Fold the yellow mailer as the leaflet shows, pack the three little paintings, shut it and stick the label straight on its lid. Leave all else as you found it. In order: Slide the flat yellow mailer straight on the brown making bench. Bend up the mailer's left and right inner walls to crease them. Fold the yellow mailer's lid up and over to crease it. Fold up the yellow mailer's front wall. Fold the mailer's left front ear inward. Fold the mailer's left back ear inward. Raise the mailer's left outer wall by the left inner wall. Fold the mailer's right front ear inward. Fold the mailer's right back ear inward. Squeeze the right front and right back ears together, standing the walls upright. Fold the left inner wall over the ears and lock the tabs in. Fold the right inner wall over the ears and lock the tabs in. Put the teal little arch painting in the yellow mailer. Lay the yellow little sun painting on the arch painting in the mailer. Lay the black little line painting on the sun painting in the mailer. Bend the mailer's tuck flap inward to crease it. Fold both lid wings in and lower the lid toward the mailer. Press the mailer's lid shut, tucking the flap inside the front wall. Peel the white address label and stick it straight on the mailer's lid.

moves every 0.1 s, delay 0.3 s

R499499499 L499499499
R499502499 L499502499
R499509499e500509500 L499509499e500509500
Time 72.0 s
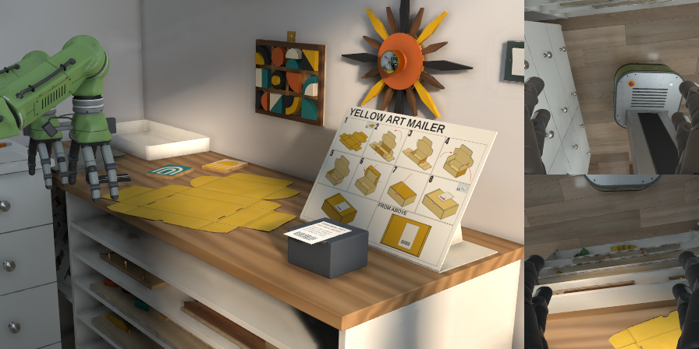C514 R417593595500600500447500585127t518426647i518574647m482574647r482426647e375552534 L373606664500600500553500415126t518574647i518426647m482426647r482574647e319562612

R500514499e500515500 L500514499e500516500
R500514499e500516500 L500514500e500516500
R499508500 L500507500e500509500
hold
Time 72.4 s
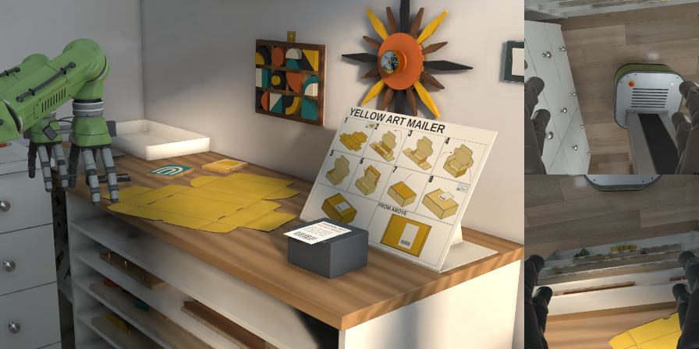C514 R417596595500600500447500585127t518426647i518574647m482574647r482426647e375553534 L373609664500600500553500415126t518574647i518426647m482426647r482574647e319564612

hold
hold
hold
R500500499
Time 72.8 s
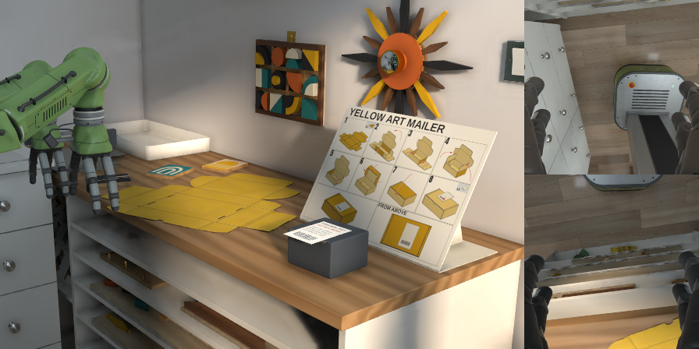C514 R417599595500600500447500585127t518426647i518574647m482574647r482426647e375558534 L374612664500600500553500415126t518574647i518426647m482426647r482574647e319568613

hold
Le500507500
Re500499500 Le502510501
hold
hold
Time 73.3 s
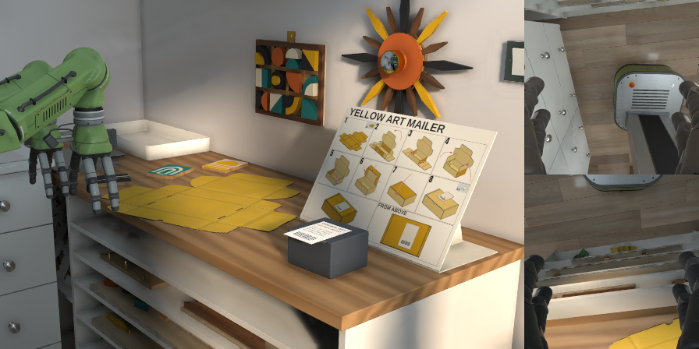C514 R417599595500600500447500585127t518426647i518574647m482574647r482426647e375558534 L373612664500600500553500415126t518574647i518426647m482426647r482574647e319568613

hold
hold
B502501501
B510505506
B523511514
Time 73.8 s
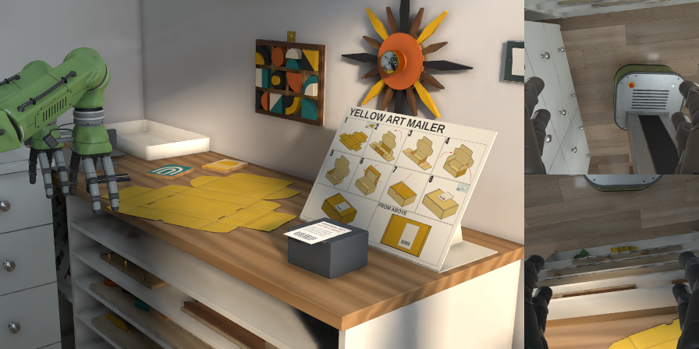C514 R417599595500600500447500585127t518426647i518574647m482574647r482426647e375558534 L373612664500600500553500415126t518574647i518426647m482426647r482574647e319570613

B536518522
B545522527
B547524528
B544522526
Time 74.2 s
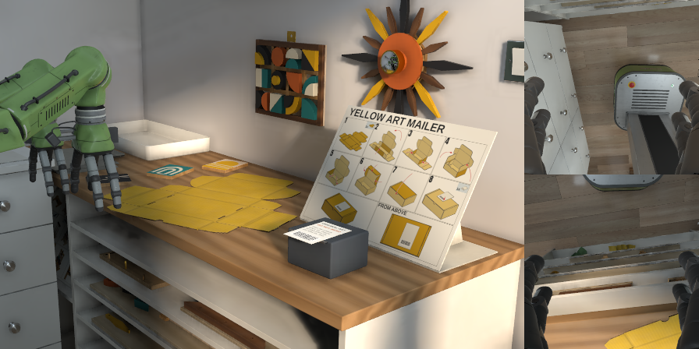C514 R417599598500600501446500584127t518426647i518574647m482574647r482426647e378558539 L373611666500600501554500416126t518574647i518426647m482426647r482574647e321570617

B535517521
B522510513
hold
hold
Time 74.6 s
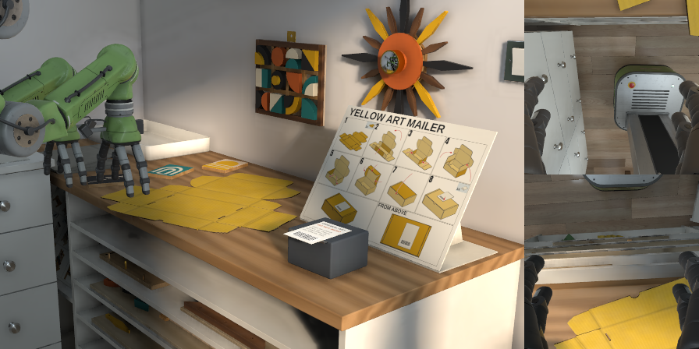C514 R427600628499600499439500579127t518426647i518574647m482574647r482426647e390558562 L377613692500600500561500421126t518574647i518426647m482426647r482574647e327570635

hold
hold
hold
hold
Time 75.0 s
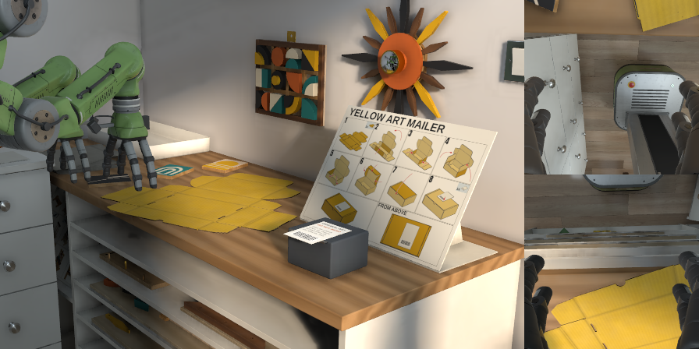C514 R427599634500600500437500578127t518426647i518574647m482574647r482426647e393557568 L376612697500600500563500422126t518574647i518426647m482426647r482574647e328570639

hold
hold
hold
hold
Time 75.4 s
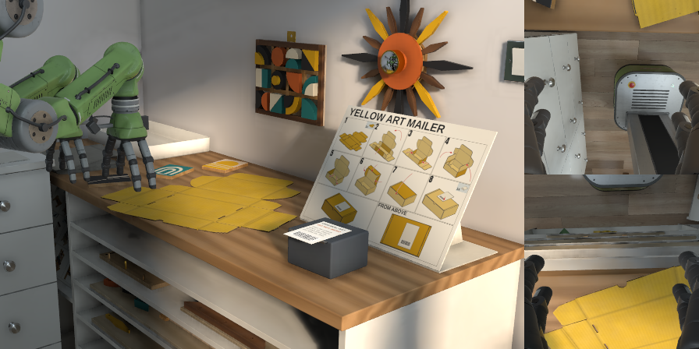C514 R428599634500600500437500578127t518426647i518574647m482574647r482426647e393558568 L376612697500600500563500422126t518574647i518426647m482426647r482574647e329570640

R537501489496493489500t500504500i500496500m500496500r500504500e504503505 L504500502500499500500t500496500i500504500m500504500r500496500
R574503480491485478500t500509500i500491500m500491500r500509500e508506507 L508501506501498500500t500490500i500510500m500510500r500490500e504500505
R584500474487483476500t500512500i500488500m500488500r500512500 L510501507501498499500t500488500i500512500m500512500r500488500e505497505
R578494470484483478500t500510500i500489500m500489500r500511500 L510500506501498499500t500490500i500511500m500511500r500489500e505496505
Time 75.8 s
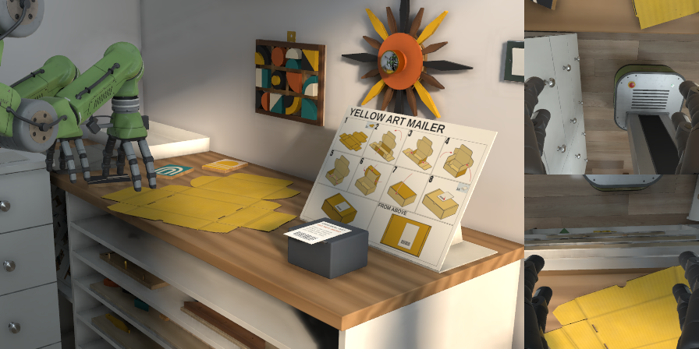C514 R427599634500600500437500578127t518426647i518574647m482574647r482426647e393558568 L376612697500600500563500422126t518574647i518426647m482426647r482574647e329570640

R572489466481484479500t500508500i500489500m500489500r500511500 L509500506t500493500i500511500m500511500r500489500
R569484463479484480500t500506500i500489500m500489500r500511500 L508501505501498499500t500494500i500511500m500511500r500489500
R568478460475484482500t500505500i500489500m500489500r500511500 L508501505502498499500t500495500i500511500m500511500r500489500
R568473456470485483500t500506500i500489500m500489500r500511500 L509500506502498499500t500494500i500511500m500511500r500489500
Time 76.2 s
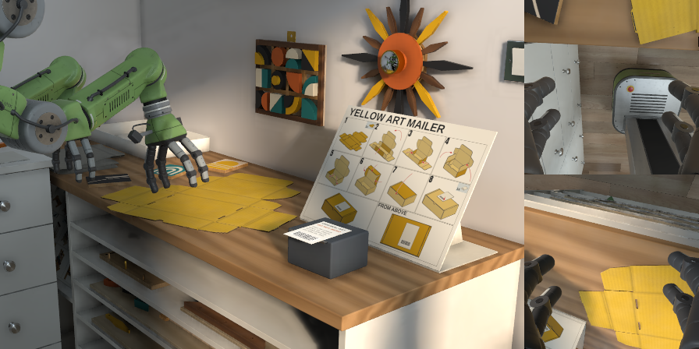C514 R461599624531594487426533559108t518438647i518562647m482562647r482438647e397559571 L380612700501600501565500424108t518562647i518438647m482438647r482562647e331569642

R565468454467486485500t500507500i500489500m500489500r500511500 L509500506501498499500t500493500i500511500m500511500r500489500
R561465453464486488500t500508500i500489500m500489500r500511500 L509500506501498499500t500492500i500511500m500511500r500489500
R555461454462488491500t500508500i500489500m500489500r500511500 L509501506t500492500i500512500m500512500r500488500
R549458454460490494500t500509500i500488500m500488500r500512500 L509500506501498499500t500491500i500512500m500512500r500488500
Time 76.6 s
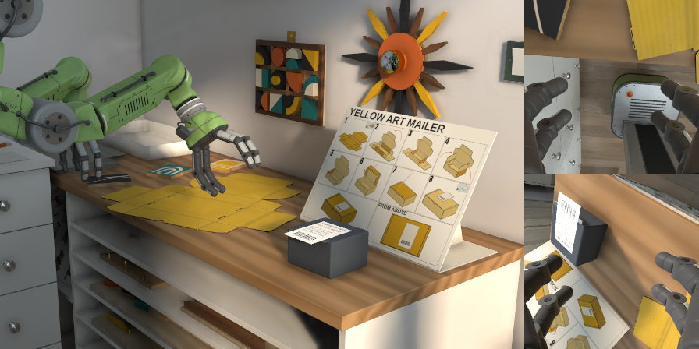C514 R491590607558574467429566523088t518445647i518549647m482549647r482451647e402559574 L384613702501600503567501426088t518555647i518451647m482451647r482549647e333570645

R544457456458491497500t500509500i500488500m500488500r500512500 L508500506501498499500t500491500i500512500m500512500r500488500
R541456459457493499500t500508500i500488500m500488500r500512500 L508500506501498499500t500491500i500512500m500512500r500488500
R536458466458495501500t500511500i500488500m500488500r500512500 L509500506502498499500t500489500i500512500m500512500r500488500
R531460475459496503500t500512500i500494500m500494500r500506500 L509501506502498499500t500488500i500506500m500506500r500494500
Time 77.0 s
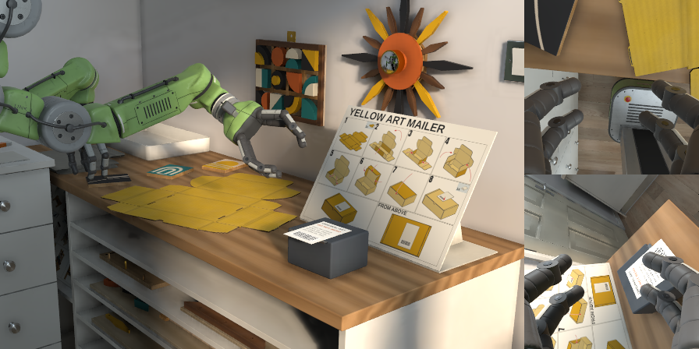C514 R516573587574542447438573472066t518455647i518536647m482536647r482464647e408558575 L388613705502600504569501428065t518545647i518464647m482464647r482536647e336570648

R527462489459495504500t500512500i500495500m500495500r500505500 L509500506501498499500t500488500i500505500m500505500r500495500
R525464502459495505500t500506499i500497499m500497499r500503499 L508500506501498499500t500494499i500502499m500502499r500498499
R523466510459496506500t500509497i500485495m500485495r500515495 L508501506t500492497i500515495m500515495r500485495
R522469514459496507500t500503500i500499500m500499500r500501500 L508501506501498499500t500497500i500501500m500501500r500499500
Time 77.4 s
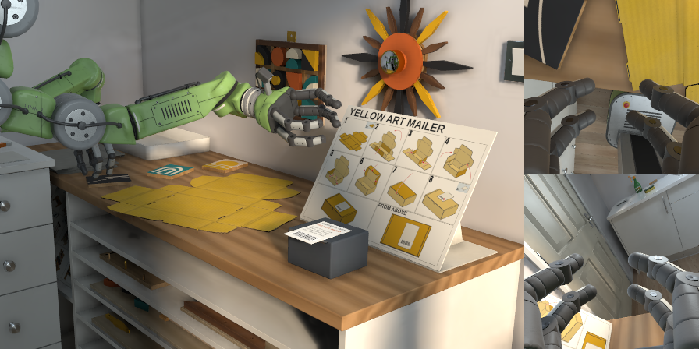C514 R532554573578508438441540430040t518468647i518523647m482523647r482477647e416557575 L392614708503600506571502430040t518532647i518477647m482477647r482523647e339570650

R522472517460497507500t500505499i500493498m500493498r500507498 L508500507501498499500t500495499i500507498m500507498r500493498
R521475522461497507500t500515496i500483493m500483493r500517493e514492503 L508500506501498499500t500484495i500519492m500519492r500481492
R519479535460495506500t500501501i500505501m500505501r500495501e512491504 L509500506501498499500t500499500i500495501m500495501r500505501e507502506
R517483550459492506500e510493506 L509501506501498499500t500502502i500491503m500491503r500509503
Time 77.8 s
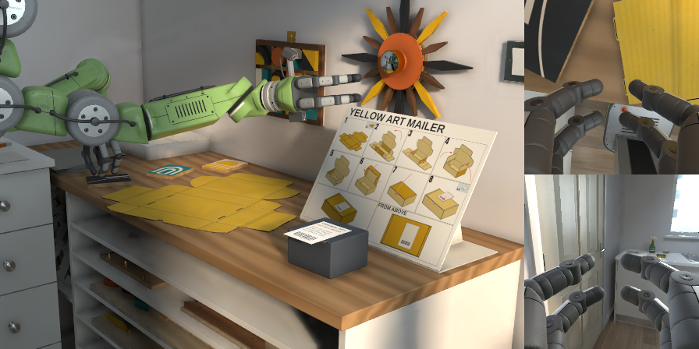C514 R543539576583480447444488418021t518478645i518515645m482515645r482485645e422555576 L396614711504600507573502432021t518523645i518485644m482485644r482515644e341569653

R514490563460489506500i500514505 L508501506501498499500
R511495570461485505500 L508500507
R506506572463480506500 L508500506501499498500
R500515569466477507500 L508500506502498498500
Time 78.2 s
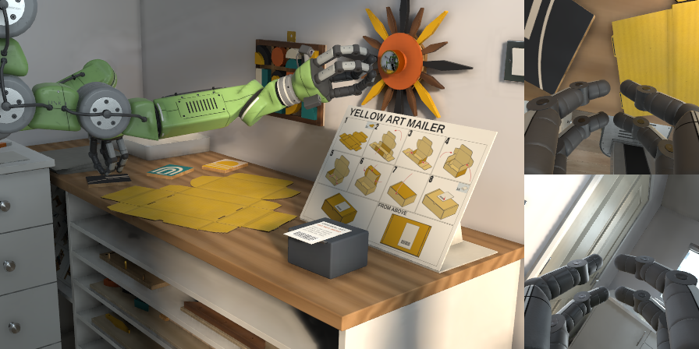C514 R552530592588463470453439437017t518482646i518514645m482514645r482486645e427552578 L401615714505600508575502434016t518518645i518486645m482486645r482514645e344570655

R492520557471478507500 L507500505
R486521544476481506500 L506500504501499500500
R483521538479483505500 L505500503501499499500
R485519531483485503500 L505500503500499499500
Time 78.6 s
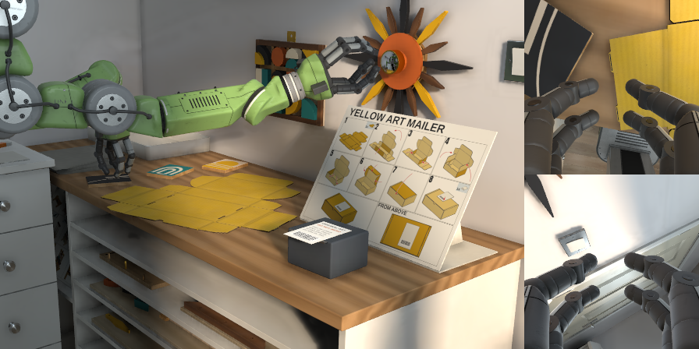C514 R556531619593464508468412466026t518479647i518520647m482521646r482479646e428551580 L404615717506599510577502436025t518521647i518479647m482479647r482521647e347570657

R486516526486487502500 L504500503500499500500
R486513524488488501500 L504500503501499500500
R486512524489488500500 L503500502501499499500
R483519526485485501500 L503500503
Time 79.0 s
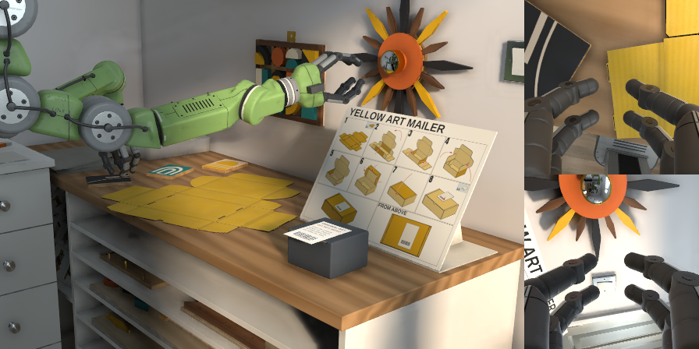C514 R550542641588481544482402494026t518479647i518520647m482521646r482479646e426562579 L407616719507599511578502437026t518521647i518479647m482479647r482521647e349569659

R475534530477481503500 L505499505501498499500
R470547532469479502500 L508500506501498499500
R469551530465479498500 L509501506501498499500
R470550527463479494500 L509500506501498499500
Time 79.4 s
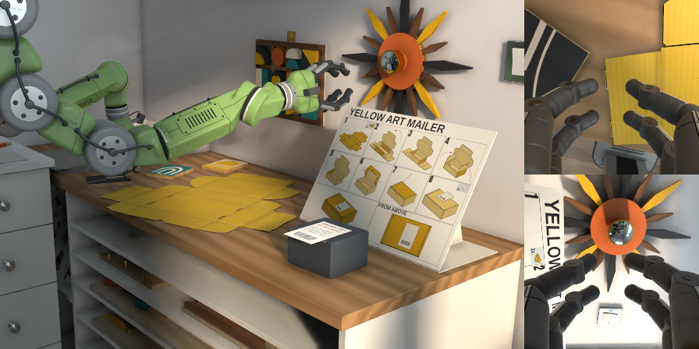C514 R546548650580490559482402507026t518479647i518520647m482521646r482479646e427570580 L409616720507599512579502438026t518521647i518479647m482479647r482521647e350569660

R472548523462479491500 L508501506501498499500
R475543518463479489500 L509500506501498499500
R478537513467480488500 L508500506501498499500
R480533509468479487500 L508500506501498498500
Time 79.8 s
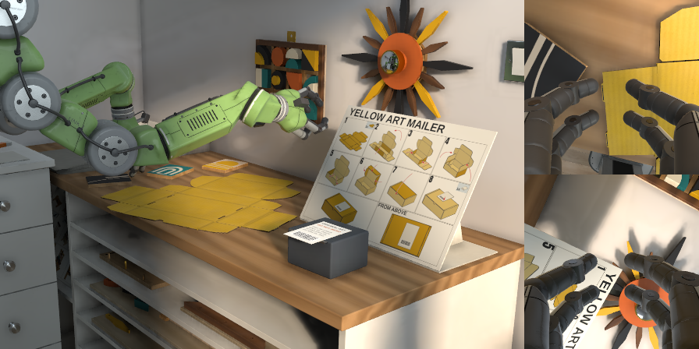C514 R531571665557526578470418549026t518479647i518520647m482521646r482479646e428570581 L413616723508599513581502441026t518521647i518479647m482479647r482521647e353568662

R480533505468478487500 L508500505
R481531503468477487500 L509500506501498499500
R483528499469477488500 L509500506501498499500
R488526499476482491500t500506500i500495500m500495500r500505500 L509501506501498499500
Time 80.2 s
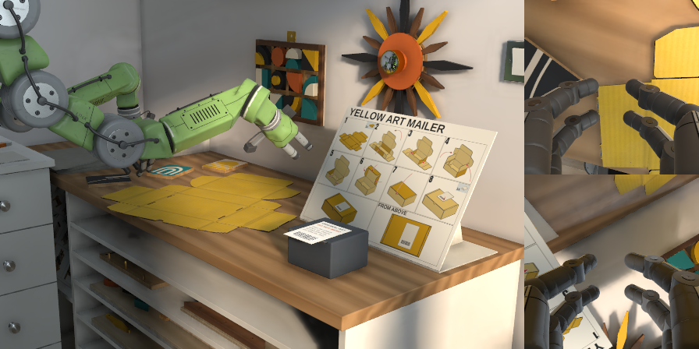C514 R522587671543552574444452567026t518479647i518520647m482521646r482479646e430567586 L416617726508599514582501443026t518521647i518479647m482479647r482521647e356567665

R496528503488491496500 L508500506501498499500
R501530507496497499500i500495500 L508500505501498499500
R504531508t500504499i500495499m500496499r500504499 L509499505501499498500
R503525506t500501500i500499500m500498500r500502500 L507500504501499499500
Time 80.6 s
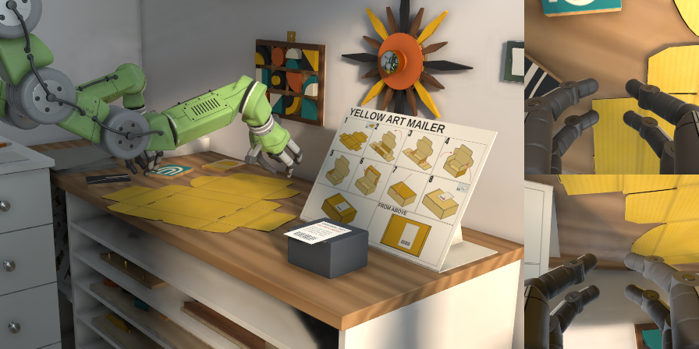C514 R514603672533577555416497554025t518480647i518520647m482521646r482479646e432565592 L421617729509598516584501446026t518521647i518479647m482479647r482521647e359565667

R501512503 L502500502
Rt500499500
hold
hold
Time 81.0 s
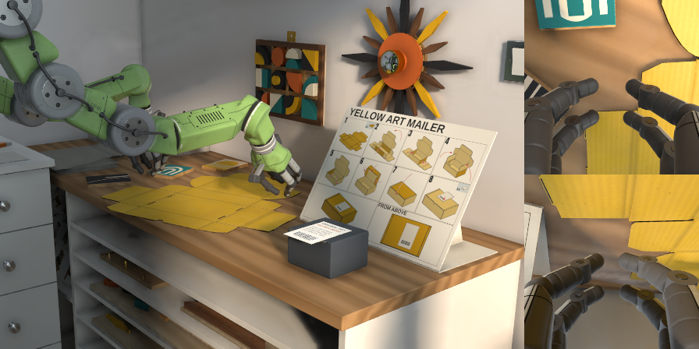C514 R516615674532579553414500551014t518485647i518515647m482516646r482484646e434564595 L425618731511598517585500447026t518521647i518479647m482479647r482521647e361564669

hold
hold
R499499499
hold
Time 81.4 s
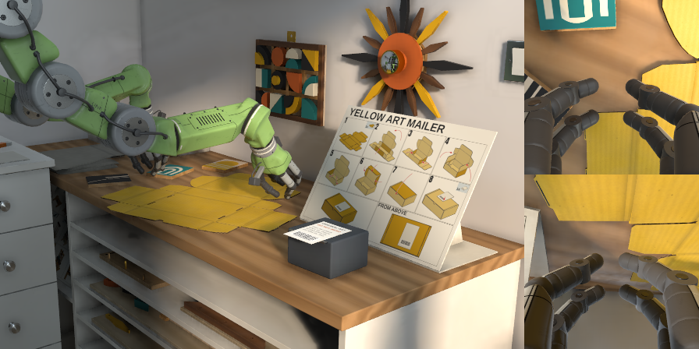C514 R516616675532578553414500552014t518485647i518515647m482515646r482485646e434564595 L425618732510598517585500448026t518521647i518479647m482479647r482521647e361564669

hold
R500512500 L500513500
R500525501 L501525501500499500500
R500525501 L500525500
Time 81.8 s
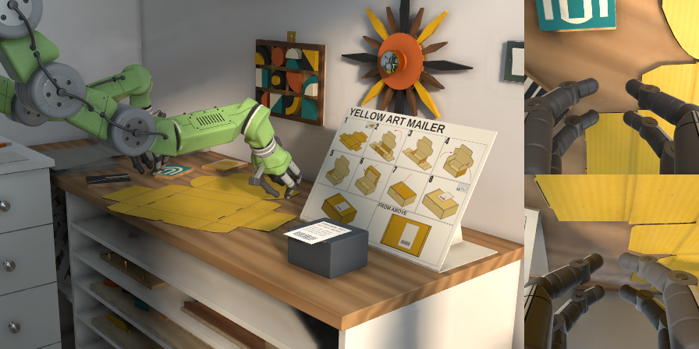C514 R516616675532578553414500552015t518485647i518515647m482515646r482485646e434564595 L425618732510598517585500448026t518521647i518479647m482479647r482521647e361564669

R500516501 L500516500
R499507500 L499508499
hold
hold
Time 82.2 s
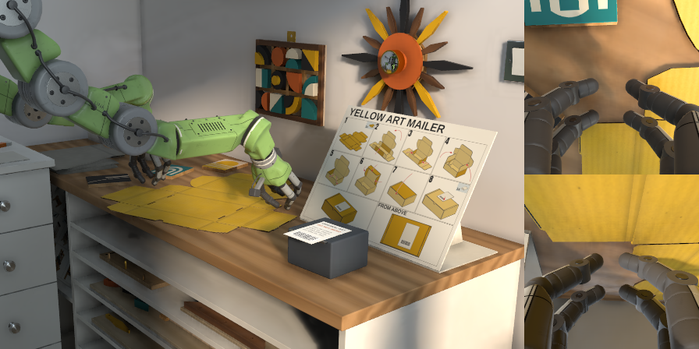C514 R516623675532578553414500552015t518485647i518515647m482515646r482485646e435564596 L425625732510598517586500449026t518521647i518479647m482479647r482521647e362565669

hold
R489505486496502505500 L496505494499503501500
R479505474492505509500 L494505490499507501500r500501501
R474505468490507510500i500502501 L492505488498508502500m500499501r500502501
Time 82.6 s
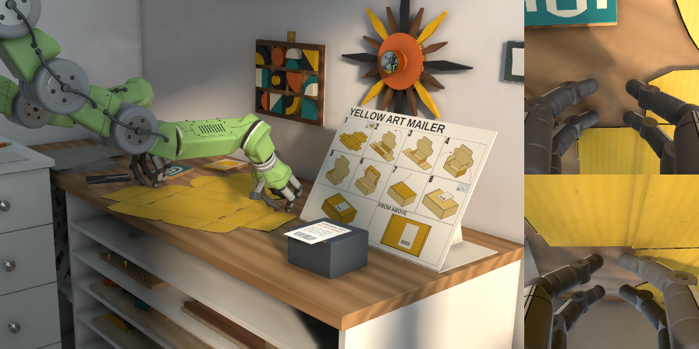C514 R516625676533578554415500552014t518485646i518514646m482515646r482485646e435564596 L426626732510598518586500449026t518521647i518479647m482480646r482520646e362566670

R473505468490507510500 L491505487498508502500m500498501
R474505468490507510500t501499501 L491504487498508502500
R475505468490507510500i500502501 L492504488498508502500r500503501
R475505468489507510500t502499501 L493504488498508502500m500497501r500504502
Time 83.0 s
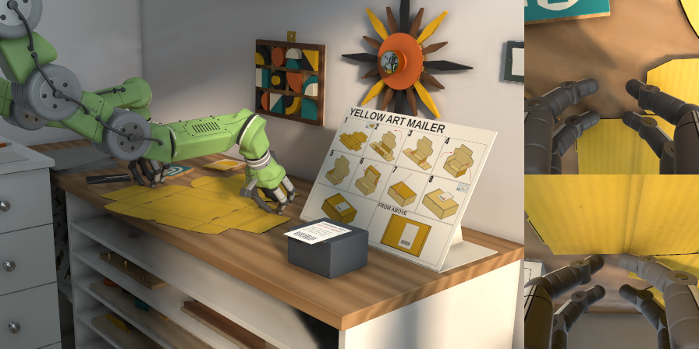C514 R510625668528585545418497557013t518486646i518514646m482515646r482485646e431567593 L425626730510598515582500442026t518521647i518479647m482480646r482519646e361566668

R475505468489508510500t502498501 L492504488498508502500
R474505468489508509500 L492503488498508502500
R474505467489508509500t501497501 L492503488498508502500m500498501r500504502
R474504467489508509500t501496501 L492503488498508502500
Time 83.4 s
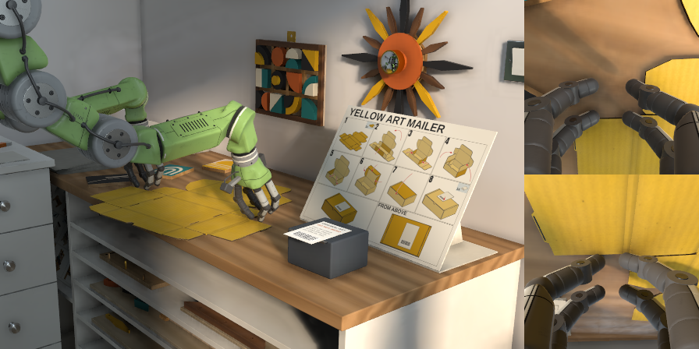C514 R500626655521593530425495566013t518487646i518515647m482515646r482485646e426569589 L422627726510599512575501433026t518521647i518479647m482480646r482520646e359568666

R476504469489507508500 L493503488498507502500r500504501
R485503480493505505500t500497501 L495503492499505501500
Ri500500499
R498502497t499499501 Lm500500501
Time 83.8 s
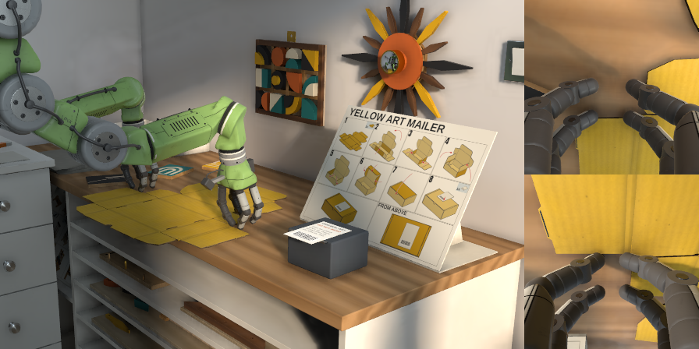C514 R491626643513598516432497574014t519486646i518516647m482515646r482485646e421570585 L420627722509599509567500426026t518521647i518479647m482478647r482521647e357568664

R498502498499500500500 L498503498
Lm500501500
hold
R499500497500500501500t500495501i500503501m500503500r500497500 L497501498499500500500t500503500i500497500m500498500r500504501
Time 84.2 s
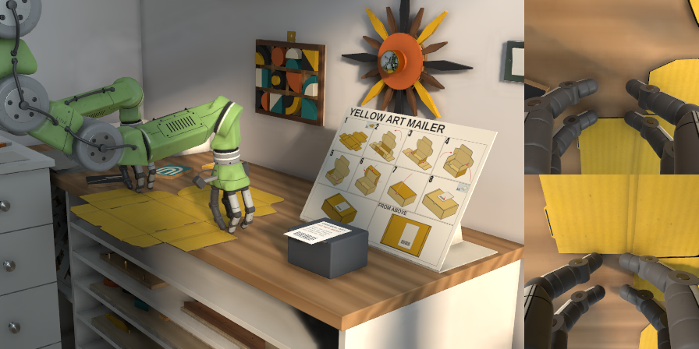C514 R486627636508599508437499578016t519484647i518516646m482515646r482485646e420570585 L419627720508599507563500422026t518521647i518479647m482478647r482522647e356569664

R500490490502500503500t500489500i500508500m500509500r500491500 L491491500496500499500t500504500i500496500m500495500r500506501
R499479481504499506500t500486500i500509500m500510500r500490500 L482480501493501498500r500507500
R490480468508498512500t500493499i500507500 L468480495486502495500m500497500r500502500e483499504
R480488456511497519500t500499499 L455488487480502493500r500499499
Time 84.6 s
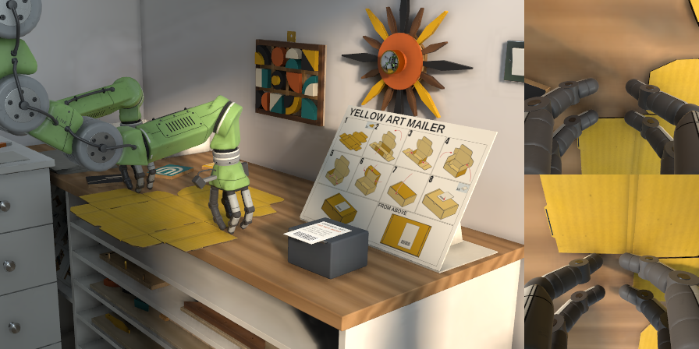C514 R486627636508599507437500577016t518484647i518516646m482515646r482485646e420569585 L418627719508599507563500422026t518521647i518479647m482479647r482522647e356569664

R475494451513497521500m500501500 L450494483476503492500m500501500
R475495451513497522500t500502500 L450495483475503491500
R476496452513497522500 L450496483475503491500r500499500
R478498453514498521500 L451498484476503491500r500499500
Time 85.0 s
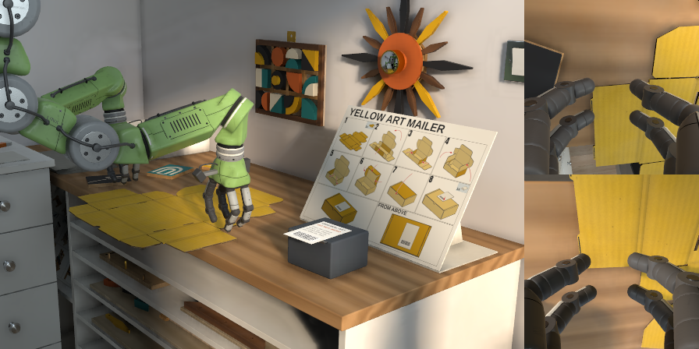C514 R481620624490598517437481575036t518473647i518524646m482525646r482475646e419567577 L406620717515598488561481423033t518525647i518475647m482474647r482527647e349568665

R480505457516500519500 L457504487478501488500
R484513464519502516500 L464513491481497485500
R492526475523507512500e514503481 L475527497484492480500e484504515
R499535486524511507500t500502500i500499500m500498500r500502500e513512482 L486534501488489478500t500499500i500501500m500502500r500499500e491503510
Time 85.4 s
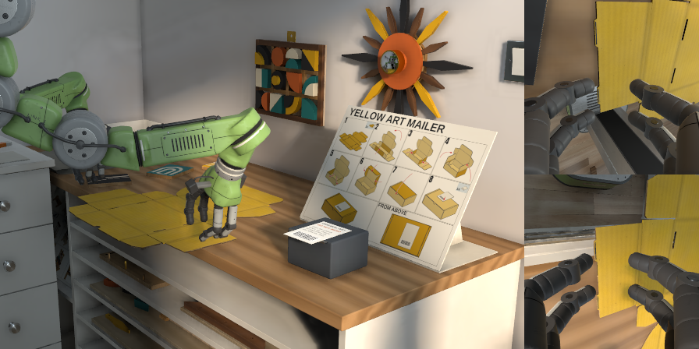C514 R471618604461585535445448565034t518475647i518524646m482525646r482475646e419563567 L386618709527585455553448433034t518525647i518475647m482475647r482526647e339563666

R496525500516508503500t500506498i500492498m500492498r500508498e502514491 L499524496493492485500t500495498i500506498m500507498r500494498
R490509511t500502500i500498500m500498500r500502500 L509509488t500497500i500502500m500503500r500497500
R486500516t500503499i500495499m500495499r500505499 L513501483t500496499i500506498m500507498r500494498
R485499516500501500500t500509497i500488496m500488496r500512496 L512500482t500491497i500514496m500514495r500486496
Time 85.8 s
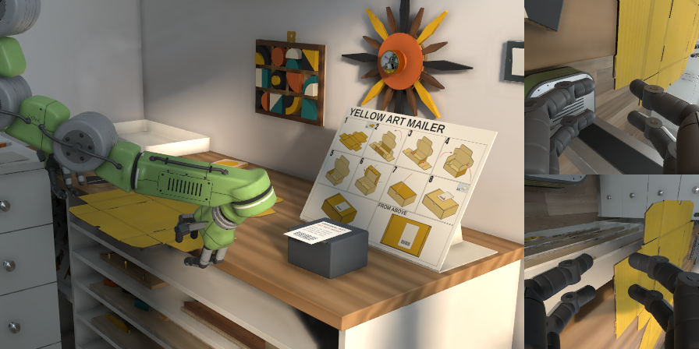C514 R466626594451564560460423550034t518475647i518524646m482525646r482475646e424564559 L376626706549564441541423451034t518525647i518475647m482475647r482525647e332563672

R485500516t500500501i500501501m500501501r500499501 L512500482t500501500i500500501m500501500r500500501
R487500515500500500500t500504499i500493498m500493498r500507498 L512499484t500495499i500506499m500507499r500493499
R492500509t500509497i500486495m500486495r500514495 L508499490t500490497i500513495m500513495r500487495
R497500503t500519492i500473487m500473487r500527487 Lt500480492i500526487m500526487r500474487
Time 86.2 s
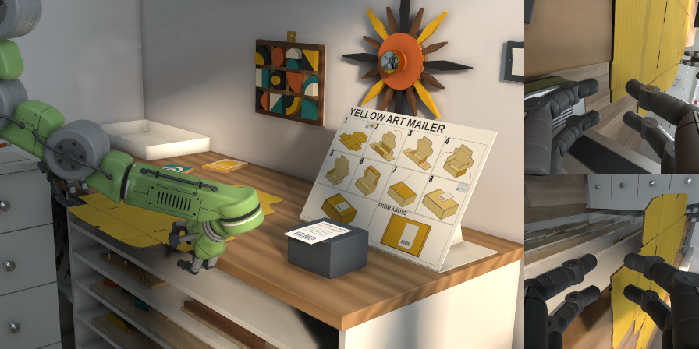C514 R463630599454557568464418544026t518479646i518520646m482520646r482479646e419567560 L380630702557557441536418456025t518521646i518480646m482481646r482521646e332565667

Rt500497502i500505503m500505503r500495503 Lt500503502i500496502m500496502r500504502
Rt500496504i500508506 Lm500495505r500505505
Rt500496504i500507506 L499500499
Rt500501502 Lr500500502
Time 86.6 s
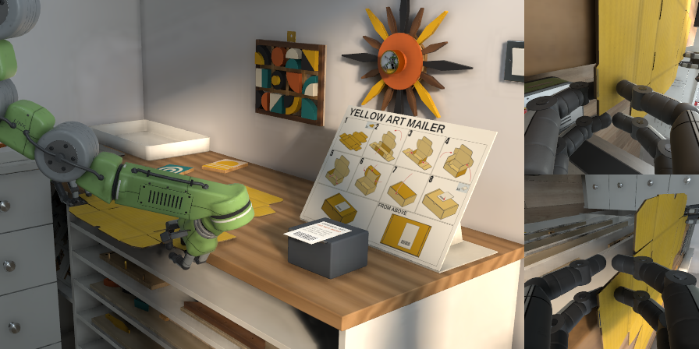C514 R458630604454557568464418545000t518491642i518504640m482509643r482491642e415568561 L384630696557557441536418455002t518510643i518493642m482495641r482507641e333566663

Rt500503501i500497501 Li500498501m500503501r500497501
Rt500504500i500496500 Lt500501500m500504500r500496500
Rt500505500i500495500 Lm500504500r500495500
Rt500505500i500495500 Li500499500m500505500r500495500
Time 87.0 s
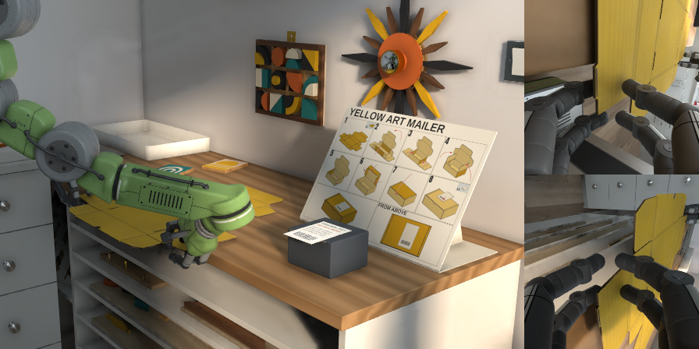C514 R458630604454557568464418544009t518487646i518511646m482517646r482483646e415568561 L384630696557557441536418456017t518517646i518484646m482490646r482512646e333566663

Rt500505500i500496500 Lt500498500i500504499m500503499r500497499
Rt500503499i500495498m500495499r500506499 Lt500489496i500516494m500515492r500485492
Rt500512494i500482491m500481493r500519493 Lt500499500i500502500m500502499r500497499
Rt500503499i500498499m500496500r500504500 Lt500497500i500502501m500501500r500497500
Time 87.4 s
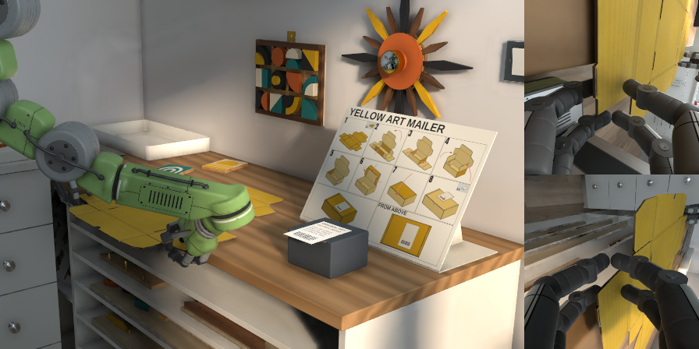C514 R458630604454557568464418544000t518492647i518507647m482517647r482482647e415568561 L384630696557557441536418456019t518518646i518483646m482493647r482508647e333566663

Ri500499500m500498501r500502501 Lt500501501i500499501m500503499r500496499
Rt500502499i500496499m500501501r500499501 Lt500490496i500514494m500517491r500483491
Rt500503498i500494497m500499499r500502499 Lt500482492i500526486m500529483r500472483
Rt500505498i500492497m500497499r500503499 Lt500501501i500496502m500502500r500498500
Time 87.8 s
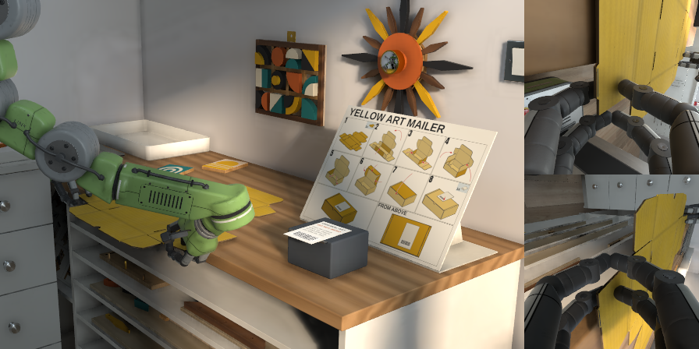C514 R458630604454557568464418544000t518494646i518505646m482509644r482491645e415568561 L384630696557557441536418456009t518514645i518489645m482494646r482507647e333566663

Rr500503499 Lt500497499i500505498m500511495r500488495
Rt500504498i500494497 Lt500489495i500517492m500522488r500477487
Rt500504498i500494497 Lt500482490i500528483m500530479r500468479
R499498500498499500500 L500498500501501502500t500483491i500526485m500530480
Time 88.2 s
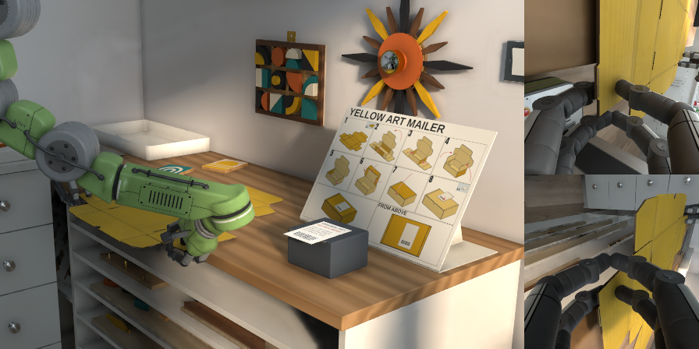C514 R458630604454557568464418544000t518493647i518505647m482510645r482490646e415568561 L384630696557557441536418456001t518510645i518493644m482495646r482506646e333566663

R499489502489492499500 L502489499504508511500t500482491i500525485m500531480r500469480
R499479505478485498500t500504498 L504480498507515521500t500483492m500530481e515490503
R498477508471485497500i500495498e507484510 L507478496509515528500e519488501
R496481511469488495500t500503498e501496511 L509481494512512530500e521481499
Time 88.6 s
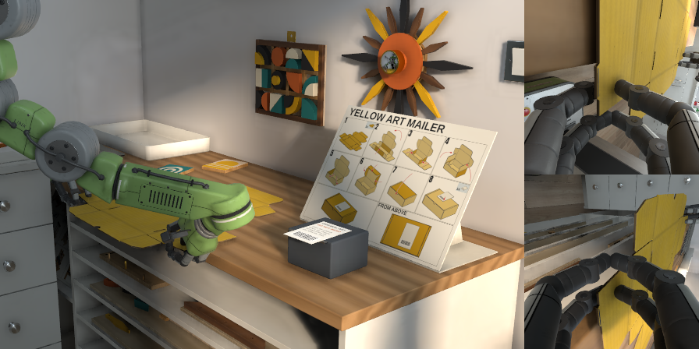C514 R458630604453558567464418545000t518493647i518505647m482510646r482490646e415568561 L384630696556558441537419455000t518509644i518494644m482496646r482505646e333566663

R494484512468490493500e499502512 L510483491513510530500e522473497
R492485513468492492500 L511485489515508529500
R490487515469494490500 L513487487517506529500t500485492i500526484
R487489517469496488500 L514490484519504528500
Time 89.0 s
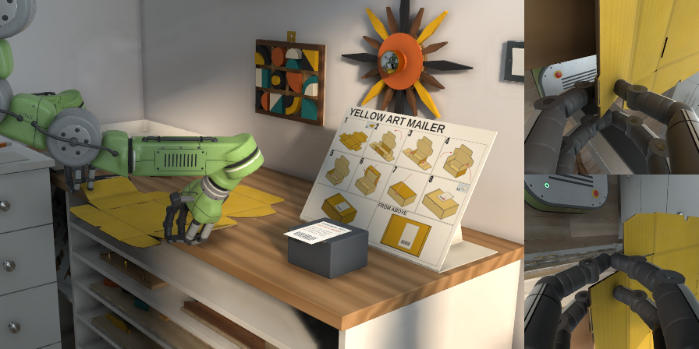C514 R458623606447576536452437561000t518493646i518505647m482508645r482489646e416563568 L385623696524577441550438440000t519508644i518494644m482496646r482505646e340560663

R485493519471499484500t500511495i500484492m500489495r500515493 L515493481522502525500
R483497521474500482500t500519490i500473484m500478488r500526486 L516497479524500522500i500527483
R481502521479500484500t500523487i500469479m500474484r500531482 L516502478520500517500
R482505519485499489500i500470480m500476485 L515505479514500512500
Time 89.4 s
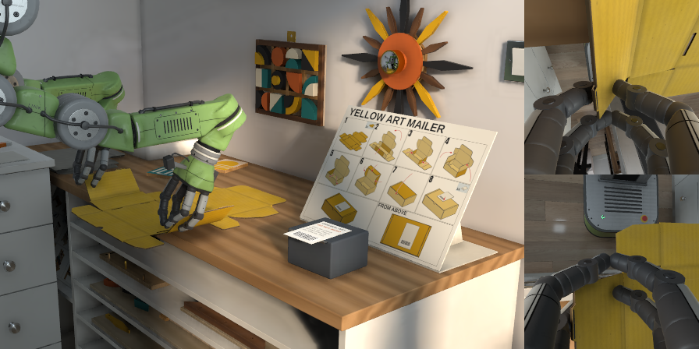C514 R454617611460590486438484577000t518493646i518505647m482508645r482488646e415556578 L390617691478590463563484424000t519507644i518493645m482496646r482505646e349551660

R488505513493499495500 L509504486507500506500i500524486
R495503504499500500500t500521488m500481488r500529484 L503502495t499488494i500519490m500523487r500476486
R502499494506500505500t500512493i500481488m500490493r500519490 L496499504493500495500t500495498i500507497m500508496r500491496
R508497486512500510500t500493499i500505498m500510501r500499499 L490497511487500490500t500500499i500500499m500499500r500501500
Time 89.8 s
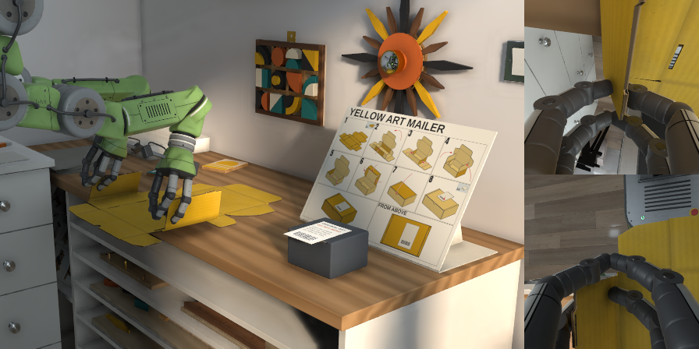C514 R449616618481588457439524575000t519494646i518504646m482502643r482489645e411554587 L396617684454588490561524425000t519508645i518494644m482496646r482505646e357549654

R512497482516500513500t500479501i500522501m500523504r500484502 L486496515485500487500t500501500i500499500m500499500r500501500
R512498482517500513500t500479501i500524501m500525504r500480502 L484498516484500486500t500502500i500498500m500499500r500502500
R512499483519500512500i500520502m500521503r500479502 L485499516484500484500t500502499i500498500m500499499r500502499
R511500483520501511500m500509500r500488500 L487500515484500482500t500506500i500494501m500494500r500506500e485507511
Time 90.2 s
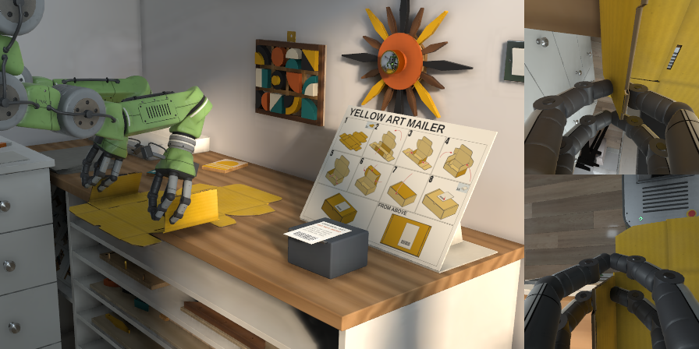C514 R450616617476590462438516577000t519493645i518504645m482505643r482491644e411554585 L395617685458589484563516424000t519509645i518494644m482494646r482506647e356548655

R511499484520501510500m500502500r500497500 L487498514485499483500t499513501i500486502m500485500r500515500
R511494484517500509500r500502500 L486494514488499486500t499517502i500482502m500480501r500519500
R512483483510500505500 L486484515493500491500t499512501
R512476483 L486477515t500506501i500491501r500509500
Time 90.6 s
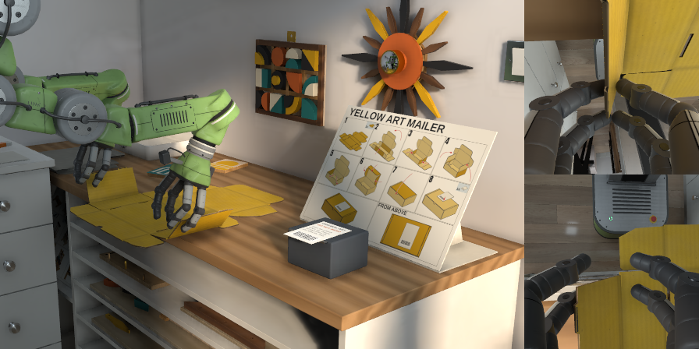C514 R454616611459591488438483577039t519473646i518527647m482529647r482470647e415555577 L389616691480591463562483424005t519512644i518491644m482492646r482509646e348550660

R507482489 L491482509
Rr500501500
L499499500
hold
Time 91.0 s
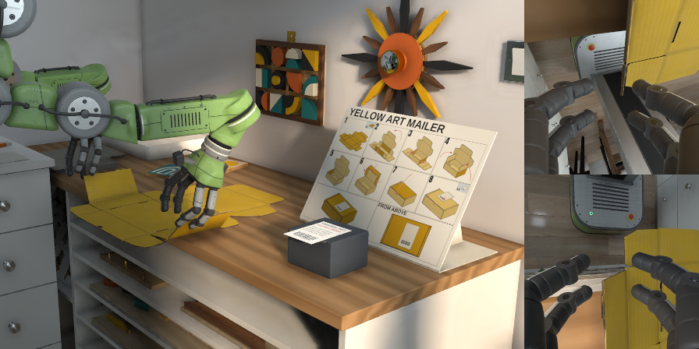C514 R460610604452588503441465573040t519472646i518528647m482528647r482471647e418550573 L384610698493588452559465427038t518528646i518474646m482473647r482527646e345546664

R499498503499500499500 L501499501501499499500
R494493521494500489500e487495507 L507495509502496492500
R488489540489501479500 L514491519504493485500
R481494548491501478500 L516490524505491482500
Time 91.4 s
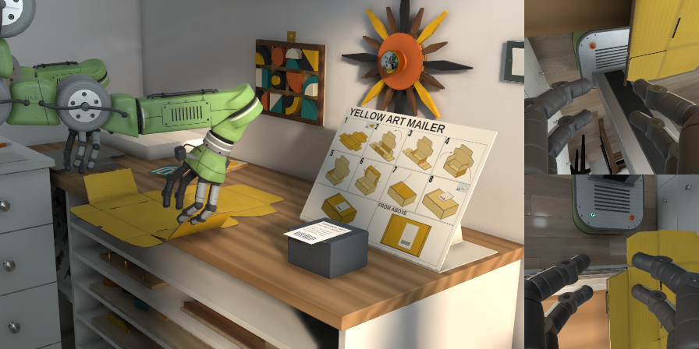C514 R460609603452588503441465573040t519472646i518528647m482528647r482472647e419548573 L383609698493588452559465427039t519528647i518473647m482472647r482528646e345545665

R476504546496501482500 L516491525505490481500
R474514542500501487500 L518491524504490480500
R474520540502501490500 L520491523503491480500i500499500r500501500
R473522539504501492500 L522494520502491482500
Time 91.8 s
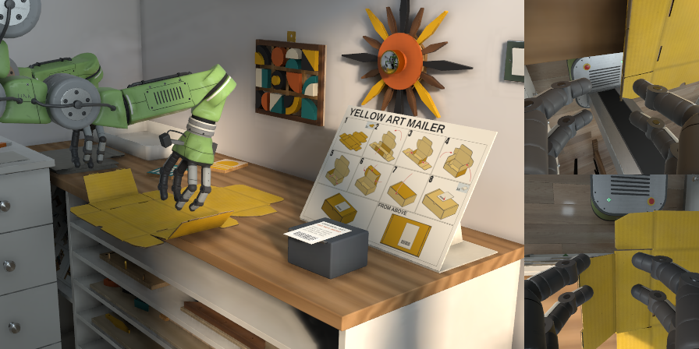C514 R457606617474596492436488576040t519472646i518528647m482528647r482472647e411548577 L389606705512589457559459430039t519528647i518473647m482472647r482528646e343547665

R473523537505500492500 L524498518500492483500t500501500i500498500m500499500
R477527528505500492500e493509501 L527503514498493484500i500499500r500501500e502517510
R482531519505500493500e494501499 L529507512496493486500t500502500i500498500m500498500r500502500e504517512
R490527508504500496500 L530509510495493487500i500499500
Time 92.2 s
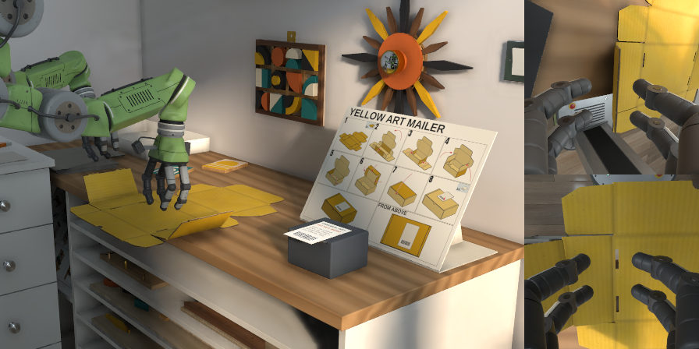C514 R446614635490599494436499577040t519472646i518528647m482528647r482472647e404555579 L398603716542583464554445436040t519528647i518472647m482472647r482528646e341552668

R497518501504500498500 L531508510495494487500t500502500i500498500m500498500
R499510497505500496500 L531509509494495487500i500499500
R499505496506500493500 L531509510494495487500i500498500m500498500r500501500
R498505496507500491500 L531510510494494487500i500499500
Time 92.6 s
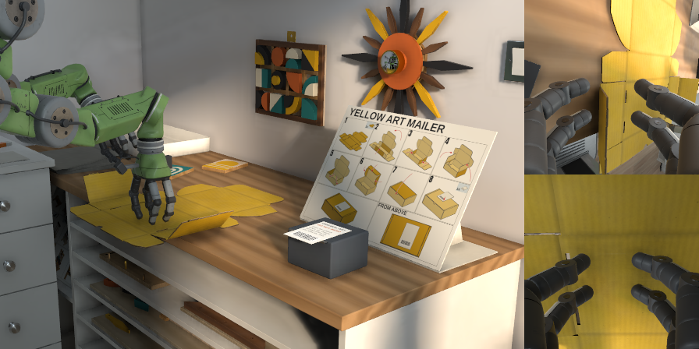C514 R438625645500600499436501577040t519472646i518528647m482528647r482472647e400558579 L411605722562571465547432445043t519530647i518471647m482471647r482530646e342557673

R498505496508500491500 L531510510494494487500t500501500i500498500r500502500
R498505496508500491500i500501501 L531511510493495487500i500499500
R499505497507500491500 L528510510494496488500
R499504497505500494500 L518506506496497492500
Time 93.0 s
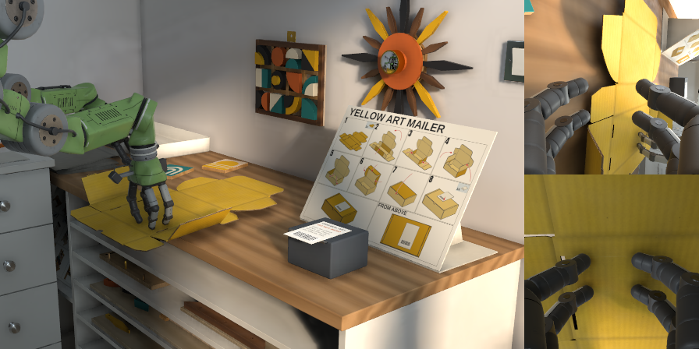C514 R438627645509599508436500576039t519472646i518527646m482528646r482472646e395561572 L425608727576554464537419455046t519531647i518469647m482469647r482530646e346559680

R500504498t500499501r500499501
Ri500502501
hold
hold
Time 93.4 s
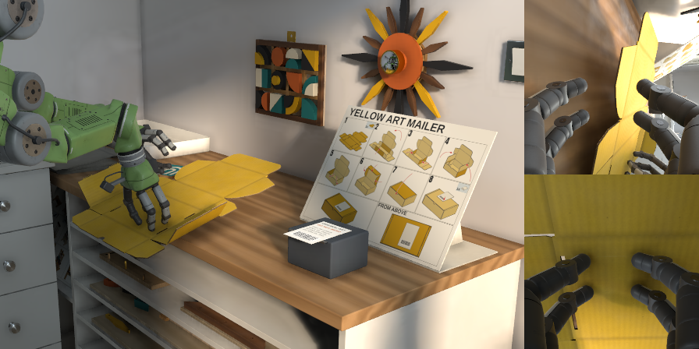C514 R438627644521596518435500576039t519472646i518527646m482528646r482472646e391563564 L436611732586538465525410464047t519531647i518468647m482469647r482532646e351559689

hold
L501500499
Rt499498500 L502500498
hold
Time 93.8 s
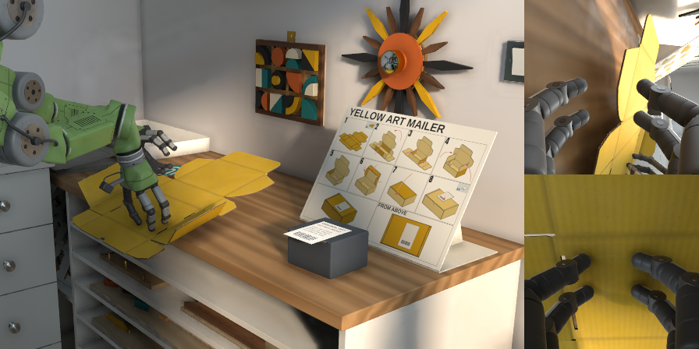C514 R438627644522596518435500576039t519473647i518527646m482528647r482472646e391563564 L436611731586537465525410464047t519531647i518468647m482469647r482532646e351559689

hold
Ri500503501
Rr500498501
L506500492t500497499i500503499m500504499r500497499
Rt500499501 L517501478500500499500t500489498i500515497m500515497r500485497
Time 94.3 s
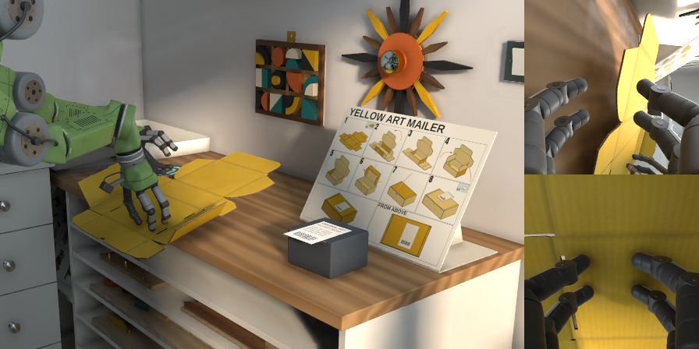C514 R438627644522596518435500576040t518472646i518527646m482528647r482472647e391563564 L436612731586537465525410464047t519531647i518468647m482469647r482532646e352559689

Rt501499501 L525502467499500498500t500496500i500504500m500504500r500496500
L528502464499500498500t500492498i500511498m500512497r500489498
L525502468499501498500t500501501i500498502m500498501r500502502
Rt500499500i500503501 L520502474499501498500t500495499i500508499m500508498r500493499
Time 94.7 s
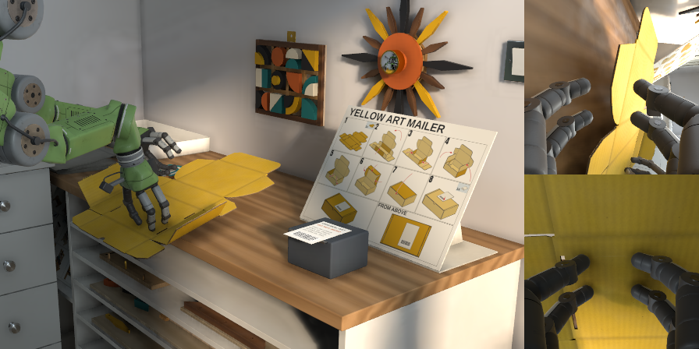C514 R438627644522596518435500576040t518472647i518527646m482528647r482472647e391563564 L441612725586537465524410464035t519526646i518475645m482476646r482525645e352560686

L515502479499500497500t500489497i500516495m500516495r500484495
L513501482499500497500t500477491i500532486m500531486r500468486
R500504499498501503500 L509502487500500497500r500473487
R501504499496501506500t500501500 L503502495502499497500t500509504i500487505m500488505r500513505
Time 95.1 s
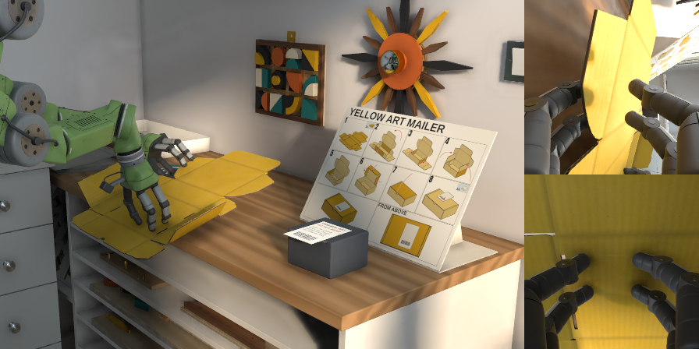C514 R438627644522596518435500576041t519472647i518528647m482528647r482472647e391563564 L451613713587534463521409465027t519522645i518480646m482480645r482521645e355564678

R502504500494500508500 L499505498503498497500t500513506i500483507m500486506r500516507
R502504500494499508500i500501500 L498505499503497496500t500514506i500480507m500484506r500518507
R502504499494500509500 L498504499503497496500t500504502i500486504m500489504r500507503
R502505499494500509500 L498505498504497496500t500498500i500493502r500499500
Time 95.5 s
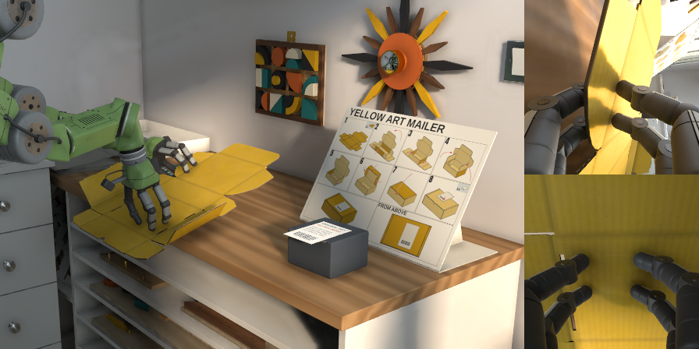C514 R438627645518597515436500577042t518471647i518529647m482527646r482471646e392562566 L454614710588530464517408464007t519513643i518491643m482488643r482510642e356565675

R502505499493500509500r500500501 L499505498504498496500t500495498i500506498m500505498r500494498
R502505499493500509500i500499500 L499505497504499496500t500489496i500521493m500519493r500484494
R504505501495500507500 L499502498505499496500t500483493i500533488m500530488r500476490
R508505504 L500496498506501495500t500483493i500531487m500529487r500476489
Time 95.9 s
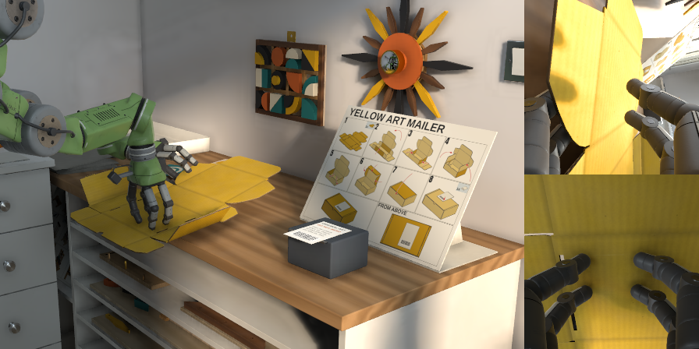C514 R438627645507600506436500577042t518472647i518529647m482528646r482471646e396560573 L453616710591527468512410459034t519521647i518471649m482473649r482521647e354568673

R512506507m500501501r500500501 L502493498508503494500t500507503i500495503m500494503r500510504
R514507508 L503492500509504493500t500513505i500487505m500489505r500515506
R514507509m500502502r500499502 L503491501509504493500t500515505i500485505m500487504r500517506
R513506509 L502490502509503493500t500506502i500491502m500492502r500508502
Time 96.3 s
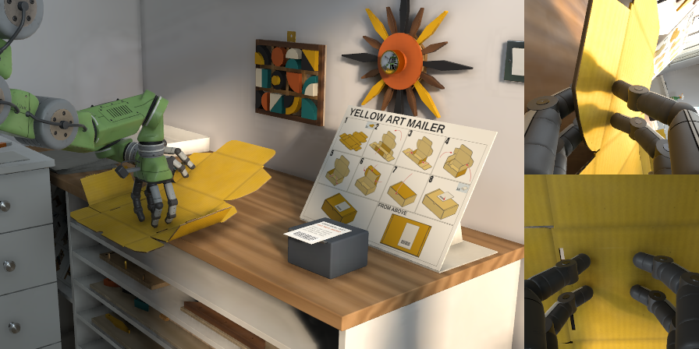C514 R440626647502600501436500577041t518472647i518529647m482527646r482472646e400559579 L453615709592523468506413452000t519507642i518491642m482490643r482506641e353569673

R510506506m500503502r500498502 L501491501507502494500t500501500r500501500
Lt500498500i500502500
R501505498r500497502 Li500504499m500503499
Rr500497501 Li500506499m500504499r500499500
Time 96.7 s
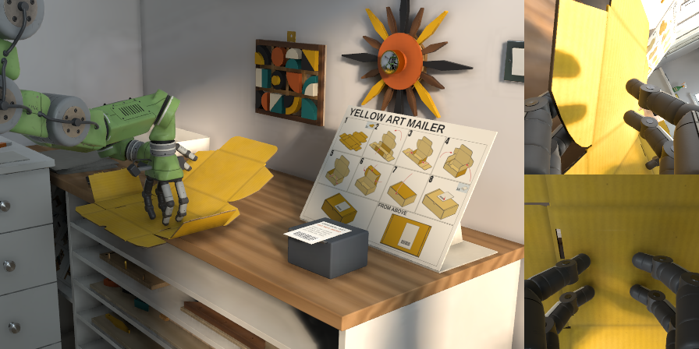C514 R446626651501600501436500577040t518472647i518528647m482527647r482474646e404558585 L454612710592519466494420440031t519521647i518474648m482475648r482521647e354569674

Li500508498m500505499r500499500
Rr500496501 Li500508498m500506499
R498505496501500498500 L498497498503503498500t500499500i500508498m500507499r500499500
R498504495506500493500r500496501 L495494495508507494500i500508498m500507498
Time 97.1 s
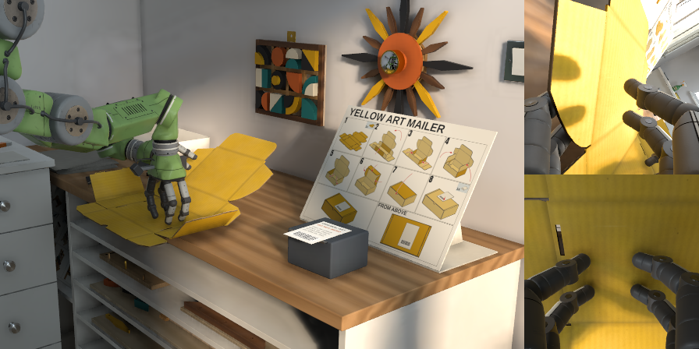C514 R447626652501600501436500577040t518472647i518528647m482528647r482473647e405558586 L454611710593517466493421440029t519519647i518474648m482475648r482520647e354569674

R497504495509501488500 L492491492511510491500t500497499i500506498m500507498r500496499
R497504495510501486500m500502500 L491490490511511490500t500492497i500513496m500513495r500488496
R497505495511501486500 L491491491512510489500t500485494i500521491m500521491r500479491
R498506495511501486500i500500501m500500499r500501499 L491492492512510488500t500480490i500531484m500530484r500471485
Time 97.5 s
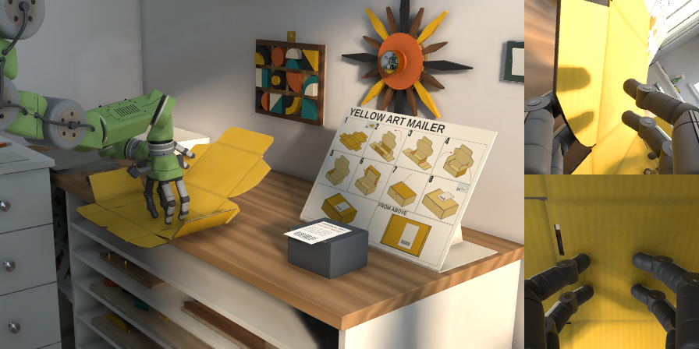C514 R446626652508599507436500577040t519472647i518528646m482529647r482472647e402559583 L453609709591515462484426435023t519518647i518479647m482480647r482519647e354569675

R499508495511501486500m500499499r500502499 L489493491514509488500t500486493i500523488m500521489r500481490
R499508496512501486500 L487493489517508488500t500510505i500494504m500492504r500508504
R499508496512501486500 L485492487520508488500t500501502i500506499m500507498r500494499
R499508496512501485500m500499500 L484492486521508487500t500490496i500521490m500522488r500480490
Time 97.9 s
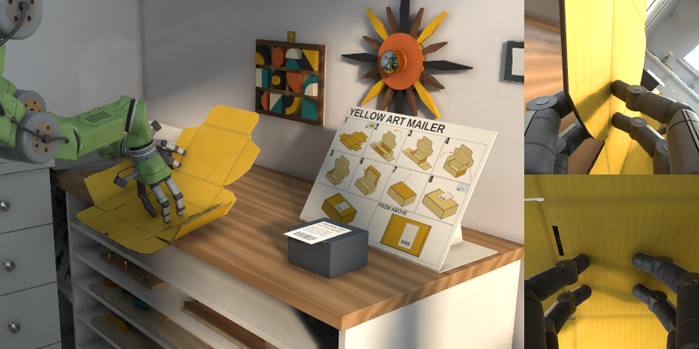C514 R445624651528593522437501577040t519472646i518528646m482529647r482470647e394563570 L449605705586508450463443427000t519505641i518491642m482492643r482507642e355569678

R500508496512501485500i500501502 L483494486521507486500t500478487i500533479m500534478r500469480
R500509496512500486500i500502502 L481497485523507485500t500485491i500525485m500526484r500476485
R500509497509500489500 L479499483525507485500t500492496i500517492m500519490r500483491
Rt500499501 L478501483526507485500t500496499i500513495m500515493r500487494
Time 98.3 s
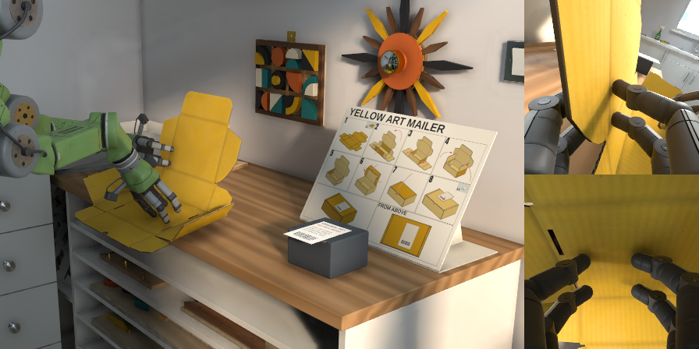C514 R445623650545582535438500578039t519472646i518527646m482529647r482471647e388567557 L443602700583508444448470420000t519507643i518491644m482492644r482506643e351571675

R502508498501500498500t500498501i500503502 L478503483526508485500t500497499i500511496m500513493r500489494
Ri500504502 L478506483527509486500t500498500i500509497m500511494r500490495
Ri500504502 L478510483529509487500t499500500i500506498m500508495r500492496
Ri500504502 L479514484530508487500t500501501i500504499m500506497r500494497
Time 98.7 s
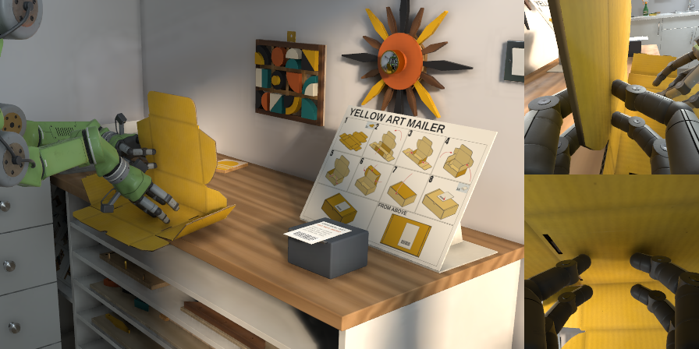C514 R444623650556570545437499578038t518473647i518526646m482528647r482471647e386569549 L432602693579511439438518424000t519506643i518492643m482492645r482507644e345575668

Ri500504502 L480517485529507488500t500502501i500502500m500503498r500495497
L480519485529507488500i500500501m500501500
Ri500503501 L489511491517504493500i500501500m500499500r500496498
R501506498499501500500t501499500 L505498503493497504500t500499499r500499500
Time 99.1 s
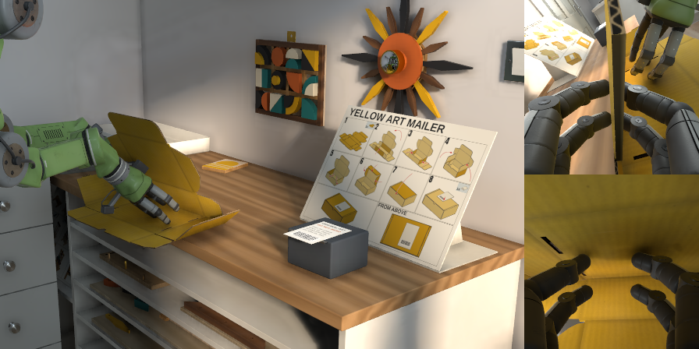C514 R444623650556569546437499578040t518472647i518528647m482528647r482471647e385569549 L424606686574521437437554444000t518507643i518492643m482494644r482509645e340579660

L518488512476492511500t500500499i500501499r500501501
Rt501499499i500501500 L523485515471491513500i500500499r500501500
L524484515470492514500
L523483515470493514500t500501500i500500499m500499500r500501499
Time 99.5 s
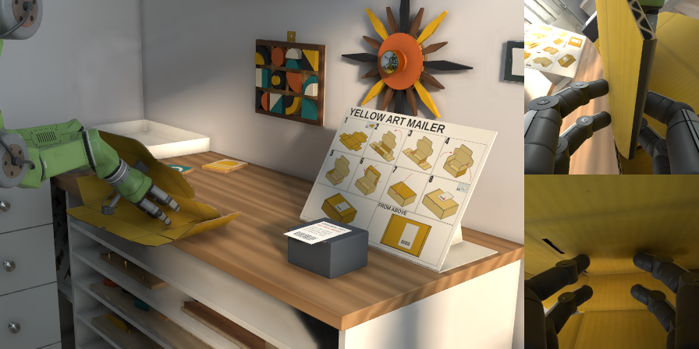C514 R444624650556569546437499578042t518472647i518529647m482528647r482471647e385569549 L420610683574527438440568458002t519508644i518490644m482493644r482509645e337581656

Rt501501500 L522487515471492514500t500503500i500498499m500497500r500502499
Rt500504499i500494499m500494498r500507498 L522495515472491515500r500502500
Rt500510498i500485496m500486496r500515496 L523501515473490516500t500504500i500497500m500496500r500503500
Rt500515496i500477493m500478493r500522493 L523502517473490516500i500497500
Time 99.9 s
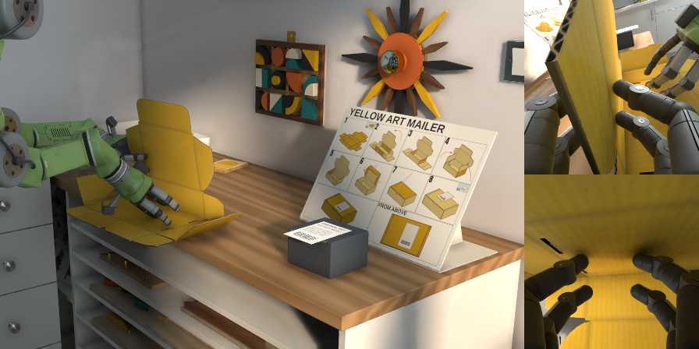C514 R444624650556569546437499578042t518471646i518529646m482528647r482471647e385569549 L431602691578513438437524426004t519508643i518489644m482493644r482512645e343577664

Rt500512497i500481495m500485496r500515496 L522503518472490515500t500506502i500494502m500493502r500506501
Rt500505499i500496499m500497500r500503500 L521503518472491514500t500506502i500493502m500492502r500506501
Rt501489503i500517505m500518505r500482505 L508503524477491512500t500508503i500491503m500490503r500507502
Rt501486504 L487502535487490508500t500506502r500505501
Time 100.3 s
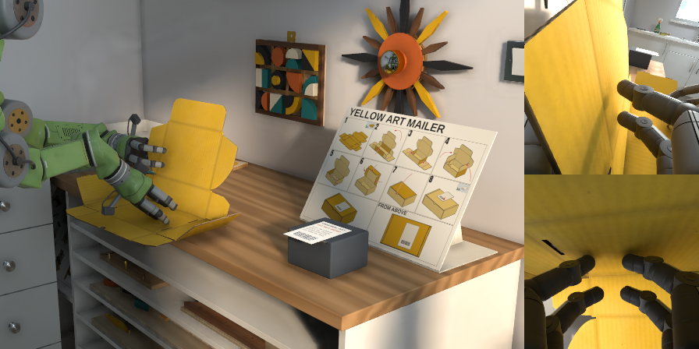C514 R445624650556569545437500578018t518480644i518514642m482513642r482487642e385569549 L441602699583507445447478418011t519513643i518485643m482489644r482515645e348573671

Rt501485504i500515504 L472502542493489505500t500507501i500494501m500493501r500506500
Rt501487503i500512503 L468501544495489503500i500497500r500504500
Ri500510502 L476500533496492502500i500499500
Rt501492502i500509502 L489499515
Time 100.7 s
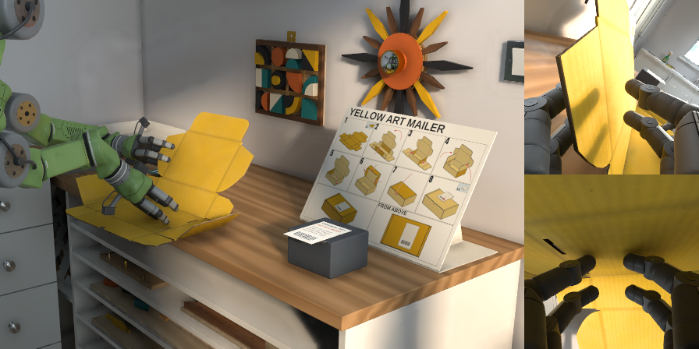C514 R444624650556569545437500578030t518476645i518521645m482524646r482476646e386569549 L441604711589505455464448423028t519521646i518477646m482479646r482521647e351570677

L499500502500499501500m500499500
Ri500507501
Rt501495501
Rt501496501i500506501 L500499499
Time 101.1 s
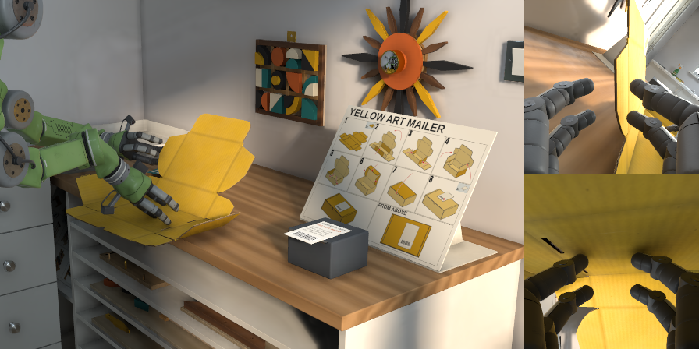C514 R444624651556569545438500578042t518470647i518528646m482528646r482472646e386569549 L432604723593505463472443423034t519525646i518475646m482476647r482525647e346569682

hold
Ri500504501 L499499499
Rt501497501i500503501 L499499499
hold
Rt501498501i500502501
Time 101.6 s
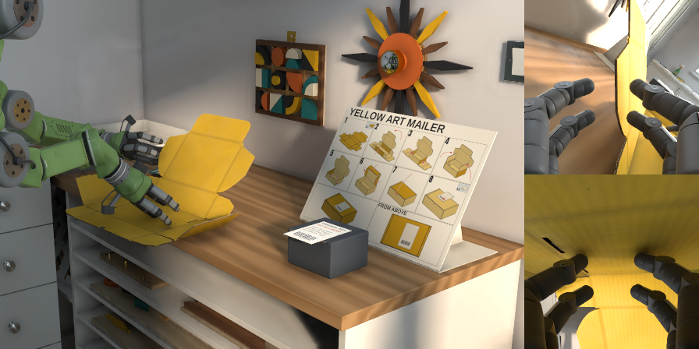C514 R444624650556569545438500578045t518470647i518530647m482528646r482472646e386569549 L433604723593506463473443422034t519525646i518475646m482475647r482525647e346569681

hold
R501505498499500501500t501494500i500505501m500504500r500496500 L499498499501500502500t500501500i500499500m500499500r500501500
R501500503495500505500t501488499i500512500m500510500r500491500 L490494497503502513500
R501495509491499510500t501480499i500519500m500515500r500486500 L480489495504504525500
R500496520484498517500t500481499i500525499m500517500r500483500 L475486494505504531500r500501500
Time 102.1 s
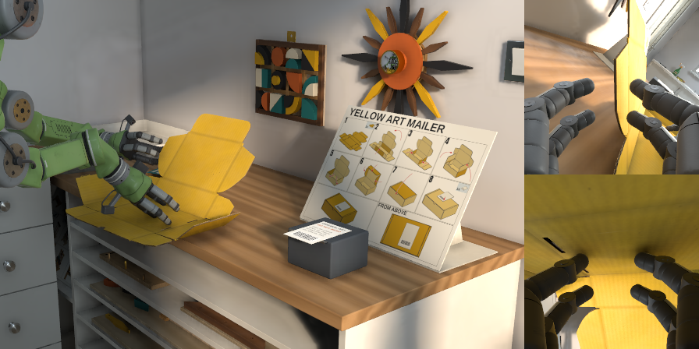C514 R444624650556569545438500578044t518470647i518530647m482528646r482472646e386569549 L432604723593506463473443422034t519525646i518475646m482475647r482525647e346569681

R498499528479496522500t499491500i500513499 L475486494505504532500
R498500531478495524500t499499500i500503499 L477488495505504530500
R498501529480495524500i500497500m500503500 L479489496504503528500
R500502527482495522500t500502500i500496500 L480489496504503528500
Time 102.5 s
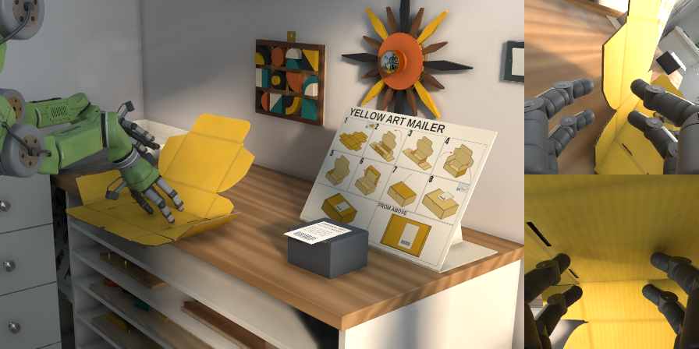C514 R444623656542585533436502576084t519450646i518550647m482543646r482457647e389567560 L424600721583540461490441420035t519526646i518474646m482474647r482526647e343567676

R502503525485496519500 L479489494505504529500
R506501522489498514500 L480490489507506527500
R513499517495500507500 L483495481510510522500
R518498514499502502500 L486500472514516516500
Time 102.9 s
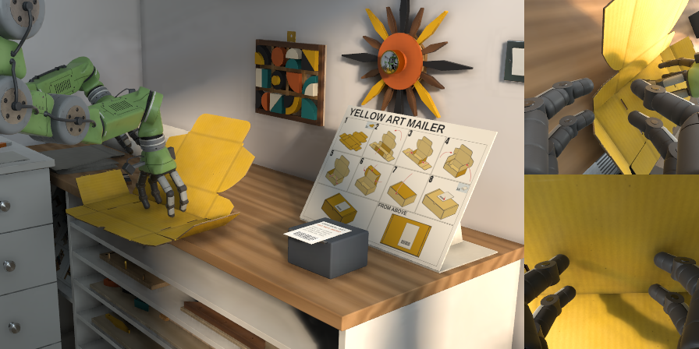C514 R442626668509599507429501571082t518451647i518549646m482547646r482453646e402559590 L414597720557572462511447416036t519526646i518474646m482474647r482526647e344560674

R519498513501503500500 L489504463518521510500
R520498513501503500500 L491507457519525506500
R520499513501503500500 L493509455518528505500e490511463
R519499504501503499500 L494510456516528506500e487509466
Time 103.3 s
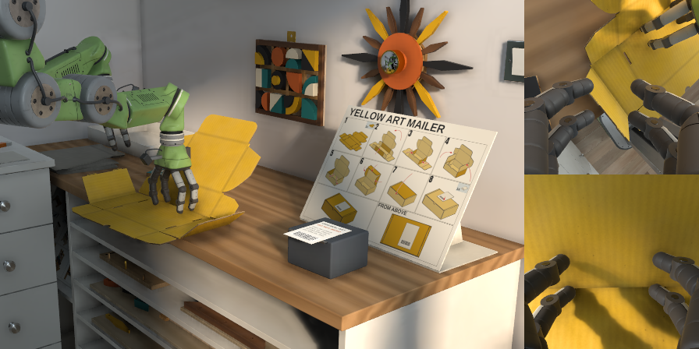C514 R448626676499600499430500571081t519452647i518548646m482548646r482453646e412551607 L407596712529591470509466406036t519526646i518474646m482474647r482526647e347554669

R517498483e505500500 L493512456516527506500e485513468
R514498468e502498490 L493515455516525502500e476520467
R511500466 L492521452518522496500
R507504474 L491525451519519491500
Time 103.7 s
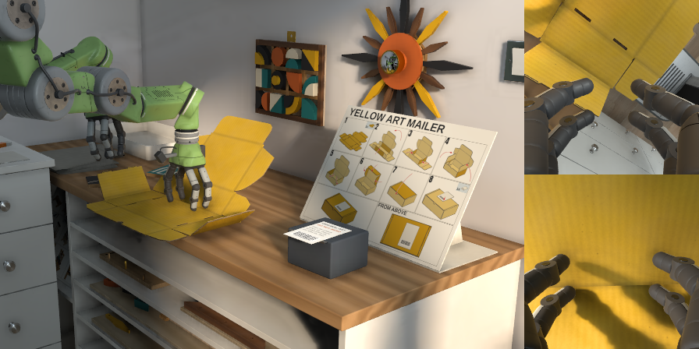C514 R456626679500600500433500574081t519452647i518548646m482548646r482453646e419548613 L403600694512598488473492404036t519526646i518474646m482474647r482526647e342559653

R503509487 L491526451520519490500
R501510498 L493526456521517490500
Re500523501 L497529463522513489500
R500508500i500500501 L501533471522509486500
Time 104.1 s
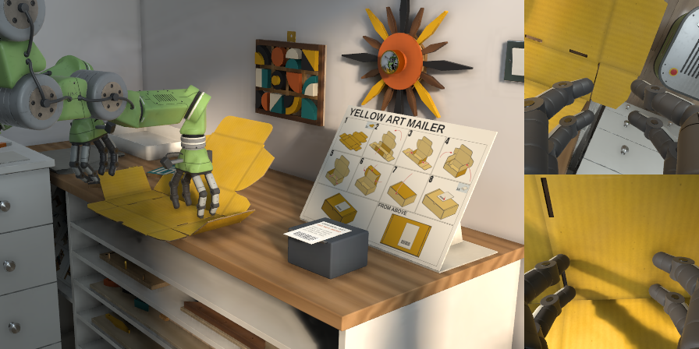C514 R461627667500600501433499574081t519452647i518548646m482548646r482453646e418549604 L400610674519598511445520419036t519526646i518474646m482474647r482526647e326571637

Rr500500501e499522499 L506537479521506482500
Re499522499 L507532486516504483500
Rt500501500i500501501e499523499 L505516493508502490500
Rm500501500e499523499 L502505498
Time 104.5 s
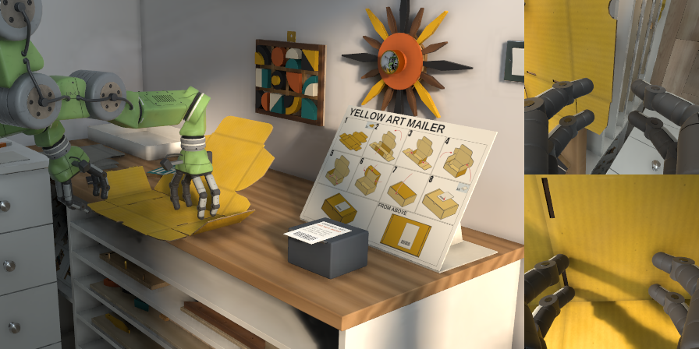C514 R461627667500600501433499574081t519451646i518547646m482547646r482452646e419549604 L400622660539584537439554442036t519526646i518474646m482474647r482526647e301576637

Re499523499
Rm500501500e499523499
Re499523499
Ri500502501r500501501e499523499
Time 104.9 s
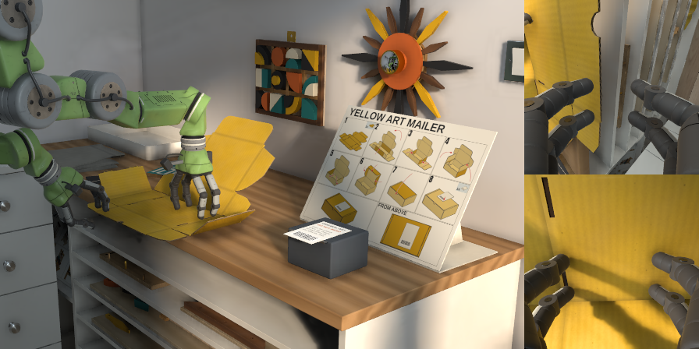C514 R461627667500600501433499574080t519452646i518547646m482547646r482451646e419549604 L401628657550574545445567451036t519526646i518474646m482474647r482526647e296576645

Rr500501501e499522499 L502501501
Ri500502502r500501502e499522499
Re499522499
Rr500501502e499522499
Re499523499
hold
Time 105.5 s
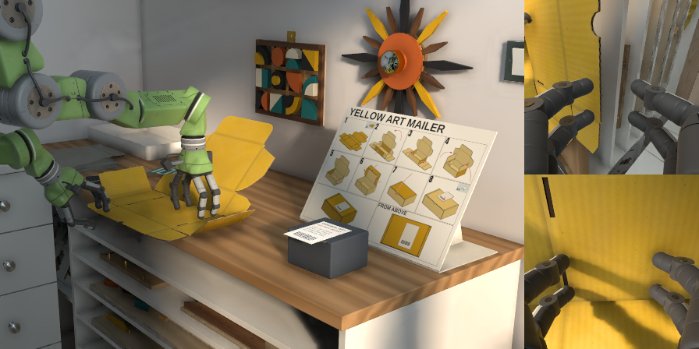C514 R461627667500600501433499574080t519452646i518548646m482548646r482452646e419549604 L402629657549574545445567450036t519526646i518474646m482474647r482526647e296577644

Ri500503500
L503500502
Rr500501500 L510500510
L519500518
L523500522
L523498521
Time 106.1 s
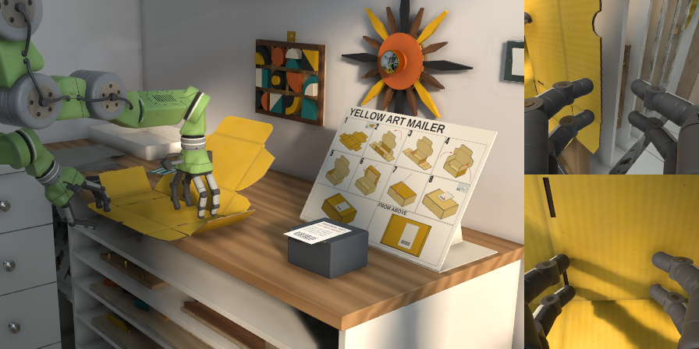C514 R461627667501600501433500574080t519452646i518548647m482548646r482452647e419549604 L402629658549574545445567450036t519526646i518474646m482474647r482526647e296577644

L515489513498500503500
L507477506495500506500
L506471505492500508500
L510472508490499510500t500498500m500502500r500498500
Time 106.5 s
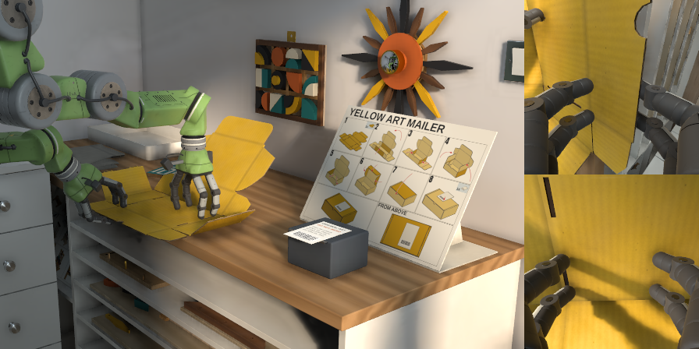C514 R461627667500600501433499574080t519452646i518548647m482548646r482452647e419549604 L411628667549575545444566450036t519527646i518474646m482474647r482526647e303579638

R498510498 L516474512490499512500t500492498i500508498m500509497r500490497
L520477515489500512500t500486496i500517495m500517495r500480494
L523483518488500512500t500484495i500520493m500520493r500475491
L525490520488500512500t500491497i500510497m500510497r500484495
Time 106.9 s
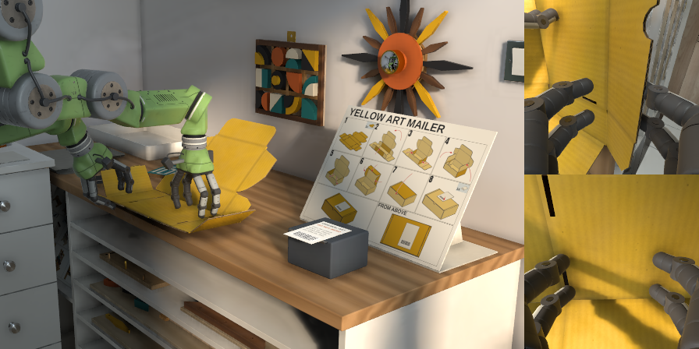C514 R461626668500600501433499574080t519452646i518548646m482548646r482452647e419549605 L414618669538585535437552443039t519529647i518474646m482475647r482528647e313579636

Rt499500501 L525496521489500513500t500495500i500502501m500503501r500490498
L524502520489500513500t500499501i500496503m500496503r500499501
Ri500498501 L522509518490499511500t500500501i500495503m500495503r500503502
L518513515492499509500t500500501i500496503r500504503
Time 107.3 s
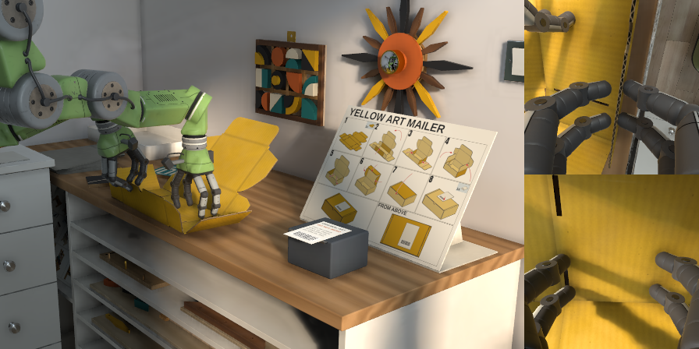C514 R461627668500600501433499574083t519452646i518551647m482548646r482452646e419549605 L422613677522595520429530436010t519517644i518492641m482492641r482513643e335576640

Rt500499499i500497500 L500505499501500500500t500501501i500496502m500496502r500504502
Ri500496500 L479493480510500489500i500496502m500496502
Ri500495500r500499500 L465495468516500482500t500503501i500493501m500492502r500506501
Ri500494501 L464502467517500481500t500508501i500489501m500488501r500510501
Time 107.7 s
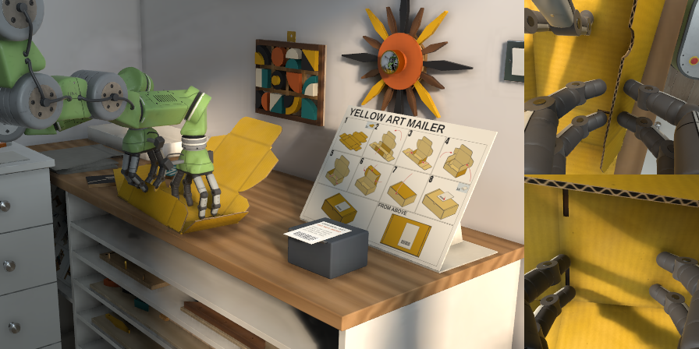C514 R462627668501600501433499574084t518453647i518552647m482548646r482453647e419549605 L430616684508599508427511433016t519518645i518486645m482488644r482515645e355569650

Ri500494501 L475503479512500487500
Ri500494501 Lt500505500
Ri500494501r500501501 L500500498501500499500t500501500
Ri500493501 L501501499
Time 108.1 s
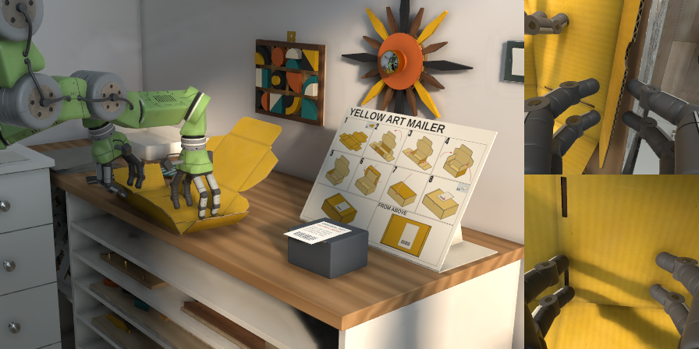C514 R461627668501600502433499574084t518451646i518551646m482548646r482452646e419549604 L419615674528592526432538438026t519522646i518480646m482481646r482520646e329577638

L499501501
Ri500492501 L492504519493503504500
L484507539484506507500e520499506
Ri500491501 L481508549480508508500e530498515
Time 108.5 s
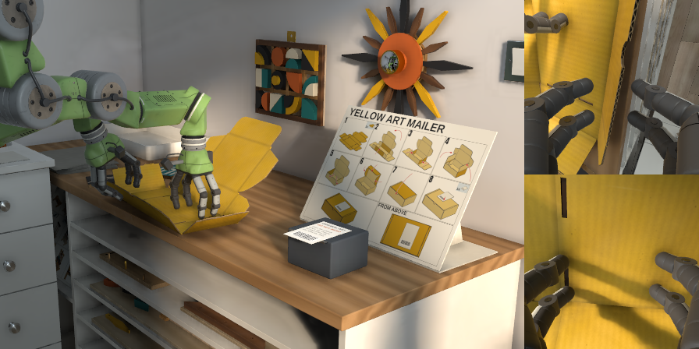C514 R461627668500600501433499574083t518452646i518551646m482548646r482451646e419549604 L417616672533590530434544440036t518526647i518474646m482474646r482526647e323577637

L480509551479509508500
Ri500491501r500502501 L480509550479509508500
Ri500490501r500502502 L482508548480509507500
L498498535486508505500
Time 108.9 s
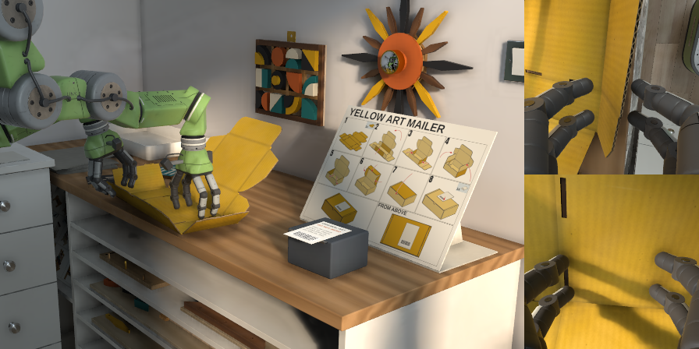C514 R461627668501600502433499574083t518452646i518550646m482548646r482451646e419549604 L411618685527596510426527438036t518526647i518474646m482474646r482526647e331577640

L516489520492508505500
Ri500490501 L527487509495509505500
Rr500503501 L531489503496510504500
Ri500490501r500504501 L533492496495510504500
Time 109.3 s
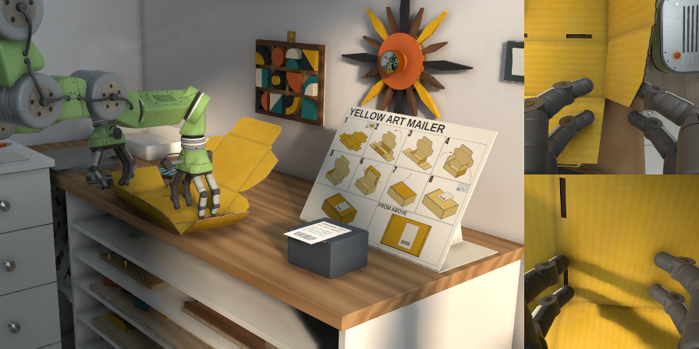C514 R461627668501600501433499574082t518452646i518549647m482548646r482451647e419549604 L406620704516596478416502446037t519527647i518474646m482474646r482526647e345570658

L532496490495510505500t500498499
L529501484495510505500
L525505479496509504500
Ri500489500r500504500 L520507474497507503500
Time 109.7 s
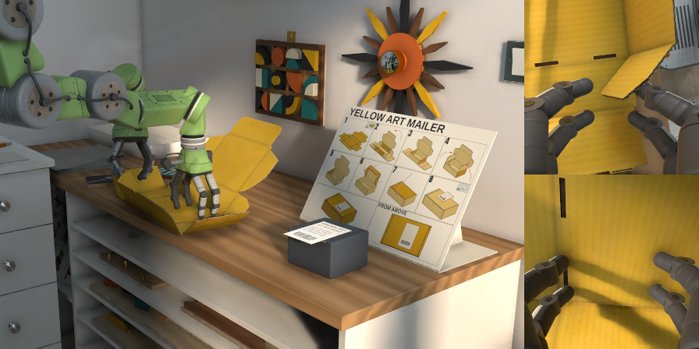C514 R461627668501600501433499574082t518452646i518549647m482548646r482451647e418549604 L418616705505595469409492460037t518527647i518474646m482474646r482526647e358562669

Rr500505500e501502501 L515509471498505502500e511505492
L508512470t500499500
L501513473
L498500497
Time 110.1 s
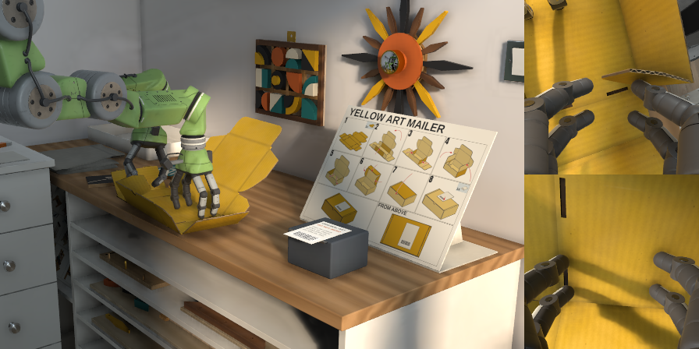C514 R461627668501600501433499574082t518452646i518549647m482548646r482451647e418549604 L428618696495593463405484472036t518526646i518474646m482474646r482526647e369556672

L497485523
L489478536
L480480535500499500500
Rr500505501 L488483532504492497500t500501500
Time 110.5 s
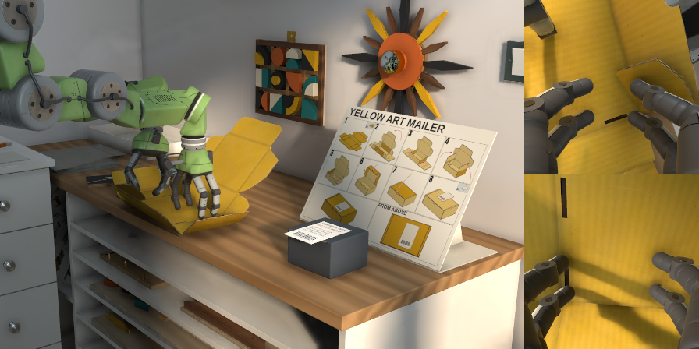C514 R461627668500600502433499574080t518452646i518548646m482548646r482452646e419549604 L428620690495593463405484473035t518525646i518474646m482474646r482526647e369560667

L504484532509483494500
L517489533510477493500
L525495533510476493500
Ri500492501 L531505532509479496500
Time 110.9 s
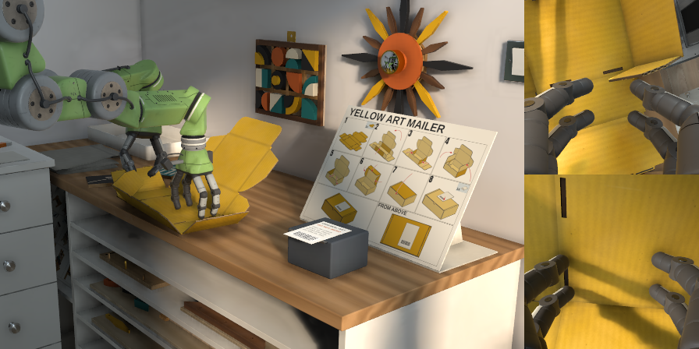C514 R461627668500600501433499574080t518452646i518547646m482548646r482451646e419549604 L424612706501594466407488465035t518525646i518474646m482474646r482526647e367555674

L534514531507482499500
L534519529506484500500
L530520525506485500500
Rr500506502 L512522508505490500500
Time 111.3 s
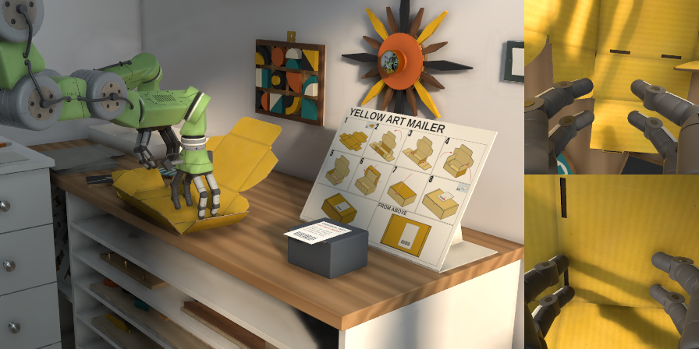C514 R461627668501600502433499574080t518451646i518547646m482548646r482451646e419549604 L435612720516597481423500436036t518526646i518474646m482474646r482526647e368555678

L492522491
Ri500493501 L487516487
hold
L500501499
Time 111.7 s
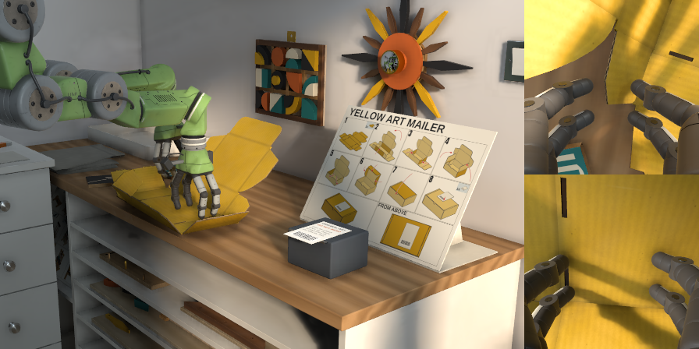C514 R461627668500600501433499574080t518451646i518547647m482548646r482452647e419549604 L443621728517598490435504424036t518526646i518474646m482474646r482526647e376551683

Rr500506500
hold
hold
Ri500494500
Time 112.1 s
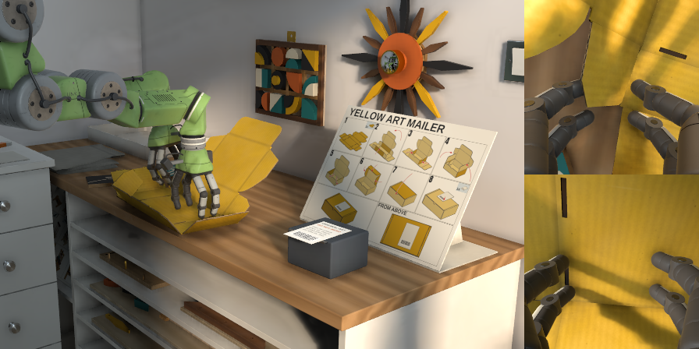C514 R461627668501600501433500574080t518451646i518547647m482548646r482452647e418549604 L440624726518598491435505424036t518526646i518474646m482474646r482526647e372557679

L500500498
hold
hold
Ri500494501
hold
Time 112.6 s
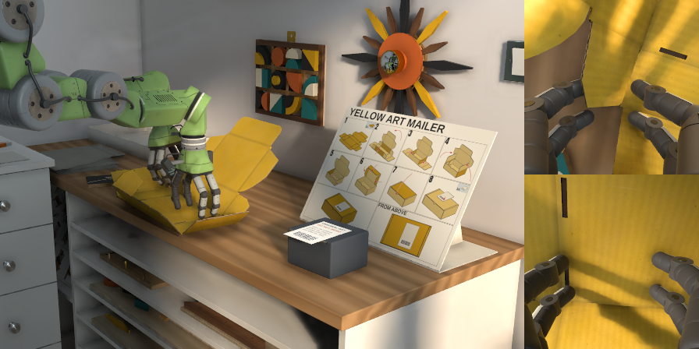C514 R461627668501600501433499574080t518451646i518547647m482548646r482452647e419549604 L440624725518598491435505424036t518526646i518474646m482474646r482526647e372557679

L496496496499500499500
L487489490498500498500
Ri500494501e501502501 L481485484498500497500e479517485
L482485478498500496500
Ri500495501r500505501 L488488474497500496500
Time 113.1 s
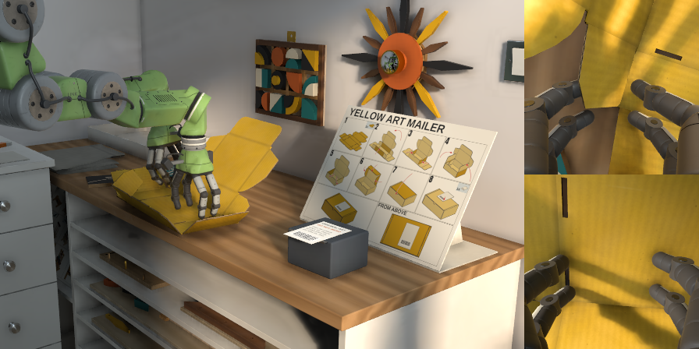C514 R461627668501600501433499574081t518451646i518548647m482548646r482452647e419549604 L439622724519598490435505424036t518526646i518474646m482474646r482526647e372557679

L496492471497500496500i500502500
L503496470497500496500i500503500
L509501470497500497500
L514506472497500497500
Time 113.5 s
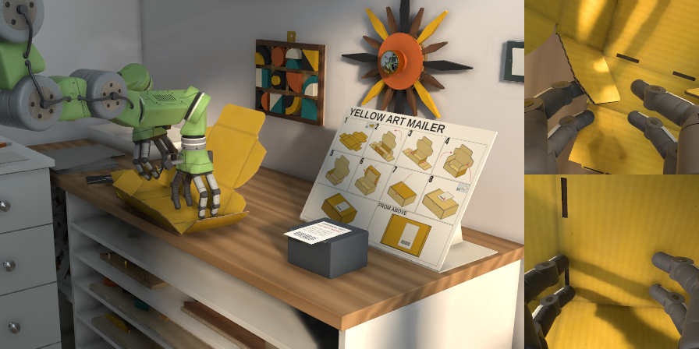C514 R461627668501600501433499574080t518451646i518547647m482548646r482452647e419548604 L433616715525596487436507423038t518526646i518472647m482474646r482526647e362564671

L518511475i500503499
L521514481499500499500i500503499
L524517487
Ri500496501 L515509496
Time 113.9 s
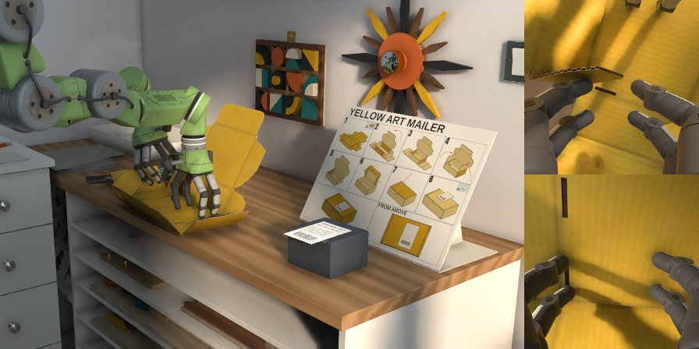C514 R461627668501600501433499574080t518451646i518547647m482548646r482452647e419548604 L437617703530594484437507423036t518526646i518474647m482474646r482526647e359567664

L494489508i500499500
L479475519
L477475529i500498501
L481479531500505500500i500498501
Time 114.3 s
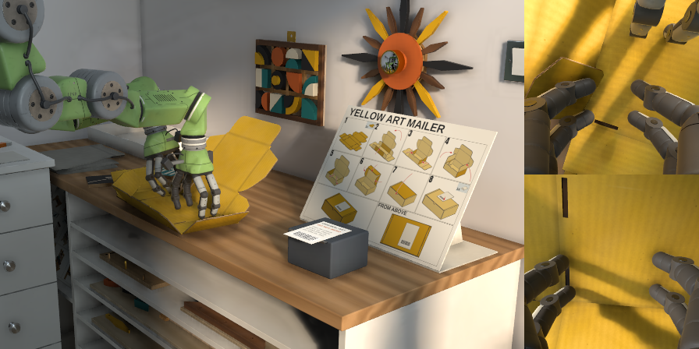C514 R461627668500600501433499574081t518451646i518548647m482548646r482452647e419548604 L444623698530594483437506423033t518526646i518477646m482474646r482526647e363567664

Rr500504500 L486479523500514501500
L489477512500522502500i500499500
Ri500496500e500502501 L490475503500528501500e511483516
L488478502500530498500t500496501i500505500m500504501r500495500e506487513
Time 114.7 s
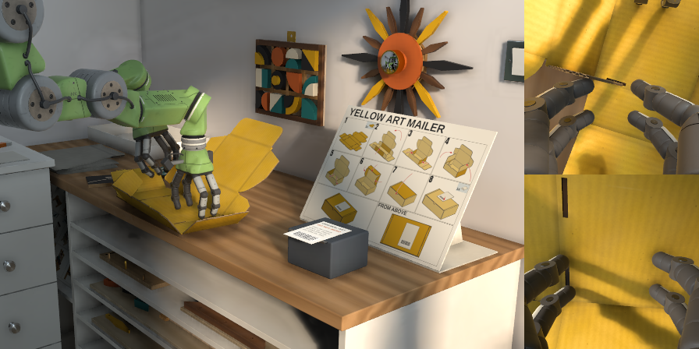C514 R461627668501600501433499574081t518451646i518548647m482548646r482452647e419548604 L436613709530594483435507425035t518526646i518475647m482474646r482526647e361564668

Rr500504501e501506502 L485488506501530493500i500505500m500504500e499494511
L483496511502530489500t500496500m500505500r500496500
L481501514502529486500t500493498i500510497m500510497r500490497
Ri500496501 L481502515503528485500t500499500i500501500m500502500r500499500
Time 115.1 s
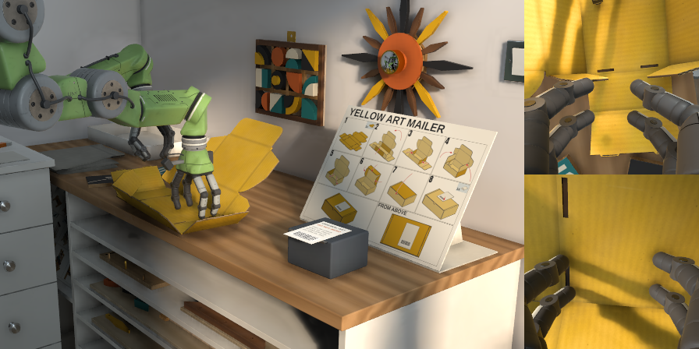C514 R461627668500600501433499574081t518451646i518548646m482548646r482453646e419548604 L430602712522594472409509460032t518524647i518476647m482475647r482524647e364558675

L481503515504528484500
L482504514505528484500
L485504512505527484500t500501500
L488504510506527483500i500499500m500499500r500501500
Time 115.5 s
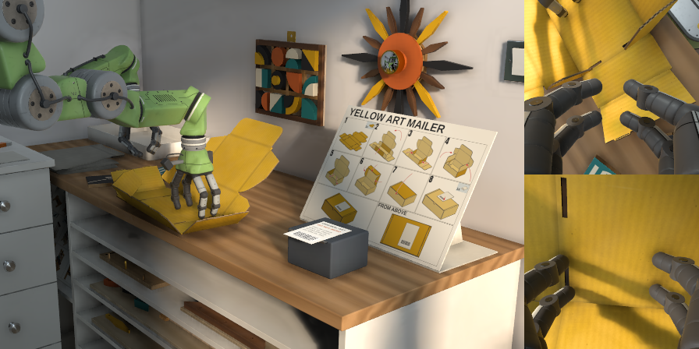C514 R461627668501600501433499574080t518451646i518547646m482548646r482452646e419548604 L422603718528590465405530501021t518519646i518482646m482482646r482518646e359559679

Rr500504501 L490505509507527483500
Rr500504502 L492506507507527483500
Ri500497502 L493506506508526483500
L494505505507521486500
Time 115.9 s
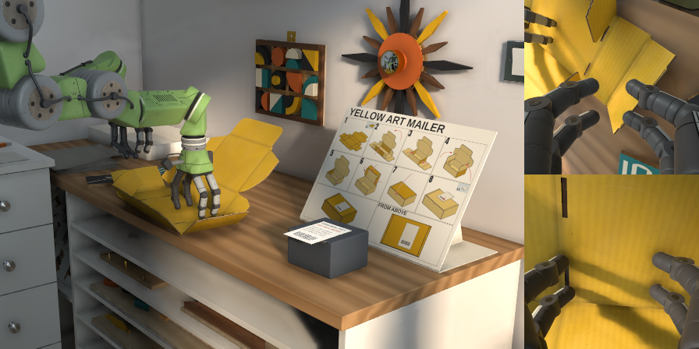C514 R461627668501600501433499574080t518451646i518548646m482548646r482452646e419548604 L416604723534585460424550541025t518521647i518480647m482480646r482520647e355561683

L497503502504511493500
hold
Ri500498501
hold
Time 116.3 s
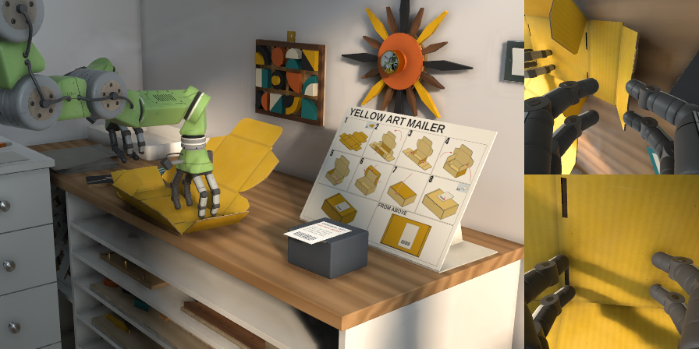C514 R461627668501600501433499574080t518451646i518547647m482548646r482452647e419548604 L413607726538581456454558567026t518521647i518479647m482479646r482521646e353563686

Ri500498500r500504500 L499504502498500499500
L495514509493500496500
Ri500498500r500503500 L495521509491500494500t500498499i500503499m500503499r500497499
L502521498t500494498i500509497m500509497r500491497
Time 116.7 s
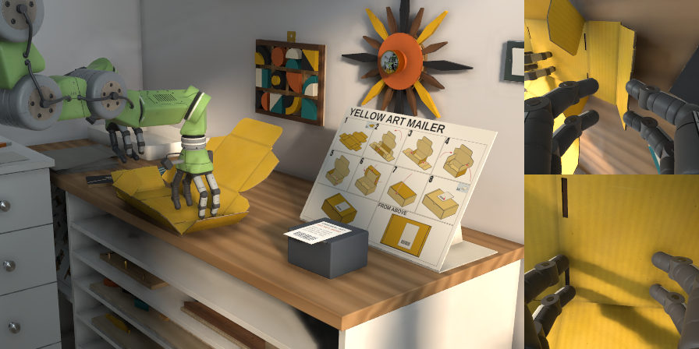C514 R461627668501600501433499574080t518451646i518547647m482548646r482452647e419548604 L413607726539581456455558567026t518521647i518479647m482479646r482521646e353564686

L508519488t500498500i500503500m500502500r500498500
Ri500499501 L510518483t500492497i500512496m500511496r500488496
L508514486t500499501i500500502m500500502r500500502
L505507493t500498501i500502501m500501501r500498501
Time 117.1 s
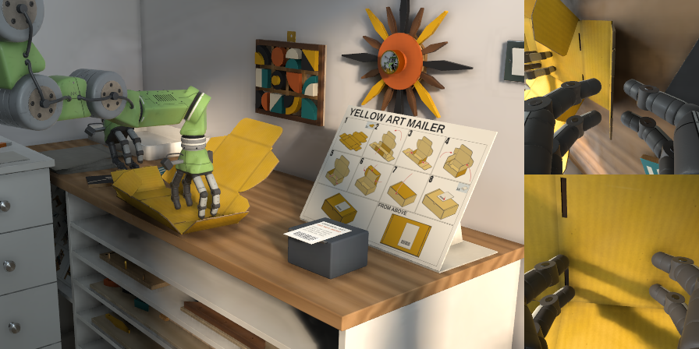C514 R461627668501600501433500574080t518451646i518547646m482548646r482452646e419548604 L413615727543574448459567562018t518518645i518484645m482484645r482516645e352563690

Lt500500503i500500503m500499503r500501503
L500500500t500497501i500503501m500503501r500497501
Lt500495500i500504500r500496500
Lt500494500i500506500m500505500r500495500
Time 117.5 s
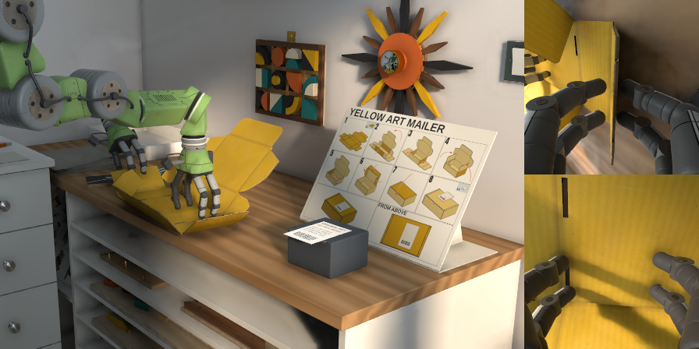C514 R461627668500600501433499574081t518451646i518548647m482548646r482452646e419548604 L415620723543574449459567562013t518515646i518487646m482486646r482514646e353567687

Rr500503501 Lt500495500i500505500m500505500r500495500
Ri500499501 Lt500495500i500505500m500505500r500495500
Lt500499500i500501500m500505500r500499500
Lt500493496i500512494m500510495r500490495
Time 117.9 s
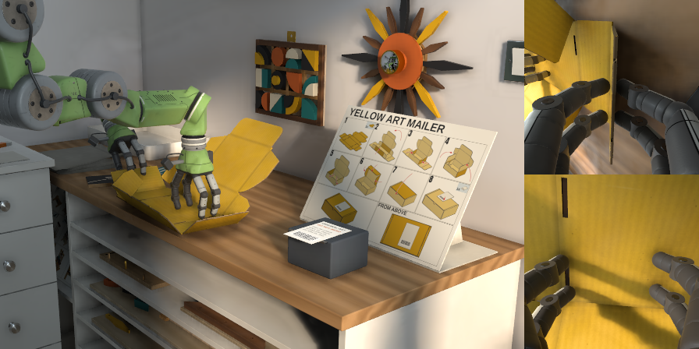C514 R461627668500600501433499574081t518451646i518548647m482548646r482452646e419548604 L415620723543574449458567562003t518510647i518491647m482490647r482510647e353567687

Lt500485492i500523487m500521488r500478488
Lt500477487i500532479m500530480r500468480
L502493497501500501500i500531480
L505481492503500503500t500479488m500528482r500470481
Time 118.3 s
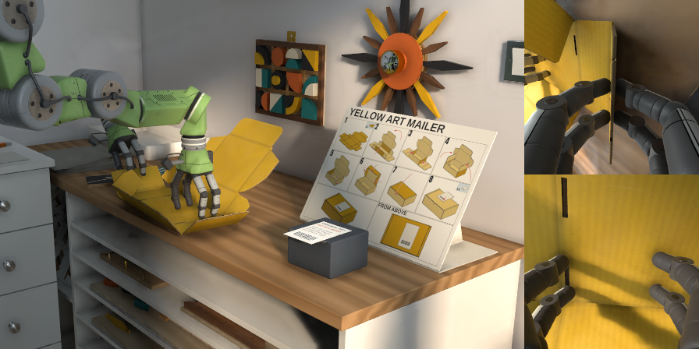C514 R461627668500600501433499574081t518451646i518548647m482548646r482452647e419548604 L415620723543574449458567562000t518508647i518493647m482493647r482508647e353567687

Rr500502501 L509472487509500506500
Ri500500501 L512471482518500512500m500529482
L515472478523500515500
L517475475524500516500
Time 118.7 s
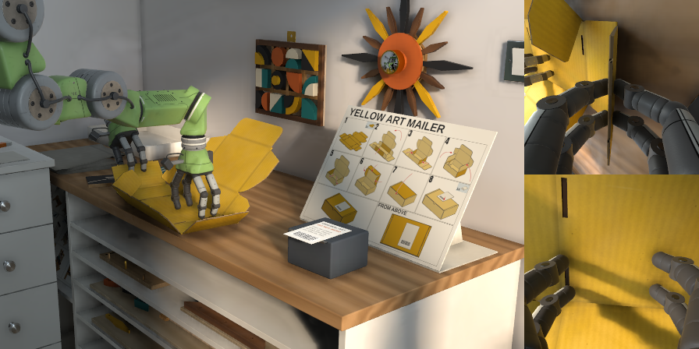C514 R461627668500600501433499574080t518451646i518547647m482548646r482452647e419548604 L416615721541578452456563564000t518506646i518494646m482493646r482506646e353567685

L518479473522500515500
L519483473517500512500
L519487472512500509500
L519491471508500505500m500530481r500472483
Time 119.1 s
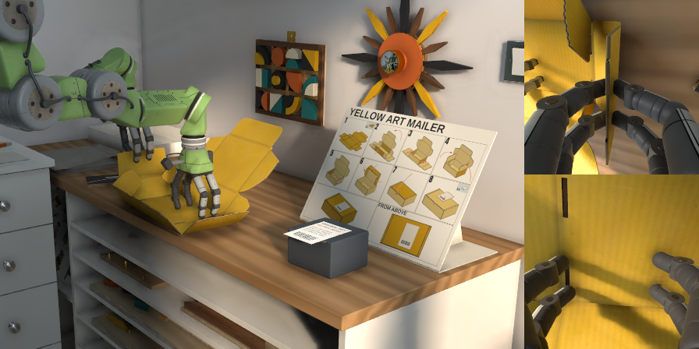C514 R461627668500600501433499574081t518451646i518548647m482548646r482452647e419548604 L422605713521596481446528580000t518506646i518494646m482493646r482506646e357568672

L520495471504500503500
L520499471
Ri500501500 L512502482t500489494i500519490m500518490r500484492
L497500505499500499500t500499499i500502499m500502499r500498499
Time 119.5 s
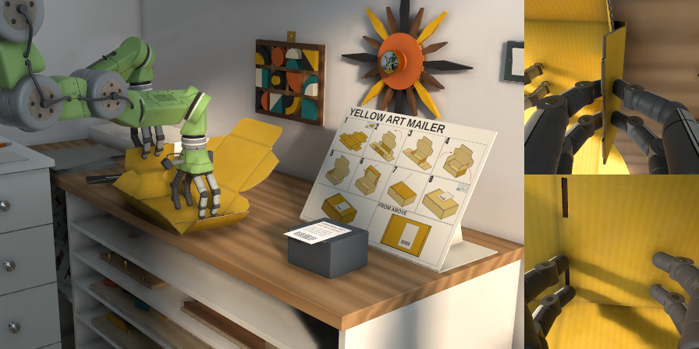C514 R461627668500600501433499574081t518451646i518548647m482548646r482452647e419548604 L429600703510599498444508583000t518506646i518493646m482493646r482505645e363566663

L484500525497500498500t500501500i500499500m500500499r500501500
L478502533493500495500t500502500m500499499r500502500
R497501497t500505500i500495500m500494500r500505500e499505499 L478501533490500493500t500502500i500499499m500499499r500502500
R494484495t500511500i500489500m500489500r500511500e496504495 L480496530489500492500t500503500i500499499m500499500r500502500
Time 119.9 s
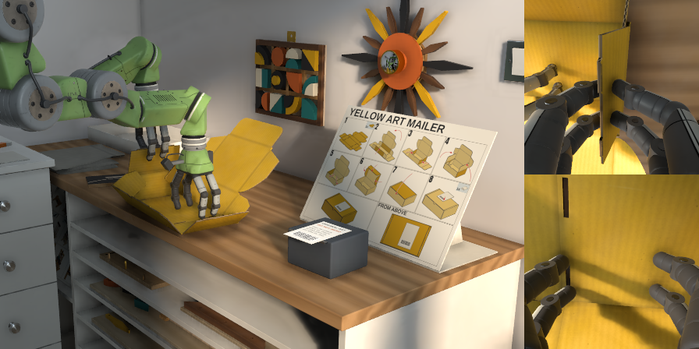C514 R461627668501600501433499574081t518451646i518549646m482548646r482453647e419548604 L432600698509600499444506583000t518507645i518492647m482491647r482506646e366565661

R493468493500504501500t500512500i500488500m500487500r500512499e494497491 L485488521491500494500t500504500i500495499m500496500r500505500e494495513
R494461489501512501500t500511500i500488500m500488500r500512500 L494480506495500499500t500510500i500490499m500490500r500510500
R494466483502521502500t500511500i500488500m500488500r500512500e495495485 L506482488501501505500t500515501i500485500m500486500r500516501
R495470479503528504500i500492500m500493500r500506500 L521492469507501511500t500519501i500482501m500482500r500519501
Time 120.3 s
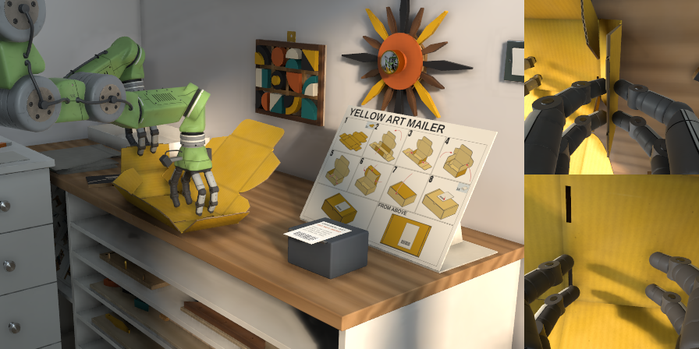C514 R460625667500600500433500574073t518456646i518545646m482544646r482457647e418550603 L424600710518597486446521581003t518509646i518490647m482489646r482508646e360565669

R496473478503531505500i500491499m500491499r500508499 L532505458510501512500t500517501i500483501m500483500r500518501
R496475478502533505500t500500501i500499500m500499500r500501500e495496483 L536513458510500510500i500488500
R496477478501533506500t500501500i500499500m500499500 L535519462508500506500t500505500r500507500
R495484475501533507500t500510498i500487497m500488497r500512497 L532525468507500504500
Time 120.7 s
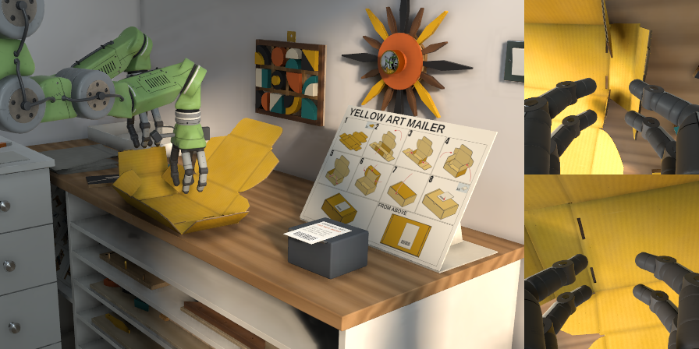C514 R458608660498600505461494592044t518470646i518530646m482530646r482471646e414547596 L428594705510599488445516582037t518527647i518474647m482474647r482525647e364559669

R495490472501532508500t500502500i500499501m500499501r500501501e494516480 L527531477505500502500e514492486
R494498469501532509500t500505499i500494499m500494499r500507499e494526480 L519542487e504490493
R494503467501532510500t500497501i500504502m500505502r500495502 L511547496
R495505466500531511500 L504545499
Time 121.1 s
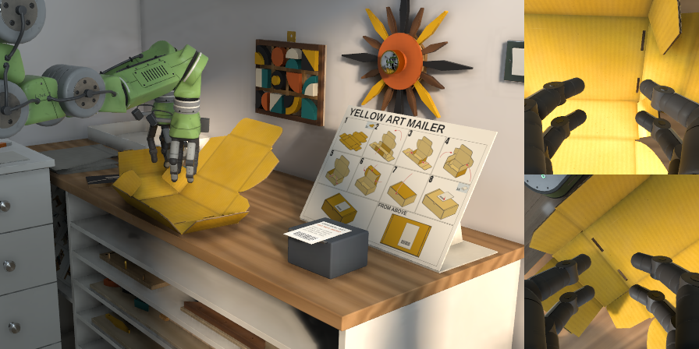C514 R456600650492599510509491599032t518476646i518523645m482523645r482477645e411544587 L443604690499600499444500583053t518535647i518465646m482465647r482534647e374562660

R495509468499529511500i500503501r500496501e496496489 L500538501e498517500
R492520470497526510500 L498528501
R490532471495523509500 L498517501
R488540472494521508500 L497509500
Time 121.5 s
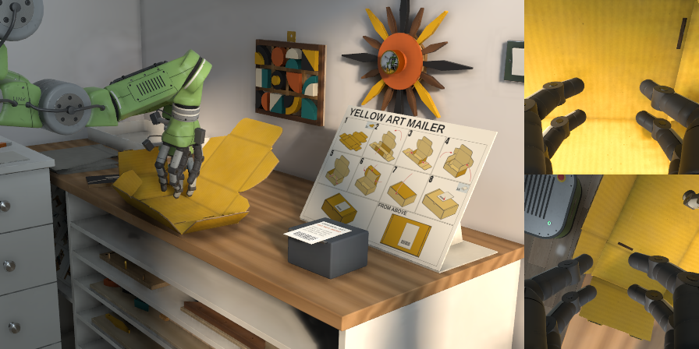C514 R455601638485598516549493587034t518475646i518524647m482525646r482476647e407550577 L448621688499600500444499583054t518535647i518465646m482465647r482535647e377561658

R491536478494516506500
R496519489 Li500499501
R499505498499502500500 Lm500499501
hold
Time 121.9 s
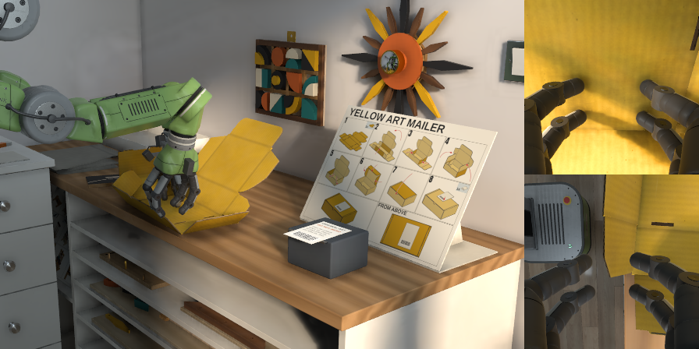C514 R450615624477596517579508561036t518474646i518526647m482526647r482474647e402553570 L448627688501600501444500583053t518535647i518466646m482466646r482535646e377564658

Re501524501
hold
Li500499502m500498501
R500500501
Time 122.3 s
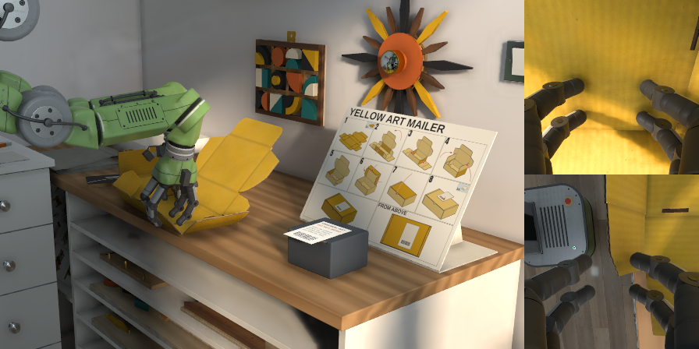C514 R449618623477596516581510558036t518474646i518526647m482526647r482474647e401555569 L448627688501600501444500583053t518535647i518466646m482466646r482535646e377564658

Re502524501 Li500498502
R500500501
Re502524501
Lt501501500
R501501501 Lm500497501r500501501
R508508504502500497500e502511501 Le499502499
R515515508503501495500e503518502 Li500497501e499501499
R519506513503499497500 Lt499500500
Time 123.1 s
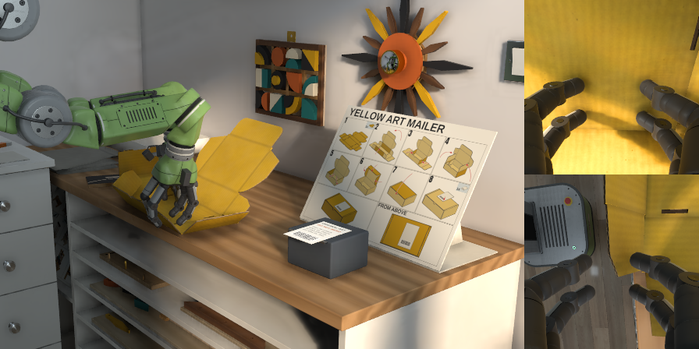C514 R449618623477596516581510558036t518474646i518526647m482526647r482474647e401555569 L448627688501600500444501583053t518535647i518466647m482466647r482535646e377564659

R521490517501495501500
R519484522500492504500
R515486526500490505500 Lm500497500
R509490529500490505500t500501500
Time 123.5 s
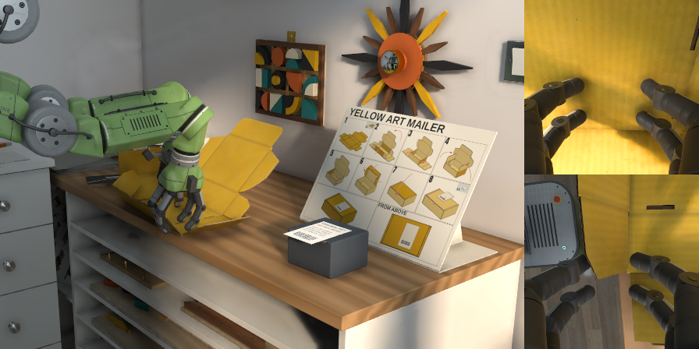C514 R454622625481596519581505558036t518474646i518526647m482526647r482474647e404559571 L448627688501600500444501583054t519535647i518465647m482466647r482535646e376564659

R503494532499490505500 Li500497501
R496499532499491504500t501502500
R490503531500492504500
R485506528500493503500 Lr500502501
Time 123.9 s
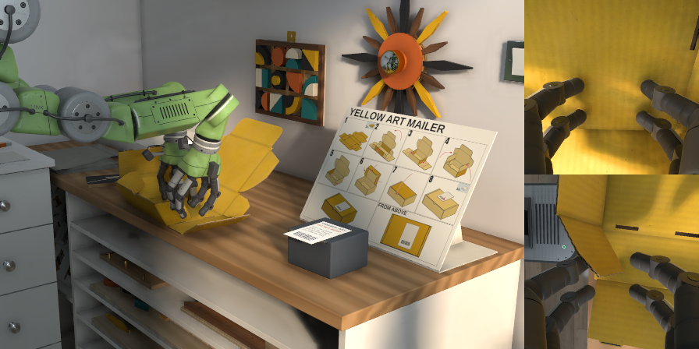C514 R461617635473595516573509568038t518473647i518526647m482526647r482474647e417554581 L448627688501600500444500583054t518535647i518465647m482465647r482535646e376564658

R481509525500495502500t500502500
R476513519500498501500 Li500496501
R477513511
R496500499
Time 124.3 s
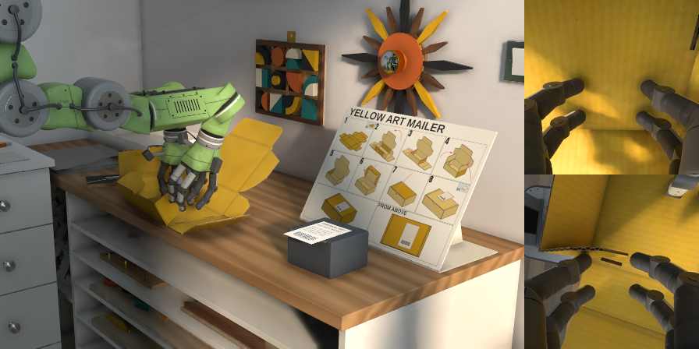C514 R457617649464593510562516577037t519474647i518526647m482526647r482474647e423551592 L448627688501600500444500583054t518535647i518465646m482465647r482535646e376564658

R519485487t500499500
R528478475 Lr500503501
R524481466500501500500 Li500497502
R526484476501509495500t500499500
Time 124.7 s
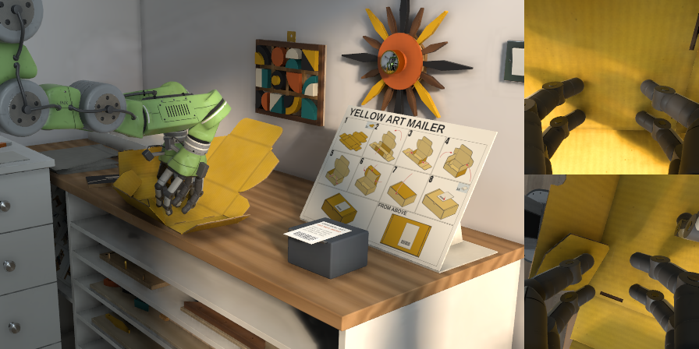C514 R450621654463593509560516578035t519476647i518526647m482526647r482474647e420553593 L448627688501600500444500583055t518535647i518465646m482464647r482534646e376564658

R534486493502518490500 Lr500504501
R541490506502522488500
R544496512502523488500 Lm500499501
R544506518500521491500
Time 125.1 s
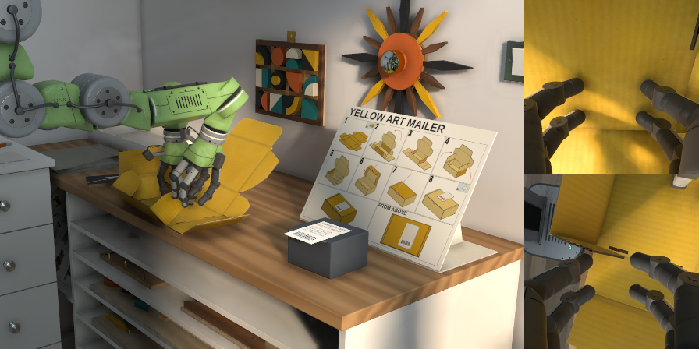C514 R462612643466593512565513575036t519475647i518526647m482526647r482474647e423549588 L448627688501600500444500583054t518535647i518466646m482464647r482535647e376564658

R543515521498518494500 Li500495501m500500501
R541520521497516495500
R535521518497515495500
R513522507498510496500 Lm500501500
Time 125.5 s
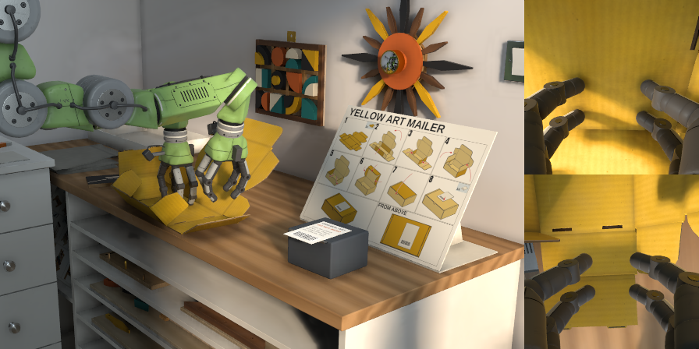C514 R480611648486597522586501551036t519474647i518526647m482526647r482474647e427550589 L448626688501600500444500583054t518535647i518466647m482464647r482535647e376564658

R489522496e486520493 Le500501500
R483516493 Li500495501
Lr500502501
Li500495501m500502500
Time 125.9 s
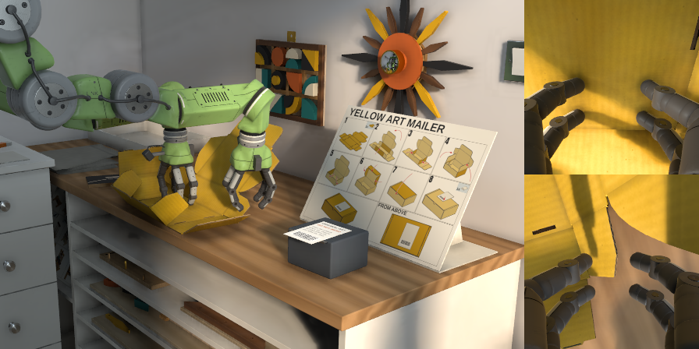C514 R494620654495598519594498533036t519474647i518526647m482526647r482474647e436549596 L448627688501600500444501583054t518535647i518465647m482464647r482535647e376564658

hold
Lr500501501
hold
R495496497501500500500
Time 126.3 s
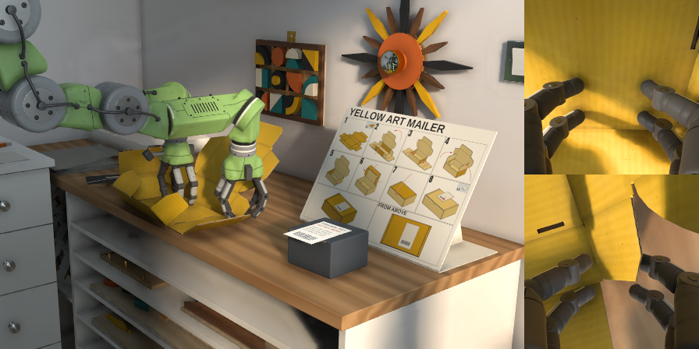C514 R490623652497598520595497532036t519474647i518526647m482526647r482474647e431554593 L448627688501600500444500583054t518535647i518465647m482464647r482536647e376564658

R486489492503500500500 Lm500503500
R478485489504500501500 Lr500500501
R473485492504500501500
R472487499505500501500 Li500494501
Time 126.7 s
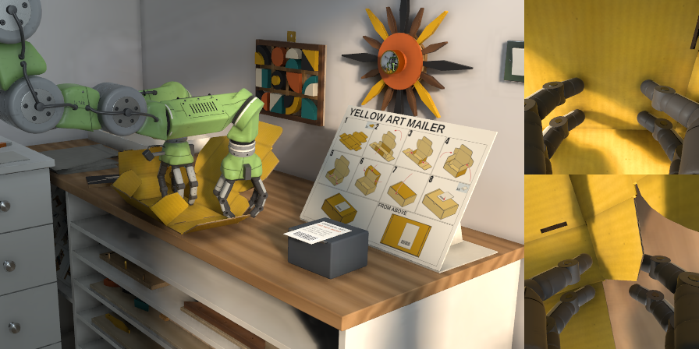C514 R489623652497598520595497532037t519474647i518526647m482526647r482474647e430554593 L448627688501600500444500583055t518535647i518465647m482464647r482536647e376564658

R471491507506500501500i500498499 Lm500504500
R473496514505500501500i500497499
R475501520505500501500 Lm500504499
R479506524504500501500i500497499 Lm500504499r500499500
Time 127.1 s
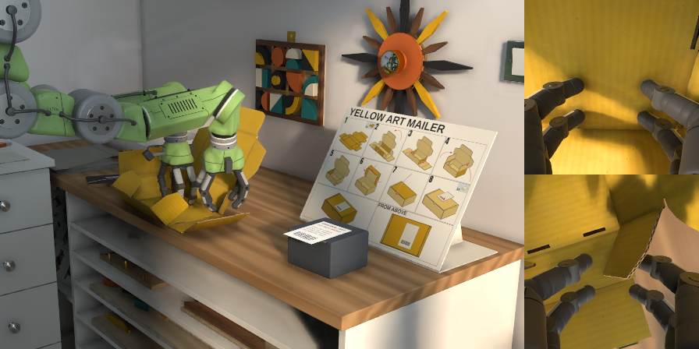C514 R477616649496596528595495531038t519474647i518528647m482526647r482474647e420556585 L448627688501600501444500583054t518535647i518465646m482464647r482536647e376564658

R484511526503500501500
R490514527i500498500 Lm500499500
R497517526 Li500495502
R502508514 Lm500498501
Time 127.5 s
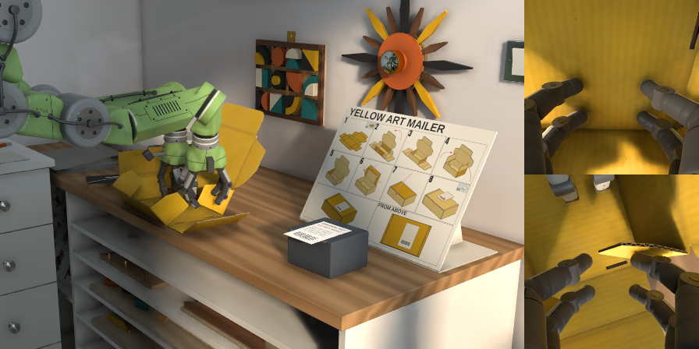C514 R468617658495594534595493531036t519474647i518526646m482526647r482474647e414558584 L448627688501600501444500583055t518535647i518464646m482467646r482535647e376564658

R505489490 Li500496502
R511475472 Lr500500501
R520476466i500502501 Lm500499500
R523479470500495500500 Lm500498500
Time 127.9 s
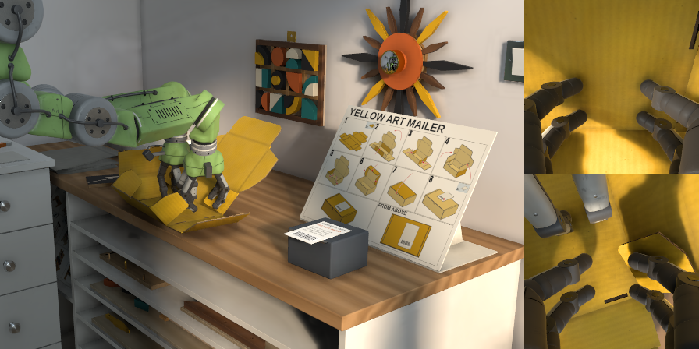C514 R466622666495594534595494531034t519474647i518524646m482526647r482474647e416559589 L448627688501600500444500583055t518535647i518464646m482466646r482535646e377564658

R515478478499485500500i500502500 Li500496502
R505476485498476500500 Lm500499500
R498474489499470500500 Lr500499501
R493478494504474504500t500495500i500505500m500504500r500496500
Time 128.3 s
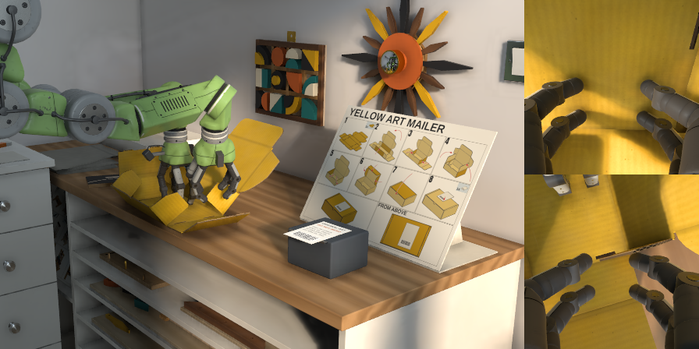C514 R474611653493593535593493536036t519474647i518525647m482526647r482474647e417556584 L448627688501600500444500583055t518535647i518465647m482465647r482535647e377564659

R489486502515488511500t500490500i500510500m500510500r500490500
R487495508522499518500t500485500i500515500m500515500r500485500
R487498510525503521500t500483500i500518500m500518500r500482500 Li500497501
R488498510525504522500t500482500i500519500m500519500r500481500
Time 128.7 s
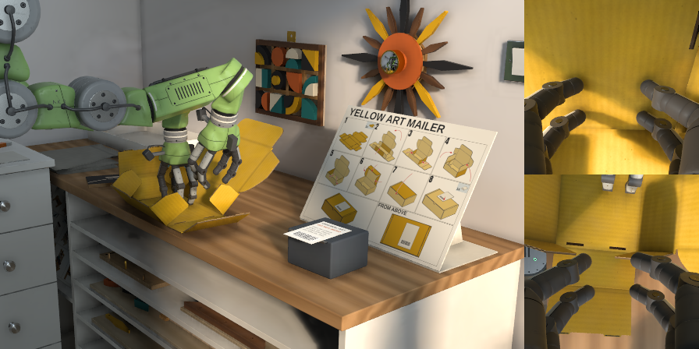C514 R472601649478591534574493566040t519472647i518528647m482528647r482472647e422550585 L448626688501600500444500583055t518535647i518464647m482465647r482535647e377564659

R489498509525505523500t500482500i500519500m500519500r500481500
R489498508525504523500t500482500i500519500m500519500r500481500
R489498508525503523500t500482499i500519499m500519499r500481499
R492499506521502519500t500486500i500518499m500518499r500482499
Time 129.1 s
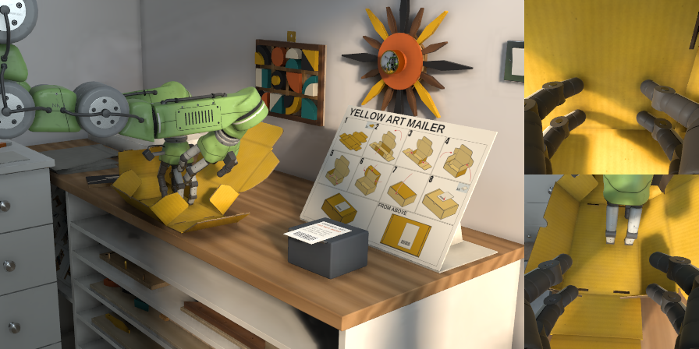C514 R467600653458568561578493562075t519454647i518545647m482545647r482455647e425552580 L448626688501600500444500583055t518535647i518465647m482465647r482535647e377564659

R496499503511501510500m500512499 Lr500499500
Rt500493500i500506500
hold
Rt500498499
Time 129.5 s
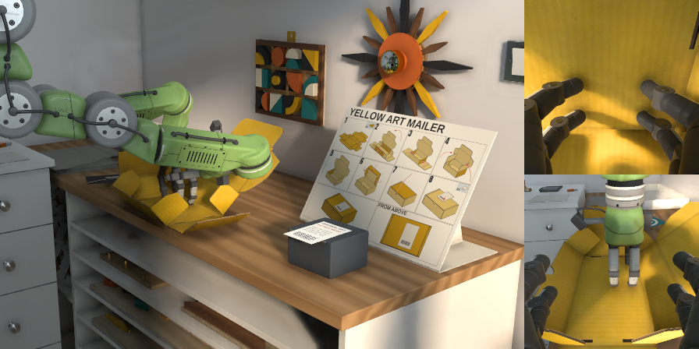C514 R462598657446527579582499557120t519432647i518568647m482568647r482432647e429556578 L448626688501600500444500583055t518535647i518465647m482465647r482535647e376564658

Lr500498500
Rt500499500i500501500m500501500r500499500
Rt500492496i500508496m500508496r500492496 Lm500501500
Rt500483489i500518490m500518490r500482490
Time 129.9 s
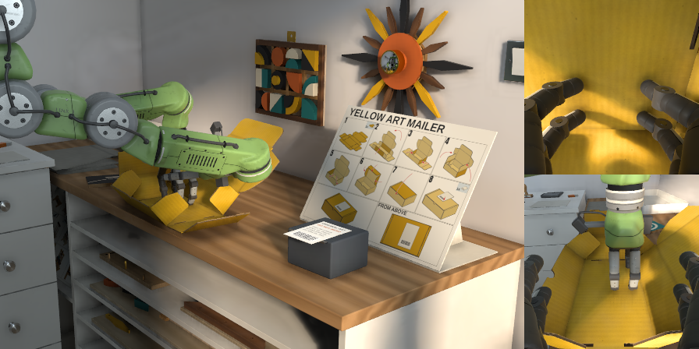C514 R462597657445524580583500556127t519426646i518574646m482574646r482426646e430557578 L448627688501600500444500583055t518535647i518465646m482465646r482535646e377564658

Rt500477484i500524485m500524485r500476485 Li500497501r500498501
Rt500480484i500522485m500521485r500478485
Rm500513490
hold
Ri500502498r500498498
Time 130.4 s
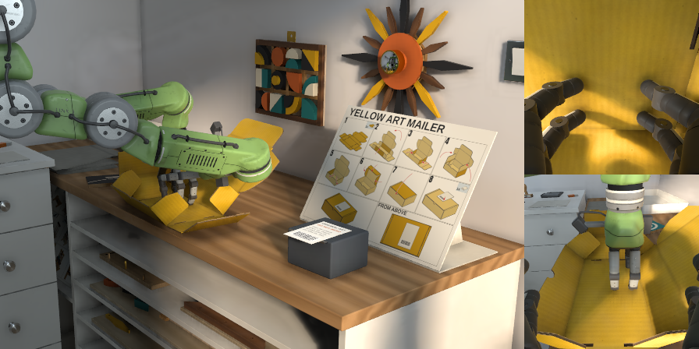C514 R462597657445524580583500556127t519411637i518589639m482589639r482411639e430557578 L448627688501600500444500583055t518535647i518465646m482465646r482536646e376564659

hold
R500505505499501502500 Li500498502r500497501
R500514515496502505500
R500520517495502507500
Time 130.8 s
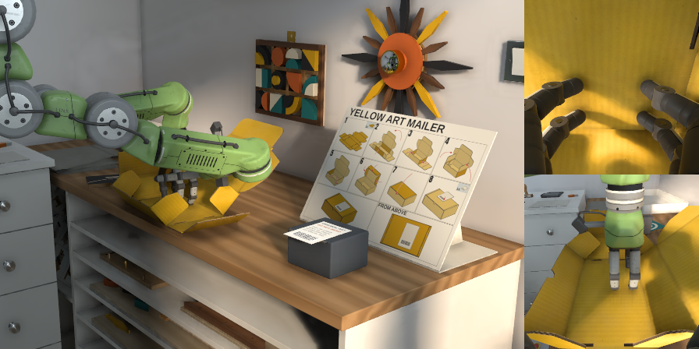C514 R462597657445524580583500556127t519399627i518602629m482602629r482398629e430557578 L448627688501600500444500583055t518535647i518465646m482465646r482535647e376564658

R499520510496502506500 Lr500497500
R498515501497502504500
R495507496499501501500 Li500498501
R493501494500500499500
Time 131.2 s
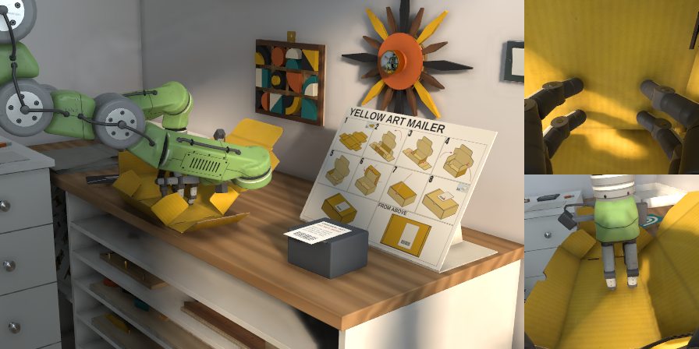C514 R462604662445524580583509555127t519399627i518602629m482602629r482398629e432557581 L448626688501600500444500583055t518535647i518465647m482465647r482535647e377564658

R492499493501499498500
R492500494501499498500
R491500495501500498500
R492502495502499497500 Lr500497500
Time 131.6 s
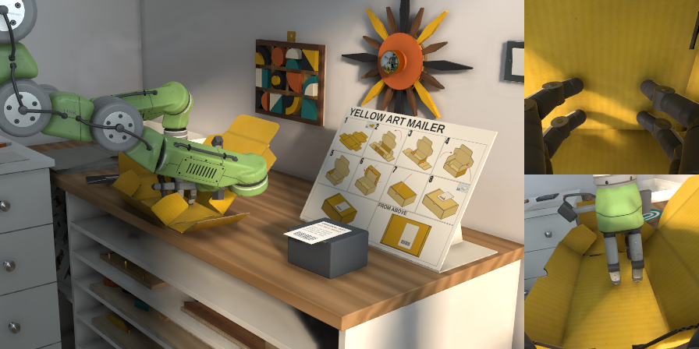C514 R460606660445524580584510554127t519399627i518602629m482602629r482398629e431559581 L448627688501600500444500583055t518535647i518465647m482465647r482535647e376564658

R494505496504498494500m500501500 Li500499501
R497505498505498494500t500501500i500498501m500498501r500502501
R499503500t500506504i500491507m500490507r500509507
R501501501t500513509i500480513m500479514r500520513
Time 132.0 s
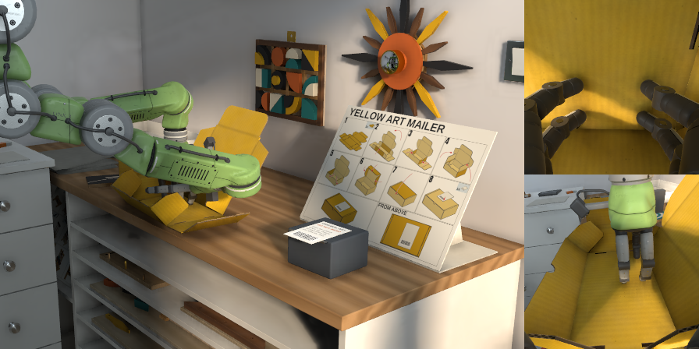C514 R457607658446524580583505555127t519399627i518602629m482602629r482398629e427560579 L448627688501600500444500583055t518535647i518464647m482465647r482535647e377564658

R502500501t500524513i500463518m500462518r500537518 Lm500499500
R502500500t500522511i500464515m500463515r500536515
R501501500t500522509i500463509m500461510r500538510
R501502500t500496501i500513495m500512495r500488495
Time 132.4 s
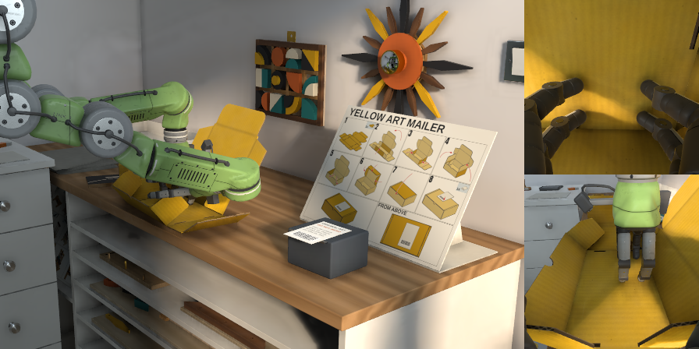C514 R457608658446524580583499556127t519408633i518590637m482592636r482409637e427561578 L448627688501600500444500583055t518535647i518465646m482465646r482535647e377564658

Rt500489498i500524491m500526490r500475490
R501502500t500491500i500523494m500530491r500471490 L496507499t500498500i500503500m500503500r500496500
Rm500517493r500484493 L496503499t500489498i500516497m500516497r500484497
R500501500t500507504i500496503m500502500r500498500 L495498498t500479495i500530492m500529492r500470492
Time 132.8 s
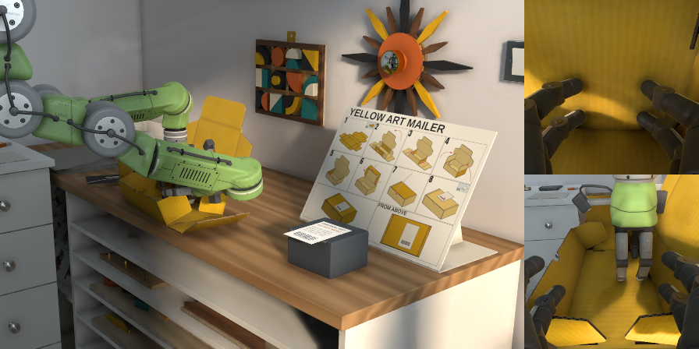C514 R458607658446524580583499556125t519424643i518565648m482566647r482433647e428561579 L448627688501600500444500583055t518535647i518465646m482465646r482535647e377564659

R500501500m500495503r500504503 L495493498t500501500i500501500m500499500r500500501
Rt500508504m500488507r500509506 L497488499
Rt500504502i500495502m500487506r500512506 L497488499t500512503i500483504r500517504
R498502500t500500501i500495502m500488506r500512506 L497491499
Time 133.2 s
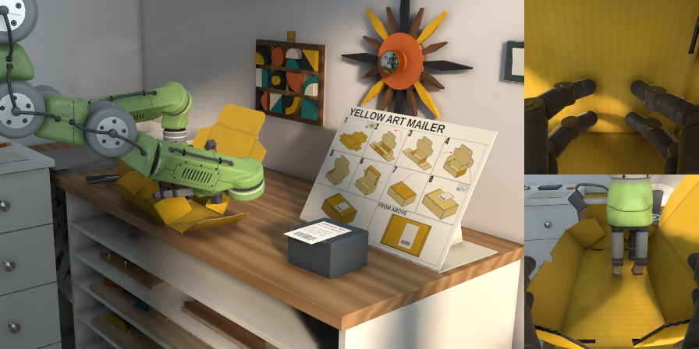C514 R459608658446524580583499556127t519421644i518579644m482590638r482411638e429561579 L447626688500600500444500583023t518521644i518483643m482483643r482517643e376564658

Rt500499500m500490504r500511505 L499495500m500497501
Rm500494503r500507503
Rt500502500
Rm500501500r500501501
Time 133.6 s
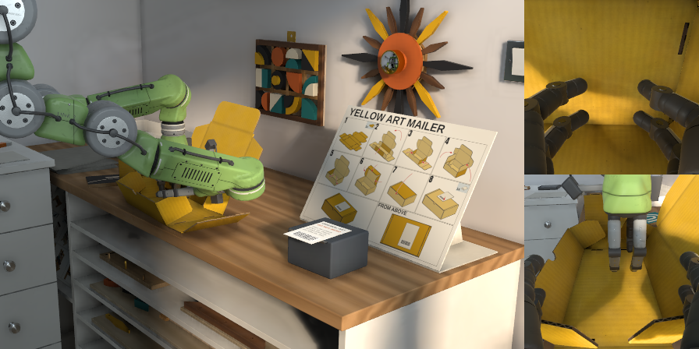C514 R459608658446524580583499556127t519425646i518574646m482578644r482421644e429561579 L446622687500600500444500583049t518533647i518468646m482468646r482532647e375563658

Rt500507502i500486504m500488504r500514505
Rt500519505i500467506m500468507r500534507 L498499500
Rt500530505i500453503m500451506r500549504 L498499501
Rt500495498i500511497m500506498r500492497
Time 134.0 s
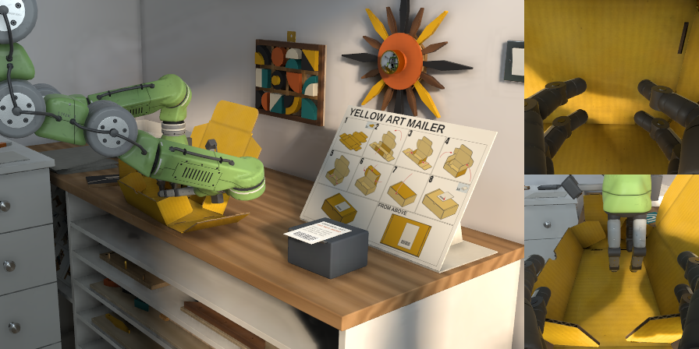C514 R459608658446524580583499556127t519427646i518572647m482576646r482425646e429561579 L447622687500600500444500583050t518533647i518468646m482467647r482533647e375563658

Rm500524494r500473493
Ri500534494m500538490r500460490
Rm500525490r500474490
Rm500515493r500484492
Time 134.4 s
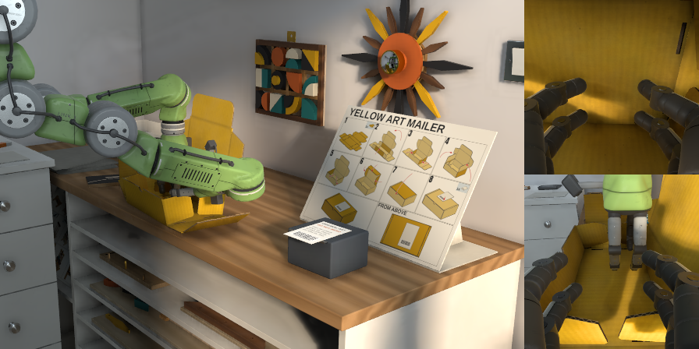C514 R459608658446524580583499556091t519442650i518548652m482550652r482450652e429561579 L446622688500600500444500583050t518533647i518468646m482467647r482533647e375563658

Rm500507496r500492496
Rm500501499r500499499
Rm500496502r500503502
Rm500494503r500507503
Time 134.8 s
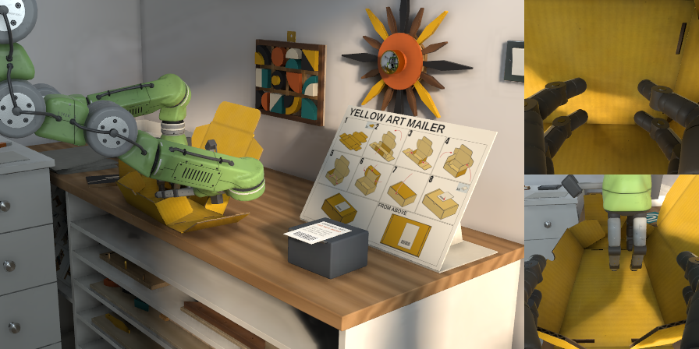C514 R459608658446524580583499556127t519428647i518572647m482584641r482415641e429561579 L446622688500600500444500583050t518533647i518468646m482467647r482533647e375563658

Rt500502500i500496500m500497502r500504502 L498498499
R497502501t499500500m500491505r500510505 L498494499
R496503502t500503500i500495500m500488504r500511504e499505501 L498490499
R496504502t500505500i500495500m500487504r500511504e498507501 L497489499
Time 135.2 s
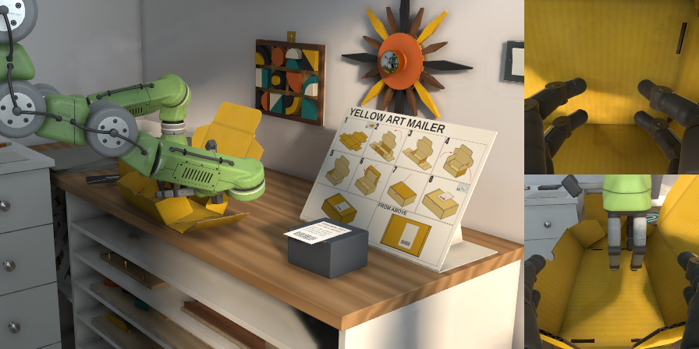C514 R459608658446524580583499556127t519428646i518572646m482582642r482417642e429561579 L446622688500600500444500583050t518533647i518468646m482467647r482533647e375563658

R496504502t500506500i500495500m500489502r500510503e499506501 L497487499
R495505502t500505500i500495500m500490501r500510502e500505501 L496482500
R495506503500500501500t500508500i500495500m500490501r500514501e500505502 L494477500
Rt500507500i500495500m500488501r500514501 L492474499
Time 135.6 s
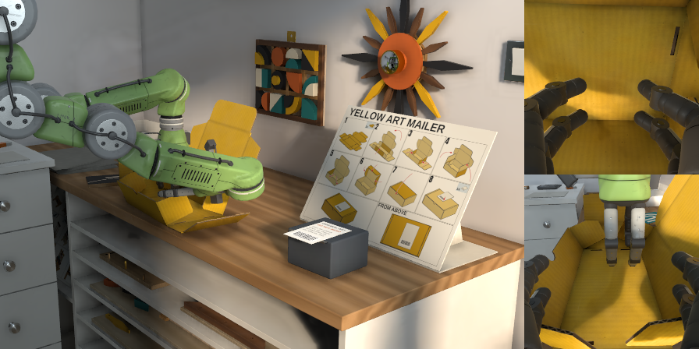C514 R459608659446524580583499556120t519431647i518567647m482573646r482426645e428562579 L446618687500600500444500583050t518533647i518468646m482467647r482533647e374563657

R496506501t500507500i500492500m500487500r500513500 L491471499
R495507501t500505500i500495500m500489500r500506500 L490472501
R495507502t500505500i500493500m500493500r500508500 L489474505499500499500
Rt500506500i500495500m500494501 L486480512497500497500
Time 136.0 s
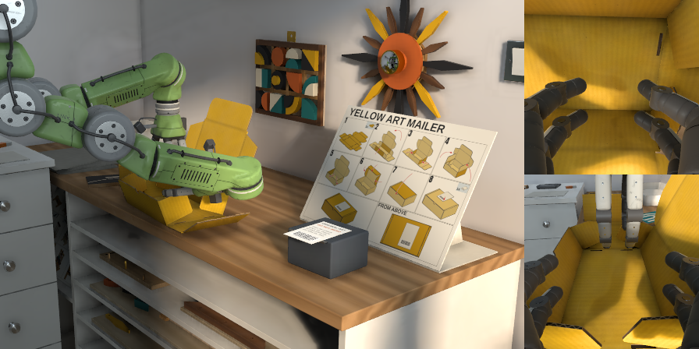C514 R458608660446525580583499556103t518441647i518560647m482561646r482440646e428563579 L443608687500600500444500583050t518533647i518467646m482467647r482533647e373559657

R496507501t500506500i500492500m500494501r500510501 L483486519496500496500
R495507501t500507500i500495500r500506501 L482488522496500495500
R495507501t500507500i500492500m500492500r500509500 L482488522496500494500
R496507500t500507500i500495500m500490500r500505500 L481487522496499494500
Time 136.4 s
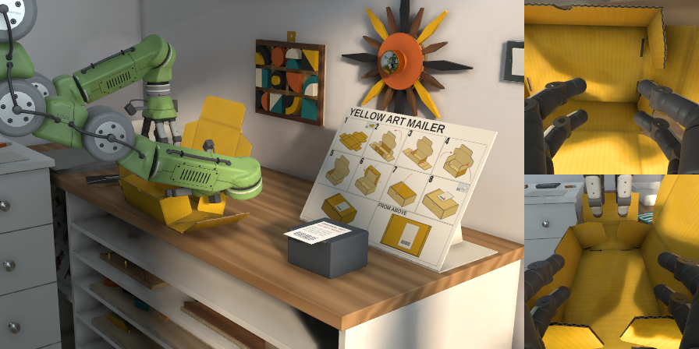C514 R458609661446525580583499556089t518448647i518552647m482552646r482448646e428563579 L438598690504600498444504583050t518533647i518467646m482467647r482533647e370556658

R496507500t500507500i500492500m500488500r500507500 L482489522495499494500
Rt500506500i500495500m500495500r500505500 L483494524493500493500
Rt500506500i500492500m500493500r500508500 L485500525492500492500
Rt500509500i500490500m500495500r500510500 L486504527490499491500e490504519
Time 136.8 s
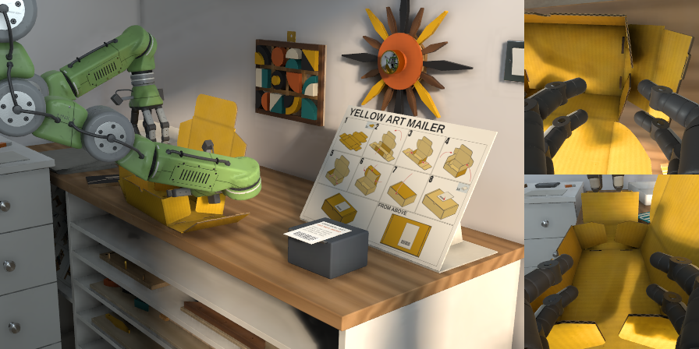C514 R457609661446525580583499556073t518456647i518545647m482543647r482456646e427564580 L430592699513599492444514582050t518533647i518467646m482467647r482533647e363555662

R496506500i500488500m500491500r500508500 L487507528489499491500e492504520
R496506500t500506500i500490500m500495500r500510500 L487508528489499490500e492503523
Rt500507500m500492500e503498502 L487507527489499490500e492500523
Ri500495500m500495500r500505500 L487508526489499490500e492499523
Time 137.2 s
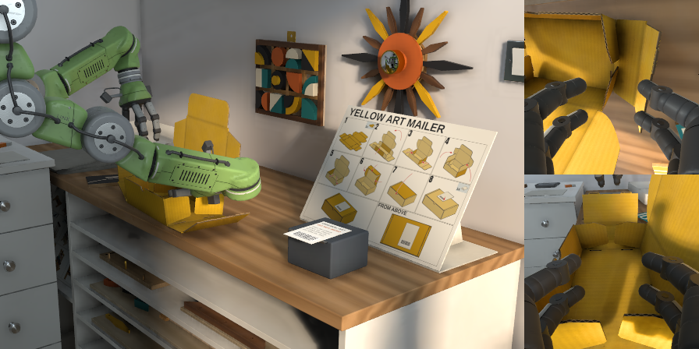C514 R457609661446525580583499556055t518465647i518536647m482536647r482464647e427564580 L424592710525595479447532578050t518533647i518467646m482467647r482533647e358556668

R497505499t500508500i500495500m500492500r500507500e502499501 L488508526489499490500e493498526
Ri500495500m500490500r500505500e503503501 L488509526489499491500
Rt500506500i500495500m500495500r500505500 L489506524490499492500
Rt500505500i500495500m500495500r500505500 L494503513494499495500
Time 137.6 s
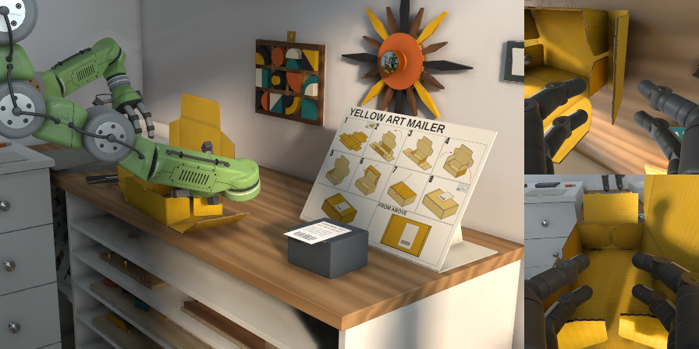C514 R457610662446525580583499556039t518473647i518527647m482529647r482472647e427564580 L419596721539585464452552571050t518533647i518467646m482467647r482533647e354556678

R498504499i500495500m500496500r500505500
Rt500503499i500497499m500496499r500503499
Rt500510496i500487495m500484495r500514495
Rt500517494i500477491m500475490r500524491 L500500499
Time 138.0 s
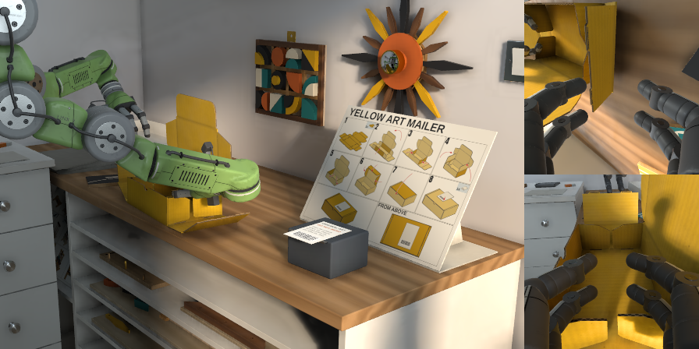C514 R457610662446525580583499556026t518480647i518521647m482523647r482477647e427564580 L416598729547576454457565563050t518533647i518467646m482467647r482533647e352554688

R497504500t500516494i500478491m500475490r500523491
Rt500492503i500509504m500508504r500493504
Rm500517507r500485507 L500500499
Rm500519507r500483507
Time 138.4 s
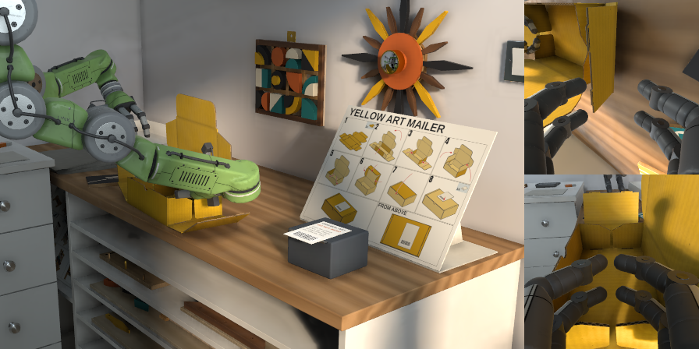C514 R457610661446525580583500556000t518492643i518506641m482507642r482491642e428564580 L416598729547576455457564563050t518533647i518467646m482467647r482533647e352554688

Rm500515504r500487504 L500500499
hold
Rr500495500
Rm500504500
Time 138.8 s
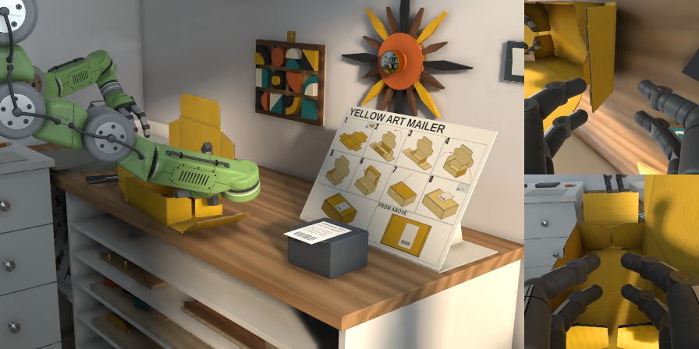C514 R457610662446525580583499556021t518482646i518518646m482519647r482480648e427564580 L416598729547576455457564563050t518533647i518467646m482467647r482533647e352554688

Rm500502499r500499499
Rm500500499
Rm500499499r500500499
Rm500499499r500500499
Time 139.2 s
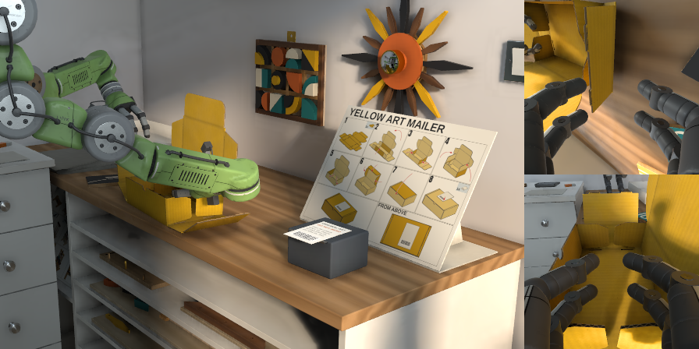C514 R457610662446525580583499556022t518481647i518519647m482525649r482477648e427564580 L416598729547576455457564563050t518533647i518467646m482467647r482533647e352554688

Rm500498499r500501499 L501504500499499498500
L506523501494495489500
Rm500498500r500501500 L512540501488492482500
L516545493484494482500
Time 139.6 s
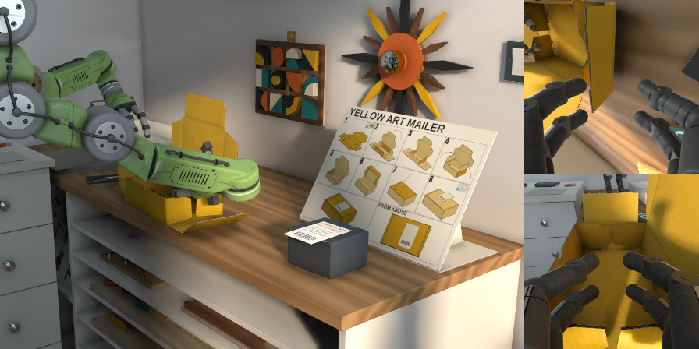C514 R457610662446525580583499556022t518481647i518519647m482522647r482479647e427564580 L416598729547576455457564563050t518533647i518467646m482467647r482533647e352554688

L518536485485497486500
R498504499m500499500 L518522478491498493500
R498504498m500499500r500500501 L518507474497499498500
L516499473
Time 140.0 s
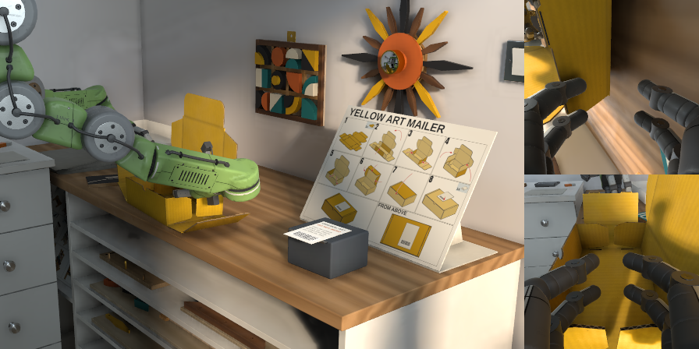C514 R457610662446525580583499556022t518481647i518519647m482520647r482480646e427564580 L422613727565554447469583547050t518533647i518467646m482467647r482533647e350561691

L515494475501500500500t500501500i500499501m500499500r500501500
L513488480502500501500i500499501
L512483482504500503500t500502500i500497501m500498500r500502500
L512484481506500504500i500497500r500502500
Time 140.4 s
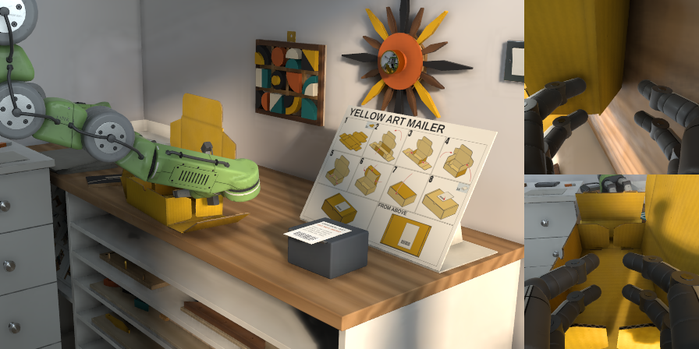C514 R457610662446525580583499556022t518481647i518519647m482519646r482481647e427564580 L429616717568549445472586542050t518533647i518467646m482467647r482533647e352565687

Rm500501500 L513490479508500505500t500502500i500496500m500498500r500503500
L513497479512500508500r500502500
Rr500500499 L512502481516500510500
L510505485518500512500
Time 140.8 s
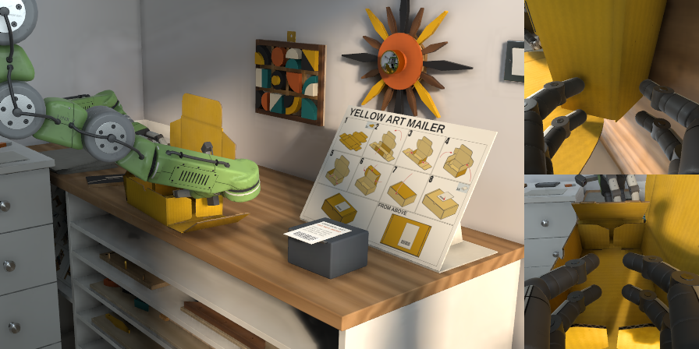C514 R457610662446525580583499556022t518481647i518519647m482518646r482481647e427564580 L434610709565556449468582548054t518534647i518465647m482466647r482534647e352568678

Rm500502500 L507506489519500513500
Rr500498500 L505507492520500513500i500500499
L504508494521501513500t500498500i500503500m500502500r500498500
Rm500502501 L503508495521501514500t500493499i500509499m500509499r500491499
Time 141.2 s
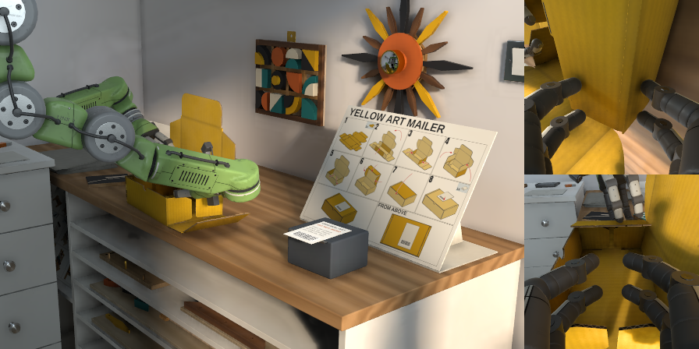C514 R457610662446525580583499556022t518481647i518519647m482518646r482483646e427564580 L439612703555576465456562565057t518536647i518462647m482465647r482536647e353569668

Rr500497501 L502510496519500513500i500510499m500510499
L501510498515499510500i500508499r500492499
L500509500511500507500t500494499i500509499m500507499r500493499
L499509500509500506500t500494499i500508499m500506499r500493499
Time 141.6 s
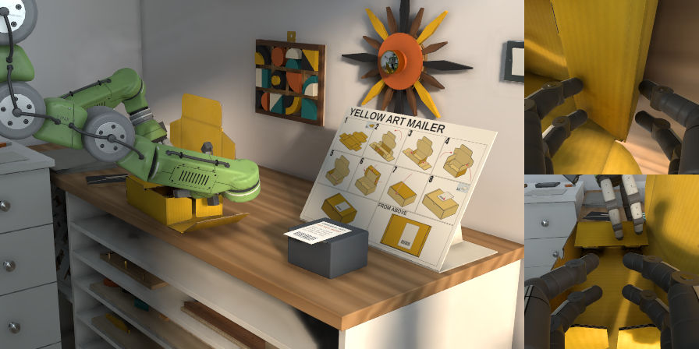C514 R457610662446525580583499556022t518481647i518519647m482519646r482482646e427564580 L440616701538592490447530579051t518532646i518466646m482469646r482532646e356570661

L499510500508500505500t500494499i500507499m500505499
L498511501507500504500i500506499m500504499r500494499
L498511501505500504500t500496500i500506499m500504499r500494499
L498511501505500504500t500494499i500508499m500507498r500491498
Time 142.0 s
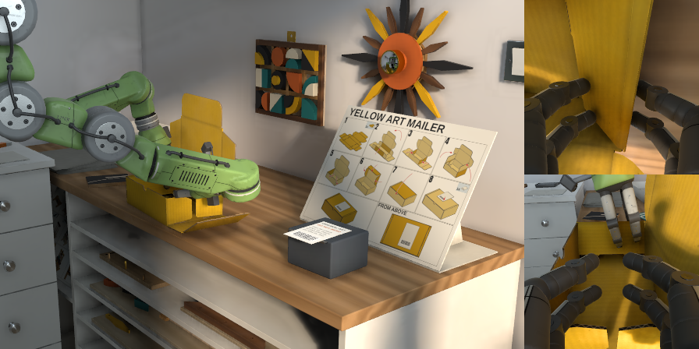C514 R457610662446525580583499556022t518481647i518519647m482519647r482481646e427564580 L440619701528596504445513582040t518527645i518471646m482476645r482526645e358571658

L498510502504500503500t500493499i500510498m500508498r500490498
Rr500497501 L498508502t500493498i500510498m500508498r500489497
L498506502t500493498i500510498m500508498r500488497
L497505502t500493499i500511498m500509498r500488497
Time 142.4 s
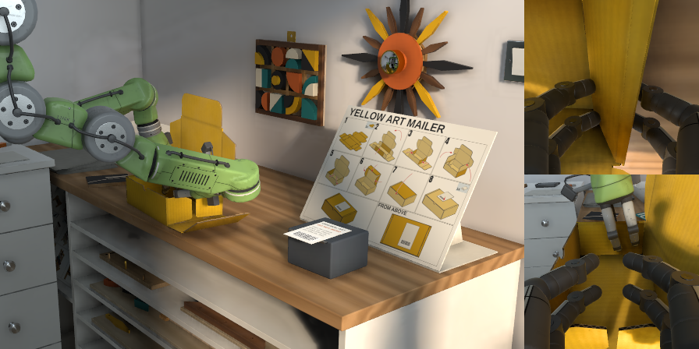C514 R457610662446525580583499556022t518481647i518519647m482519647r482481646e428564580 L439623702522597514444501583027t518521645i518478644m482482644r482521645e359572656

L497506502t500493498i500513497m500511497r500487496
Rm500501500 L497506503t500492498i500514496m500513496r500486496
Rr500498500 L496507503500500501500t500492497i500516495m500514495r500485495
Lt500491497i500516495m500515495r500485495
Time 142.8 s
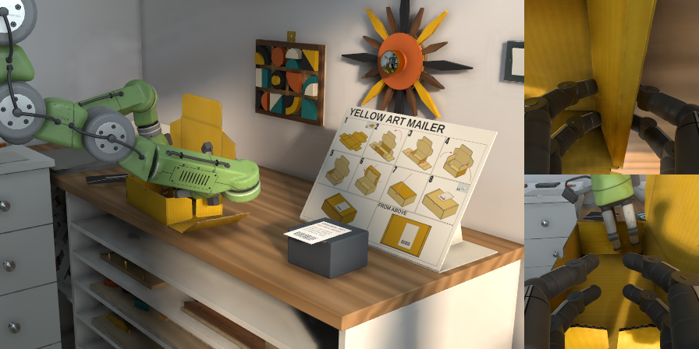C514 R457610661446525580583499556022t518481647i518519647m482519647r482481647e428564580 L439623703522596515444500583023t518518644i518480644m482483644r482518644e359572656

Li500518494m500516494r500484494
Rr500498500 Lt500490496i500519493m500517493r500483493
Lt500489496i500520493m500518493r500481493
Li500521492m500520492r500480492
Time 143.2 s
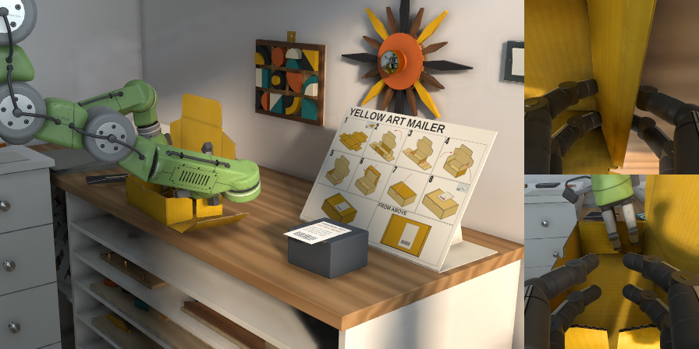C514 R457610661446525580583499556022t518481647i518519647m482519647r482481647e428564580 L439623703522596515444500583021t518517644i518481644m482484644r482517644e359572656

Lt500488495i500522491m500521491r500479491
Lt500487494i500524490m500522490r500478490
Lt500486494i500525490m500523490r500477490
Li500525489m500524489r500476489
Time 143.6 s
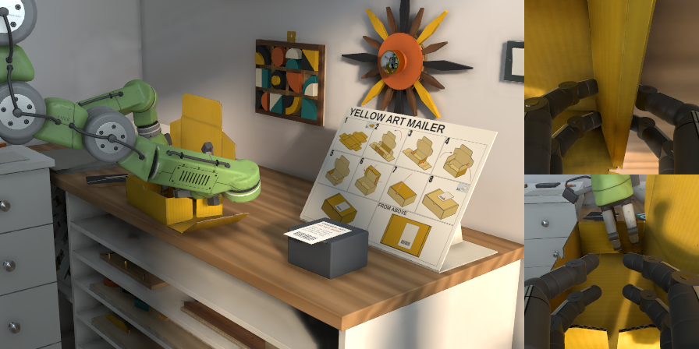C514 R457610661446525580583499556022t518481647i518519647m482519647r482481646e428564580 L439623703522596515444500583020t518516644i518481644m482484644r482516644e359572656

L497506502t500485493i500525489r500476488
Lm500521490r500476488
Lt500489495i500514494
Lt500488495i500516493m500519491r500478489
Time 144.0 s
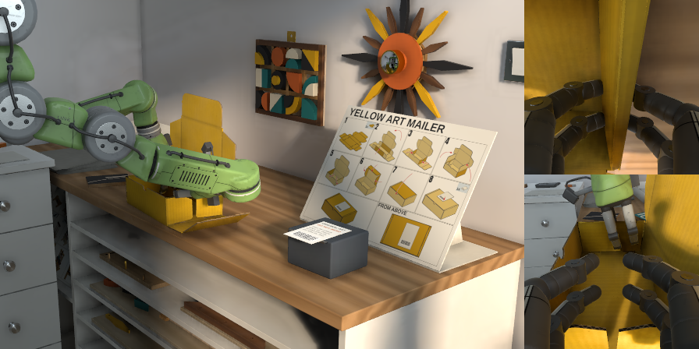C514 R457610662446525580583499556022t518481647i518519647m482519647r482481647e428564580 L438624704522596515444499583008t518513643i518489642m482490641r482513643e359572656

Rr500499501 Lt500487494i500517492m500520490r500477488
Li500518491m500521489r500476487
Lt500486493i500519490
Rm500501500 L499504499500501499500t500490495i500514493m500517492r500481490
Rr500500499 L498504499501501498500t500494497i500508497m500510496r500487494
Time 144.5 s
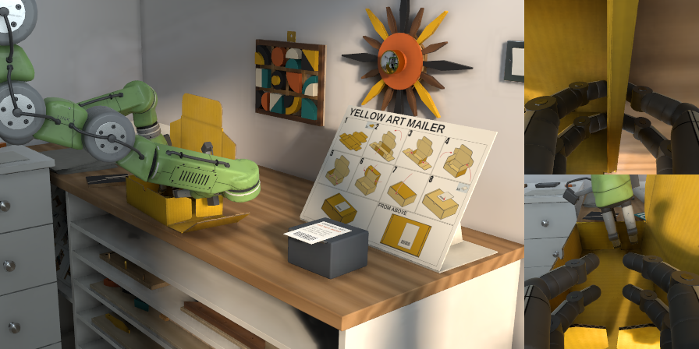C514 R457610662446525580583499556022t518481647i518519647m482519647r482480647e428564580 L438624704521596516444499583004t518511642i518491641m482491641r482511642e359572656

L498504499501500497500t500498499i500503499m500506498r500491497
L498503499502500496500t500500501i500500501m500503500r500494499
Rr500499500 L497503498505500492500t500501501i500498501m500501500r500496499
L496502497508500486500t500502501i500497502m500501500r500497499
Rm500502500 L495501496511500482500t500502500i500496501m500499500r500498499
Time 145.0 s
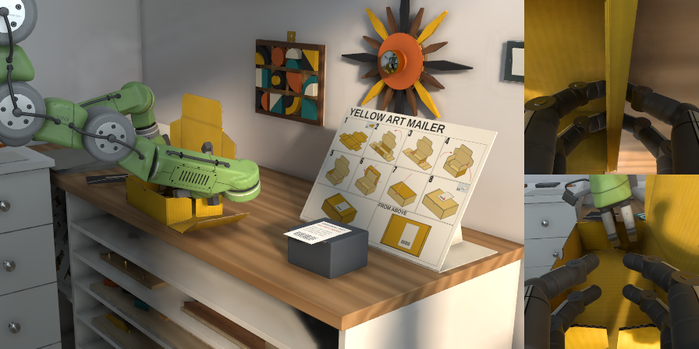C514 R457610662446525580583499556022t518481647i518519647m482519647r482481646e428564580 L438624704524596517444499583005t518511642i518491641m482491642r482511642e357573655

Rr500499501 L495499496513500480500t500497500i500503500m500504500r500494499
L495498497514501479500r500494499
L495499497513501479500t500497500m500504499r500495499
L496501497511500483500i500503500m500505498r500494498
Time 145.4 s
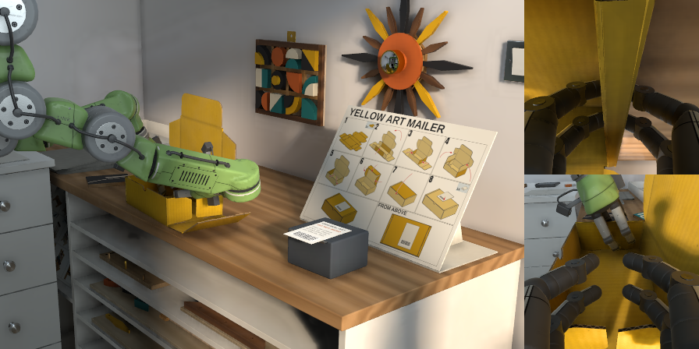C514 R457610662446525580583499556022t518481647i518519647m482519646r482481646e427564580 L437624704540587528444499583010t518513643i518488643m482489643r482513643e346579648

Rm500501500 L497503497508500487500i500502500
L499506498m500504499
L498511498502500497500t500498500m500503499
L498512498
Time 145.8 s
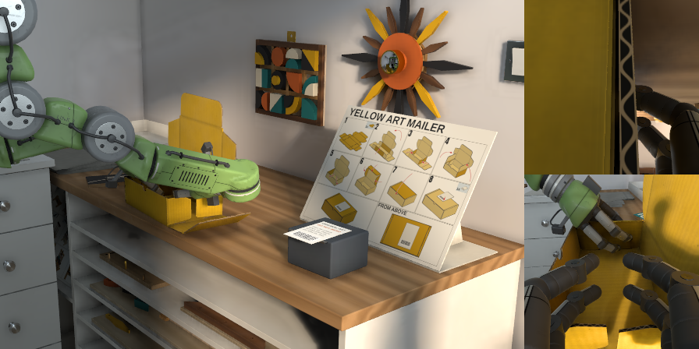C514 R457610662446525580583499556022t518481647i518519647m482520646r482481647e428564580 L436624703561567542444499583007t518512644i518489644m482490644r482512645e331584640

R499501499t500498500i500502500m500503500r500497500 Lr500495498
R499490498500499500500r500496500
R503480494500499496500
R514481480500496485500r500498500 L497507499
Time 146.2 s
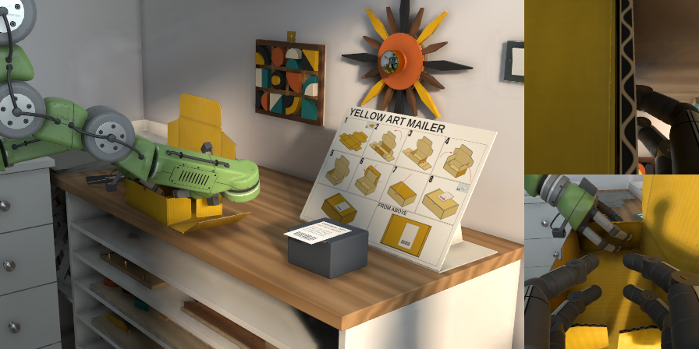C514 R457610662446525580583499556022t518481647i518519647m482520646r482481647e428564580 L437623703564564543445499583007t518512645i518489644m482490644r482513645e329585639

R523491465499493475500m500499500r500501500 L497504499
R528496458498490470500
R526497459498488469500 L498504499
R521498467502486470500
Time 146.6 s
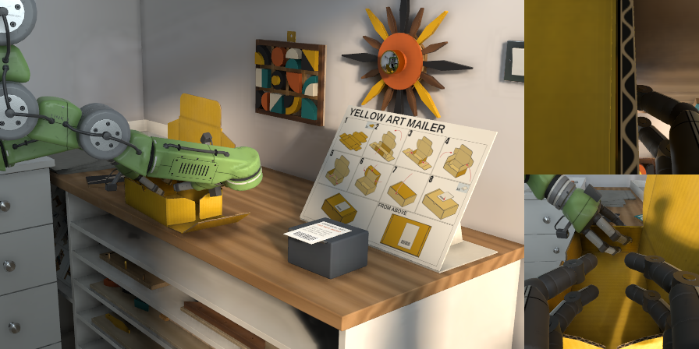C514 R458605659446528579582495557026t518479647i518521647m482522646r482478647e426562578 L437623703564564542445499583007t518512645i518489644m482490644r482513645e329585639

R515499475505485471500
R512500481506484472500
R511501482506483472500 Lr500495499
R511502482506482473500
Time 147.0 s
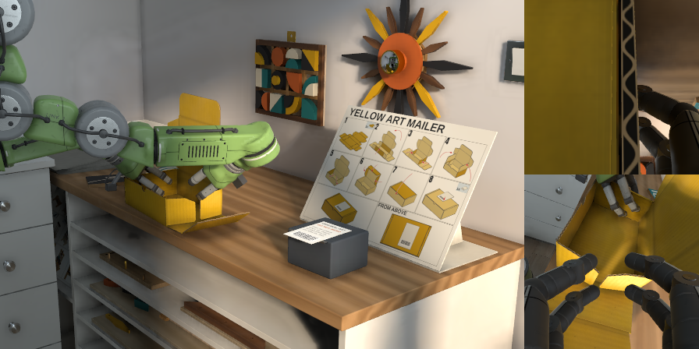C514 R469604642453551571563464568026t518479647i518521647m482521646r482479647e427560573 L437623703564564543445499583007t518512645i518489644m482490644r482513644e329585639

R510502482505482474500
R511503482505481474500
R512509480505480475500
R515520476505479477500
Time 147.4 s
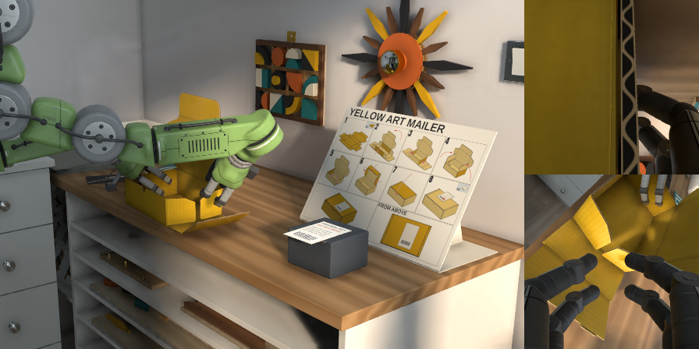C514 R476605633461564566519436574026t518479647i518521647m482521646r482479647e426562571 L436623703564563543445499583007t518512645i518489644m482490644r482512645e329585639

R516528475505480480500
R510520483503488488500
R503506494501496496500
hold
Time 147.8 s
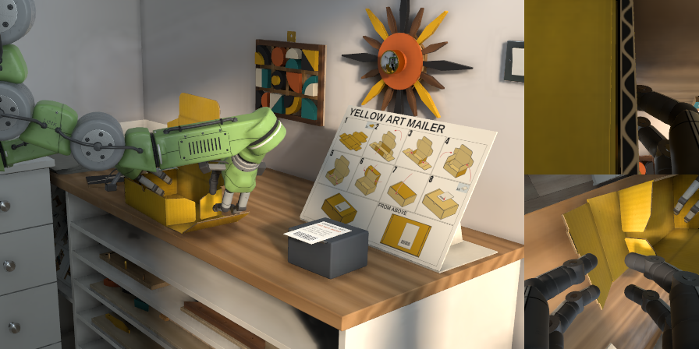C514 R482610624467572561473431567026t518479647i518521647m482521646r482479647e427566569 L436623703564563543445499583007t518512645i518489644m482490644r482512645e329585639

hold
hold
R498501502t500501500i500499500r500501500
R494507507m500499500 Lt500493497i500510495m500512495r500488494
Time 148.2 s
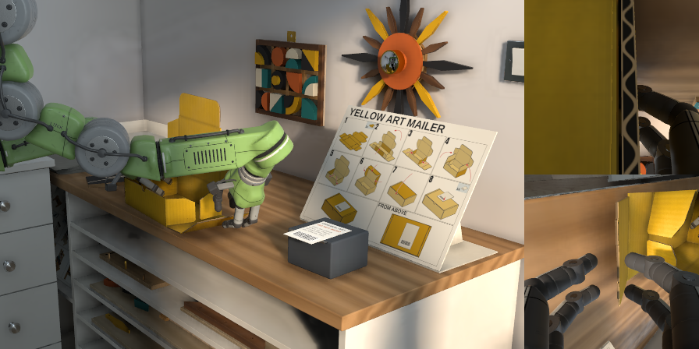C514 R485615619468574560459433561026t518479647i518521647m482521646r482479647e429567568 L437623703564564543445499583007t518512645i518489644m482490644r482512645e329585639

R489513512500499499500t500502500i500498500m500498500r500502500 Lt500486494i500520490m500521489r500478489
R486515517t500505499i500493498m500494499r500507498 Lt500484492i500523487m500524486r500474486
R486514518t500502500i500498500m500499500r500503500 Li500522488
R491510512t500505500i500495500m500496500r500505500
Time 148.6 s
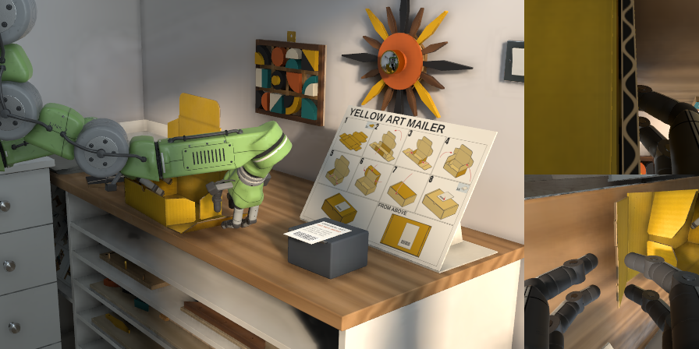C514 R484616621468574559459433562025t518480647i518520647m482521646r482480647e428568569 L437623703564563543445499583006t518511645i518489644m482490644r482512645e329585639

R496503504i500497501m500497501r500503501
Rt500504500i500496500r500505500
Rt500505500i500495500m500496500r500505500
Rt500505500i500495500m500495500r500505500
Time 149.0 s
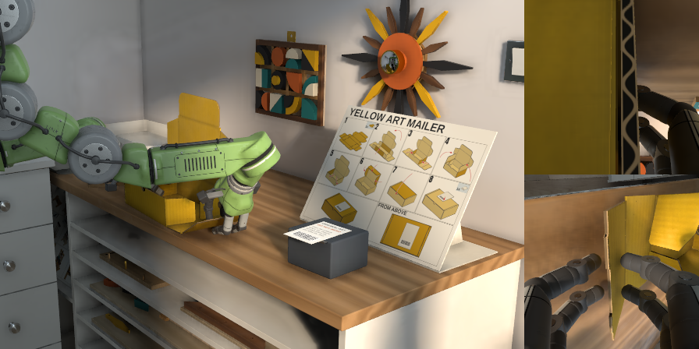C514 R479622627468574559458433561018t518483646i518517646m482518646r482484646e424571570 L437623703564563543445499583004t518510644i518490643m482491644r482510644e329585639

Rt500505500i500495500m500495500r500505500
Rt500505500i500494500m500495500r500505500
Rt500505500i500494500m500495500r500505500
Rt500502500i500499499m500495500r500502500
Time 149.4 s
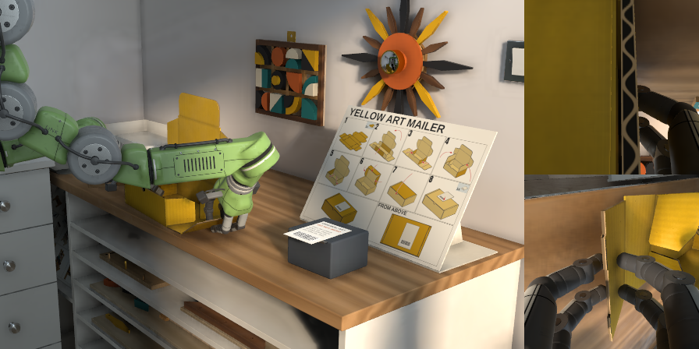C514 R479622627468574559458433561007t518489646i518512647m482513647r482489647e424572570 L437623703564563543445499583004t518510644i518490643m482491644r482510644e329585639

Rt500504498i500492496m500494497r500507497
Rt500512493i500480489m500482490r500519489
Rt500520488i500470482m500472482r500529481
Rt500521487i500468480m500470481r500531480
R500497500
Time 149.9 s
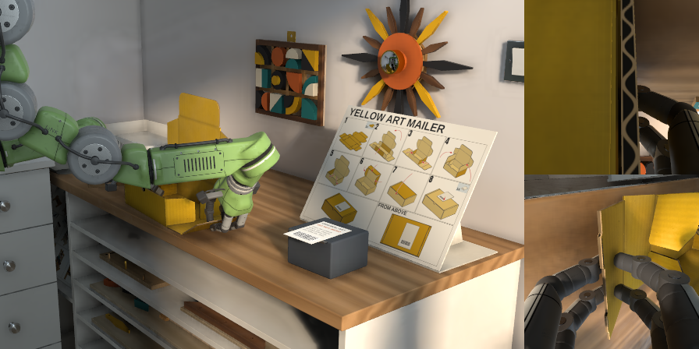C514 R479622627468574559458433561000t518493647i518509647m482509647r482493647e424572570 L437623703564563543445499583004t518510644i518490643m482491644r482510644e329585639

R497488504t500520488i500469481
R494477509499500499500
R491472513493500495500
R488472516485500491500
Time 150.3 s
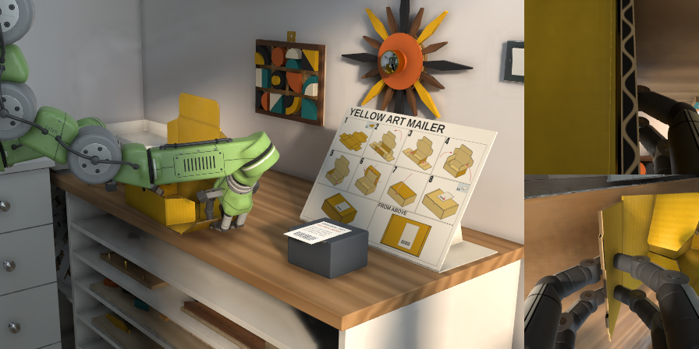C514 R478622628468574559458433561000t518495646i518508646m482507646r482494646e424571570 L437623703564563543445499583004t518510644i518490643m482491644r482510644e329585639

R486474519480500487500
R486475521478500485500m500470481r500528483
R485478523478500485500
R484481525480500487500
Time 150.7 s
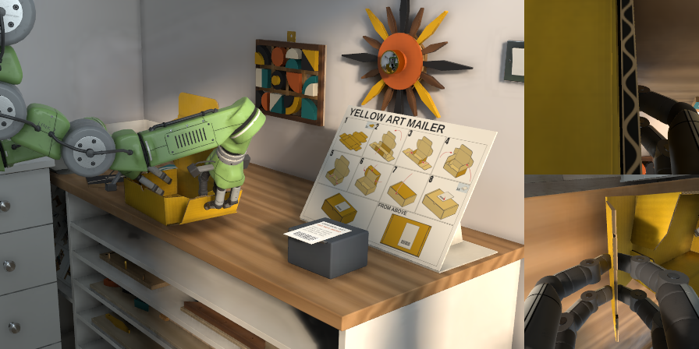C514 R475612632474582550453443568000t518495645i518508646m482508646r482496645e420569573 L437623703564563543445499583004t518510644i518490643m482491644r482511644e329585639

R483484526485500490500
R482488526490501493500t500518490i500468480r500526484e496494521 Le496501498
R482492526494501496500
R482494527496500497500
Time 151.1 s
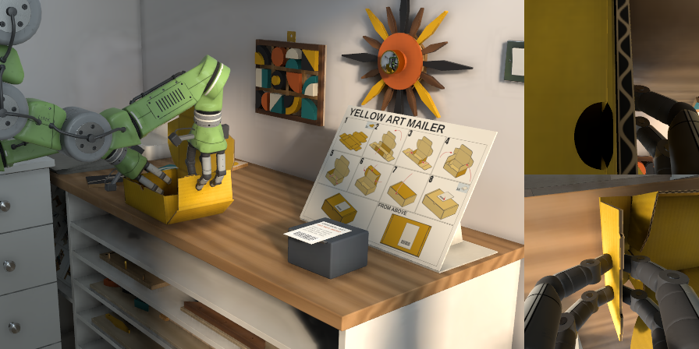C514 R469603642495598519444482581000t518496645i518508646m482509646r482496645e415564581 L436623703565563542445500584004t518510644i518490643m482491643r482511644e329585639

R482498526
R484501522t500514493i500475486m500475486r500520489
R497500503t500505498i500491496m500491496r500507497
R510499484t500499500i500500499m500499499r500501500
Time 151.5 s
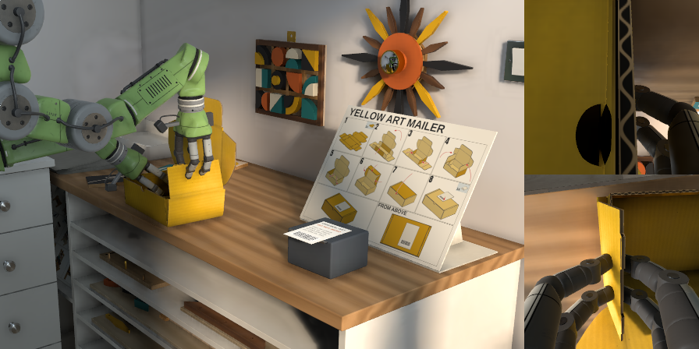C514 R462600652502600509443494582000t518496645i518508647m482509646r482496645e414562589 L436623703564564543445499583004t518510644i518490643m482491643r482511644e329585639

R518500472505500503500t500498500i500500499m500500499r500499500
R519501469508500506500t500498500i500501499m500500499r500498500
R519503469510500507500t500497500i500501499m500501499r500497500
R519500472511500507500t500494500i500505499m500504499r500492500
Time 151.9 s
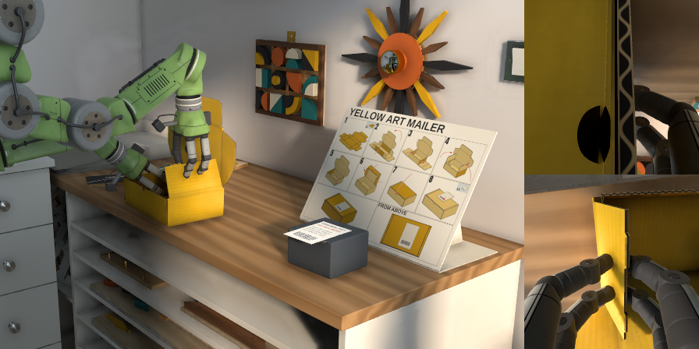C514 R462600652502599510443493582000t518495645i518511648m482512648r482496645e413561590 L436623703564564543445499583004t518510644i518490643m482491643r482511644e329585639

R516486477509500506500t500487501i500510500m500511500r500485501
R512475482507500505500t500487501i500511500r500485501
R506480490504500503500t500490501
R501492496
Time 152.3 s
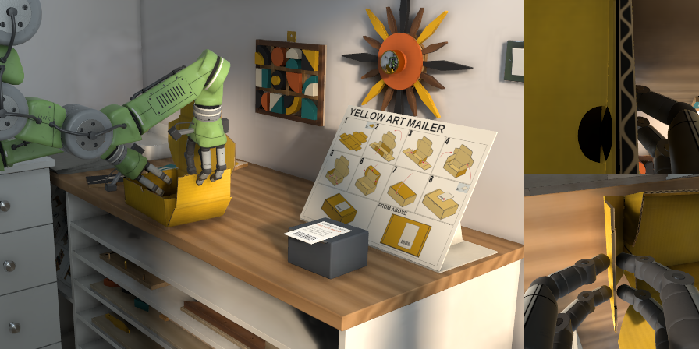C514 R470600640492597525445475580008t518490645i518513646m482514646r482491645e416563582 L436623703564563543445499583004t518510644i518490643m482491643r482511644e329585639

L498505500
hold
R501502499502501500500t500497500i500503500m500503499r500497500
R512511492513503504500t500491500i500508500m500508499r500491500
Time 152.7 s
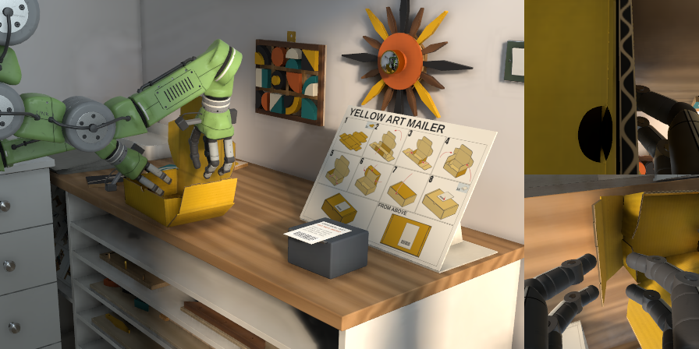C514 R473593636488595530446469578029t518478646i518522647m482523647r482478646e418559579 L436623703564563543445499583004t518510644i518490643m482491643r482511644e329585639

R523521484525505507500t500490500i500510500m500510500r500490500
R530526480530506509500
R529529483531506510500
R518534496530505512500 Lt500486493r500475485
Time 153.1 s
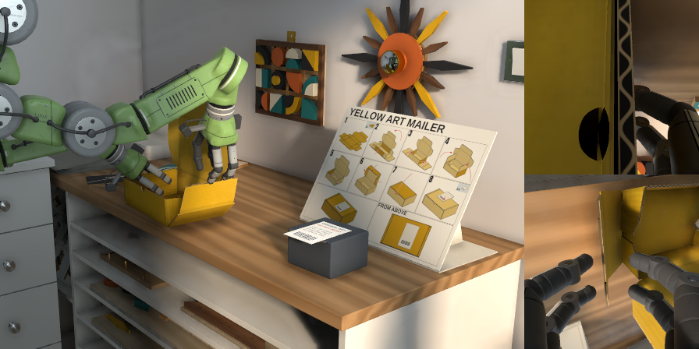C514 R475595635487592537448462577035t518475646i518525647m482525646r482475646e419561577 L436623703564563543445499583004t518510644i518490643m482491643r482511644e329585639

R505537509527503513500
R493528519518502509500
R485516524509501505500
R481507526
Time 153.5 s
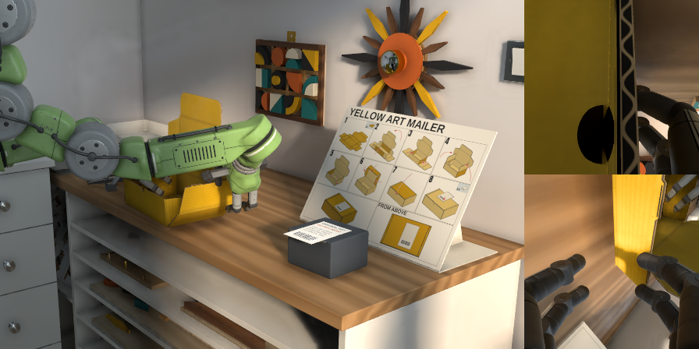C514 R485609631476560576465421551050t518467646i518533647m482533647r482467646e424569569 L436623703564563543445499583004t518510644i518490643m482491643r482511644e329585639

R481502526
R483495524
R485489521499500498500t500498500i500502500m500502500r500498500
R486487520496500496500i500503500
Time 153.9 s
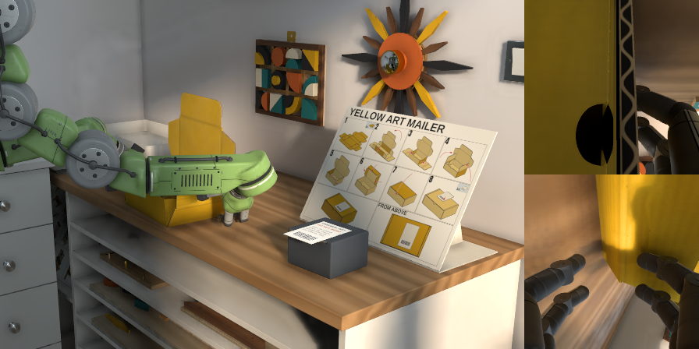C514 R480615642473548583472413541050t518467646i518533646m482533647r482467646e424573570 L436623703564564543445499583004t518510644i518490643m482491643r482510644e329585639

R486488520493500495500t500497500i500505500m500503500r500497500
R485493521490500494500
R484499521487500492500i500504501
R487503517484500489500i500503501
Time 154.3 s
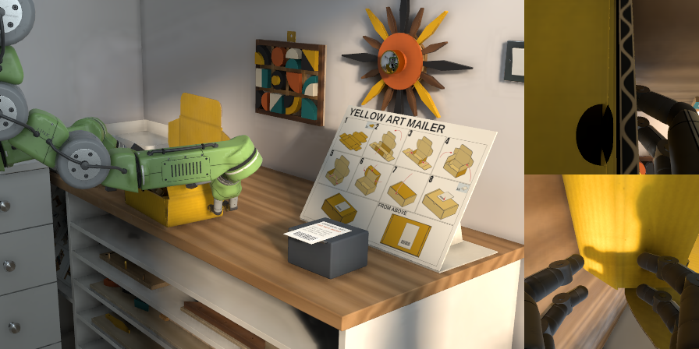C514 R474611649475551582469415543051t518466646i518533646m482534647r482466646e418574572 L436623703564564543445499583004t518510644i518490643m482491643r482511644e329585639

R491504512481500487500
R494505509480500486500
R495506507480500486500t500501500i500498500m500499500r500501500
R495508506480500486500t500503500i500494499m500494499r500505500
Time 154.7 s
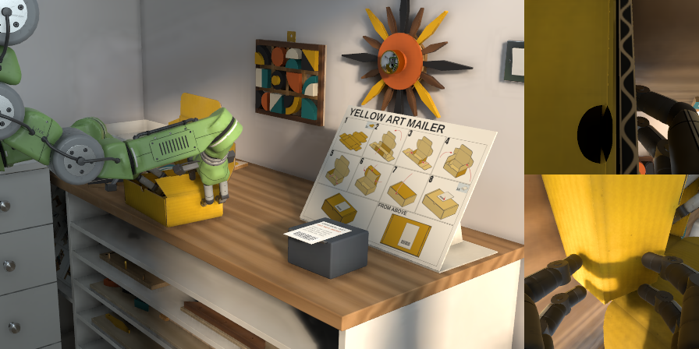C514 R468611658483571568458432561058t518464646i518538647m482536647r482464646e413573575 L436623703564564543445499583004t518510644i518490643m482491643r482510644e329585639

R496510504480500486500t500506499i500490498m500490498r500509499
R497511502482500487500
R499512501484500488500m500495499
R500513499486500490500
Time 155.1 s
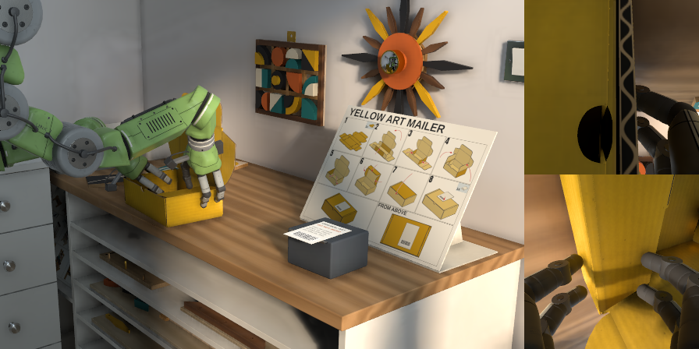C514 R467615660500590544447463576054t518466646i518536646m482533646r482466646e411571580 L436623703564564543445499583004t518510644i518490643m482491643r482510644e329585639

R500513498489500492500i500497500
R501514497491500494500
R501513497492500495500t500505500i500493500m500495500r500505500
R501509497
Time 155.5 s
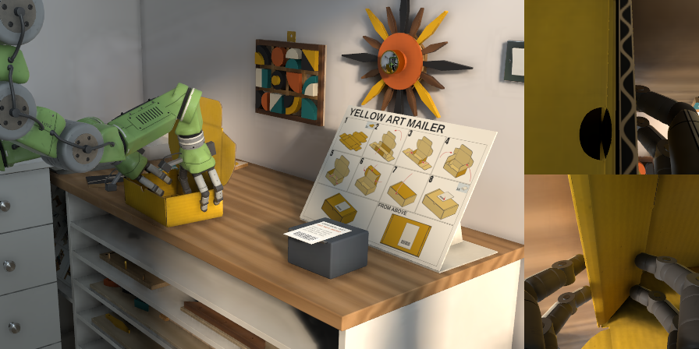C514 R467620660515596523443489581045t518470645i518530645m482526645r482473645e410571586 L436623703564564543445499583004t518510644i518490643m482491643r482510644e329585639

R501504497t500505500m500495500r500505500
R502501497500500499500t500505500i500494500m500495500r500505499
R502500497t500505500i500493499m500494499r500505499
R501500497t500506500i500492499m500492499r500507499
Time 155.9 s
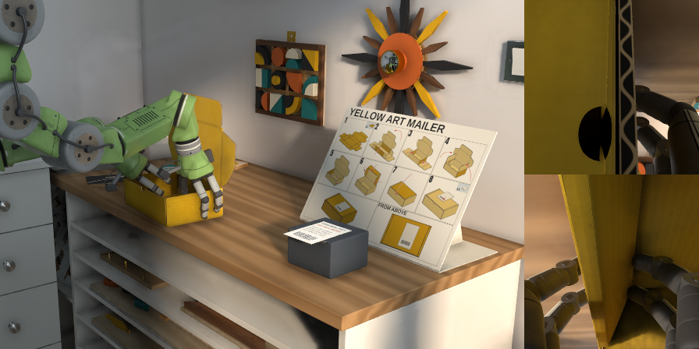C514 R468625659520597515443499582036t518474645i518526645m482523645r482477645e409571588 L436623703564564543445499583004t518510644i518490643m482491643r482510644e329585639

R501501497t500506499i500489498m500490498r500507499
Rt500506498i500487497m500488497r500508498
Rt500505498i500487496m500488496r500508497
Rt500505498i500486496m500487496r500510497
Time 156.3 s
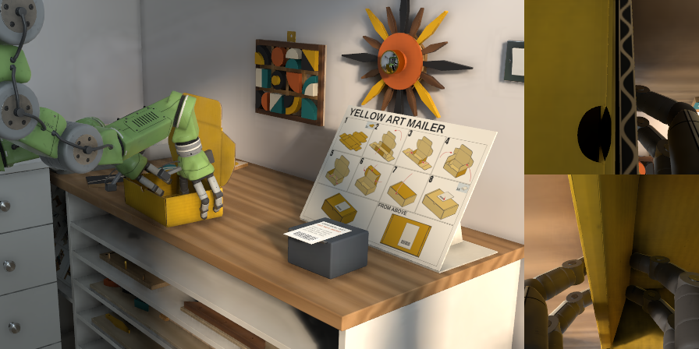C514 R468625658521597515443500582029t518479645i518524645m482521645r482482645e409572587 L436623703564564543445499583004t518510644i518490643m482491643r482510644e329585639

Rt500505498i500484495m500486495r500511496
Rt500506498i500483495m500484495r500512496
Rt500507498i500482495m500483494r500513495
Ri500481494m500482494r500514495
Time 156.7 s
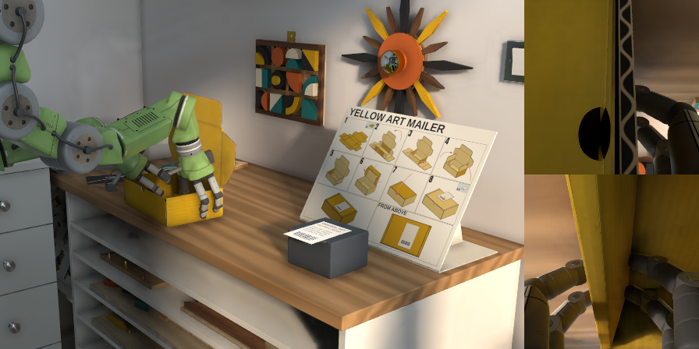C514 R468625658521597515443500582024t518483644i518523645m482520645r482483644e409572587 L436623703564564543445499583004t518510644i518490643m482491643r482510644e329585639

Rt500508497i500481493m500482493r500516494
Rt500509496i500481493m500482492r500516493
Rt500509496r500517492
Rt500508496m500484493r500517492
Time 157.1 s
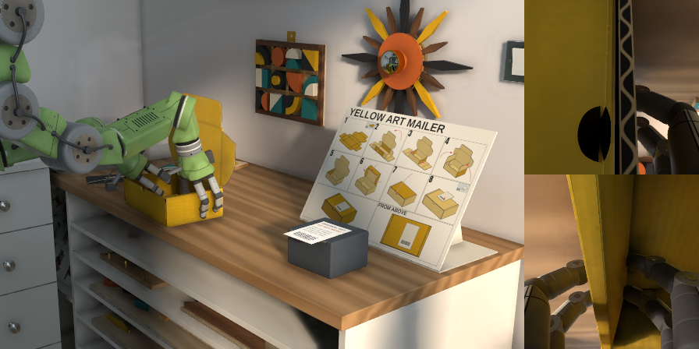C514 R468625658521597515443500582019t518484644i518519645m482517645r482485644e409572587 L436623703564564543445499583004t518510644i518490643m482491643r482510644e329585639

Rt500508497
R499499501t500511496i500487495m500484494r500520492
Rt500512496i500486494m500483493r500521491
Rt500513495i500484494m500481492r500522490
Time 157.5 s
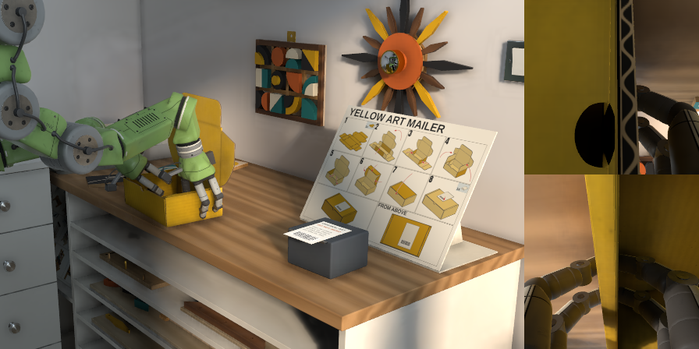C514 R469625657521597515443500582005t518489642i518510642m482510642r482489642e409572587 L436623703564563543445499583004t518510644i518490643m482491643r482510644e329585639

Rt500513494i500483492m500479490r500522488
Ri500481491m500478489r500522488 Lt500490495i500517492m500518491r500480490
R498499501501500499500t500514493i500480490m500477488r500524487 L498505499t500496498i500506497m500507497r500493497
R498499501502500498500t500510496i500487494m500483492r500518492 L498505498t500501500i500499500m500499500r500501500
R498499500502500497500t500506497i500492497m500488495r500513494 Lt500501500i500499500m500499500r500501500
R498499500503500496500t500504498i500495498m500491496r500510495 L497505498501499497500t500501500i500498500m500498500r500501500
R497499499507500490500t500503499i500498499m500493497r500508496 L497505497t500502500i500498500m500498500r500501500
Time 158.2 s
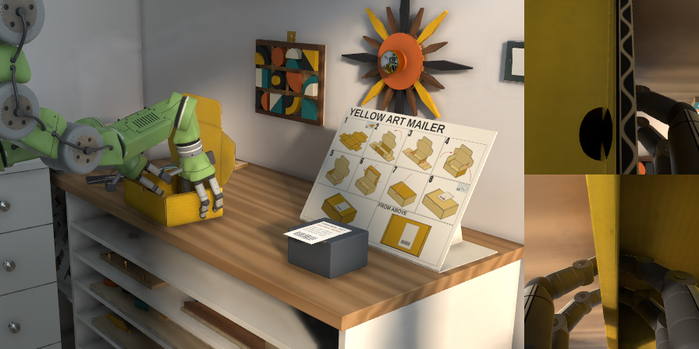C514 R469625657522596515443500582004t518490643i518510643m482510643r482490643e409572587 L436623703564564543445499583004t518510644i518490643m482491644r482511644e328585639

R495498498512500483500t500502500i500499500m500495498r500507497 L497506497501499498500t500504500i500496500m500496500r500503500
R494498497515500479500t500501500i500501500m500496498r500506497 L497506497i500497500m500497500r500504500
R494498497516500478500i500501501 L498506497i500498500r500503500
R494498497516500477500i500502502m500497499r500506498 L498507497502498498500t500503501i500497501m500496501r500503501
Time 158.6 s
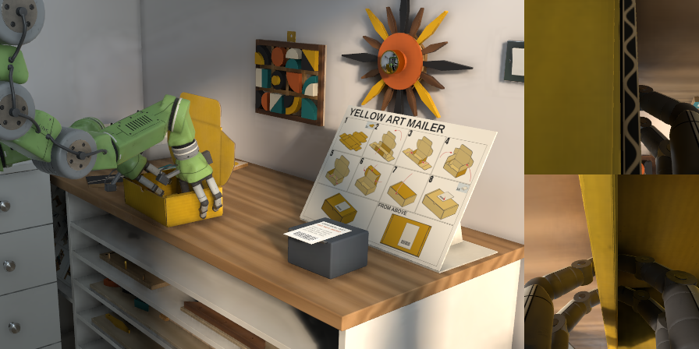C514 R469625657529594520443500582005t518489643i518510643m482510644r482489644e405575583 L436623702564563543444500583009t518513645i518488644m482488644r482513645e328585638

R494499497515499478500t500501500i500503502m500497499r500505498 L498509497t500504501i500495502m500495502r500504501
R495503499511499485500m500498499 L498513498i500495502m500494502
R497506500i500502501m500499499r500504498 L498516498t500503501i500496502r500503501
R498508500502500497500t500501500i500499500m500499500r500502500 L498517498i500496502
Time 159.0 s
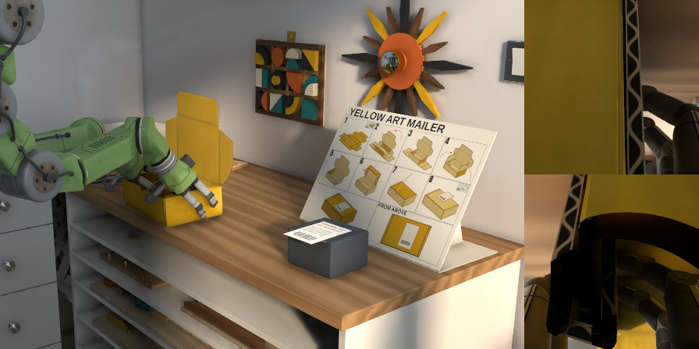C514 R468624656556574538444500583007t518488644i518511643m482511644r482489644e393581567 L436623702564563543444500583016t518516645i518485644m482485644r482517645e328585638

Rt500501499i500499499m500501500r500501500 Li500494503
Rt500500499i500500499m500502500r500500499
Rt500499499i500502499m500503500r500499499 Li500492503
Rt500499499i500503500m500504500r500499499 L497515499i500490503
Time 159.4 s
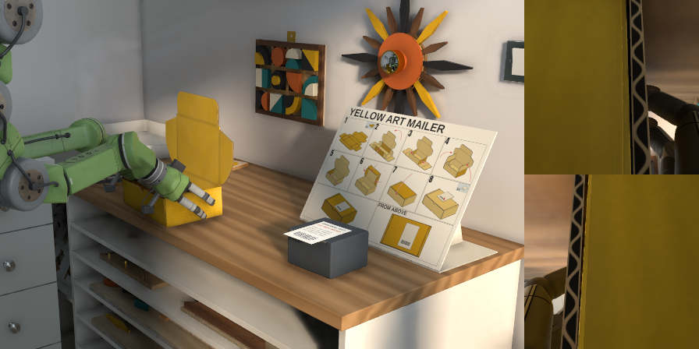C514 R467623656563563544443500582011t518487645i518513645m482510644r482487645e390583562 L436623701565563542445500584021t518520646i518484645m482480646r482520646e328584638

Rt500498499i500503500r500499499 Li500489503
Rr500499499 Li500489503
Rt500499500 Li500489503
hold
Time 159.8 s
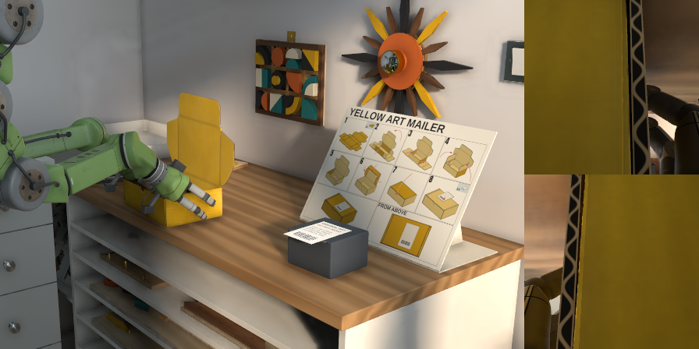C514 R467623657562564544442500582014t518484645i518513644m482513644r482484645e390583562 L436623701564564541446500584021t518521646i518484645m482480646r482521646e329585639

R499507498
R499510498t500501500r500501500 L496511499i500492502
R499514498 L496507499
L497505499
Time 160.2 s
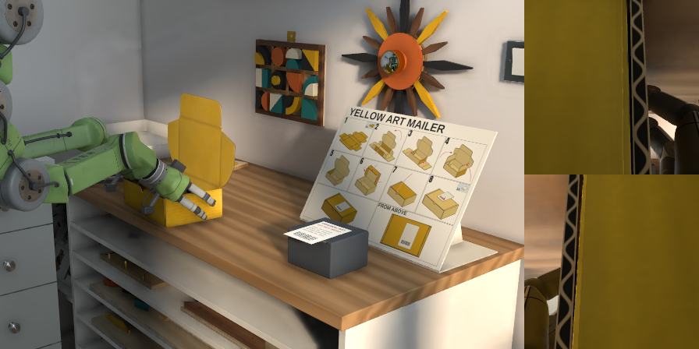C514 R467623657562564545442499581017t518482644i518515644m482515644r482483644e390583562 L436623701564564542446500584026t518521646i518479646m482480646r482521646e329585639

L497503500i500496501
R500513497 L498503500i500499500
Rr500502500 Li500504499
Li500506498r500501500
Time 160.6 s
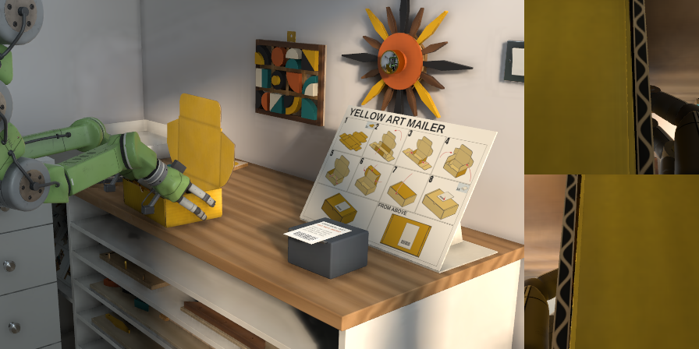C514 R467624657562565545442499581017t518482644i518515644m482515644r482483645e390583562 L436623701564564543445500583032t518521646i518473648m482480646r482521646e328585638

Rt500501500
Lt500501500
R500510497 L499502500
R500500496 L499491500i500501500
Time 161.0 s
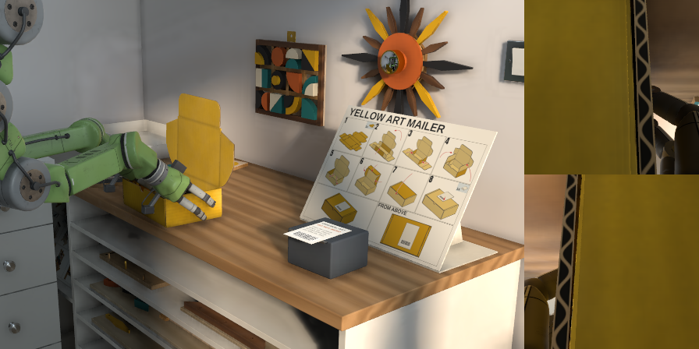C514 R467624657561565545442499581017t518483644i518515644m482515644r482483645e390583562 L436623701564563544444499583029t518521646i518476647m482480646r482521646e327585638

R500488496502502495500 L499476501500499500500
R501475498501502497500 L499458500495499507500
R500464499499501502500i500501501m500503501r500499501 L497448500489499515500
R499458498495500509500t500498501i500503502m500504502r500497501e510493516 L491446505486499520500
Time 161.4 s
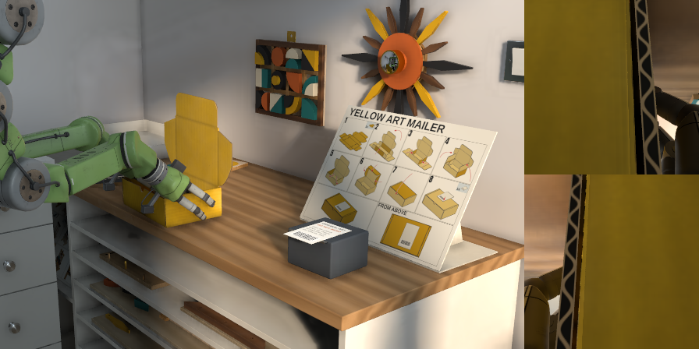C514 R466624656561565544442500581016t518483645i518515644m482515644r482484645e390583562 L436621701564563544444499583028t518522646i518478646m482480646r482521646e327585638

R499454497491500514500t500497501i500504502m500505502r500496501e517488527 L486453510486500521500e545475529
R502456490488500517500t500496502i500504502r500496501 L489471509490501514500
R505461484487500518500i500504501m500503501
R504474487491500512500t500498501r500498501
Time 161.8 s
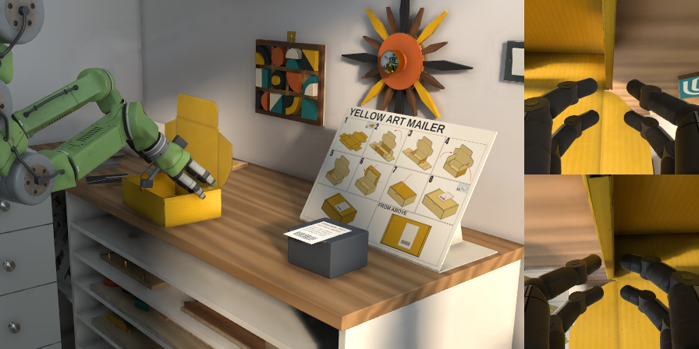C514 R466608655557572540443499582018t518483645i518517645m482517645r482483645e391581564 L433600702548581534443500582028t518522646i518478646m482479646r482521646e338578644

R501489493
Rm500501500
Rr500499500 L499499499
hold
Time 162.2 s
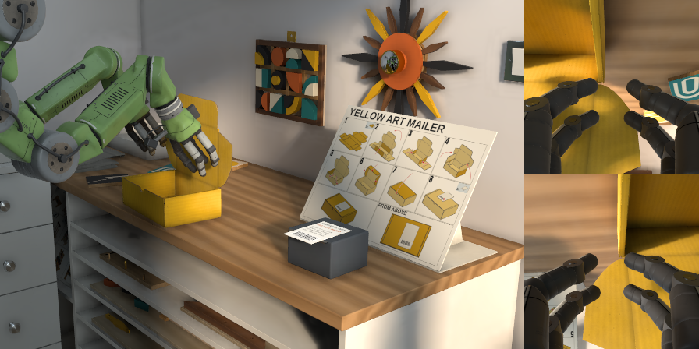C514 R468596651542586529443500582026t518479647i518520646m482520646r482480646e400573575 L431596704541587528443500582028t518522646i518478646m482479646r482522646e345574649

hold
R499502500e501501501 L499503500e501503500
R499508499e501508500 L499509499e500509500
R499515499e500514500 L499515499e500514500
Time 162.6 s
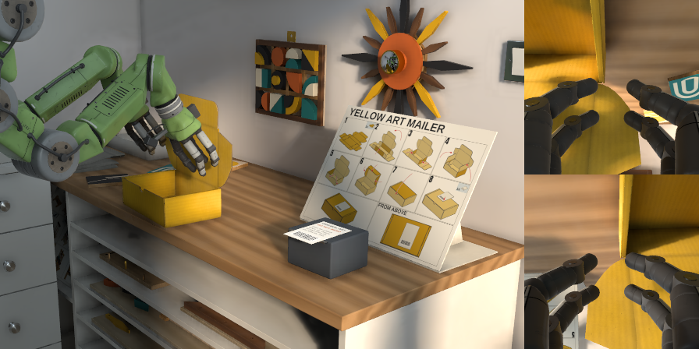C514 R468595650541586529443500582027t518479647i518521646m482521647r482479647e400573576 L431595704541587528443500582028t518522646i518478646m482479646r482522646e345574649

R500518499e500516500 L499518499e500516500
R499514500e501515501 L500514500e501515500
R499507500e501510502 L500507499e502510501
hold
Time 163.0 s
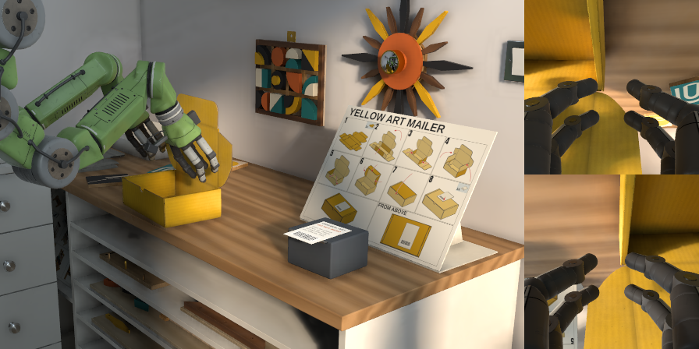C514 R468600650541587528443500582027t518479647i518521646m482521647r482478647e400576576 L430600704541587528443500582028t518522646i518478646m482479646r482522646e345577649

hold
hold
hold
R499488479500498501500 L480488499500498501500t500503500i500496500m500495500r500504500
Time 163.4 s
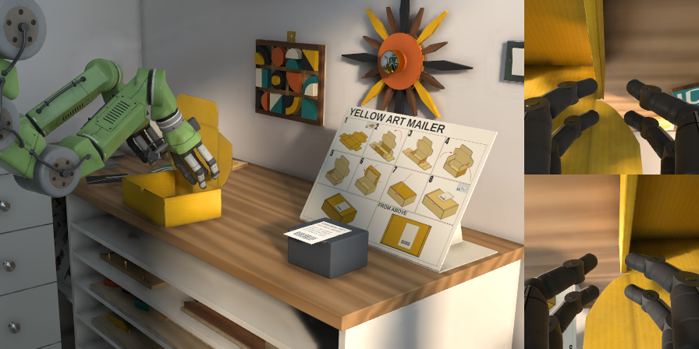C514 R468603651541586529443500582027t518479647i518521646m482521647r482478647e400580576 L431603704541587528443500582028t518522646i518478646m482479646r482522646e345581649

R498477460499497501500 L460476497500497501500t500509500i500491500m500490500r500509500
R497471451499496501500 L451470495499496501500t500514500i500486500m500485500r500514500
R496471451499497502500 L451471495499496501500t500517500i500483500m500482500r500517500
R498472452499497502500 L452472497499496502500t500518500i500481500m500481500r500519500
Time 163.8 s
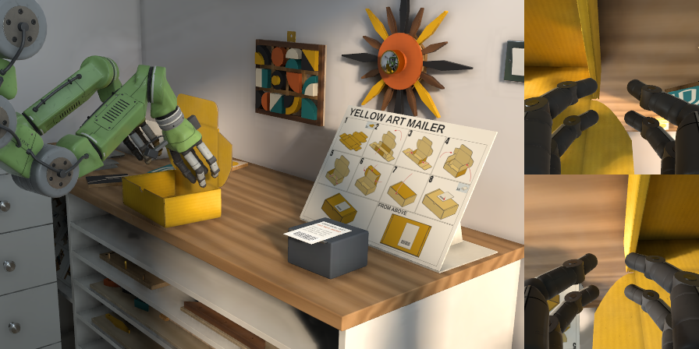C514 R468600645540587529442500581027t518479647i518521646m482521647r482478647e399580574 L425600704540587529442500581030t518523646i518477646m482478646r482523646e344581648

R499475456498497501500 L456474497499497502500t500518500i500480500m500481500r500520500
R499484472498498501500 L473484499t500518500i500480500m500481500r500520500
L490494500499499501500t500518500i500481500m500481500r500519500
hold
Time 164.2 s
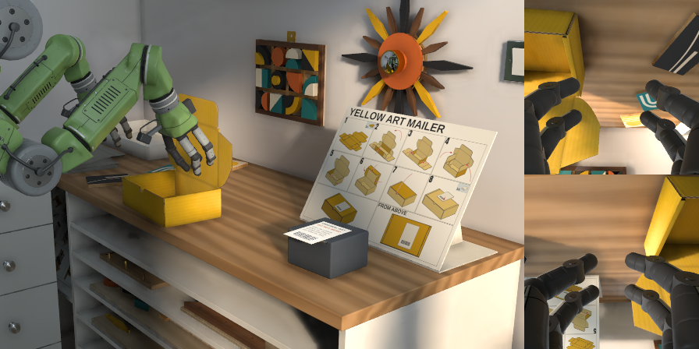C514 R467588625537588530438499578027t518479647i518521646m482521647r482478647e395577566 L405588702537588530438500578070t518543647i518458647m482458646r482542647e334578643

R500500500500500500500
R500500499
hold
hold
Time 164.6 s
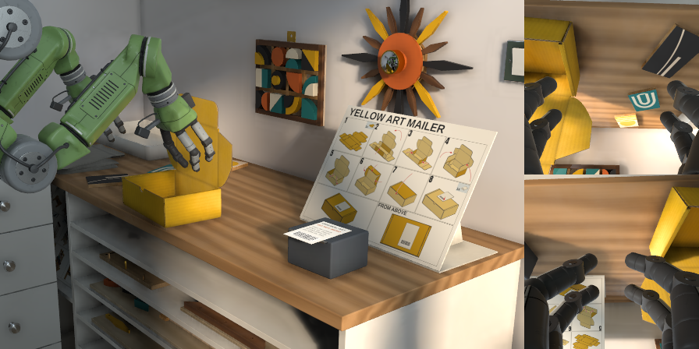C514 R467585620536588530437500577027t518479647i518521646m482521647r482478647e394575564 L400585702536588530437500577110t518563647i518437647m482437647r482563647e332576642

hold
R499499499 L499499499
L498499499
hold
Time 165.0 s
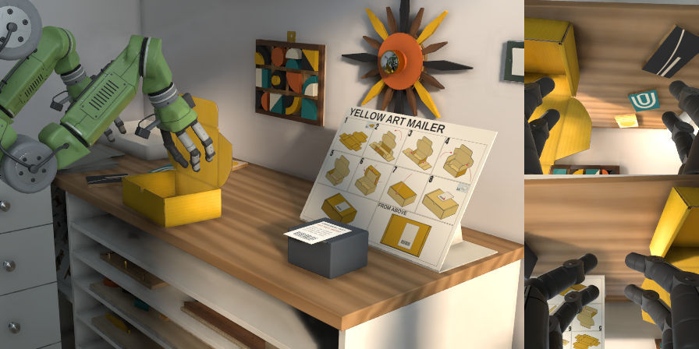C514 R467585620536588530437500577027t518479647i518521646m482521647r482478647e394575564 L400585702536588530437500577112t518564647i518436647m482436647r482564647e332576642

hold
hold
R499500499 B504502500
B514509500
B527518499
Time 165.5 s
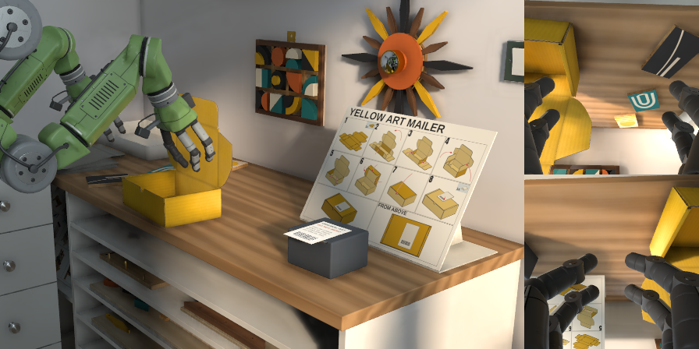C514 R467585620536588530437500577027t518479647i518521646m482521647r482478647e394575564 L400585702536588530437500577112t518564647i518436647m482436647r482564647e332576642

B538525499
B543527499
B542527499
B534522499
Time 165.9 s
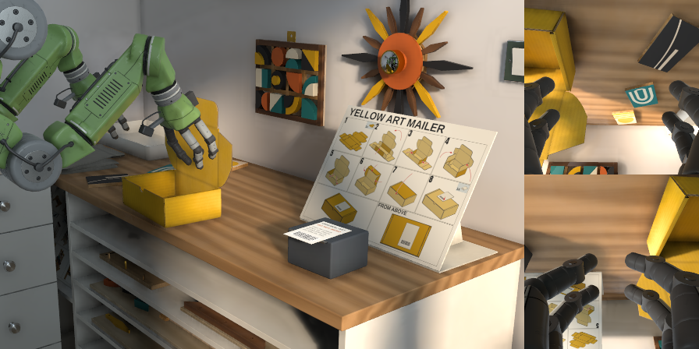C514 R469585626536588531437499578027t518479647i518521646m482521647r482478647e395575570 L402584708536588530437499578112t518564647i518436647m482436647r482564647e334576648

B521514499
hold
hold
hold
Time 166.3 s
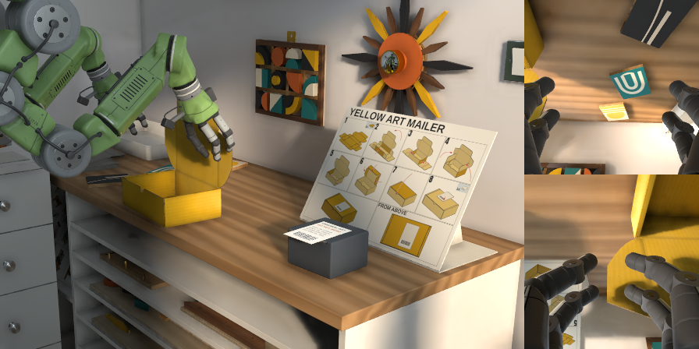C514 R476586648536589529437500578027t518479647i518521646m482521647r482478647e402575590 L410586731536589529437500578112t518564647i518436647m482436647r482564647e340576668

hold
hold
hold
hold
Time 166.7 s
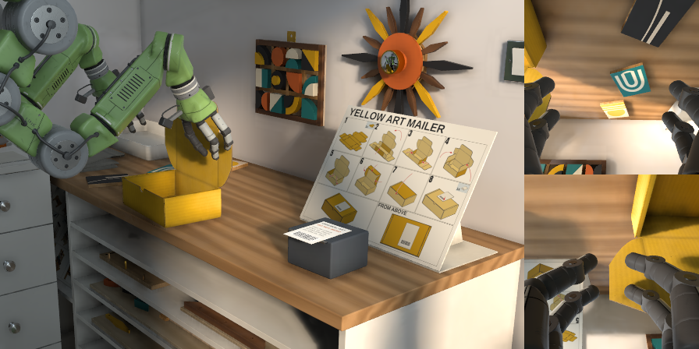C514 R475585645537588530437499578027t518479647i518521646m482521647r482478647e402575591 L409584727537588530437500578112t518564647i518436647m482436647r482564647e340576669

hold
hold
hold
L511507515500494500500
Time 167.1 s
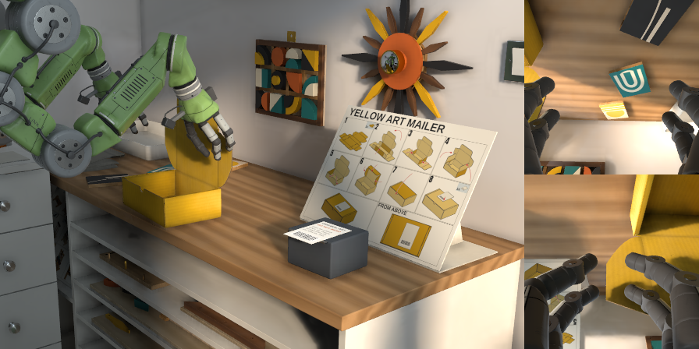C514 R476585648536588529437500578027t518479647i518521646m482521647r482478647e403575592 L410585730536589529437500578112t518564647i518436647m482436647r482564647e341576670

L522516532500487500500
L527519539501484500500
L527518538502484499500
L526518537502485498500
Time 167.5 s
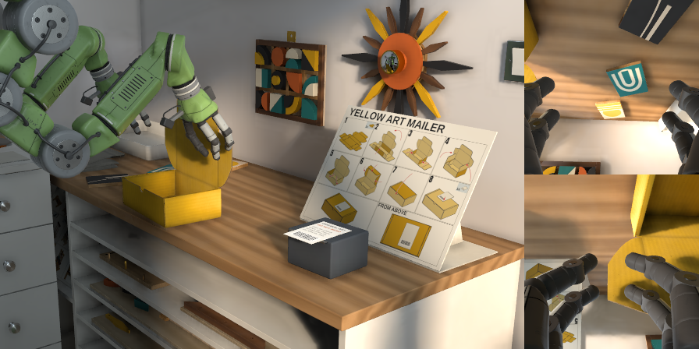C514 R476585647536588530437500578027t518479647i518521646m482521647r482478647e402575592 L411586731535588531435500576112t518564647i518436647m482436647r482564647e343576671

L524518536502485498500
L521521532503487498500
L519528528503490498500
L514537522
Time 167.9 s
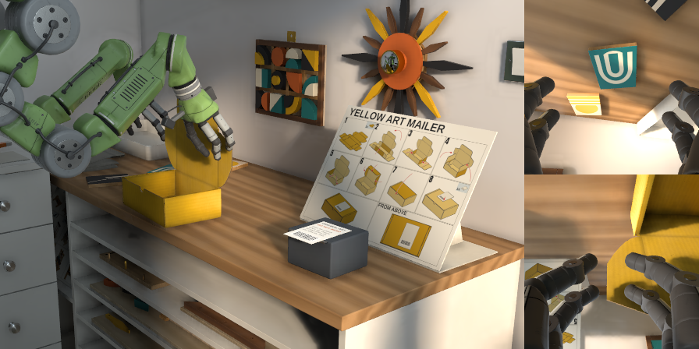C514 R476585647536588530437500578027t518479647i518521646m482521647r482478647e402575592 L424595750527588539417500556112t518564647i518436647m482436647r482564647e354577680

L508540516501498499500
L503527508
hold
L499500499
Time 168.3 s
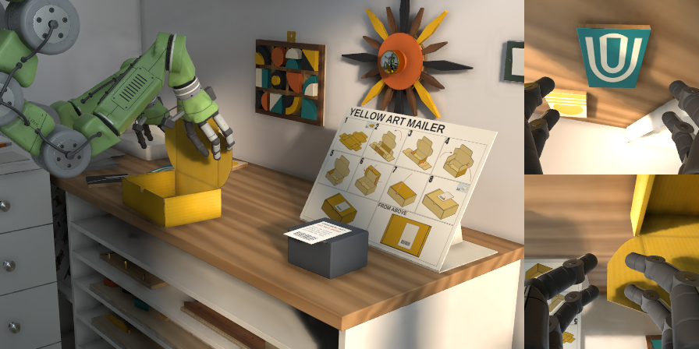C514 R476585647536588530437500578027t518479647i518521646m482521647r482478647e402575592 L431609762523587544411500546112t518564647i518436647m482436647r482564647e361578686

hold
L501502501
L506513510
L510524519
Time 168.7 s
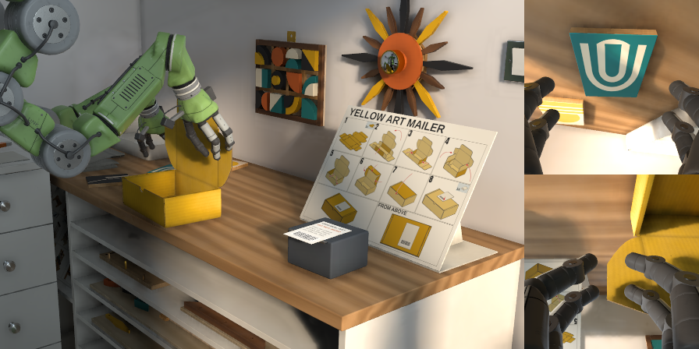C514 R476585647536588530437500578027t518479647i518521646m482521647r482478647e402575592 L431613763523586545411500546112t518564647i518436647m482436647r482564647e360579686

L508527516
L504523509
L500513503
hold
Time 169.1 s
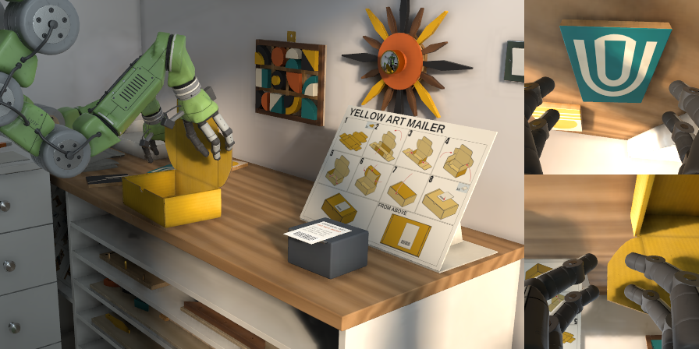C514 R476585647536588530437500578027t518479647i518521646m482521647r482478647e402575592 L434619767523587544411500546112t518564647i518436647m482436647r482564647e363579689

hold
Lt500495500i500503500m500503500r500498500
Lt500490500i500508500m500509500r500492500
Lt500487500i500512500m500512500r500489500
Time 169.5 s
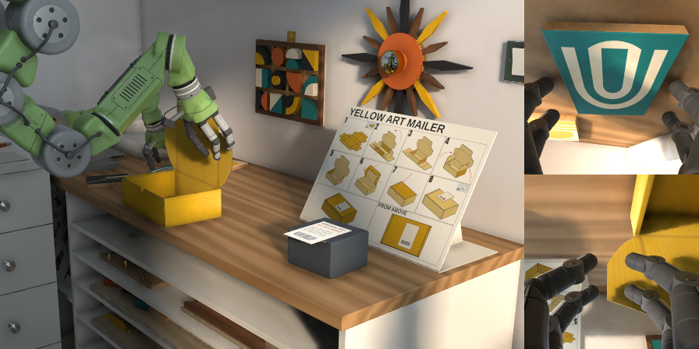C514 R476585647536588530437500578027t518479647i518521646m482521647r482478647e402575592 L435625770523586545411500546113t518564647i518436647m482436647r482564647e363580690

Li500512500m500512500r500489500
Li500513500m500512500r500489500
Lt500496500i500506500m500505500r500496500
Lt500496500i500501500m500505500r500496500
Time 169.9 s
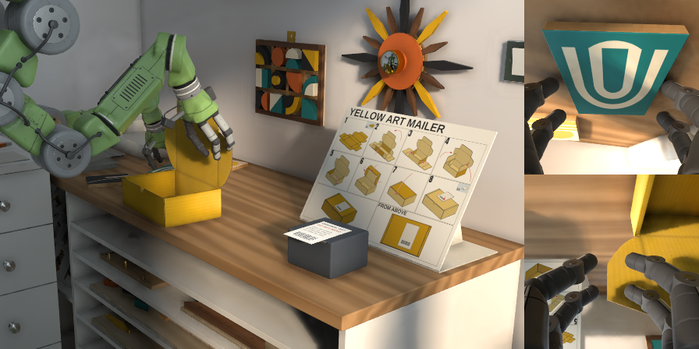C514 R476585647536588530437500578027t518479647i518521646m482521647r482478647e402575592 L435625770523586545411500546099t518556647i518441646m482443647r482558647e363580690

Lt500505500i500503501m500502500r500499500
Lt500498501i500514501m500512500r500489500
Lt500490501i500525499m500521498r500479498
Lt500480499i500534496m500529495r500470495
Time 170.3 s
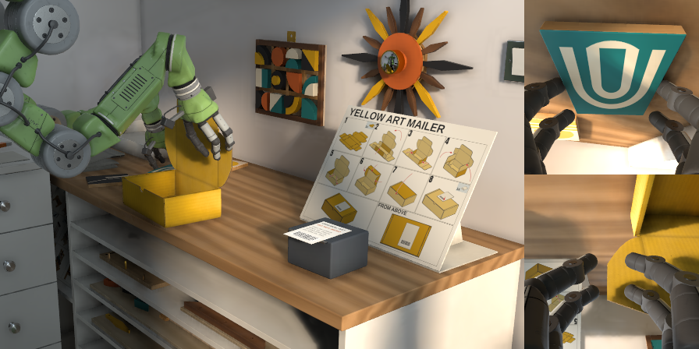C514 R476585647536588530437500578027t518479647i518521646m482521647r482478647e402575592 L435625770523586545411500546088t518551646i518448646m482453646r482549647e363580690

Lt500480499i500531496
Lt500479498i500529496m500513497r500487497
Lt500484499i500523498m500498501r500502501
Lt500488500i500519499m500491503r500510503
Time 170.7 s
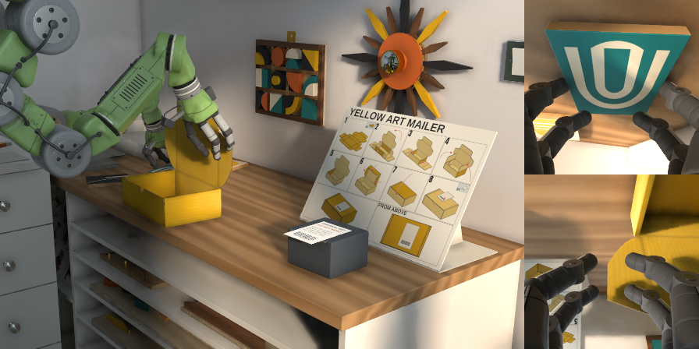C514 R476585647536588530437500578027t518479647i518521646m482521647r482478647e402575592 L435625770524586544411501546085t518552647i518452647m482471645r482531645e363580690

L499499499t500491500i500515499m500487503r500514503
L499490497t500492500i500513500m500488502r500512502
L498478494t500493500i500512500m500491501r500509501
L494463488500503500500t500494500i500511500m500494501r500506501
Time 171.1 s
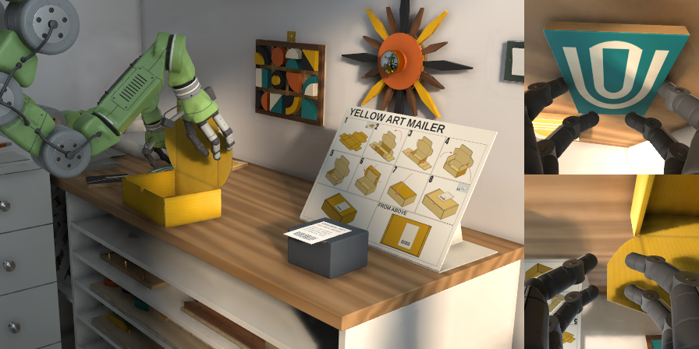C514 R476585647536588530437500578027t518479647i518521646m482521647r482478647e402575592 L435625770524586544411501546085t518551646i518451646m482478644r482525645e363580690

L490453481500505501500i500510500m500496501r500504501
L487450477500506501500m500497501r500503500
L486455475500506500500t500494500i500509500
L479472467500506500500m500498500r500502500e482503483
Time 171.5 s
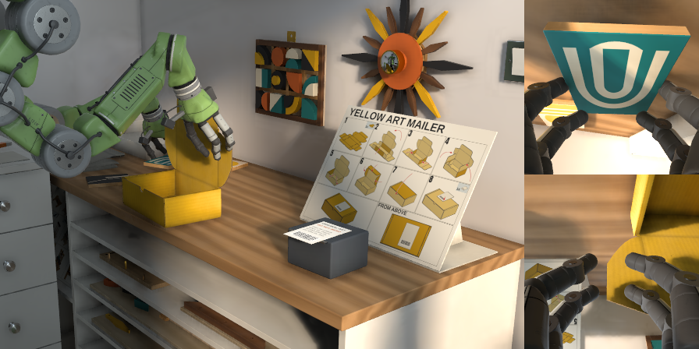C514 R476585647536588530437500578027t518479647i518521646m482521647r482478647e402575592 L434617767524586544412500547085t518552646i518451646m482468646r482535646e362579689

L472489458500507500500e471509474
L469498454499507501500e465510469
L468500453499506501500t500495501m500499500r500501500e464507468
L467501453499506500500e460505468
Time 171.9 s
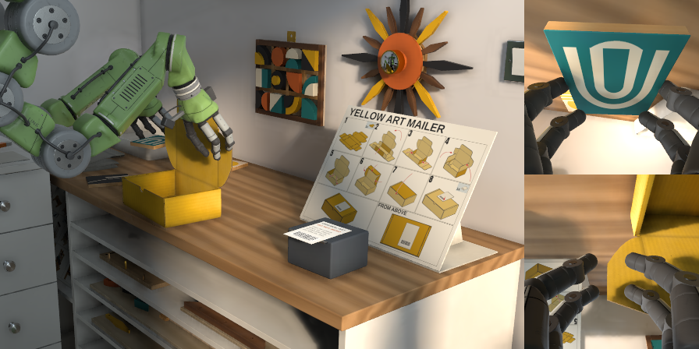C514 R476585647536588530437500578027t518479647i518521646m482521647r482478647e402575592 L426599753528586542417500556086t518552646i518451646m482465647r482538646e357578683

L471500453500507500500e460502470
L491500454500507500500e473500481
L513502454499506501500
L527502455499506501500
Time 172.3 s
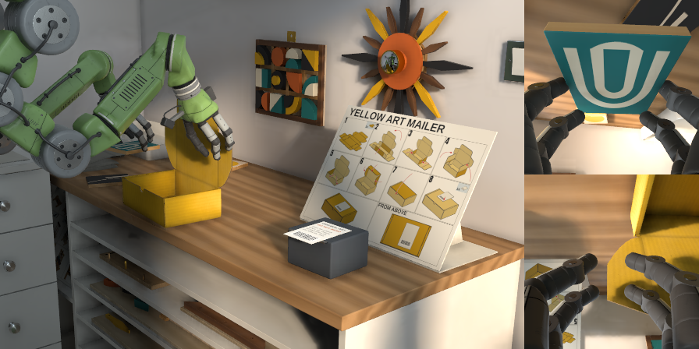C514 R476585647536588530437500578027t518479647i518521646m482521647r482478647e402575592 L413599733532586539423500564086t518553647i518451646m482464646r482539646e341581669

L532503455499507500500
L533502454499507500500
L532502453499507500500
L532501454499507499500
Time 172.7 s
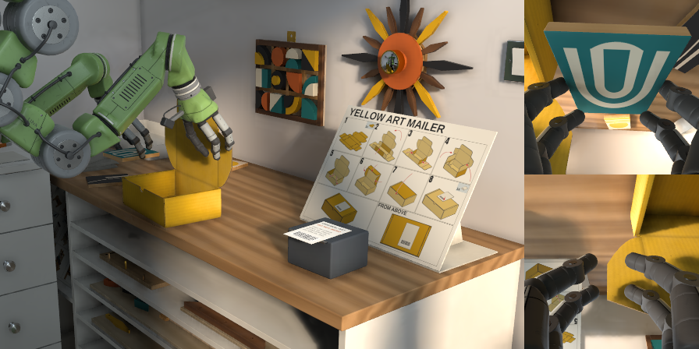C514 R476585647536588530437500578027t518479647i518521646m482521647r482478647e403575592 L419600714535586536429499570086t518553647i518451646m482464646r482539646e334581664

L532501454499507499500
L532501454500507500500
L530501458500506500500
L519501473499504499500
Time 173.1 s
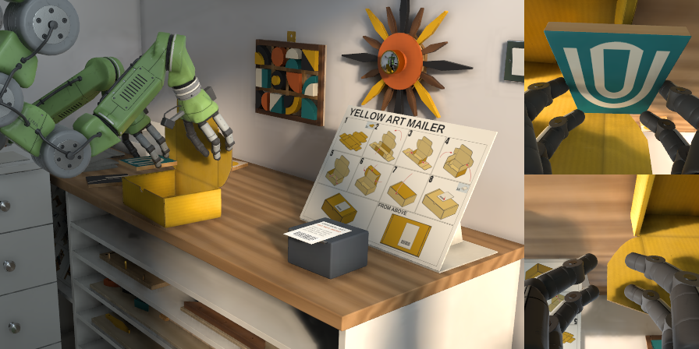C514 R476585647536588530437500578027t518479647i518521646m482521647r482478647e403575592 L433601695538587532436499577086t518553647i518451646m482464646r482539646e339581666

L506500490
hold
hold
hold
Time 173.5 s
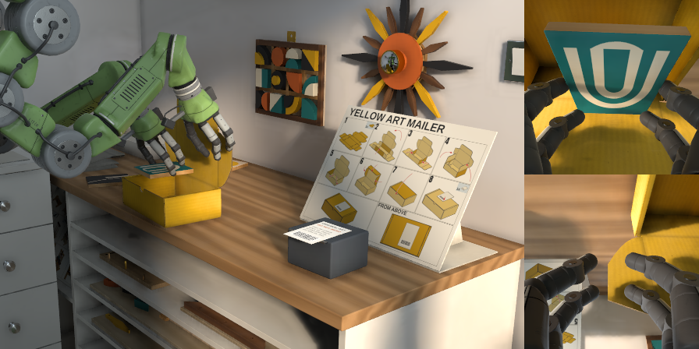C514 R476585647536588530437500578027t518479647i518521646m482521647r482478647e403575592 L444602680540587530441499581086t518553647i518451646m482464646r482539646e348579665

hold
hold
L499499500
L499499501
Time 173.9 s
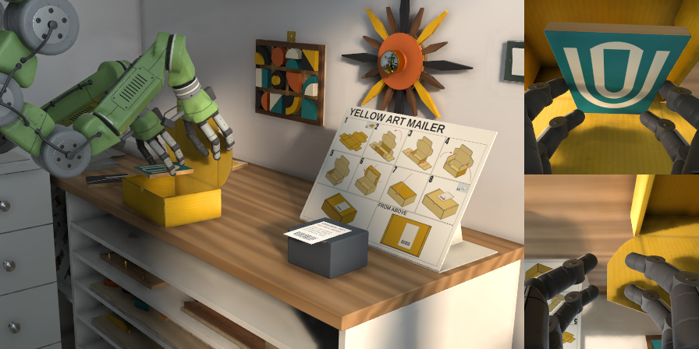C514 R476585647536588530437500578027t518479647i518521646m482521647r482478647e403575592 L443602681541587529442500581086t518553647i518451646m482464646r482539646e348580665

hold
hold
hold
L507510493
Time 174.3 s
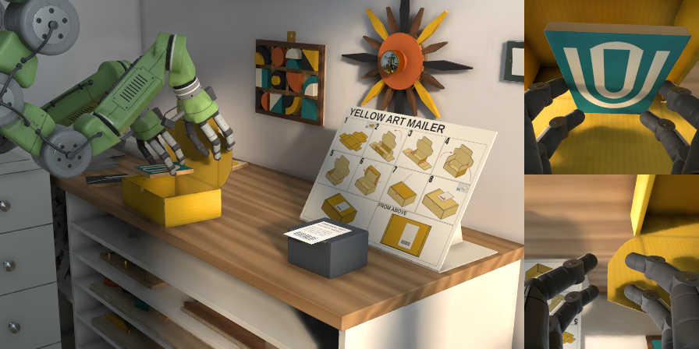C514 R476585647536588530437500578027t518479647i518521646m482521647r482478647e403575592 L443602681541587529442500581086t518553647i518451646m482464646r482539646e348580665

L514522487
L513529489
L507531494
L502533497
L500531499
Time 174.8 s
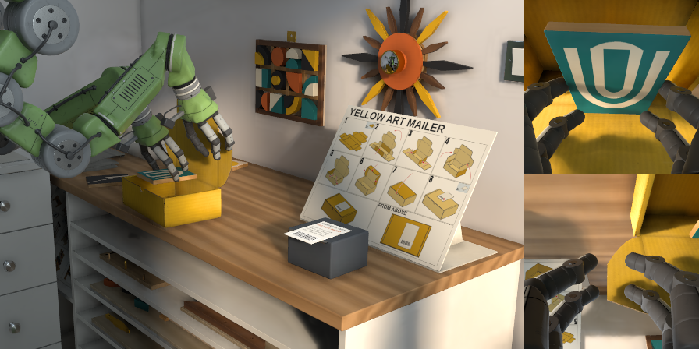C514 R476585647536588530437500578027t518479647i518521646m482521647r482478647e403575592 L447606678540587529442500581086t518553647i518451646m482464646r482539646e350580665

L499524500
L498516500
L499508500
hold
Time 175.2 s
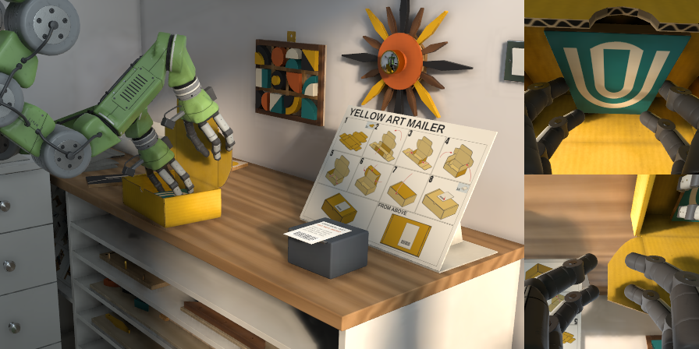C514 R476585647536588530437500578027t518479647i518521646m482521647r482478647e403575592 L449620677540587529442500581086t518553647i518451646m482464646r482539646e349584665

hold
Lt500496500i500506500
Lt500499500i500502500
Lt500501500i500499500
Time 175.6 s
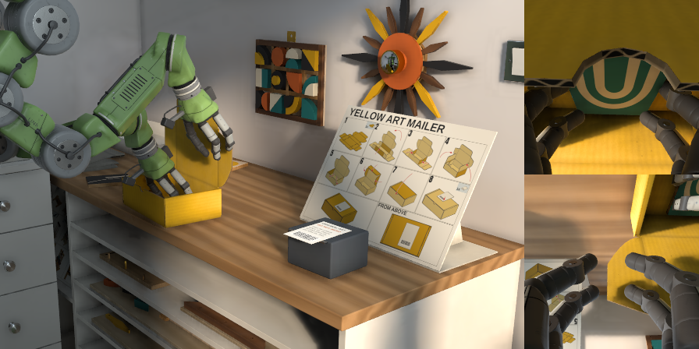C514 R476585647536588530437500578027t518479647i518521646m482521647r482478647e403575592 L449624677541586529442501581086t518553647i518451646m482464646r482539646e348585665

Lt500501500i500499500m500498500r500502500
Lt500502500i500498500m500497500r500503500
Lt500503500i500497500m500496500r500504500
Lt500505500i500494500m500492500r500508500
Lt500508500i500487500m500482500r500517500
Lt500504500i500486500m500482500
Lt501500500i500486500
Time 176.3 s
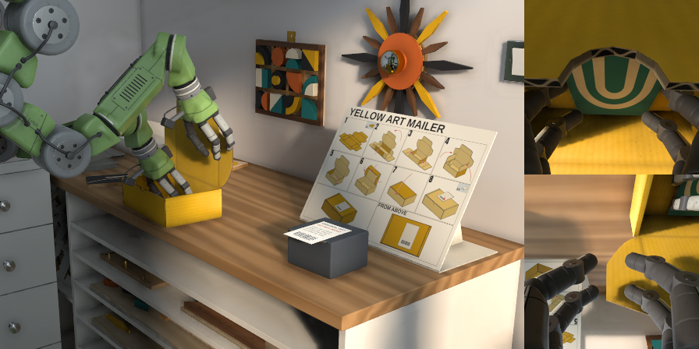C514 R476585647536588530437500578027t518479647i518521646m482521647r482478647e403575592 L449624677541587529442501581091t518556647i518449646m482461646r482542646e348585665

Lt500497500i500491500
Lt500497500
L499497500t500498500i500499500
L498481499t500498500i500502500
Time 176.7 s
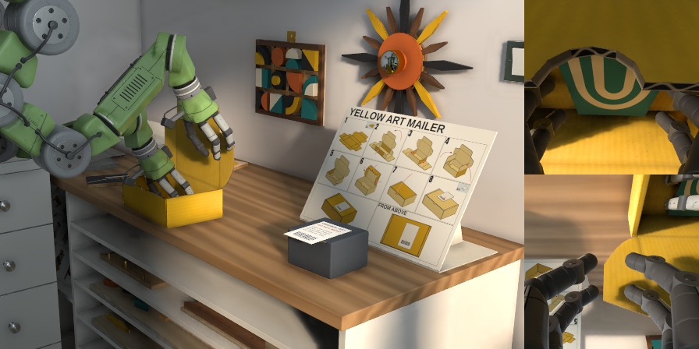C514 R476585647536588530437500578027t518479647i518521646m482521647r482478647e403575592 L449625677541587529442500581109t518560647i518435646m482443647r482557647e348585665

L497463499i500506500e505494499
L495454502i500508500e507493500
L491456508t500505500i500503500m500495500r500505500
L482464520501499500500t500506500i500499500m500494500r500506500
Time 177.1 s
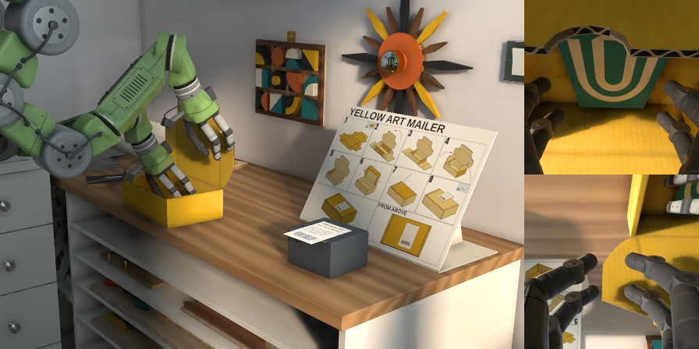C514 R476585647536588530437500578027t518479647i518521646m482521647r482478647e403575592 L449619677541587529442500581109t518558647i518433646m482442647r482558647e348584665

L473475532502498499500
L467486540502497498500
L465494543502496498500
L465497544503495498500
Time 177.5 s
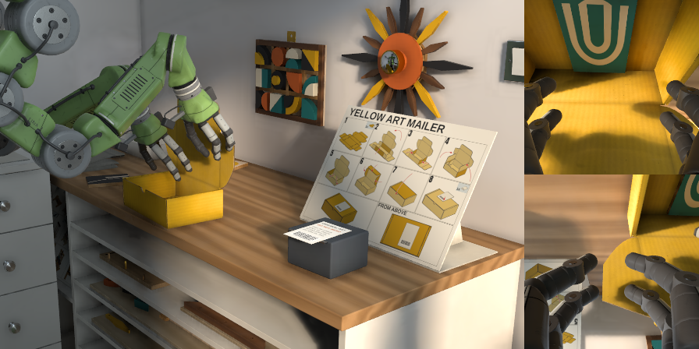C514 R476585647536588530437500578027t518479647i518521646m482521647r482478647e403575592 L443603682541586530441500581109t518562647i518437646m482438647r482562647e348581665

L466498544504495498500
L466498543504496498500
L465498543503496497500
L465498544503496497500
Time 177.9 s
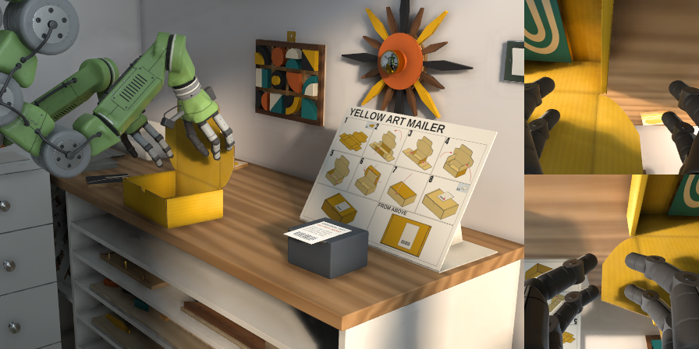C514 R476585647536588530437500578027t518479647i518521646m482521647r482478647e403575592 L429600701542584535437500578111t518564646i518436646m482437647r482563647e336582666

L469498544504495497500
L489499541504495498500
L512499539503495498500
Re500499500 L530500538503495498500e535507525
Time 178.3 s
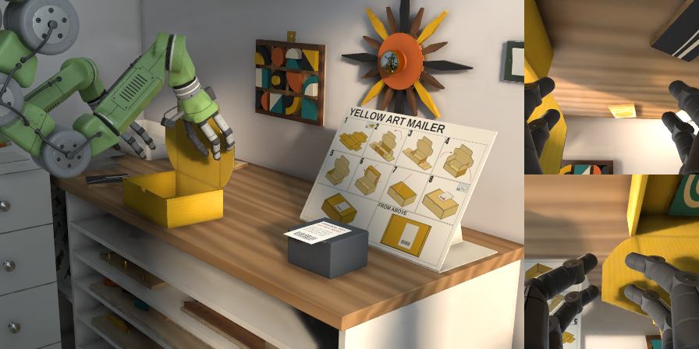C514 R476585647536588530437500578027t518479647i518521646m482521647r482478647e403575592 L414599720544581540433499574111t518564646i518436646m482437647r482563647e327582661

L540500537504496498500
L544499536504496498500
L544498535503496497500
L543498534503496496500
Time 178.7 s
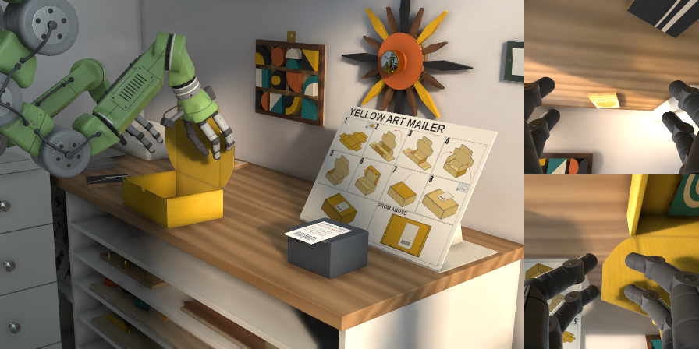C514 R476585647536588530437500578027t518479647i518521646m482521647r482478647e402575592 L420599737543577546428499569111t518564646i518436646m482437647r482563647e335584665

L544498534503496496500
L544498535503496497500
L544498535503496497500
L545498534504496496500
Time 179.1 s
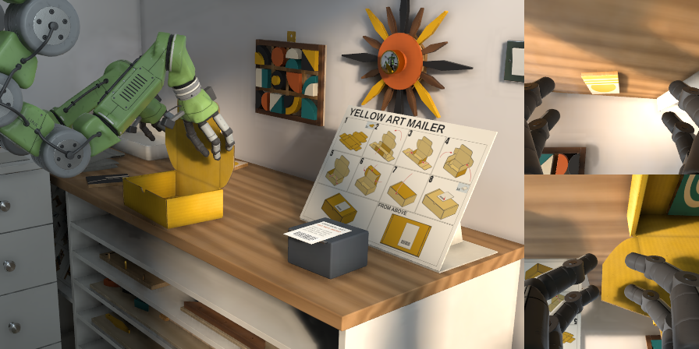C514 R476585647536588530437500578027t518479647i518521646m482521647r482478647e402575592 L436599751543574551424498565111t518564646i518436646m482436647r482563647e352583677

L544499533504496496500
L541504532503497497500
L536511528502498497500
L526528522
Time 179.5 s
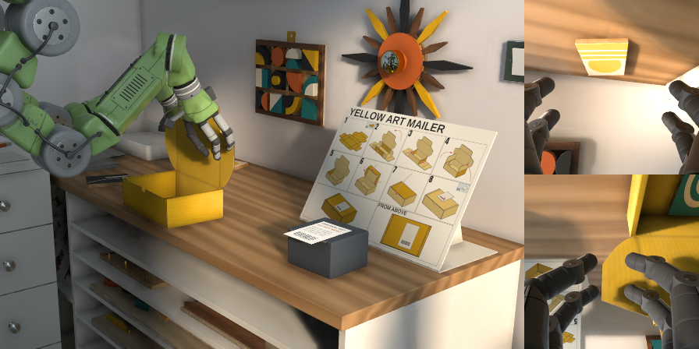C514 R476585647536588530437500578027t518479647i518521646m482521647r482478647e402575592 L456599769542570558420499560111t518564646i518436646m482436647r482563647e368578688

L516540515
L507529506501500499500
L502510500
hold
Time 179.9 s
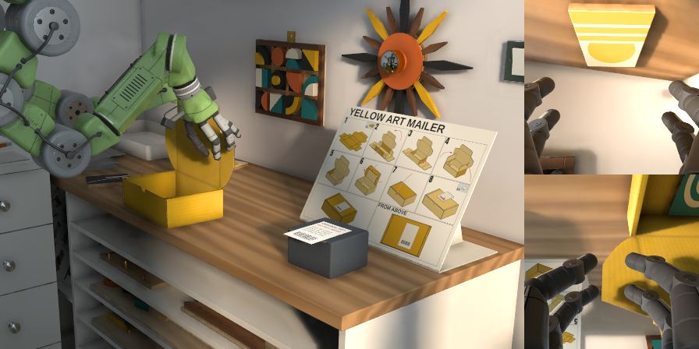C514 R476585647536588530437500578027t518479647i518521646m482521647r482478647e402575592 L469608781542568560418500557111t518564646i518436646m482436647r482563647e380572697

hold
hold
hold
L501499499
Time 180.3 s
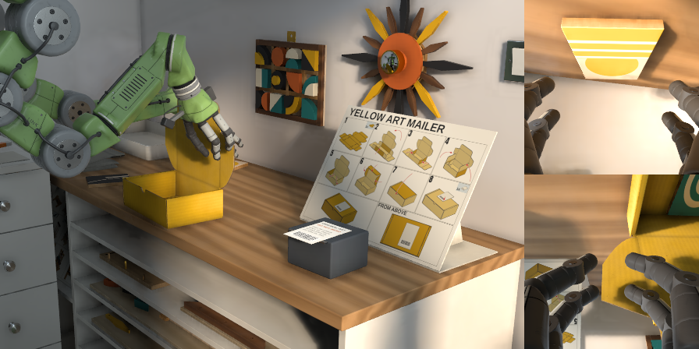C514 R476585647536588530437500578027t518479647i518521646m482521647r482478647e402575591 L470613782543567561418500557111t518564646i518436646m482436647r482563647e381572698

hold
hold
L500499499
hold
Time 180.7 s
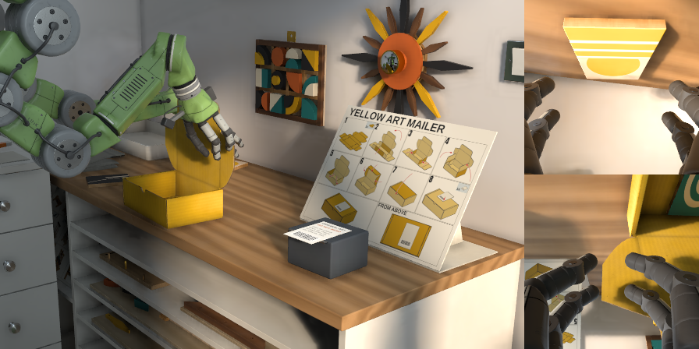C514 R476585647536588530437500578027t518479647i518521646m482521647r482478647e402575592 L471613782543567561418500557111t518564646i518436646m482436647r482563647e381572698

hold
L505512509500499500500
L511525517
L509527515500499500500
L504522508
L500513502
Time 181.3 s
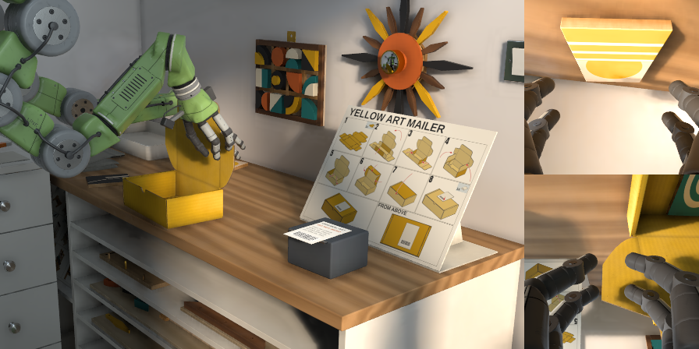C514 R476585647536588530437500578027t518479647i518521646m482521647r482478647e402575592 L472615783542567561418500557111t518564646i518436646m482436647r482563647e383571699

hold
hold
Lt500495500i500504500m500503500r500497500
Lt500490500i500509500m500508500r500491500
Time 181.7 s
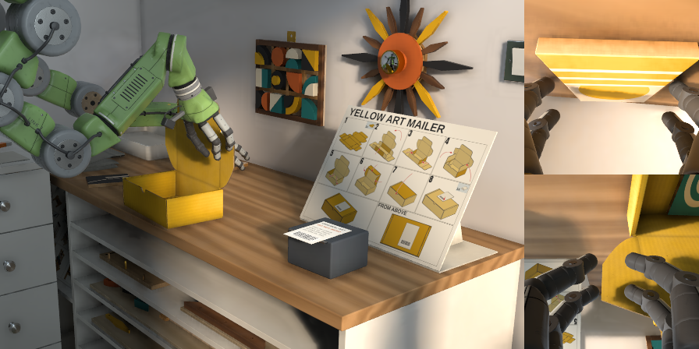C514 R476585647536588530437500578027t518479647i518521646m482521647r482478647e402575591 L475624788542567562417500556112t518564646i518436646m482436647r482563647e388567704

Lt500487500i500513500m500512500r500488500
Li500513500m500512500r500488500
Li500513500m500512500r500489500
Lt500497500i500507500m500505500r500495500
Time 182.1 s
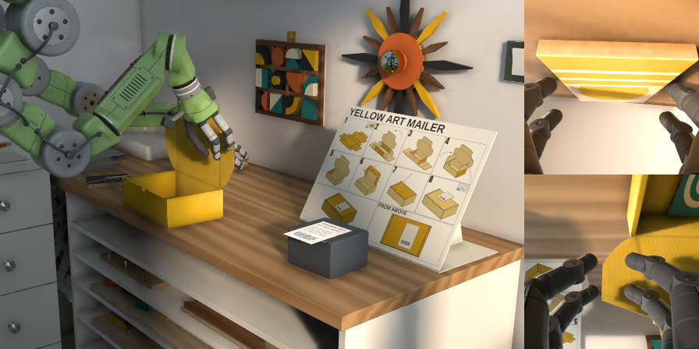C514 R476585647536588530437500578027t518479647i518521646m482521647r482478647e402575592 L475624788542567561417500556101t518557647i518440646m482441647r482558647e388567704

Lt500508500i500501501m500505500r500495500
Lt500499501i500511501m500508500r500492500
Lt500490501i500521500m500519499r500481499
Lt500478499i500534496m500529495r500471495
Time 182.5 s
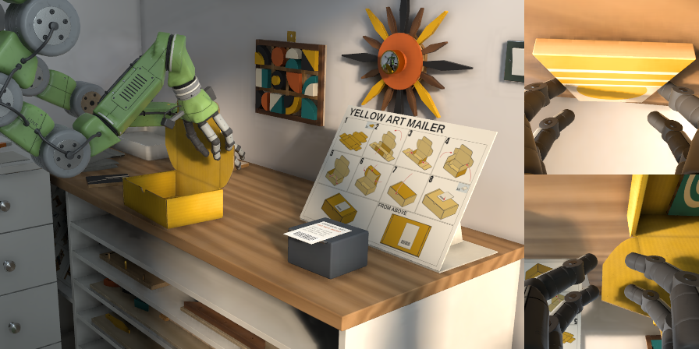C514 R476585647536588530437500578027t518479647i518521646m482521647r482478647e402575591 L475624788542567561417500556087t518552646i518448646m482453647r482547647e387567704

hold
Lt500478498i500532495
Lt500484499i500526497m500499501r500501501
Lt500488499i500521498m500491503r500509503
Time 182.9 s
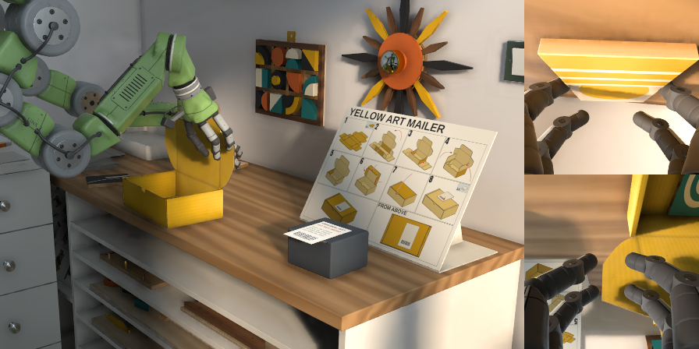C514 R476585647536588530437500578027t518479647i518521646m482521647r482478647e402575592 L475624788542567561417500556085t518553647i518452647m482469646r482531646e387567704

Lt500490500i500518499m500487504r500512504
Lt500492500i500515499m500489502r500511502
Li500514499m500491501r500509501
L499498499t500494501i500512500m500493501r500507501
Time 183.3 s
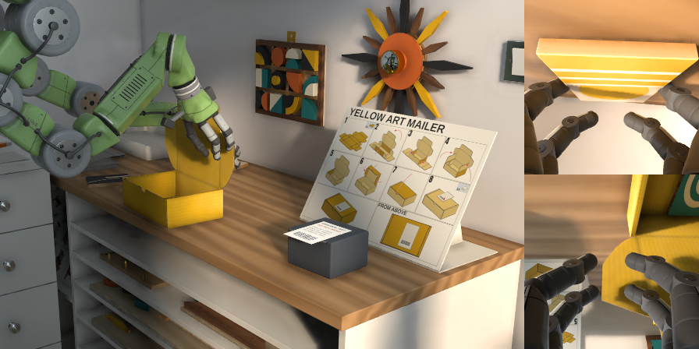C514 R476585647536588530437500578027t518479647i518521646m482521647r482478647e402575592 L475624788542567561417500556085t518552646i518452647m482477644r482523644e387567704

L498491498i500511500m500494501r500506501
L497480496t500494501
L493465490500502501500i500510500r500503500
L489455484499504501500t500494500m500498500
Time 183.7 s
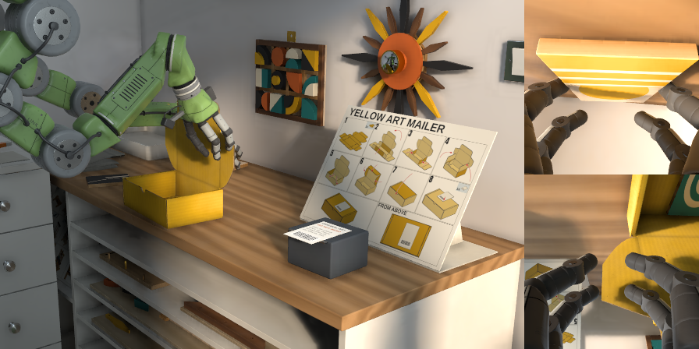C514 R476585647536588530437500578027t518479647i518521646m482521647r482478647e402575592 L474624788542567561417500556086t518553646i518452646m482466646r482534646e387567704

L487451481498504501500i500509500
L485453480498504502500r500501500
L476465475498504502500
L467479471498504502500
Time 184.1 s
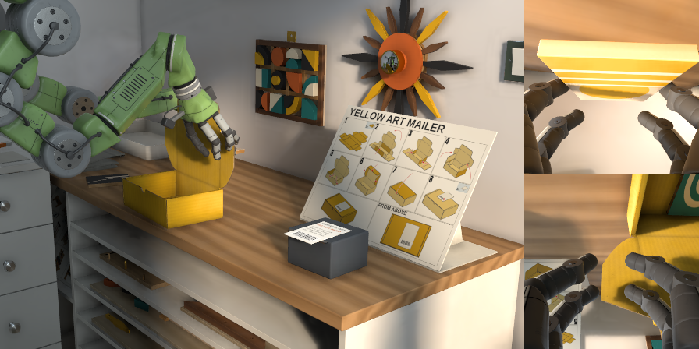C514 R476585647536588530437500578027t518479647i518521646m482521647r482478647e402575591 L472612784543568560419500559086t518553646i518452646m482463647r482537647e383570700

L461487468498504502500
L460488467498504502500
L459490467498505502500m500499500
L460490467498505502500r500501500
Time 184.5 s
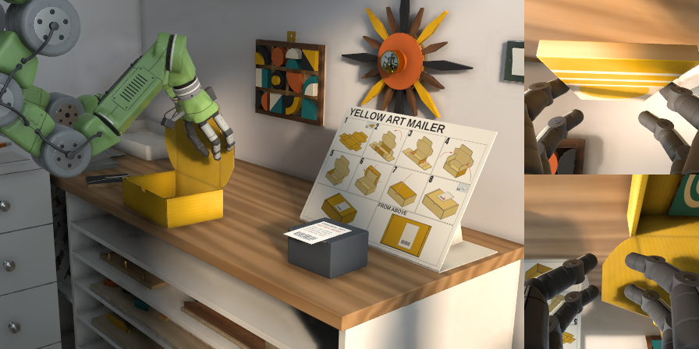C514 R476585647536588530437500578027t518479647i518521646m482521647r482478647e402575592 L462597773545570555423499563086t518553646i518452646m482462647r482537647e374573694

L460490467498504502500
L460490467498504502500
L460490466498504502500t500495500
L460490466498504502500
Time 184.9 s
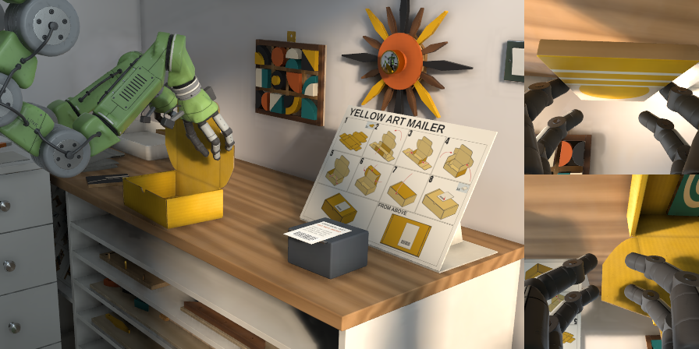C514 R476585647536588530437500578027t518479647i518521646m482521647r482478647e402575592 L443592757547573550428499569086t518553646i518452646m482462647r482538646e360578684

L459490467498504502500
L459490467497505502500
L460490467497505502500
L463491469498504501500
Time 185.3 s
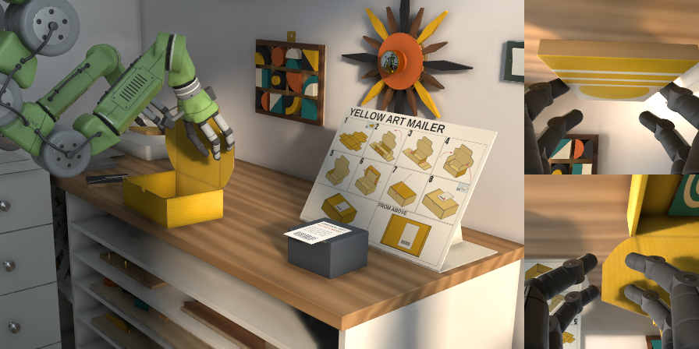C514 R476585647536588530437500578027t518479647i518521646m482521647r482478647e402575592 L429589744548575546432499573086t518553646i518452646m482462647r482538646e346580674

L476495480499502501500
L491498492
hold
hold
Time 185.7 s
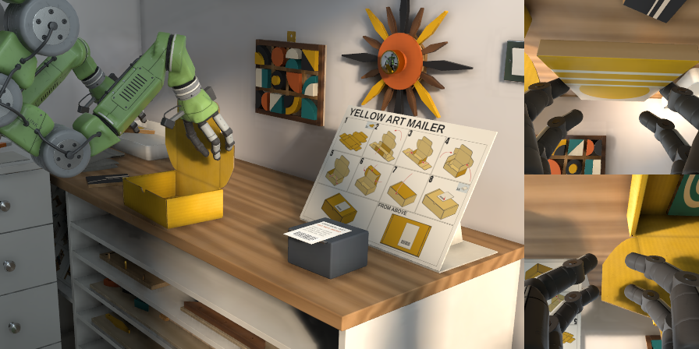C514 R476585647536588530437500578027t518479647i518521646m482521647r482478647e402575592 L411584729549577540437500578086t518553646i518452646m482462647r482538646e333579662

hold
hold
L498500499
hold
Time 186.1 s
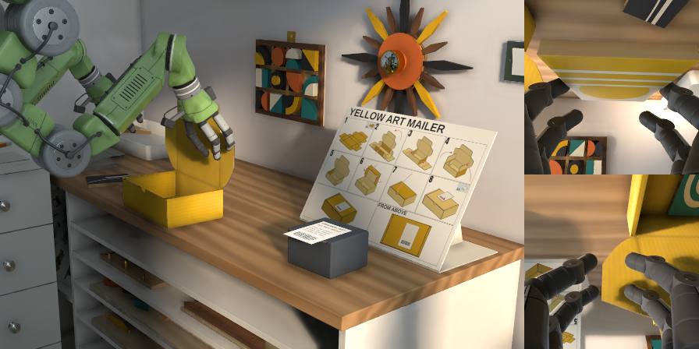C514 R476585647536588530437500578027t518479647i518521646m482521647r482478647e402575592 L410584729549578540437500578086t518553646i518452646m482462647r482538646e331578661

hold
hold
B497498500
B487490501
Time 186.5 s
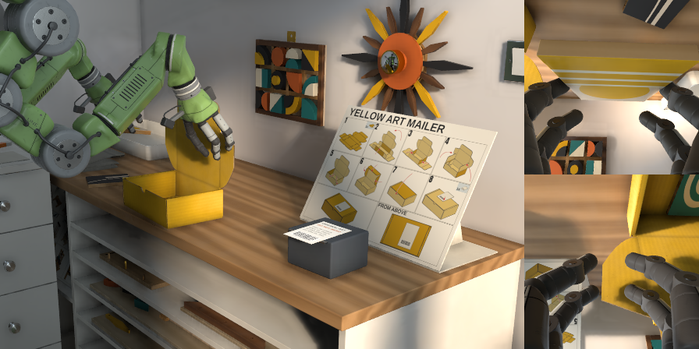C514 R476585647536588530437500578027t518479647i518521646m482521647r482478647e402575592 L410585728549578540437500578086t518553646i518452646m482462647r482538646e331578661

B474481502
B465475502
B464475502
B471479502
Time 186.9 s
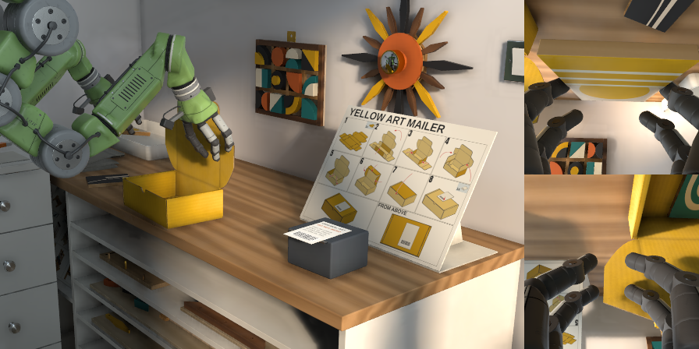C514 R475586645536589529437500578027t518479647i518521646m482521647r482478647e402575589 L409586726549578539437500578086t518553646i518452646m482462647r482538646e330578658

B484489501
hold
hold
hold
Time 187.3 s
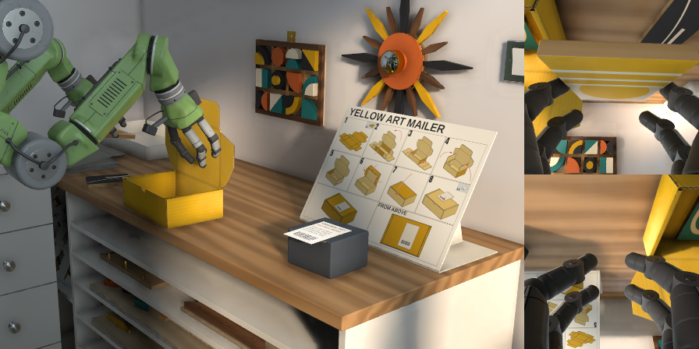C514 R469584626536588531437499577027t518479647i518521646m482521647r482478647e397575573 L403583707549577541436499577086t518553646i518452646m482462647r482538646e325578641

hold
hold
hold
hold
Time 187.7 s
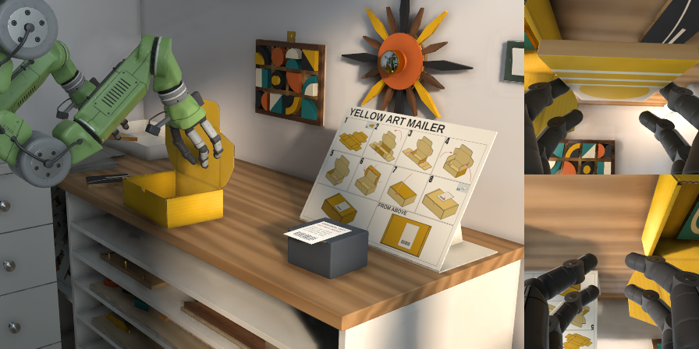C514 R470586630536589529436500577027t518479647i518521646m482521647r482478647e397575572 L404586711548578540436500577086t518553646i518452646m482462647r482538646e325578641

hold
hold
L517506488500501500500
L534512474
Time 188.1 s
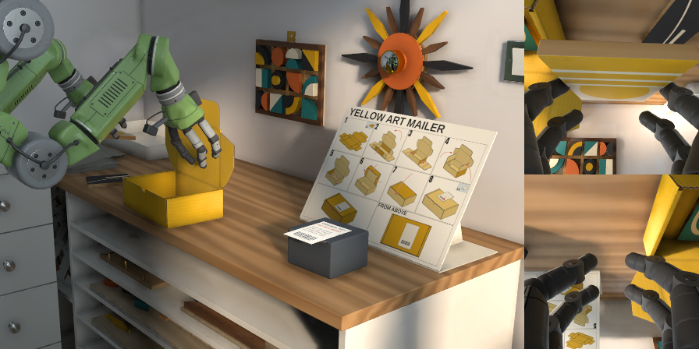C514 R470585627536588530437500577027t518479647i518521646m482521647r482478647e397575572 L403584708549578540436500577086t518553646i518452646m482462647r482538646e325578640

L542514467500502500500
L542513467
L541514468500502500500
L541514469499503499500
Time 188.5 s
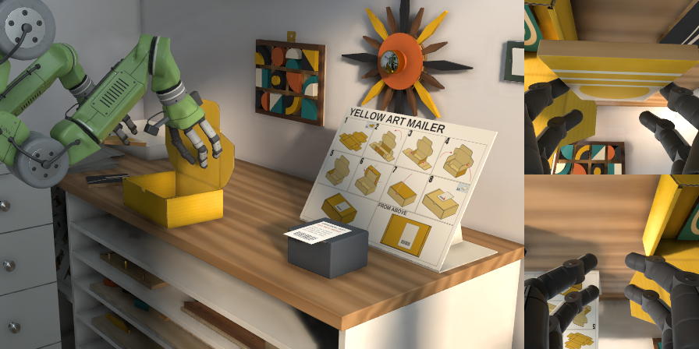C514 R470585628536588530437500577027t518479647i518521646m482521647r482478647e397575572 L413588702549578540437499578086t518554646i518452647m482462647r482538646e325579642

L542514469
L541514469500502499500
L537518471500502500500
L531522474
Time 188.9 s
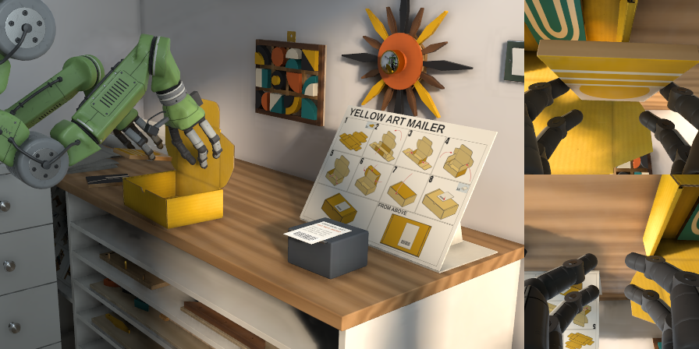C514 R470585628536588530437500577027t518479647i518521646m482521647r482478647e397575572 L431594689550578538439500580086t518553646i518452647m482462647r482538646e332580646

L522529481
L513534489
L506535496
L501531499
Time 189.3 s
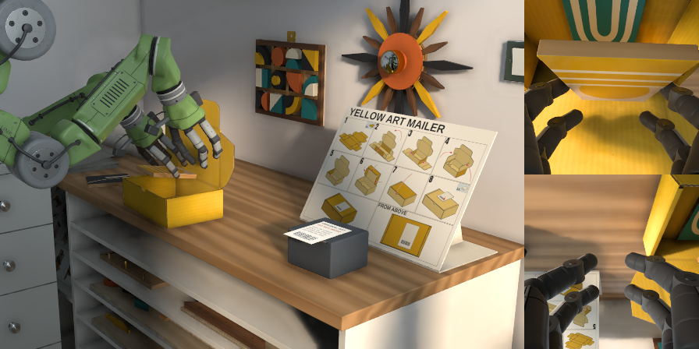C514 R470585628536588530437500577027t518479647i518521646m482521647r482478647e397575572 L445602678550578538441499580086t518553646i518452647m482462647r482538646e342581647

L499524500
L498518500
L498510500
hold
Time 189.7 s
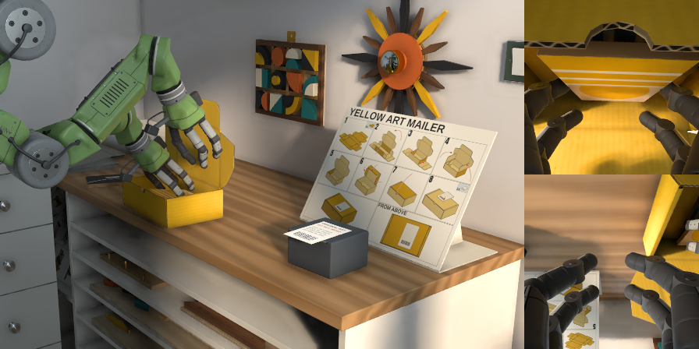C514 R470585628536588530437500577027t518479647i518521646m482521647r482478647e397575572 L449617675550578537441500581086t518553646i518452647m482462647r482538646e343584646

hold
hold
hold
hold
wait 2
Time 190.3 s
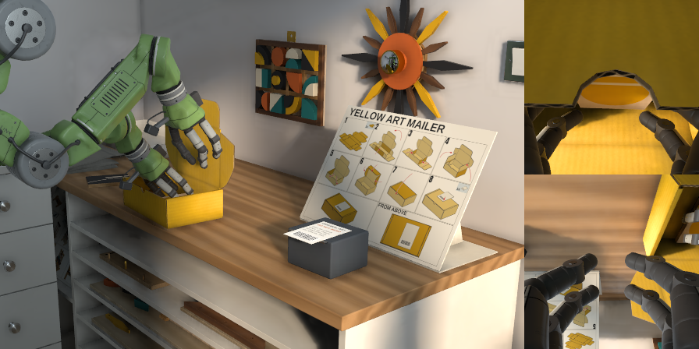C514 R470585628536588530437500577027t518479647i518521646m482521647r482478647e397575572 L449621675551578537441500581086t518553646i518452646m482462647r482538646e342585646

Lt500497500i500504500
Lt500499500i500500501
Lt500501500i500499500m500499500r500501500
Lt500502500i500499500m500498500r500502500
Lt500503500i500498500m500497500r500503500
Lt500503500i500497500m500496500r500504500
Lt500506500i500492500m500487500r500513500
Lt500506500i500491500m500483500r500517500
Lt500502501i500494500r500515500
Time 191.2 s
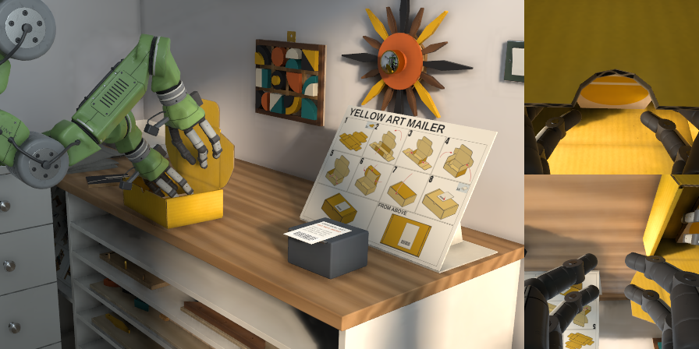C514 R470585628536588530437500577027t518479647i518521646m482521647r482478647e397575572 L449621675551578537441500581091t518556646i518449647m482460647r482540646e342585646

Lt500498501i500498500
hold
Li500501500
hold
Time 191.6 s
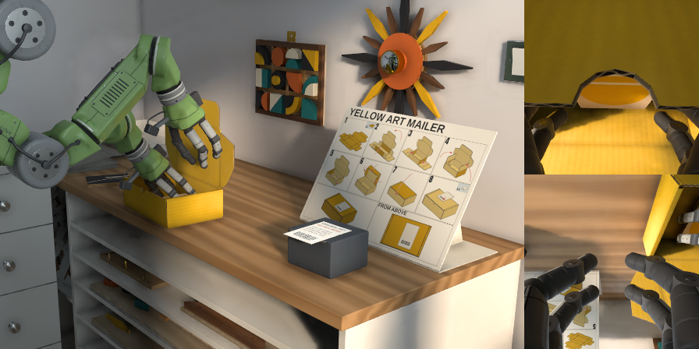C514 R470585628536588530437500577027t518479647i518521646m482521647r482478647e397575572 L449621675551578537441500581104t518561646i518441647m482444647r482556647e342585646

hold
L498490499
L498473499
L495460502
L490457507
L482463515t500505500i500494500m500494500r500506500
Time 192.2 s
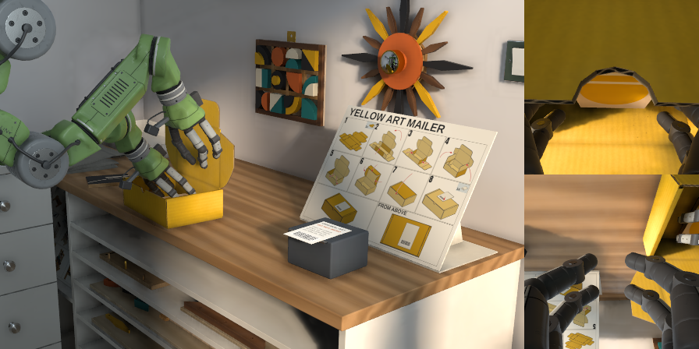C514 R470585628536588530437500577027t518479647i518521646m482521647r482478647e397575572 L449620675551578537441500581101t518559647i518442647m482443647r482558647e342585646

L473470524499500502500
L466477529497499503500
L462481531497498504500
L460483532497498505500m500499500e490496501
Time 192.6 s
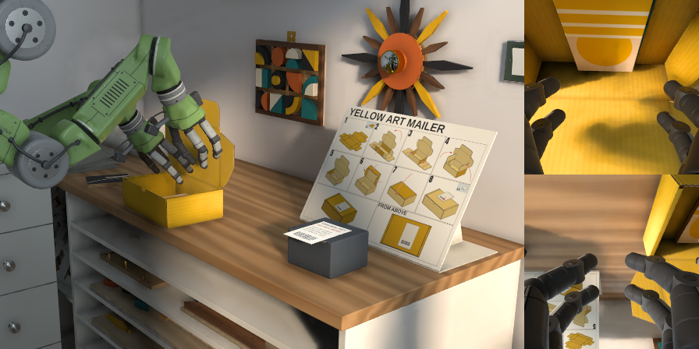C514 R470585628536588530437500577027t518479647i518521646m482521647r482478647e397575572 L445603678551578537441500581103t518559647i518441647m482442647r482559647e341581647

L460484531497498505500m500499500
L460485531497498505500
L460485531497498505500
L460484532497498505500
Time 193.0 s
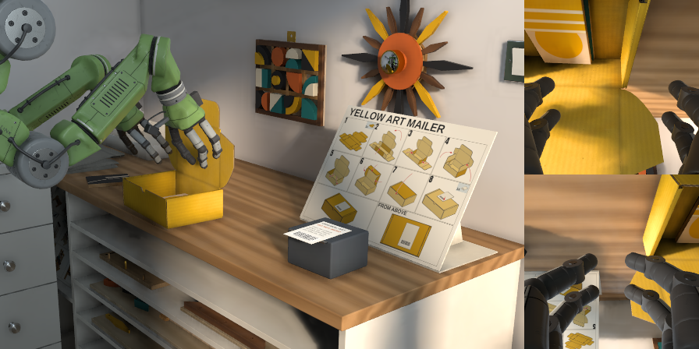C514 R470585628536588530437500577027t518479647i518521646m482521647r482478647e397575572 L431596689547581534440501580111t518564647i518436647m482437647r482563647e336579647

L460484531497498505500
L469488524498498504500
L485494512499499502500
hold
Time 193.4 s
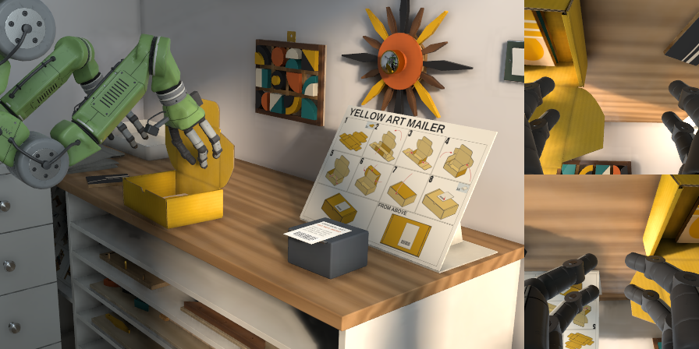C514 R470585628536588530437500577027t518479647i518521646m482521647r482478647e397575572 L412588704540586531438501579112t518564647i518436647m482436647r482563647e334575648

hold
hold
L499500499
B499499500
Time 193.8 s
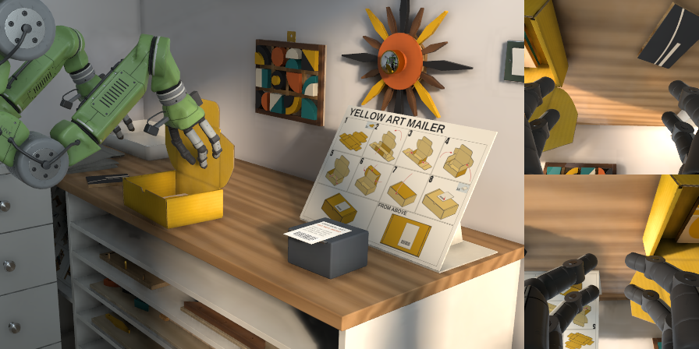C514 R470585628536588530437500577027t518479647i518521646m482521647r482478647e397575572 L404585711537588529437501578112t518564647i518436647m482436647r482563647e334572649

B492497500
B482493500
B476491500
B482493500
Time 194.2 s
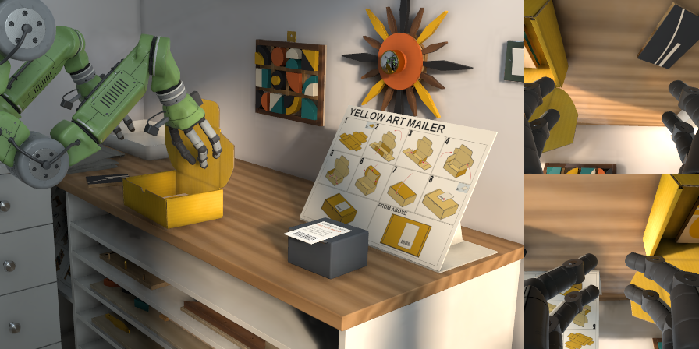C514 R470585628536588530437500577027t518479647i518521646m482521647r482478647e397575572 L404585711537588529437500578112t518564647i518436647m482436647r482563647e334573649

hold
hold
hold
hold
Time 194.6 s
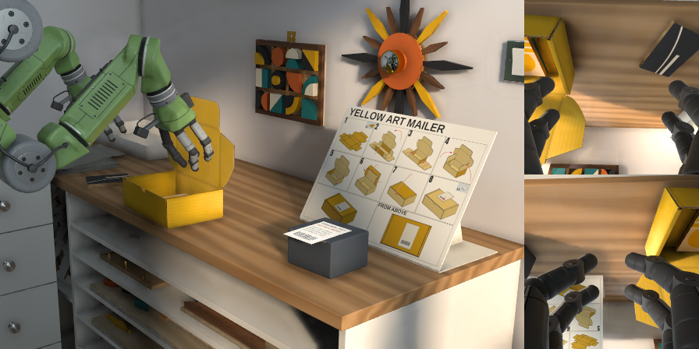C514 R466585621536588530437500577027t518479647i518521646m482521647r482478647e392575564 L400585704537588529437500578112t518564647i518436647m482436647r482563647e329572641

hold
hold
hold
hold
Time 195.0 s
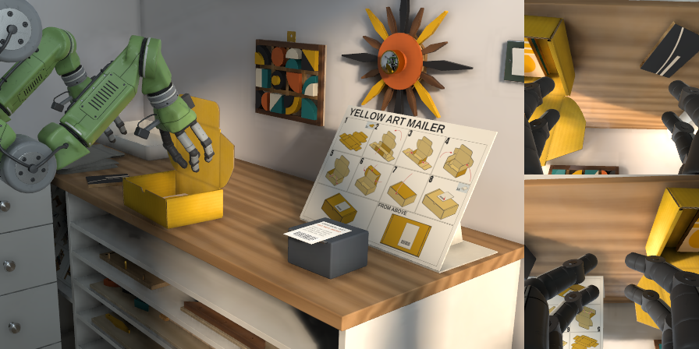C514 R466586621536589530437500577027t518479647i518521646m482521647r482478647e393575565 L401586704536588529437500578112t518564647i518436647m482436647r482563647e330573641

hold
hold
hold
Re500499500 Le503506502
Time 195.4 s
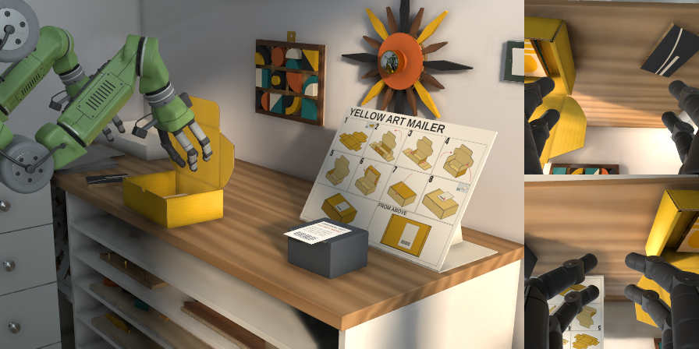C514 R465585620536588530437500577027t518479647i518521646m482521647r482478647e393575564 L399585703537588530437500578112t518564647i518436647m482436647r482563647e330573641

hold
L495503508500503500500
L487511527500508500500
L482517541500512499500
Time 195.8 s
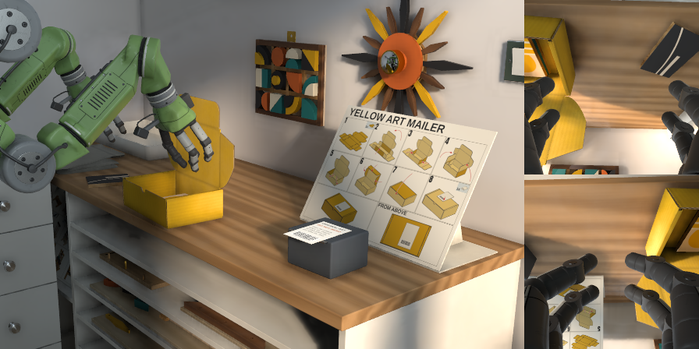C514 R466585620536588530437500577027t518479647i518521646m482521647r482478647e393575564 L400585703537588529437500578112t518564647i518436647m482436647r482563647e330573642

L480518544500513499500
L479518544501513499500
L479518544502513499500
L483520540502512498500
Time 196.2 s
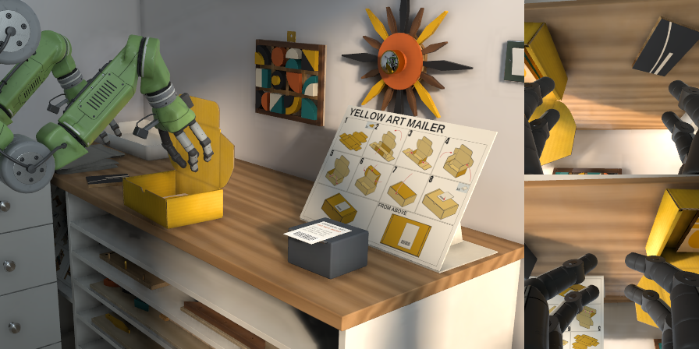C514 R466585620536588530437500577027t518479647i518521646m482521647r482478647e393575564 L396589713540588525446501584112t518564647i518436647m482436647r482563647e332575645

L488524533502509498500
L497532524501506499500
L507541513
L510536505
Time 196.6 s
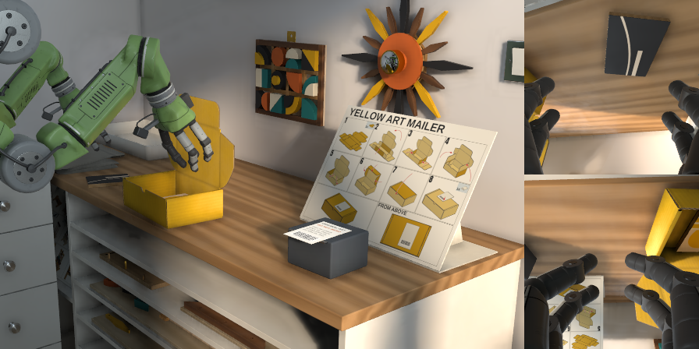C514 R466585620536588530437500577027t518479647i518521646m482521647r482478647e393575564 L388598731546587517463501593112t518564647i518436647m482436647r482563647e333577656

L506518500
L502503498
hold
hold
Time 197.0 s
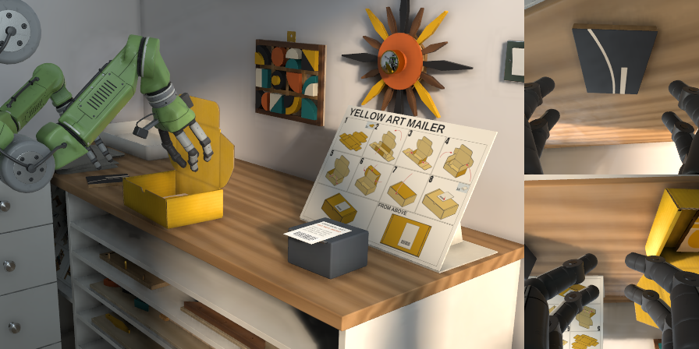C514 R466585620536588530437500577027t518479647i518521646m482521647r482478647e393575564 L389613739548587515468501595112t518564647i518436647m482436647r482563647e334581660

hold
L500500499
L501500499
hold
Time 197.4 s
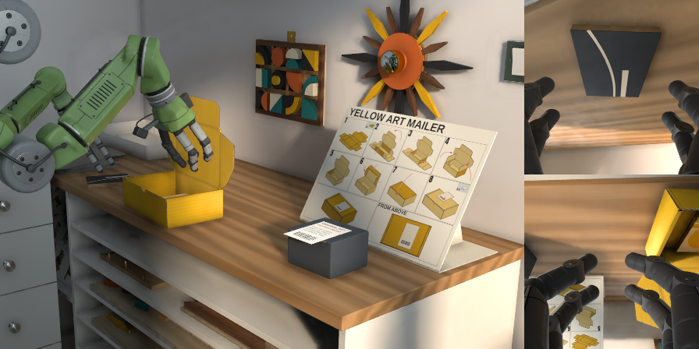C514 R466585620536588530437500577027t518479647i518521646m482521647r482478647e393575564 L389614739547587516468501595112t518564647i518436647m482436647r482563647e334582659

hold
hold
L509512503
L517524507501499501500
L515526506
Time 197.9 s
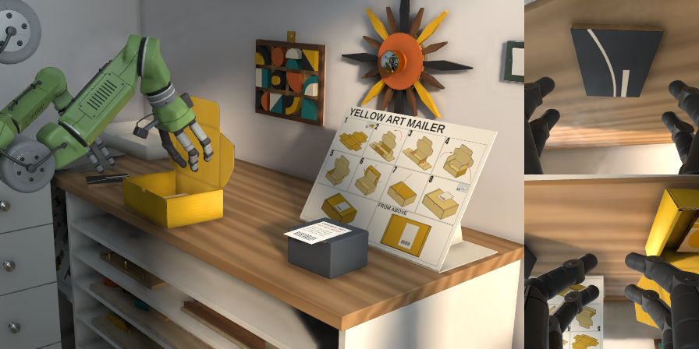C514 R466585620536588530437500577027t518479647i518521646m482521647r482478647e393575564 L390614739547587516468501595112t518564647i518436647m482436647r482563647e334582659

L509522503
L503512500
hold
hold
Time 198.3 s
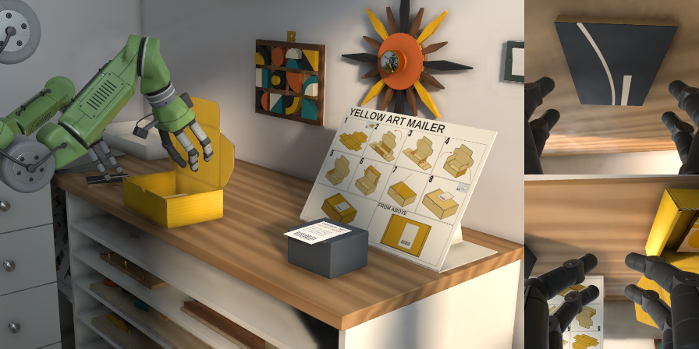C514 R466585620536588530437500577027t518479647i518521646m482521647r482478647e393575564 L394621741546587516467500595112t518564647i518436647m482436647r482563647e336583661

Lt500497500i500502500m500502500r500498500
Lt500492500i500508500m500508500r500492500
Lt500488500i500512500m500512500r500488500
Li500512500m500512500r500488500
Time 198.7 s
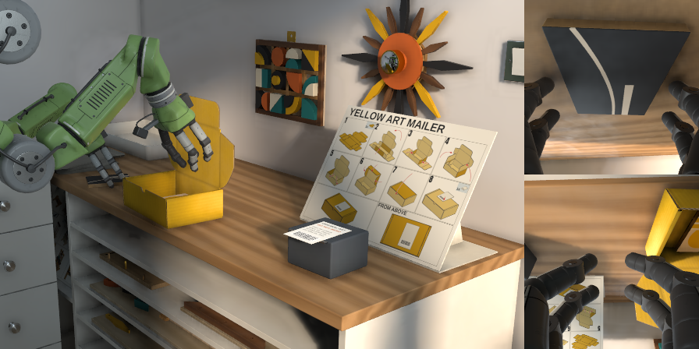C514 R465585620536588530437500577027t518479647i518521646m482521647r482478647e393575564 L396625741547587516467500594112t518564647i518436647m482436647r482563647e336584661

Lt500493500i500513500m500512500r500488500
Lt500496500i500512500m500505500r500495500
Lt500496500i500506501m500505500r500495500
Lt500504500i500505501m500504500r500496500
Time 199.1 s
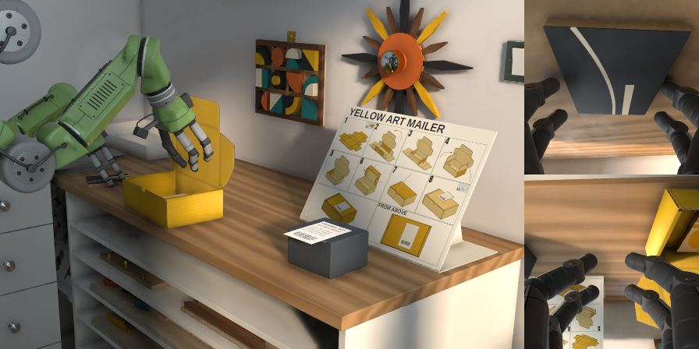C514 R466585620536588530437500577027t518479647i518521646m482521647r482478647e393575564 L396625741547587516467500594095t518554647i518443646m482446647r482553647e336584661

Lt500496500i500516500m500514499r500486499
Lt500488500i500526498m500523497r500477497
Lt500484500i500529497m500524496r500476496
Lt500480499i500533495m500523495r500477495
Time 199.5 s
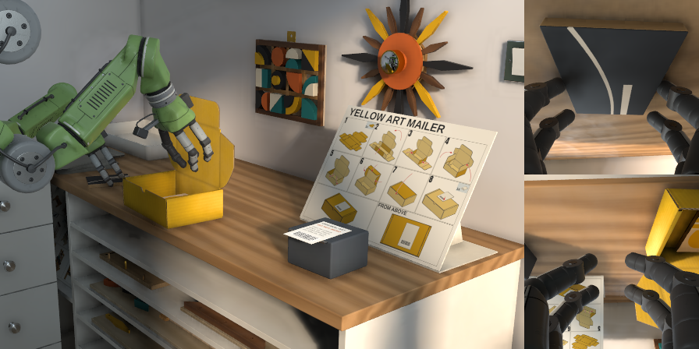C514 R466585620536588530437500577027t518479647i518521646m482521647r482478647e393575564 L396625741547587516467500594087t518551647i518448646m482453647r482547647e336584661

Lt500481499i500527498m500509499r500491499
L499501500t500485500i500521499m500498502r500502502
Lt500488499i500518499m500489503r500511503
L499499499t500491500i500514500m500487503r500513503
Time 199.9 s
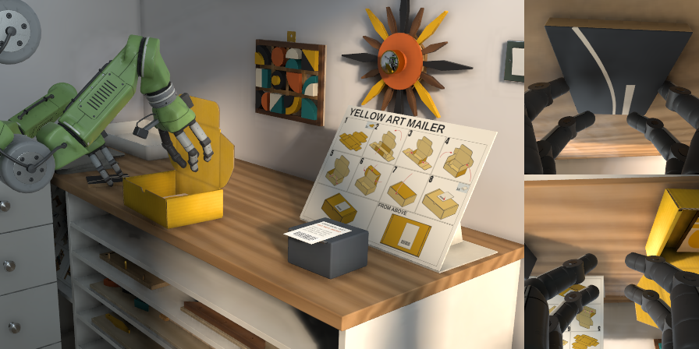C514 R466585620536588530437500577027t518479647i518521646m482521647r482478647e393575564 L396625741547587516467500594084t518552647i518452646m482478643r482521643e336584661

L498491499t500492500i500513500m500489502r500511502
L495479498t500493500i500511500m500492501r500508501
L488464495500498500500t500494500i500511500m500495500r500505500
L480454493500496500500i500510500m500496500r500504500e495492496
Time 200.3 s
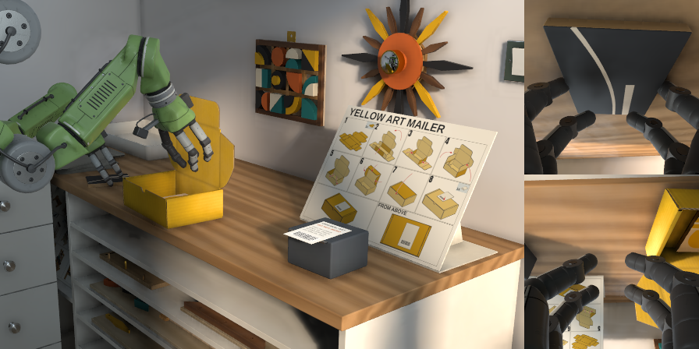C514 R466585620536588530437500577027t518479647i518521646m482521647r482478647e393575564 L396625741547587516467500594085t518552646i518451646m482474645r482526645e336584661

L478450491500496500500e495491497
L483454489500496500500m500498500r500502500
L504472479500496500500t500494500i500509500
L527491467499496500500
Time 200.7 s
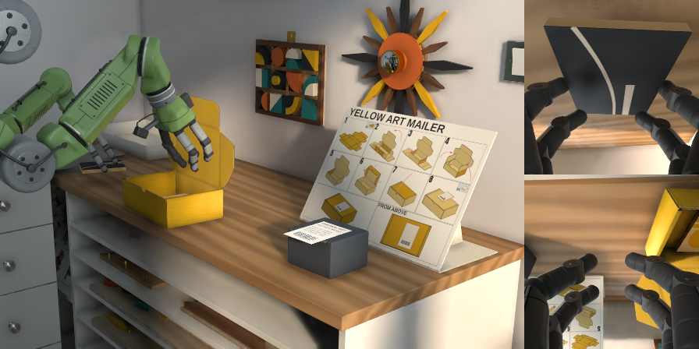C514 R466585620536588530437500577027t518479647i518521646m482521647r482478647e393574564 L391612739546587518464500593086t518552646i518451646m482466646r482534646e335581660

L538499461499495500500m500499500r500501500
L540500460500495500500
L538500460500496500500
L538501460500496500500
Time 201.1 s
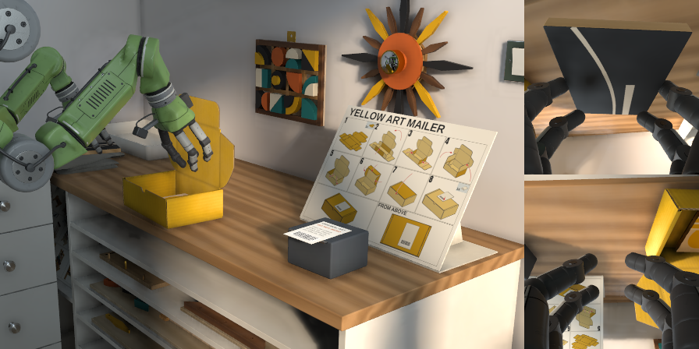C514 R465585620536588530437500577027t518479647i518521646m482521647r482478647e392574564 L392600731545587521458500591086t518552646i518451646m482464646r482536646e334579655

L538501460500496500500
L538501460500496499500
L538501461499496499500
L538500461499496499500
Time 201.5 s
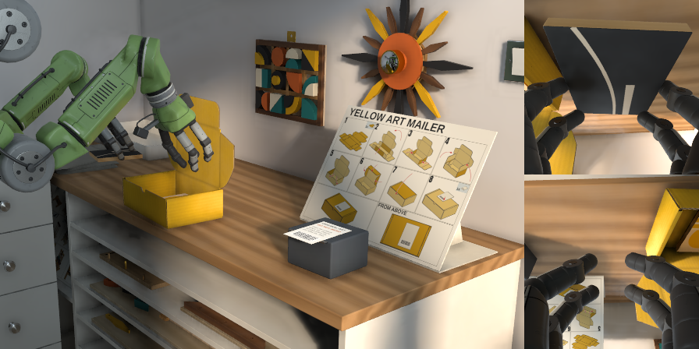C514 R466585620536588530437500577027t518479647i518521646m482521647r482478647e392574564 L409600714542587524452499588086t518552646i518451646m482464646r482536646e336580648

L538500461500496499500
L538501461500496499500
L538501460500496500500
L535500463500497500500
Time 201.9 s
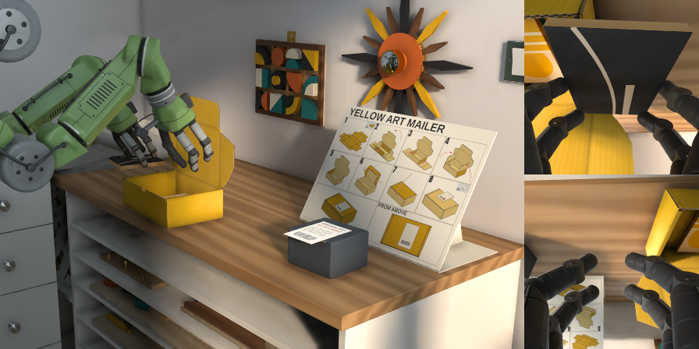C514 R466585620536588530437500577027t518479647i518521646m482521647r482478647e392574564 L426601697541587527446499584086t518552646i518451646m482464646r482536646e340580646

L521499477500498499500
L507499492
hold
hold
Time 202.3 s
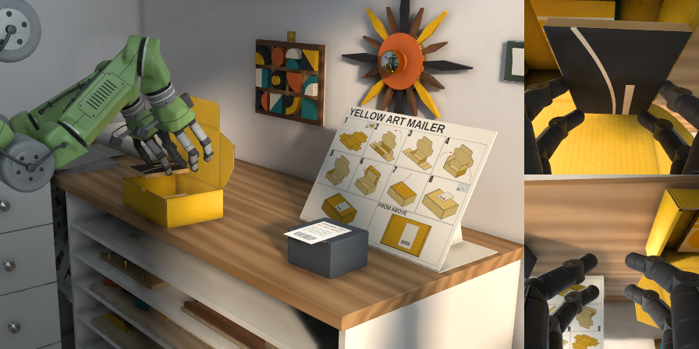C514 R466585620536588530437500577027t518479647i518521646m482521647r482478647e392574564 L441602683539587530441499581086t518552646i518451646m482464646r482536646e349578644

hold
hold
hold
L498500500
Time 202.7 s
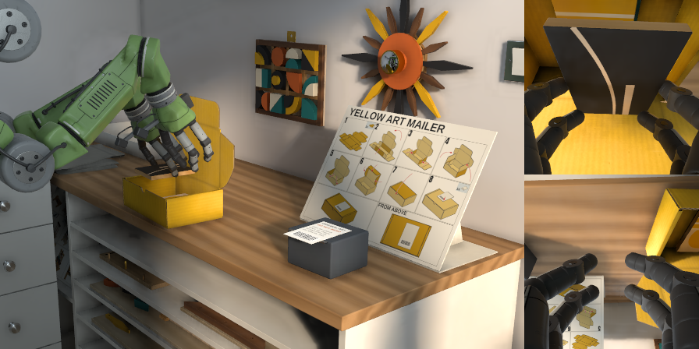C514 R466585620536588530437500577027t518479647i518521646m482521647r482478647e392574564 L445602679540587530440499580086t518552646i518451646m482464646r482536646e351577644

Le500503501
hold
L499499500
hold
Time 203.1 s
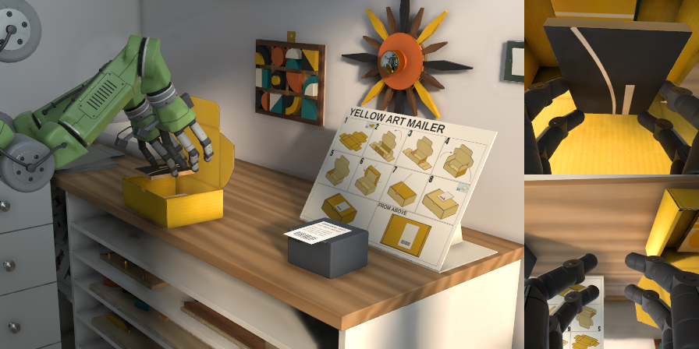C514 R466585620536588530437500577027t518479647i518521646m482521647r482478647e392574564 L444602679540587530440499580086t518552646i518451646m482464646r482536646e350578644

L504506496
L512517490
L514526489
L509532493500501500500
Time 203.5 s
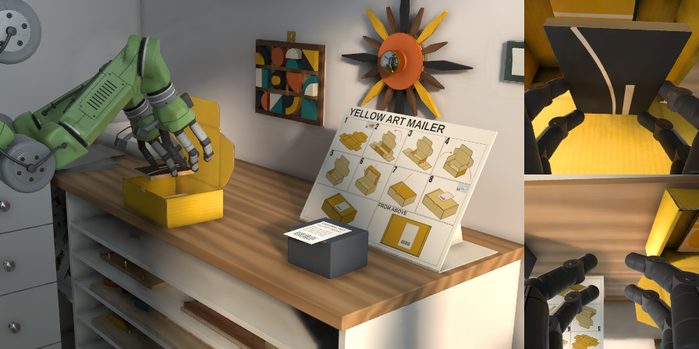C514 R466585620536588530437500577027t518479647i518521646m482521647r482478647e393574564 L444602679540587530440499580086t518552646i518451646m482464646r482536646e351578644

L504530497
L500523499
L498513499
hold
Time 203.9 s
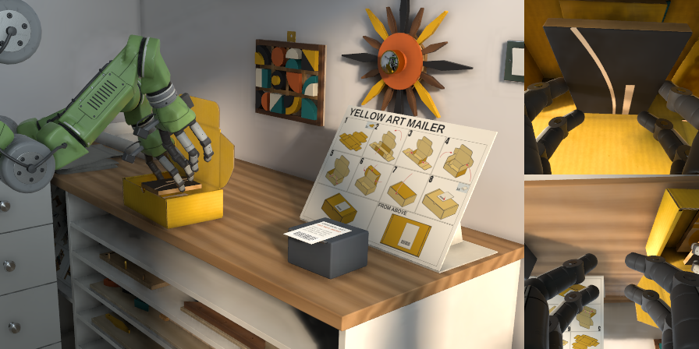C514 R466585620536588530437500577027t518479647i518521646m482521647r482478647e393574564 L449610676540587530440499580086t518552646i518451646m482463646r482536646e352580643

hold
hold
hold
R504494506496489493500t500495500i500505500m500505500r500496500 L499500500t500497500i500504500
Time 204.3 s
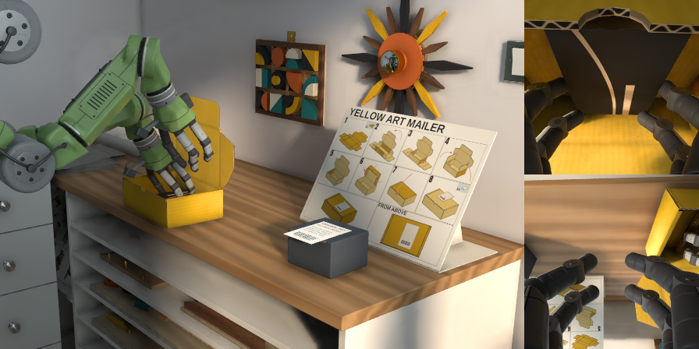C514 R466585620536588530437500577027t518479647i518521646m482521647r482478647e393574564 L450619676540587530441499581086t518552646i518451646m482464646r482536646e351582643

R509488512491477487500 L499497500t500499500i500500501
R511486515489472484500r500496500 L499483499t500501500i500499500m500499500r500501500
R511485516489472484500 L497466500t500502500i500499500m500498500r500502500
R510481515487473486500 L490459507t500503500i500499500m500497500r500503500
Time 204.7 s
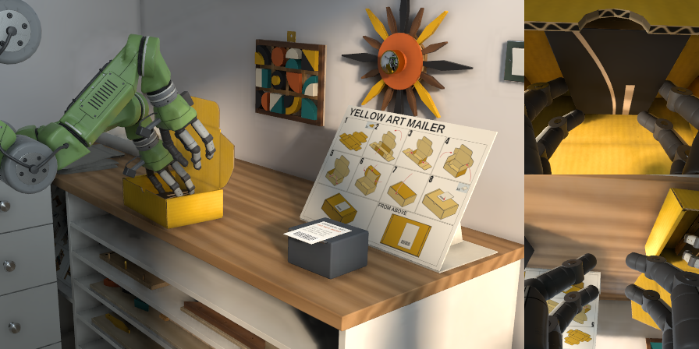C514 R467584622539587530429507570031t518477647i518523646m482523647r482477647e393575565 L449619676540587530441500581086t518553646i518450646m482464646r482536646e351582643

R509476515485473489500 L482462516t500492501i500503500m500503501r500497501
R509471515484472492500 L471476523502500497500t500485500i500508500m500509500r500491500
R509470516483472494500 L462491527505500493500t500483500i500512500m500512500r500488500
R508469516483471494500 L457499529506500491500t500487500i500512500m500512500r500488500
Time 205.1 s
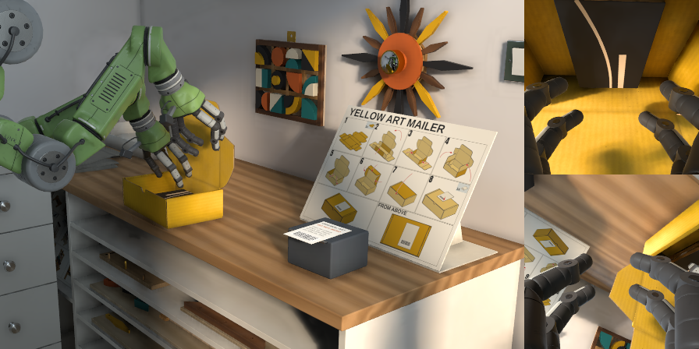C514 R472576629544584532411534532036t518474647i518526646m482526647r482474647e400576571 L447606677540587530441500581090t518555646i518449647m482462646r482538646e351579643

R508468516484471495500 L459502528507500492500t500488500i500512500m500505500r500495500
R507470517486473496500 L473510520505499494500t500488500i500512500m500505500r500495500
R504473522487476497500 L490518511t500488500i500512500
R498480535489483501500 L501522505t500496500i500511500r500498500
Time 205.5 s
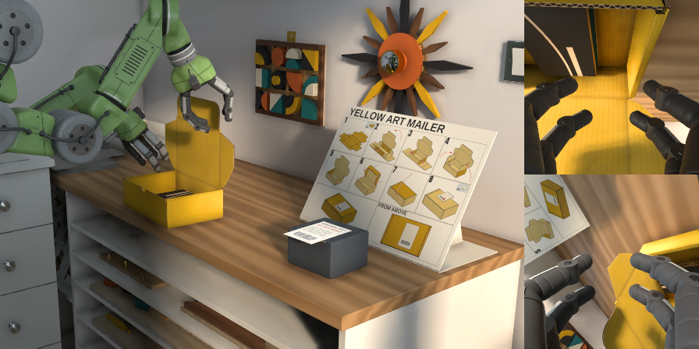C514 R476564636539588528412544483036t518474647i518526646m482526647r482474647e410565581 L431601689549580535441500581060t518537646i518461647m482474647r482526647e338582642

R490486546492490504500 L504524503501500500500t500496500i500505500
R481492549495495504500 L504524503i500505500
R475497548498497502500e495482526 L503522503t500495499i500505498m500506498r500494498
R470500546e490486522 L501513501t500499500i500502500m500500501r500499500e501504501
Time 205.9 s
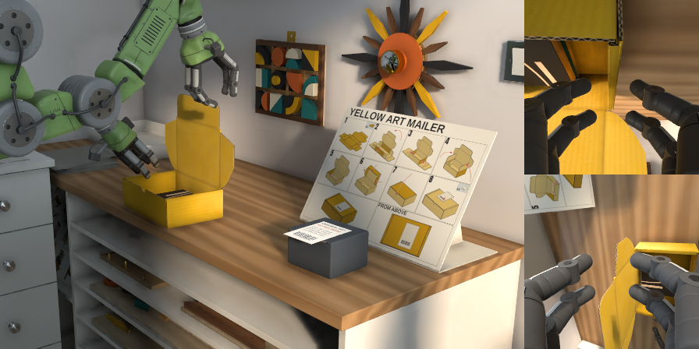C514 R477554648531592522423538449036t518474647i518526646m482526647r482474647e418550591 L428609694551577538441500581036t518525646i518474647m482477646r482523646e329585639

R470502541e488490520 Lt500496499i500506498m500507498r500493498e501504501
R480503525 Lt500501501i500499501m500497501r500503501
R493501508
L500500499m500496501
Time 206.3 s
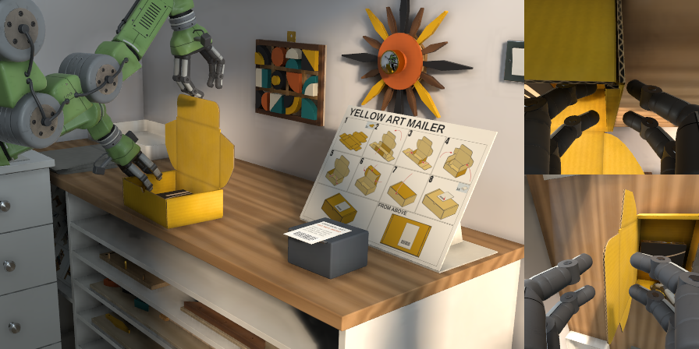C514 R468553666527594520424534444036t518474647i518526646m482526647r482474647e416540603 L429617695551577538441499581028t518522646i518478646m482480646r482520646e329587639

R501500498
hold
hold
L499499499
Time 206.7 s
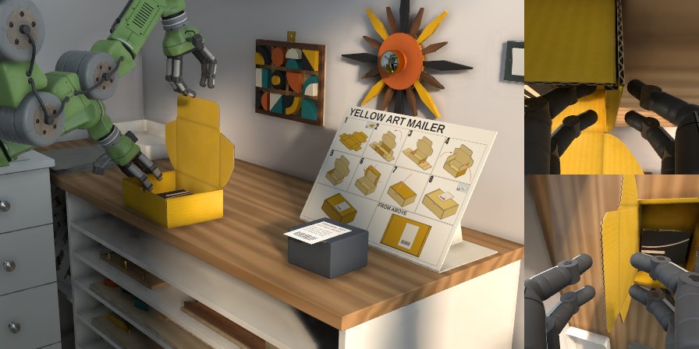C514 R463553673528594520424534445036t518474647i518526646m482526647r482474647e414539606 L429617695551577538441500581029t518523647i518477646m482478646r482523646e329588639

hold
hold
R503509501t500503500i500498500m500497500r500503500 L500501498t500499500i500501500m500501500r500498500
R506519504t500503499i500496499m500495499r500505499e502509500 L499502498t500496499i500505499m500505499r500495499
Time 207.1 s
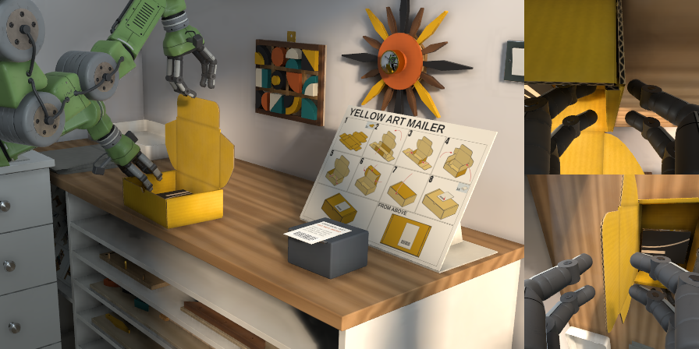C514 R463554673528594520424534445036t518474647i518526646m482526647r482474647e414539606 L429617695551577538441500581030t518523647i518477646m482477646r482523646e329588639

R507523505t500509498i500488497m500487497r500513497 L499503499t500497500i500502500m500502500r500498500
R506520504t500504500i500496500m500496500r500504500 L499503499t500496499i500504499m500504499r500496499
R503512501t500503501i500497501m500497501r500503501 Lt500492497i500511496m500511496r500489496
Rt500502502i500499502m500499502r500501502 Lt500496500i500504500m500504500r500496500
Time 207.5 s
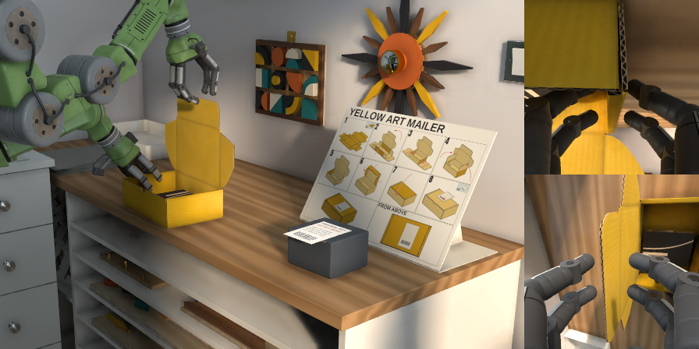C514 R465559674528594520424534445032t518477646i518524646m482523646r482477646e415541606 L429617695551577538441499581026t518521646i518479646m482479646r482520646e329588639

R499499499t500504501i500497501m500497501r500504501 L499499499i500502501m500502501r500498501
Rt500505500i500495500m500495500r500505500 Lt500500502i500499503m500499503r500501503
Rt500506500i500495500m500494500r500506500 Lt500497501i500502501m500502501r500498501
Rt500506500i500495500m500494500r500506500 Lt500496500i500504500m500504500r500496500
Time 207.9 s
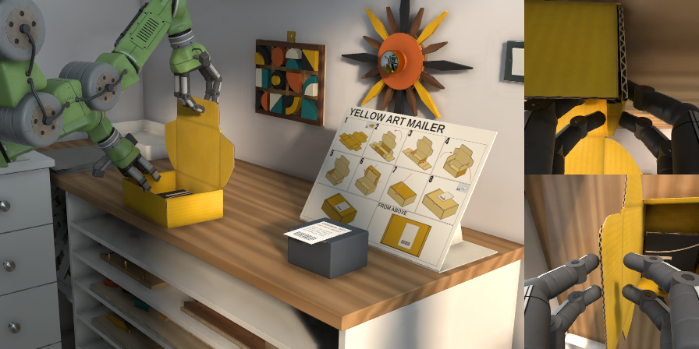C514 R466563675528594520424534445022t518482647i518519647m482518647r482482647e415545606 L429618695551577538441499581013t518515645i518486645m482486645r482514645e328588639

Rt500506500i500495500m500495500r500506500 Lt500495500i500505500m500505500r500495500
Rt500506500i500495500m500494500r500506500 Lt500495500i500505500m500505500r500495500
Rt500506500i500495500m500494500r500506500 Lt501500500i500500501m500502500r500495500
Ri500495500m500494500r500505500 Lt500495498i500507497m500507497r500493497
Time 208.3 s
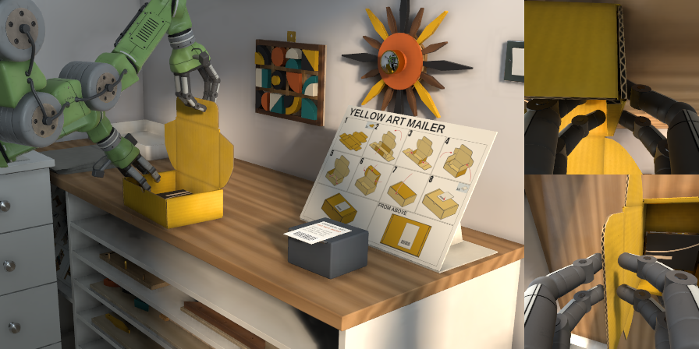C514 R466563675528594520424534445010t518488647i518514647m482512647r482488647e415545606 L429618695551577538441499581010t518512647i518487646m482487646r482513646e328588639

Rt500500499i500495500m500499499r500501499 Lt500489494i500517492m500516492r500484492
Rt500507497i500493497m500491496r500509496 Lt500482491i500525487m500524487r500476487
Rt500514493i500485492m500482491r500518491
Rt500520490i500477487m500474486r500526485 Lt500484492r500478488
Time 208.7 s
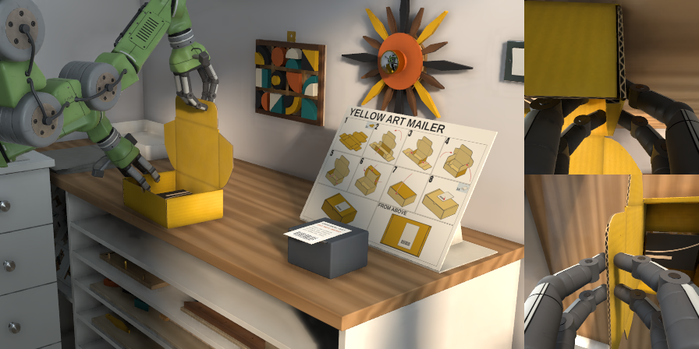C514 R466563675528594521424535445001t518492648i518509647m482509648r482492648e415544606 L429618695551577538441500581007t518511647i518488647m482489647r482511647e328588639

Ri500477487m500474485r500526485 Li500522488
R498500498501500498500
R495501496508500488500
R490503493516500478500m500475486e471549470 Le501499500
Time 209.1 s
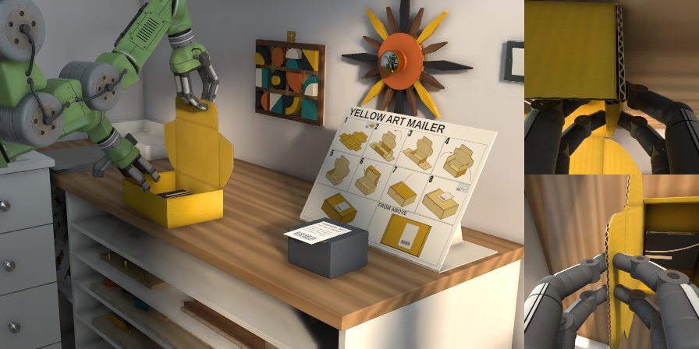C514 R466563675528594520424534445000t518494647i518508646m482508647r482494647e415544606 L429618695551577538441499581004t518510646i518490646m482490646r482510646e328588639

R483508487519500475500r500525486
R479514484518501476500
R482521486514501480500
R488528491511500484500
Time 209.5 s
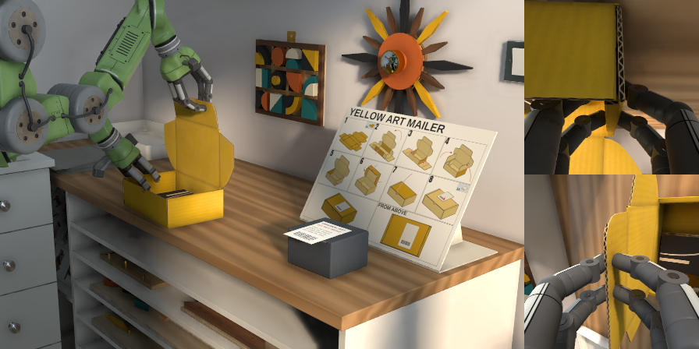C514 R465564674542586531431552450000t518494647i518507646m482507646r482493647e409555600 L429618695551577538441500581004t518510646i518490646m482490646r482510646e328587639

R497536497509500485500
R503538501509501486500t500514493i500484492m500481491r500519490
R502523501t500504499i500493497m500493497r500506498
R497508497500500500500t500498501i500498499m500499499r500498501
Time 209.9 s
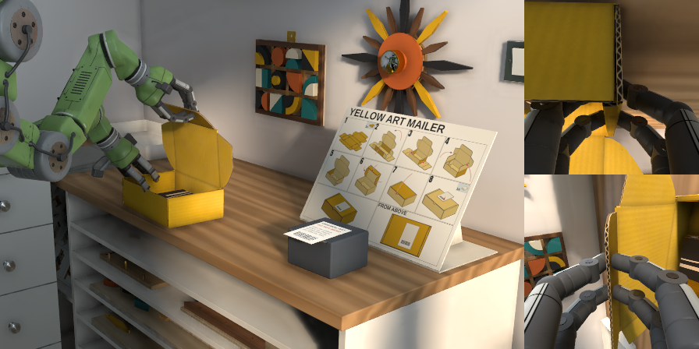C514 R458569669565558549453582466000t518494647i518506646m482507646r482494646e396575581 L428618695551577538441500581004t518509646i518490646m482490646r482510646e329587639

R495500495497500503500t500497501i500499498m500499498r500497501
R494496495496500504500t500496500i500499498m500500498r500497501 Lt500489495i500517492m500517492r500483492
R492490494496500506500t500497500i500500498r500497500 Lt500496499i500506498m500506498r500494498
R490483492495500507500t500494499i500505499m500505499r500494500 Lt500501500i500499500m500499500r500501500
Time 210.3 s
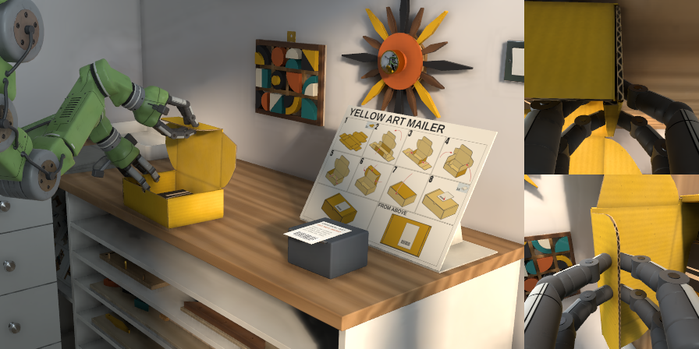C514 R458576669570549552460587472001t518493647i518510647m482510648r482493646e392581572 L429618695551577538441500581004t518509646i518490646m482490646r482510646e328587639

R490476487495500508500t500488499i500512500m500511500r500488499 Lt500501500i500499500m500499500r500501500
R491472482494500508500t500486499i500514501m500513501r500484499 Lt500502500i500498500m500498500r500501500
R495469473493500509500t500491500i500510501r500489499 Li500498500m500498500r500502500
R498469468493500510500t500497500r500495500 Lt500506500i500494500m500494500r500506500
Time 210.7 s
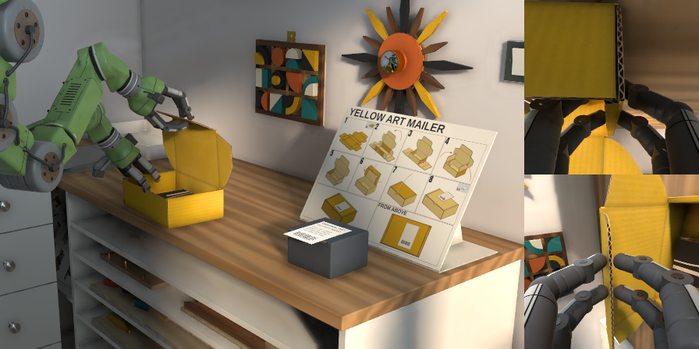C514 R454571666566558548453582466008t518487647i518511645m482511646r482487647e393578574 L429618695551577538441500581007t518511647i518488646m482488646r482511647e328587639

R500480477r500500501 Lt500510500i500490500m500490500r500511500
R500493491498500502500t500501500 Lr500509500
R500499498r500502500 Li500494500
Lt500502500
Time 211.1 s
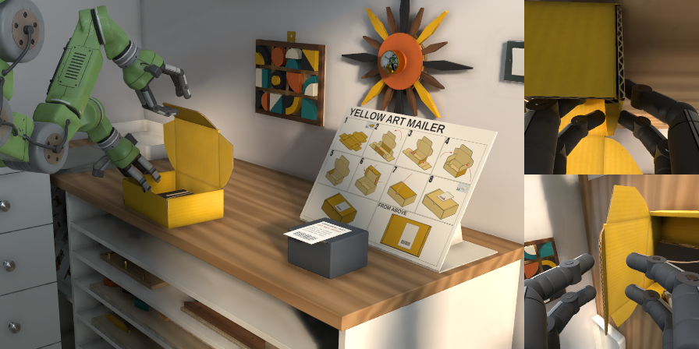C514 R452558655558569543444572459031t518476646i518522646m482522647r482475646e395570577 L429618695552577538441500581015t518515647i518485646m482485646r482515647e328587639

R501499499500500501500r500501500 L499496499499500500500t500501500r500501500
R510500496500499508500e510496508 L496481498499500501500
R520500491499497514500e519490511 L493464497499501502500e506495503
R526501489499496517500e524484509 L490457501498504504500e505499503
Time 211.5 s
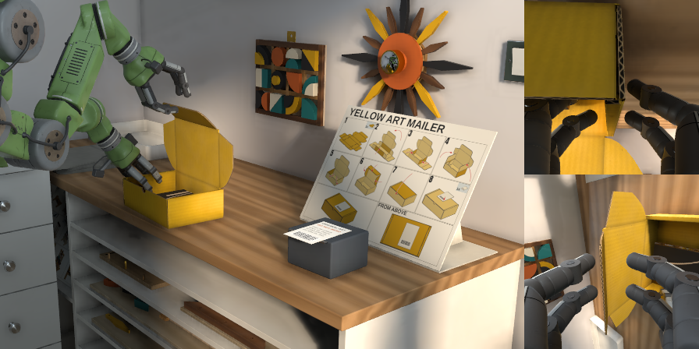C514 R452558654557571542443571458030t518477646i518523646m482522647r482477646e395568577 L429618695551577538441500581029t518522647i518477647m482477646r482522647e328587639

R527501489499495518500 L487459507498508507500
R526500489500495517500e528481506 L481461520497517510500e512493508
R525501489500496517500 L476463530496526512500
R525501490500495517500 L477465534496531513500
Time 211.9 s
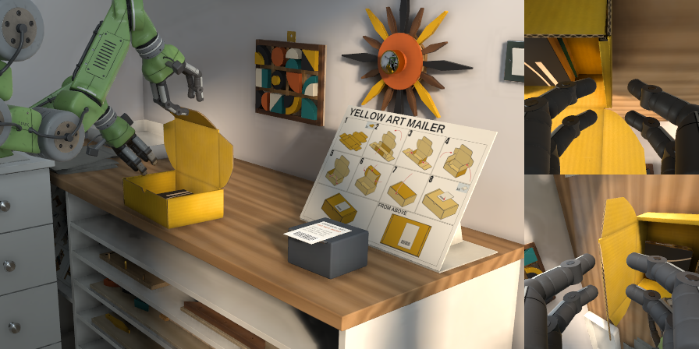C514 R461559651539581543432557455030t518477646i518523646m482522647r482477647e402564580 L425604695550580534444499583030t518523647i518477647m482477646r482523647e331586640

R525501491500495517500 L483468532497533511500
R526501490501495517500 L495473526499534507500
R526502489501496517500 L508477521500534504500
R526503489501496517500 L514480517500534501500
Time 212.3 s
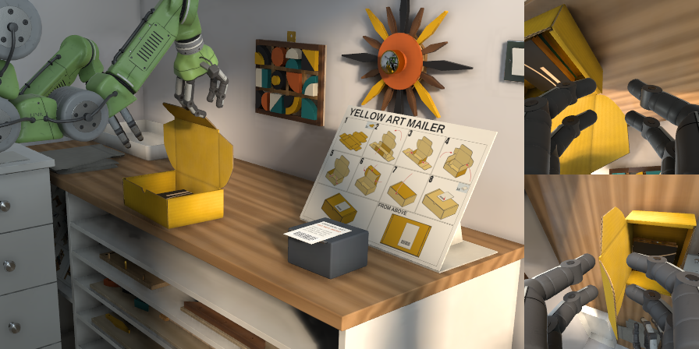C514 R472560647514588545423538449030t518477646i518523646m482522647r482477647e414554582 L416589706545589512480497598030t518523647i518477647m482477646r482523647e341577651

R524503490500496517500 L515481516500534499500
R517507494500497513500 L515481516500534497500
R509513500501498508500 L515481516500533496500
R500519507501499504500 L514482516500533494500
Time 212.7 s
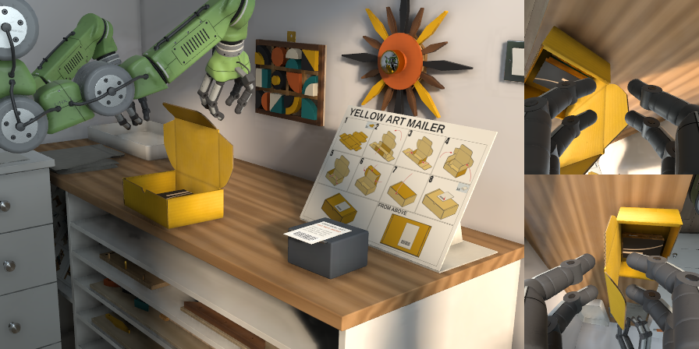C514 R482561643488588545419518444030t518477646i518523646m482522647r482477647e427542582 L420580714541591489531498595030t518523647i518477647m482477646r482523647e351563668

R494523511 L514484512500531492500
R491525512 L519498495499520494500
R491523511 L522512479500508497500
R495514506 L516512480
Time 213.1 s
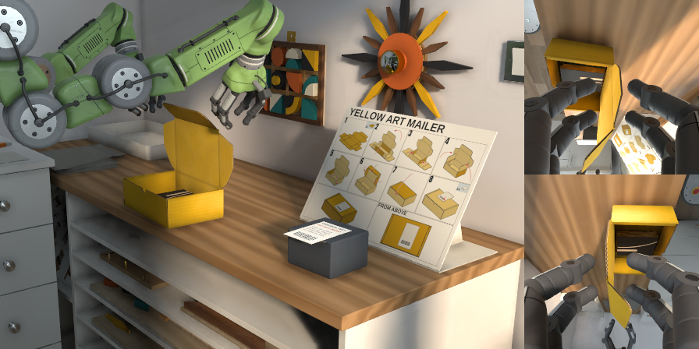C514 R486567644476586545419509441030t518477646i518523646m482522647r482477647e435539583 L427572721536588469573494569030t518523647i518477647m482477646r482523647e360548682

L505504491
L499500498
hold
hold
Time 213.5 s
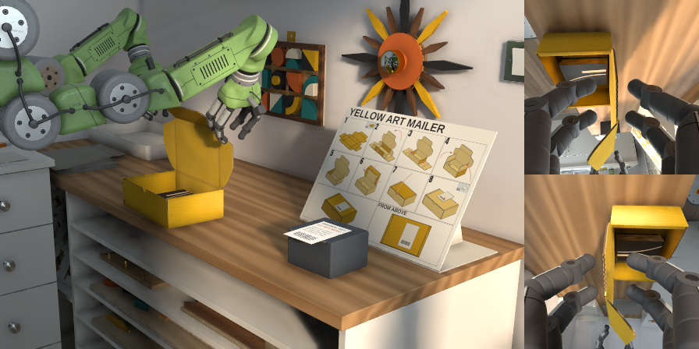C514 R483576648477586545419509442030t518477646i518523646m482522647r482477647e433546585 L434575716535586464581492558030t518523647i518477647m482477646r482523647e365549684

hold
R499510507499499502500t500501500i500498500m500497499r500503499 L506510495498500502500t500498499i500503499m500502499r500497499
R498521514498499503500t500506498i500491498m500490497r500510497 L512521491497500503500t500493498i500510497m500509497r500490497e509503499
R497525515498500502500t500504500i500497500m500497500r500504500e504505507 L513525490t500496500i500504500m500504500r500497500e507507496
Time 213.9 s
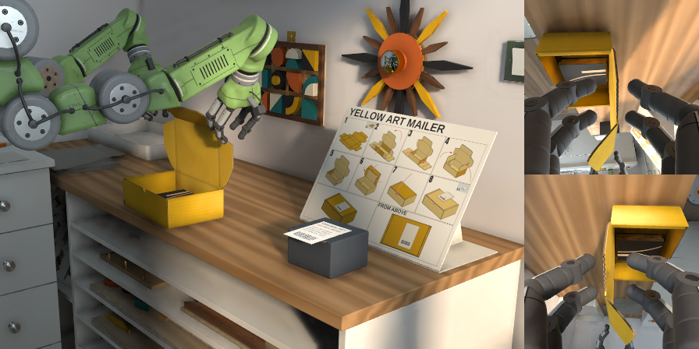C514 R483575648477586545419509442030t518477646i518523646m482522647r482477647e433546585 L434576716535586464580491559030t518523647i518477647m482477646r482523647e365549683

R495522512t500504499i500495499m500495499r500505499e499513506 L509521490t500496499i500505499m500505499r500495499e503505497
R494513506t500499501i500501501m500501501r500499501 L503512493501499500500t500501501i500498502m500498502r500502502
Rt500503501i500497501m500497501r500503501 Lt500497501i500502501m500502501r500497501
L499498498i500502501m500502501
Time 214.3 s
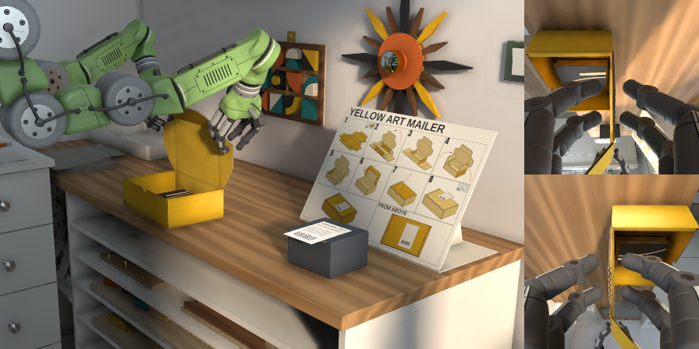C514 R483584653473586543420505441021t518481646i518518645m482517645r482483646e434548588 L439584713533586461581496559019t518518646i518483645m482482645r482517645e367551683

R499499498500500500500t500504501i500496501m500497501r500504501 Lt500496500i500504500m500504500r500495500e504505504
Rt500505500i500495500m500495500r500505500 Lt500495500i500505500m500504500r500495500
Rt500505500i500495500m500495500r500505500 Lt500495500i500505500m500504500r500495500
Rt500506500i500494500m500494500r500506500 Lt500495500i500505500m500504500r500495500
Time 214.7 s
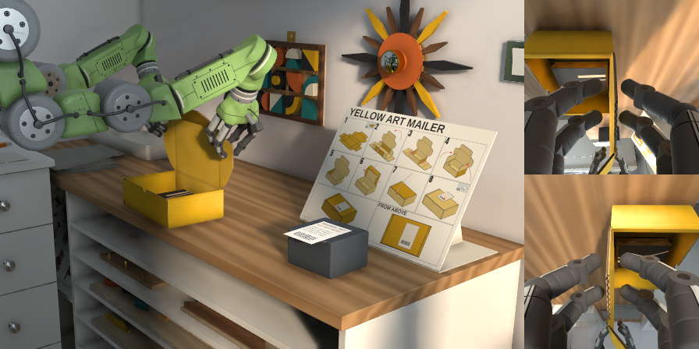C514 R481586654474586543419505441017t518484647i518516647m482515647r482485647e434551588 L439586711533587463580495559016t518516647i518484646m482484646r482516647e367552681

Rt500505500i500495500m500495500r500505500 Lt500495500i500505500m500504500r500495500
Rt500505500i500495500m500495500r500506500 L498499499t500495500i500505500m500504500r500495500
Rt500505500i500495500m500495500r500505500 Lt500495500i500505500m500504500r500495500
Rt500506497i500490495m500490495r500510495 Lt500500499i500501500m500504500r500500499
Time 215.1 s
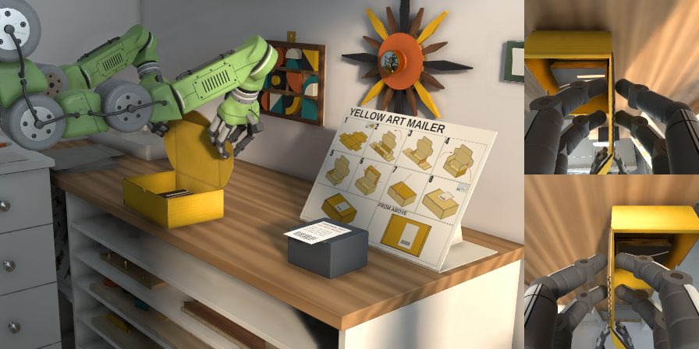C514 R482586654474586543419505441005t518490647i518510647m482510647r482490647e434551588 L440586712533587462580495560005t518510647i518489647m482488646r482510647e367553681

Rt500512494i500481490m500481490r500518490 Lt500501499i500500499m500505500r500500499
Rt500516490i500475485m500475485r500524485 Lt500495498i500508497m500505498r500492497
Ri500477487 Lt500487495i500516492m500513493r500482492
Rm500477487 Lt500481492i500524488m500520489r500474487
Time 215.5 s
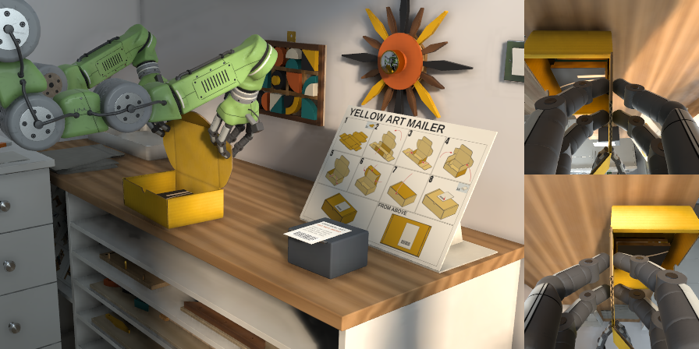C514 R481586654474586543419505441000t518493647i518508647m482507647r482493647e434551588 L439586712533587463580495560001t518508647i518491647m482491647r482508647e367553681

R498498499500502500500 L498499498500498500500t500482490i500525486m500522487r500474485
R495499497500513500500t500515492r500523487 L495499495500487500500t500483491r500475486
R490499496500525500500 L493499492500475500500
R486499494501531500500 L491499489499469499500r500476487
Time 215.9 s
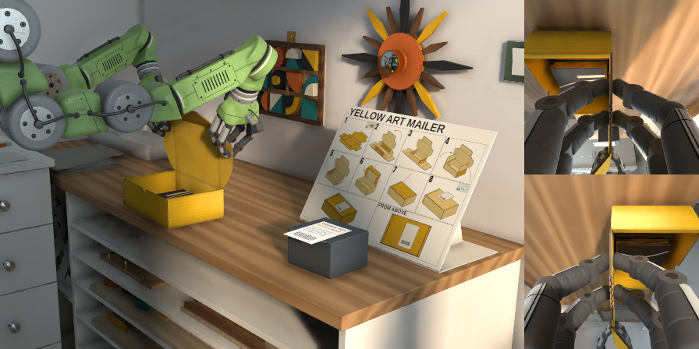C514 R481586654474586543419505441000t518494646i518507646m482507646r482493646e434551588 L439586712533587463580495560000t518505646i518492646m482493646r482506646e367553681

R486499495502532501500 L491500488498468498500m500523487
R487500498502532501500 L493500488498467499500
R487501501501532501500 L496500488498467499500
R487501501502532501500 L498501487499468498500
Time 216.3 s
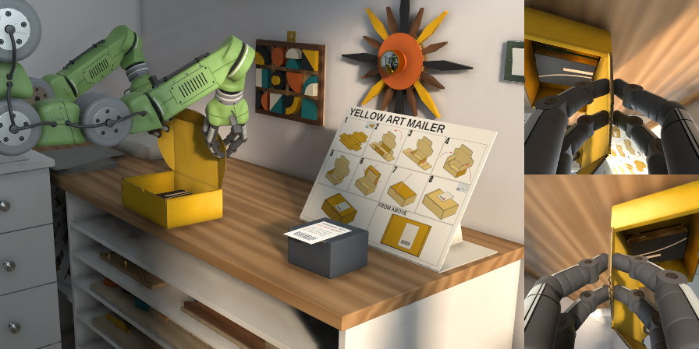C514 R478586653491586550404505474000t518493646i518506646m482507646r482494646e424557583 L437586709545586476554495584000t518506646i518493646m482492646r482505646e360560674

R486501501504532500500 L498501486499468497500
R483503501506532498500 L496503484500468494500
R481504501507531496500 L495505483502469491500
R481504501509531495500 L495505482502469490500
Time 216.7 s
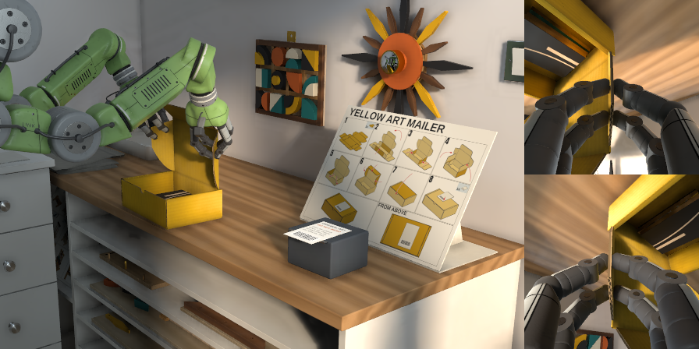C514 R475586652511585551401504515000t518493646i518506646m482507646r482493646e411564578 L435586705552585496515496599000t518506646i518493646m482492646r482505646e352568662

R483505503510530496500 L497505483501469490500
R485505504510530497500 L499506484500469489500
R486506504511528496500 L500507485501471488500
R486512500515519489500 L495513486506480482500
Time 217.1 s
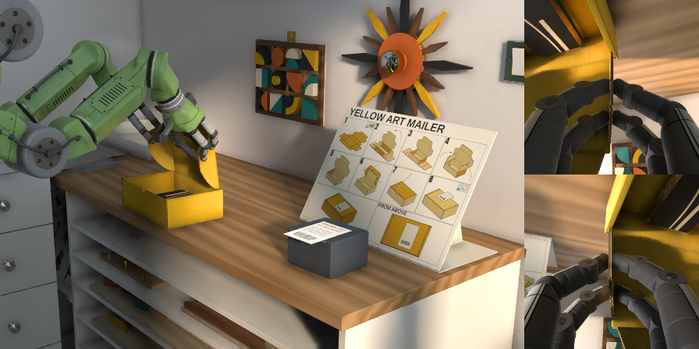C514 R468588652542578547422504563000t518493646i518506646m482507646r482493646e397570571 L433588699557578526463496593000t518506646i518493646m482492646r482505646e342576648

R486519495518508482500 L489520487513490477500
R487523491519500476500 L485525489518497476500
R491526491518496474500 L486527492521501477500
R495525493514494476500 L490526494520503480500
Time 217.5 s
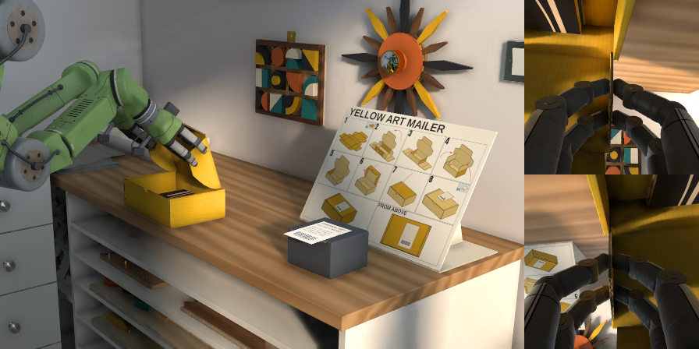C514 R463591653565563542447497585000t518493646i518506646m482507646r482494646e390574564 L432591694559563551433504574000t518506646i518493646m482492646r482505646e332582640

R497524495512494479500 L493525496517503483500i500524487r500478487
R498521497510495482500 L496522497514502486500m500525486
R499513499506496489500 L498514497509502492500
hold
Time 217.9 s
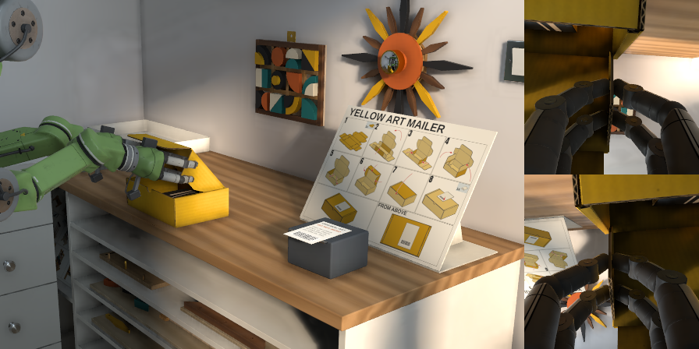C514 R460599650577531556443496582000t518493646i518506646m482507646r482494646e381583545 L427599691572530562434504575000t518506646i518493646m482492646r482505646e308588634

R500500500
Ri500479489
Rt500511494i500485492m500484491r500517491
Rt500503499i500495498m500495498r500505498
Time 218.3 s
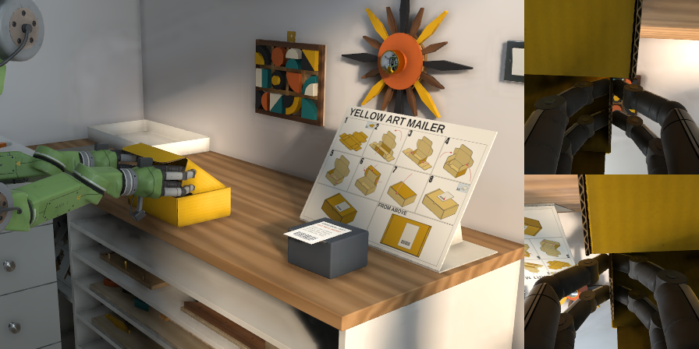C514 R459604650577512562438498578000t518493646i518506646m482506646r482493646e379588541 L426604690576513563436502577000t518506646i518493646m482493646r482506647e304591633

Rt500499500i500501500m500501500r500499500
Rt500499500i500501500m500501500r500499500
Rt500499500i500502500m500502500r500499500
Rt500498500i500502500m500502500r500499500
Rt500495500i500506500m500506500r500494500
Rt500494499i500506500m500506500r500494499
Rt500495499r500494499
Rt500498500r500498500
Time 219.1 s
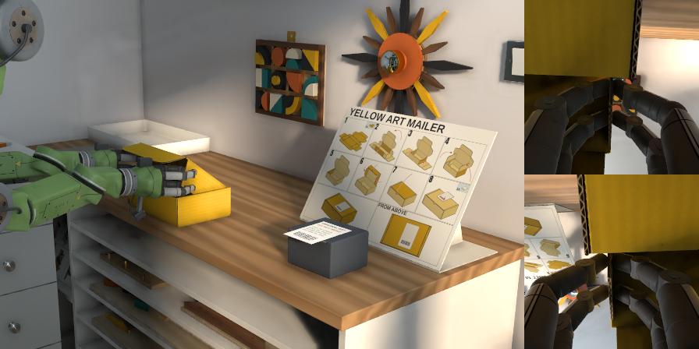C514 R459604650577512562438498578003t518490647i518508646m482509646r482490647e379588541 L426604690576513563436502577000t518506646i518493646m482493646r482506647e304591633

R497499497t500501500
R484497486
R477496474500502500500t500501500
R496497465499512500500
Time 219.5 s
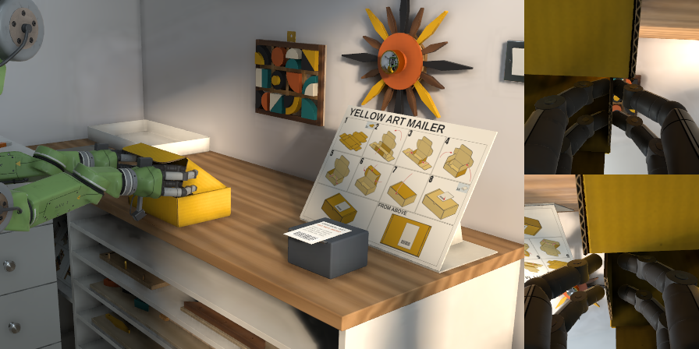C514 R459604650577512562438498578015t518484646i518514646m482514646r482484646e379588541 L426604690576513563436502577000t518506646i518493646m482492646r482506647e304591633

R519496463498521502500
R530489474496519508500i500501500
R530482487493512514500
R526475501491503519500
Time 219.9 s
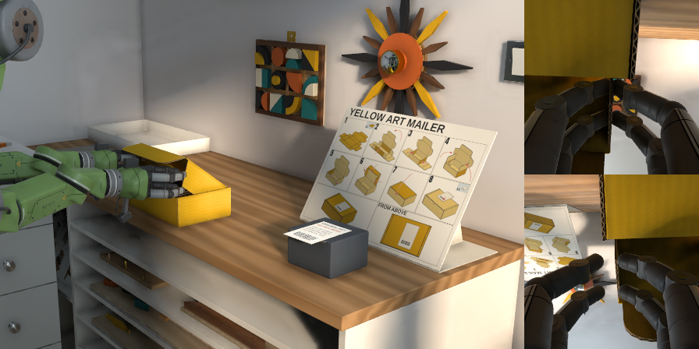C514 R454603640581513557443499582014t518485646i518514646m482515646r482485647e379586532 L426604690576513563436501577000t518506646i518493646m482492646r482505646e304591633

R522471510490497523500e506482539 Le500501500
R522468516490493527500
R522467519490490529500
R517471524492487530500
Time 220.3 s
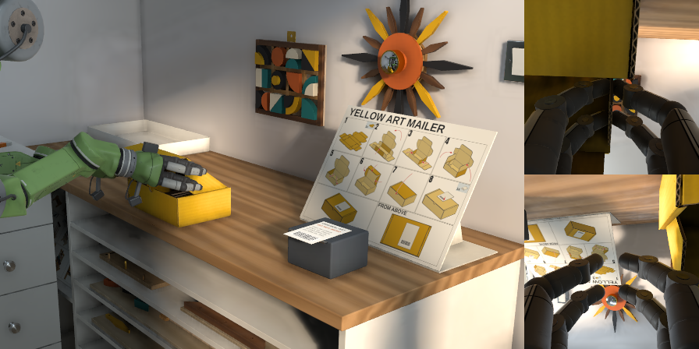C514 R467597633586533539459498591014t518485646i518515646m482515646r482485647e378583540 L426604690576513563436501577000t518506646i518493646m482492646r482505646e304591633

R507480529495486532500 Li500523488
R498489532497486533500e554475547
R494494534500485533500e554479542
R491499536501486531500
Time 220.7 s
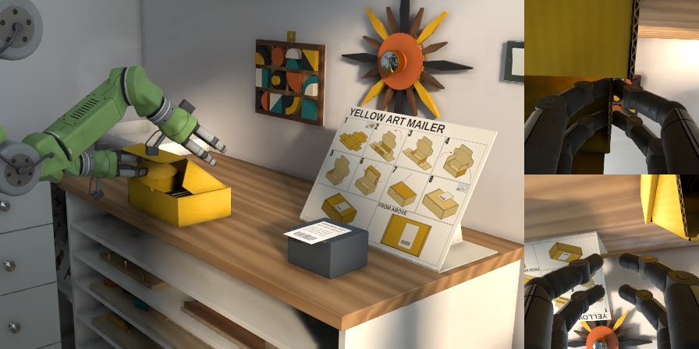C514 R475585641560568542449492586015t518485646i518515646m482515646r482485647e390573563 L426604690576513563436501577000t518506646i518493646m482492646r482505646e304591633

R485505539501488528500
R479512539500490525500
R476517537500492521500
R480520528500494515500
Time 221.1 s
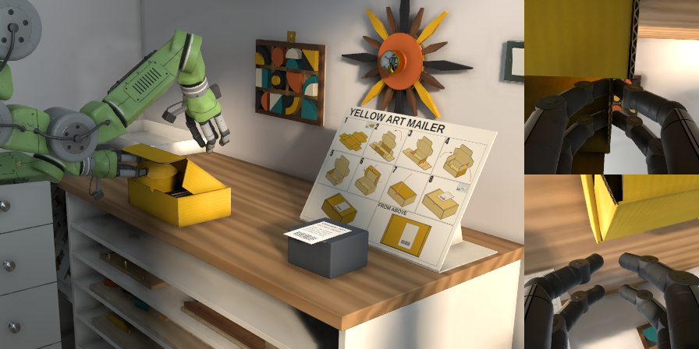C514 R473582654519586548441471575015t518485646i518515646m482515646r482485647e411562581 L427604690576513563436501577000t518506646i518493646m482492646r482505646e304591633

R489523514
R495519503 Lt500491496i500512495m500513494r500488494
R498510499 Lt501500500i500501500m500501500r500500501
Lt500501500i500499500m500499500r500501500
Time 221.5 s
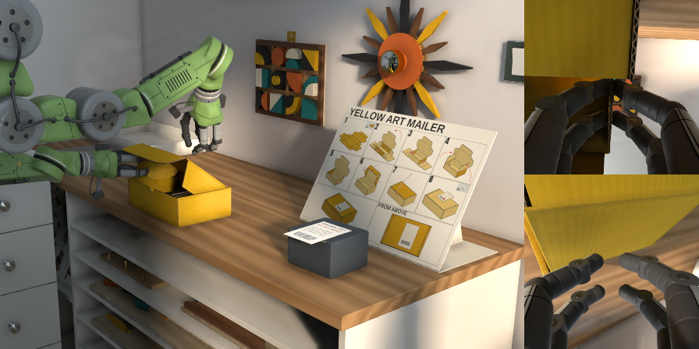C514 R463589670481586547444451567015t518485646i518515646m482515646r482485647e420556591 L427604690576513563436501577000t518506646i518493646m482492646r482505646e304591633

Lt500501500i500498500m500499500r500501500
Lt500501499i500498499m500498499r500502499
Lt500502499i500497499m500498499r500502499
Lt500507500i500494500m500493500r500508500
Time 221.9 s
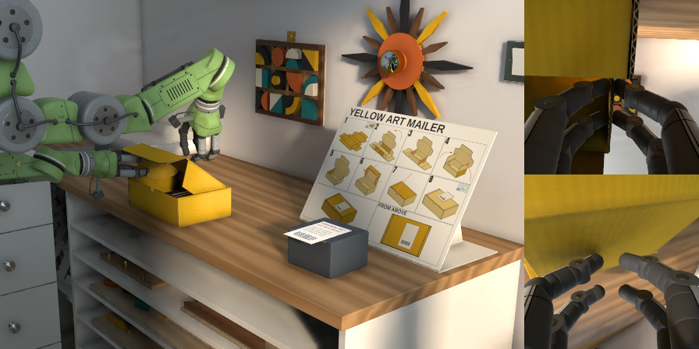C514 R462594671479586547445450567015t518485646i518515646m482515646r482485647e420558591 L426604690576513563436501577000t519508647i518492647m482491647r482507647e304591633

Lt500508500r500507500
Rt500500501 Lt500505500m500497501
Lt500501500i500499500
L492498493
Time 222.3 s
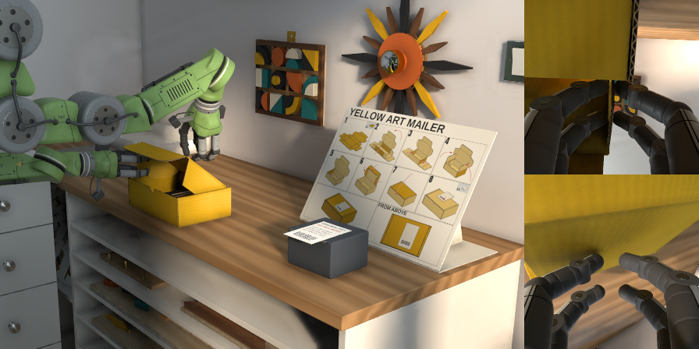C514 R462594671479586547445450567014t518485646i518515646m482515646r482485647e420558591 L427604690576513563436501577006t518511646i518489646m482488646r482509646e304591633

L478496481
Rt500499500 L468496487500494500500
L464497511500483501500
Rt501498500 L467496525497479503500
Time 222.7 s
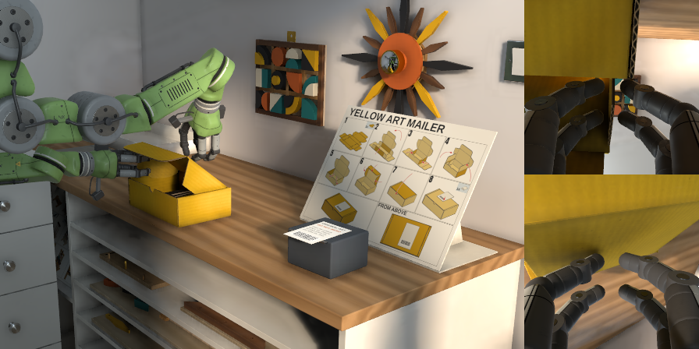C514 R462594671479586547445450567014t518486647i518515646m482515646r482485647e420558591 L426604689576513563436502577014t518515647i518485646m482485647r482515647e302591633

L472494521493483507500
R500502500 L476492508487490513500
R499504499 L480489494480498518500
R498507499t500498501 L483487486475504521500
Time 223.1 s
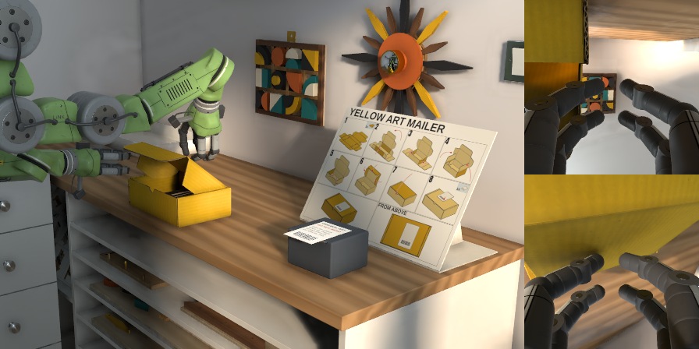C514 R462594671480586547445450567014t518485647i518515646m482515646r482485647e420558591 L413603690566514574425501567014t518515647i518485646m482485647r482515647e295589634

R498509499 L486486484473508521500
R499509499t500497502 L490486478473510521500
R500509499t500496502 L496488468475511522500
R500508500t500495502 L502492459477512523500
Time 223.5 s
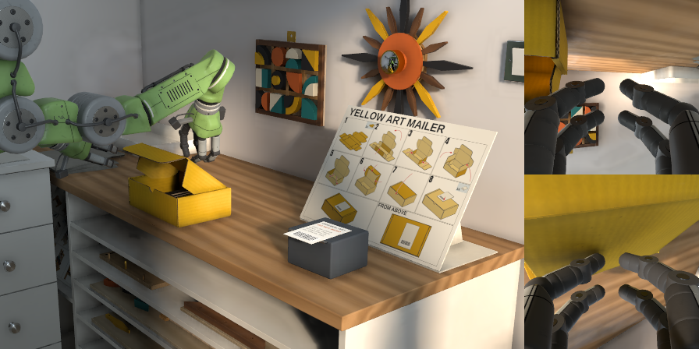C514 R462595671480586547445450567013t519487646i518515646m482515646r482485647e420559591 L402600691551549570420498560014t518515647i518485646m482485647r482515647e296585632

Rt500494502 L508494454478511522500
Rt500493502 L517496453480509520500
L528499455484505517500
Rt500493502 L535501456487501515500
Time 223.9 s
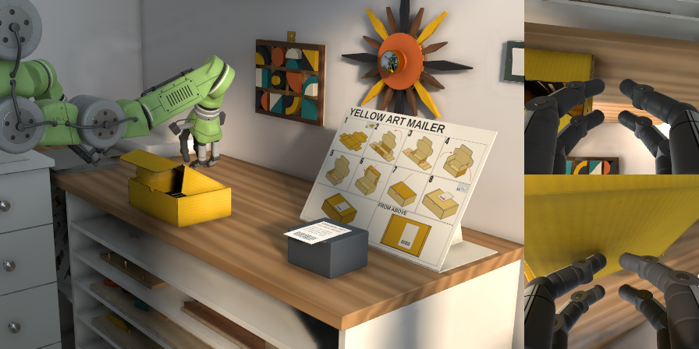C514 R462598671479586547445450567012t519488646i518515646m482515646r482485647e420560590 L399597677539584539430499572014t518515647i518485646m482485647r482515647e310581633

L538502457488500514500
L530501467491500510500e543483502
Rt500493503 L514499483495500504500e522497501
Le506501500
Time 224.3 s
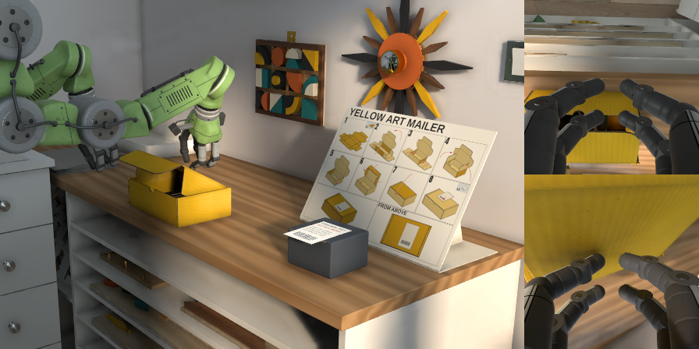C514 R462598672480586547445450567013t518486646i518515646m482515646r482485647e420560590 L410597657517597515436499577014t518515647i518485646m482485647r482515647e330569639

Rt500493503
Rt500493502
hold
hold
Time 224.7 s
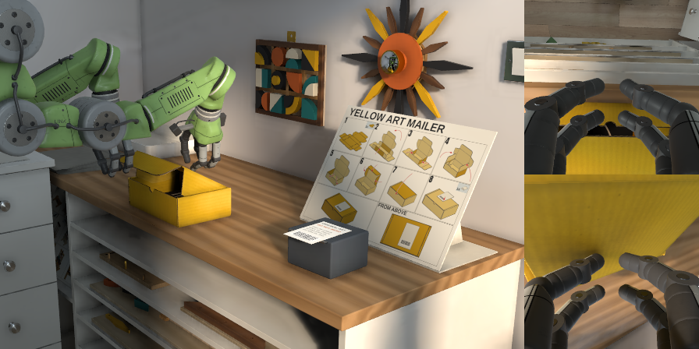C514 R463598672479586547445450567014t518486647i518515646m482515646r482485647e420560590 L417597648508599507437500577014t518515647i518485646m482485647r482515647e341565639

L501500500
hold
Rt501495501
hold
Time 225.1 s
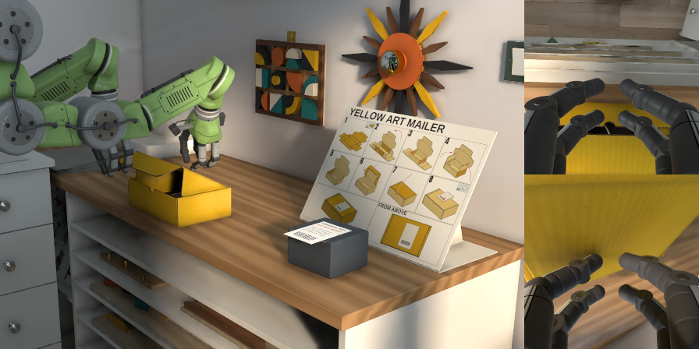C514 R462598672479586547445450567015t518484647i518515646m482515646r482485647e420560590 L417597648508599506437500577014t518515647i518485646m482485647r482515647e341565639

hold
R500501498 L511506502503500497500
R500501497 L521512504505500495500
Rt501496501 L521513506504501496500
L515513508
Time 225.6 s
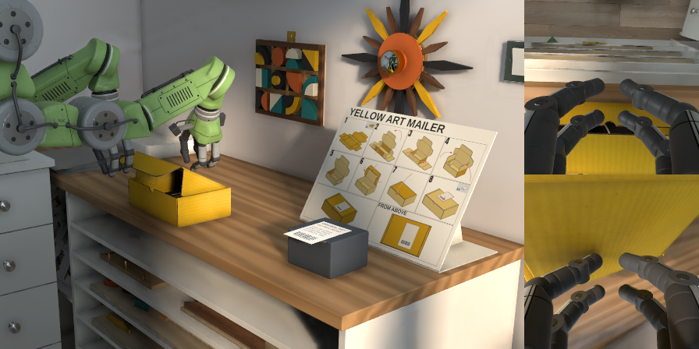C514 R462598672479586547445450567016t518484647i518515646m482515646r482485647e420560590 L418598649509599507437500577014t518515647i518485646m482485647r482515647e341565639

R500501499 L511513509500500499500
Rt500496502 L510512509
L512511510
L514508512
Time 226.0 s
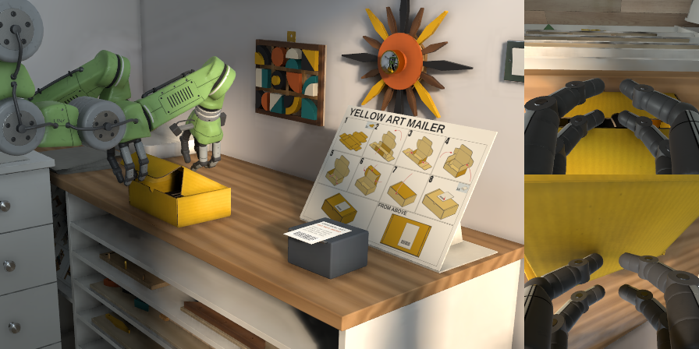C514 R463598671480586548445450567015t519485646i518515646m482515646r482485647e420560590 L426604652512599511437499578014t518515647i518485646m482485647r482515647e346571639

L515504513
L515501512
L510499508
Rt502493503
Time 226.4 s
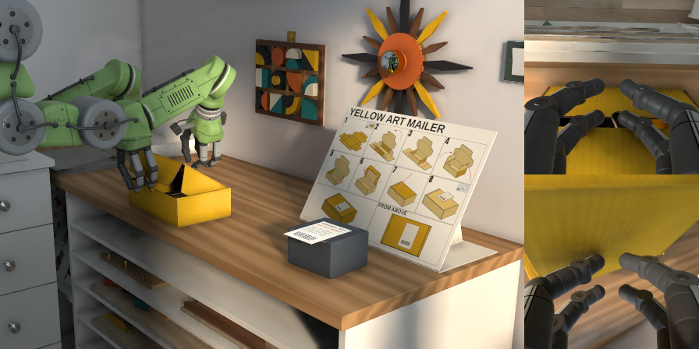C514 R463598671480586548445450567013t518486646i518515646m482515646r482485647e420560590 L431609656512599510437500578014t518515647i518485646m482485647r482515647e351573641

Rt502492503 Lr500499500
Rt502491503
R496505499 Lm500500499
R495508498500501501500t502491503 L499496500
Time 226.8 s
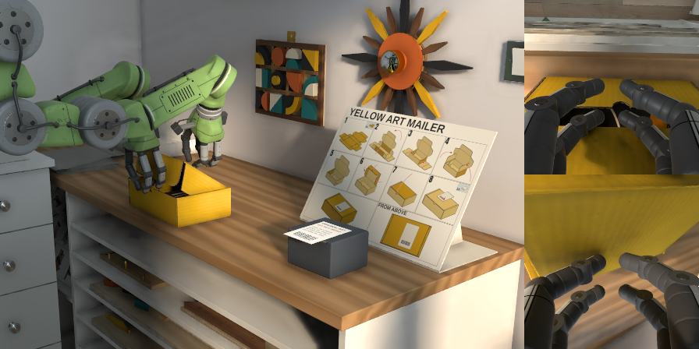C514 R464597671480586548445450567012t518487646i518515646m482515646r482485647e420560590 L434610659512599510437500578014t518515647i518485646m482485647r482515647e354573642

R494511498t502490503 L497497500500501499500
R494513498 L495497498
R496511498500501500500 L493497496
R497511498 L487493491
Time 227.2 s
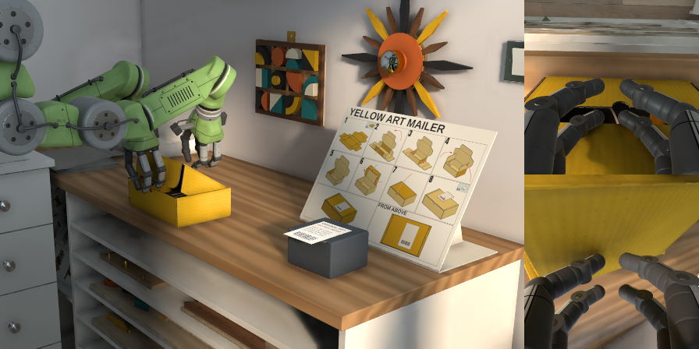C514 R463598671480585548445450567013t518486646i518515646m482515646r482485647e420560590 L434609659513599511437500578014t518515647i518485646m482485646r482515647e354573642

R497512498 L481489489m500500501
R496512497 L475483504500500497500
R496511497 L471479523499500494500
R497509498t499494502 L471478535499500493500
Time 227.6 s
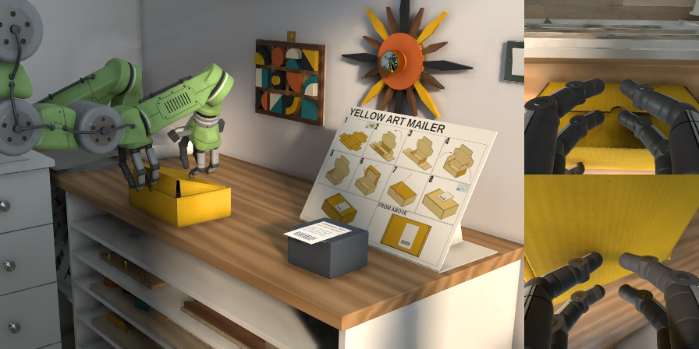C514 R462602670480585548446450568015t520484647i518515646m482515646r482485647e419562589 L430607656514599510438500578014t518515647i518485646m482485646r482515647e351573641

R497508498 L476480538500499493500
R498508498 L487485543500499493500
R499506498t499496501 L498490547501499493500
R501495496t500497501 L503492550501499493500
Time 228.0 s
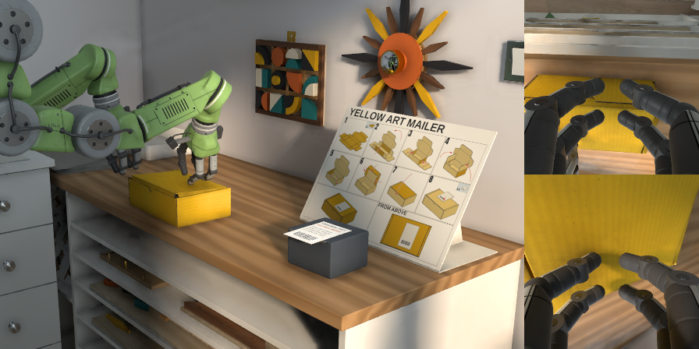C514 R461606670480585548446449567017t519483647i518515646m482515646r482485647e418564588 L419599666522597509438507578014t518515647i518485646m482485647r482515647e340572641

R504483492499500499500t500494501i500503500m500503500r500497500 L503494547501499494500
R509477484498503496500t500495500i500506500m500506500r500494500 L501496529501500496500
R513478476497507493500t500498499m500506500 L499498510
R516481468497510490500t500501498
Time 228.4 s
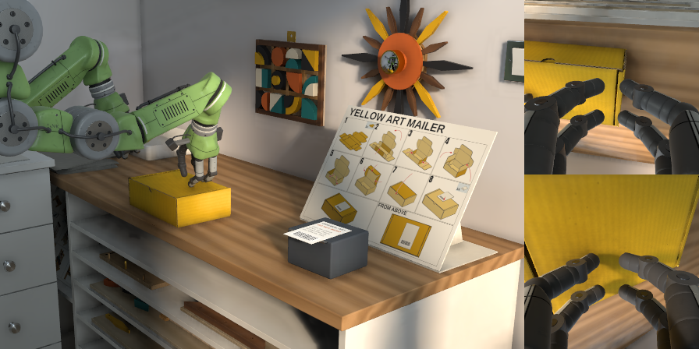C514 R461605669480586548446450568019t518480648i518515646m482515646r482485647e417565588 L418594686532594510438513577014t518515647i518485646m482485647r482515647e339574645

R519482465497511488500t500502499 L499499498
R520484464497512487500
R519486466497512488500
R512492479498508492500
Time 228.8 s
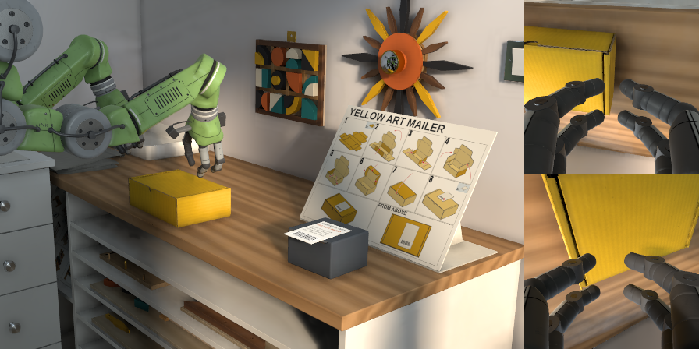C514 R468597658496589546449459575027t518478647i518521646m482520646r482479647e414563583 L418594691534593510439514578014t518515647i518485646m482485647r482515647e341574648

R504497493
hold
hold
L499499499
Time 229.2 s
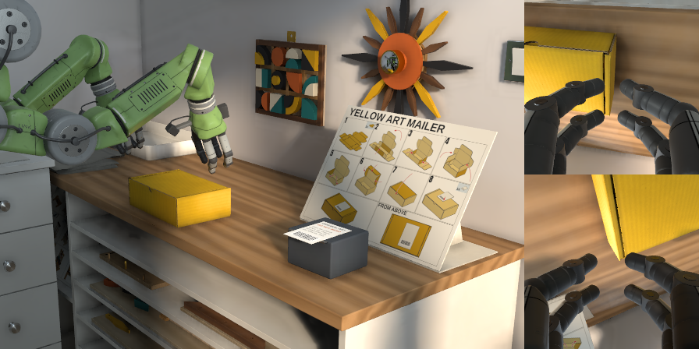C514 R475592647514589543454467583027t518479647i518521646m482521646r482479647e409565577 L418594691534593511439514578014t518515647i518485646m482485647r482515647e341574648

hold
L499499498
hold
L499499499
hold
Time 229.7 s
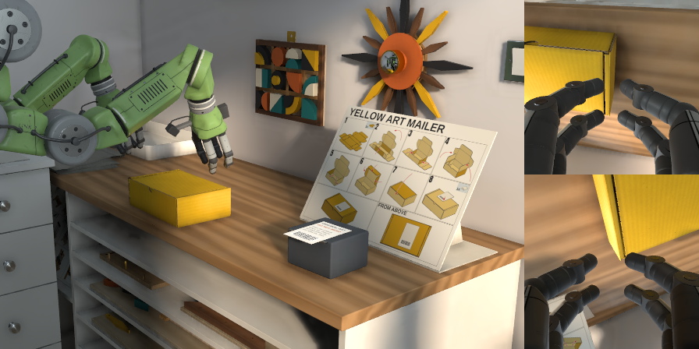C514 R475592647514589542454468583027t518479647i518521646m482521646r482479647e409565577 L418594691534593511438514578014t518515647i518485646m482485647r482515647e341574648

hold
R499498499
R499495499e501497501 L499495500e500497500
R499488499e501490501 L499488500e500490500
R499480500e502483501 L499480499e501483501
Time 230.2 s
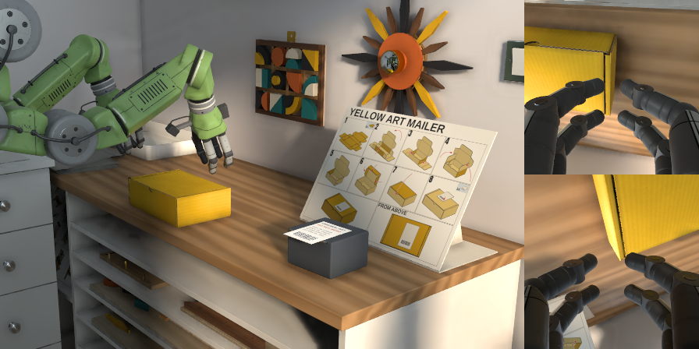C514 R475592647514590542454468583027t518479647i518521646m482521646r482479647e409565577 L418593691534593511439514578014t518515647i518485646m482485647r482515647e341574648

R499475500e502479501 L499475499e502480501
R499477499e501479501 L499477499e501480501
R499480499e501480500 L499480500e500481500
R499481499e501481501 L499480500e500481500
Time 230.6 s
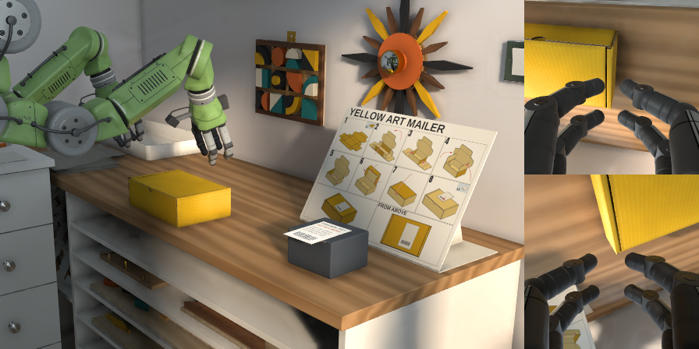C514 R475586647514589542454468583027t518479647i518521646m482521646r482479647e409561577 L418587691534593511439514578014t518515647i518485646m482485647r482515647e341570648

R499481500e501481501 L500480499e500481500
R499481500e501481500 L500481499e500481500
R499480499e501480500 L499481499e500481500
R499482499e500481500 L499482500e499482500
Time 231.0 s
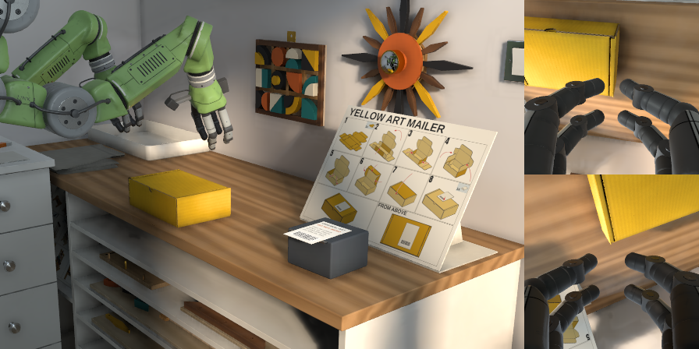C514 R475577647514590542454468583027t518479647i518521646m482521646r482479647e410552577 L418578691534593511438514578014t518515647i518485646m482485647r482515647e341561648

R499487499e500484500 L499487500e498485499
Re500492500 Le498492499
L499499499
hold
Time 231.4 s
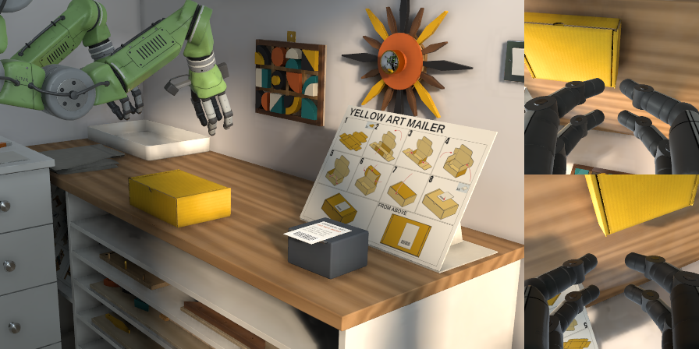C514 R475569647514590542454468583027t518479647i518521646m482521646r482479647e409544577 L418571691534593511439514578014t518515647i518485646m482485647r482515647e341553648

hold
hold
B498500500
B488498500
B473496500
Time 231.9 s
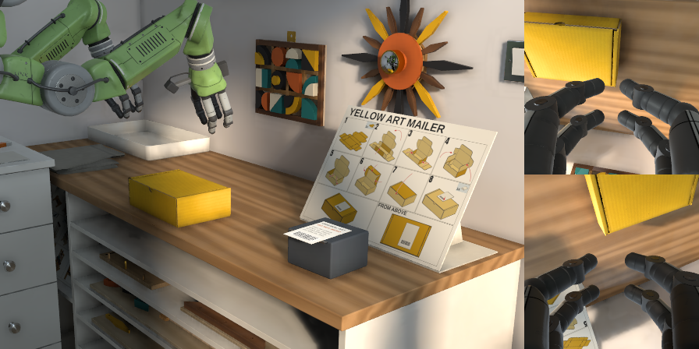C514 R475569647514590542454468583027t518479647i518521646m482521646r482479647e409542577 L418570691534593511438514578014t518515647i518485646m482485647r482515647e341551648

B461494500
B459494500
B468495500
B484498500
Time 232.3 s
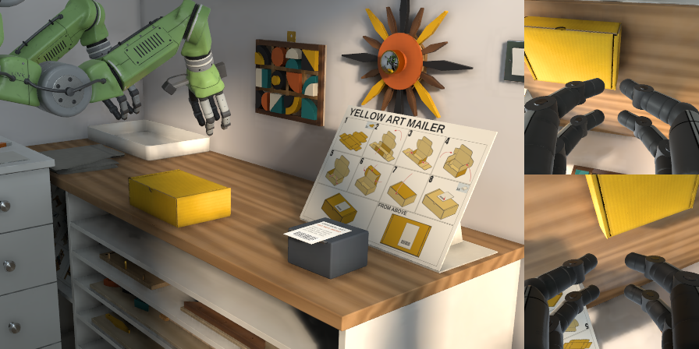C514 R473570644514590542455468583027t518479647i518521646m482521646r482479647e405542573 L416571689534594510438514578014t518515647i518485646m482485647r482515647e337550644

hold
hold
hold
hold
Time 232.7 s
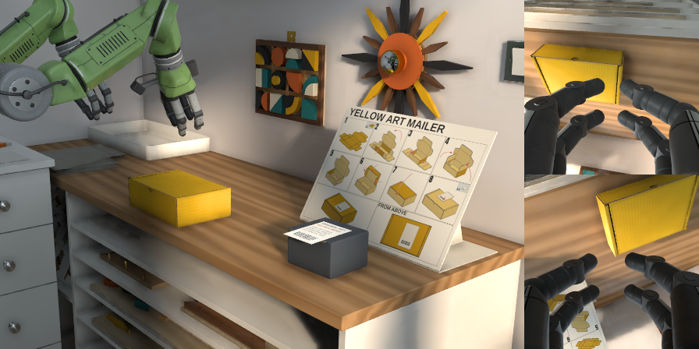C514 R460567630515589543454468583027t518479647i518521646m482521646r482479647e396542563 L403568674535593512439514578014t518515647i518485646m482485647r482515647e328551634

L493495494501500499500
hold
hold
hold
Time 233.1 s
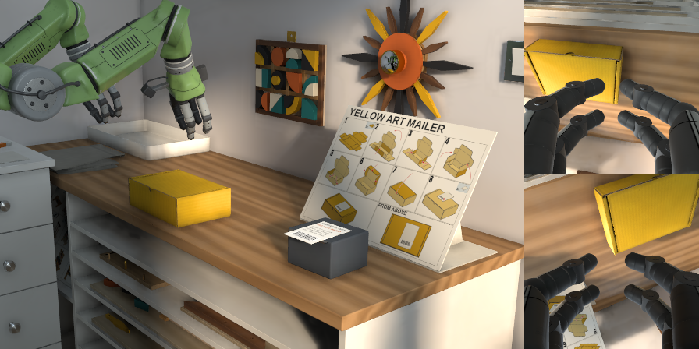C514 R465570635514590542455468583027t518479647i518521646m482521646r482479647e397542564 L408571679534594510438514578014t518515647i518485646m482485647r482515647e329550635

hold
R515513487500506499500t500503500i500499500m500498500r500503500 L501501502
R526522470501512497500t500503499i500497499m500497499r500504499
R530526462503514495500t500508497i500489497m500489496r500512496
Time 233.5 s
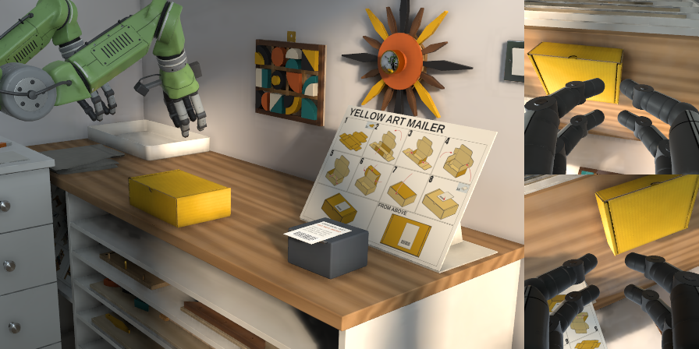C514 R462568632515589543454468583027t518479647i518521646m482521646r482479647e397542563 L405570677535593511439514578014t518515647i518485646m482485647r482515647e328551634

R531526462503515495500t500501500i500500501m500499500r500501500
R532527463503515495500t500506498i500493498m500493498r500508497 L499499498
R533527465503515495500t500497502i500503502m500504502r500496502
R533527465504515495500t500498501
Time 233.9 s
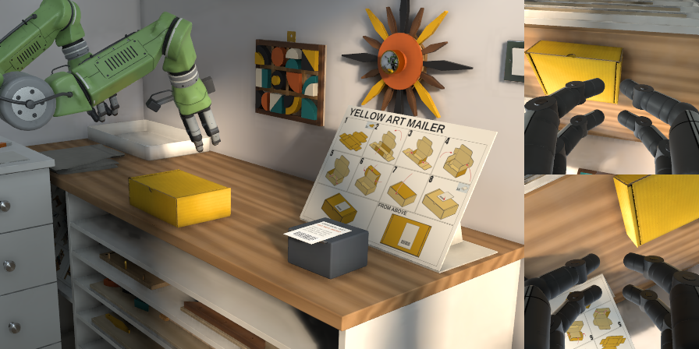C514 R471575626521589541463468587023t518481646i518520646m482519646r482481646e395546560 L406570678534593511438514578014t518515647i518485646m482485647r482515647e328551634

R532525464507515495500r500495502
R529517460514518496500
R525508456521522497500
R523504454526523499500
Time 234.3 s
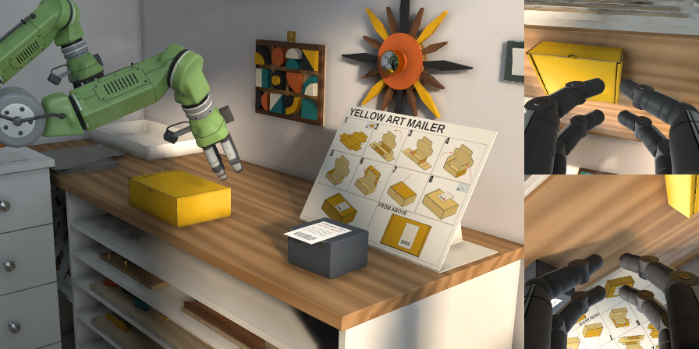C514 R487588608537584539483465592017t518483646i518516646m482516646r482485646e394552555 L406570677535593511438514578014t518515647i518485646m482485647r482515647e328551634

R523504454528522500500
R524506455529520501500
R524507457530518502500
R523508459530515501500
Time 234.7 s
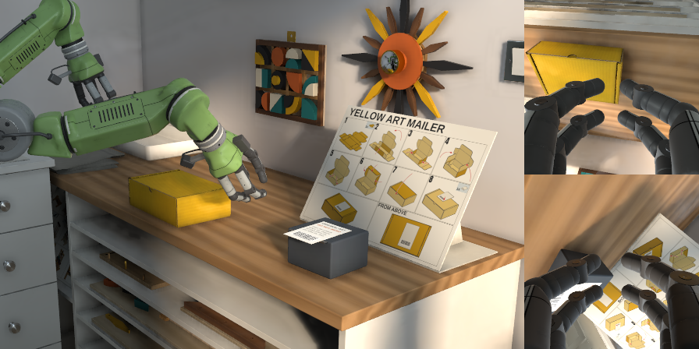C514 R499593591551571548507440580020t518482647i518518647m482518646r482482646e391557550 L406570677535593511439514578014t518515647i518485646m482485647r482515647e328551634

R520510462529513500500
R512506475519508499500
R503501491
hold
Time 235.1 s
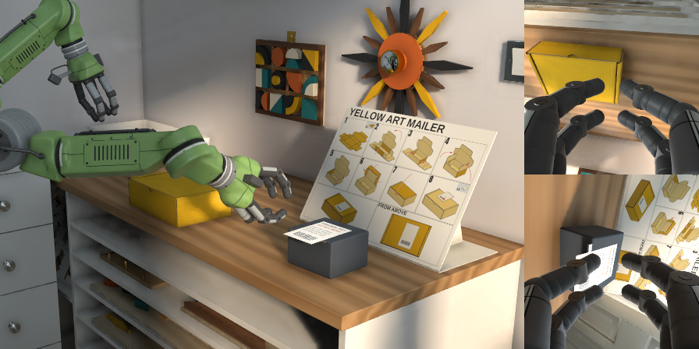C514 R510596573564549560526413542020t518482647i518518647m482518646r482482646e394560546 L406570678535593511438514578014t518515647i518485646m482485647r482515647e328551634

hold
hold
hold
hold
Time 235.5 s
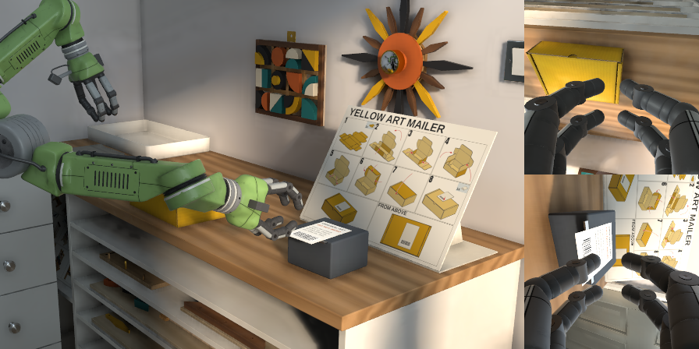C514 R514598566568538563528407525020t518482647i518518647m482518646r482482646e396562544 L406570677534593511438514578014t518515647i518485646m482485647r482515647e328551634

R498499500
hold
hold
hold
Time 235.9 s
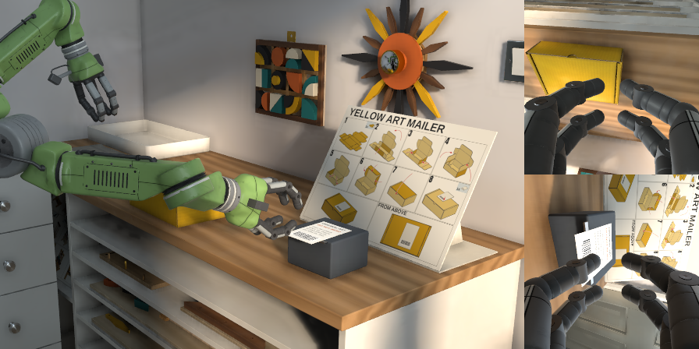C514 R514598567568538562528407526020t518482647i518518647m482518646r482482646e396562544 L406570677535593511438514578014t518515647i518485646m482485647r482515647e328551634

R496515498508500491500
R494531496515501483500
R496535496514502484500
R502527499509502488500
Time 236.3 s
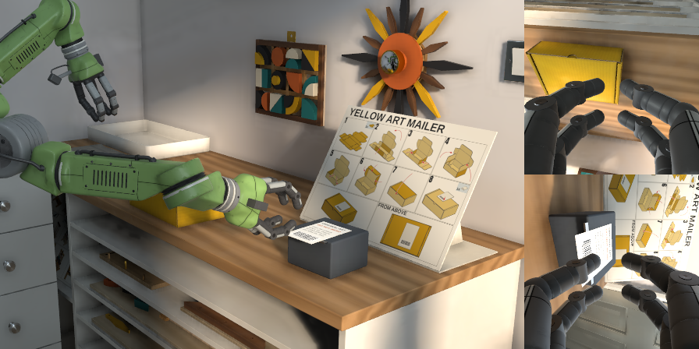C514 R513598567569536563526407525020t518482647i518518647m482518646r482482646e396562544 L406570677535593511438514578014t518515647i518485646m482485647r482515647e328551634

R507517505505501494500
R510507510
R513501513
R512499513499500500500t500503500i500497500m500498500r500502500
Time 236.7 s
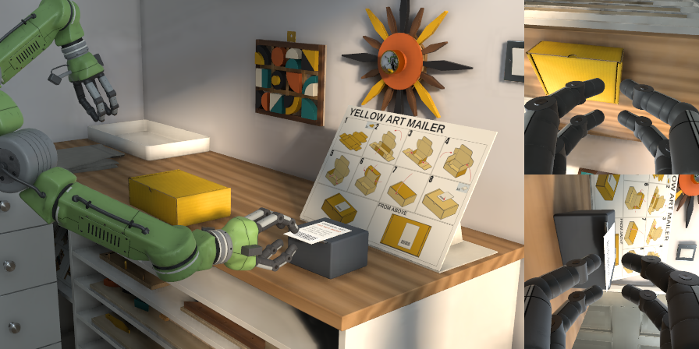C514 R513610566574511566508401508020t518482647i518518647m482518646r482482646e400568542 L406570677535593511438514578014t518515647i518485646m482485647r482515647e328551634

R507498508t500505500i500495500m500496500r500505500
Ri500495500
Rt500505500i500495500m500496500r500505500
Rt500505500i500495500m500496500r500505500
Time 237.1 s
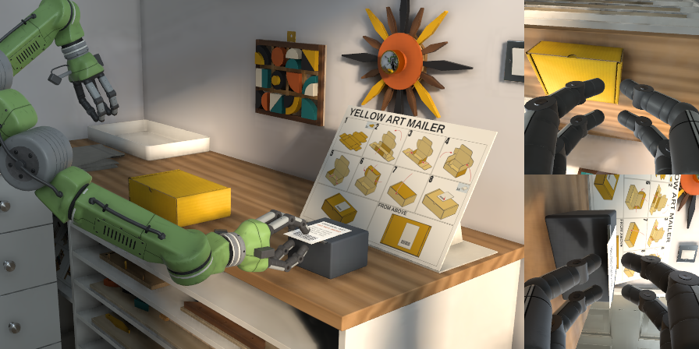C514 R519612571575509566506400506018t518484647i518517647m482517646r482483646e406567542 L406570677535593511438514578014t518515647i518485646m482485647r482515647e328551634

R499499500t500505500i500495500m500496500r500505500
Rt500505500i500494500m500496500r500505500
Rt500505500i500494500m500496500r500505500
Rm500496500r500505500
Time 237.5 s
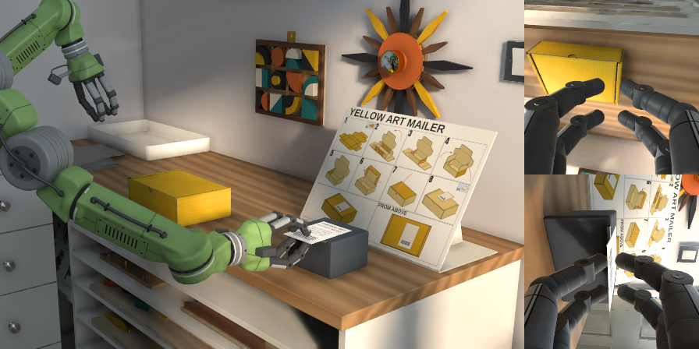C514 R519612572575509566507400507005t518490647i518511647m482513646r482489647e407567542 L406570677535593511438514578014t518515647i518485646m482485647r482515647e328551634

Rt501500500i500499499m500496500
Rm500495500
Rt500506497i500490495m500494497r500507496
R500498500t500511495i500483492m500487493r500515492
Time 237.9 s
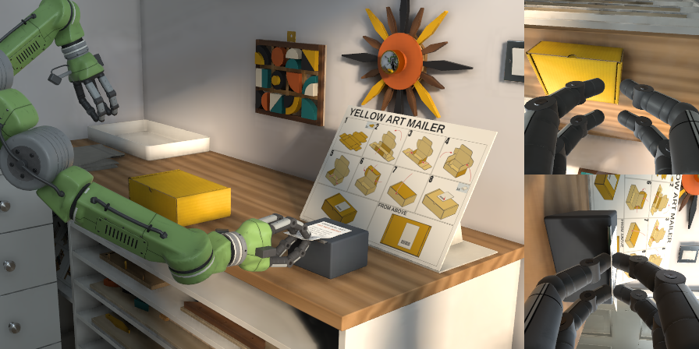C514 R519612572575509566507400507000t518494647i518507648m482509647r482494647e407567542 L406570677535593511438514578014t518515647i518485646m482485647r482515647e328551634

R499493500t499515492i500477488m500481489r500521488
R499486500t500514493r500520489
R499479500i500478489m500482491
R498473499r500518490
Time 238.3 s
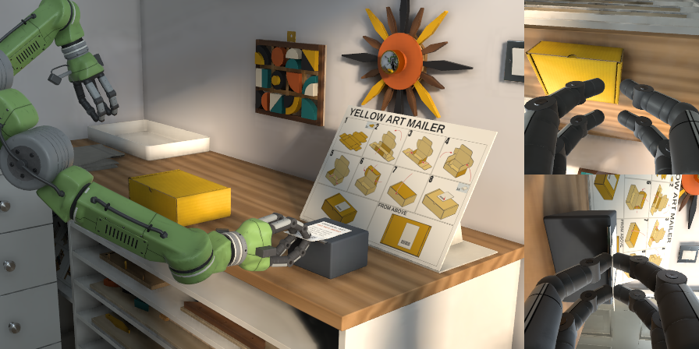C514 R519611572575509566507400507000t519494646i518507647m482507646r482494647e407567542 L406570677535593511438514578014t518515647i518485646m482485647r482515647e328551634

R498470499
R498471500
R499482501m500483491r500518491
hold
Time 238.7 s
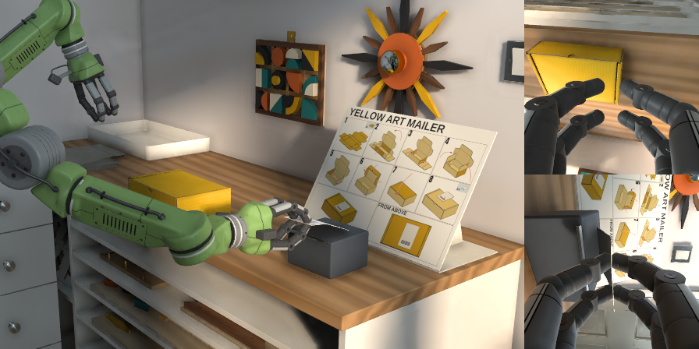C514 R519604572575510566507400507000t519495646i518506646m482507646r482495646e403567543 L406570677534593511438514578014t518515647i518485646m482485647r482515647e328551634

hold
hold
R491499520 L514509508496502497500
R482498540500501500500 L529518517493504493500
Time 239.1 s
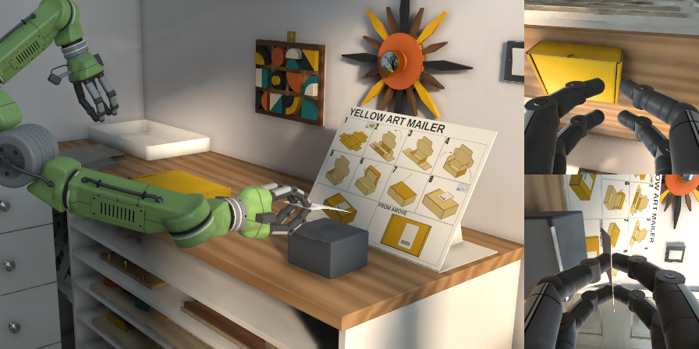C514 R519596572575510566507400507000t519495646i518506646m482507646r482496646e400566544 L406570677535593511438514578014t518515647i518485646m482485647r482515647e328551634

R478499550499502501500 L535523522492504492500
R479498551 L535524522491504491500
R479499549500501500500 L535523521491504491500
R479499547500501500500e482499506 L535522519492504491500
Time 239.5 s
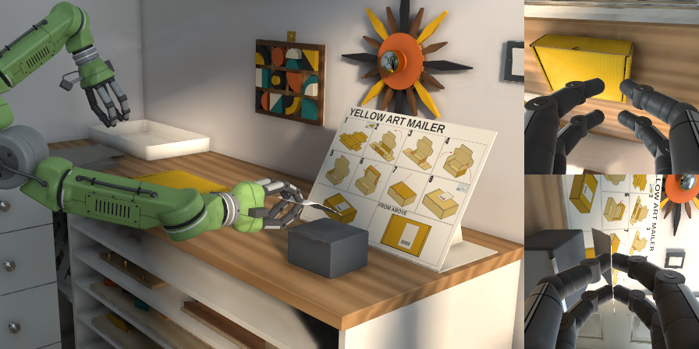C514 R515596582575510565507401507000t519495646i518506646m482507646r482496646e395567546 L414575682540592503442522579014t518515647i518485646m482485647r482515647e332551638

R479499547500502500500e486498504 L536522519493504491500
R479499547 L536522519492503490500
R479500548500501501500 L536523520492503490500
R478499547499501501500 L533521519493503491500
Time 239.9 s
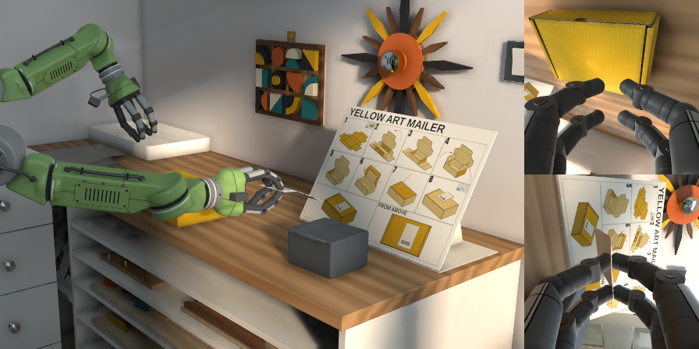C514 R506596604577511563508401508000t519495646i518506646m482507646r482496646e386568550 L430585690550586489451539578014t518515647i518485646m482485647r482515647e341552648

R469499540 L520513512496502494500
R460499531 L506504504
R455498526
R454497526
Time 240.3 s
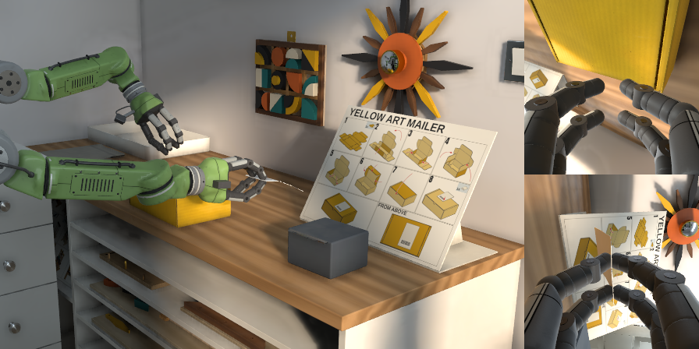C514 R497596624578513561510401509000t519495646i518506646m482507646r482496646e382568551 L445595698559577476460553575014t518515647i518485646m482485647r482515647e351549659

R455499527
R457500529e495508492 Le501498501
R461501533500500501500
R463502537499500502500
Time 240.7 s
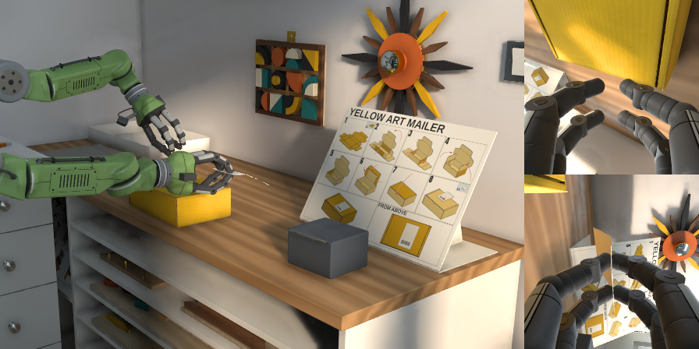C514 R480596634578513561510401509000t519495646i518506646m482507646r482496646e375569547 L445595698560577476461553575014t518515647i518485646m482485647r482515647e352549660

R464501538498499502500
R463501537498499502500t500514493i500478488m500484492r500517491
R463501537498500503500
R466501535498500503500
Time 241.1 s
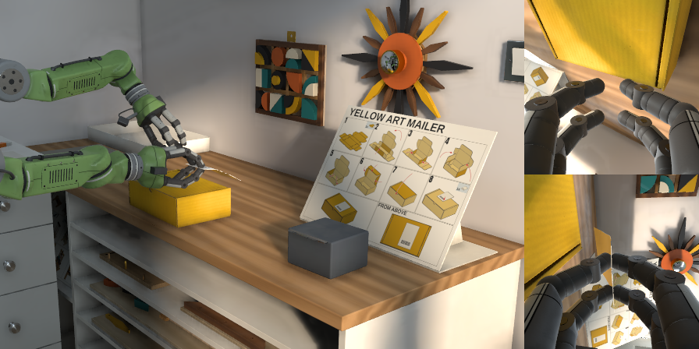C514 R463597649578514560511401509000t519495646i518506646m482507646r482496646e375571546 L446595699560577477461553575014t518515647i518485646m482485647r482515647e352548660

R479501522
hold
hold
hold
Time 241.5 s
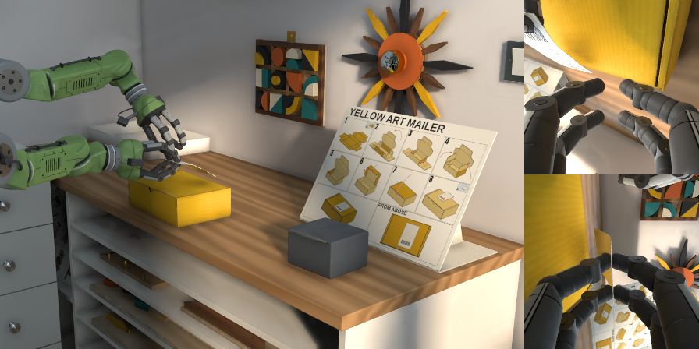C514 R446597666578519560514402512000t519495646i518506646m482507646r482496646e378570554 L446595699560577477461553575014t518515647i518485646m482485647r482515647e352548660

hold
hold
R500499499
hold
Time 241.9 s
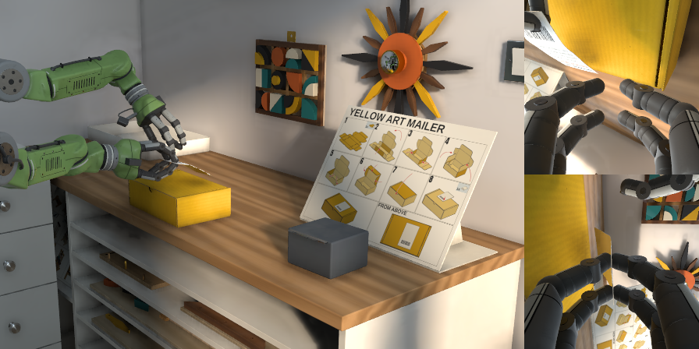C514 R446598666578520560515402513000t519495646i518506646m482507646r482496646e378570555 L446595699560577476461553575014t518515647i518485646m482485647r482515647e352548660

R500499498
hold
R500499499
hold
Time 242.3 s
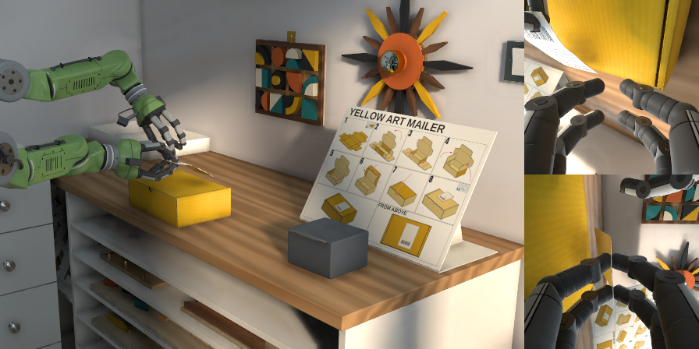C514 R446598666578520560515402513000t519495646i518506646m482507646r482496646e378570555 L446595699560577476461553575014t518515647i518485646m482485647r482515647e352548660

R500503498496500506500 L508501491
R499508496488500517500e502492503 L522505478
R499509497482500524500 L530508469
R499507499479499527500 L528511467
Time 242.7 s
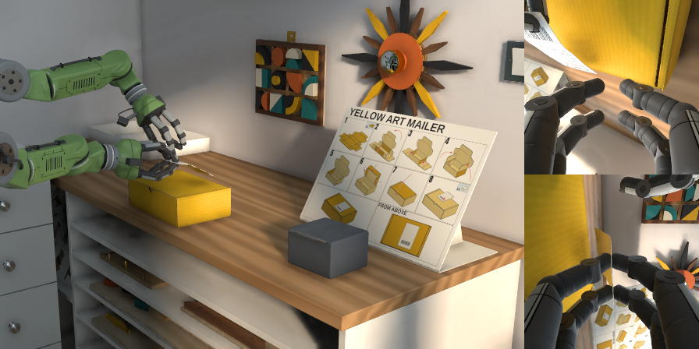C514 R446598666578520560515402513000t519495646i518506646m482507646r482496646e378570555 L446595699560577476461553575014t518515647i518485646m482485647r482515647e352548660

R498505500483499523500t500515493m499484493r499516492 L522513471
R497501501491499512500 L516514477500500499500
L509514484
L504512491
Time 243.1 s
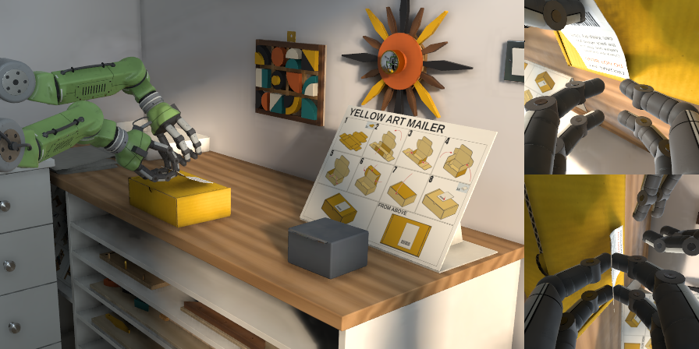C514 R446602665564559550546419536000t519495646i518506646m482507646r482496646e380565559 L458599686560577476461553575014t518515647i518485646m482485647r482515647e357548656

L500510495
L499510497
Rt500515492i499477487m499485492 L499508498
hold
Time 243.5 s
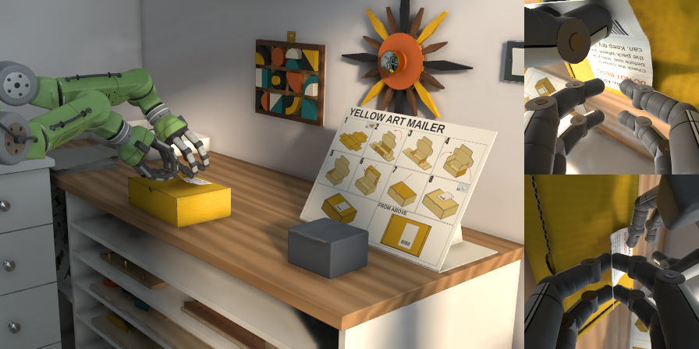C514 R445603665560565547551424541000t519495646i518506647m482507646r482495646e382562563 L462605681560576476461554575014t518515647i518485646m482485647r482515647e359549654

Rt500508496i500488494m500492496r500509496 Lt500505502
Rt500500501i500499500m500500501r500501500 Lt501506502
Rt500499500i500501500m500501500r500499500 Lt501507503
Rt500498500i500501500m500501500r500498500 Lt501508503
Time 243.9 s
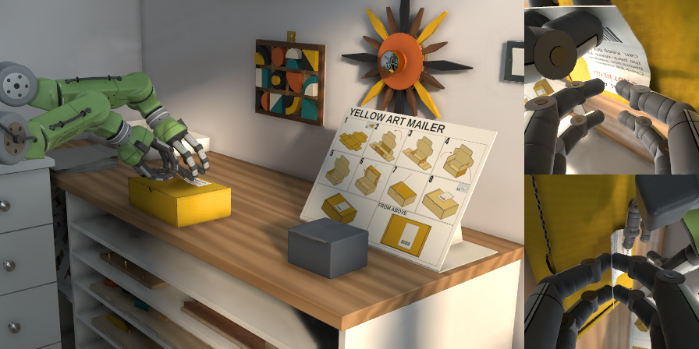C514 R445603665560565547551424540000t519495646i518506647m482507646r482495646e382562563 L462607680561576476462554575010t518511645i518485646m482485647r482515647e359550654

Rt500498499i500502499m500502499r500498499 Lt501508503
Rt500497500i500503500m500503500r500497500 Lt501509503
Rt500490500i500508500m500509500r500490500 Lt501510504
Rt500487500i500510500m500509501r500486500
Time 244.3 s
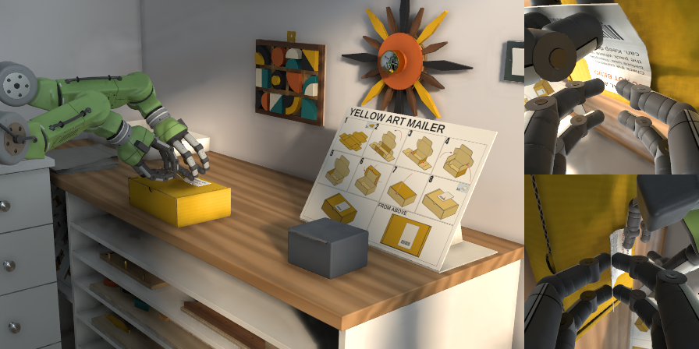C514 R445603665560565547551424540000t519493647i518507647m482508646r482494646e382562563 L462607680561576476462554575010t518511645i518485646m482485647r482515647e359550654

Rt500487499i500508500r500486500 Lt500511504
Rt500491499r500490500 Lt500511504
Rr500494500 Lt500512504
Ri500497499m500497499r500498499
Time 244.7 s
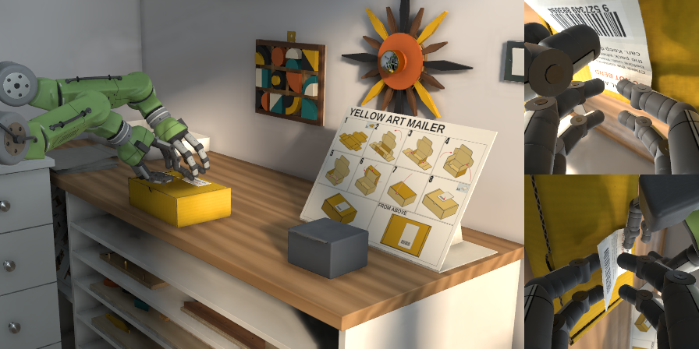C514 R445603665560565547551424540017t519482647i518515647m482516647r482484646e382562563 L462607680561576476462554575011t519512645i518485646m482485647r482515647e359550654

Rt500508498i500489496m500489496r500511497 Lt500513504
Rt500514496i500482493m500482493r500519494 Lt500514504
Rt500515496i500482492m500482492r500521493
Rt500511497 L498505498t500515505
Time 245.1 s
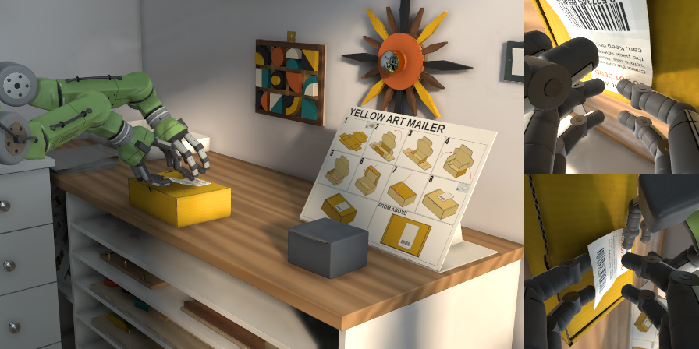C514 R446603665560565547551424540025t519476646i518517646m482517646r482477646e382562563 L462607680560576476462554575011t519512646i518485646m482485647r482515647e359550654

Rt500505500i500496500m500495499r500507498
Rt500501501i500500502m500498501r500503500 Lt500515505
Rt500498501i500502502m500501502r500500501 Lt500515504
Rt500496501i500504502m500502501r500498501 Lt500515504
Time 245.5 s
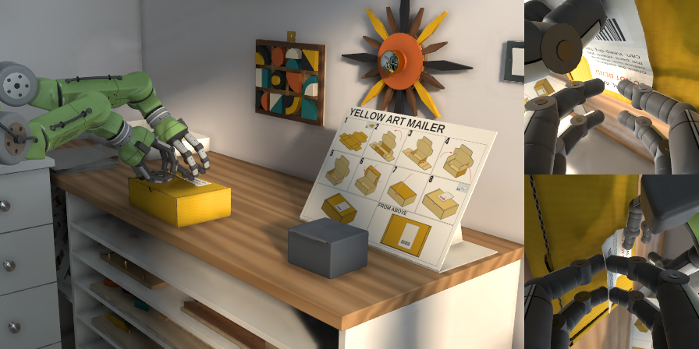C514 R446603665560565547551424540000t519489643i518502641m482504641r482490643e382562563 L462606680561576476462554575012t518513646i518485646m482485647r482515647e359550654

Rt500496501i500504502m500503501r500496501
Rt500499501i500504503m500503502r500498501 Lt501516504
Ri500503502m500503502r500498501
hold
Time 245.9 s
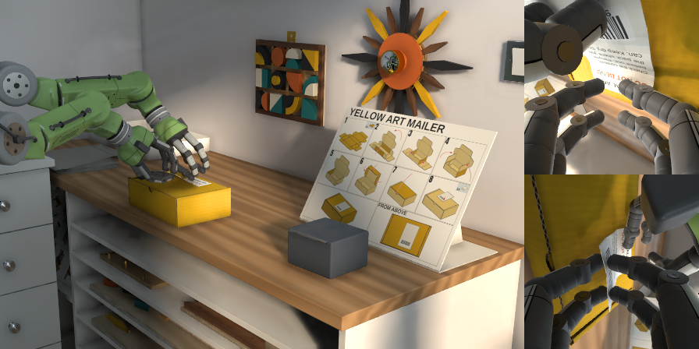C514 R445603665560565547551424540003t519486645i518505643m482505643r482489645e382562563 L462606680561576476462554575013t518514646i518485646m482485647r482515647e359550654

Rm500502501 Lt500515504
Ri500501500
Rm500501500
R500499499i500499500m500499500 Lt500514504
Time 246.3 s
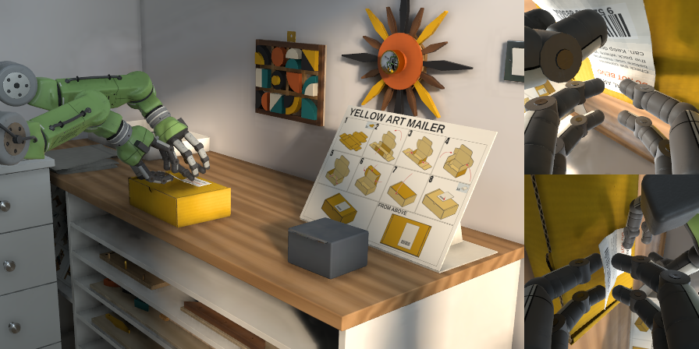C514 R445603665560565547551424540007t519486646i518508646m482508645r482487646e382562563 L462606680561576476462554575014t519515646i518485646m482485647r482515647e359550654

R500498500t500499500i500501500m500500499r500499500
R500498500t500498500m500501500r500498500 Lt500514503
R500498499t500497500i500503500m500503500r500497500
Rt500497500i500504500m500504500r500497500
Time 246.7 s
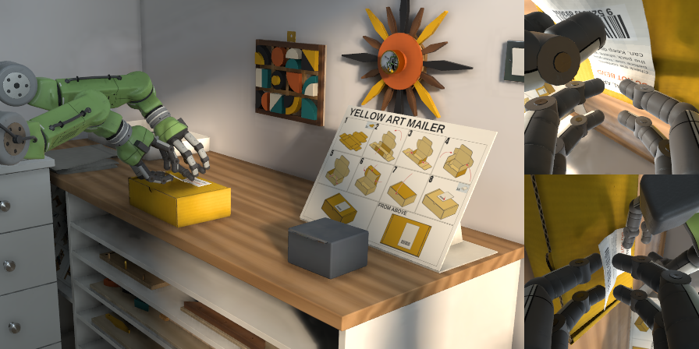C514 R445603665560565547551424540008t519485646i518508646m482509646r482487646e382562563 L462606680561576476462554575013t518514646i518485646m482485647r482515647e359550654

Rt500492500i500512501m500512501r500491500
Rt500491500i500512501m500511501r500490500
Rt500491500m500510501r500490500 Lt501514504
Rr500493499
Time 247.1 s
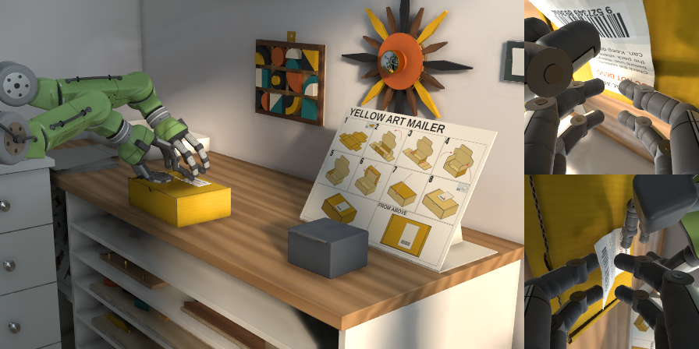C514 R446602665560565547551424540014t519482646i518511645m482511645r482483646e382562563 L462606680561576476462554575013t518514645i518485646m482485647r482515647e359550654

R496499498t499497499i500502500
R492498494t499504499i500494499m500494499r500505499 Lt500514505
R487496490t500511497i500486496m500486496r500515496 Lt500514505
R482494485t500516496i500480493m500479493r500522494
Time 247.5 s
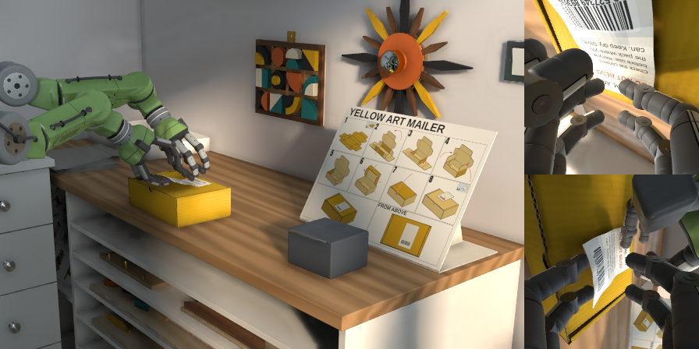C514 R446602665560565547551424540034t519472647i518522647m482522646r482474647e382562563 L462606680561576476462554575013t519514645i518485646m482485647r482515647e359550654

R482492480502500498500t500510497i500487495m500487495r500515495
R489491473507500493500t500489502i500512503m500512503r500490503 Lt499514504
R502491466512501487500t500467504i500542507m500542507r500461506 L498503498
R516491461517502481500t500462503i500551505m500551505r500453505 L499495499501500501500t500513504
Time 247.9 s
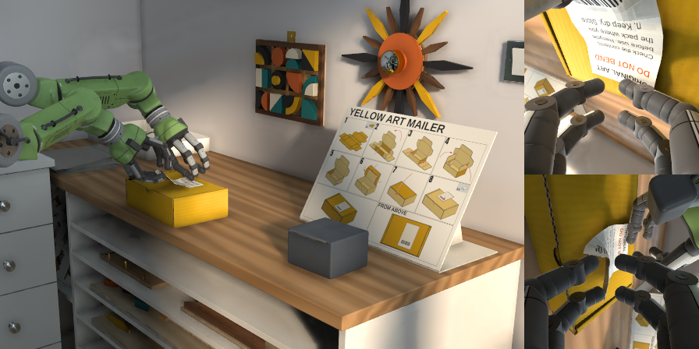C514 R442601662560565547551424540014t518481645i518511643m482511643r482485644e380562559 L462606680560576476462554575013t519514646i518485646m482485647r482515647e359550654

R525491461518501481500t500465499r500464501 L501491499506499504500t500515503i500497500m500497500r500504500
R532491465515500486500t501475496 L502493498514497508500
R538490469511500489500t501483496e490501490 L503496497520495511500t500507500i500495500m500495500r500505500e508501482
R541490469510501490500 L503498496523494512500t501501499i500495500m500495500r500504500
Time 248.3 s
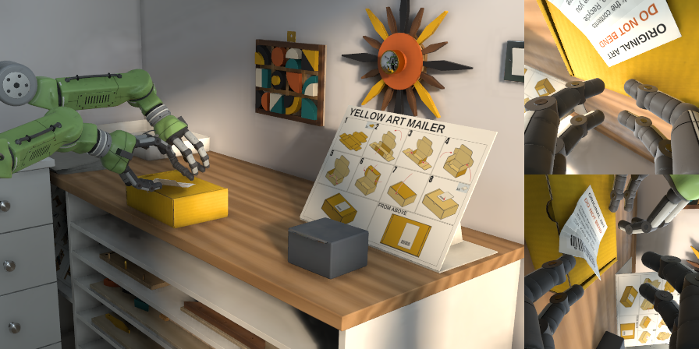C514 R444596646572541556534409523078t518452648i518545649m482545649r482454648e374565541 L462605680560577477461552576021t518522649i518485646m482485647r482515647e359550653

R541490469509501491500t500501500 L504498496523494512500t500495498i500494501m500495500r500505500
R541490469509501492500t500508503 L503502496521495512500t500494498i500495501m500495500r500505500
R533491475508500493500t500510503 L503506497516496509500t500495498i500497500
R517495487504500496500 L501512498509498504500r500502500
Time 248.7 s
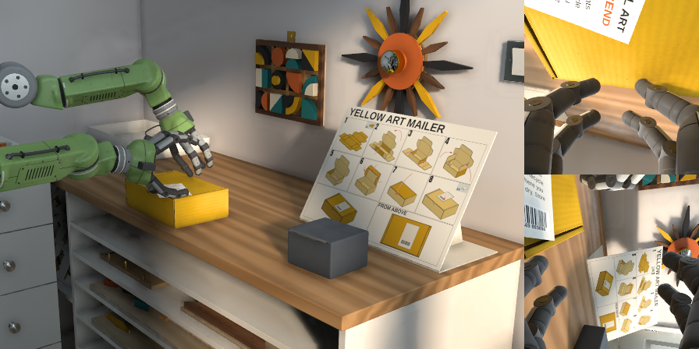C514 R458592635576521561520402509110t519432644i518557647m482557647r482443647e367566534 L463604680549587501450527583034t518530649i518481646m482481647r482519647e362549647

L499512500503499501500
L498507500
L497501500i500499500
L495494499
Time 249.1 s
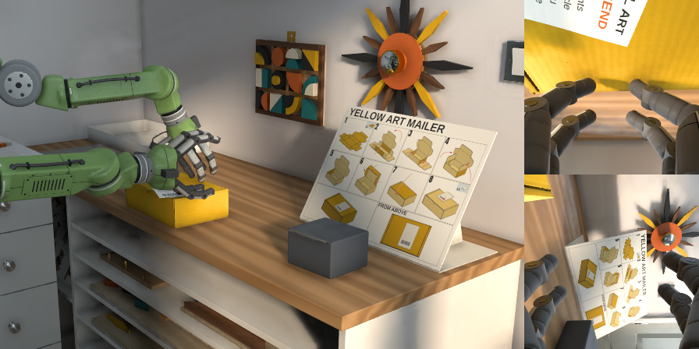C514 R472589625578508562512401498101t519441647i518558647m482558647r482443647e364569538 L464607679536590524444500583031t518524647i518477646m482476647r482524647e367548641

L489490493
L478492483
L474501480
L483509487
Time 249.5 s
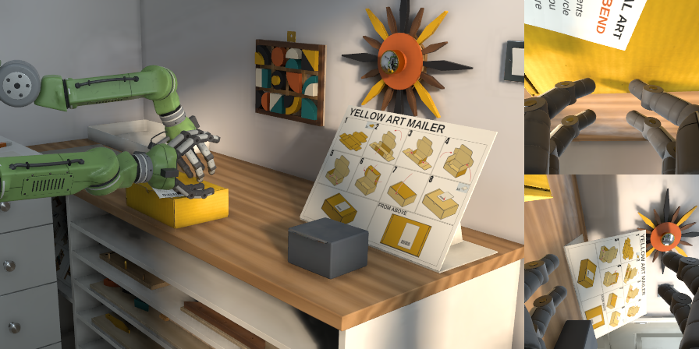C514 R472589625578508562512401498101t519441647i518558647m482558647r482443647e364569538 L463607679536590524444500583032t518524647i518476646m482476647r482524647e367548641

L495511496
L500508501
L500500501
L497492499
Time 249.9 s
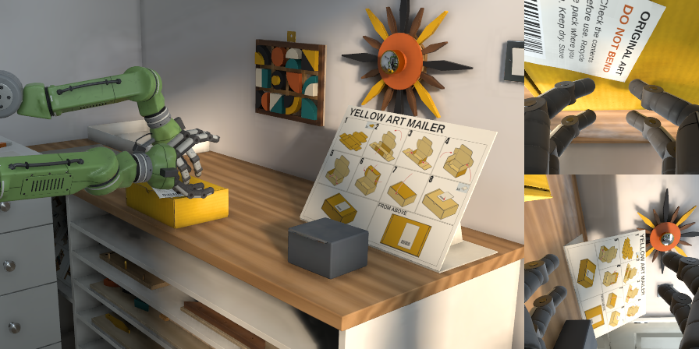C514 R472589625578508562511401498101t519441647i518558647m482558647r482443647e364569538 L456607673537590525444500583032t518524647i518476646m482476647r482524647e358553637

L490488493
L478491483
L474501481
L485510489
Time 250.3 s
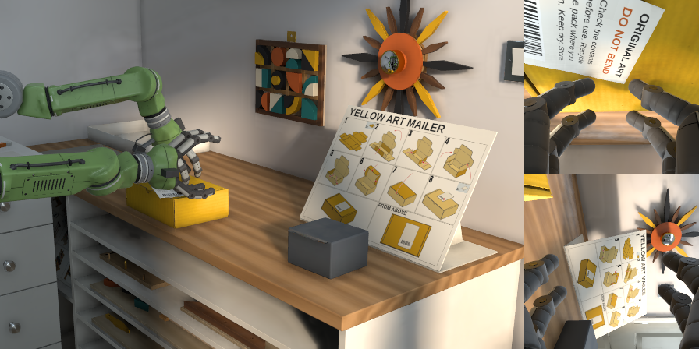C514 R472589625578508562512401498101t519441647i518558647m482558647r482443647e365569538 L455606672536590524444500583032t518524647i518476646m482476647r482524647e358553637

L496512497
L500508500
L499499500
L497492498
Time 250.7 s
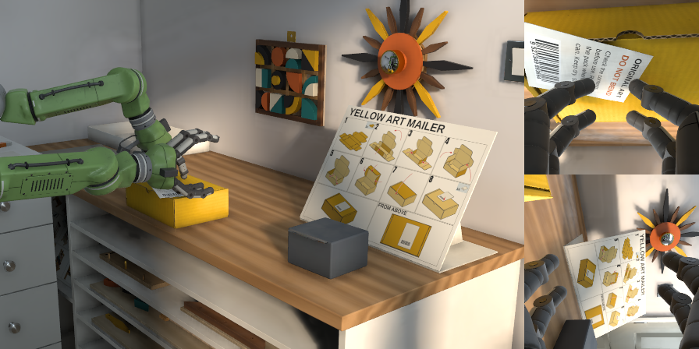C514 R471588625578508562511401498101t519441647i518558647m482558647r482443647e364569538 L448607666537590524444500583032t518524647i518476646m482476647r482524647e350557633

L492481501t500506501i500495501m500495500r500505500
L484470509t500511500i500489501m500489500r500511500
L478467518t500516500i500484500m500485500r500516500
L474473526t500517500i500482500m500482500r500518500
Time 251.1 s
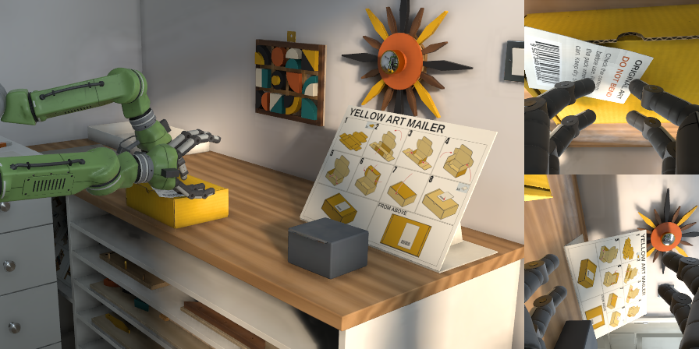C514 R472589625578508562512401498101t519441647i518558647m482558647r482443647e365569538 L447606666536590524444500583032t518524647i518476646m482476647r482524647e350557633

L473479532t500518500i500481500m500481500r500519500
L473482534t500518500i500481500m500481500r500519500
L473482533t500514499i500486499m500485499r500515499
L472482533m500491499
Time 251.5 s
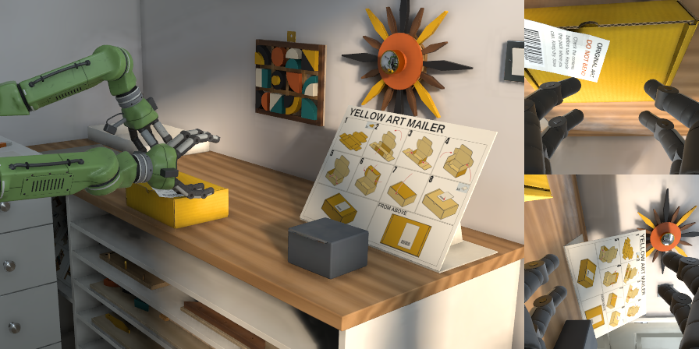C514 R472589625578508562512401498101t519441647i518558647m482558647r482443647e364569538 L438594675537590524444501583067t518542647i518459647m482459647r482541647e345556635

L472482533
L472482533i500498500e495498511
L477485526e497499509
L488492513
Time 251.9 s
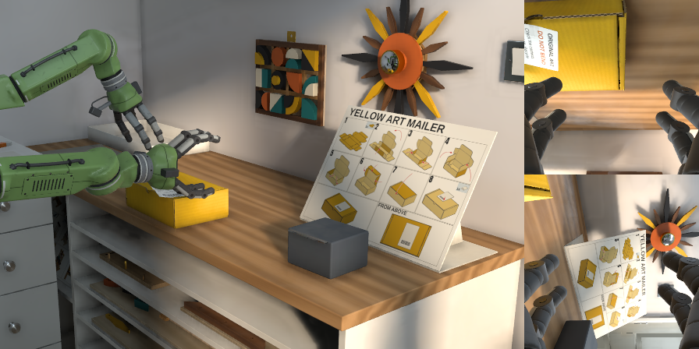C514 R472589625578508562512401498101t519441647i518558647m482558647r482443647e364569538 L426586689537590524444501583099t518558646i518443646m482443647r482557646e340555638

hold
L500500499
hold
hold
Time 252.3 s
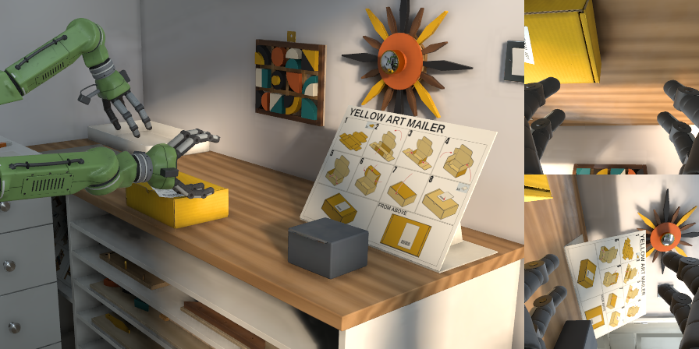C514 R472589625578508562512401498101t519441647i518558647m482558647r482443647e364569538 L419582698537590524444501583101t518558646i518442647m482442647r482558646e338554642

hold
R498499500
hold
hold
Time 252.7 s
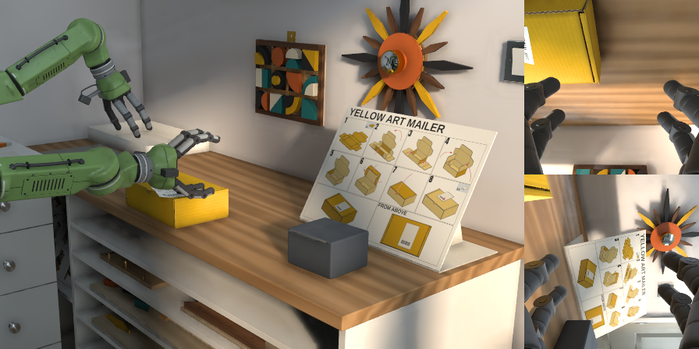C514 R472589625578508562512401498101t519441647i518558647m482558647r482443647e364569538 L419582698536590524444500583101t518558646i518442647m482442646r482558646e338554642

hold
R511506503499499499500t500504500i500496500m500496500r500504500 L502502497500506501500t500498500i500501500m500501500r500498500
R522513506497497498500t500510500i500490500m500490500r500509500 L505505495499512503500t500493501i500507501m500507501r500492501
R526517507496496498500t500511500i500489500m500489500r500511500 L507506495499514504500t500496500i500502500m500503500r500497500
R526517506496496498500t500509500i500489500m500489500r500511500e523498519 L508506494499515503500t500496500i500505500m500505500r500494500
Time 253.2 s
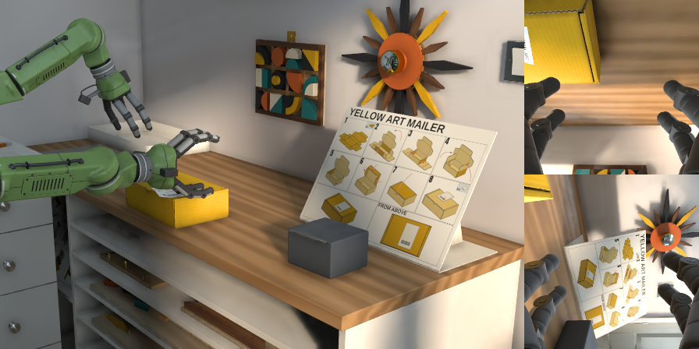C514 R472589625578508562512401498101t519441647i518558647m482558647r482443647e364569538 L419582698536590524444500583101t518558646i518442647m482442646r482558646e338554642

R524517506497495499500t500506500i500488500m500489500r500511500 L507506493499515502500i500504500m500504500r500496500
R520516506497493499500t500504500i500488500m500488500r500511500 L506506493499515502500t500496500m500504500r500495500
R508516505496488500500t500505500i500488500m500488500r500512500 L505506493499515502500t500498500i500505500m500505500r500495500
R498516504496484502500t500507500i500488500m500488500r500512500 L505506493499515502500t500495500i500504500m500505500r500495500
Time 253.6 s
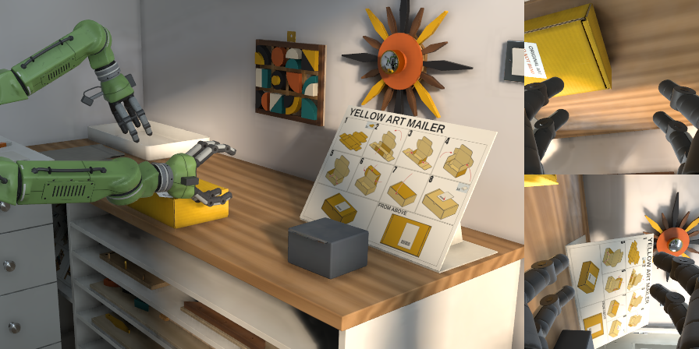C514 R482595629575509566508400504080t519452647i518547647m482547647r482453647e373570546 L422584696536592516461499592092t518553646i518445647m482446647r482553647e340553644

R491515502498481503500t500509500i500488500m500488500r500512500 L506505493499514501500t500498500i500504500m500505500r500495500
R489510501500480502500t500512500i500488500m500487500r500513500 L506505494499514501500t500495500i500505500m500505500r500495500
R488505499501480500500t500512500i500494500m500494500r500506500 L506506494498515501500t500498500m500505500r500495500
R486502498502480499500t500512500i500494500m500494500r500506500 L505506493498515500500t500495500i500505500m500505500r500495500
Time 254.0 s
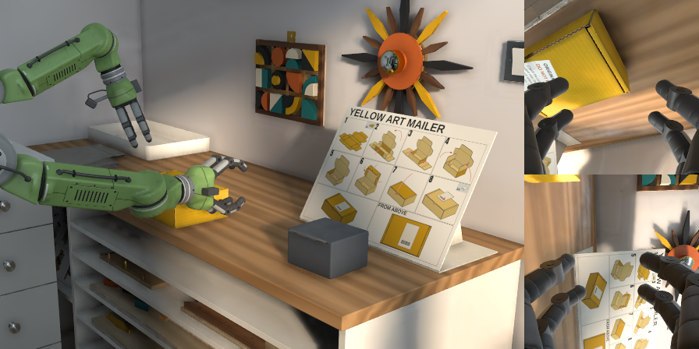C514 R487602631563512577507401510060t519458647i518534647m482534647r482466647e382568551 L425587693535593507483500598084t518550646i518451647m482452647r482547646e343552646

R482504497501481499500t500502500i500497499m500497499r500503499 L505506493499515499500t500492500i500505500m500505500r500495500
R478507496499482500500t500503499i500490498m500490498r500510498 L505506494499515499500t500495500i500505500m500505500r500495500
R474509495498482500500t500502500i500499500m500499500r500502500 L505505494499515499500t500495500i500505500m500505500r500495500
R472509494498483500500t500505500 L504505494499514499500t500495500i500505500m500505500r500495500
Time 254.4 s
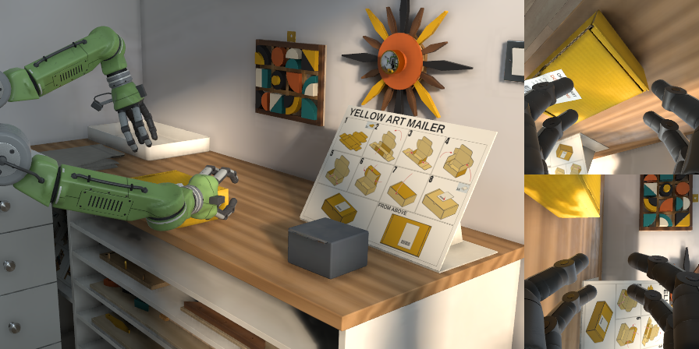C514 R481606632538511592505401510036t519472647i518524647m482524647r482476647e389568552 L428590690535594497504502600075t518546646i518455647m482457647r482542646e346551648

R471506492500483500500m500503501 L504505494498514498500i500505500m500505500r500495500
R471503491501482500500t500502499i500497499m500497499r500503499 L504505493498515498500t500495500i500505500m500505500r500495500
R472500489502482500500t500502500i500501500m500501500r500499500 L504506494499515498500t500495500i500505500m500505500r500495500
R473498489503484500500t500498500i500504500m500504500r500496500 L504506494499515497500t500495500i500505500m500505500r500495500
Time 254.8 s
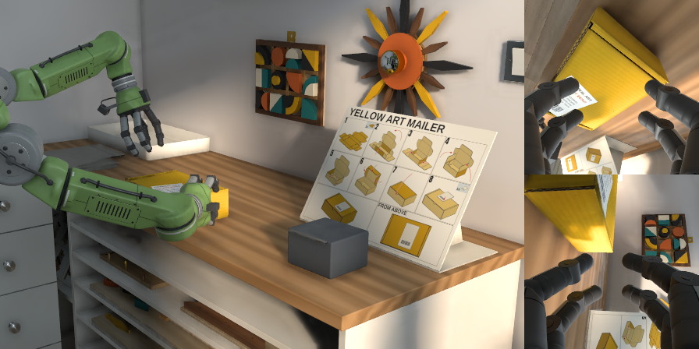C514 R470610630514513598502401513028t519476646i518519646m482519646r482481646e394567552 L430593687534593488526503596062t518539646i518461647m482463647r482537646e348551650

R478498494503487500500t500492501i500511501m500511501r500489501 L504506494498514497500t500495500i500505500m500505500r500495500
R484498501502491500500t500498500i500504500m500504500r500496500 L504505494498514496500t500495500i500505500m500505500r500495500
R488499505501494500500t500494500i500507500m500507500r500493500 L504505495499514496500t500495500i500506500m500505500r500495500
R488500507500496500500t500499500i500502500m500502500r500498500 L503505494499514496500t500495500i500506500m500505500r500495500
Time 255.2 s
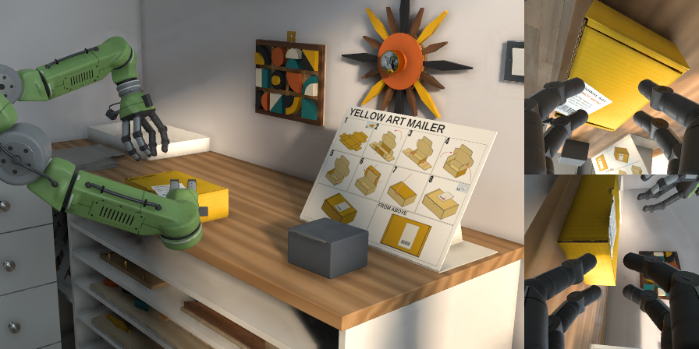C514 R458611625490511599500401511027t519478646i518520646m482520646r482480646e397567551 L433596684533592478547504588050t518532646i518466647m482468647r482531647e351550652

R489500508500496500500 L503506494498514496500t500495500i500506500m500505500r500495500
R490500507500496500500t500502500i500498500m500498500r500502500 L503505495498514495500t500495500i500506500m500505500r500495500
R491501507500496500500t500504499i500494499m500494499r500506499 L503507495499511495500t500499499i500503499m500503499r500498499
R490501507500496500500t500502500i500498500m500498500r500503500 L502509496499508497500t500493498i500511497m500511497r500490497
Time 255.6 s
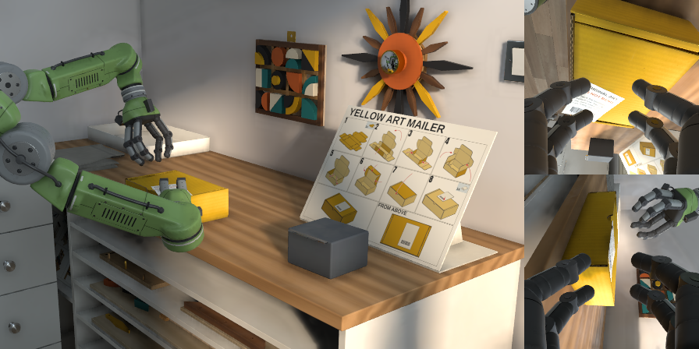C514 R452611627480510598499400510041t519472647i518528647m482528647r482472647e398567552 L435598682532589469565503576038t518526646i518472647m482474647r482526647e353550654

R490501507501496500500t500502500i500498500m500498500r500503500 L501512496t500499500i500503499m500503499r500498499
R491500507501496500500t500506499i500493498m500492498r500508498 L500513498500501499500t500493498i500511497m500511497r500490497
R491500507500496500500t500504500i500496500m500496500r500503500 L500514498t500502502i500497502m500496502r500504502
R490501506500497500500t500503499i500495499m500495499r500505499 L500514498
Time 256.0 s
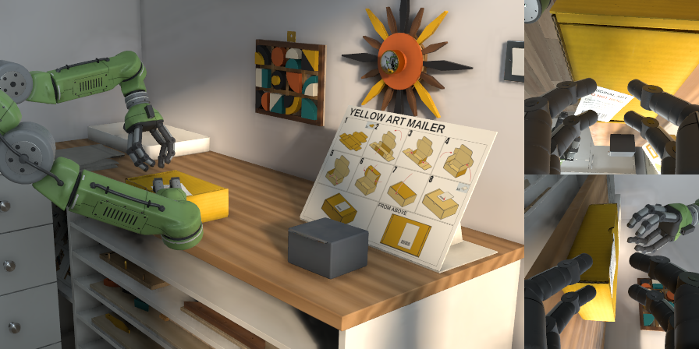C514 R448611630474510596498400510034t519475646i518525646m482525646r482476646e398567553 L436602680531587461577500564028t518522646i518479646m482479646r482520646e355549656

R493501504t500507498i500490497m500490497r500510497 L500508498t500503502i500494502
Rt500501500i500499500m500499500r500501500 L498503499
Rt500505499i500493498m500493498r500507498 Lt500503501m500499500
Rt500496502i500506503m500506503r500493503
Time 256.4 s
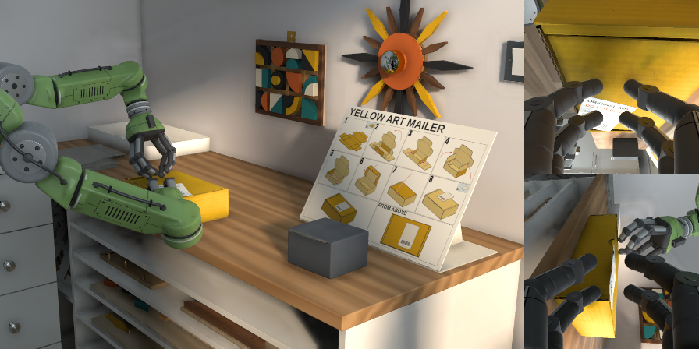C514 R444612633469509595498400509026t519479646i518521646m482520646r482480646e399567555 L437608679532586461578500563021t518519646i518482646m482482646r482518646e356551656

Ri500505502m500505502r500494502
Lt501503501
R499499503 Lt501504501
R497500508r500499500
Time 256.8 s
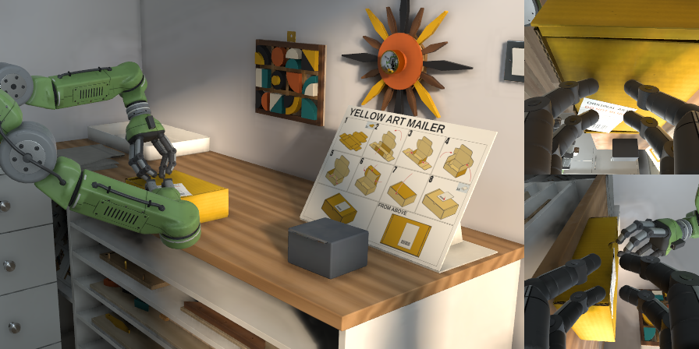C514 R443612633469509595498400509017t519483645i518515645m482515645r482485645e399567555 L437608679532587462578499563024t518519646i518479647m482479647r482521647e356551656

R495500512 Lt501505501
R495500513e501498505
R495500513e503497505 Lt501505502e502503501
R495500513500500499500
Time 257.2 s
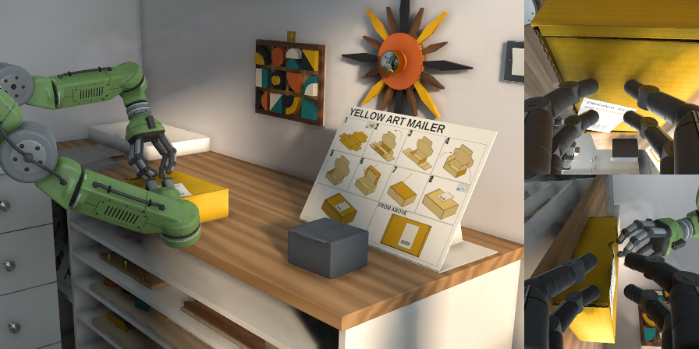C514 R443612634469509595498400509026t519479647i518521647m482520647r482479647e399567555 L437608679532587462578499563024t518519646i518479647m482479647r482521647e356551656

R496500510
Lt500506502
R499500501
Rt500503500i500497500m500497500r500503500
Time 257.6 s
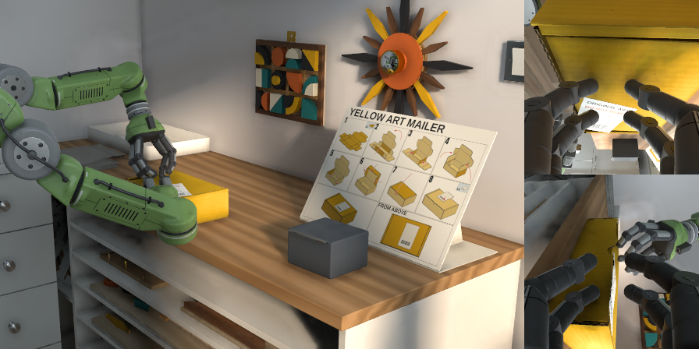C514 R441612640469509595498400509027t519479647i518521647m482521647r482479647e399566557 L437608679532587462578499563025t519520646i518479647m482479647r482521647e356552656

Rt500505500i500495500m500495500r500505500
Rt500505500m500495500r500505500 Lt501507503
Rt500505500i500495500m500495500r500505500
Rt500505500i500495500m500495500r500505500
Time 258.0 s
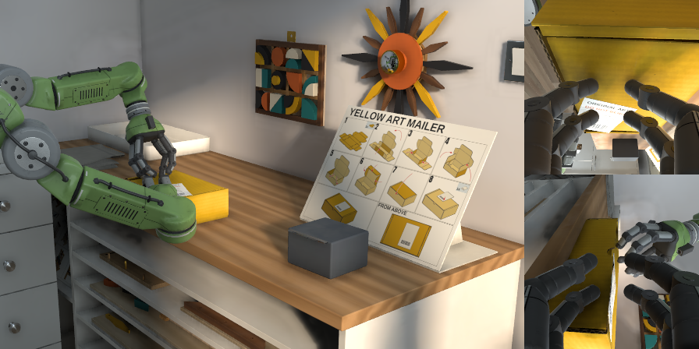C514 R440612642469509595497400509026t519479647i518521647m482520647r482479647e399566557 L437608679532587462578499563025t518520646i518479647m482479647r482521647e355552656

Rt500505500i500495500m500495500r500505500
Rt500505500i500495500m500495500r500505500
Rt500505500i500495500m500495500r500505500 Lt501508502
Rt500505500i500495500m500495500r500505500
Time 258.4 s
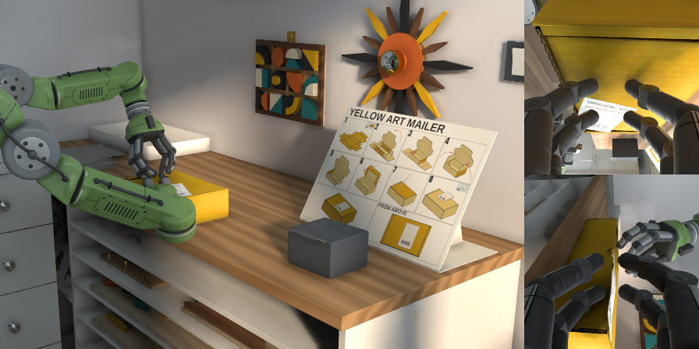C514 R440612642469509595497400509012t519487647i518514647m482514647r482486647e399566557 L437608679532587462578499563025t518520647i518479647m482479647r482521647e355552656

Rt500505500i500495500m500495500r500505500
Rt500504500i500495500m500495500r500505500
Rt500506497i500491496m500490496r500510496
Rt500515491i500478487m500478487r500522487
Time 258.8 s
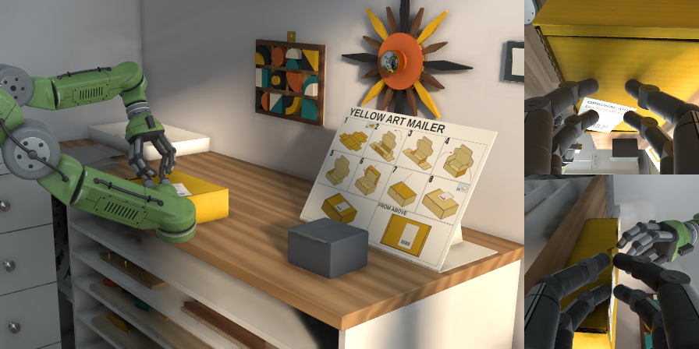C514 R441612642469509595497400509000t519493647i518509647m482508647r482491647e399566557 L437608679532587462578499563025t519520647i518479647m482479647r482521647e355552656

Rt500509495i500486492m500485492r500515492
Rt500502499i500497498m500496497r500504497 Lt500508501
Rt500501499i500498499r500503498 Lt500509501
Rt500501499m500497498
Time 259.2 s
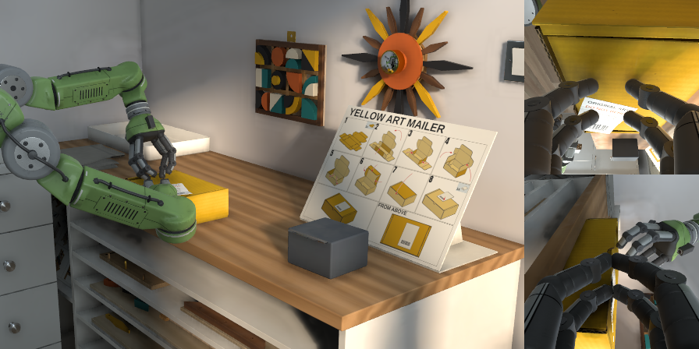C514 R440612642469509595497400509000t519495646i518506646m482506646r482494646e399566557 L437608679532587462578499563025t519520647i518479647m482479647r482521647e355552656

hold
hold
Lt500504501i500503499m500503499r500497499
R500499500 Lt500496499i500510497m500510497r500490497
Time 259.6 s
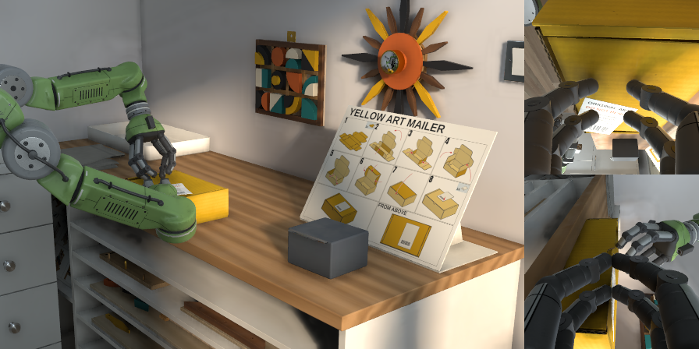C514 R440612642469509595497400509000t519494646i518507646m482506646r482493646e399566557 L437608679532587462578499563027t518522646i518479647m482479647r482521647e355552656

R499496501497500499500 Lt500490497i500517494m500517494r500483494
R499492503495500499500 Lt500487496i500518493m500518493r500482493
R498491504494500498500 L498502499t501502502i500492503m500492503r500508503
R497491504494499498500 Lt501508504i500486505m500486505r500514505
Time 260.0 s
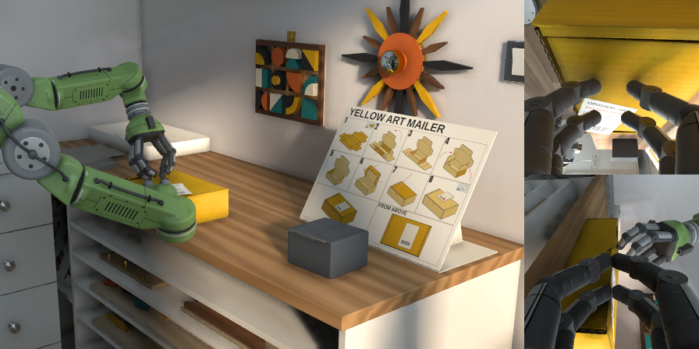C514 R440612642469509595497400509000t519494646i518507646m482507646r482493646e399566557 L437608679532587462578499563024t518521646i518482646m482482646r482518646e355552656

R497491504495500498500m500495498r500504499 Lt501512505
R498495502497500499500 Lt501512504i500492502
R499499501 Lt500512503i500494501
Lt500512503m500499500r500501500
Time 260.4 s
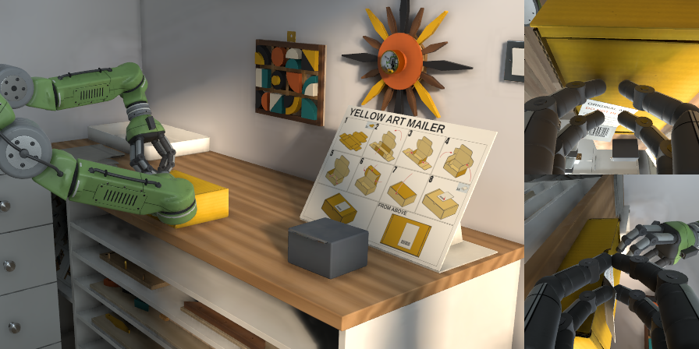C514 R440609643469519593494402518000t519494646i518507646m482507646r482494646e395566556 L437608679532587461578499563015t518515645i518484645m482483646r482517646e356552656

R500500500500500500500 L500500500500500500500
Lt501511503
L499501500i500501500
Lt501506502
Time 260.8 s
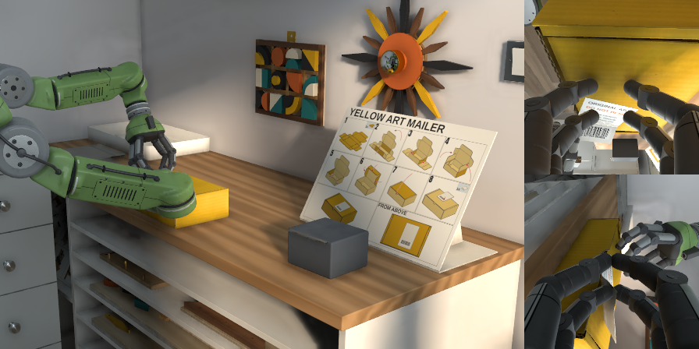C514 R440608644469521593494402520000t519494646i518507646m482508646r482494646e394565556 L437608679532587461578499563024t518519646i518479647m482479647r482521647e356552656

hold
Lt501504502
Lt501503501
R499498502499500500500 L499503500t500506501i500498500m500497500r500503500
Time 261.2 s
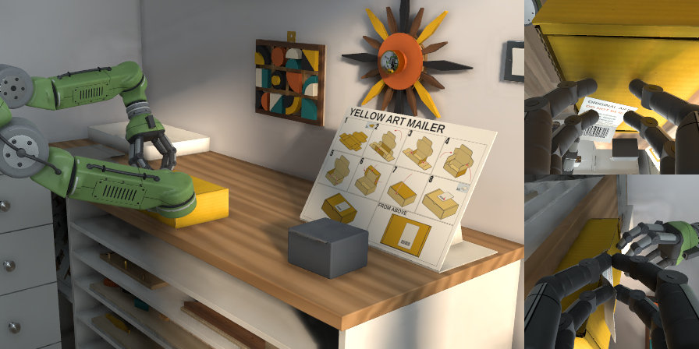C514 R440608643469521593494402520000t519494646i518507646m482508646r482494646e394565556 L437607679532587462578499563030t518524647i518478647m482479647r482521647e355552656

R498494503497500499500 L498505500499500501500t500506500
R497491504495500498500 L497506500m500498500r500502500
R497491505494500497500
R497491506494499498500m500494498 Lt501506501
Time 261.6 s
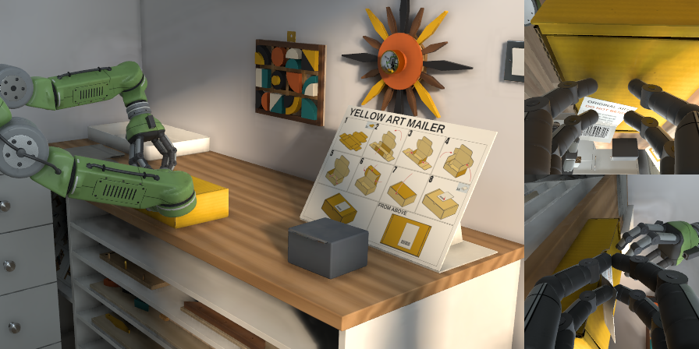C514 R440608644470522593494402521000t519494646i518507646m482508646r482494646e394565556 L437607679532587462578499563030t518523647i518478647m482478647r482522647e355552656

R498491506495499498500
R497492506495500498500
R497492507494500498500t500503499i500496498
R498493505495500499500 Lt502505502
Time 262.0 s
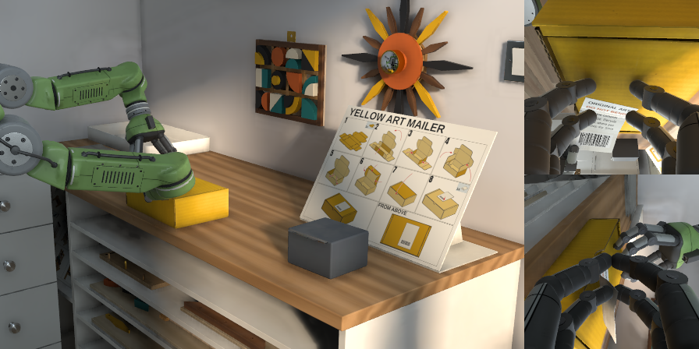C514 R439604645470530591491404528000t519494646i518507646m482508647r482494646e392564556 L437608679532587462578499563032t518524646i518477647m482477647r482523647e356552656

R499496503
Lt502504502
Rt500502499
hold
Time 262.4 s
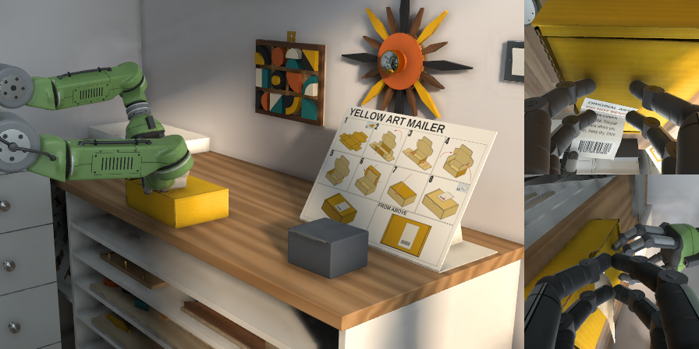C514 R439601647471537588488407536000t519494646i518507646m482507646r482494646e390563556 L437608679532586461578499563032t518524646i518477647m482477647r482523647e356552656

hold
Ri500497499
R500500501
Lt502505501
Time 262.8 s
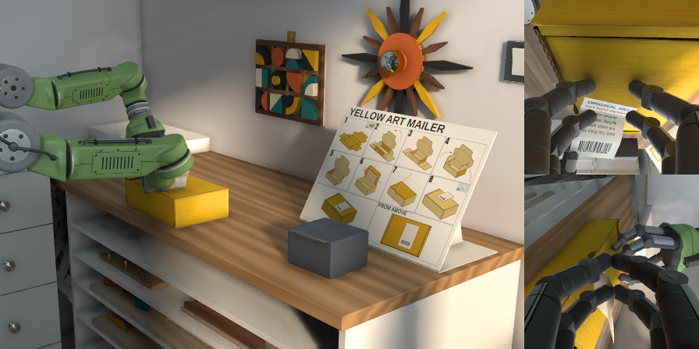C514 R439601647471537588489407536000t519494646i518507646m482507646r482494646e390563556 L437608679532586462578499563031t518524647i518477647m482477647r482523647e356552656

hold
hold
R500497502496499498500
R500493503492499497500
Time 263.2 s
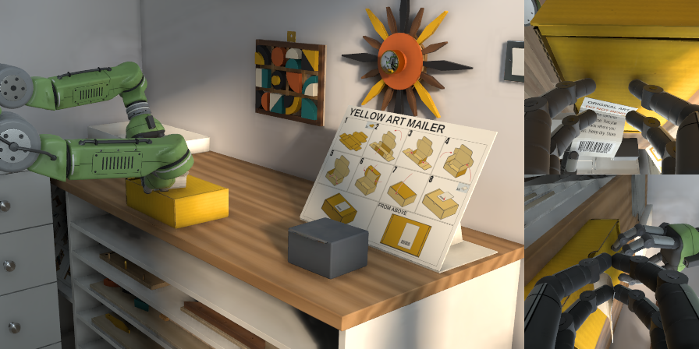C514 R439601648471537588489407536000t519494646i518507646m482507646r482494646e390563556 L437608679532586462578499563031t518524647i518477647m482477647r482523647e356552656

R499491503491500497500
R498490503491500497500 Lt502504502
R498490503491500497500i500496498
R499490502492500497500
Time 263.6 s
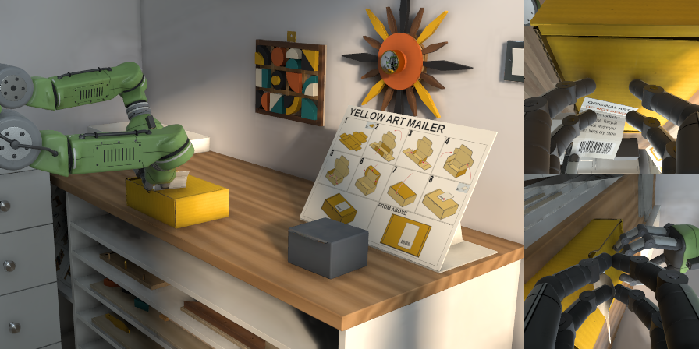C514 R439600648471543586486410541000t519494646i518507646m482507647r482493646e391562556 L437608679532586462578499563032t519524646i518477647m482477647r482523647e356552656

R499493501
R499495500499500499500
Ri500496499
Ri500497499
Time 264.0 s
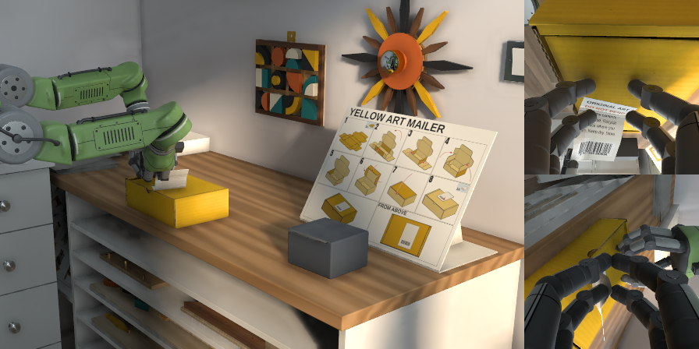C514 R439596649474555579483417552000t519494646i518507646m482505646r482491647e390560557 L438608679533586462578499563030t519523647i518477647m482477647r482523647e356552656

Lt501504501
hold
hold
R499501500i500496498
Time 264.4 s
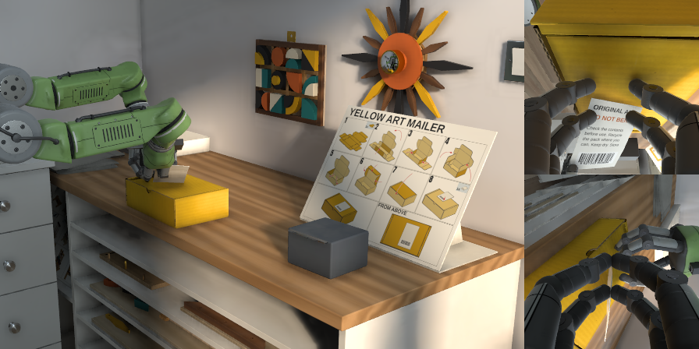C514 R438596649474556579482417553000t519494646i518507646m482505646r482492647e390559557 L437607679533586462578498563031t519524647i518477647m482477647r482523647e356552656

hold
hold
Ri500497499 Lt501504501
hold
L495501502
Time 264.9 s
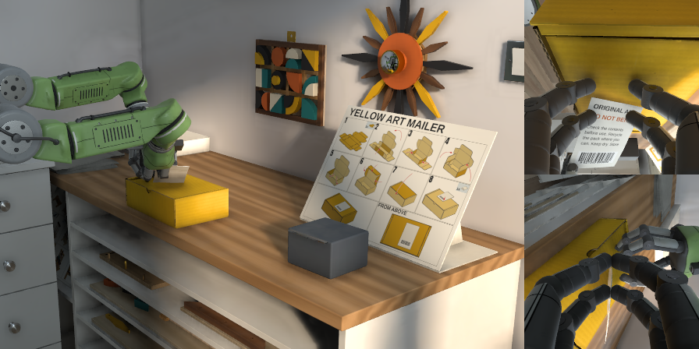C514 R438596649474556579482417553000t519494646i518507646m482505646r482492647e390559557 L437608679533586462578499563031t519524647i518477647m482477647r482523647e356552656

L492493507
R499496501 L490486517t500495500i500505500m500506500r500494500
R499490500 L490482529
R498488503500504499500i500496498 L488482538t499493499i500505500m500506500
R498490509499512499500 L488483542t500494500i500505500m500505500r500495500
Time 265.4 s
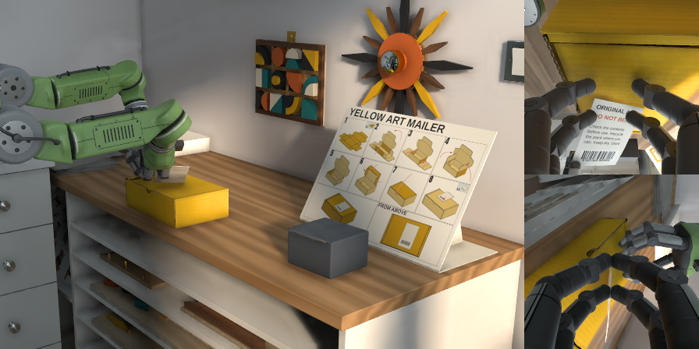C514 R438596649474556579482417553000t519494646i518507646m482505646r482492647e390559557 L436607680532587461578500563034t519527647i518477647m482477647r482523647e355551657

R497493515499518500500 L493486536501497502500t500497499i500503499m500504499r500497499
R497494518501521499500i500496499 L503491521502492503500t500492497i500511496m500511496r500489496
R497495518503522499500 L513496505504488505500t500498499i500502499m500502499r500498499
R498495518505523499500 L520498495505485505500t500493498i500509497m500510497r500490497
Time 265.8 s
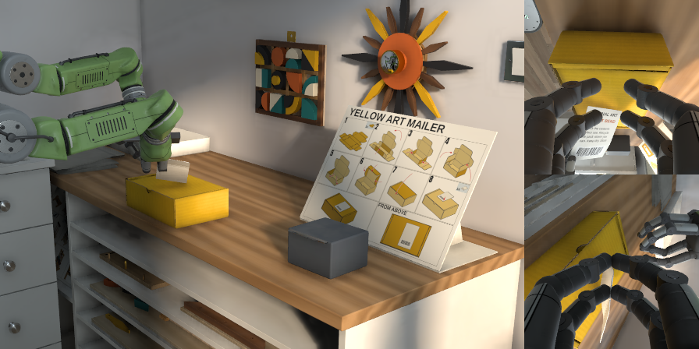C514 R438593651480557580486418555000t519494646i518507646m482505646r482492647e388559556 L432600695532586461578500563021t519519647i518482647m482483647r482517647e356545666

R498496518506522499500i500497498 L523499491505483505500t500502502i500497502m500495502r500504502
R498497517508521499500 L522500491505483504500t500498500i500503500m500503499r500496499
R497500515508521499500 L517499493504487503500t500503501i500495502m500494502r500506502
R496505512505521497500 L507500496502493501500
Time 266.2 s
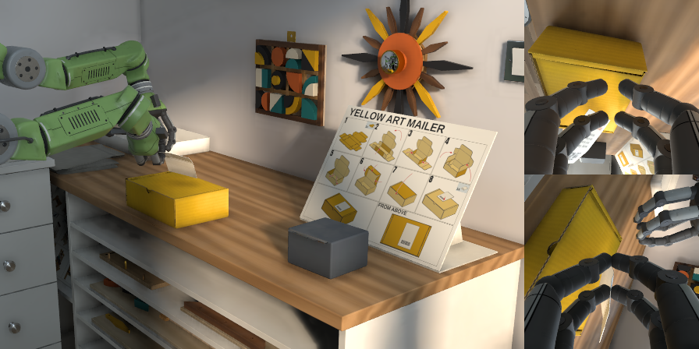C514 R438590661511553584505415553000t519494646i518507646m482505646r482492647e380560552 L437598700532590471564502577007t519512645i518489644m482491645r482510644e359542667

R495508510504521496500 L501500499501498500500t500502501
R494509509505520495500i500496499e500510502 Li500498501e501499500
R494509508507519494500
R495509508508519493500
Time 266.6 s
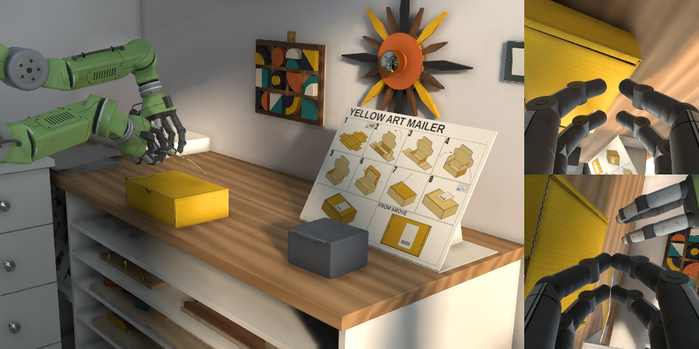C514 R438591667537546581517411542000t519494646i518507646m482505646r482492647e377560549 L443598698532593480551501586012t519515646i518486646m482487646r482513646e362542663

R496509509510519493500
R497510509512519492500 Lm500499500
R497507508512516492500
R497502504508508495500
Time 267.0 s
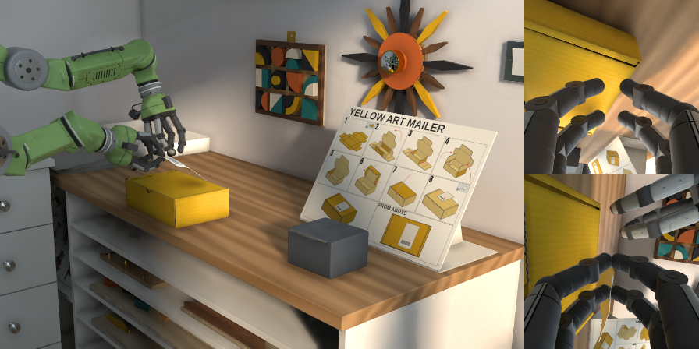C514 R437595671562534571519406528000t519494646i518507646m482505646r482492647e377566551 L443598698532593481551500586014t519515647i518485647m482486646r482515646e362542663

hold
hold
L499498498
hold
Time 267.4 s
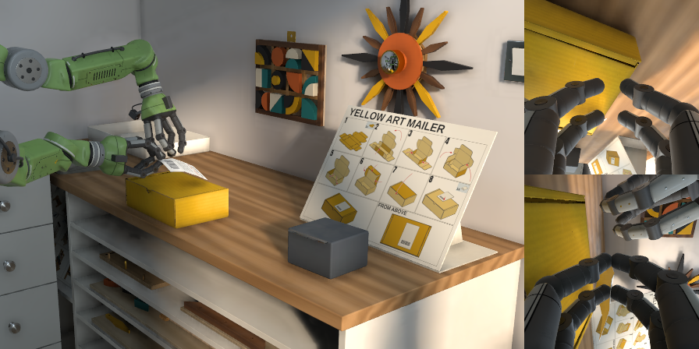C514 R436597674576519562515402512000t519494646i518507646m482505646r482492647e378571559 L443598699532593480552500586014t519515647i518485647m482485646r482515646e362542663

hold
R500499498
hold
hold
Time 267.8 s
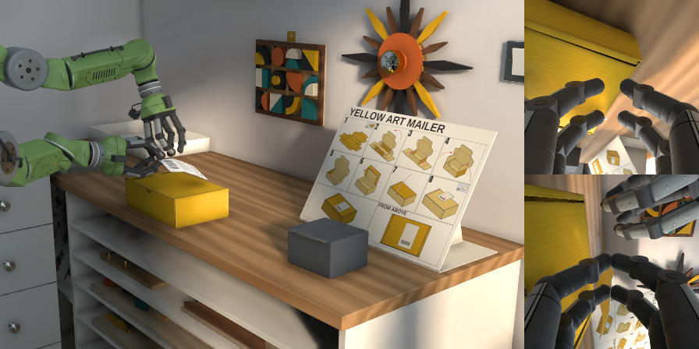C514 R436597673576519562515402512000t519494646i518507646m482505646r482492647e378571559 L443598698532593480552500586014t519515647i518485647m482485646r482515646e362542663

hold
R500500499499500501500 L500500498
R500503498493499508500 L505502492
R500507498487497515500 L509504486
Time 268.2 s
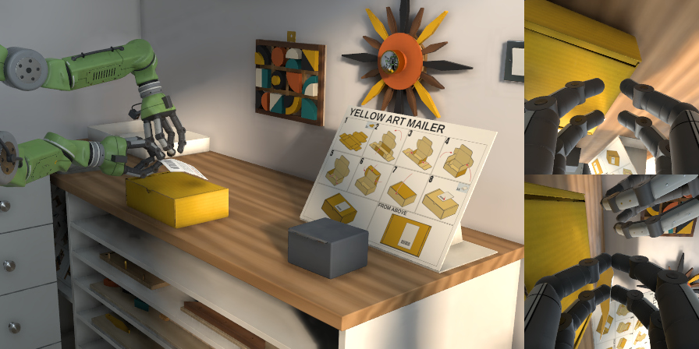C514 R436597673576519562515402512000t519494646i518507646m482505646r482492647e378571559 L443598698532593480552500586014t519515647i518485647m482485646r482515646e362542663

R500507499485497518500 L511505483
R500506500486498517500 L511505482
R499505500486499517500 L512505482
R499504500487500516500 L511505484500499500500
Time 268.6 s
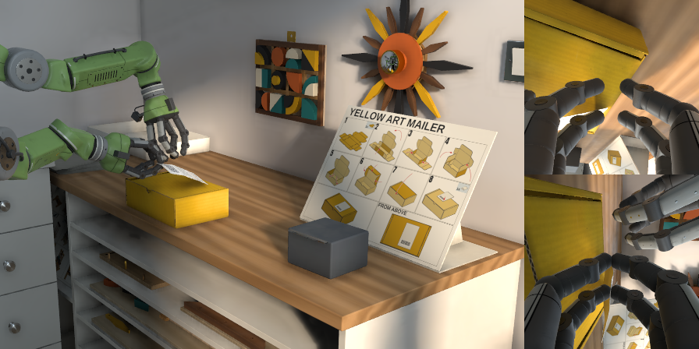C514 R436600672570537560528407525000t519494646i518507646m482505646r482492647e378569558 L446599695532593480552500586014t519515647i518485647m482485646r482515646e363542661

R499502500492500510500 L506503490
hold
hold
hold
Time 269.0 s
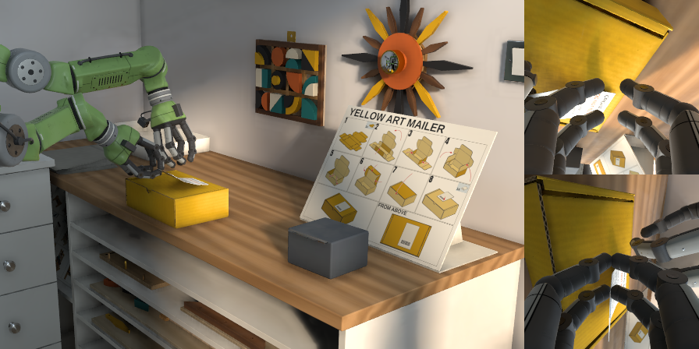C514 R436603672558563552547422541000t519494646i518507646m482505646r482492647e380564564 L451602688532593481551501586014t519515647i518485647m482485646r482515646e366543658

R499499499500500500500
L500499499
hold
L501499497
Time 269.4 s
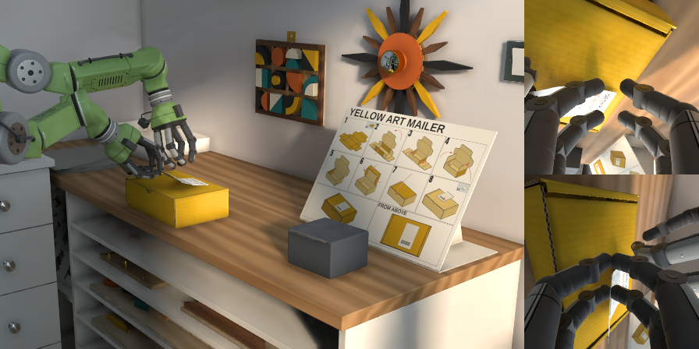C514 R436603672557564551548423542000t519494646i518507646m482505646r482492647e381563565 L451602688532593481551500586014t519515647i518485647m482485646r482515646e366543658

R499499499500499500500 L507500489
R498499498i500497499 L513501480
R497499498500499500500 L517501475
R497499498500498500500 L518501475
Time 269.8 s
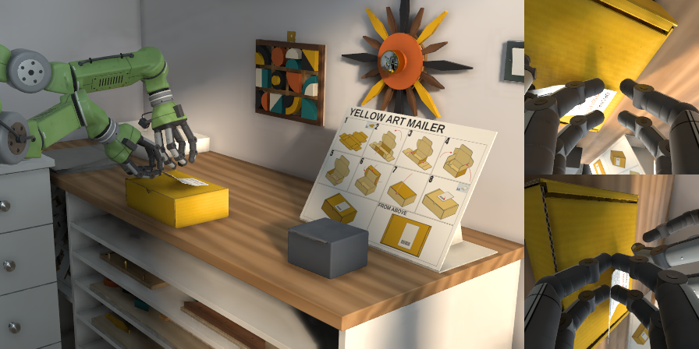C514 R436603673557564551548423543000t519494646i518507646m482505646r482492647e381563566 L452602687532593481551500586014t519515647i518485647m482485646r482515646e366543658

L514504478
L509507483
L505508489
L502510494
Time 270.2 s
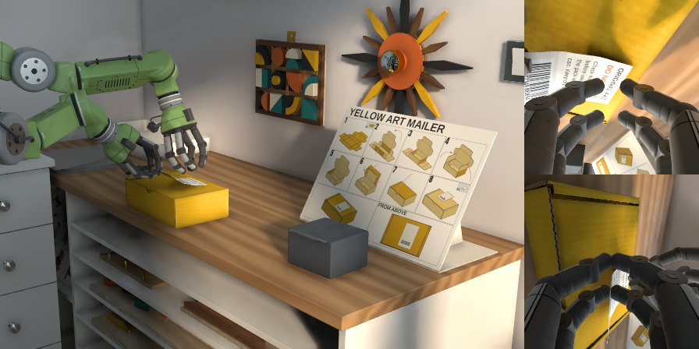C514 R435603672556564552547423544000t519494646i518507646m482505646r482492647e380563565 L459603677532593481551501586014t519515647i518485647m482485646r482515646e370542654

L500510497
L499508499
L499506499
hold
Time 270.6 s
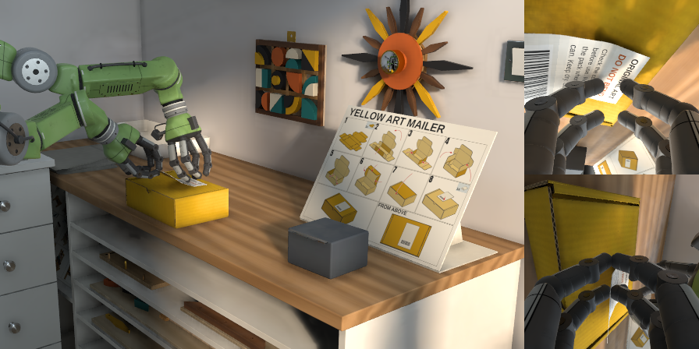C514 R435603672556564552547423544000t519494646i518507646m482505646r482492647e380563564 L462607673532593481551501586014t519515647i518485647m482485646r482515646e372542652

hold
Rm500498499 Lt500503501
Rt500497500i500502499m500503500r500500498
Rt500488501i500511501m500512501r500491500 Lt500504502
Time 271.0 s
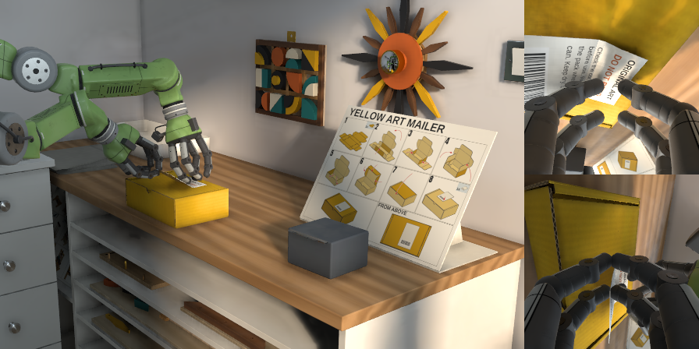C514 R435603672556564552547423544000t519494646i518507646m482505646r482492647e380563565 L462608674532593481551500586013t518513646i518485646m482485646r482515646e373541652

Rt500483501i500516501m500518501r500485500 L498505498
Ri500515501m500516501r500484500
Rr500487499 Lt500505502
Rr500492499
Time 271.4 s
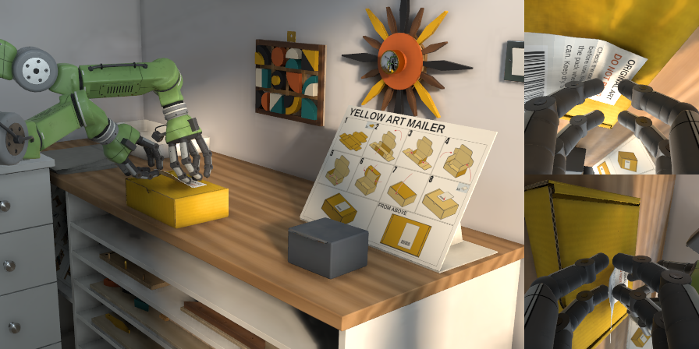C514 R435603672556564552547423544009t519487647i518512646m482511646r482488647e380563565 L462608674532593481551500586013t518513646i518485646m482485646r482515646e373541652

Rr500495499 Lt500506502
Rr500497499 Lt500506503i500501501
Rr500499499
Rr500500499 Lt500507503
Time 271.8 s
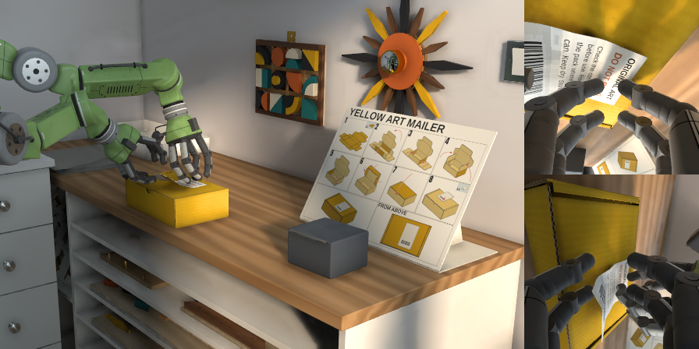C514 R435603672556564552547423544031t519476647i518523647m482523647r482473647e381563565 L462608673532593481551500586013t518513646i518485646m482485646r482515646e372541652

hold
Rr500501500 Lt500507503
Rr500502500
R497500498 Lt500507503
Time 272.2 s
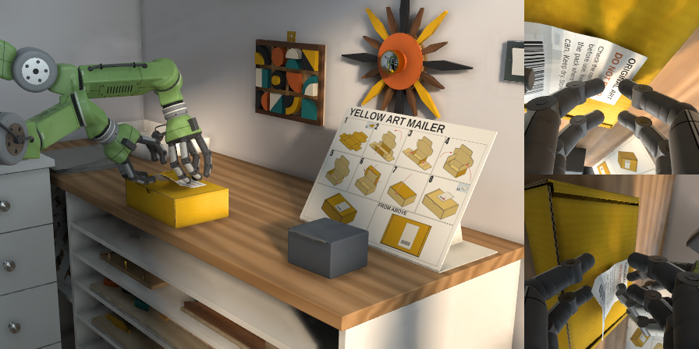C514 R435603672556564552547423544032t519476647i518524647m482524647r482473646e381563565 L462608673532593481551500586012t518514646i518485647m482485646r482515646e372542652

R495500496r500502500 Lt500508503
R493499495r500502500
R492498493 Li500500499
R492498492
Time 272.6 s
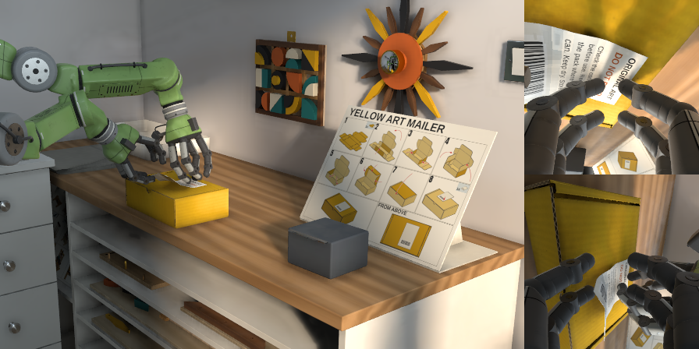C514 R435603672556564552547423544032t519476647i518524647m482524647r482475647e380563564 L462608673532593481551500586012t518514646i518485647m482485646r482515646e372541652

R490498491
R488497489 Li500499500
R488496488
R492497493 Lt501506501
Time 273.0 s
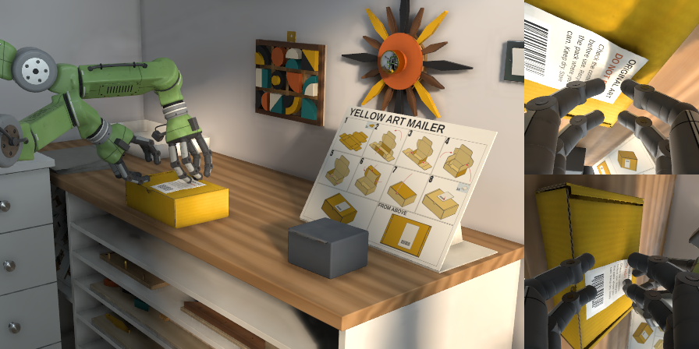C514 R431602669556564552547423544032t519476647i518524647m482524647r482476646e379563561 L462607673532593482551499586014t518516647i518486646m482485646r482515646e372541652

hold
Lt501505501
R500500500
Lt501504502
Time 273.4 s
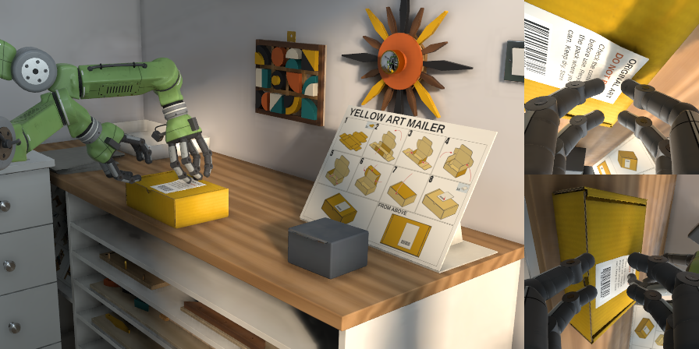C514 R427601665556564552547423544032t519476647i518524647m482524647r482476646e378563557 L462607673533593482551499586015t518516647i518485646m482485646r482515646e372542652

L497506499
R499500500
Lt501504502
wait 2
R508487486501501499500t500495500i500505500m500505500r500495500 L497497499t501504502
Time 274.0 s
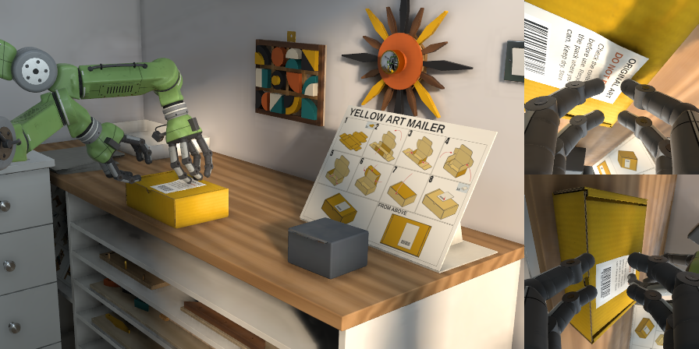C514 R427601665556564552547423544032t519476647i518524647m482524647r482476646e378563557 L462608673533593481551499586015t518516646i518485646m482485646r482515646e372542652

R517475470501502498500t500489500i500510500m500511500r500489500 L497489499499498501500t501505502i500498500m500498500r500502500
R526476461502502498500t500485500i500515500m500516500r500484500 L499487500500489502500t500504501
R531483457503503497500t500483500i500518500m500518500r500482500 L500490500502478502500t499500499i500497500m500497500r500503500
R534487456503504496500t500482500i500519500m500519500r500481500 L500496500502471502500i500497500r500503500
R535488458503504496500t500482500i500520500m500519500r500481500 L500498502502468501500m500498500
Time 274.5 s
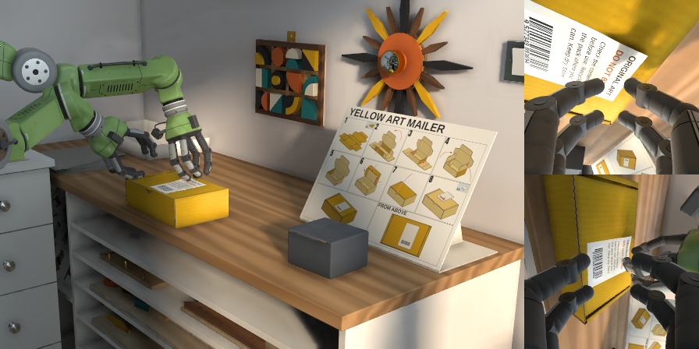C514 R431596659557563552547423543040t519472647i518527647m482527647r482472647e377563551 L462606674532593481550500587018t519519648i518485646m482485646r482515646e372542652

R540488463501503498500t500482500i500519500m500519500r500481500 L500499503502467500500t500501499i500497500m500497500r500503500
R545489469t500482499i500519499m500519499r500481499 L499499504501466498500
R548489473499501500500t499482499i500519499m500519499r500481499 L499499503501467496500t500503499i500496500m500496500r500504500
R548489474498501501500t499489500r500486500 L498500503501467495500t500502500
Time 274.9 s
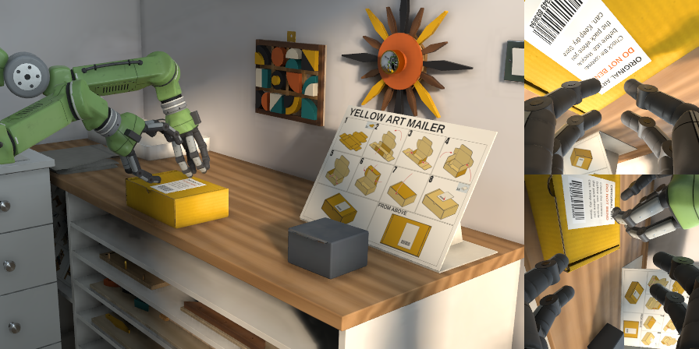C514 R448589639562558552545419537089t519448647i518552647m482552647r482448647e372562540 L462603675534594499507498600022t518519647i518482646m482482646r482518646e370544647

R548488474498500502500t500493500 L498502502501469494500t500503500i500496500m500497500r500504500
R545490475t500497500m500502500 L497506502501474494500m500498500
R528493484 L498511500501485496500
R509497494499501500500r500501500 L498514500501494498500m500499500
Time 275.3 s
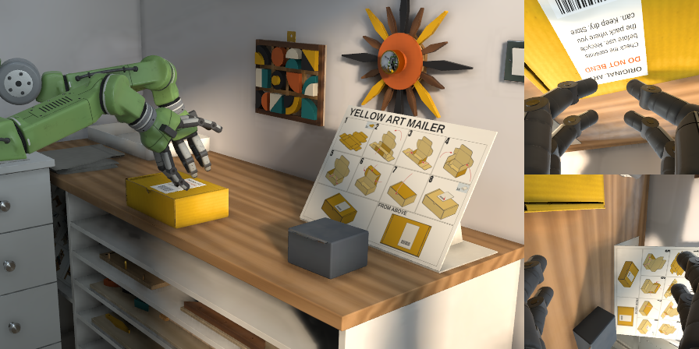C514 R469584628562560551547420538127t518428647i518573646m482573646r482426646e372561544 L462603677535592517459498591028t518522646i518478646m482478646r482522646e367547642

L498510500
L497503500
L496497499
L493490496i500500501
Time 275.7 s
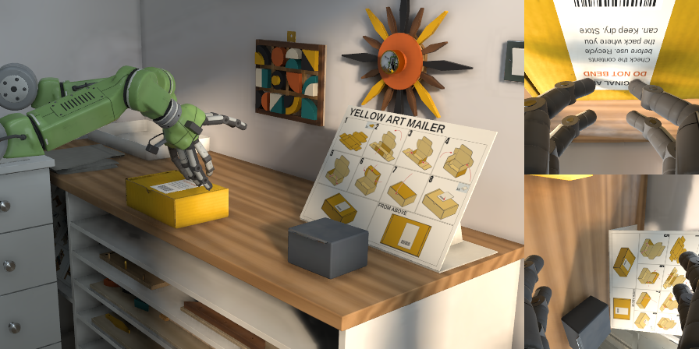C514 R479582622561561550548421539127t518426647i518574646m482574646r482426647e378560549 L462607677536590526442500581032t518524646i518476646m482476647r482524646e365549640

L483490486
L473497478
L478506484
L491512494
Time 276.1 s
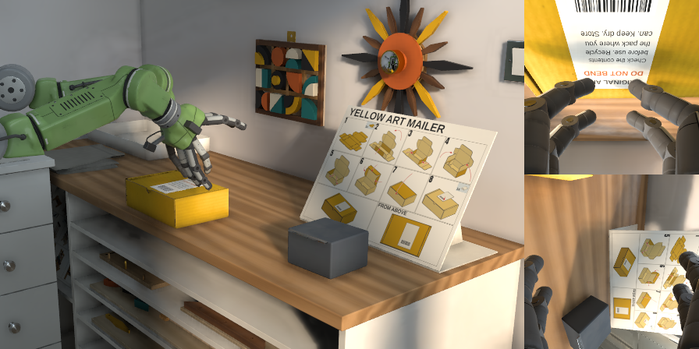C514 R479582622561561550548421539127t518426647i518574646m482574646r482426647e378560549 L461606677536590526442500581032t518524646i518476646m482476647r482524646e364550639

L499511499
L500503500
L498495499
L494489497
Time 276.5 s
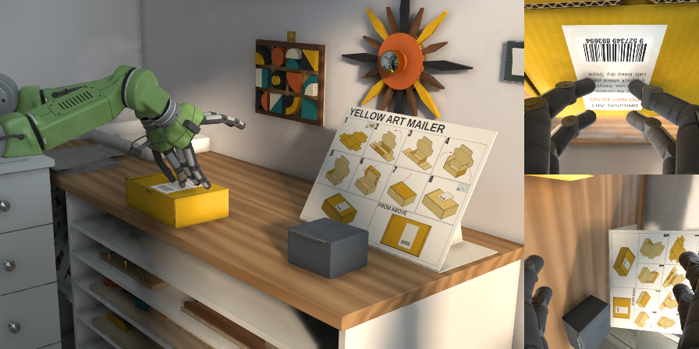C514 R478582622561561550548421538127t518426647i518574646m482574646r482426647e377560549 L453607670536590526442500581032t518524646i518476647m482476647r482524646e356555635

L483489487
L473496480
L479506485
R498499500 L492513494
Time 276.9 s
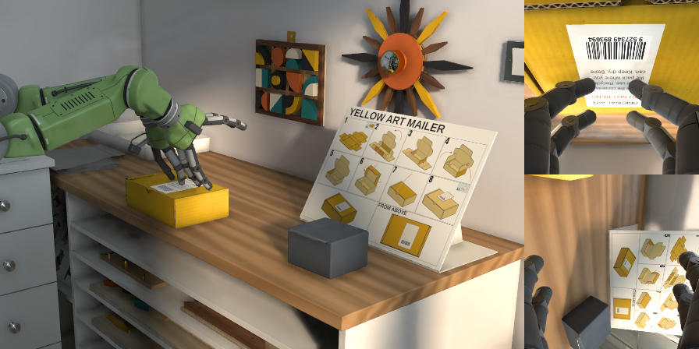C514 R479583622561561550548421539127t518426647i518574646m482574646r482426647e378560549 L453606670536590525442500581032t518524646i518476647m482476647r482524646e356555635

L499511499
L501503500
L498494500i500499500
L495485500t500503500i500496500m500497500r500503500
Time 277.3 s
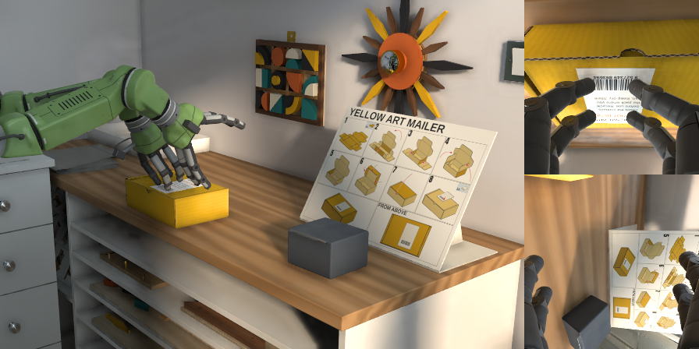C514 R478582622561561550548421538127t518426647i518574646m482574646r482426647e378560549 L446608664536590525442500582031t518524646i518477647m482476647r482524646e348558632

L488473506t500509500i500490500m500491500r500508500
L480467515t500514500i500486500m500486500r500513500
L476470523t500517500i500483500m500483500r500517500
L473477530t500518500i500482500m500482500r500519500
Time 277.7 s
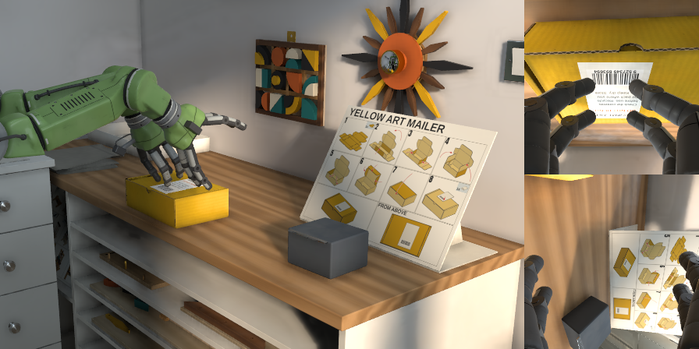C514 R479582622561561550548421539127t518426647i518574646m482574646r482426647e378560549 L445604664536590525442500582034t518525646i518475647m482475647r482525646e348558632

L472481533t500518500i500481500m500481500r500520500
L472481533t500516500i500483500m500483500r500517500
L472482532
L472482532
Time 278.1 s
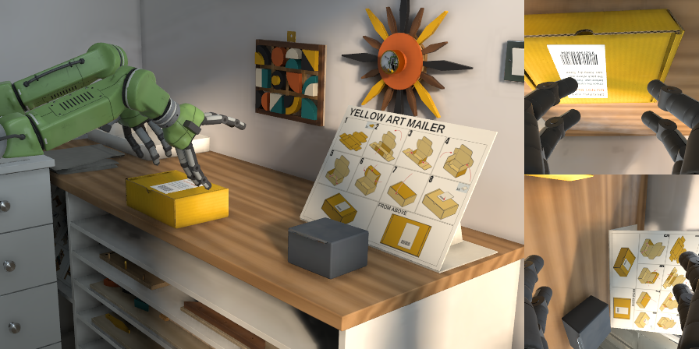C514 R479582622561561550548421539127t518426647i518574646m482574646r482426647e378560549 L434592675536590525442500582073t518545647i518456647m482456647r482544647e342557634

L472482532
L474482530
L483489519
hold
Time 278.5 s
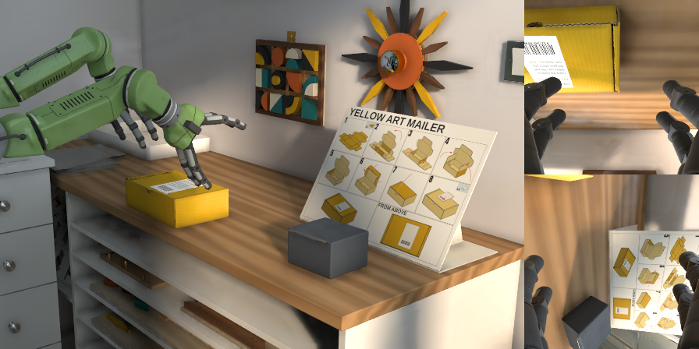C514 R479582622561561550548421539127t518426647i518574646m482574646r482426647e378560549 L423585689536590525442500582100t518558647i518443647m482443647r482557647e337556637

hold
hold
hold
hold
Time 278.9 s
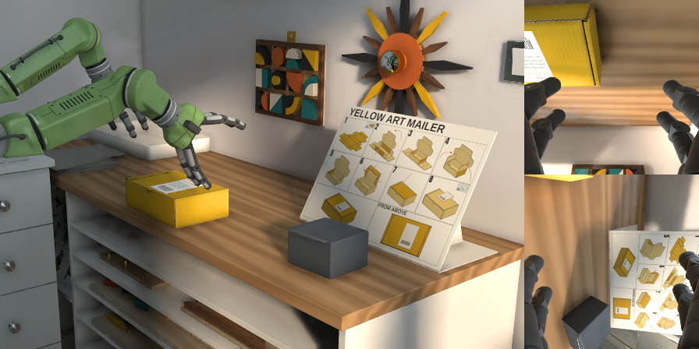C514 R479582622561561550548421539127t518426647i518574646m482574646r482426647e378560549 L417581696536590525442500582100t518558647i518442647m482442647r482558647e336554639

hold
hold
hold
hold
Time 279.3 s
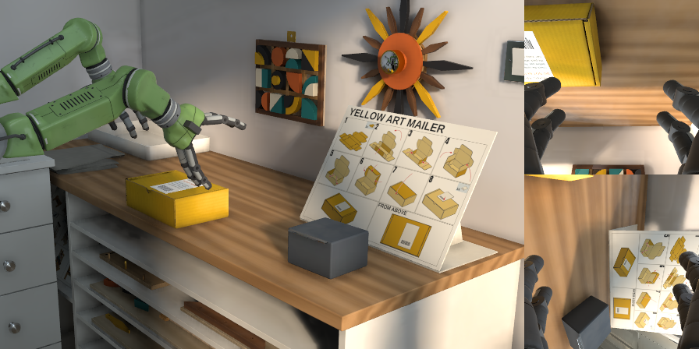C514 R479582622561561550548421539127t518426647i518574646m482574646r482426647e378560549 L417581695536590525442500582100t518558647i518442647m482442647r482558647e336554639

hold
hold
hold
hold
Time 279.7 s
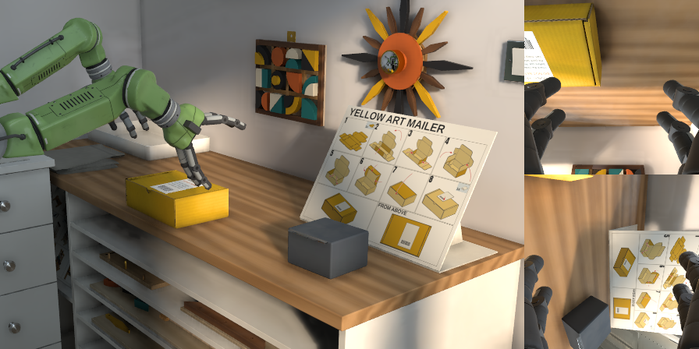C514 R479582622561561550548421539127t518426647i518574646m482574646r482426647e378560549 L417581695536590525442500582100t518558647i518442647m482442647r482558647e336554639

hold
hold
hold
hold
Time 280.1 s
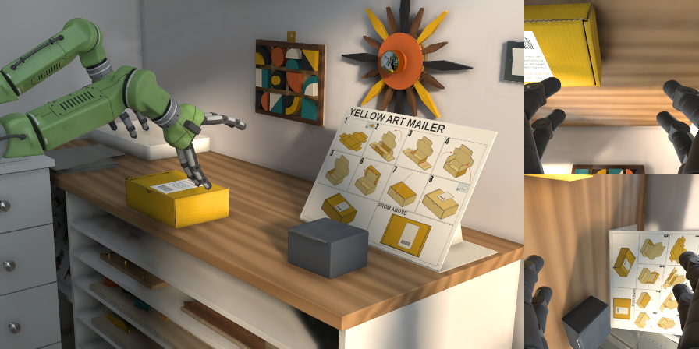C514 R479582622561561550548421539127t518426647i518574646m482574646r482426647e378560549 L417581695536590525442500582100t518558647i518442647m482442647r482558647e336554639

done
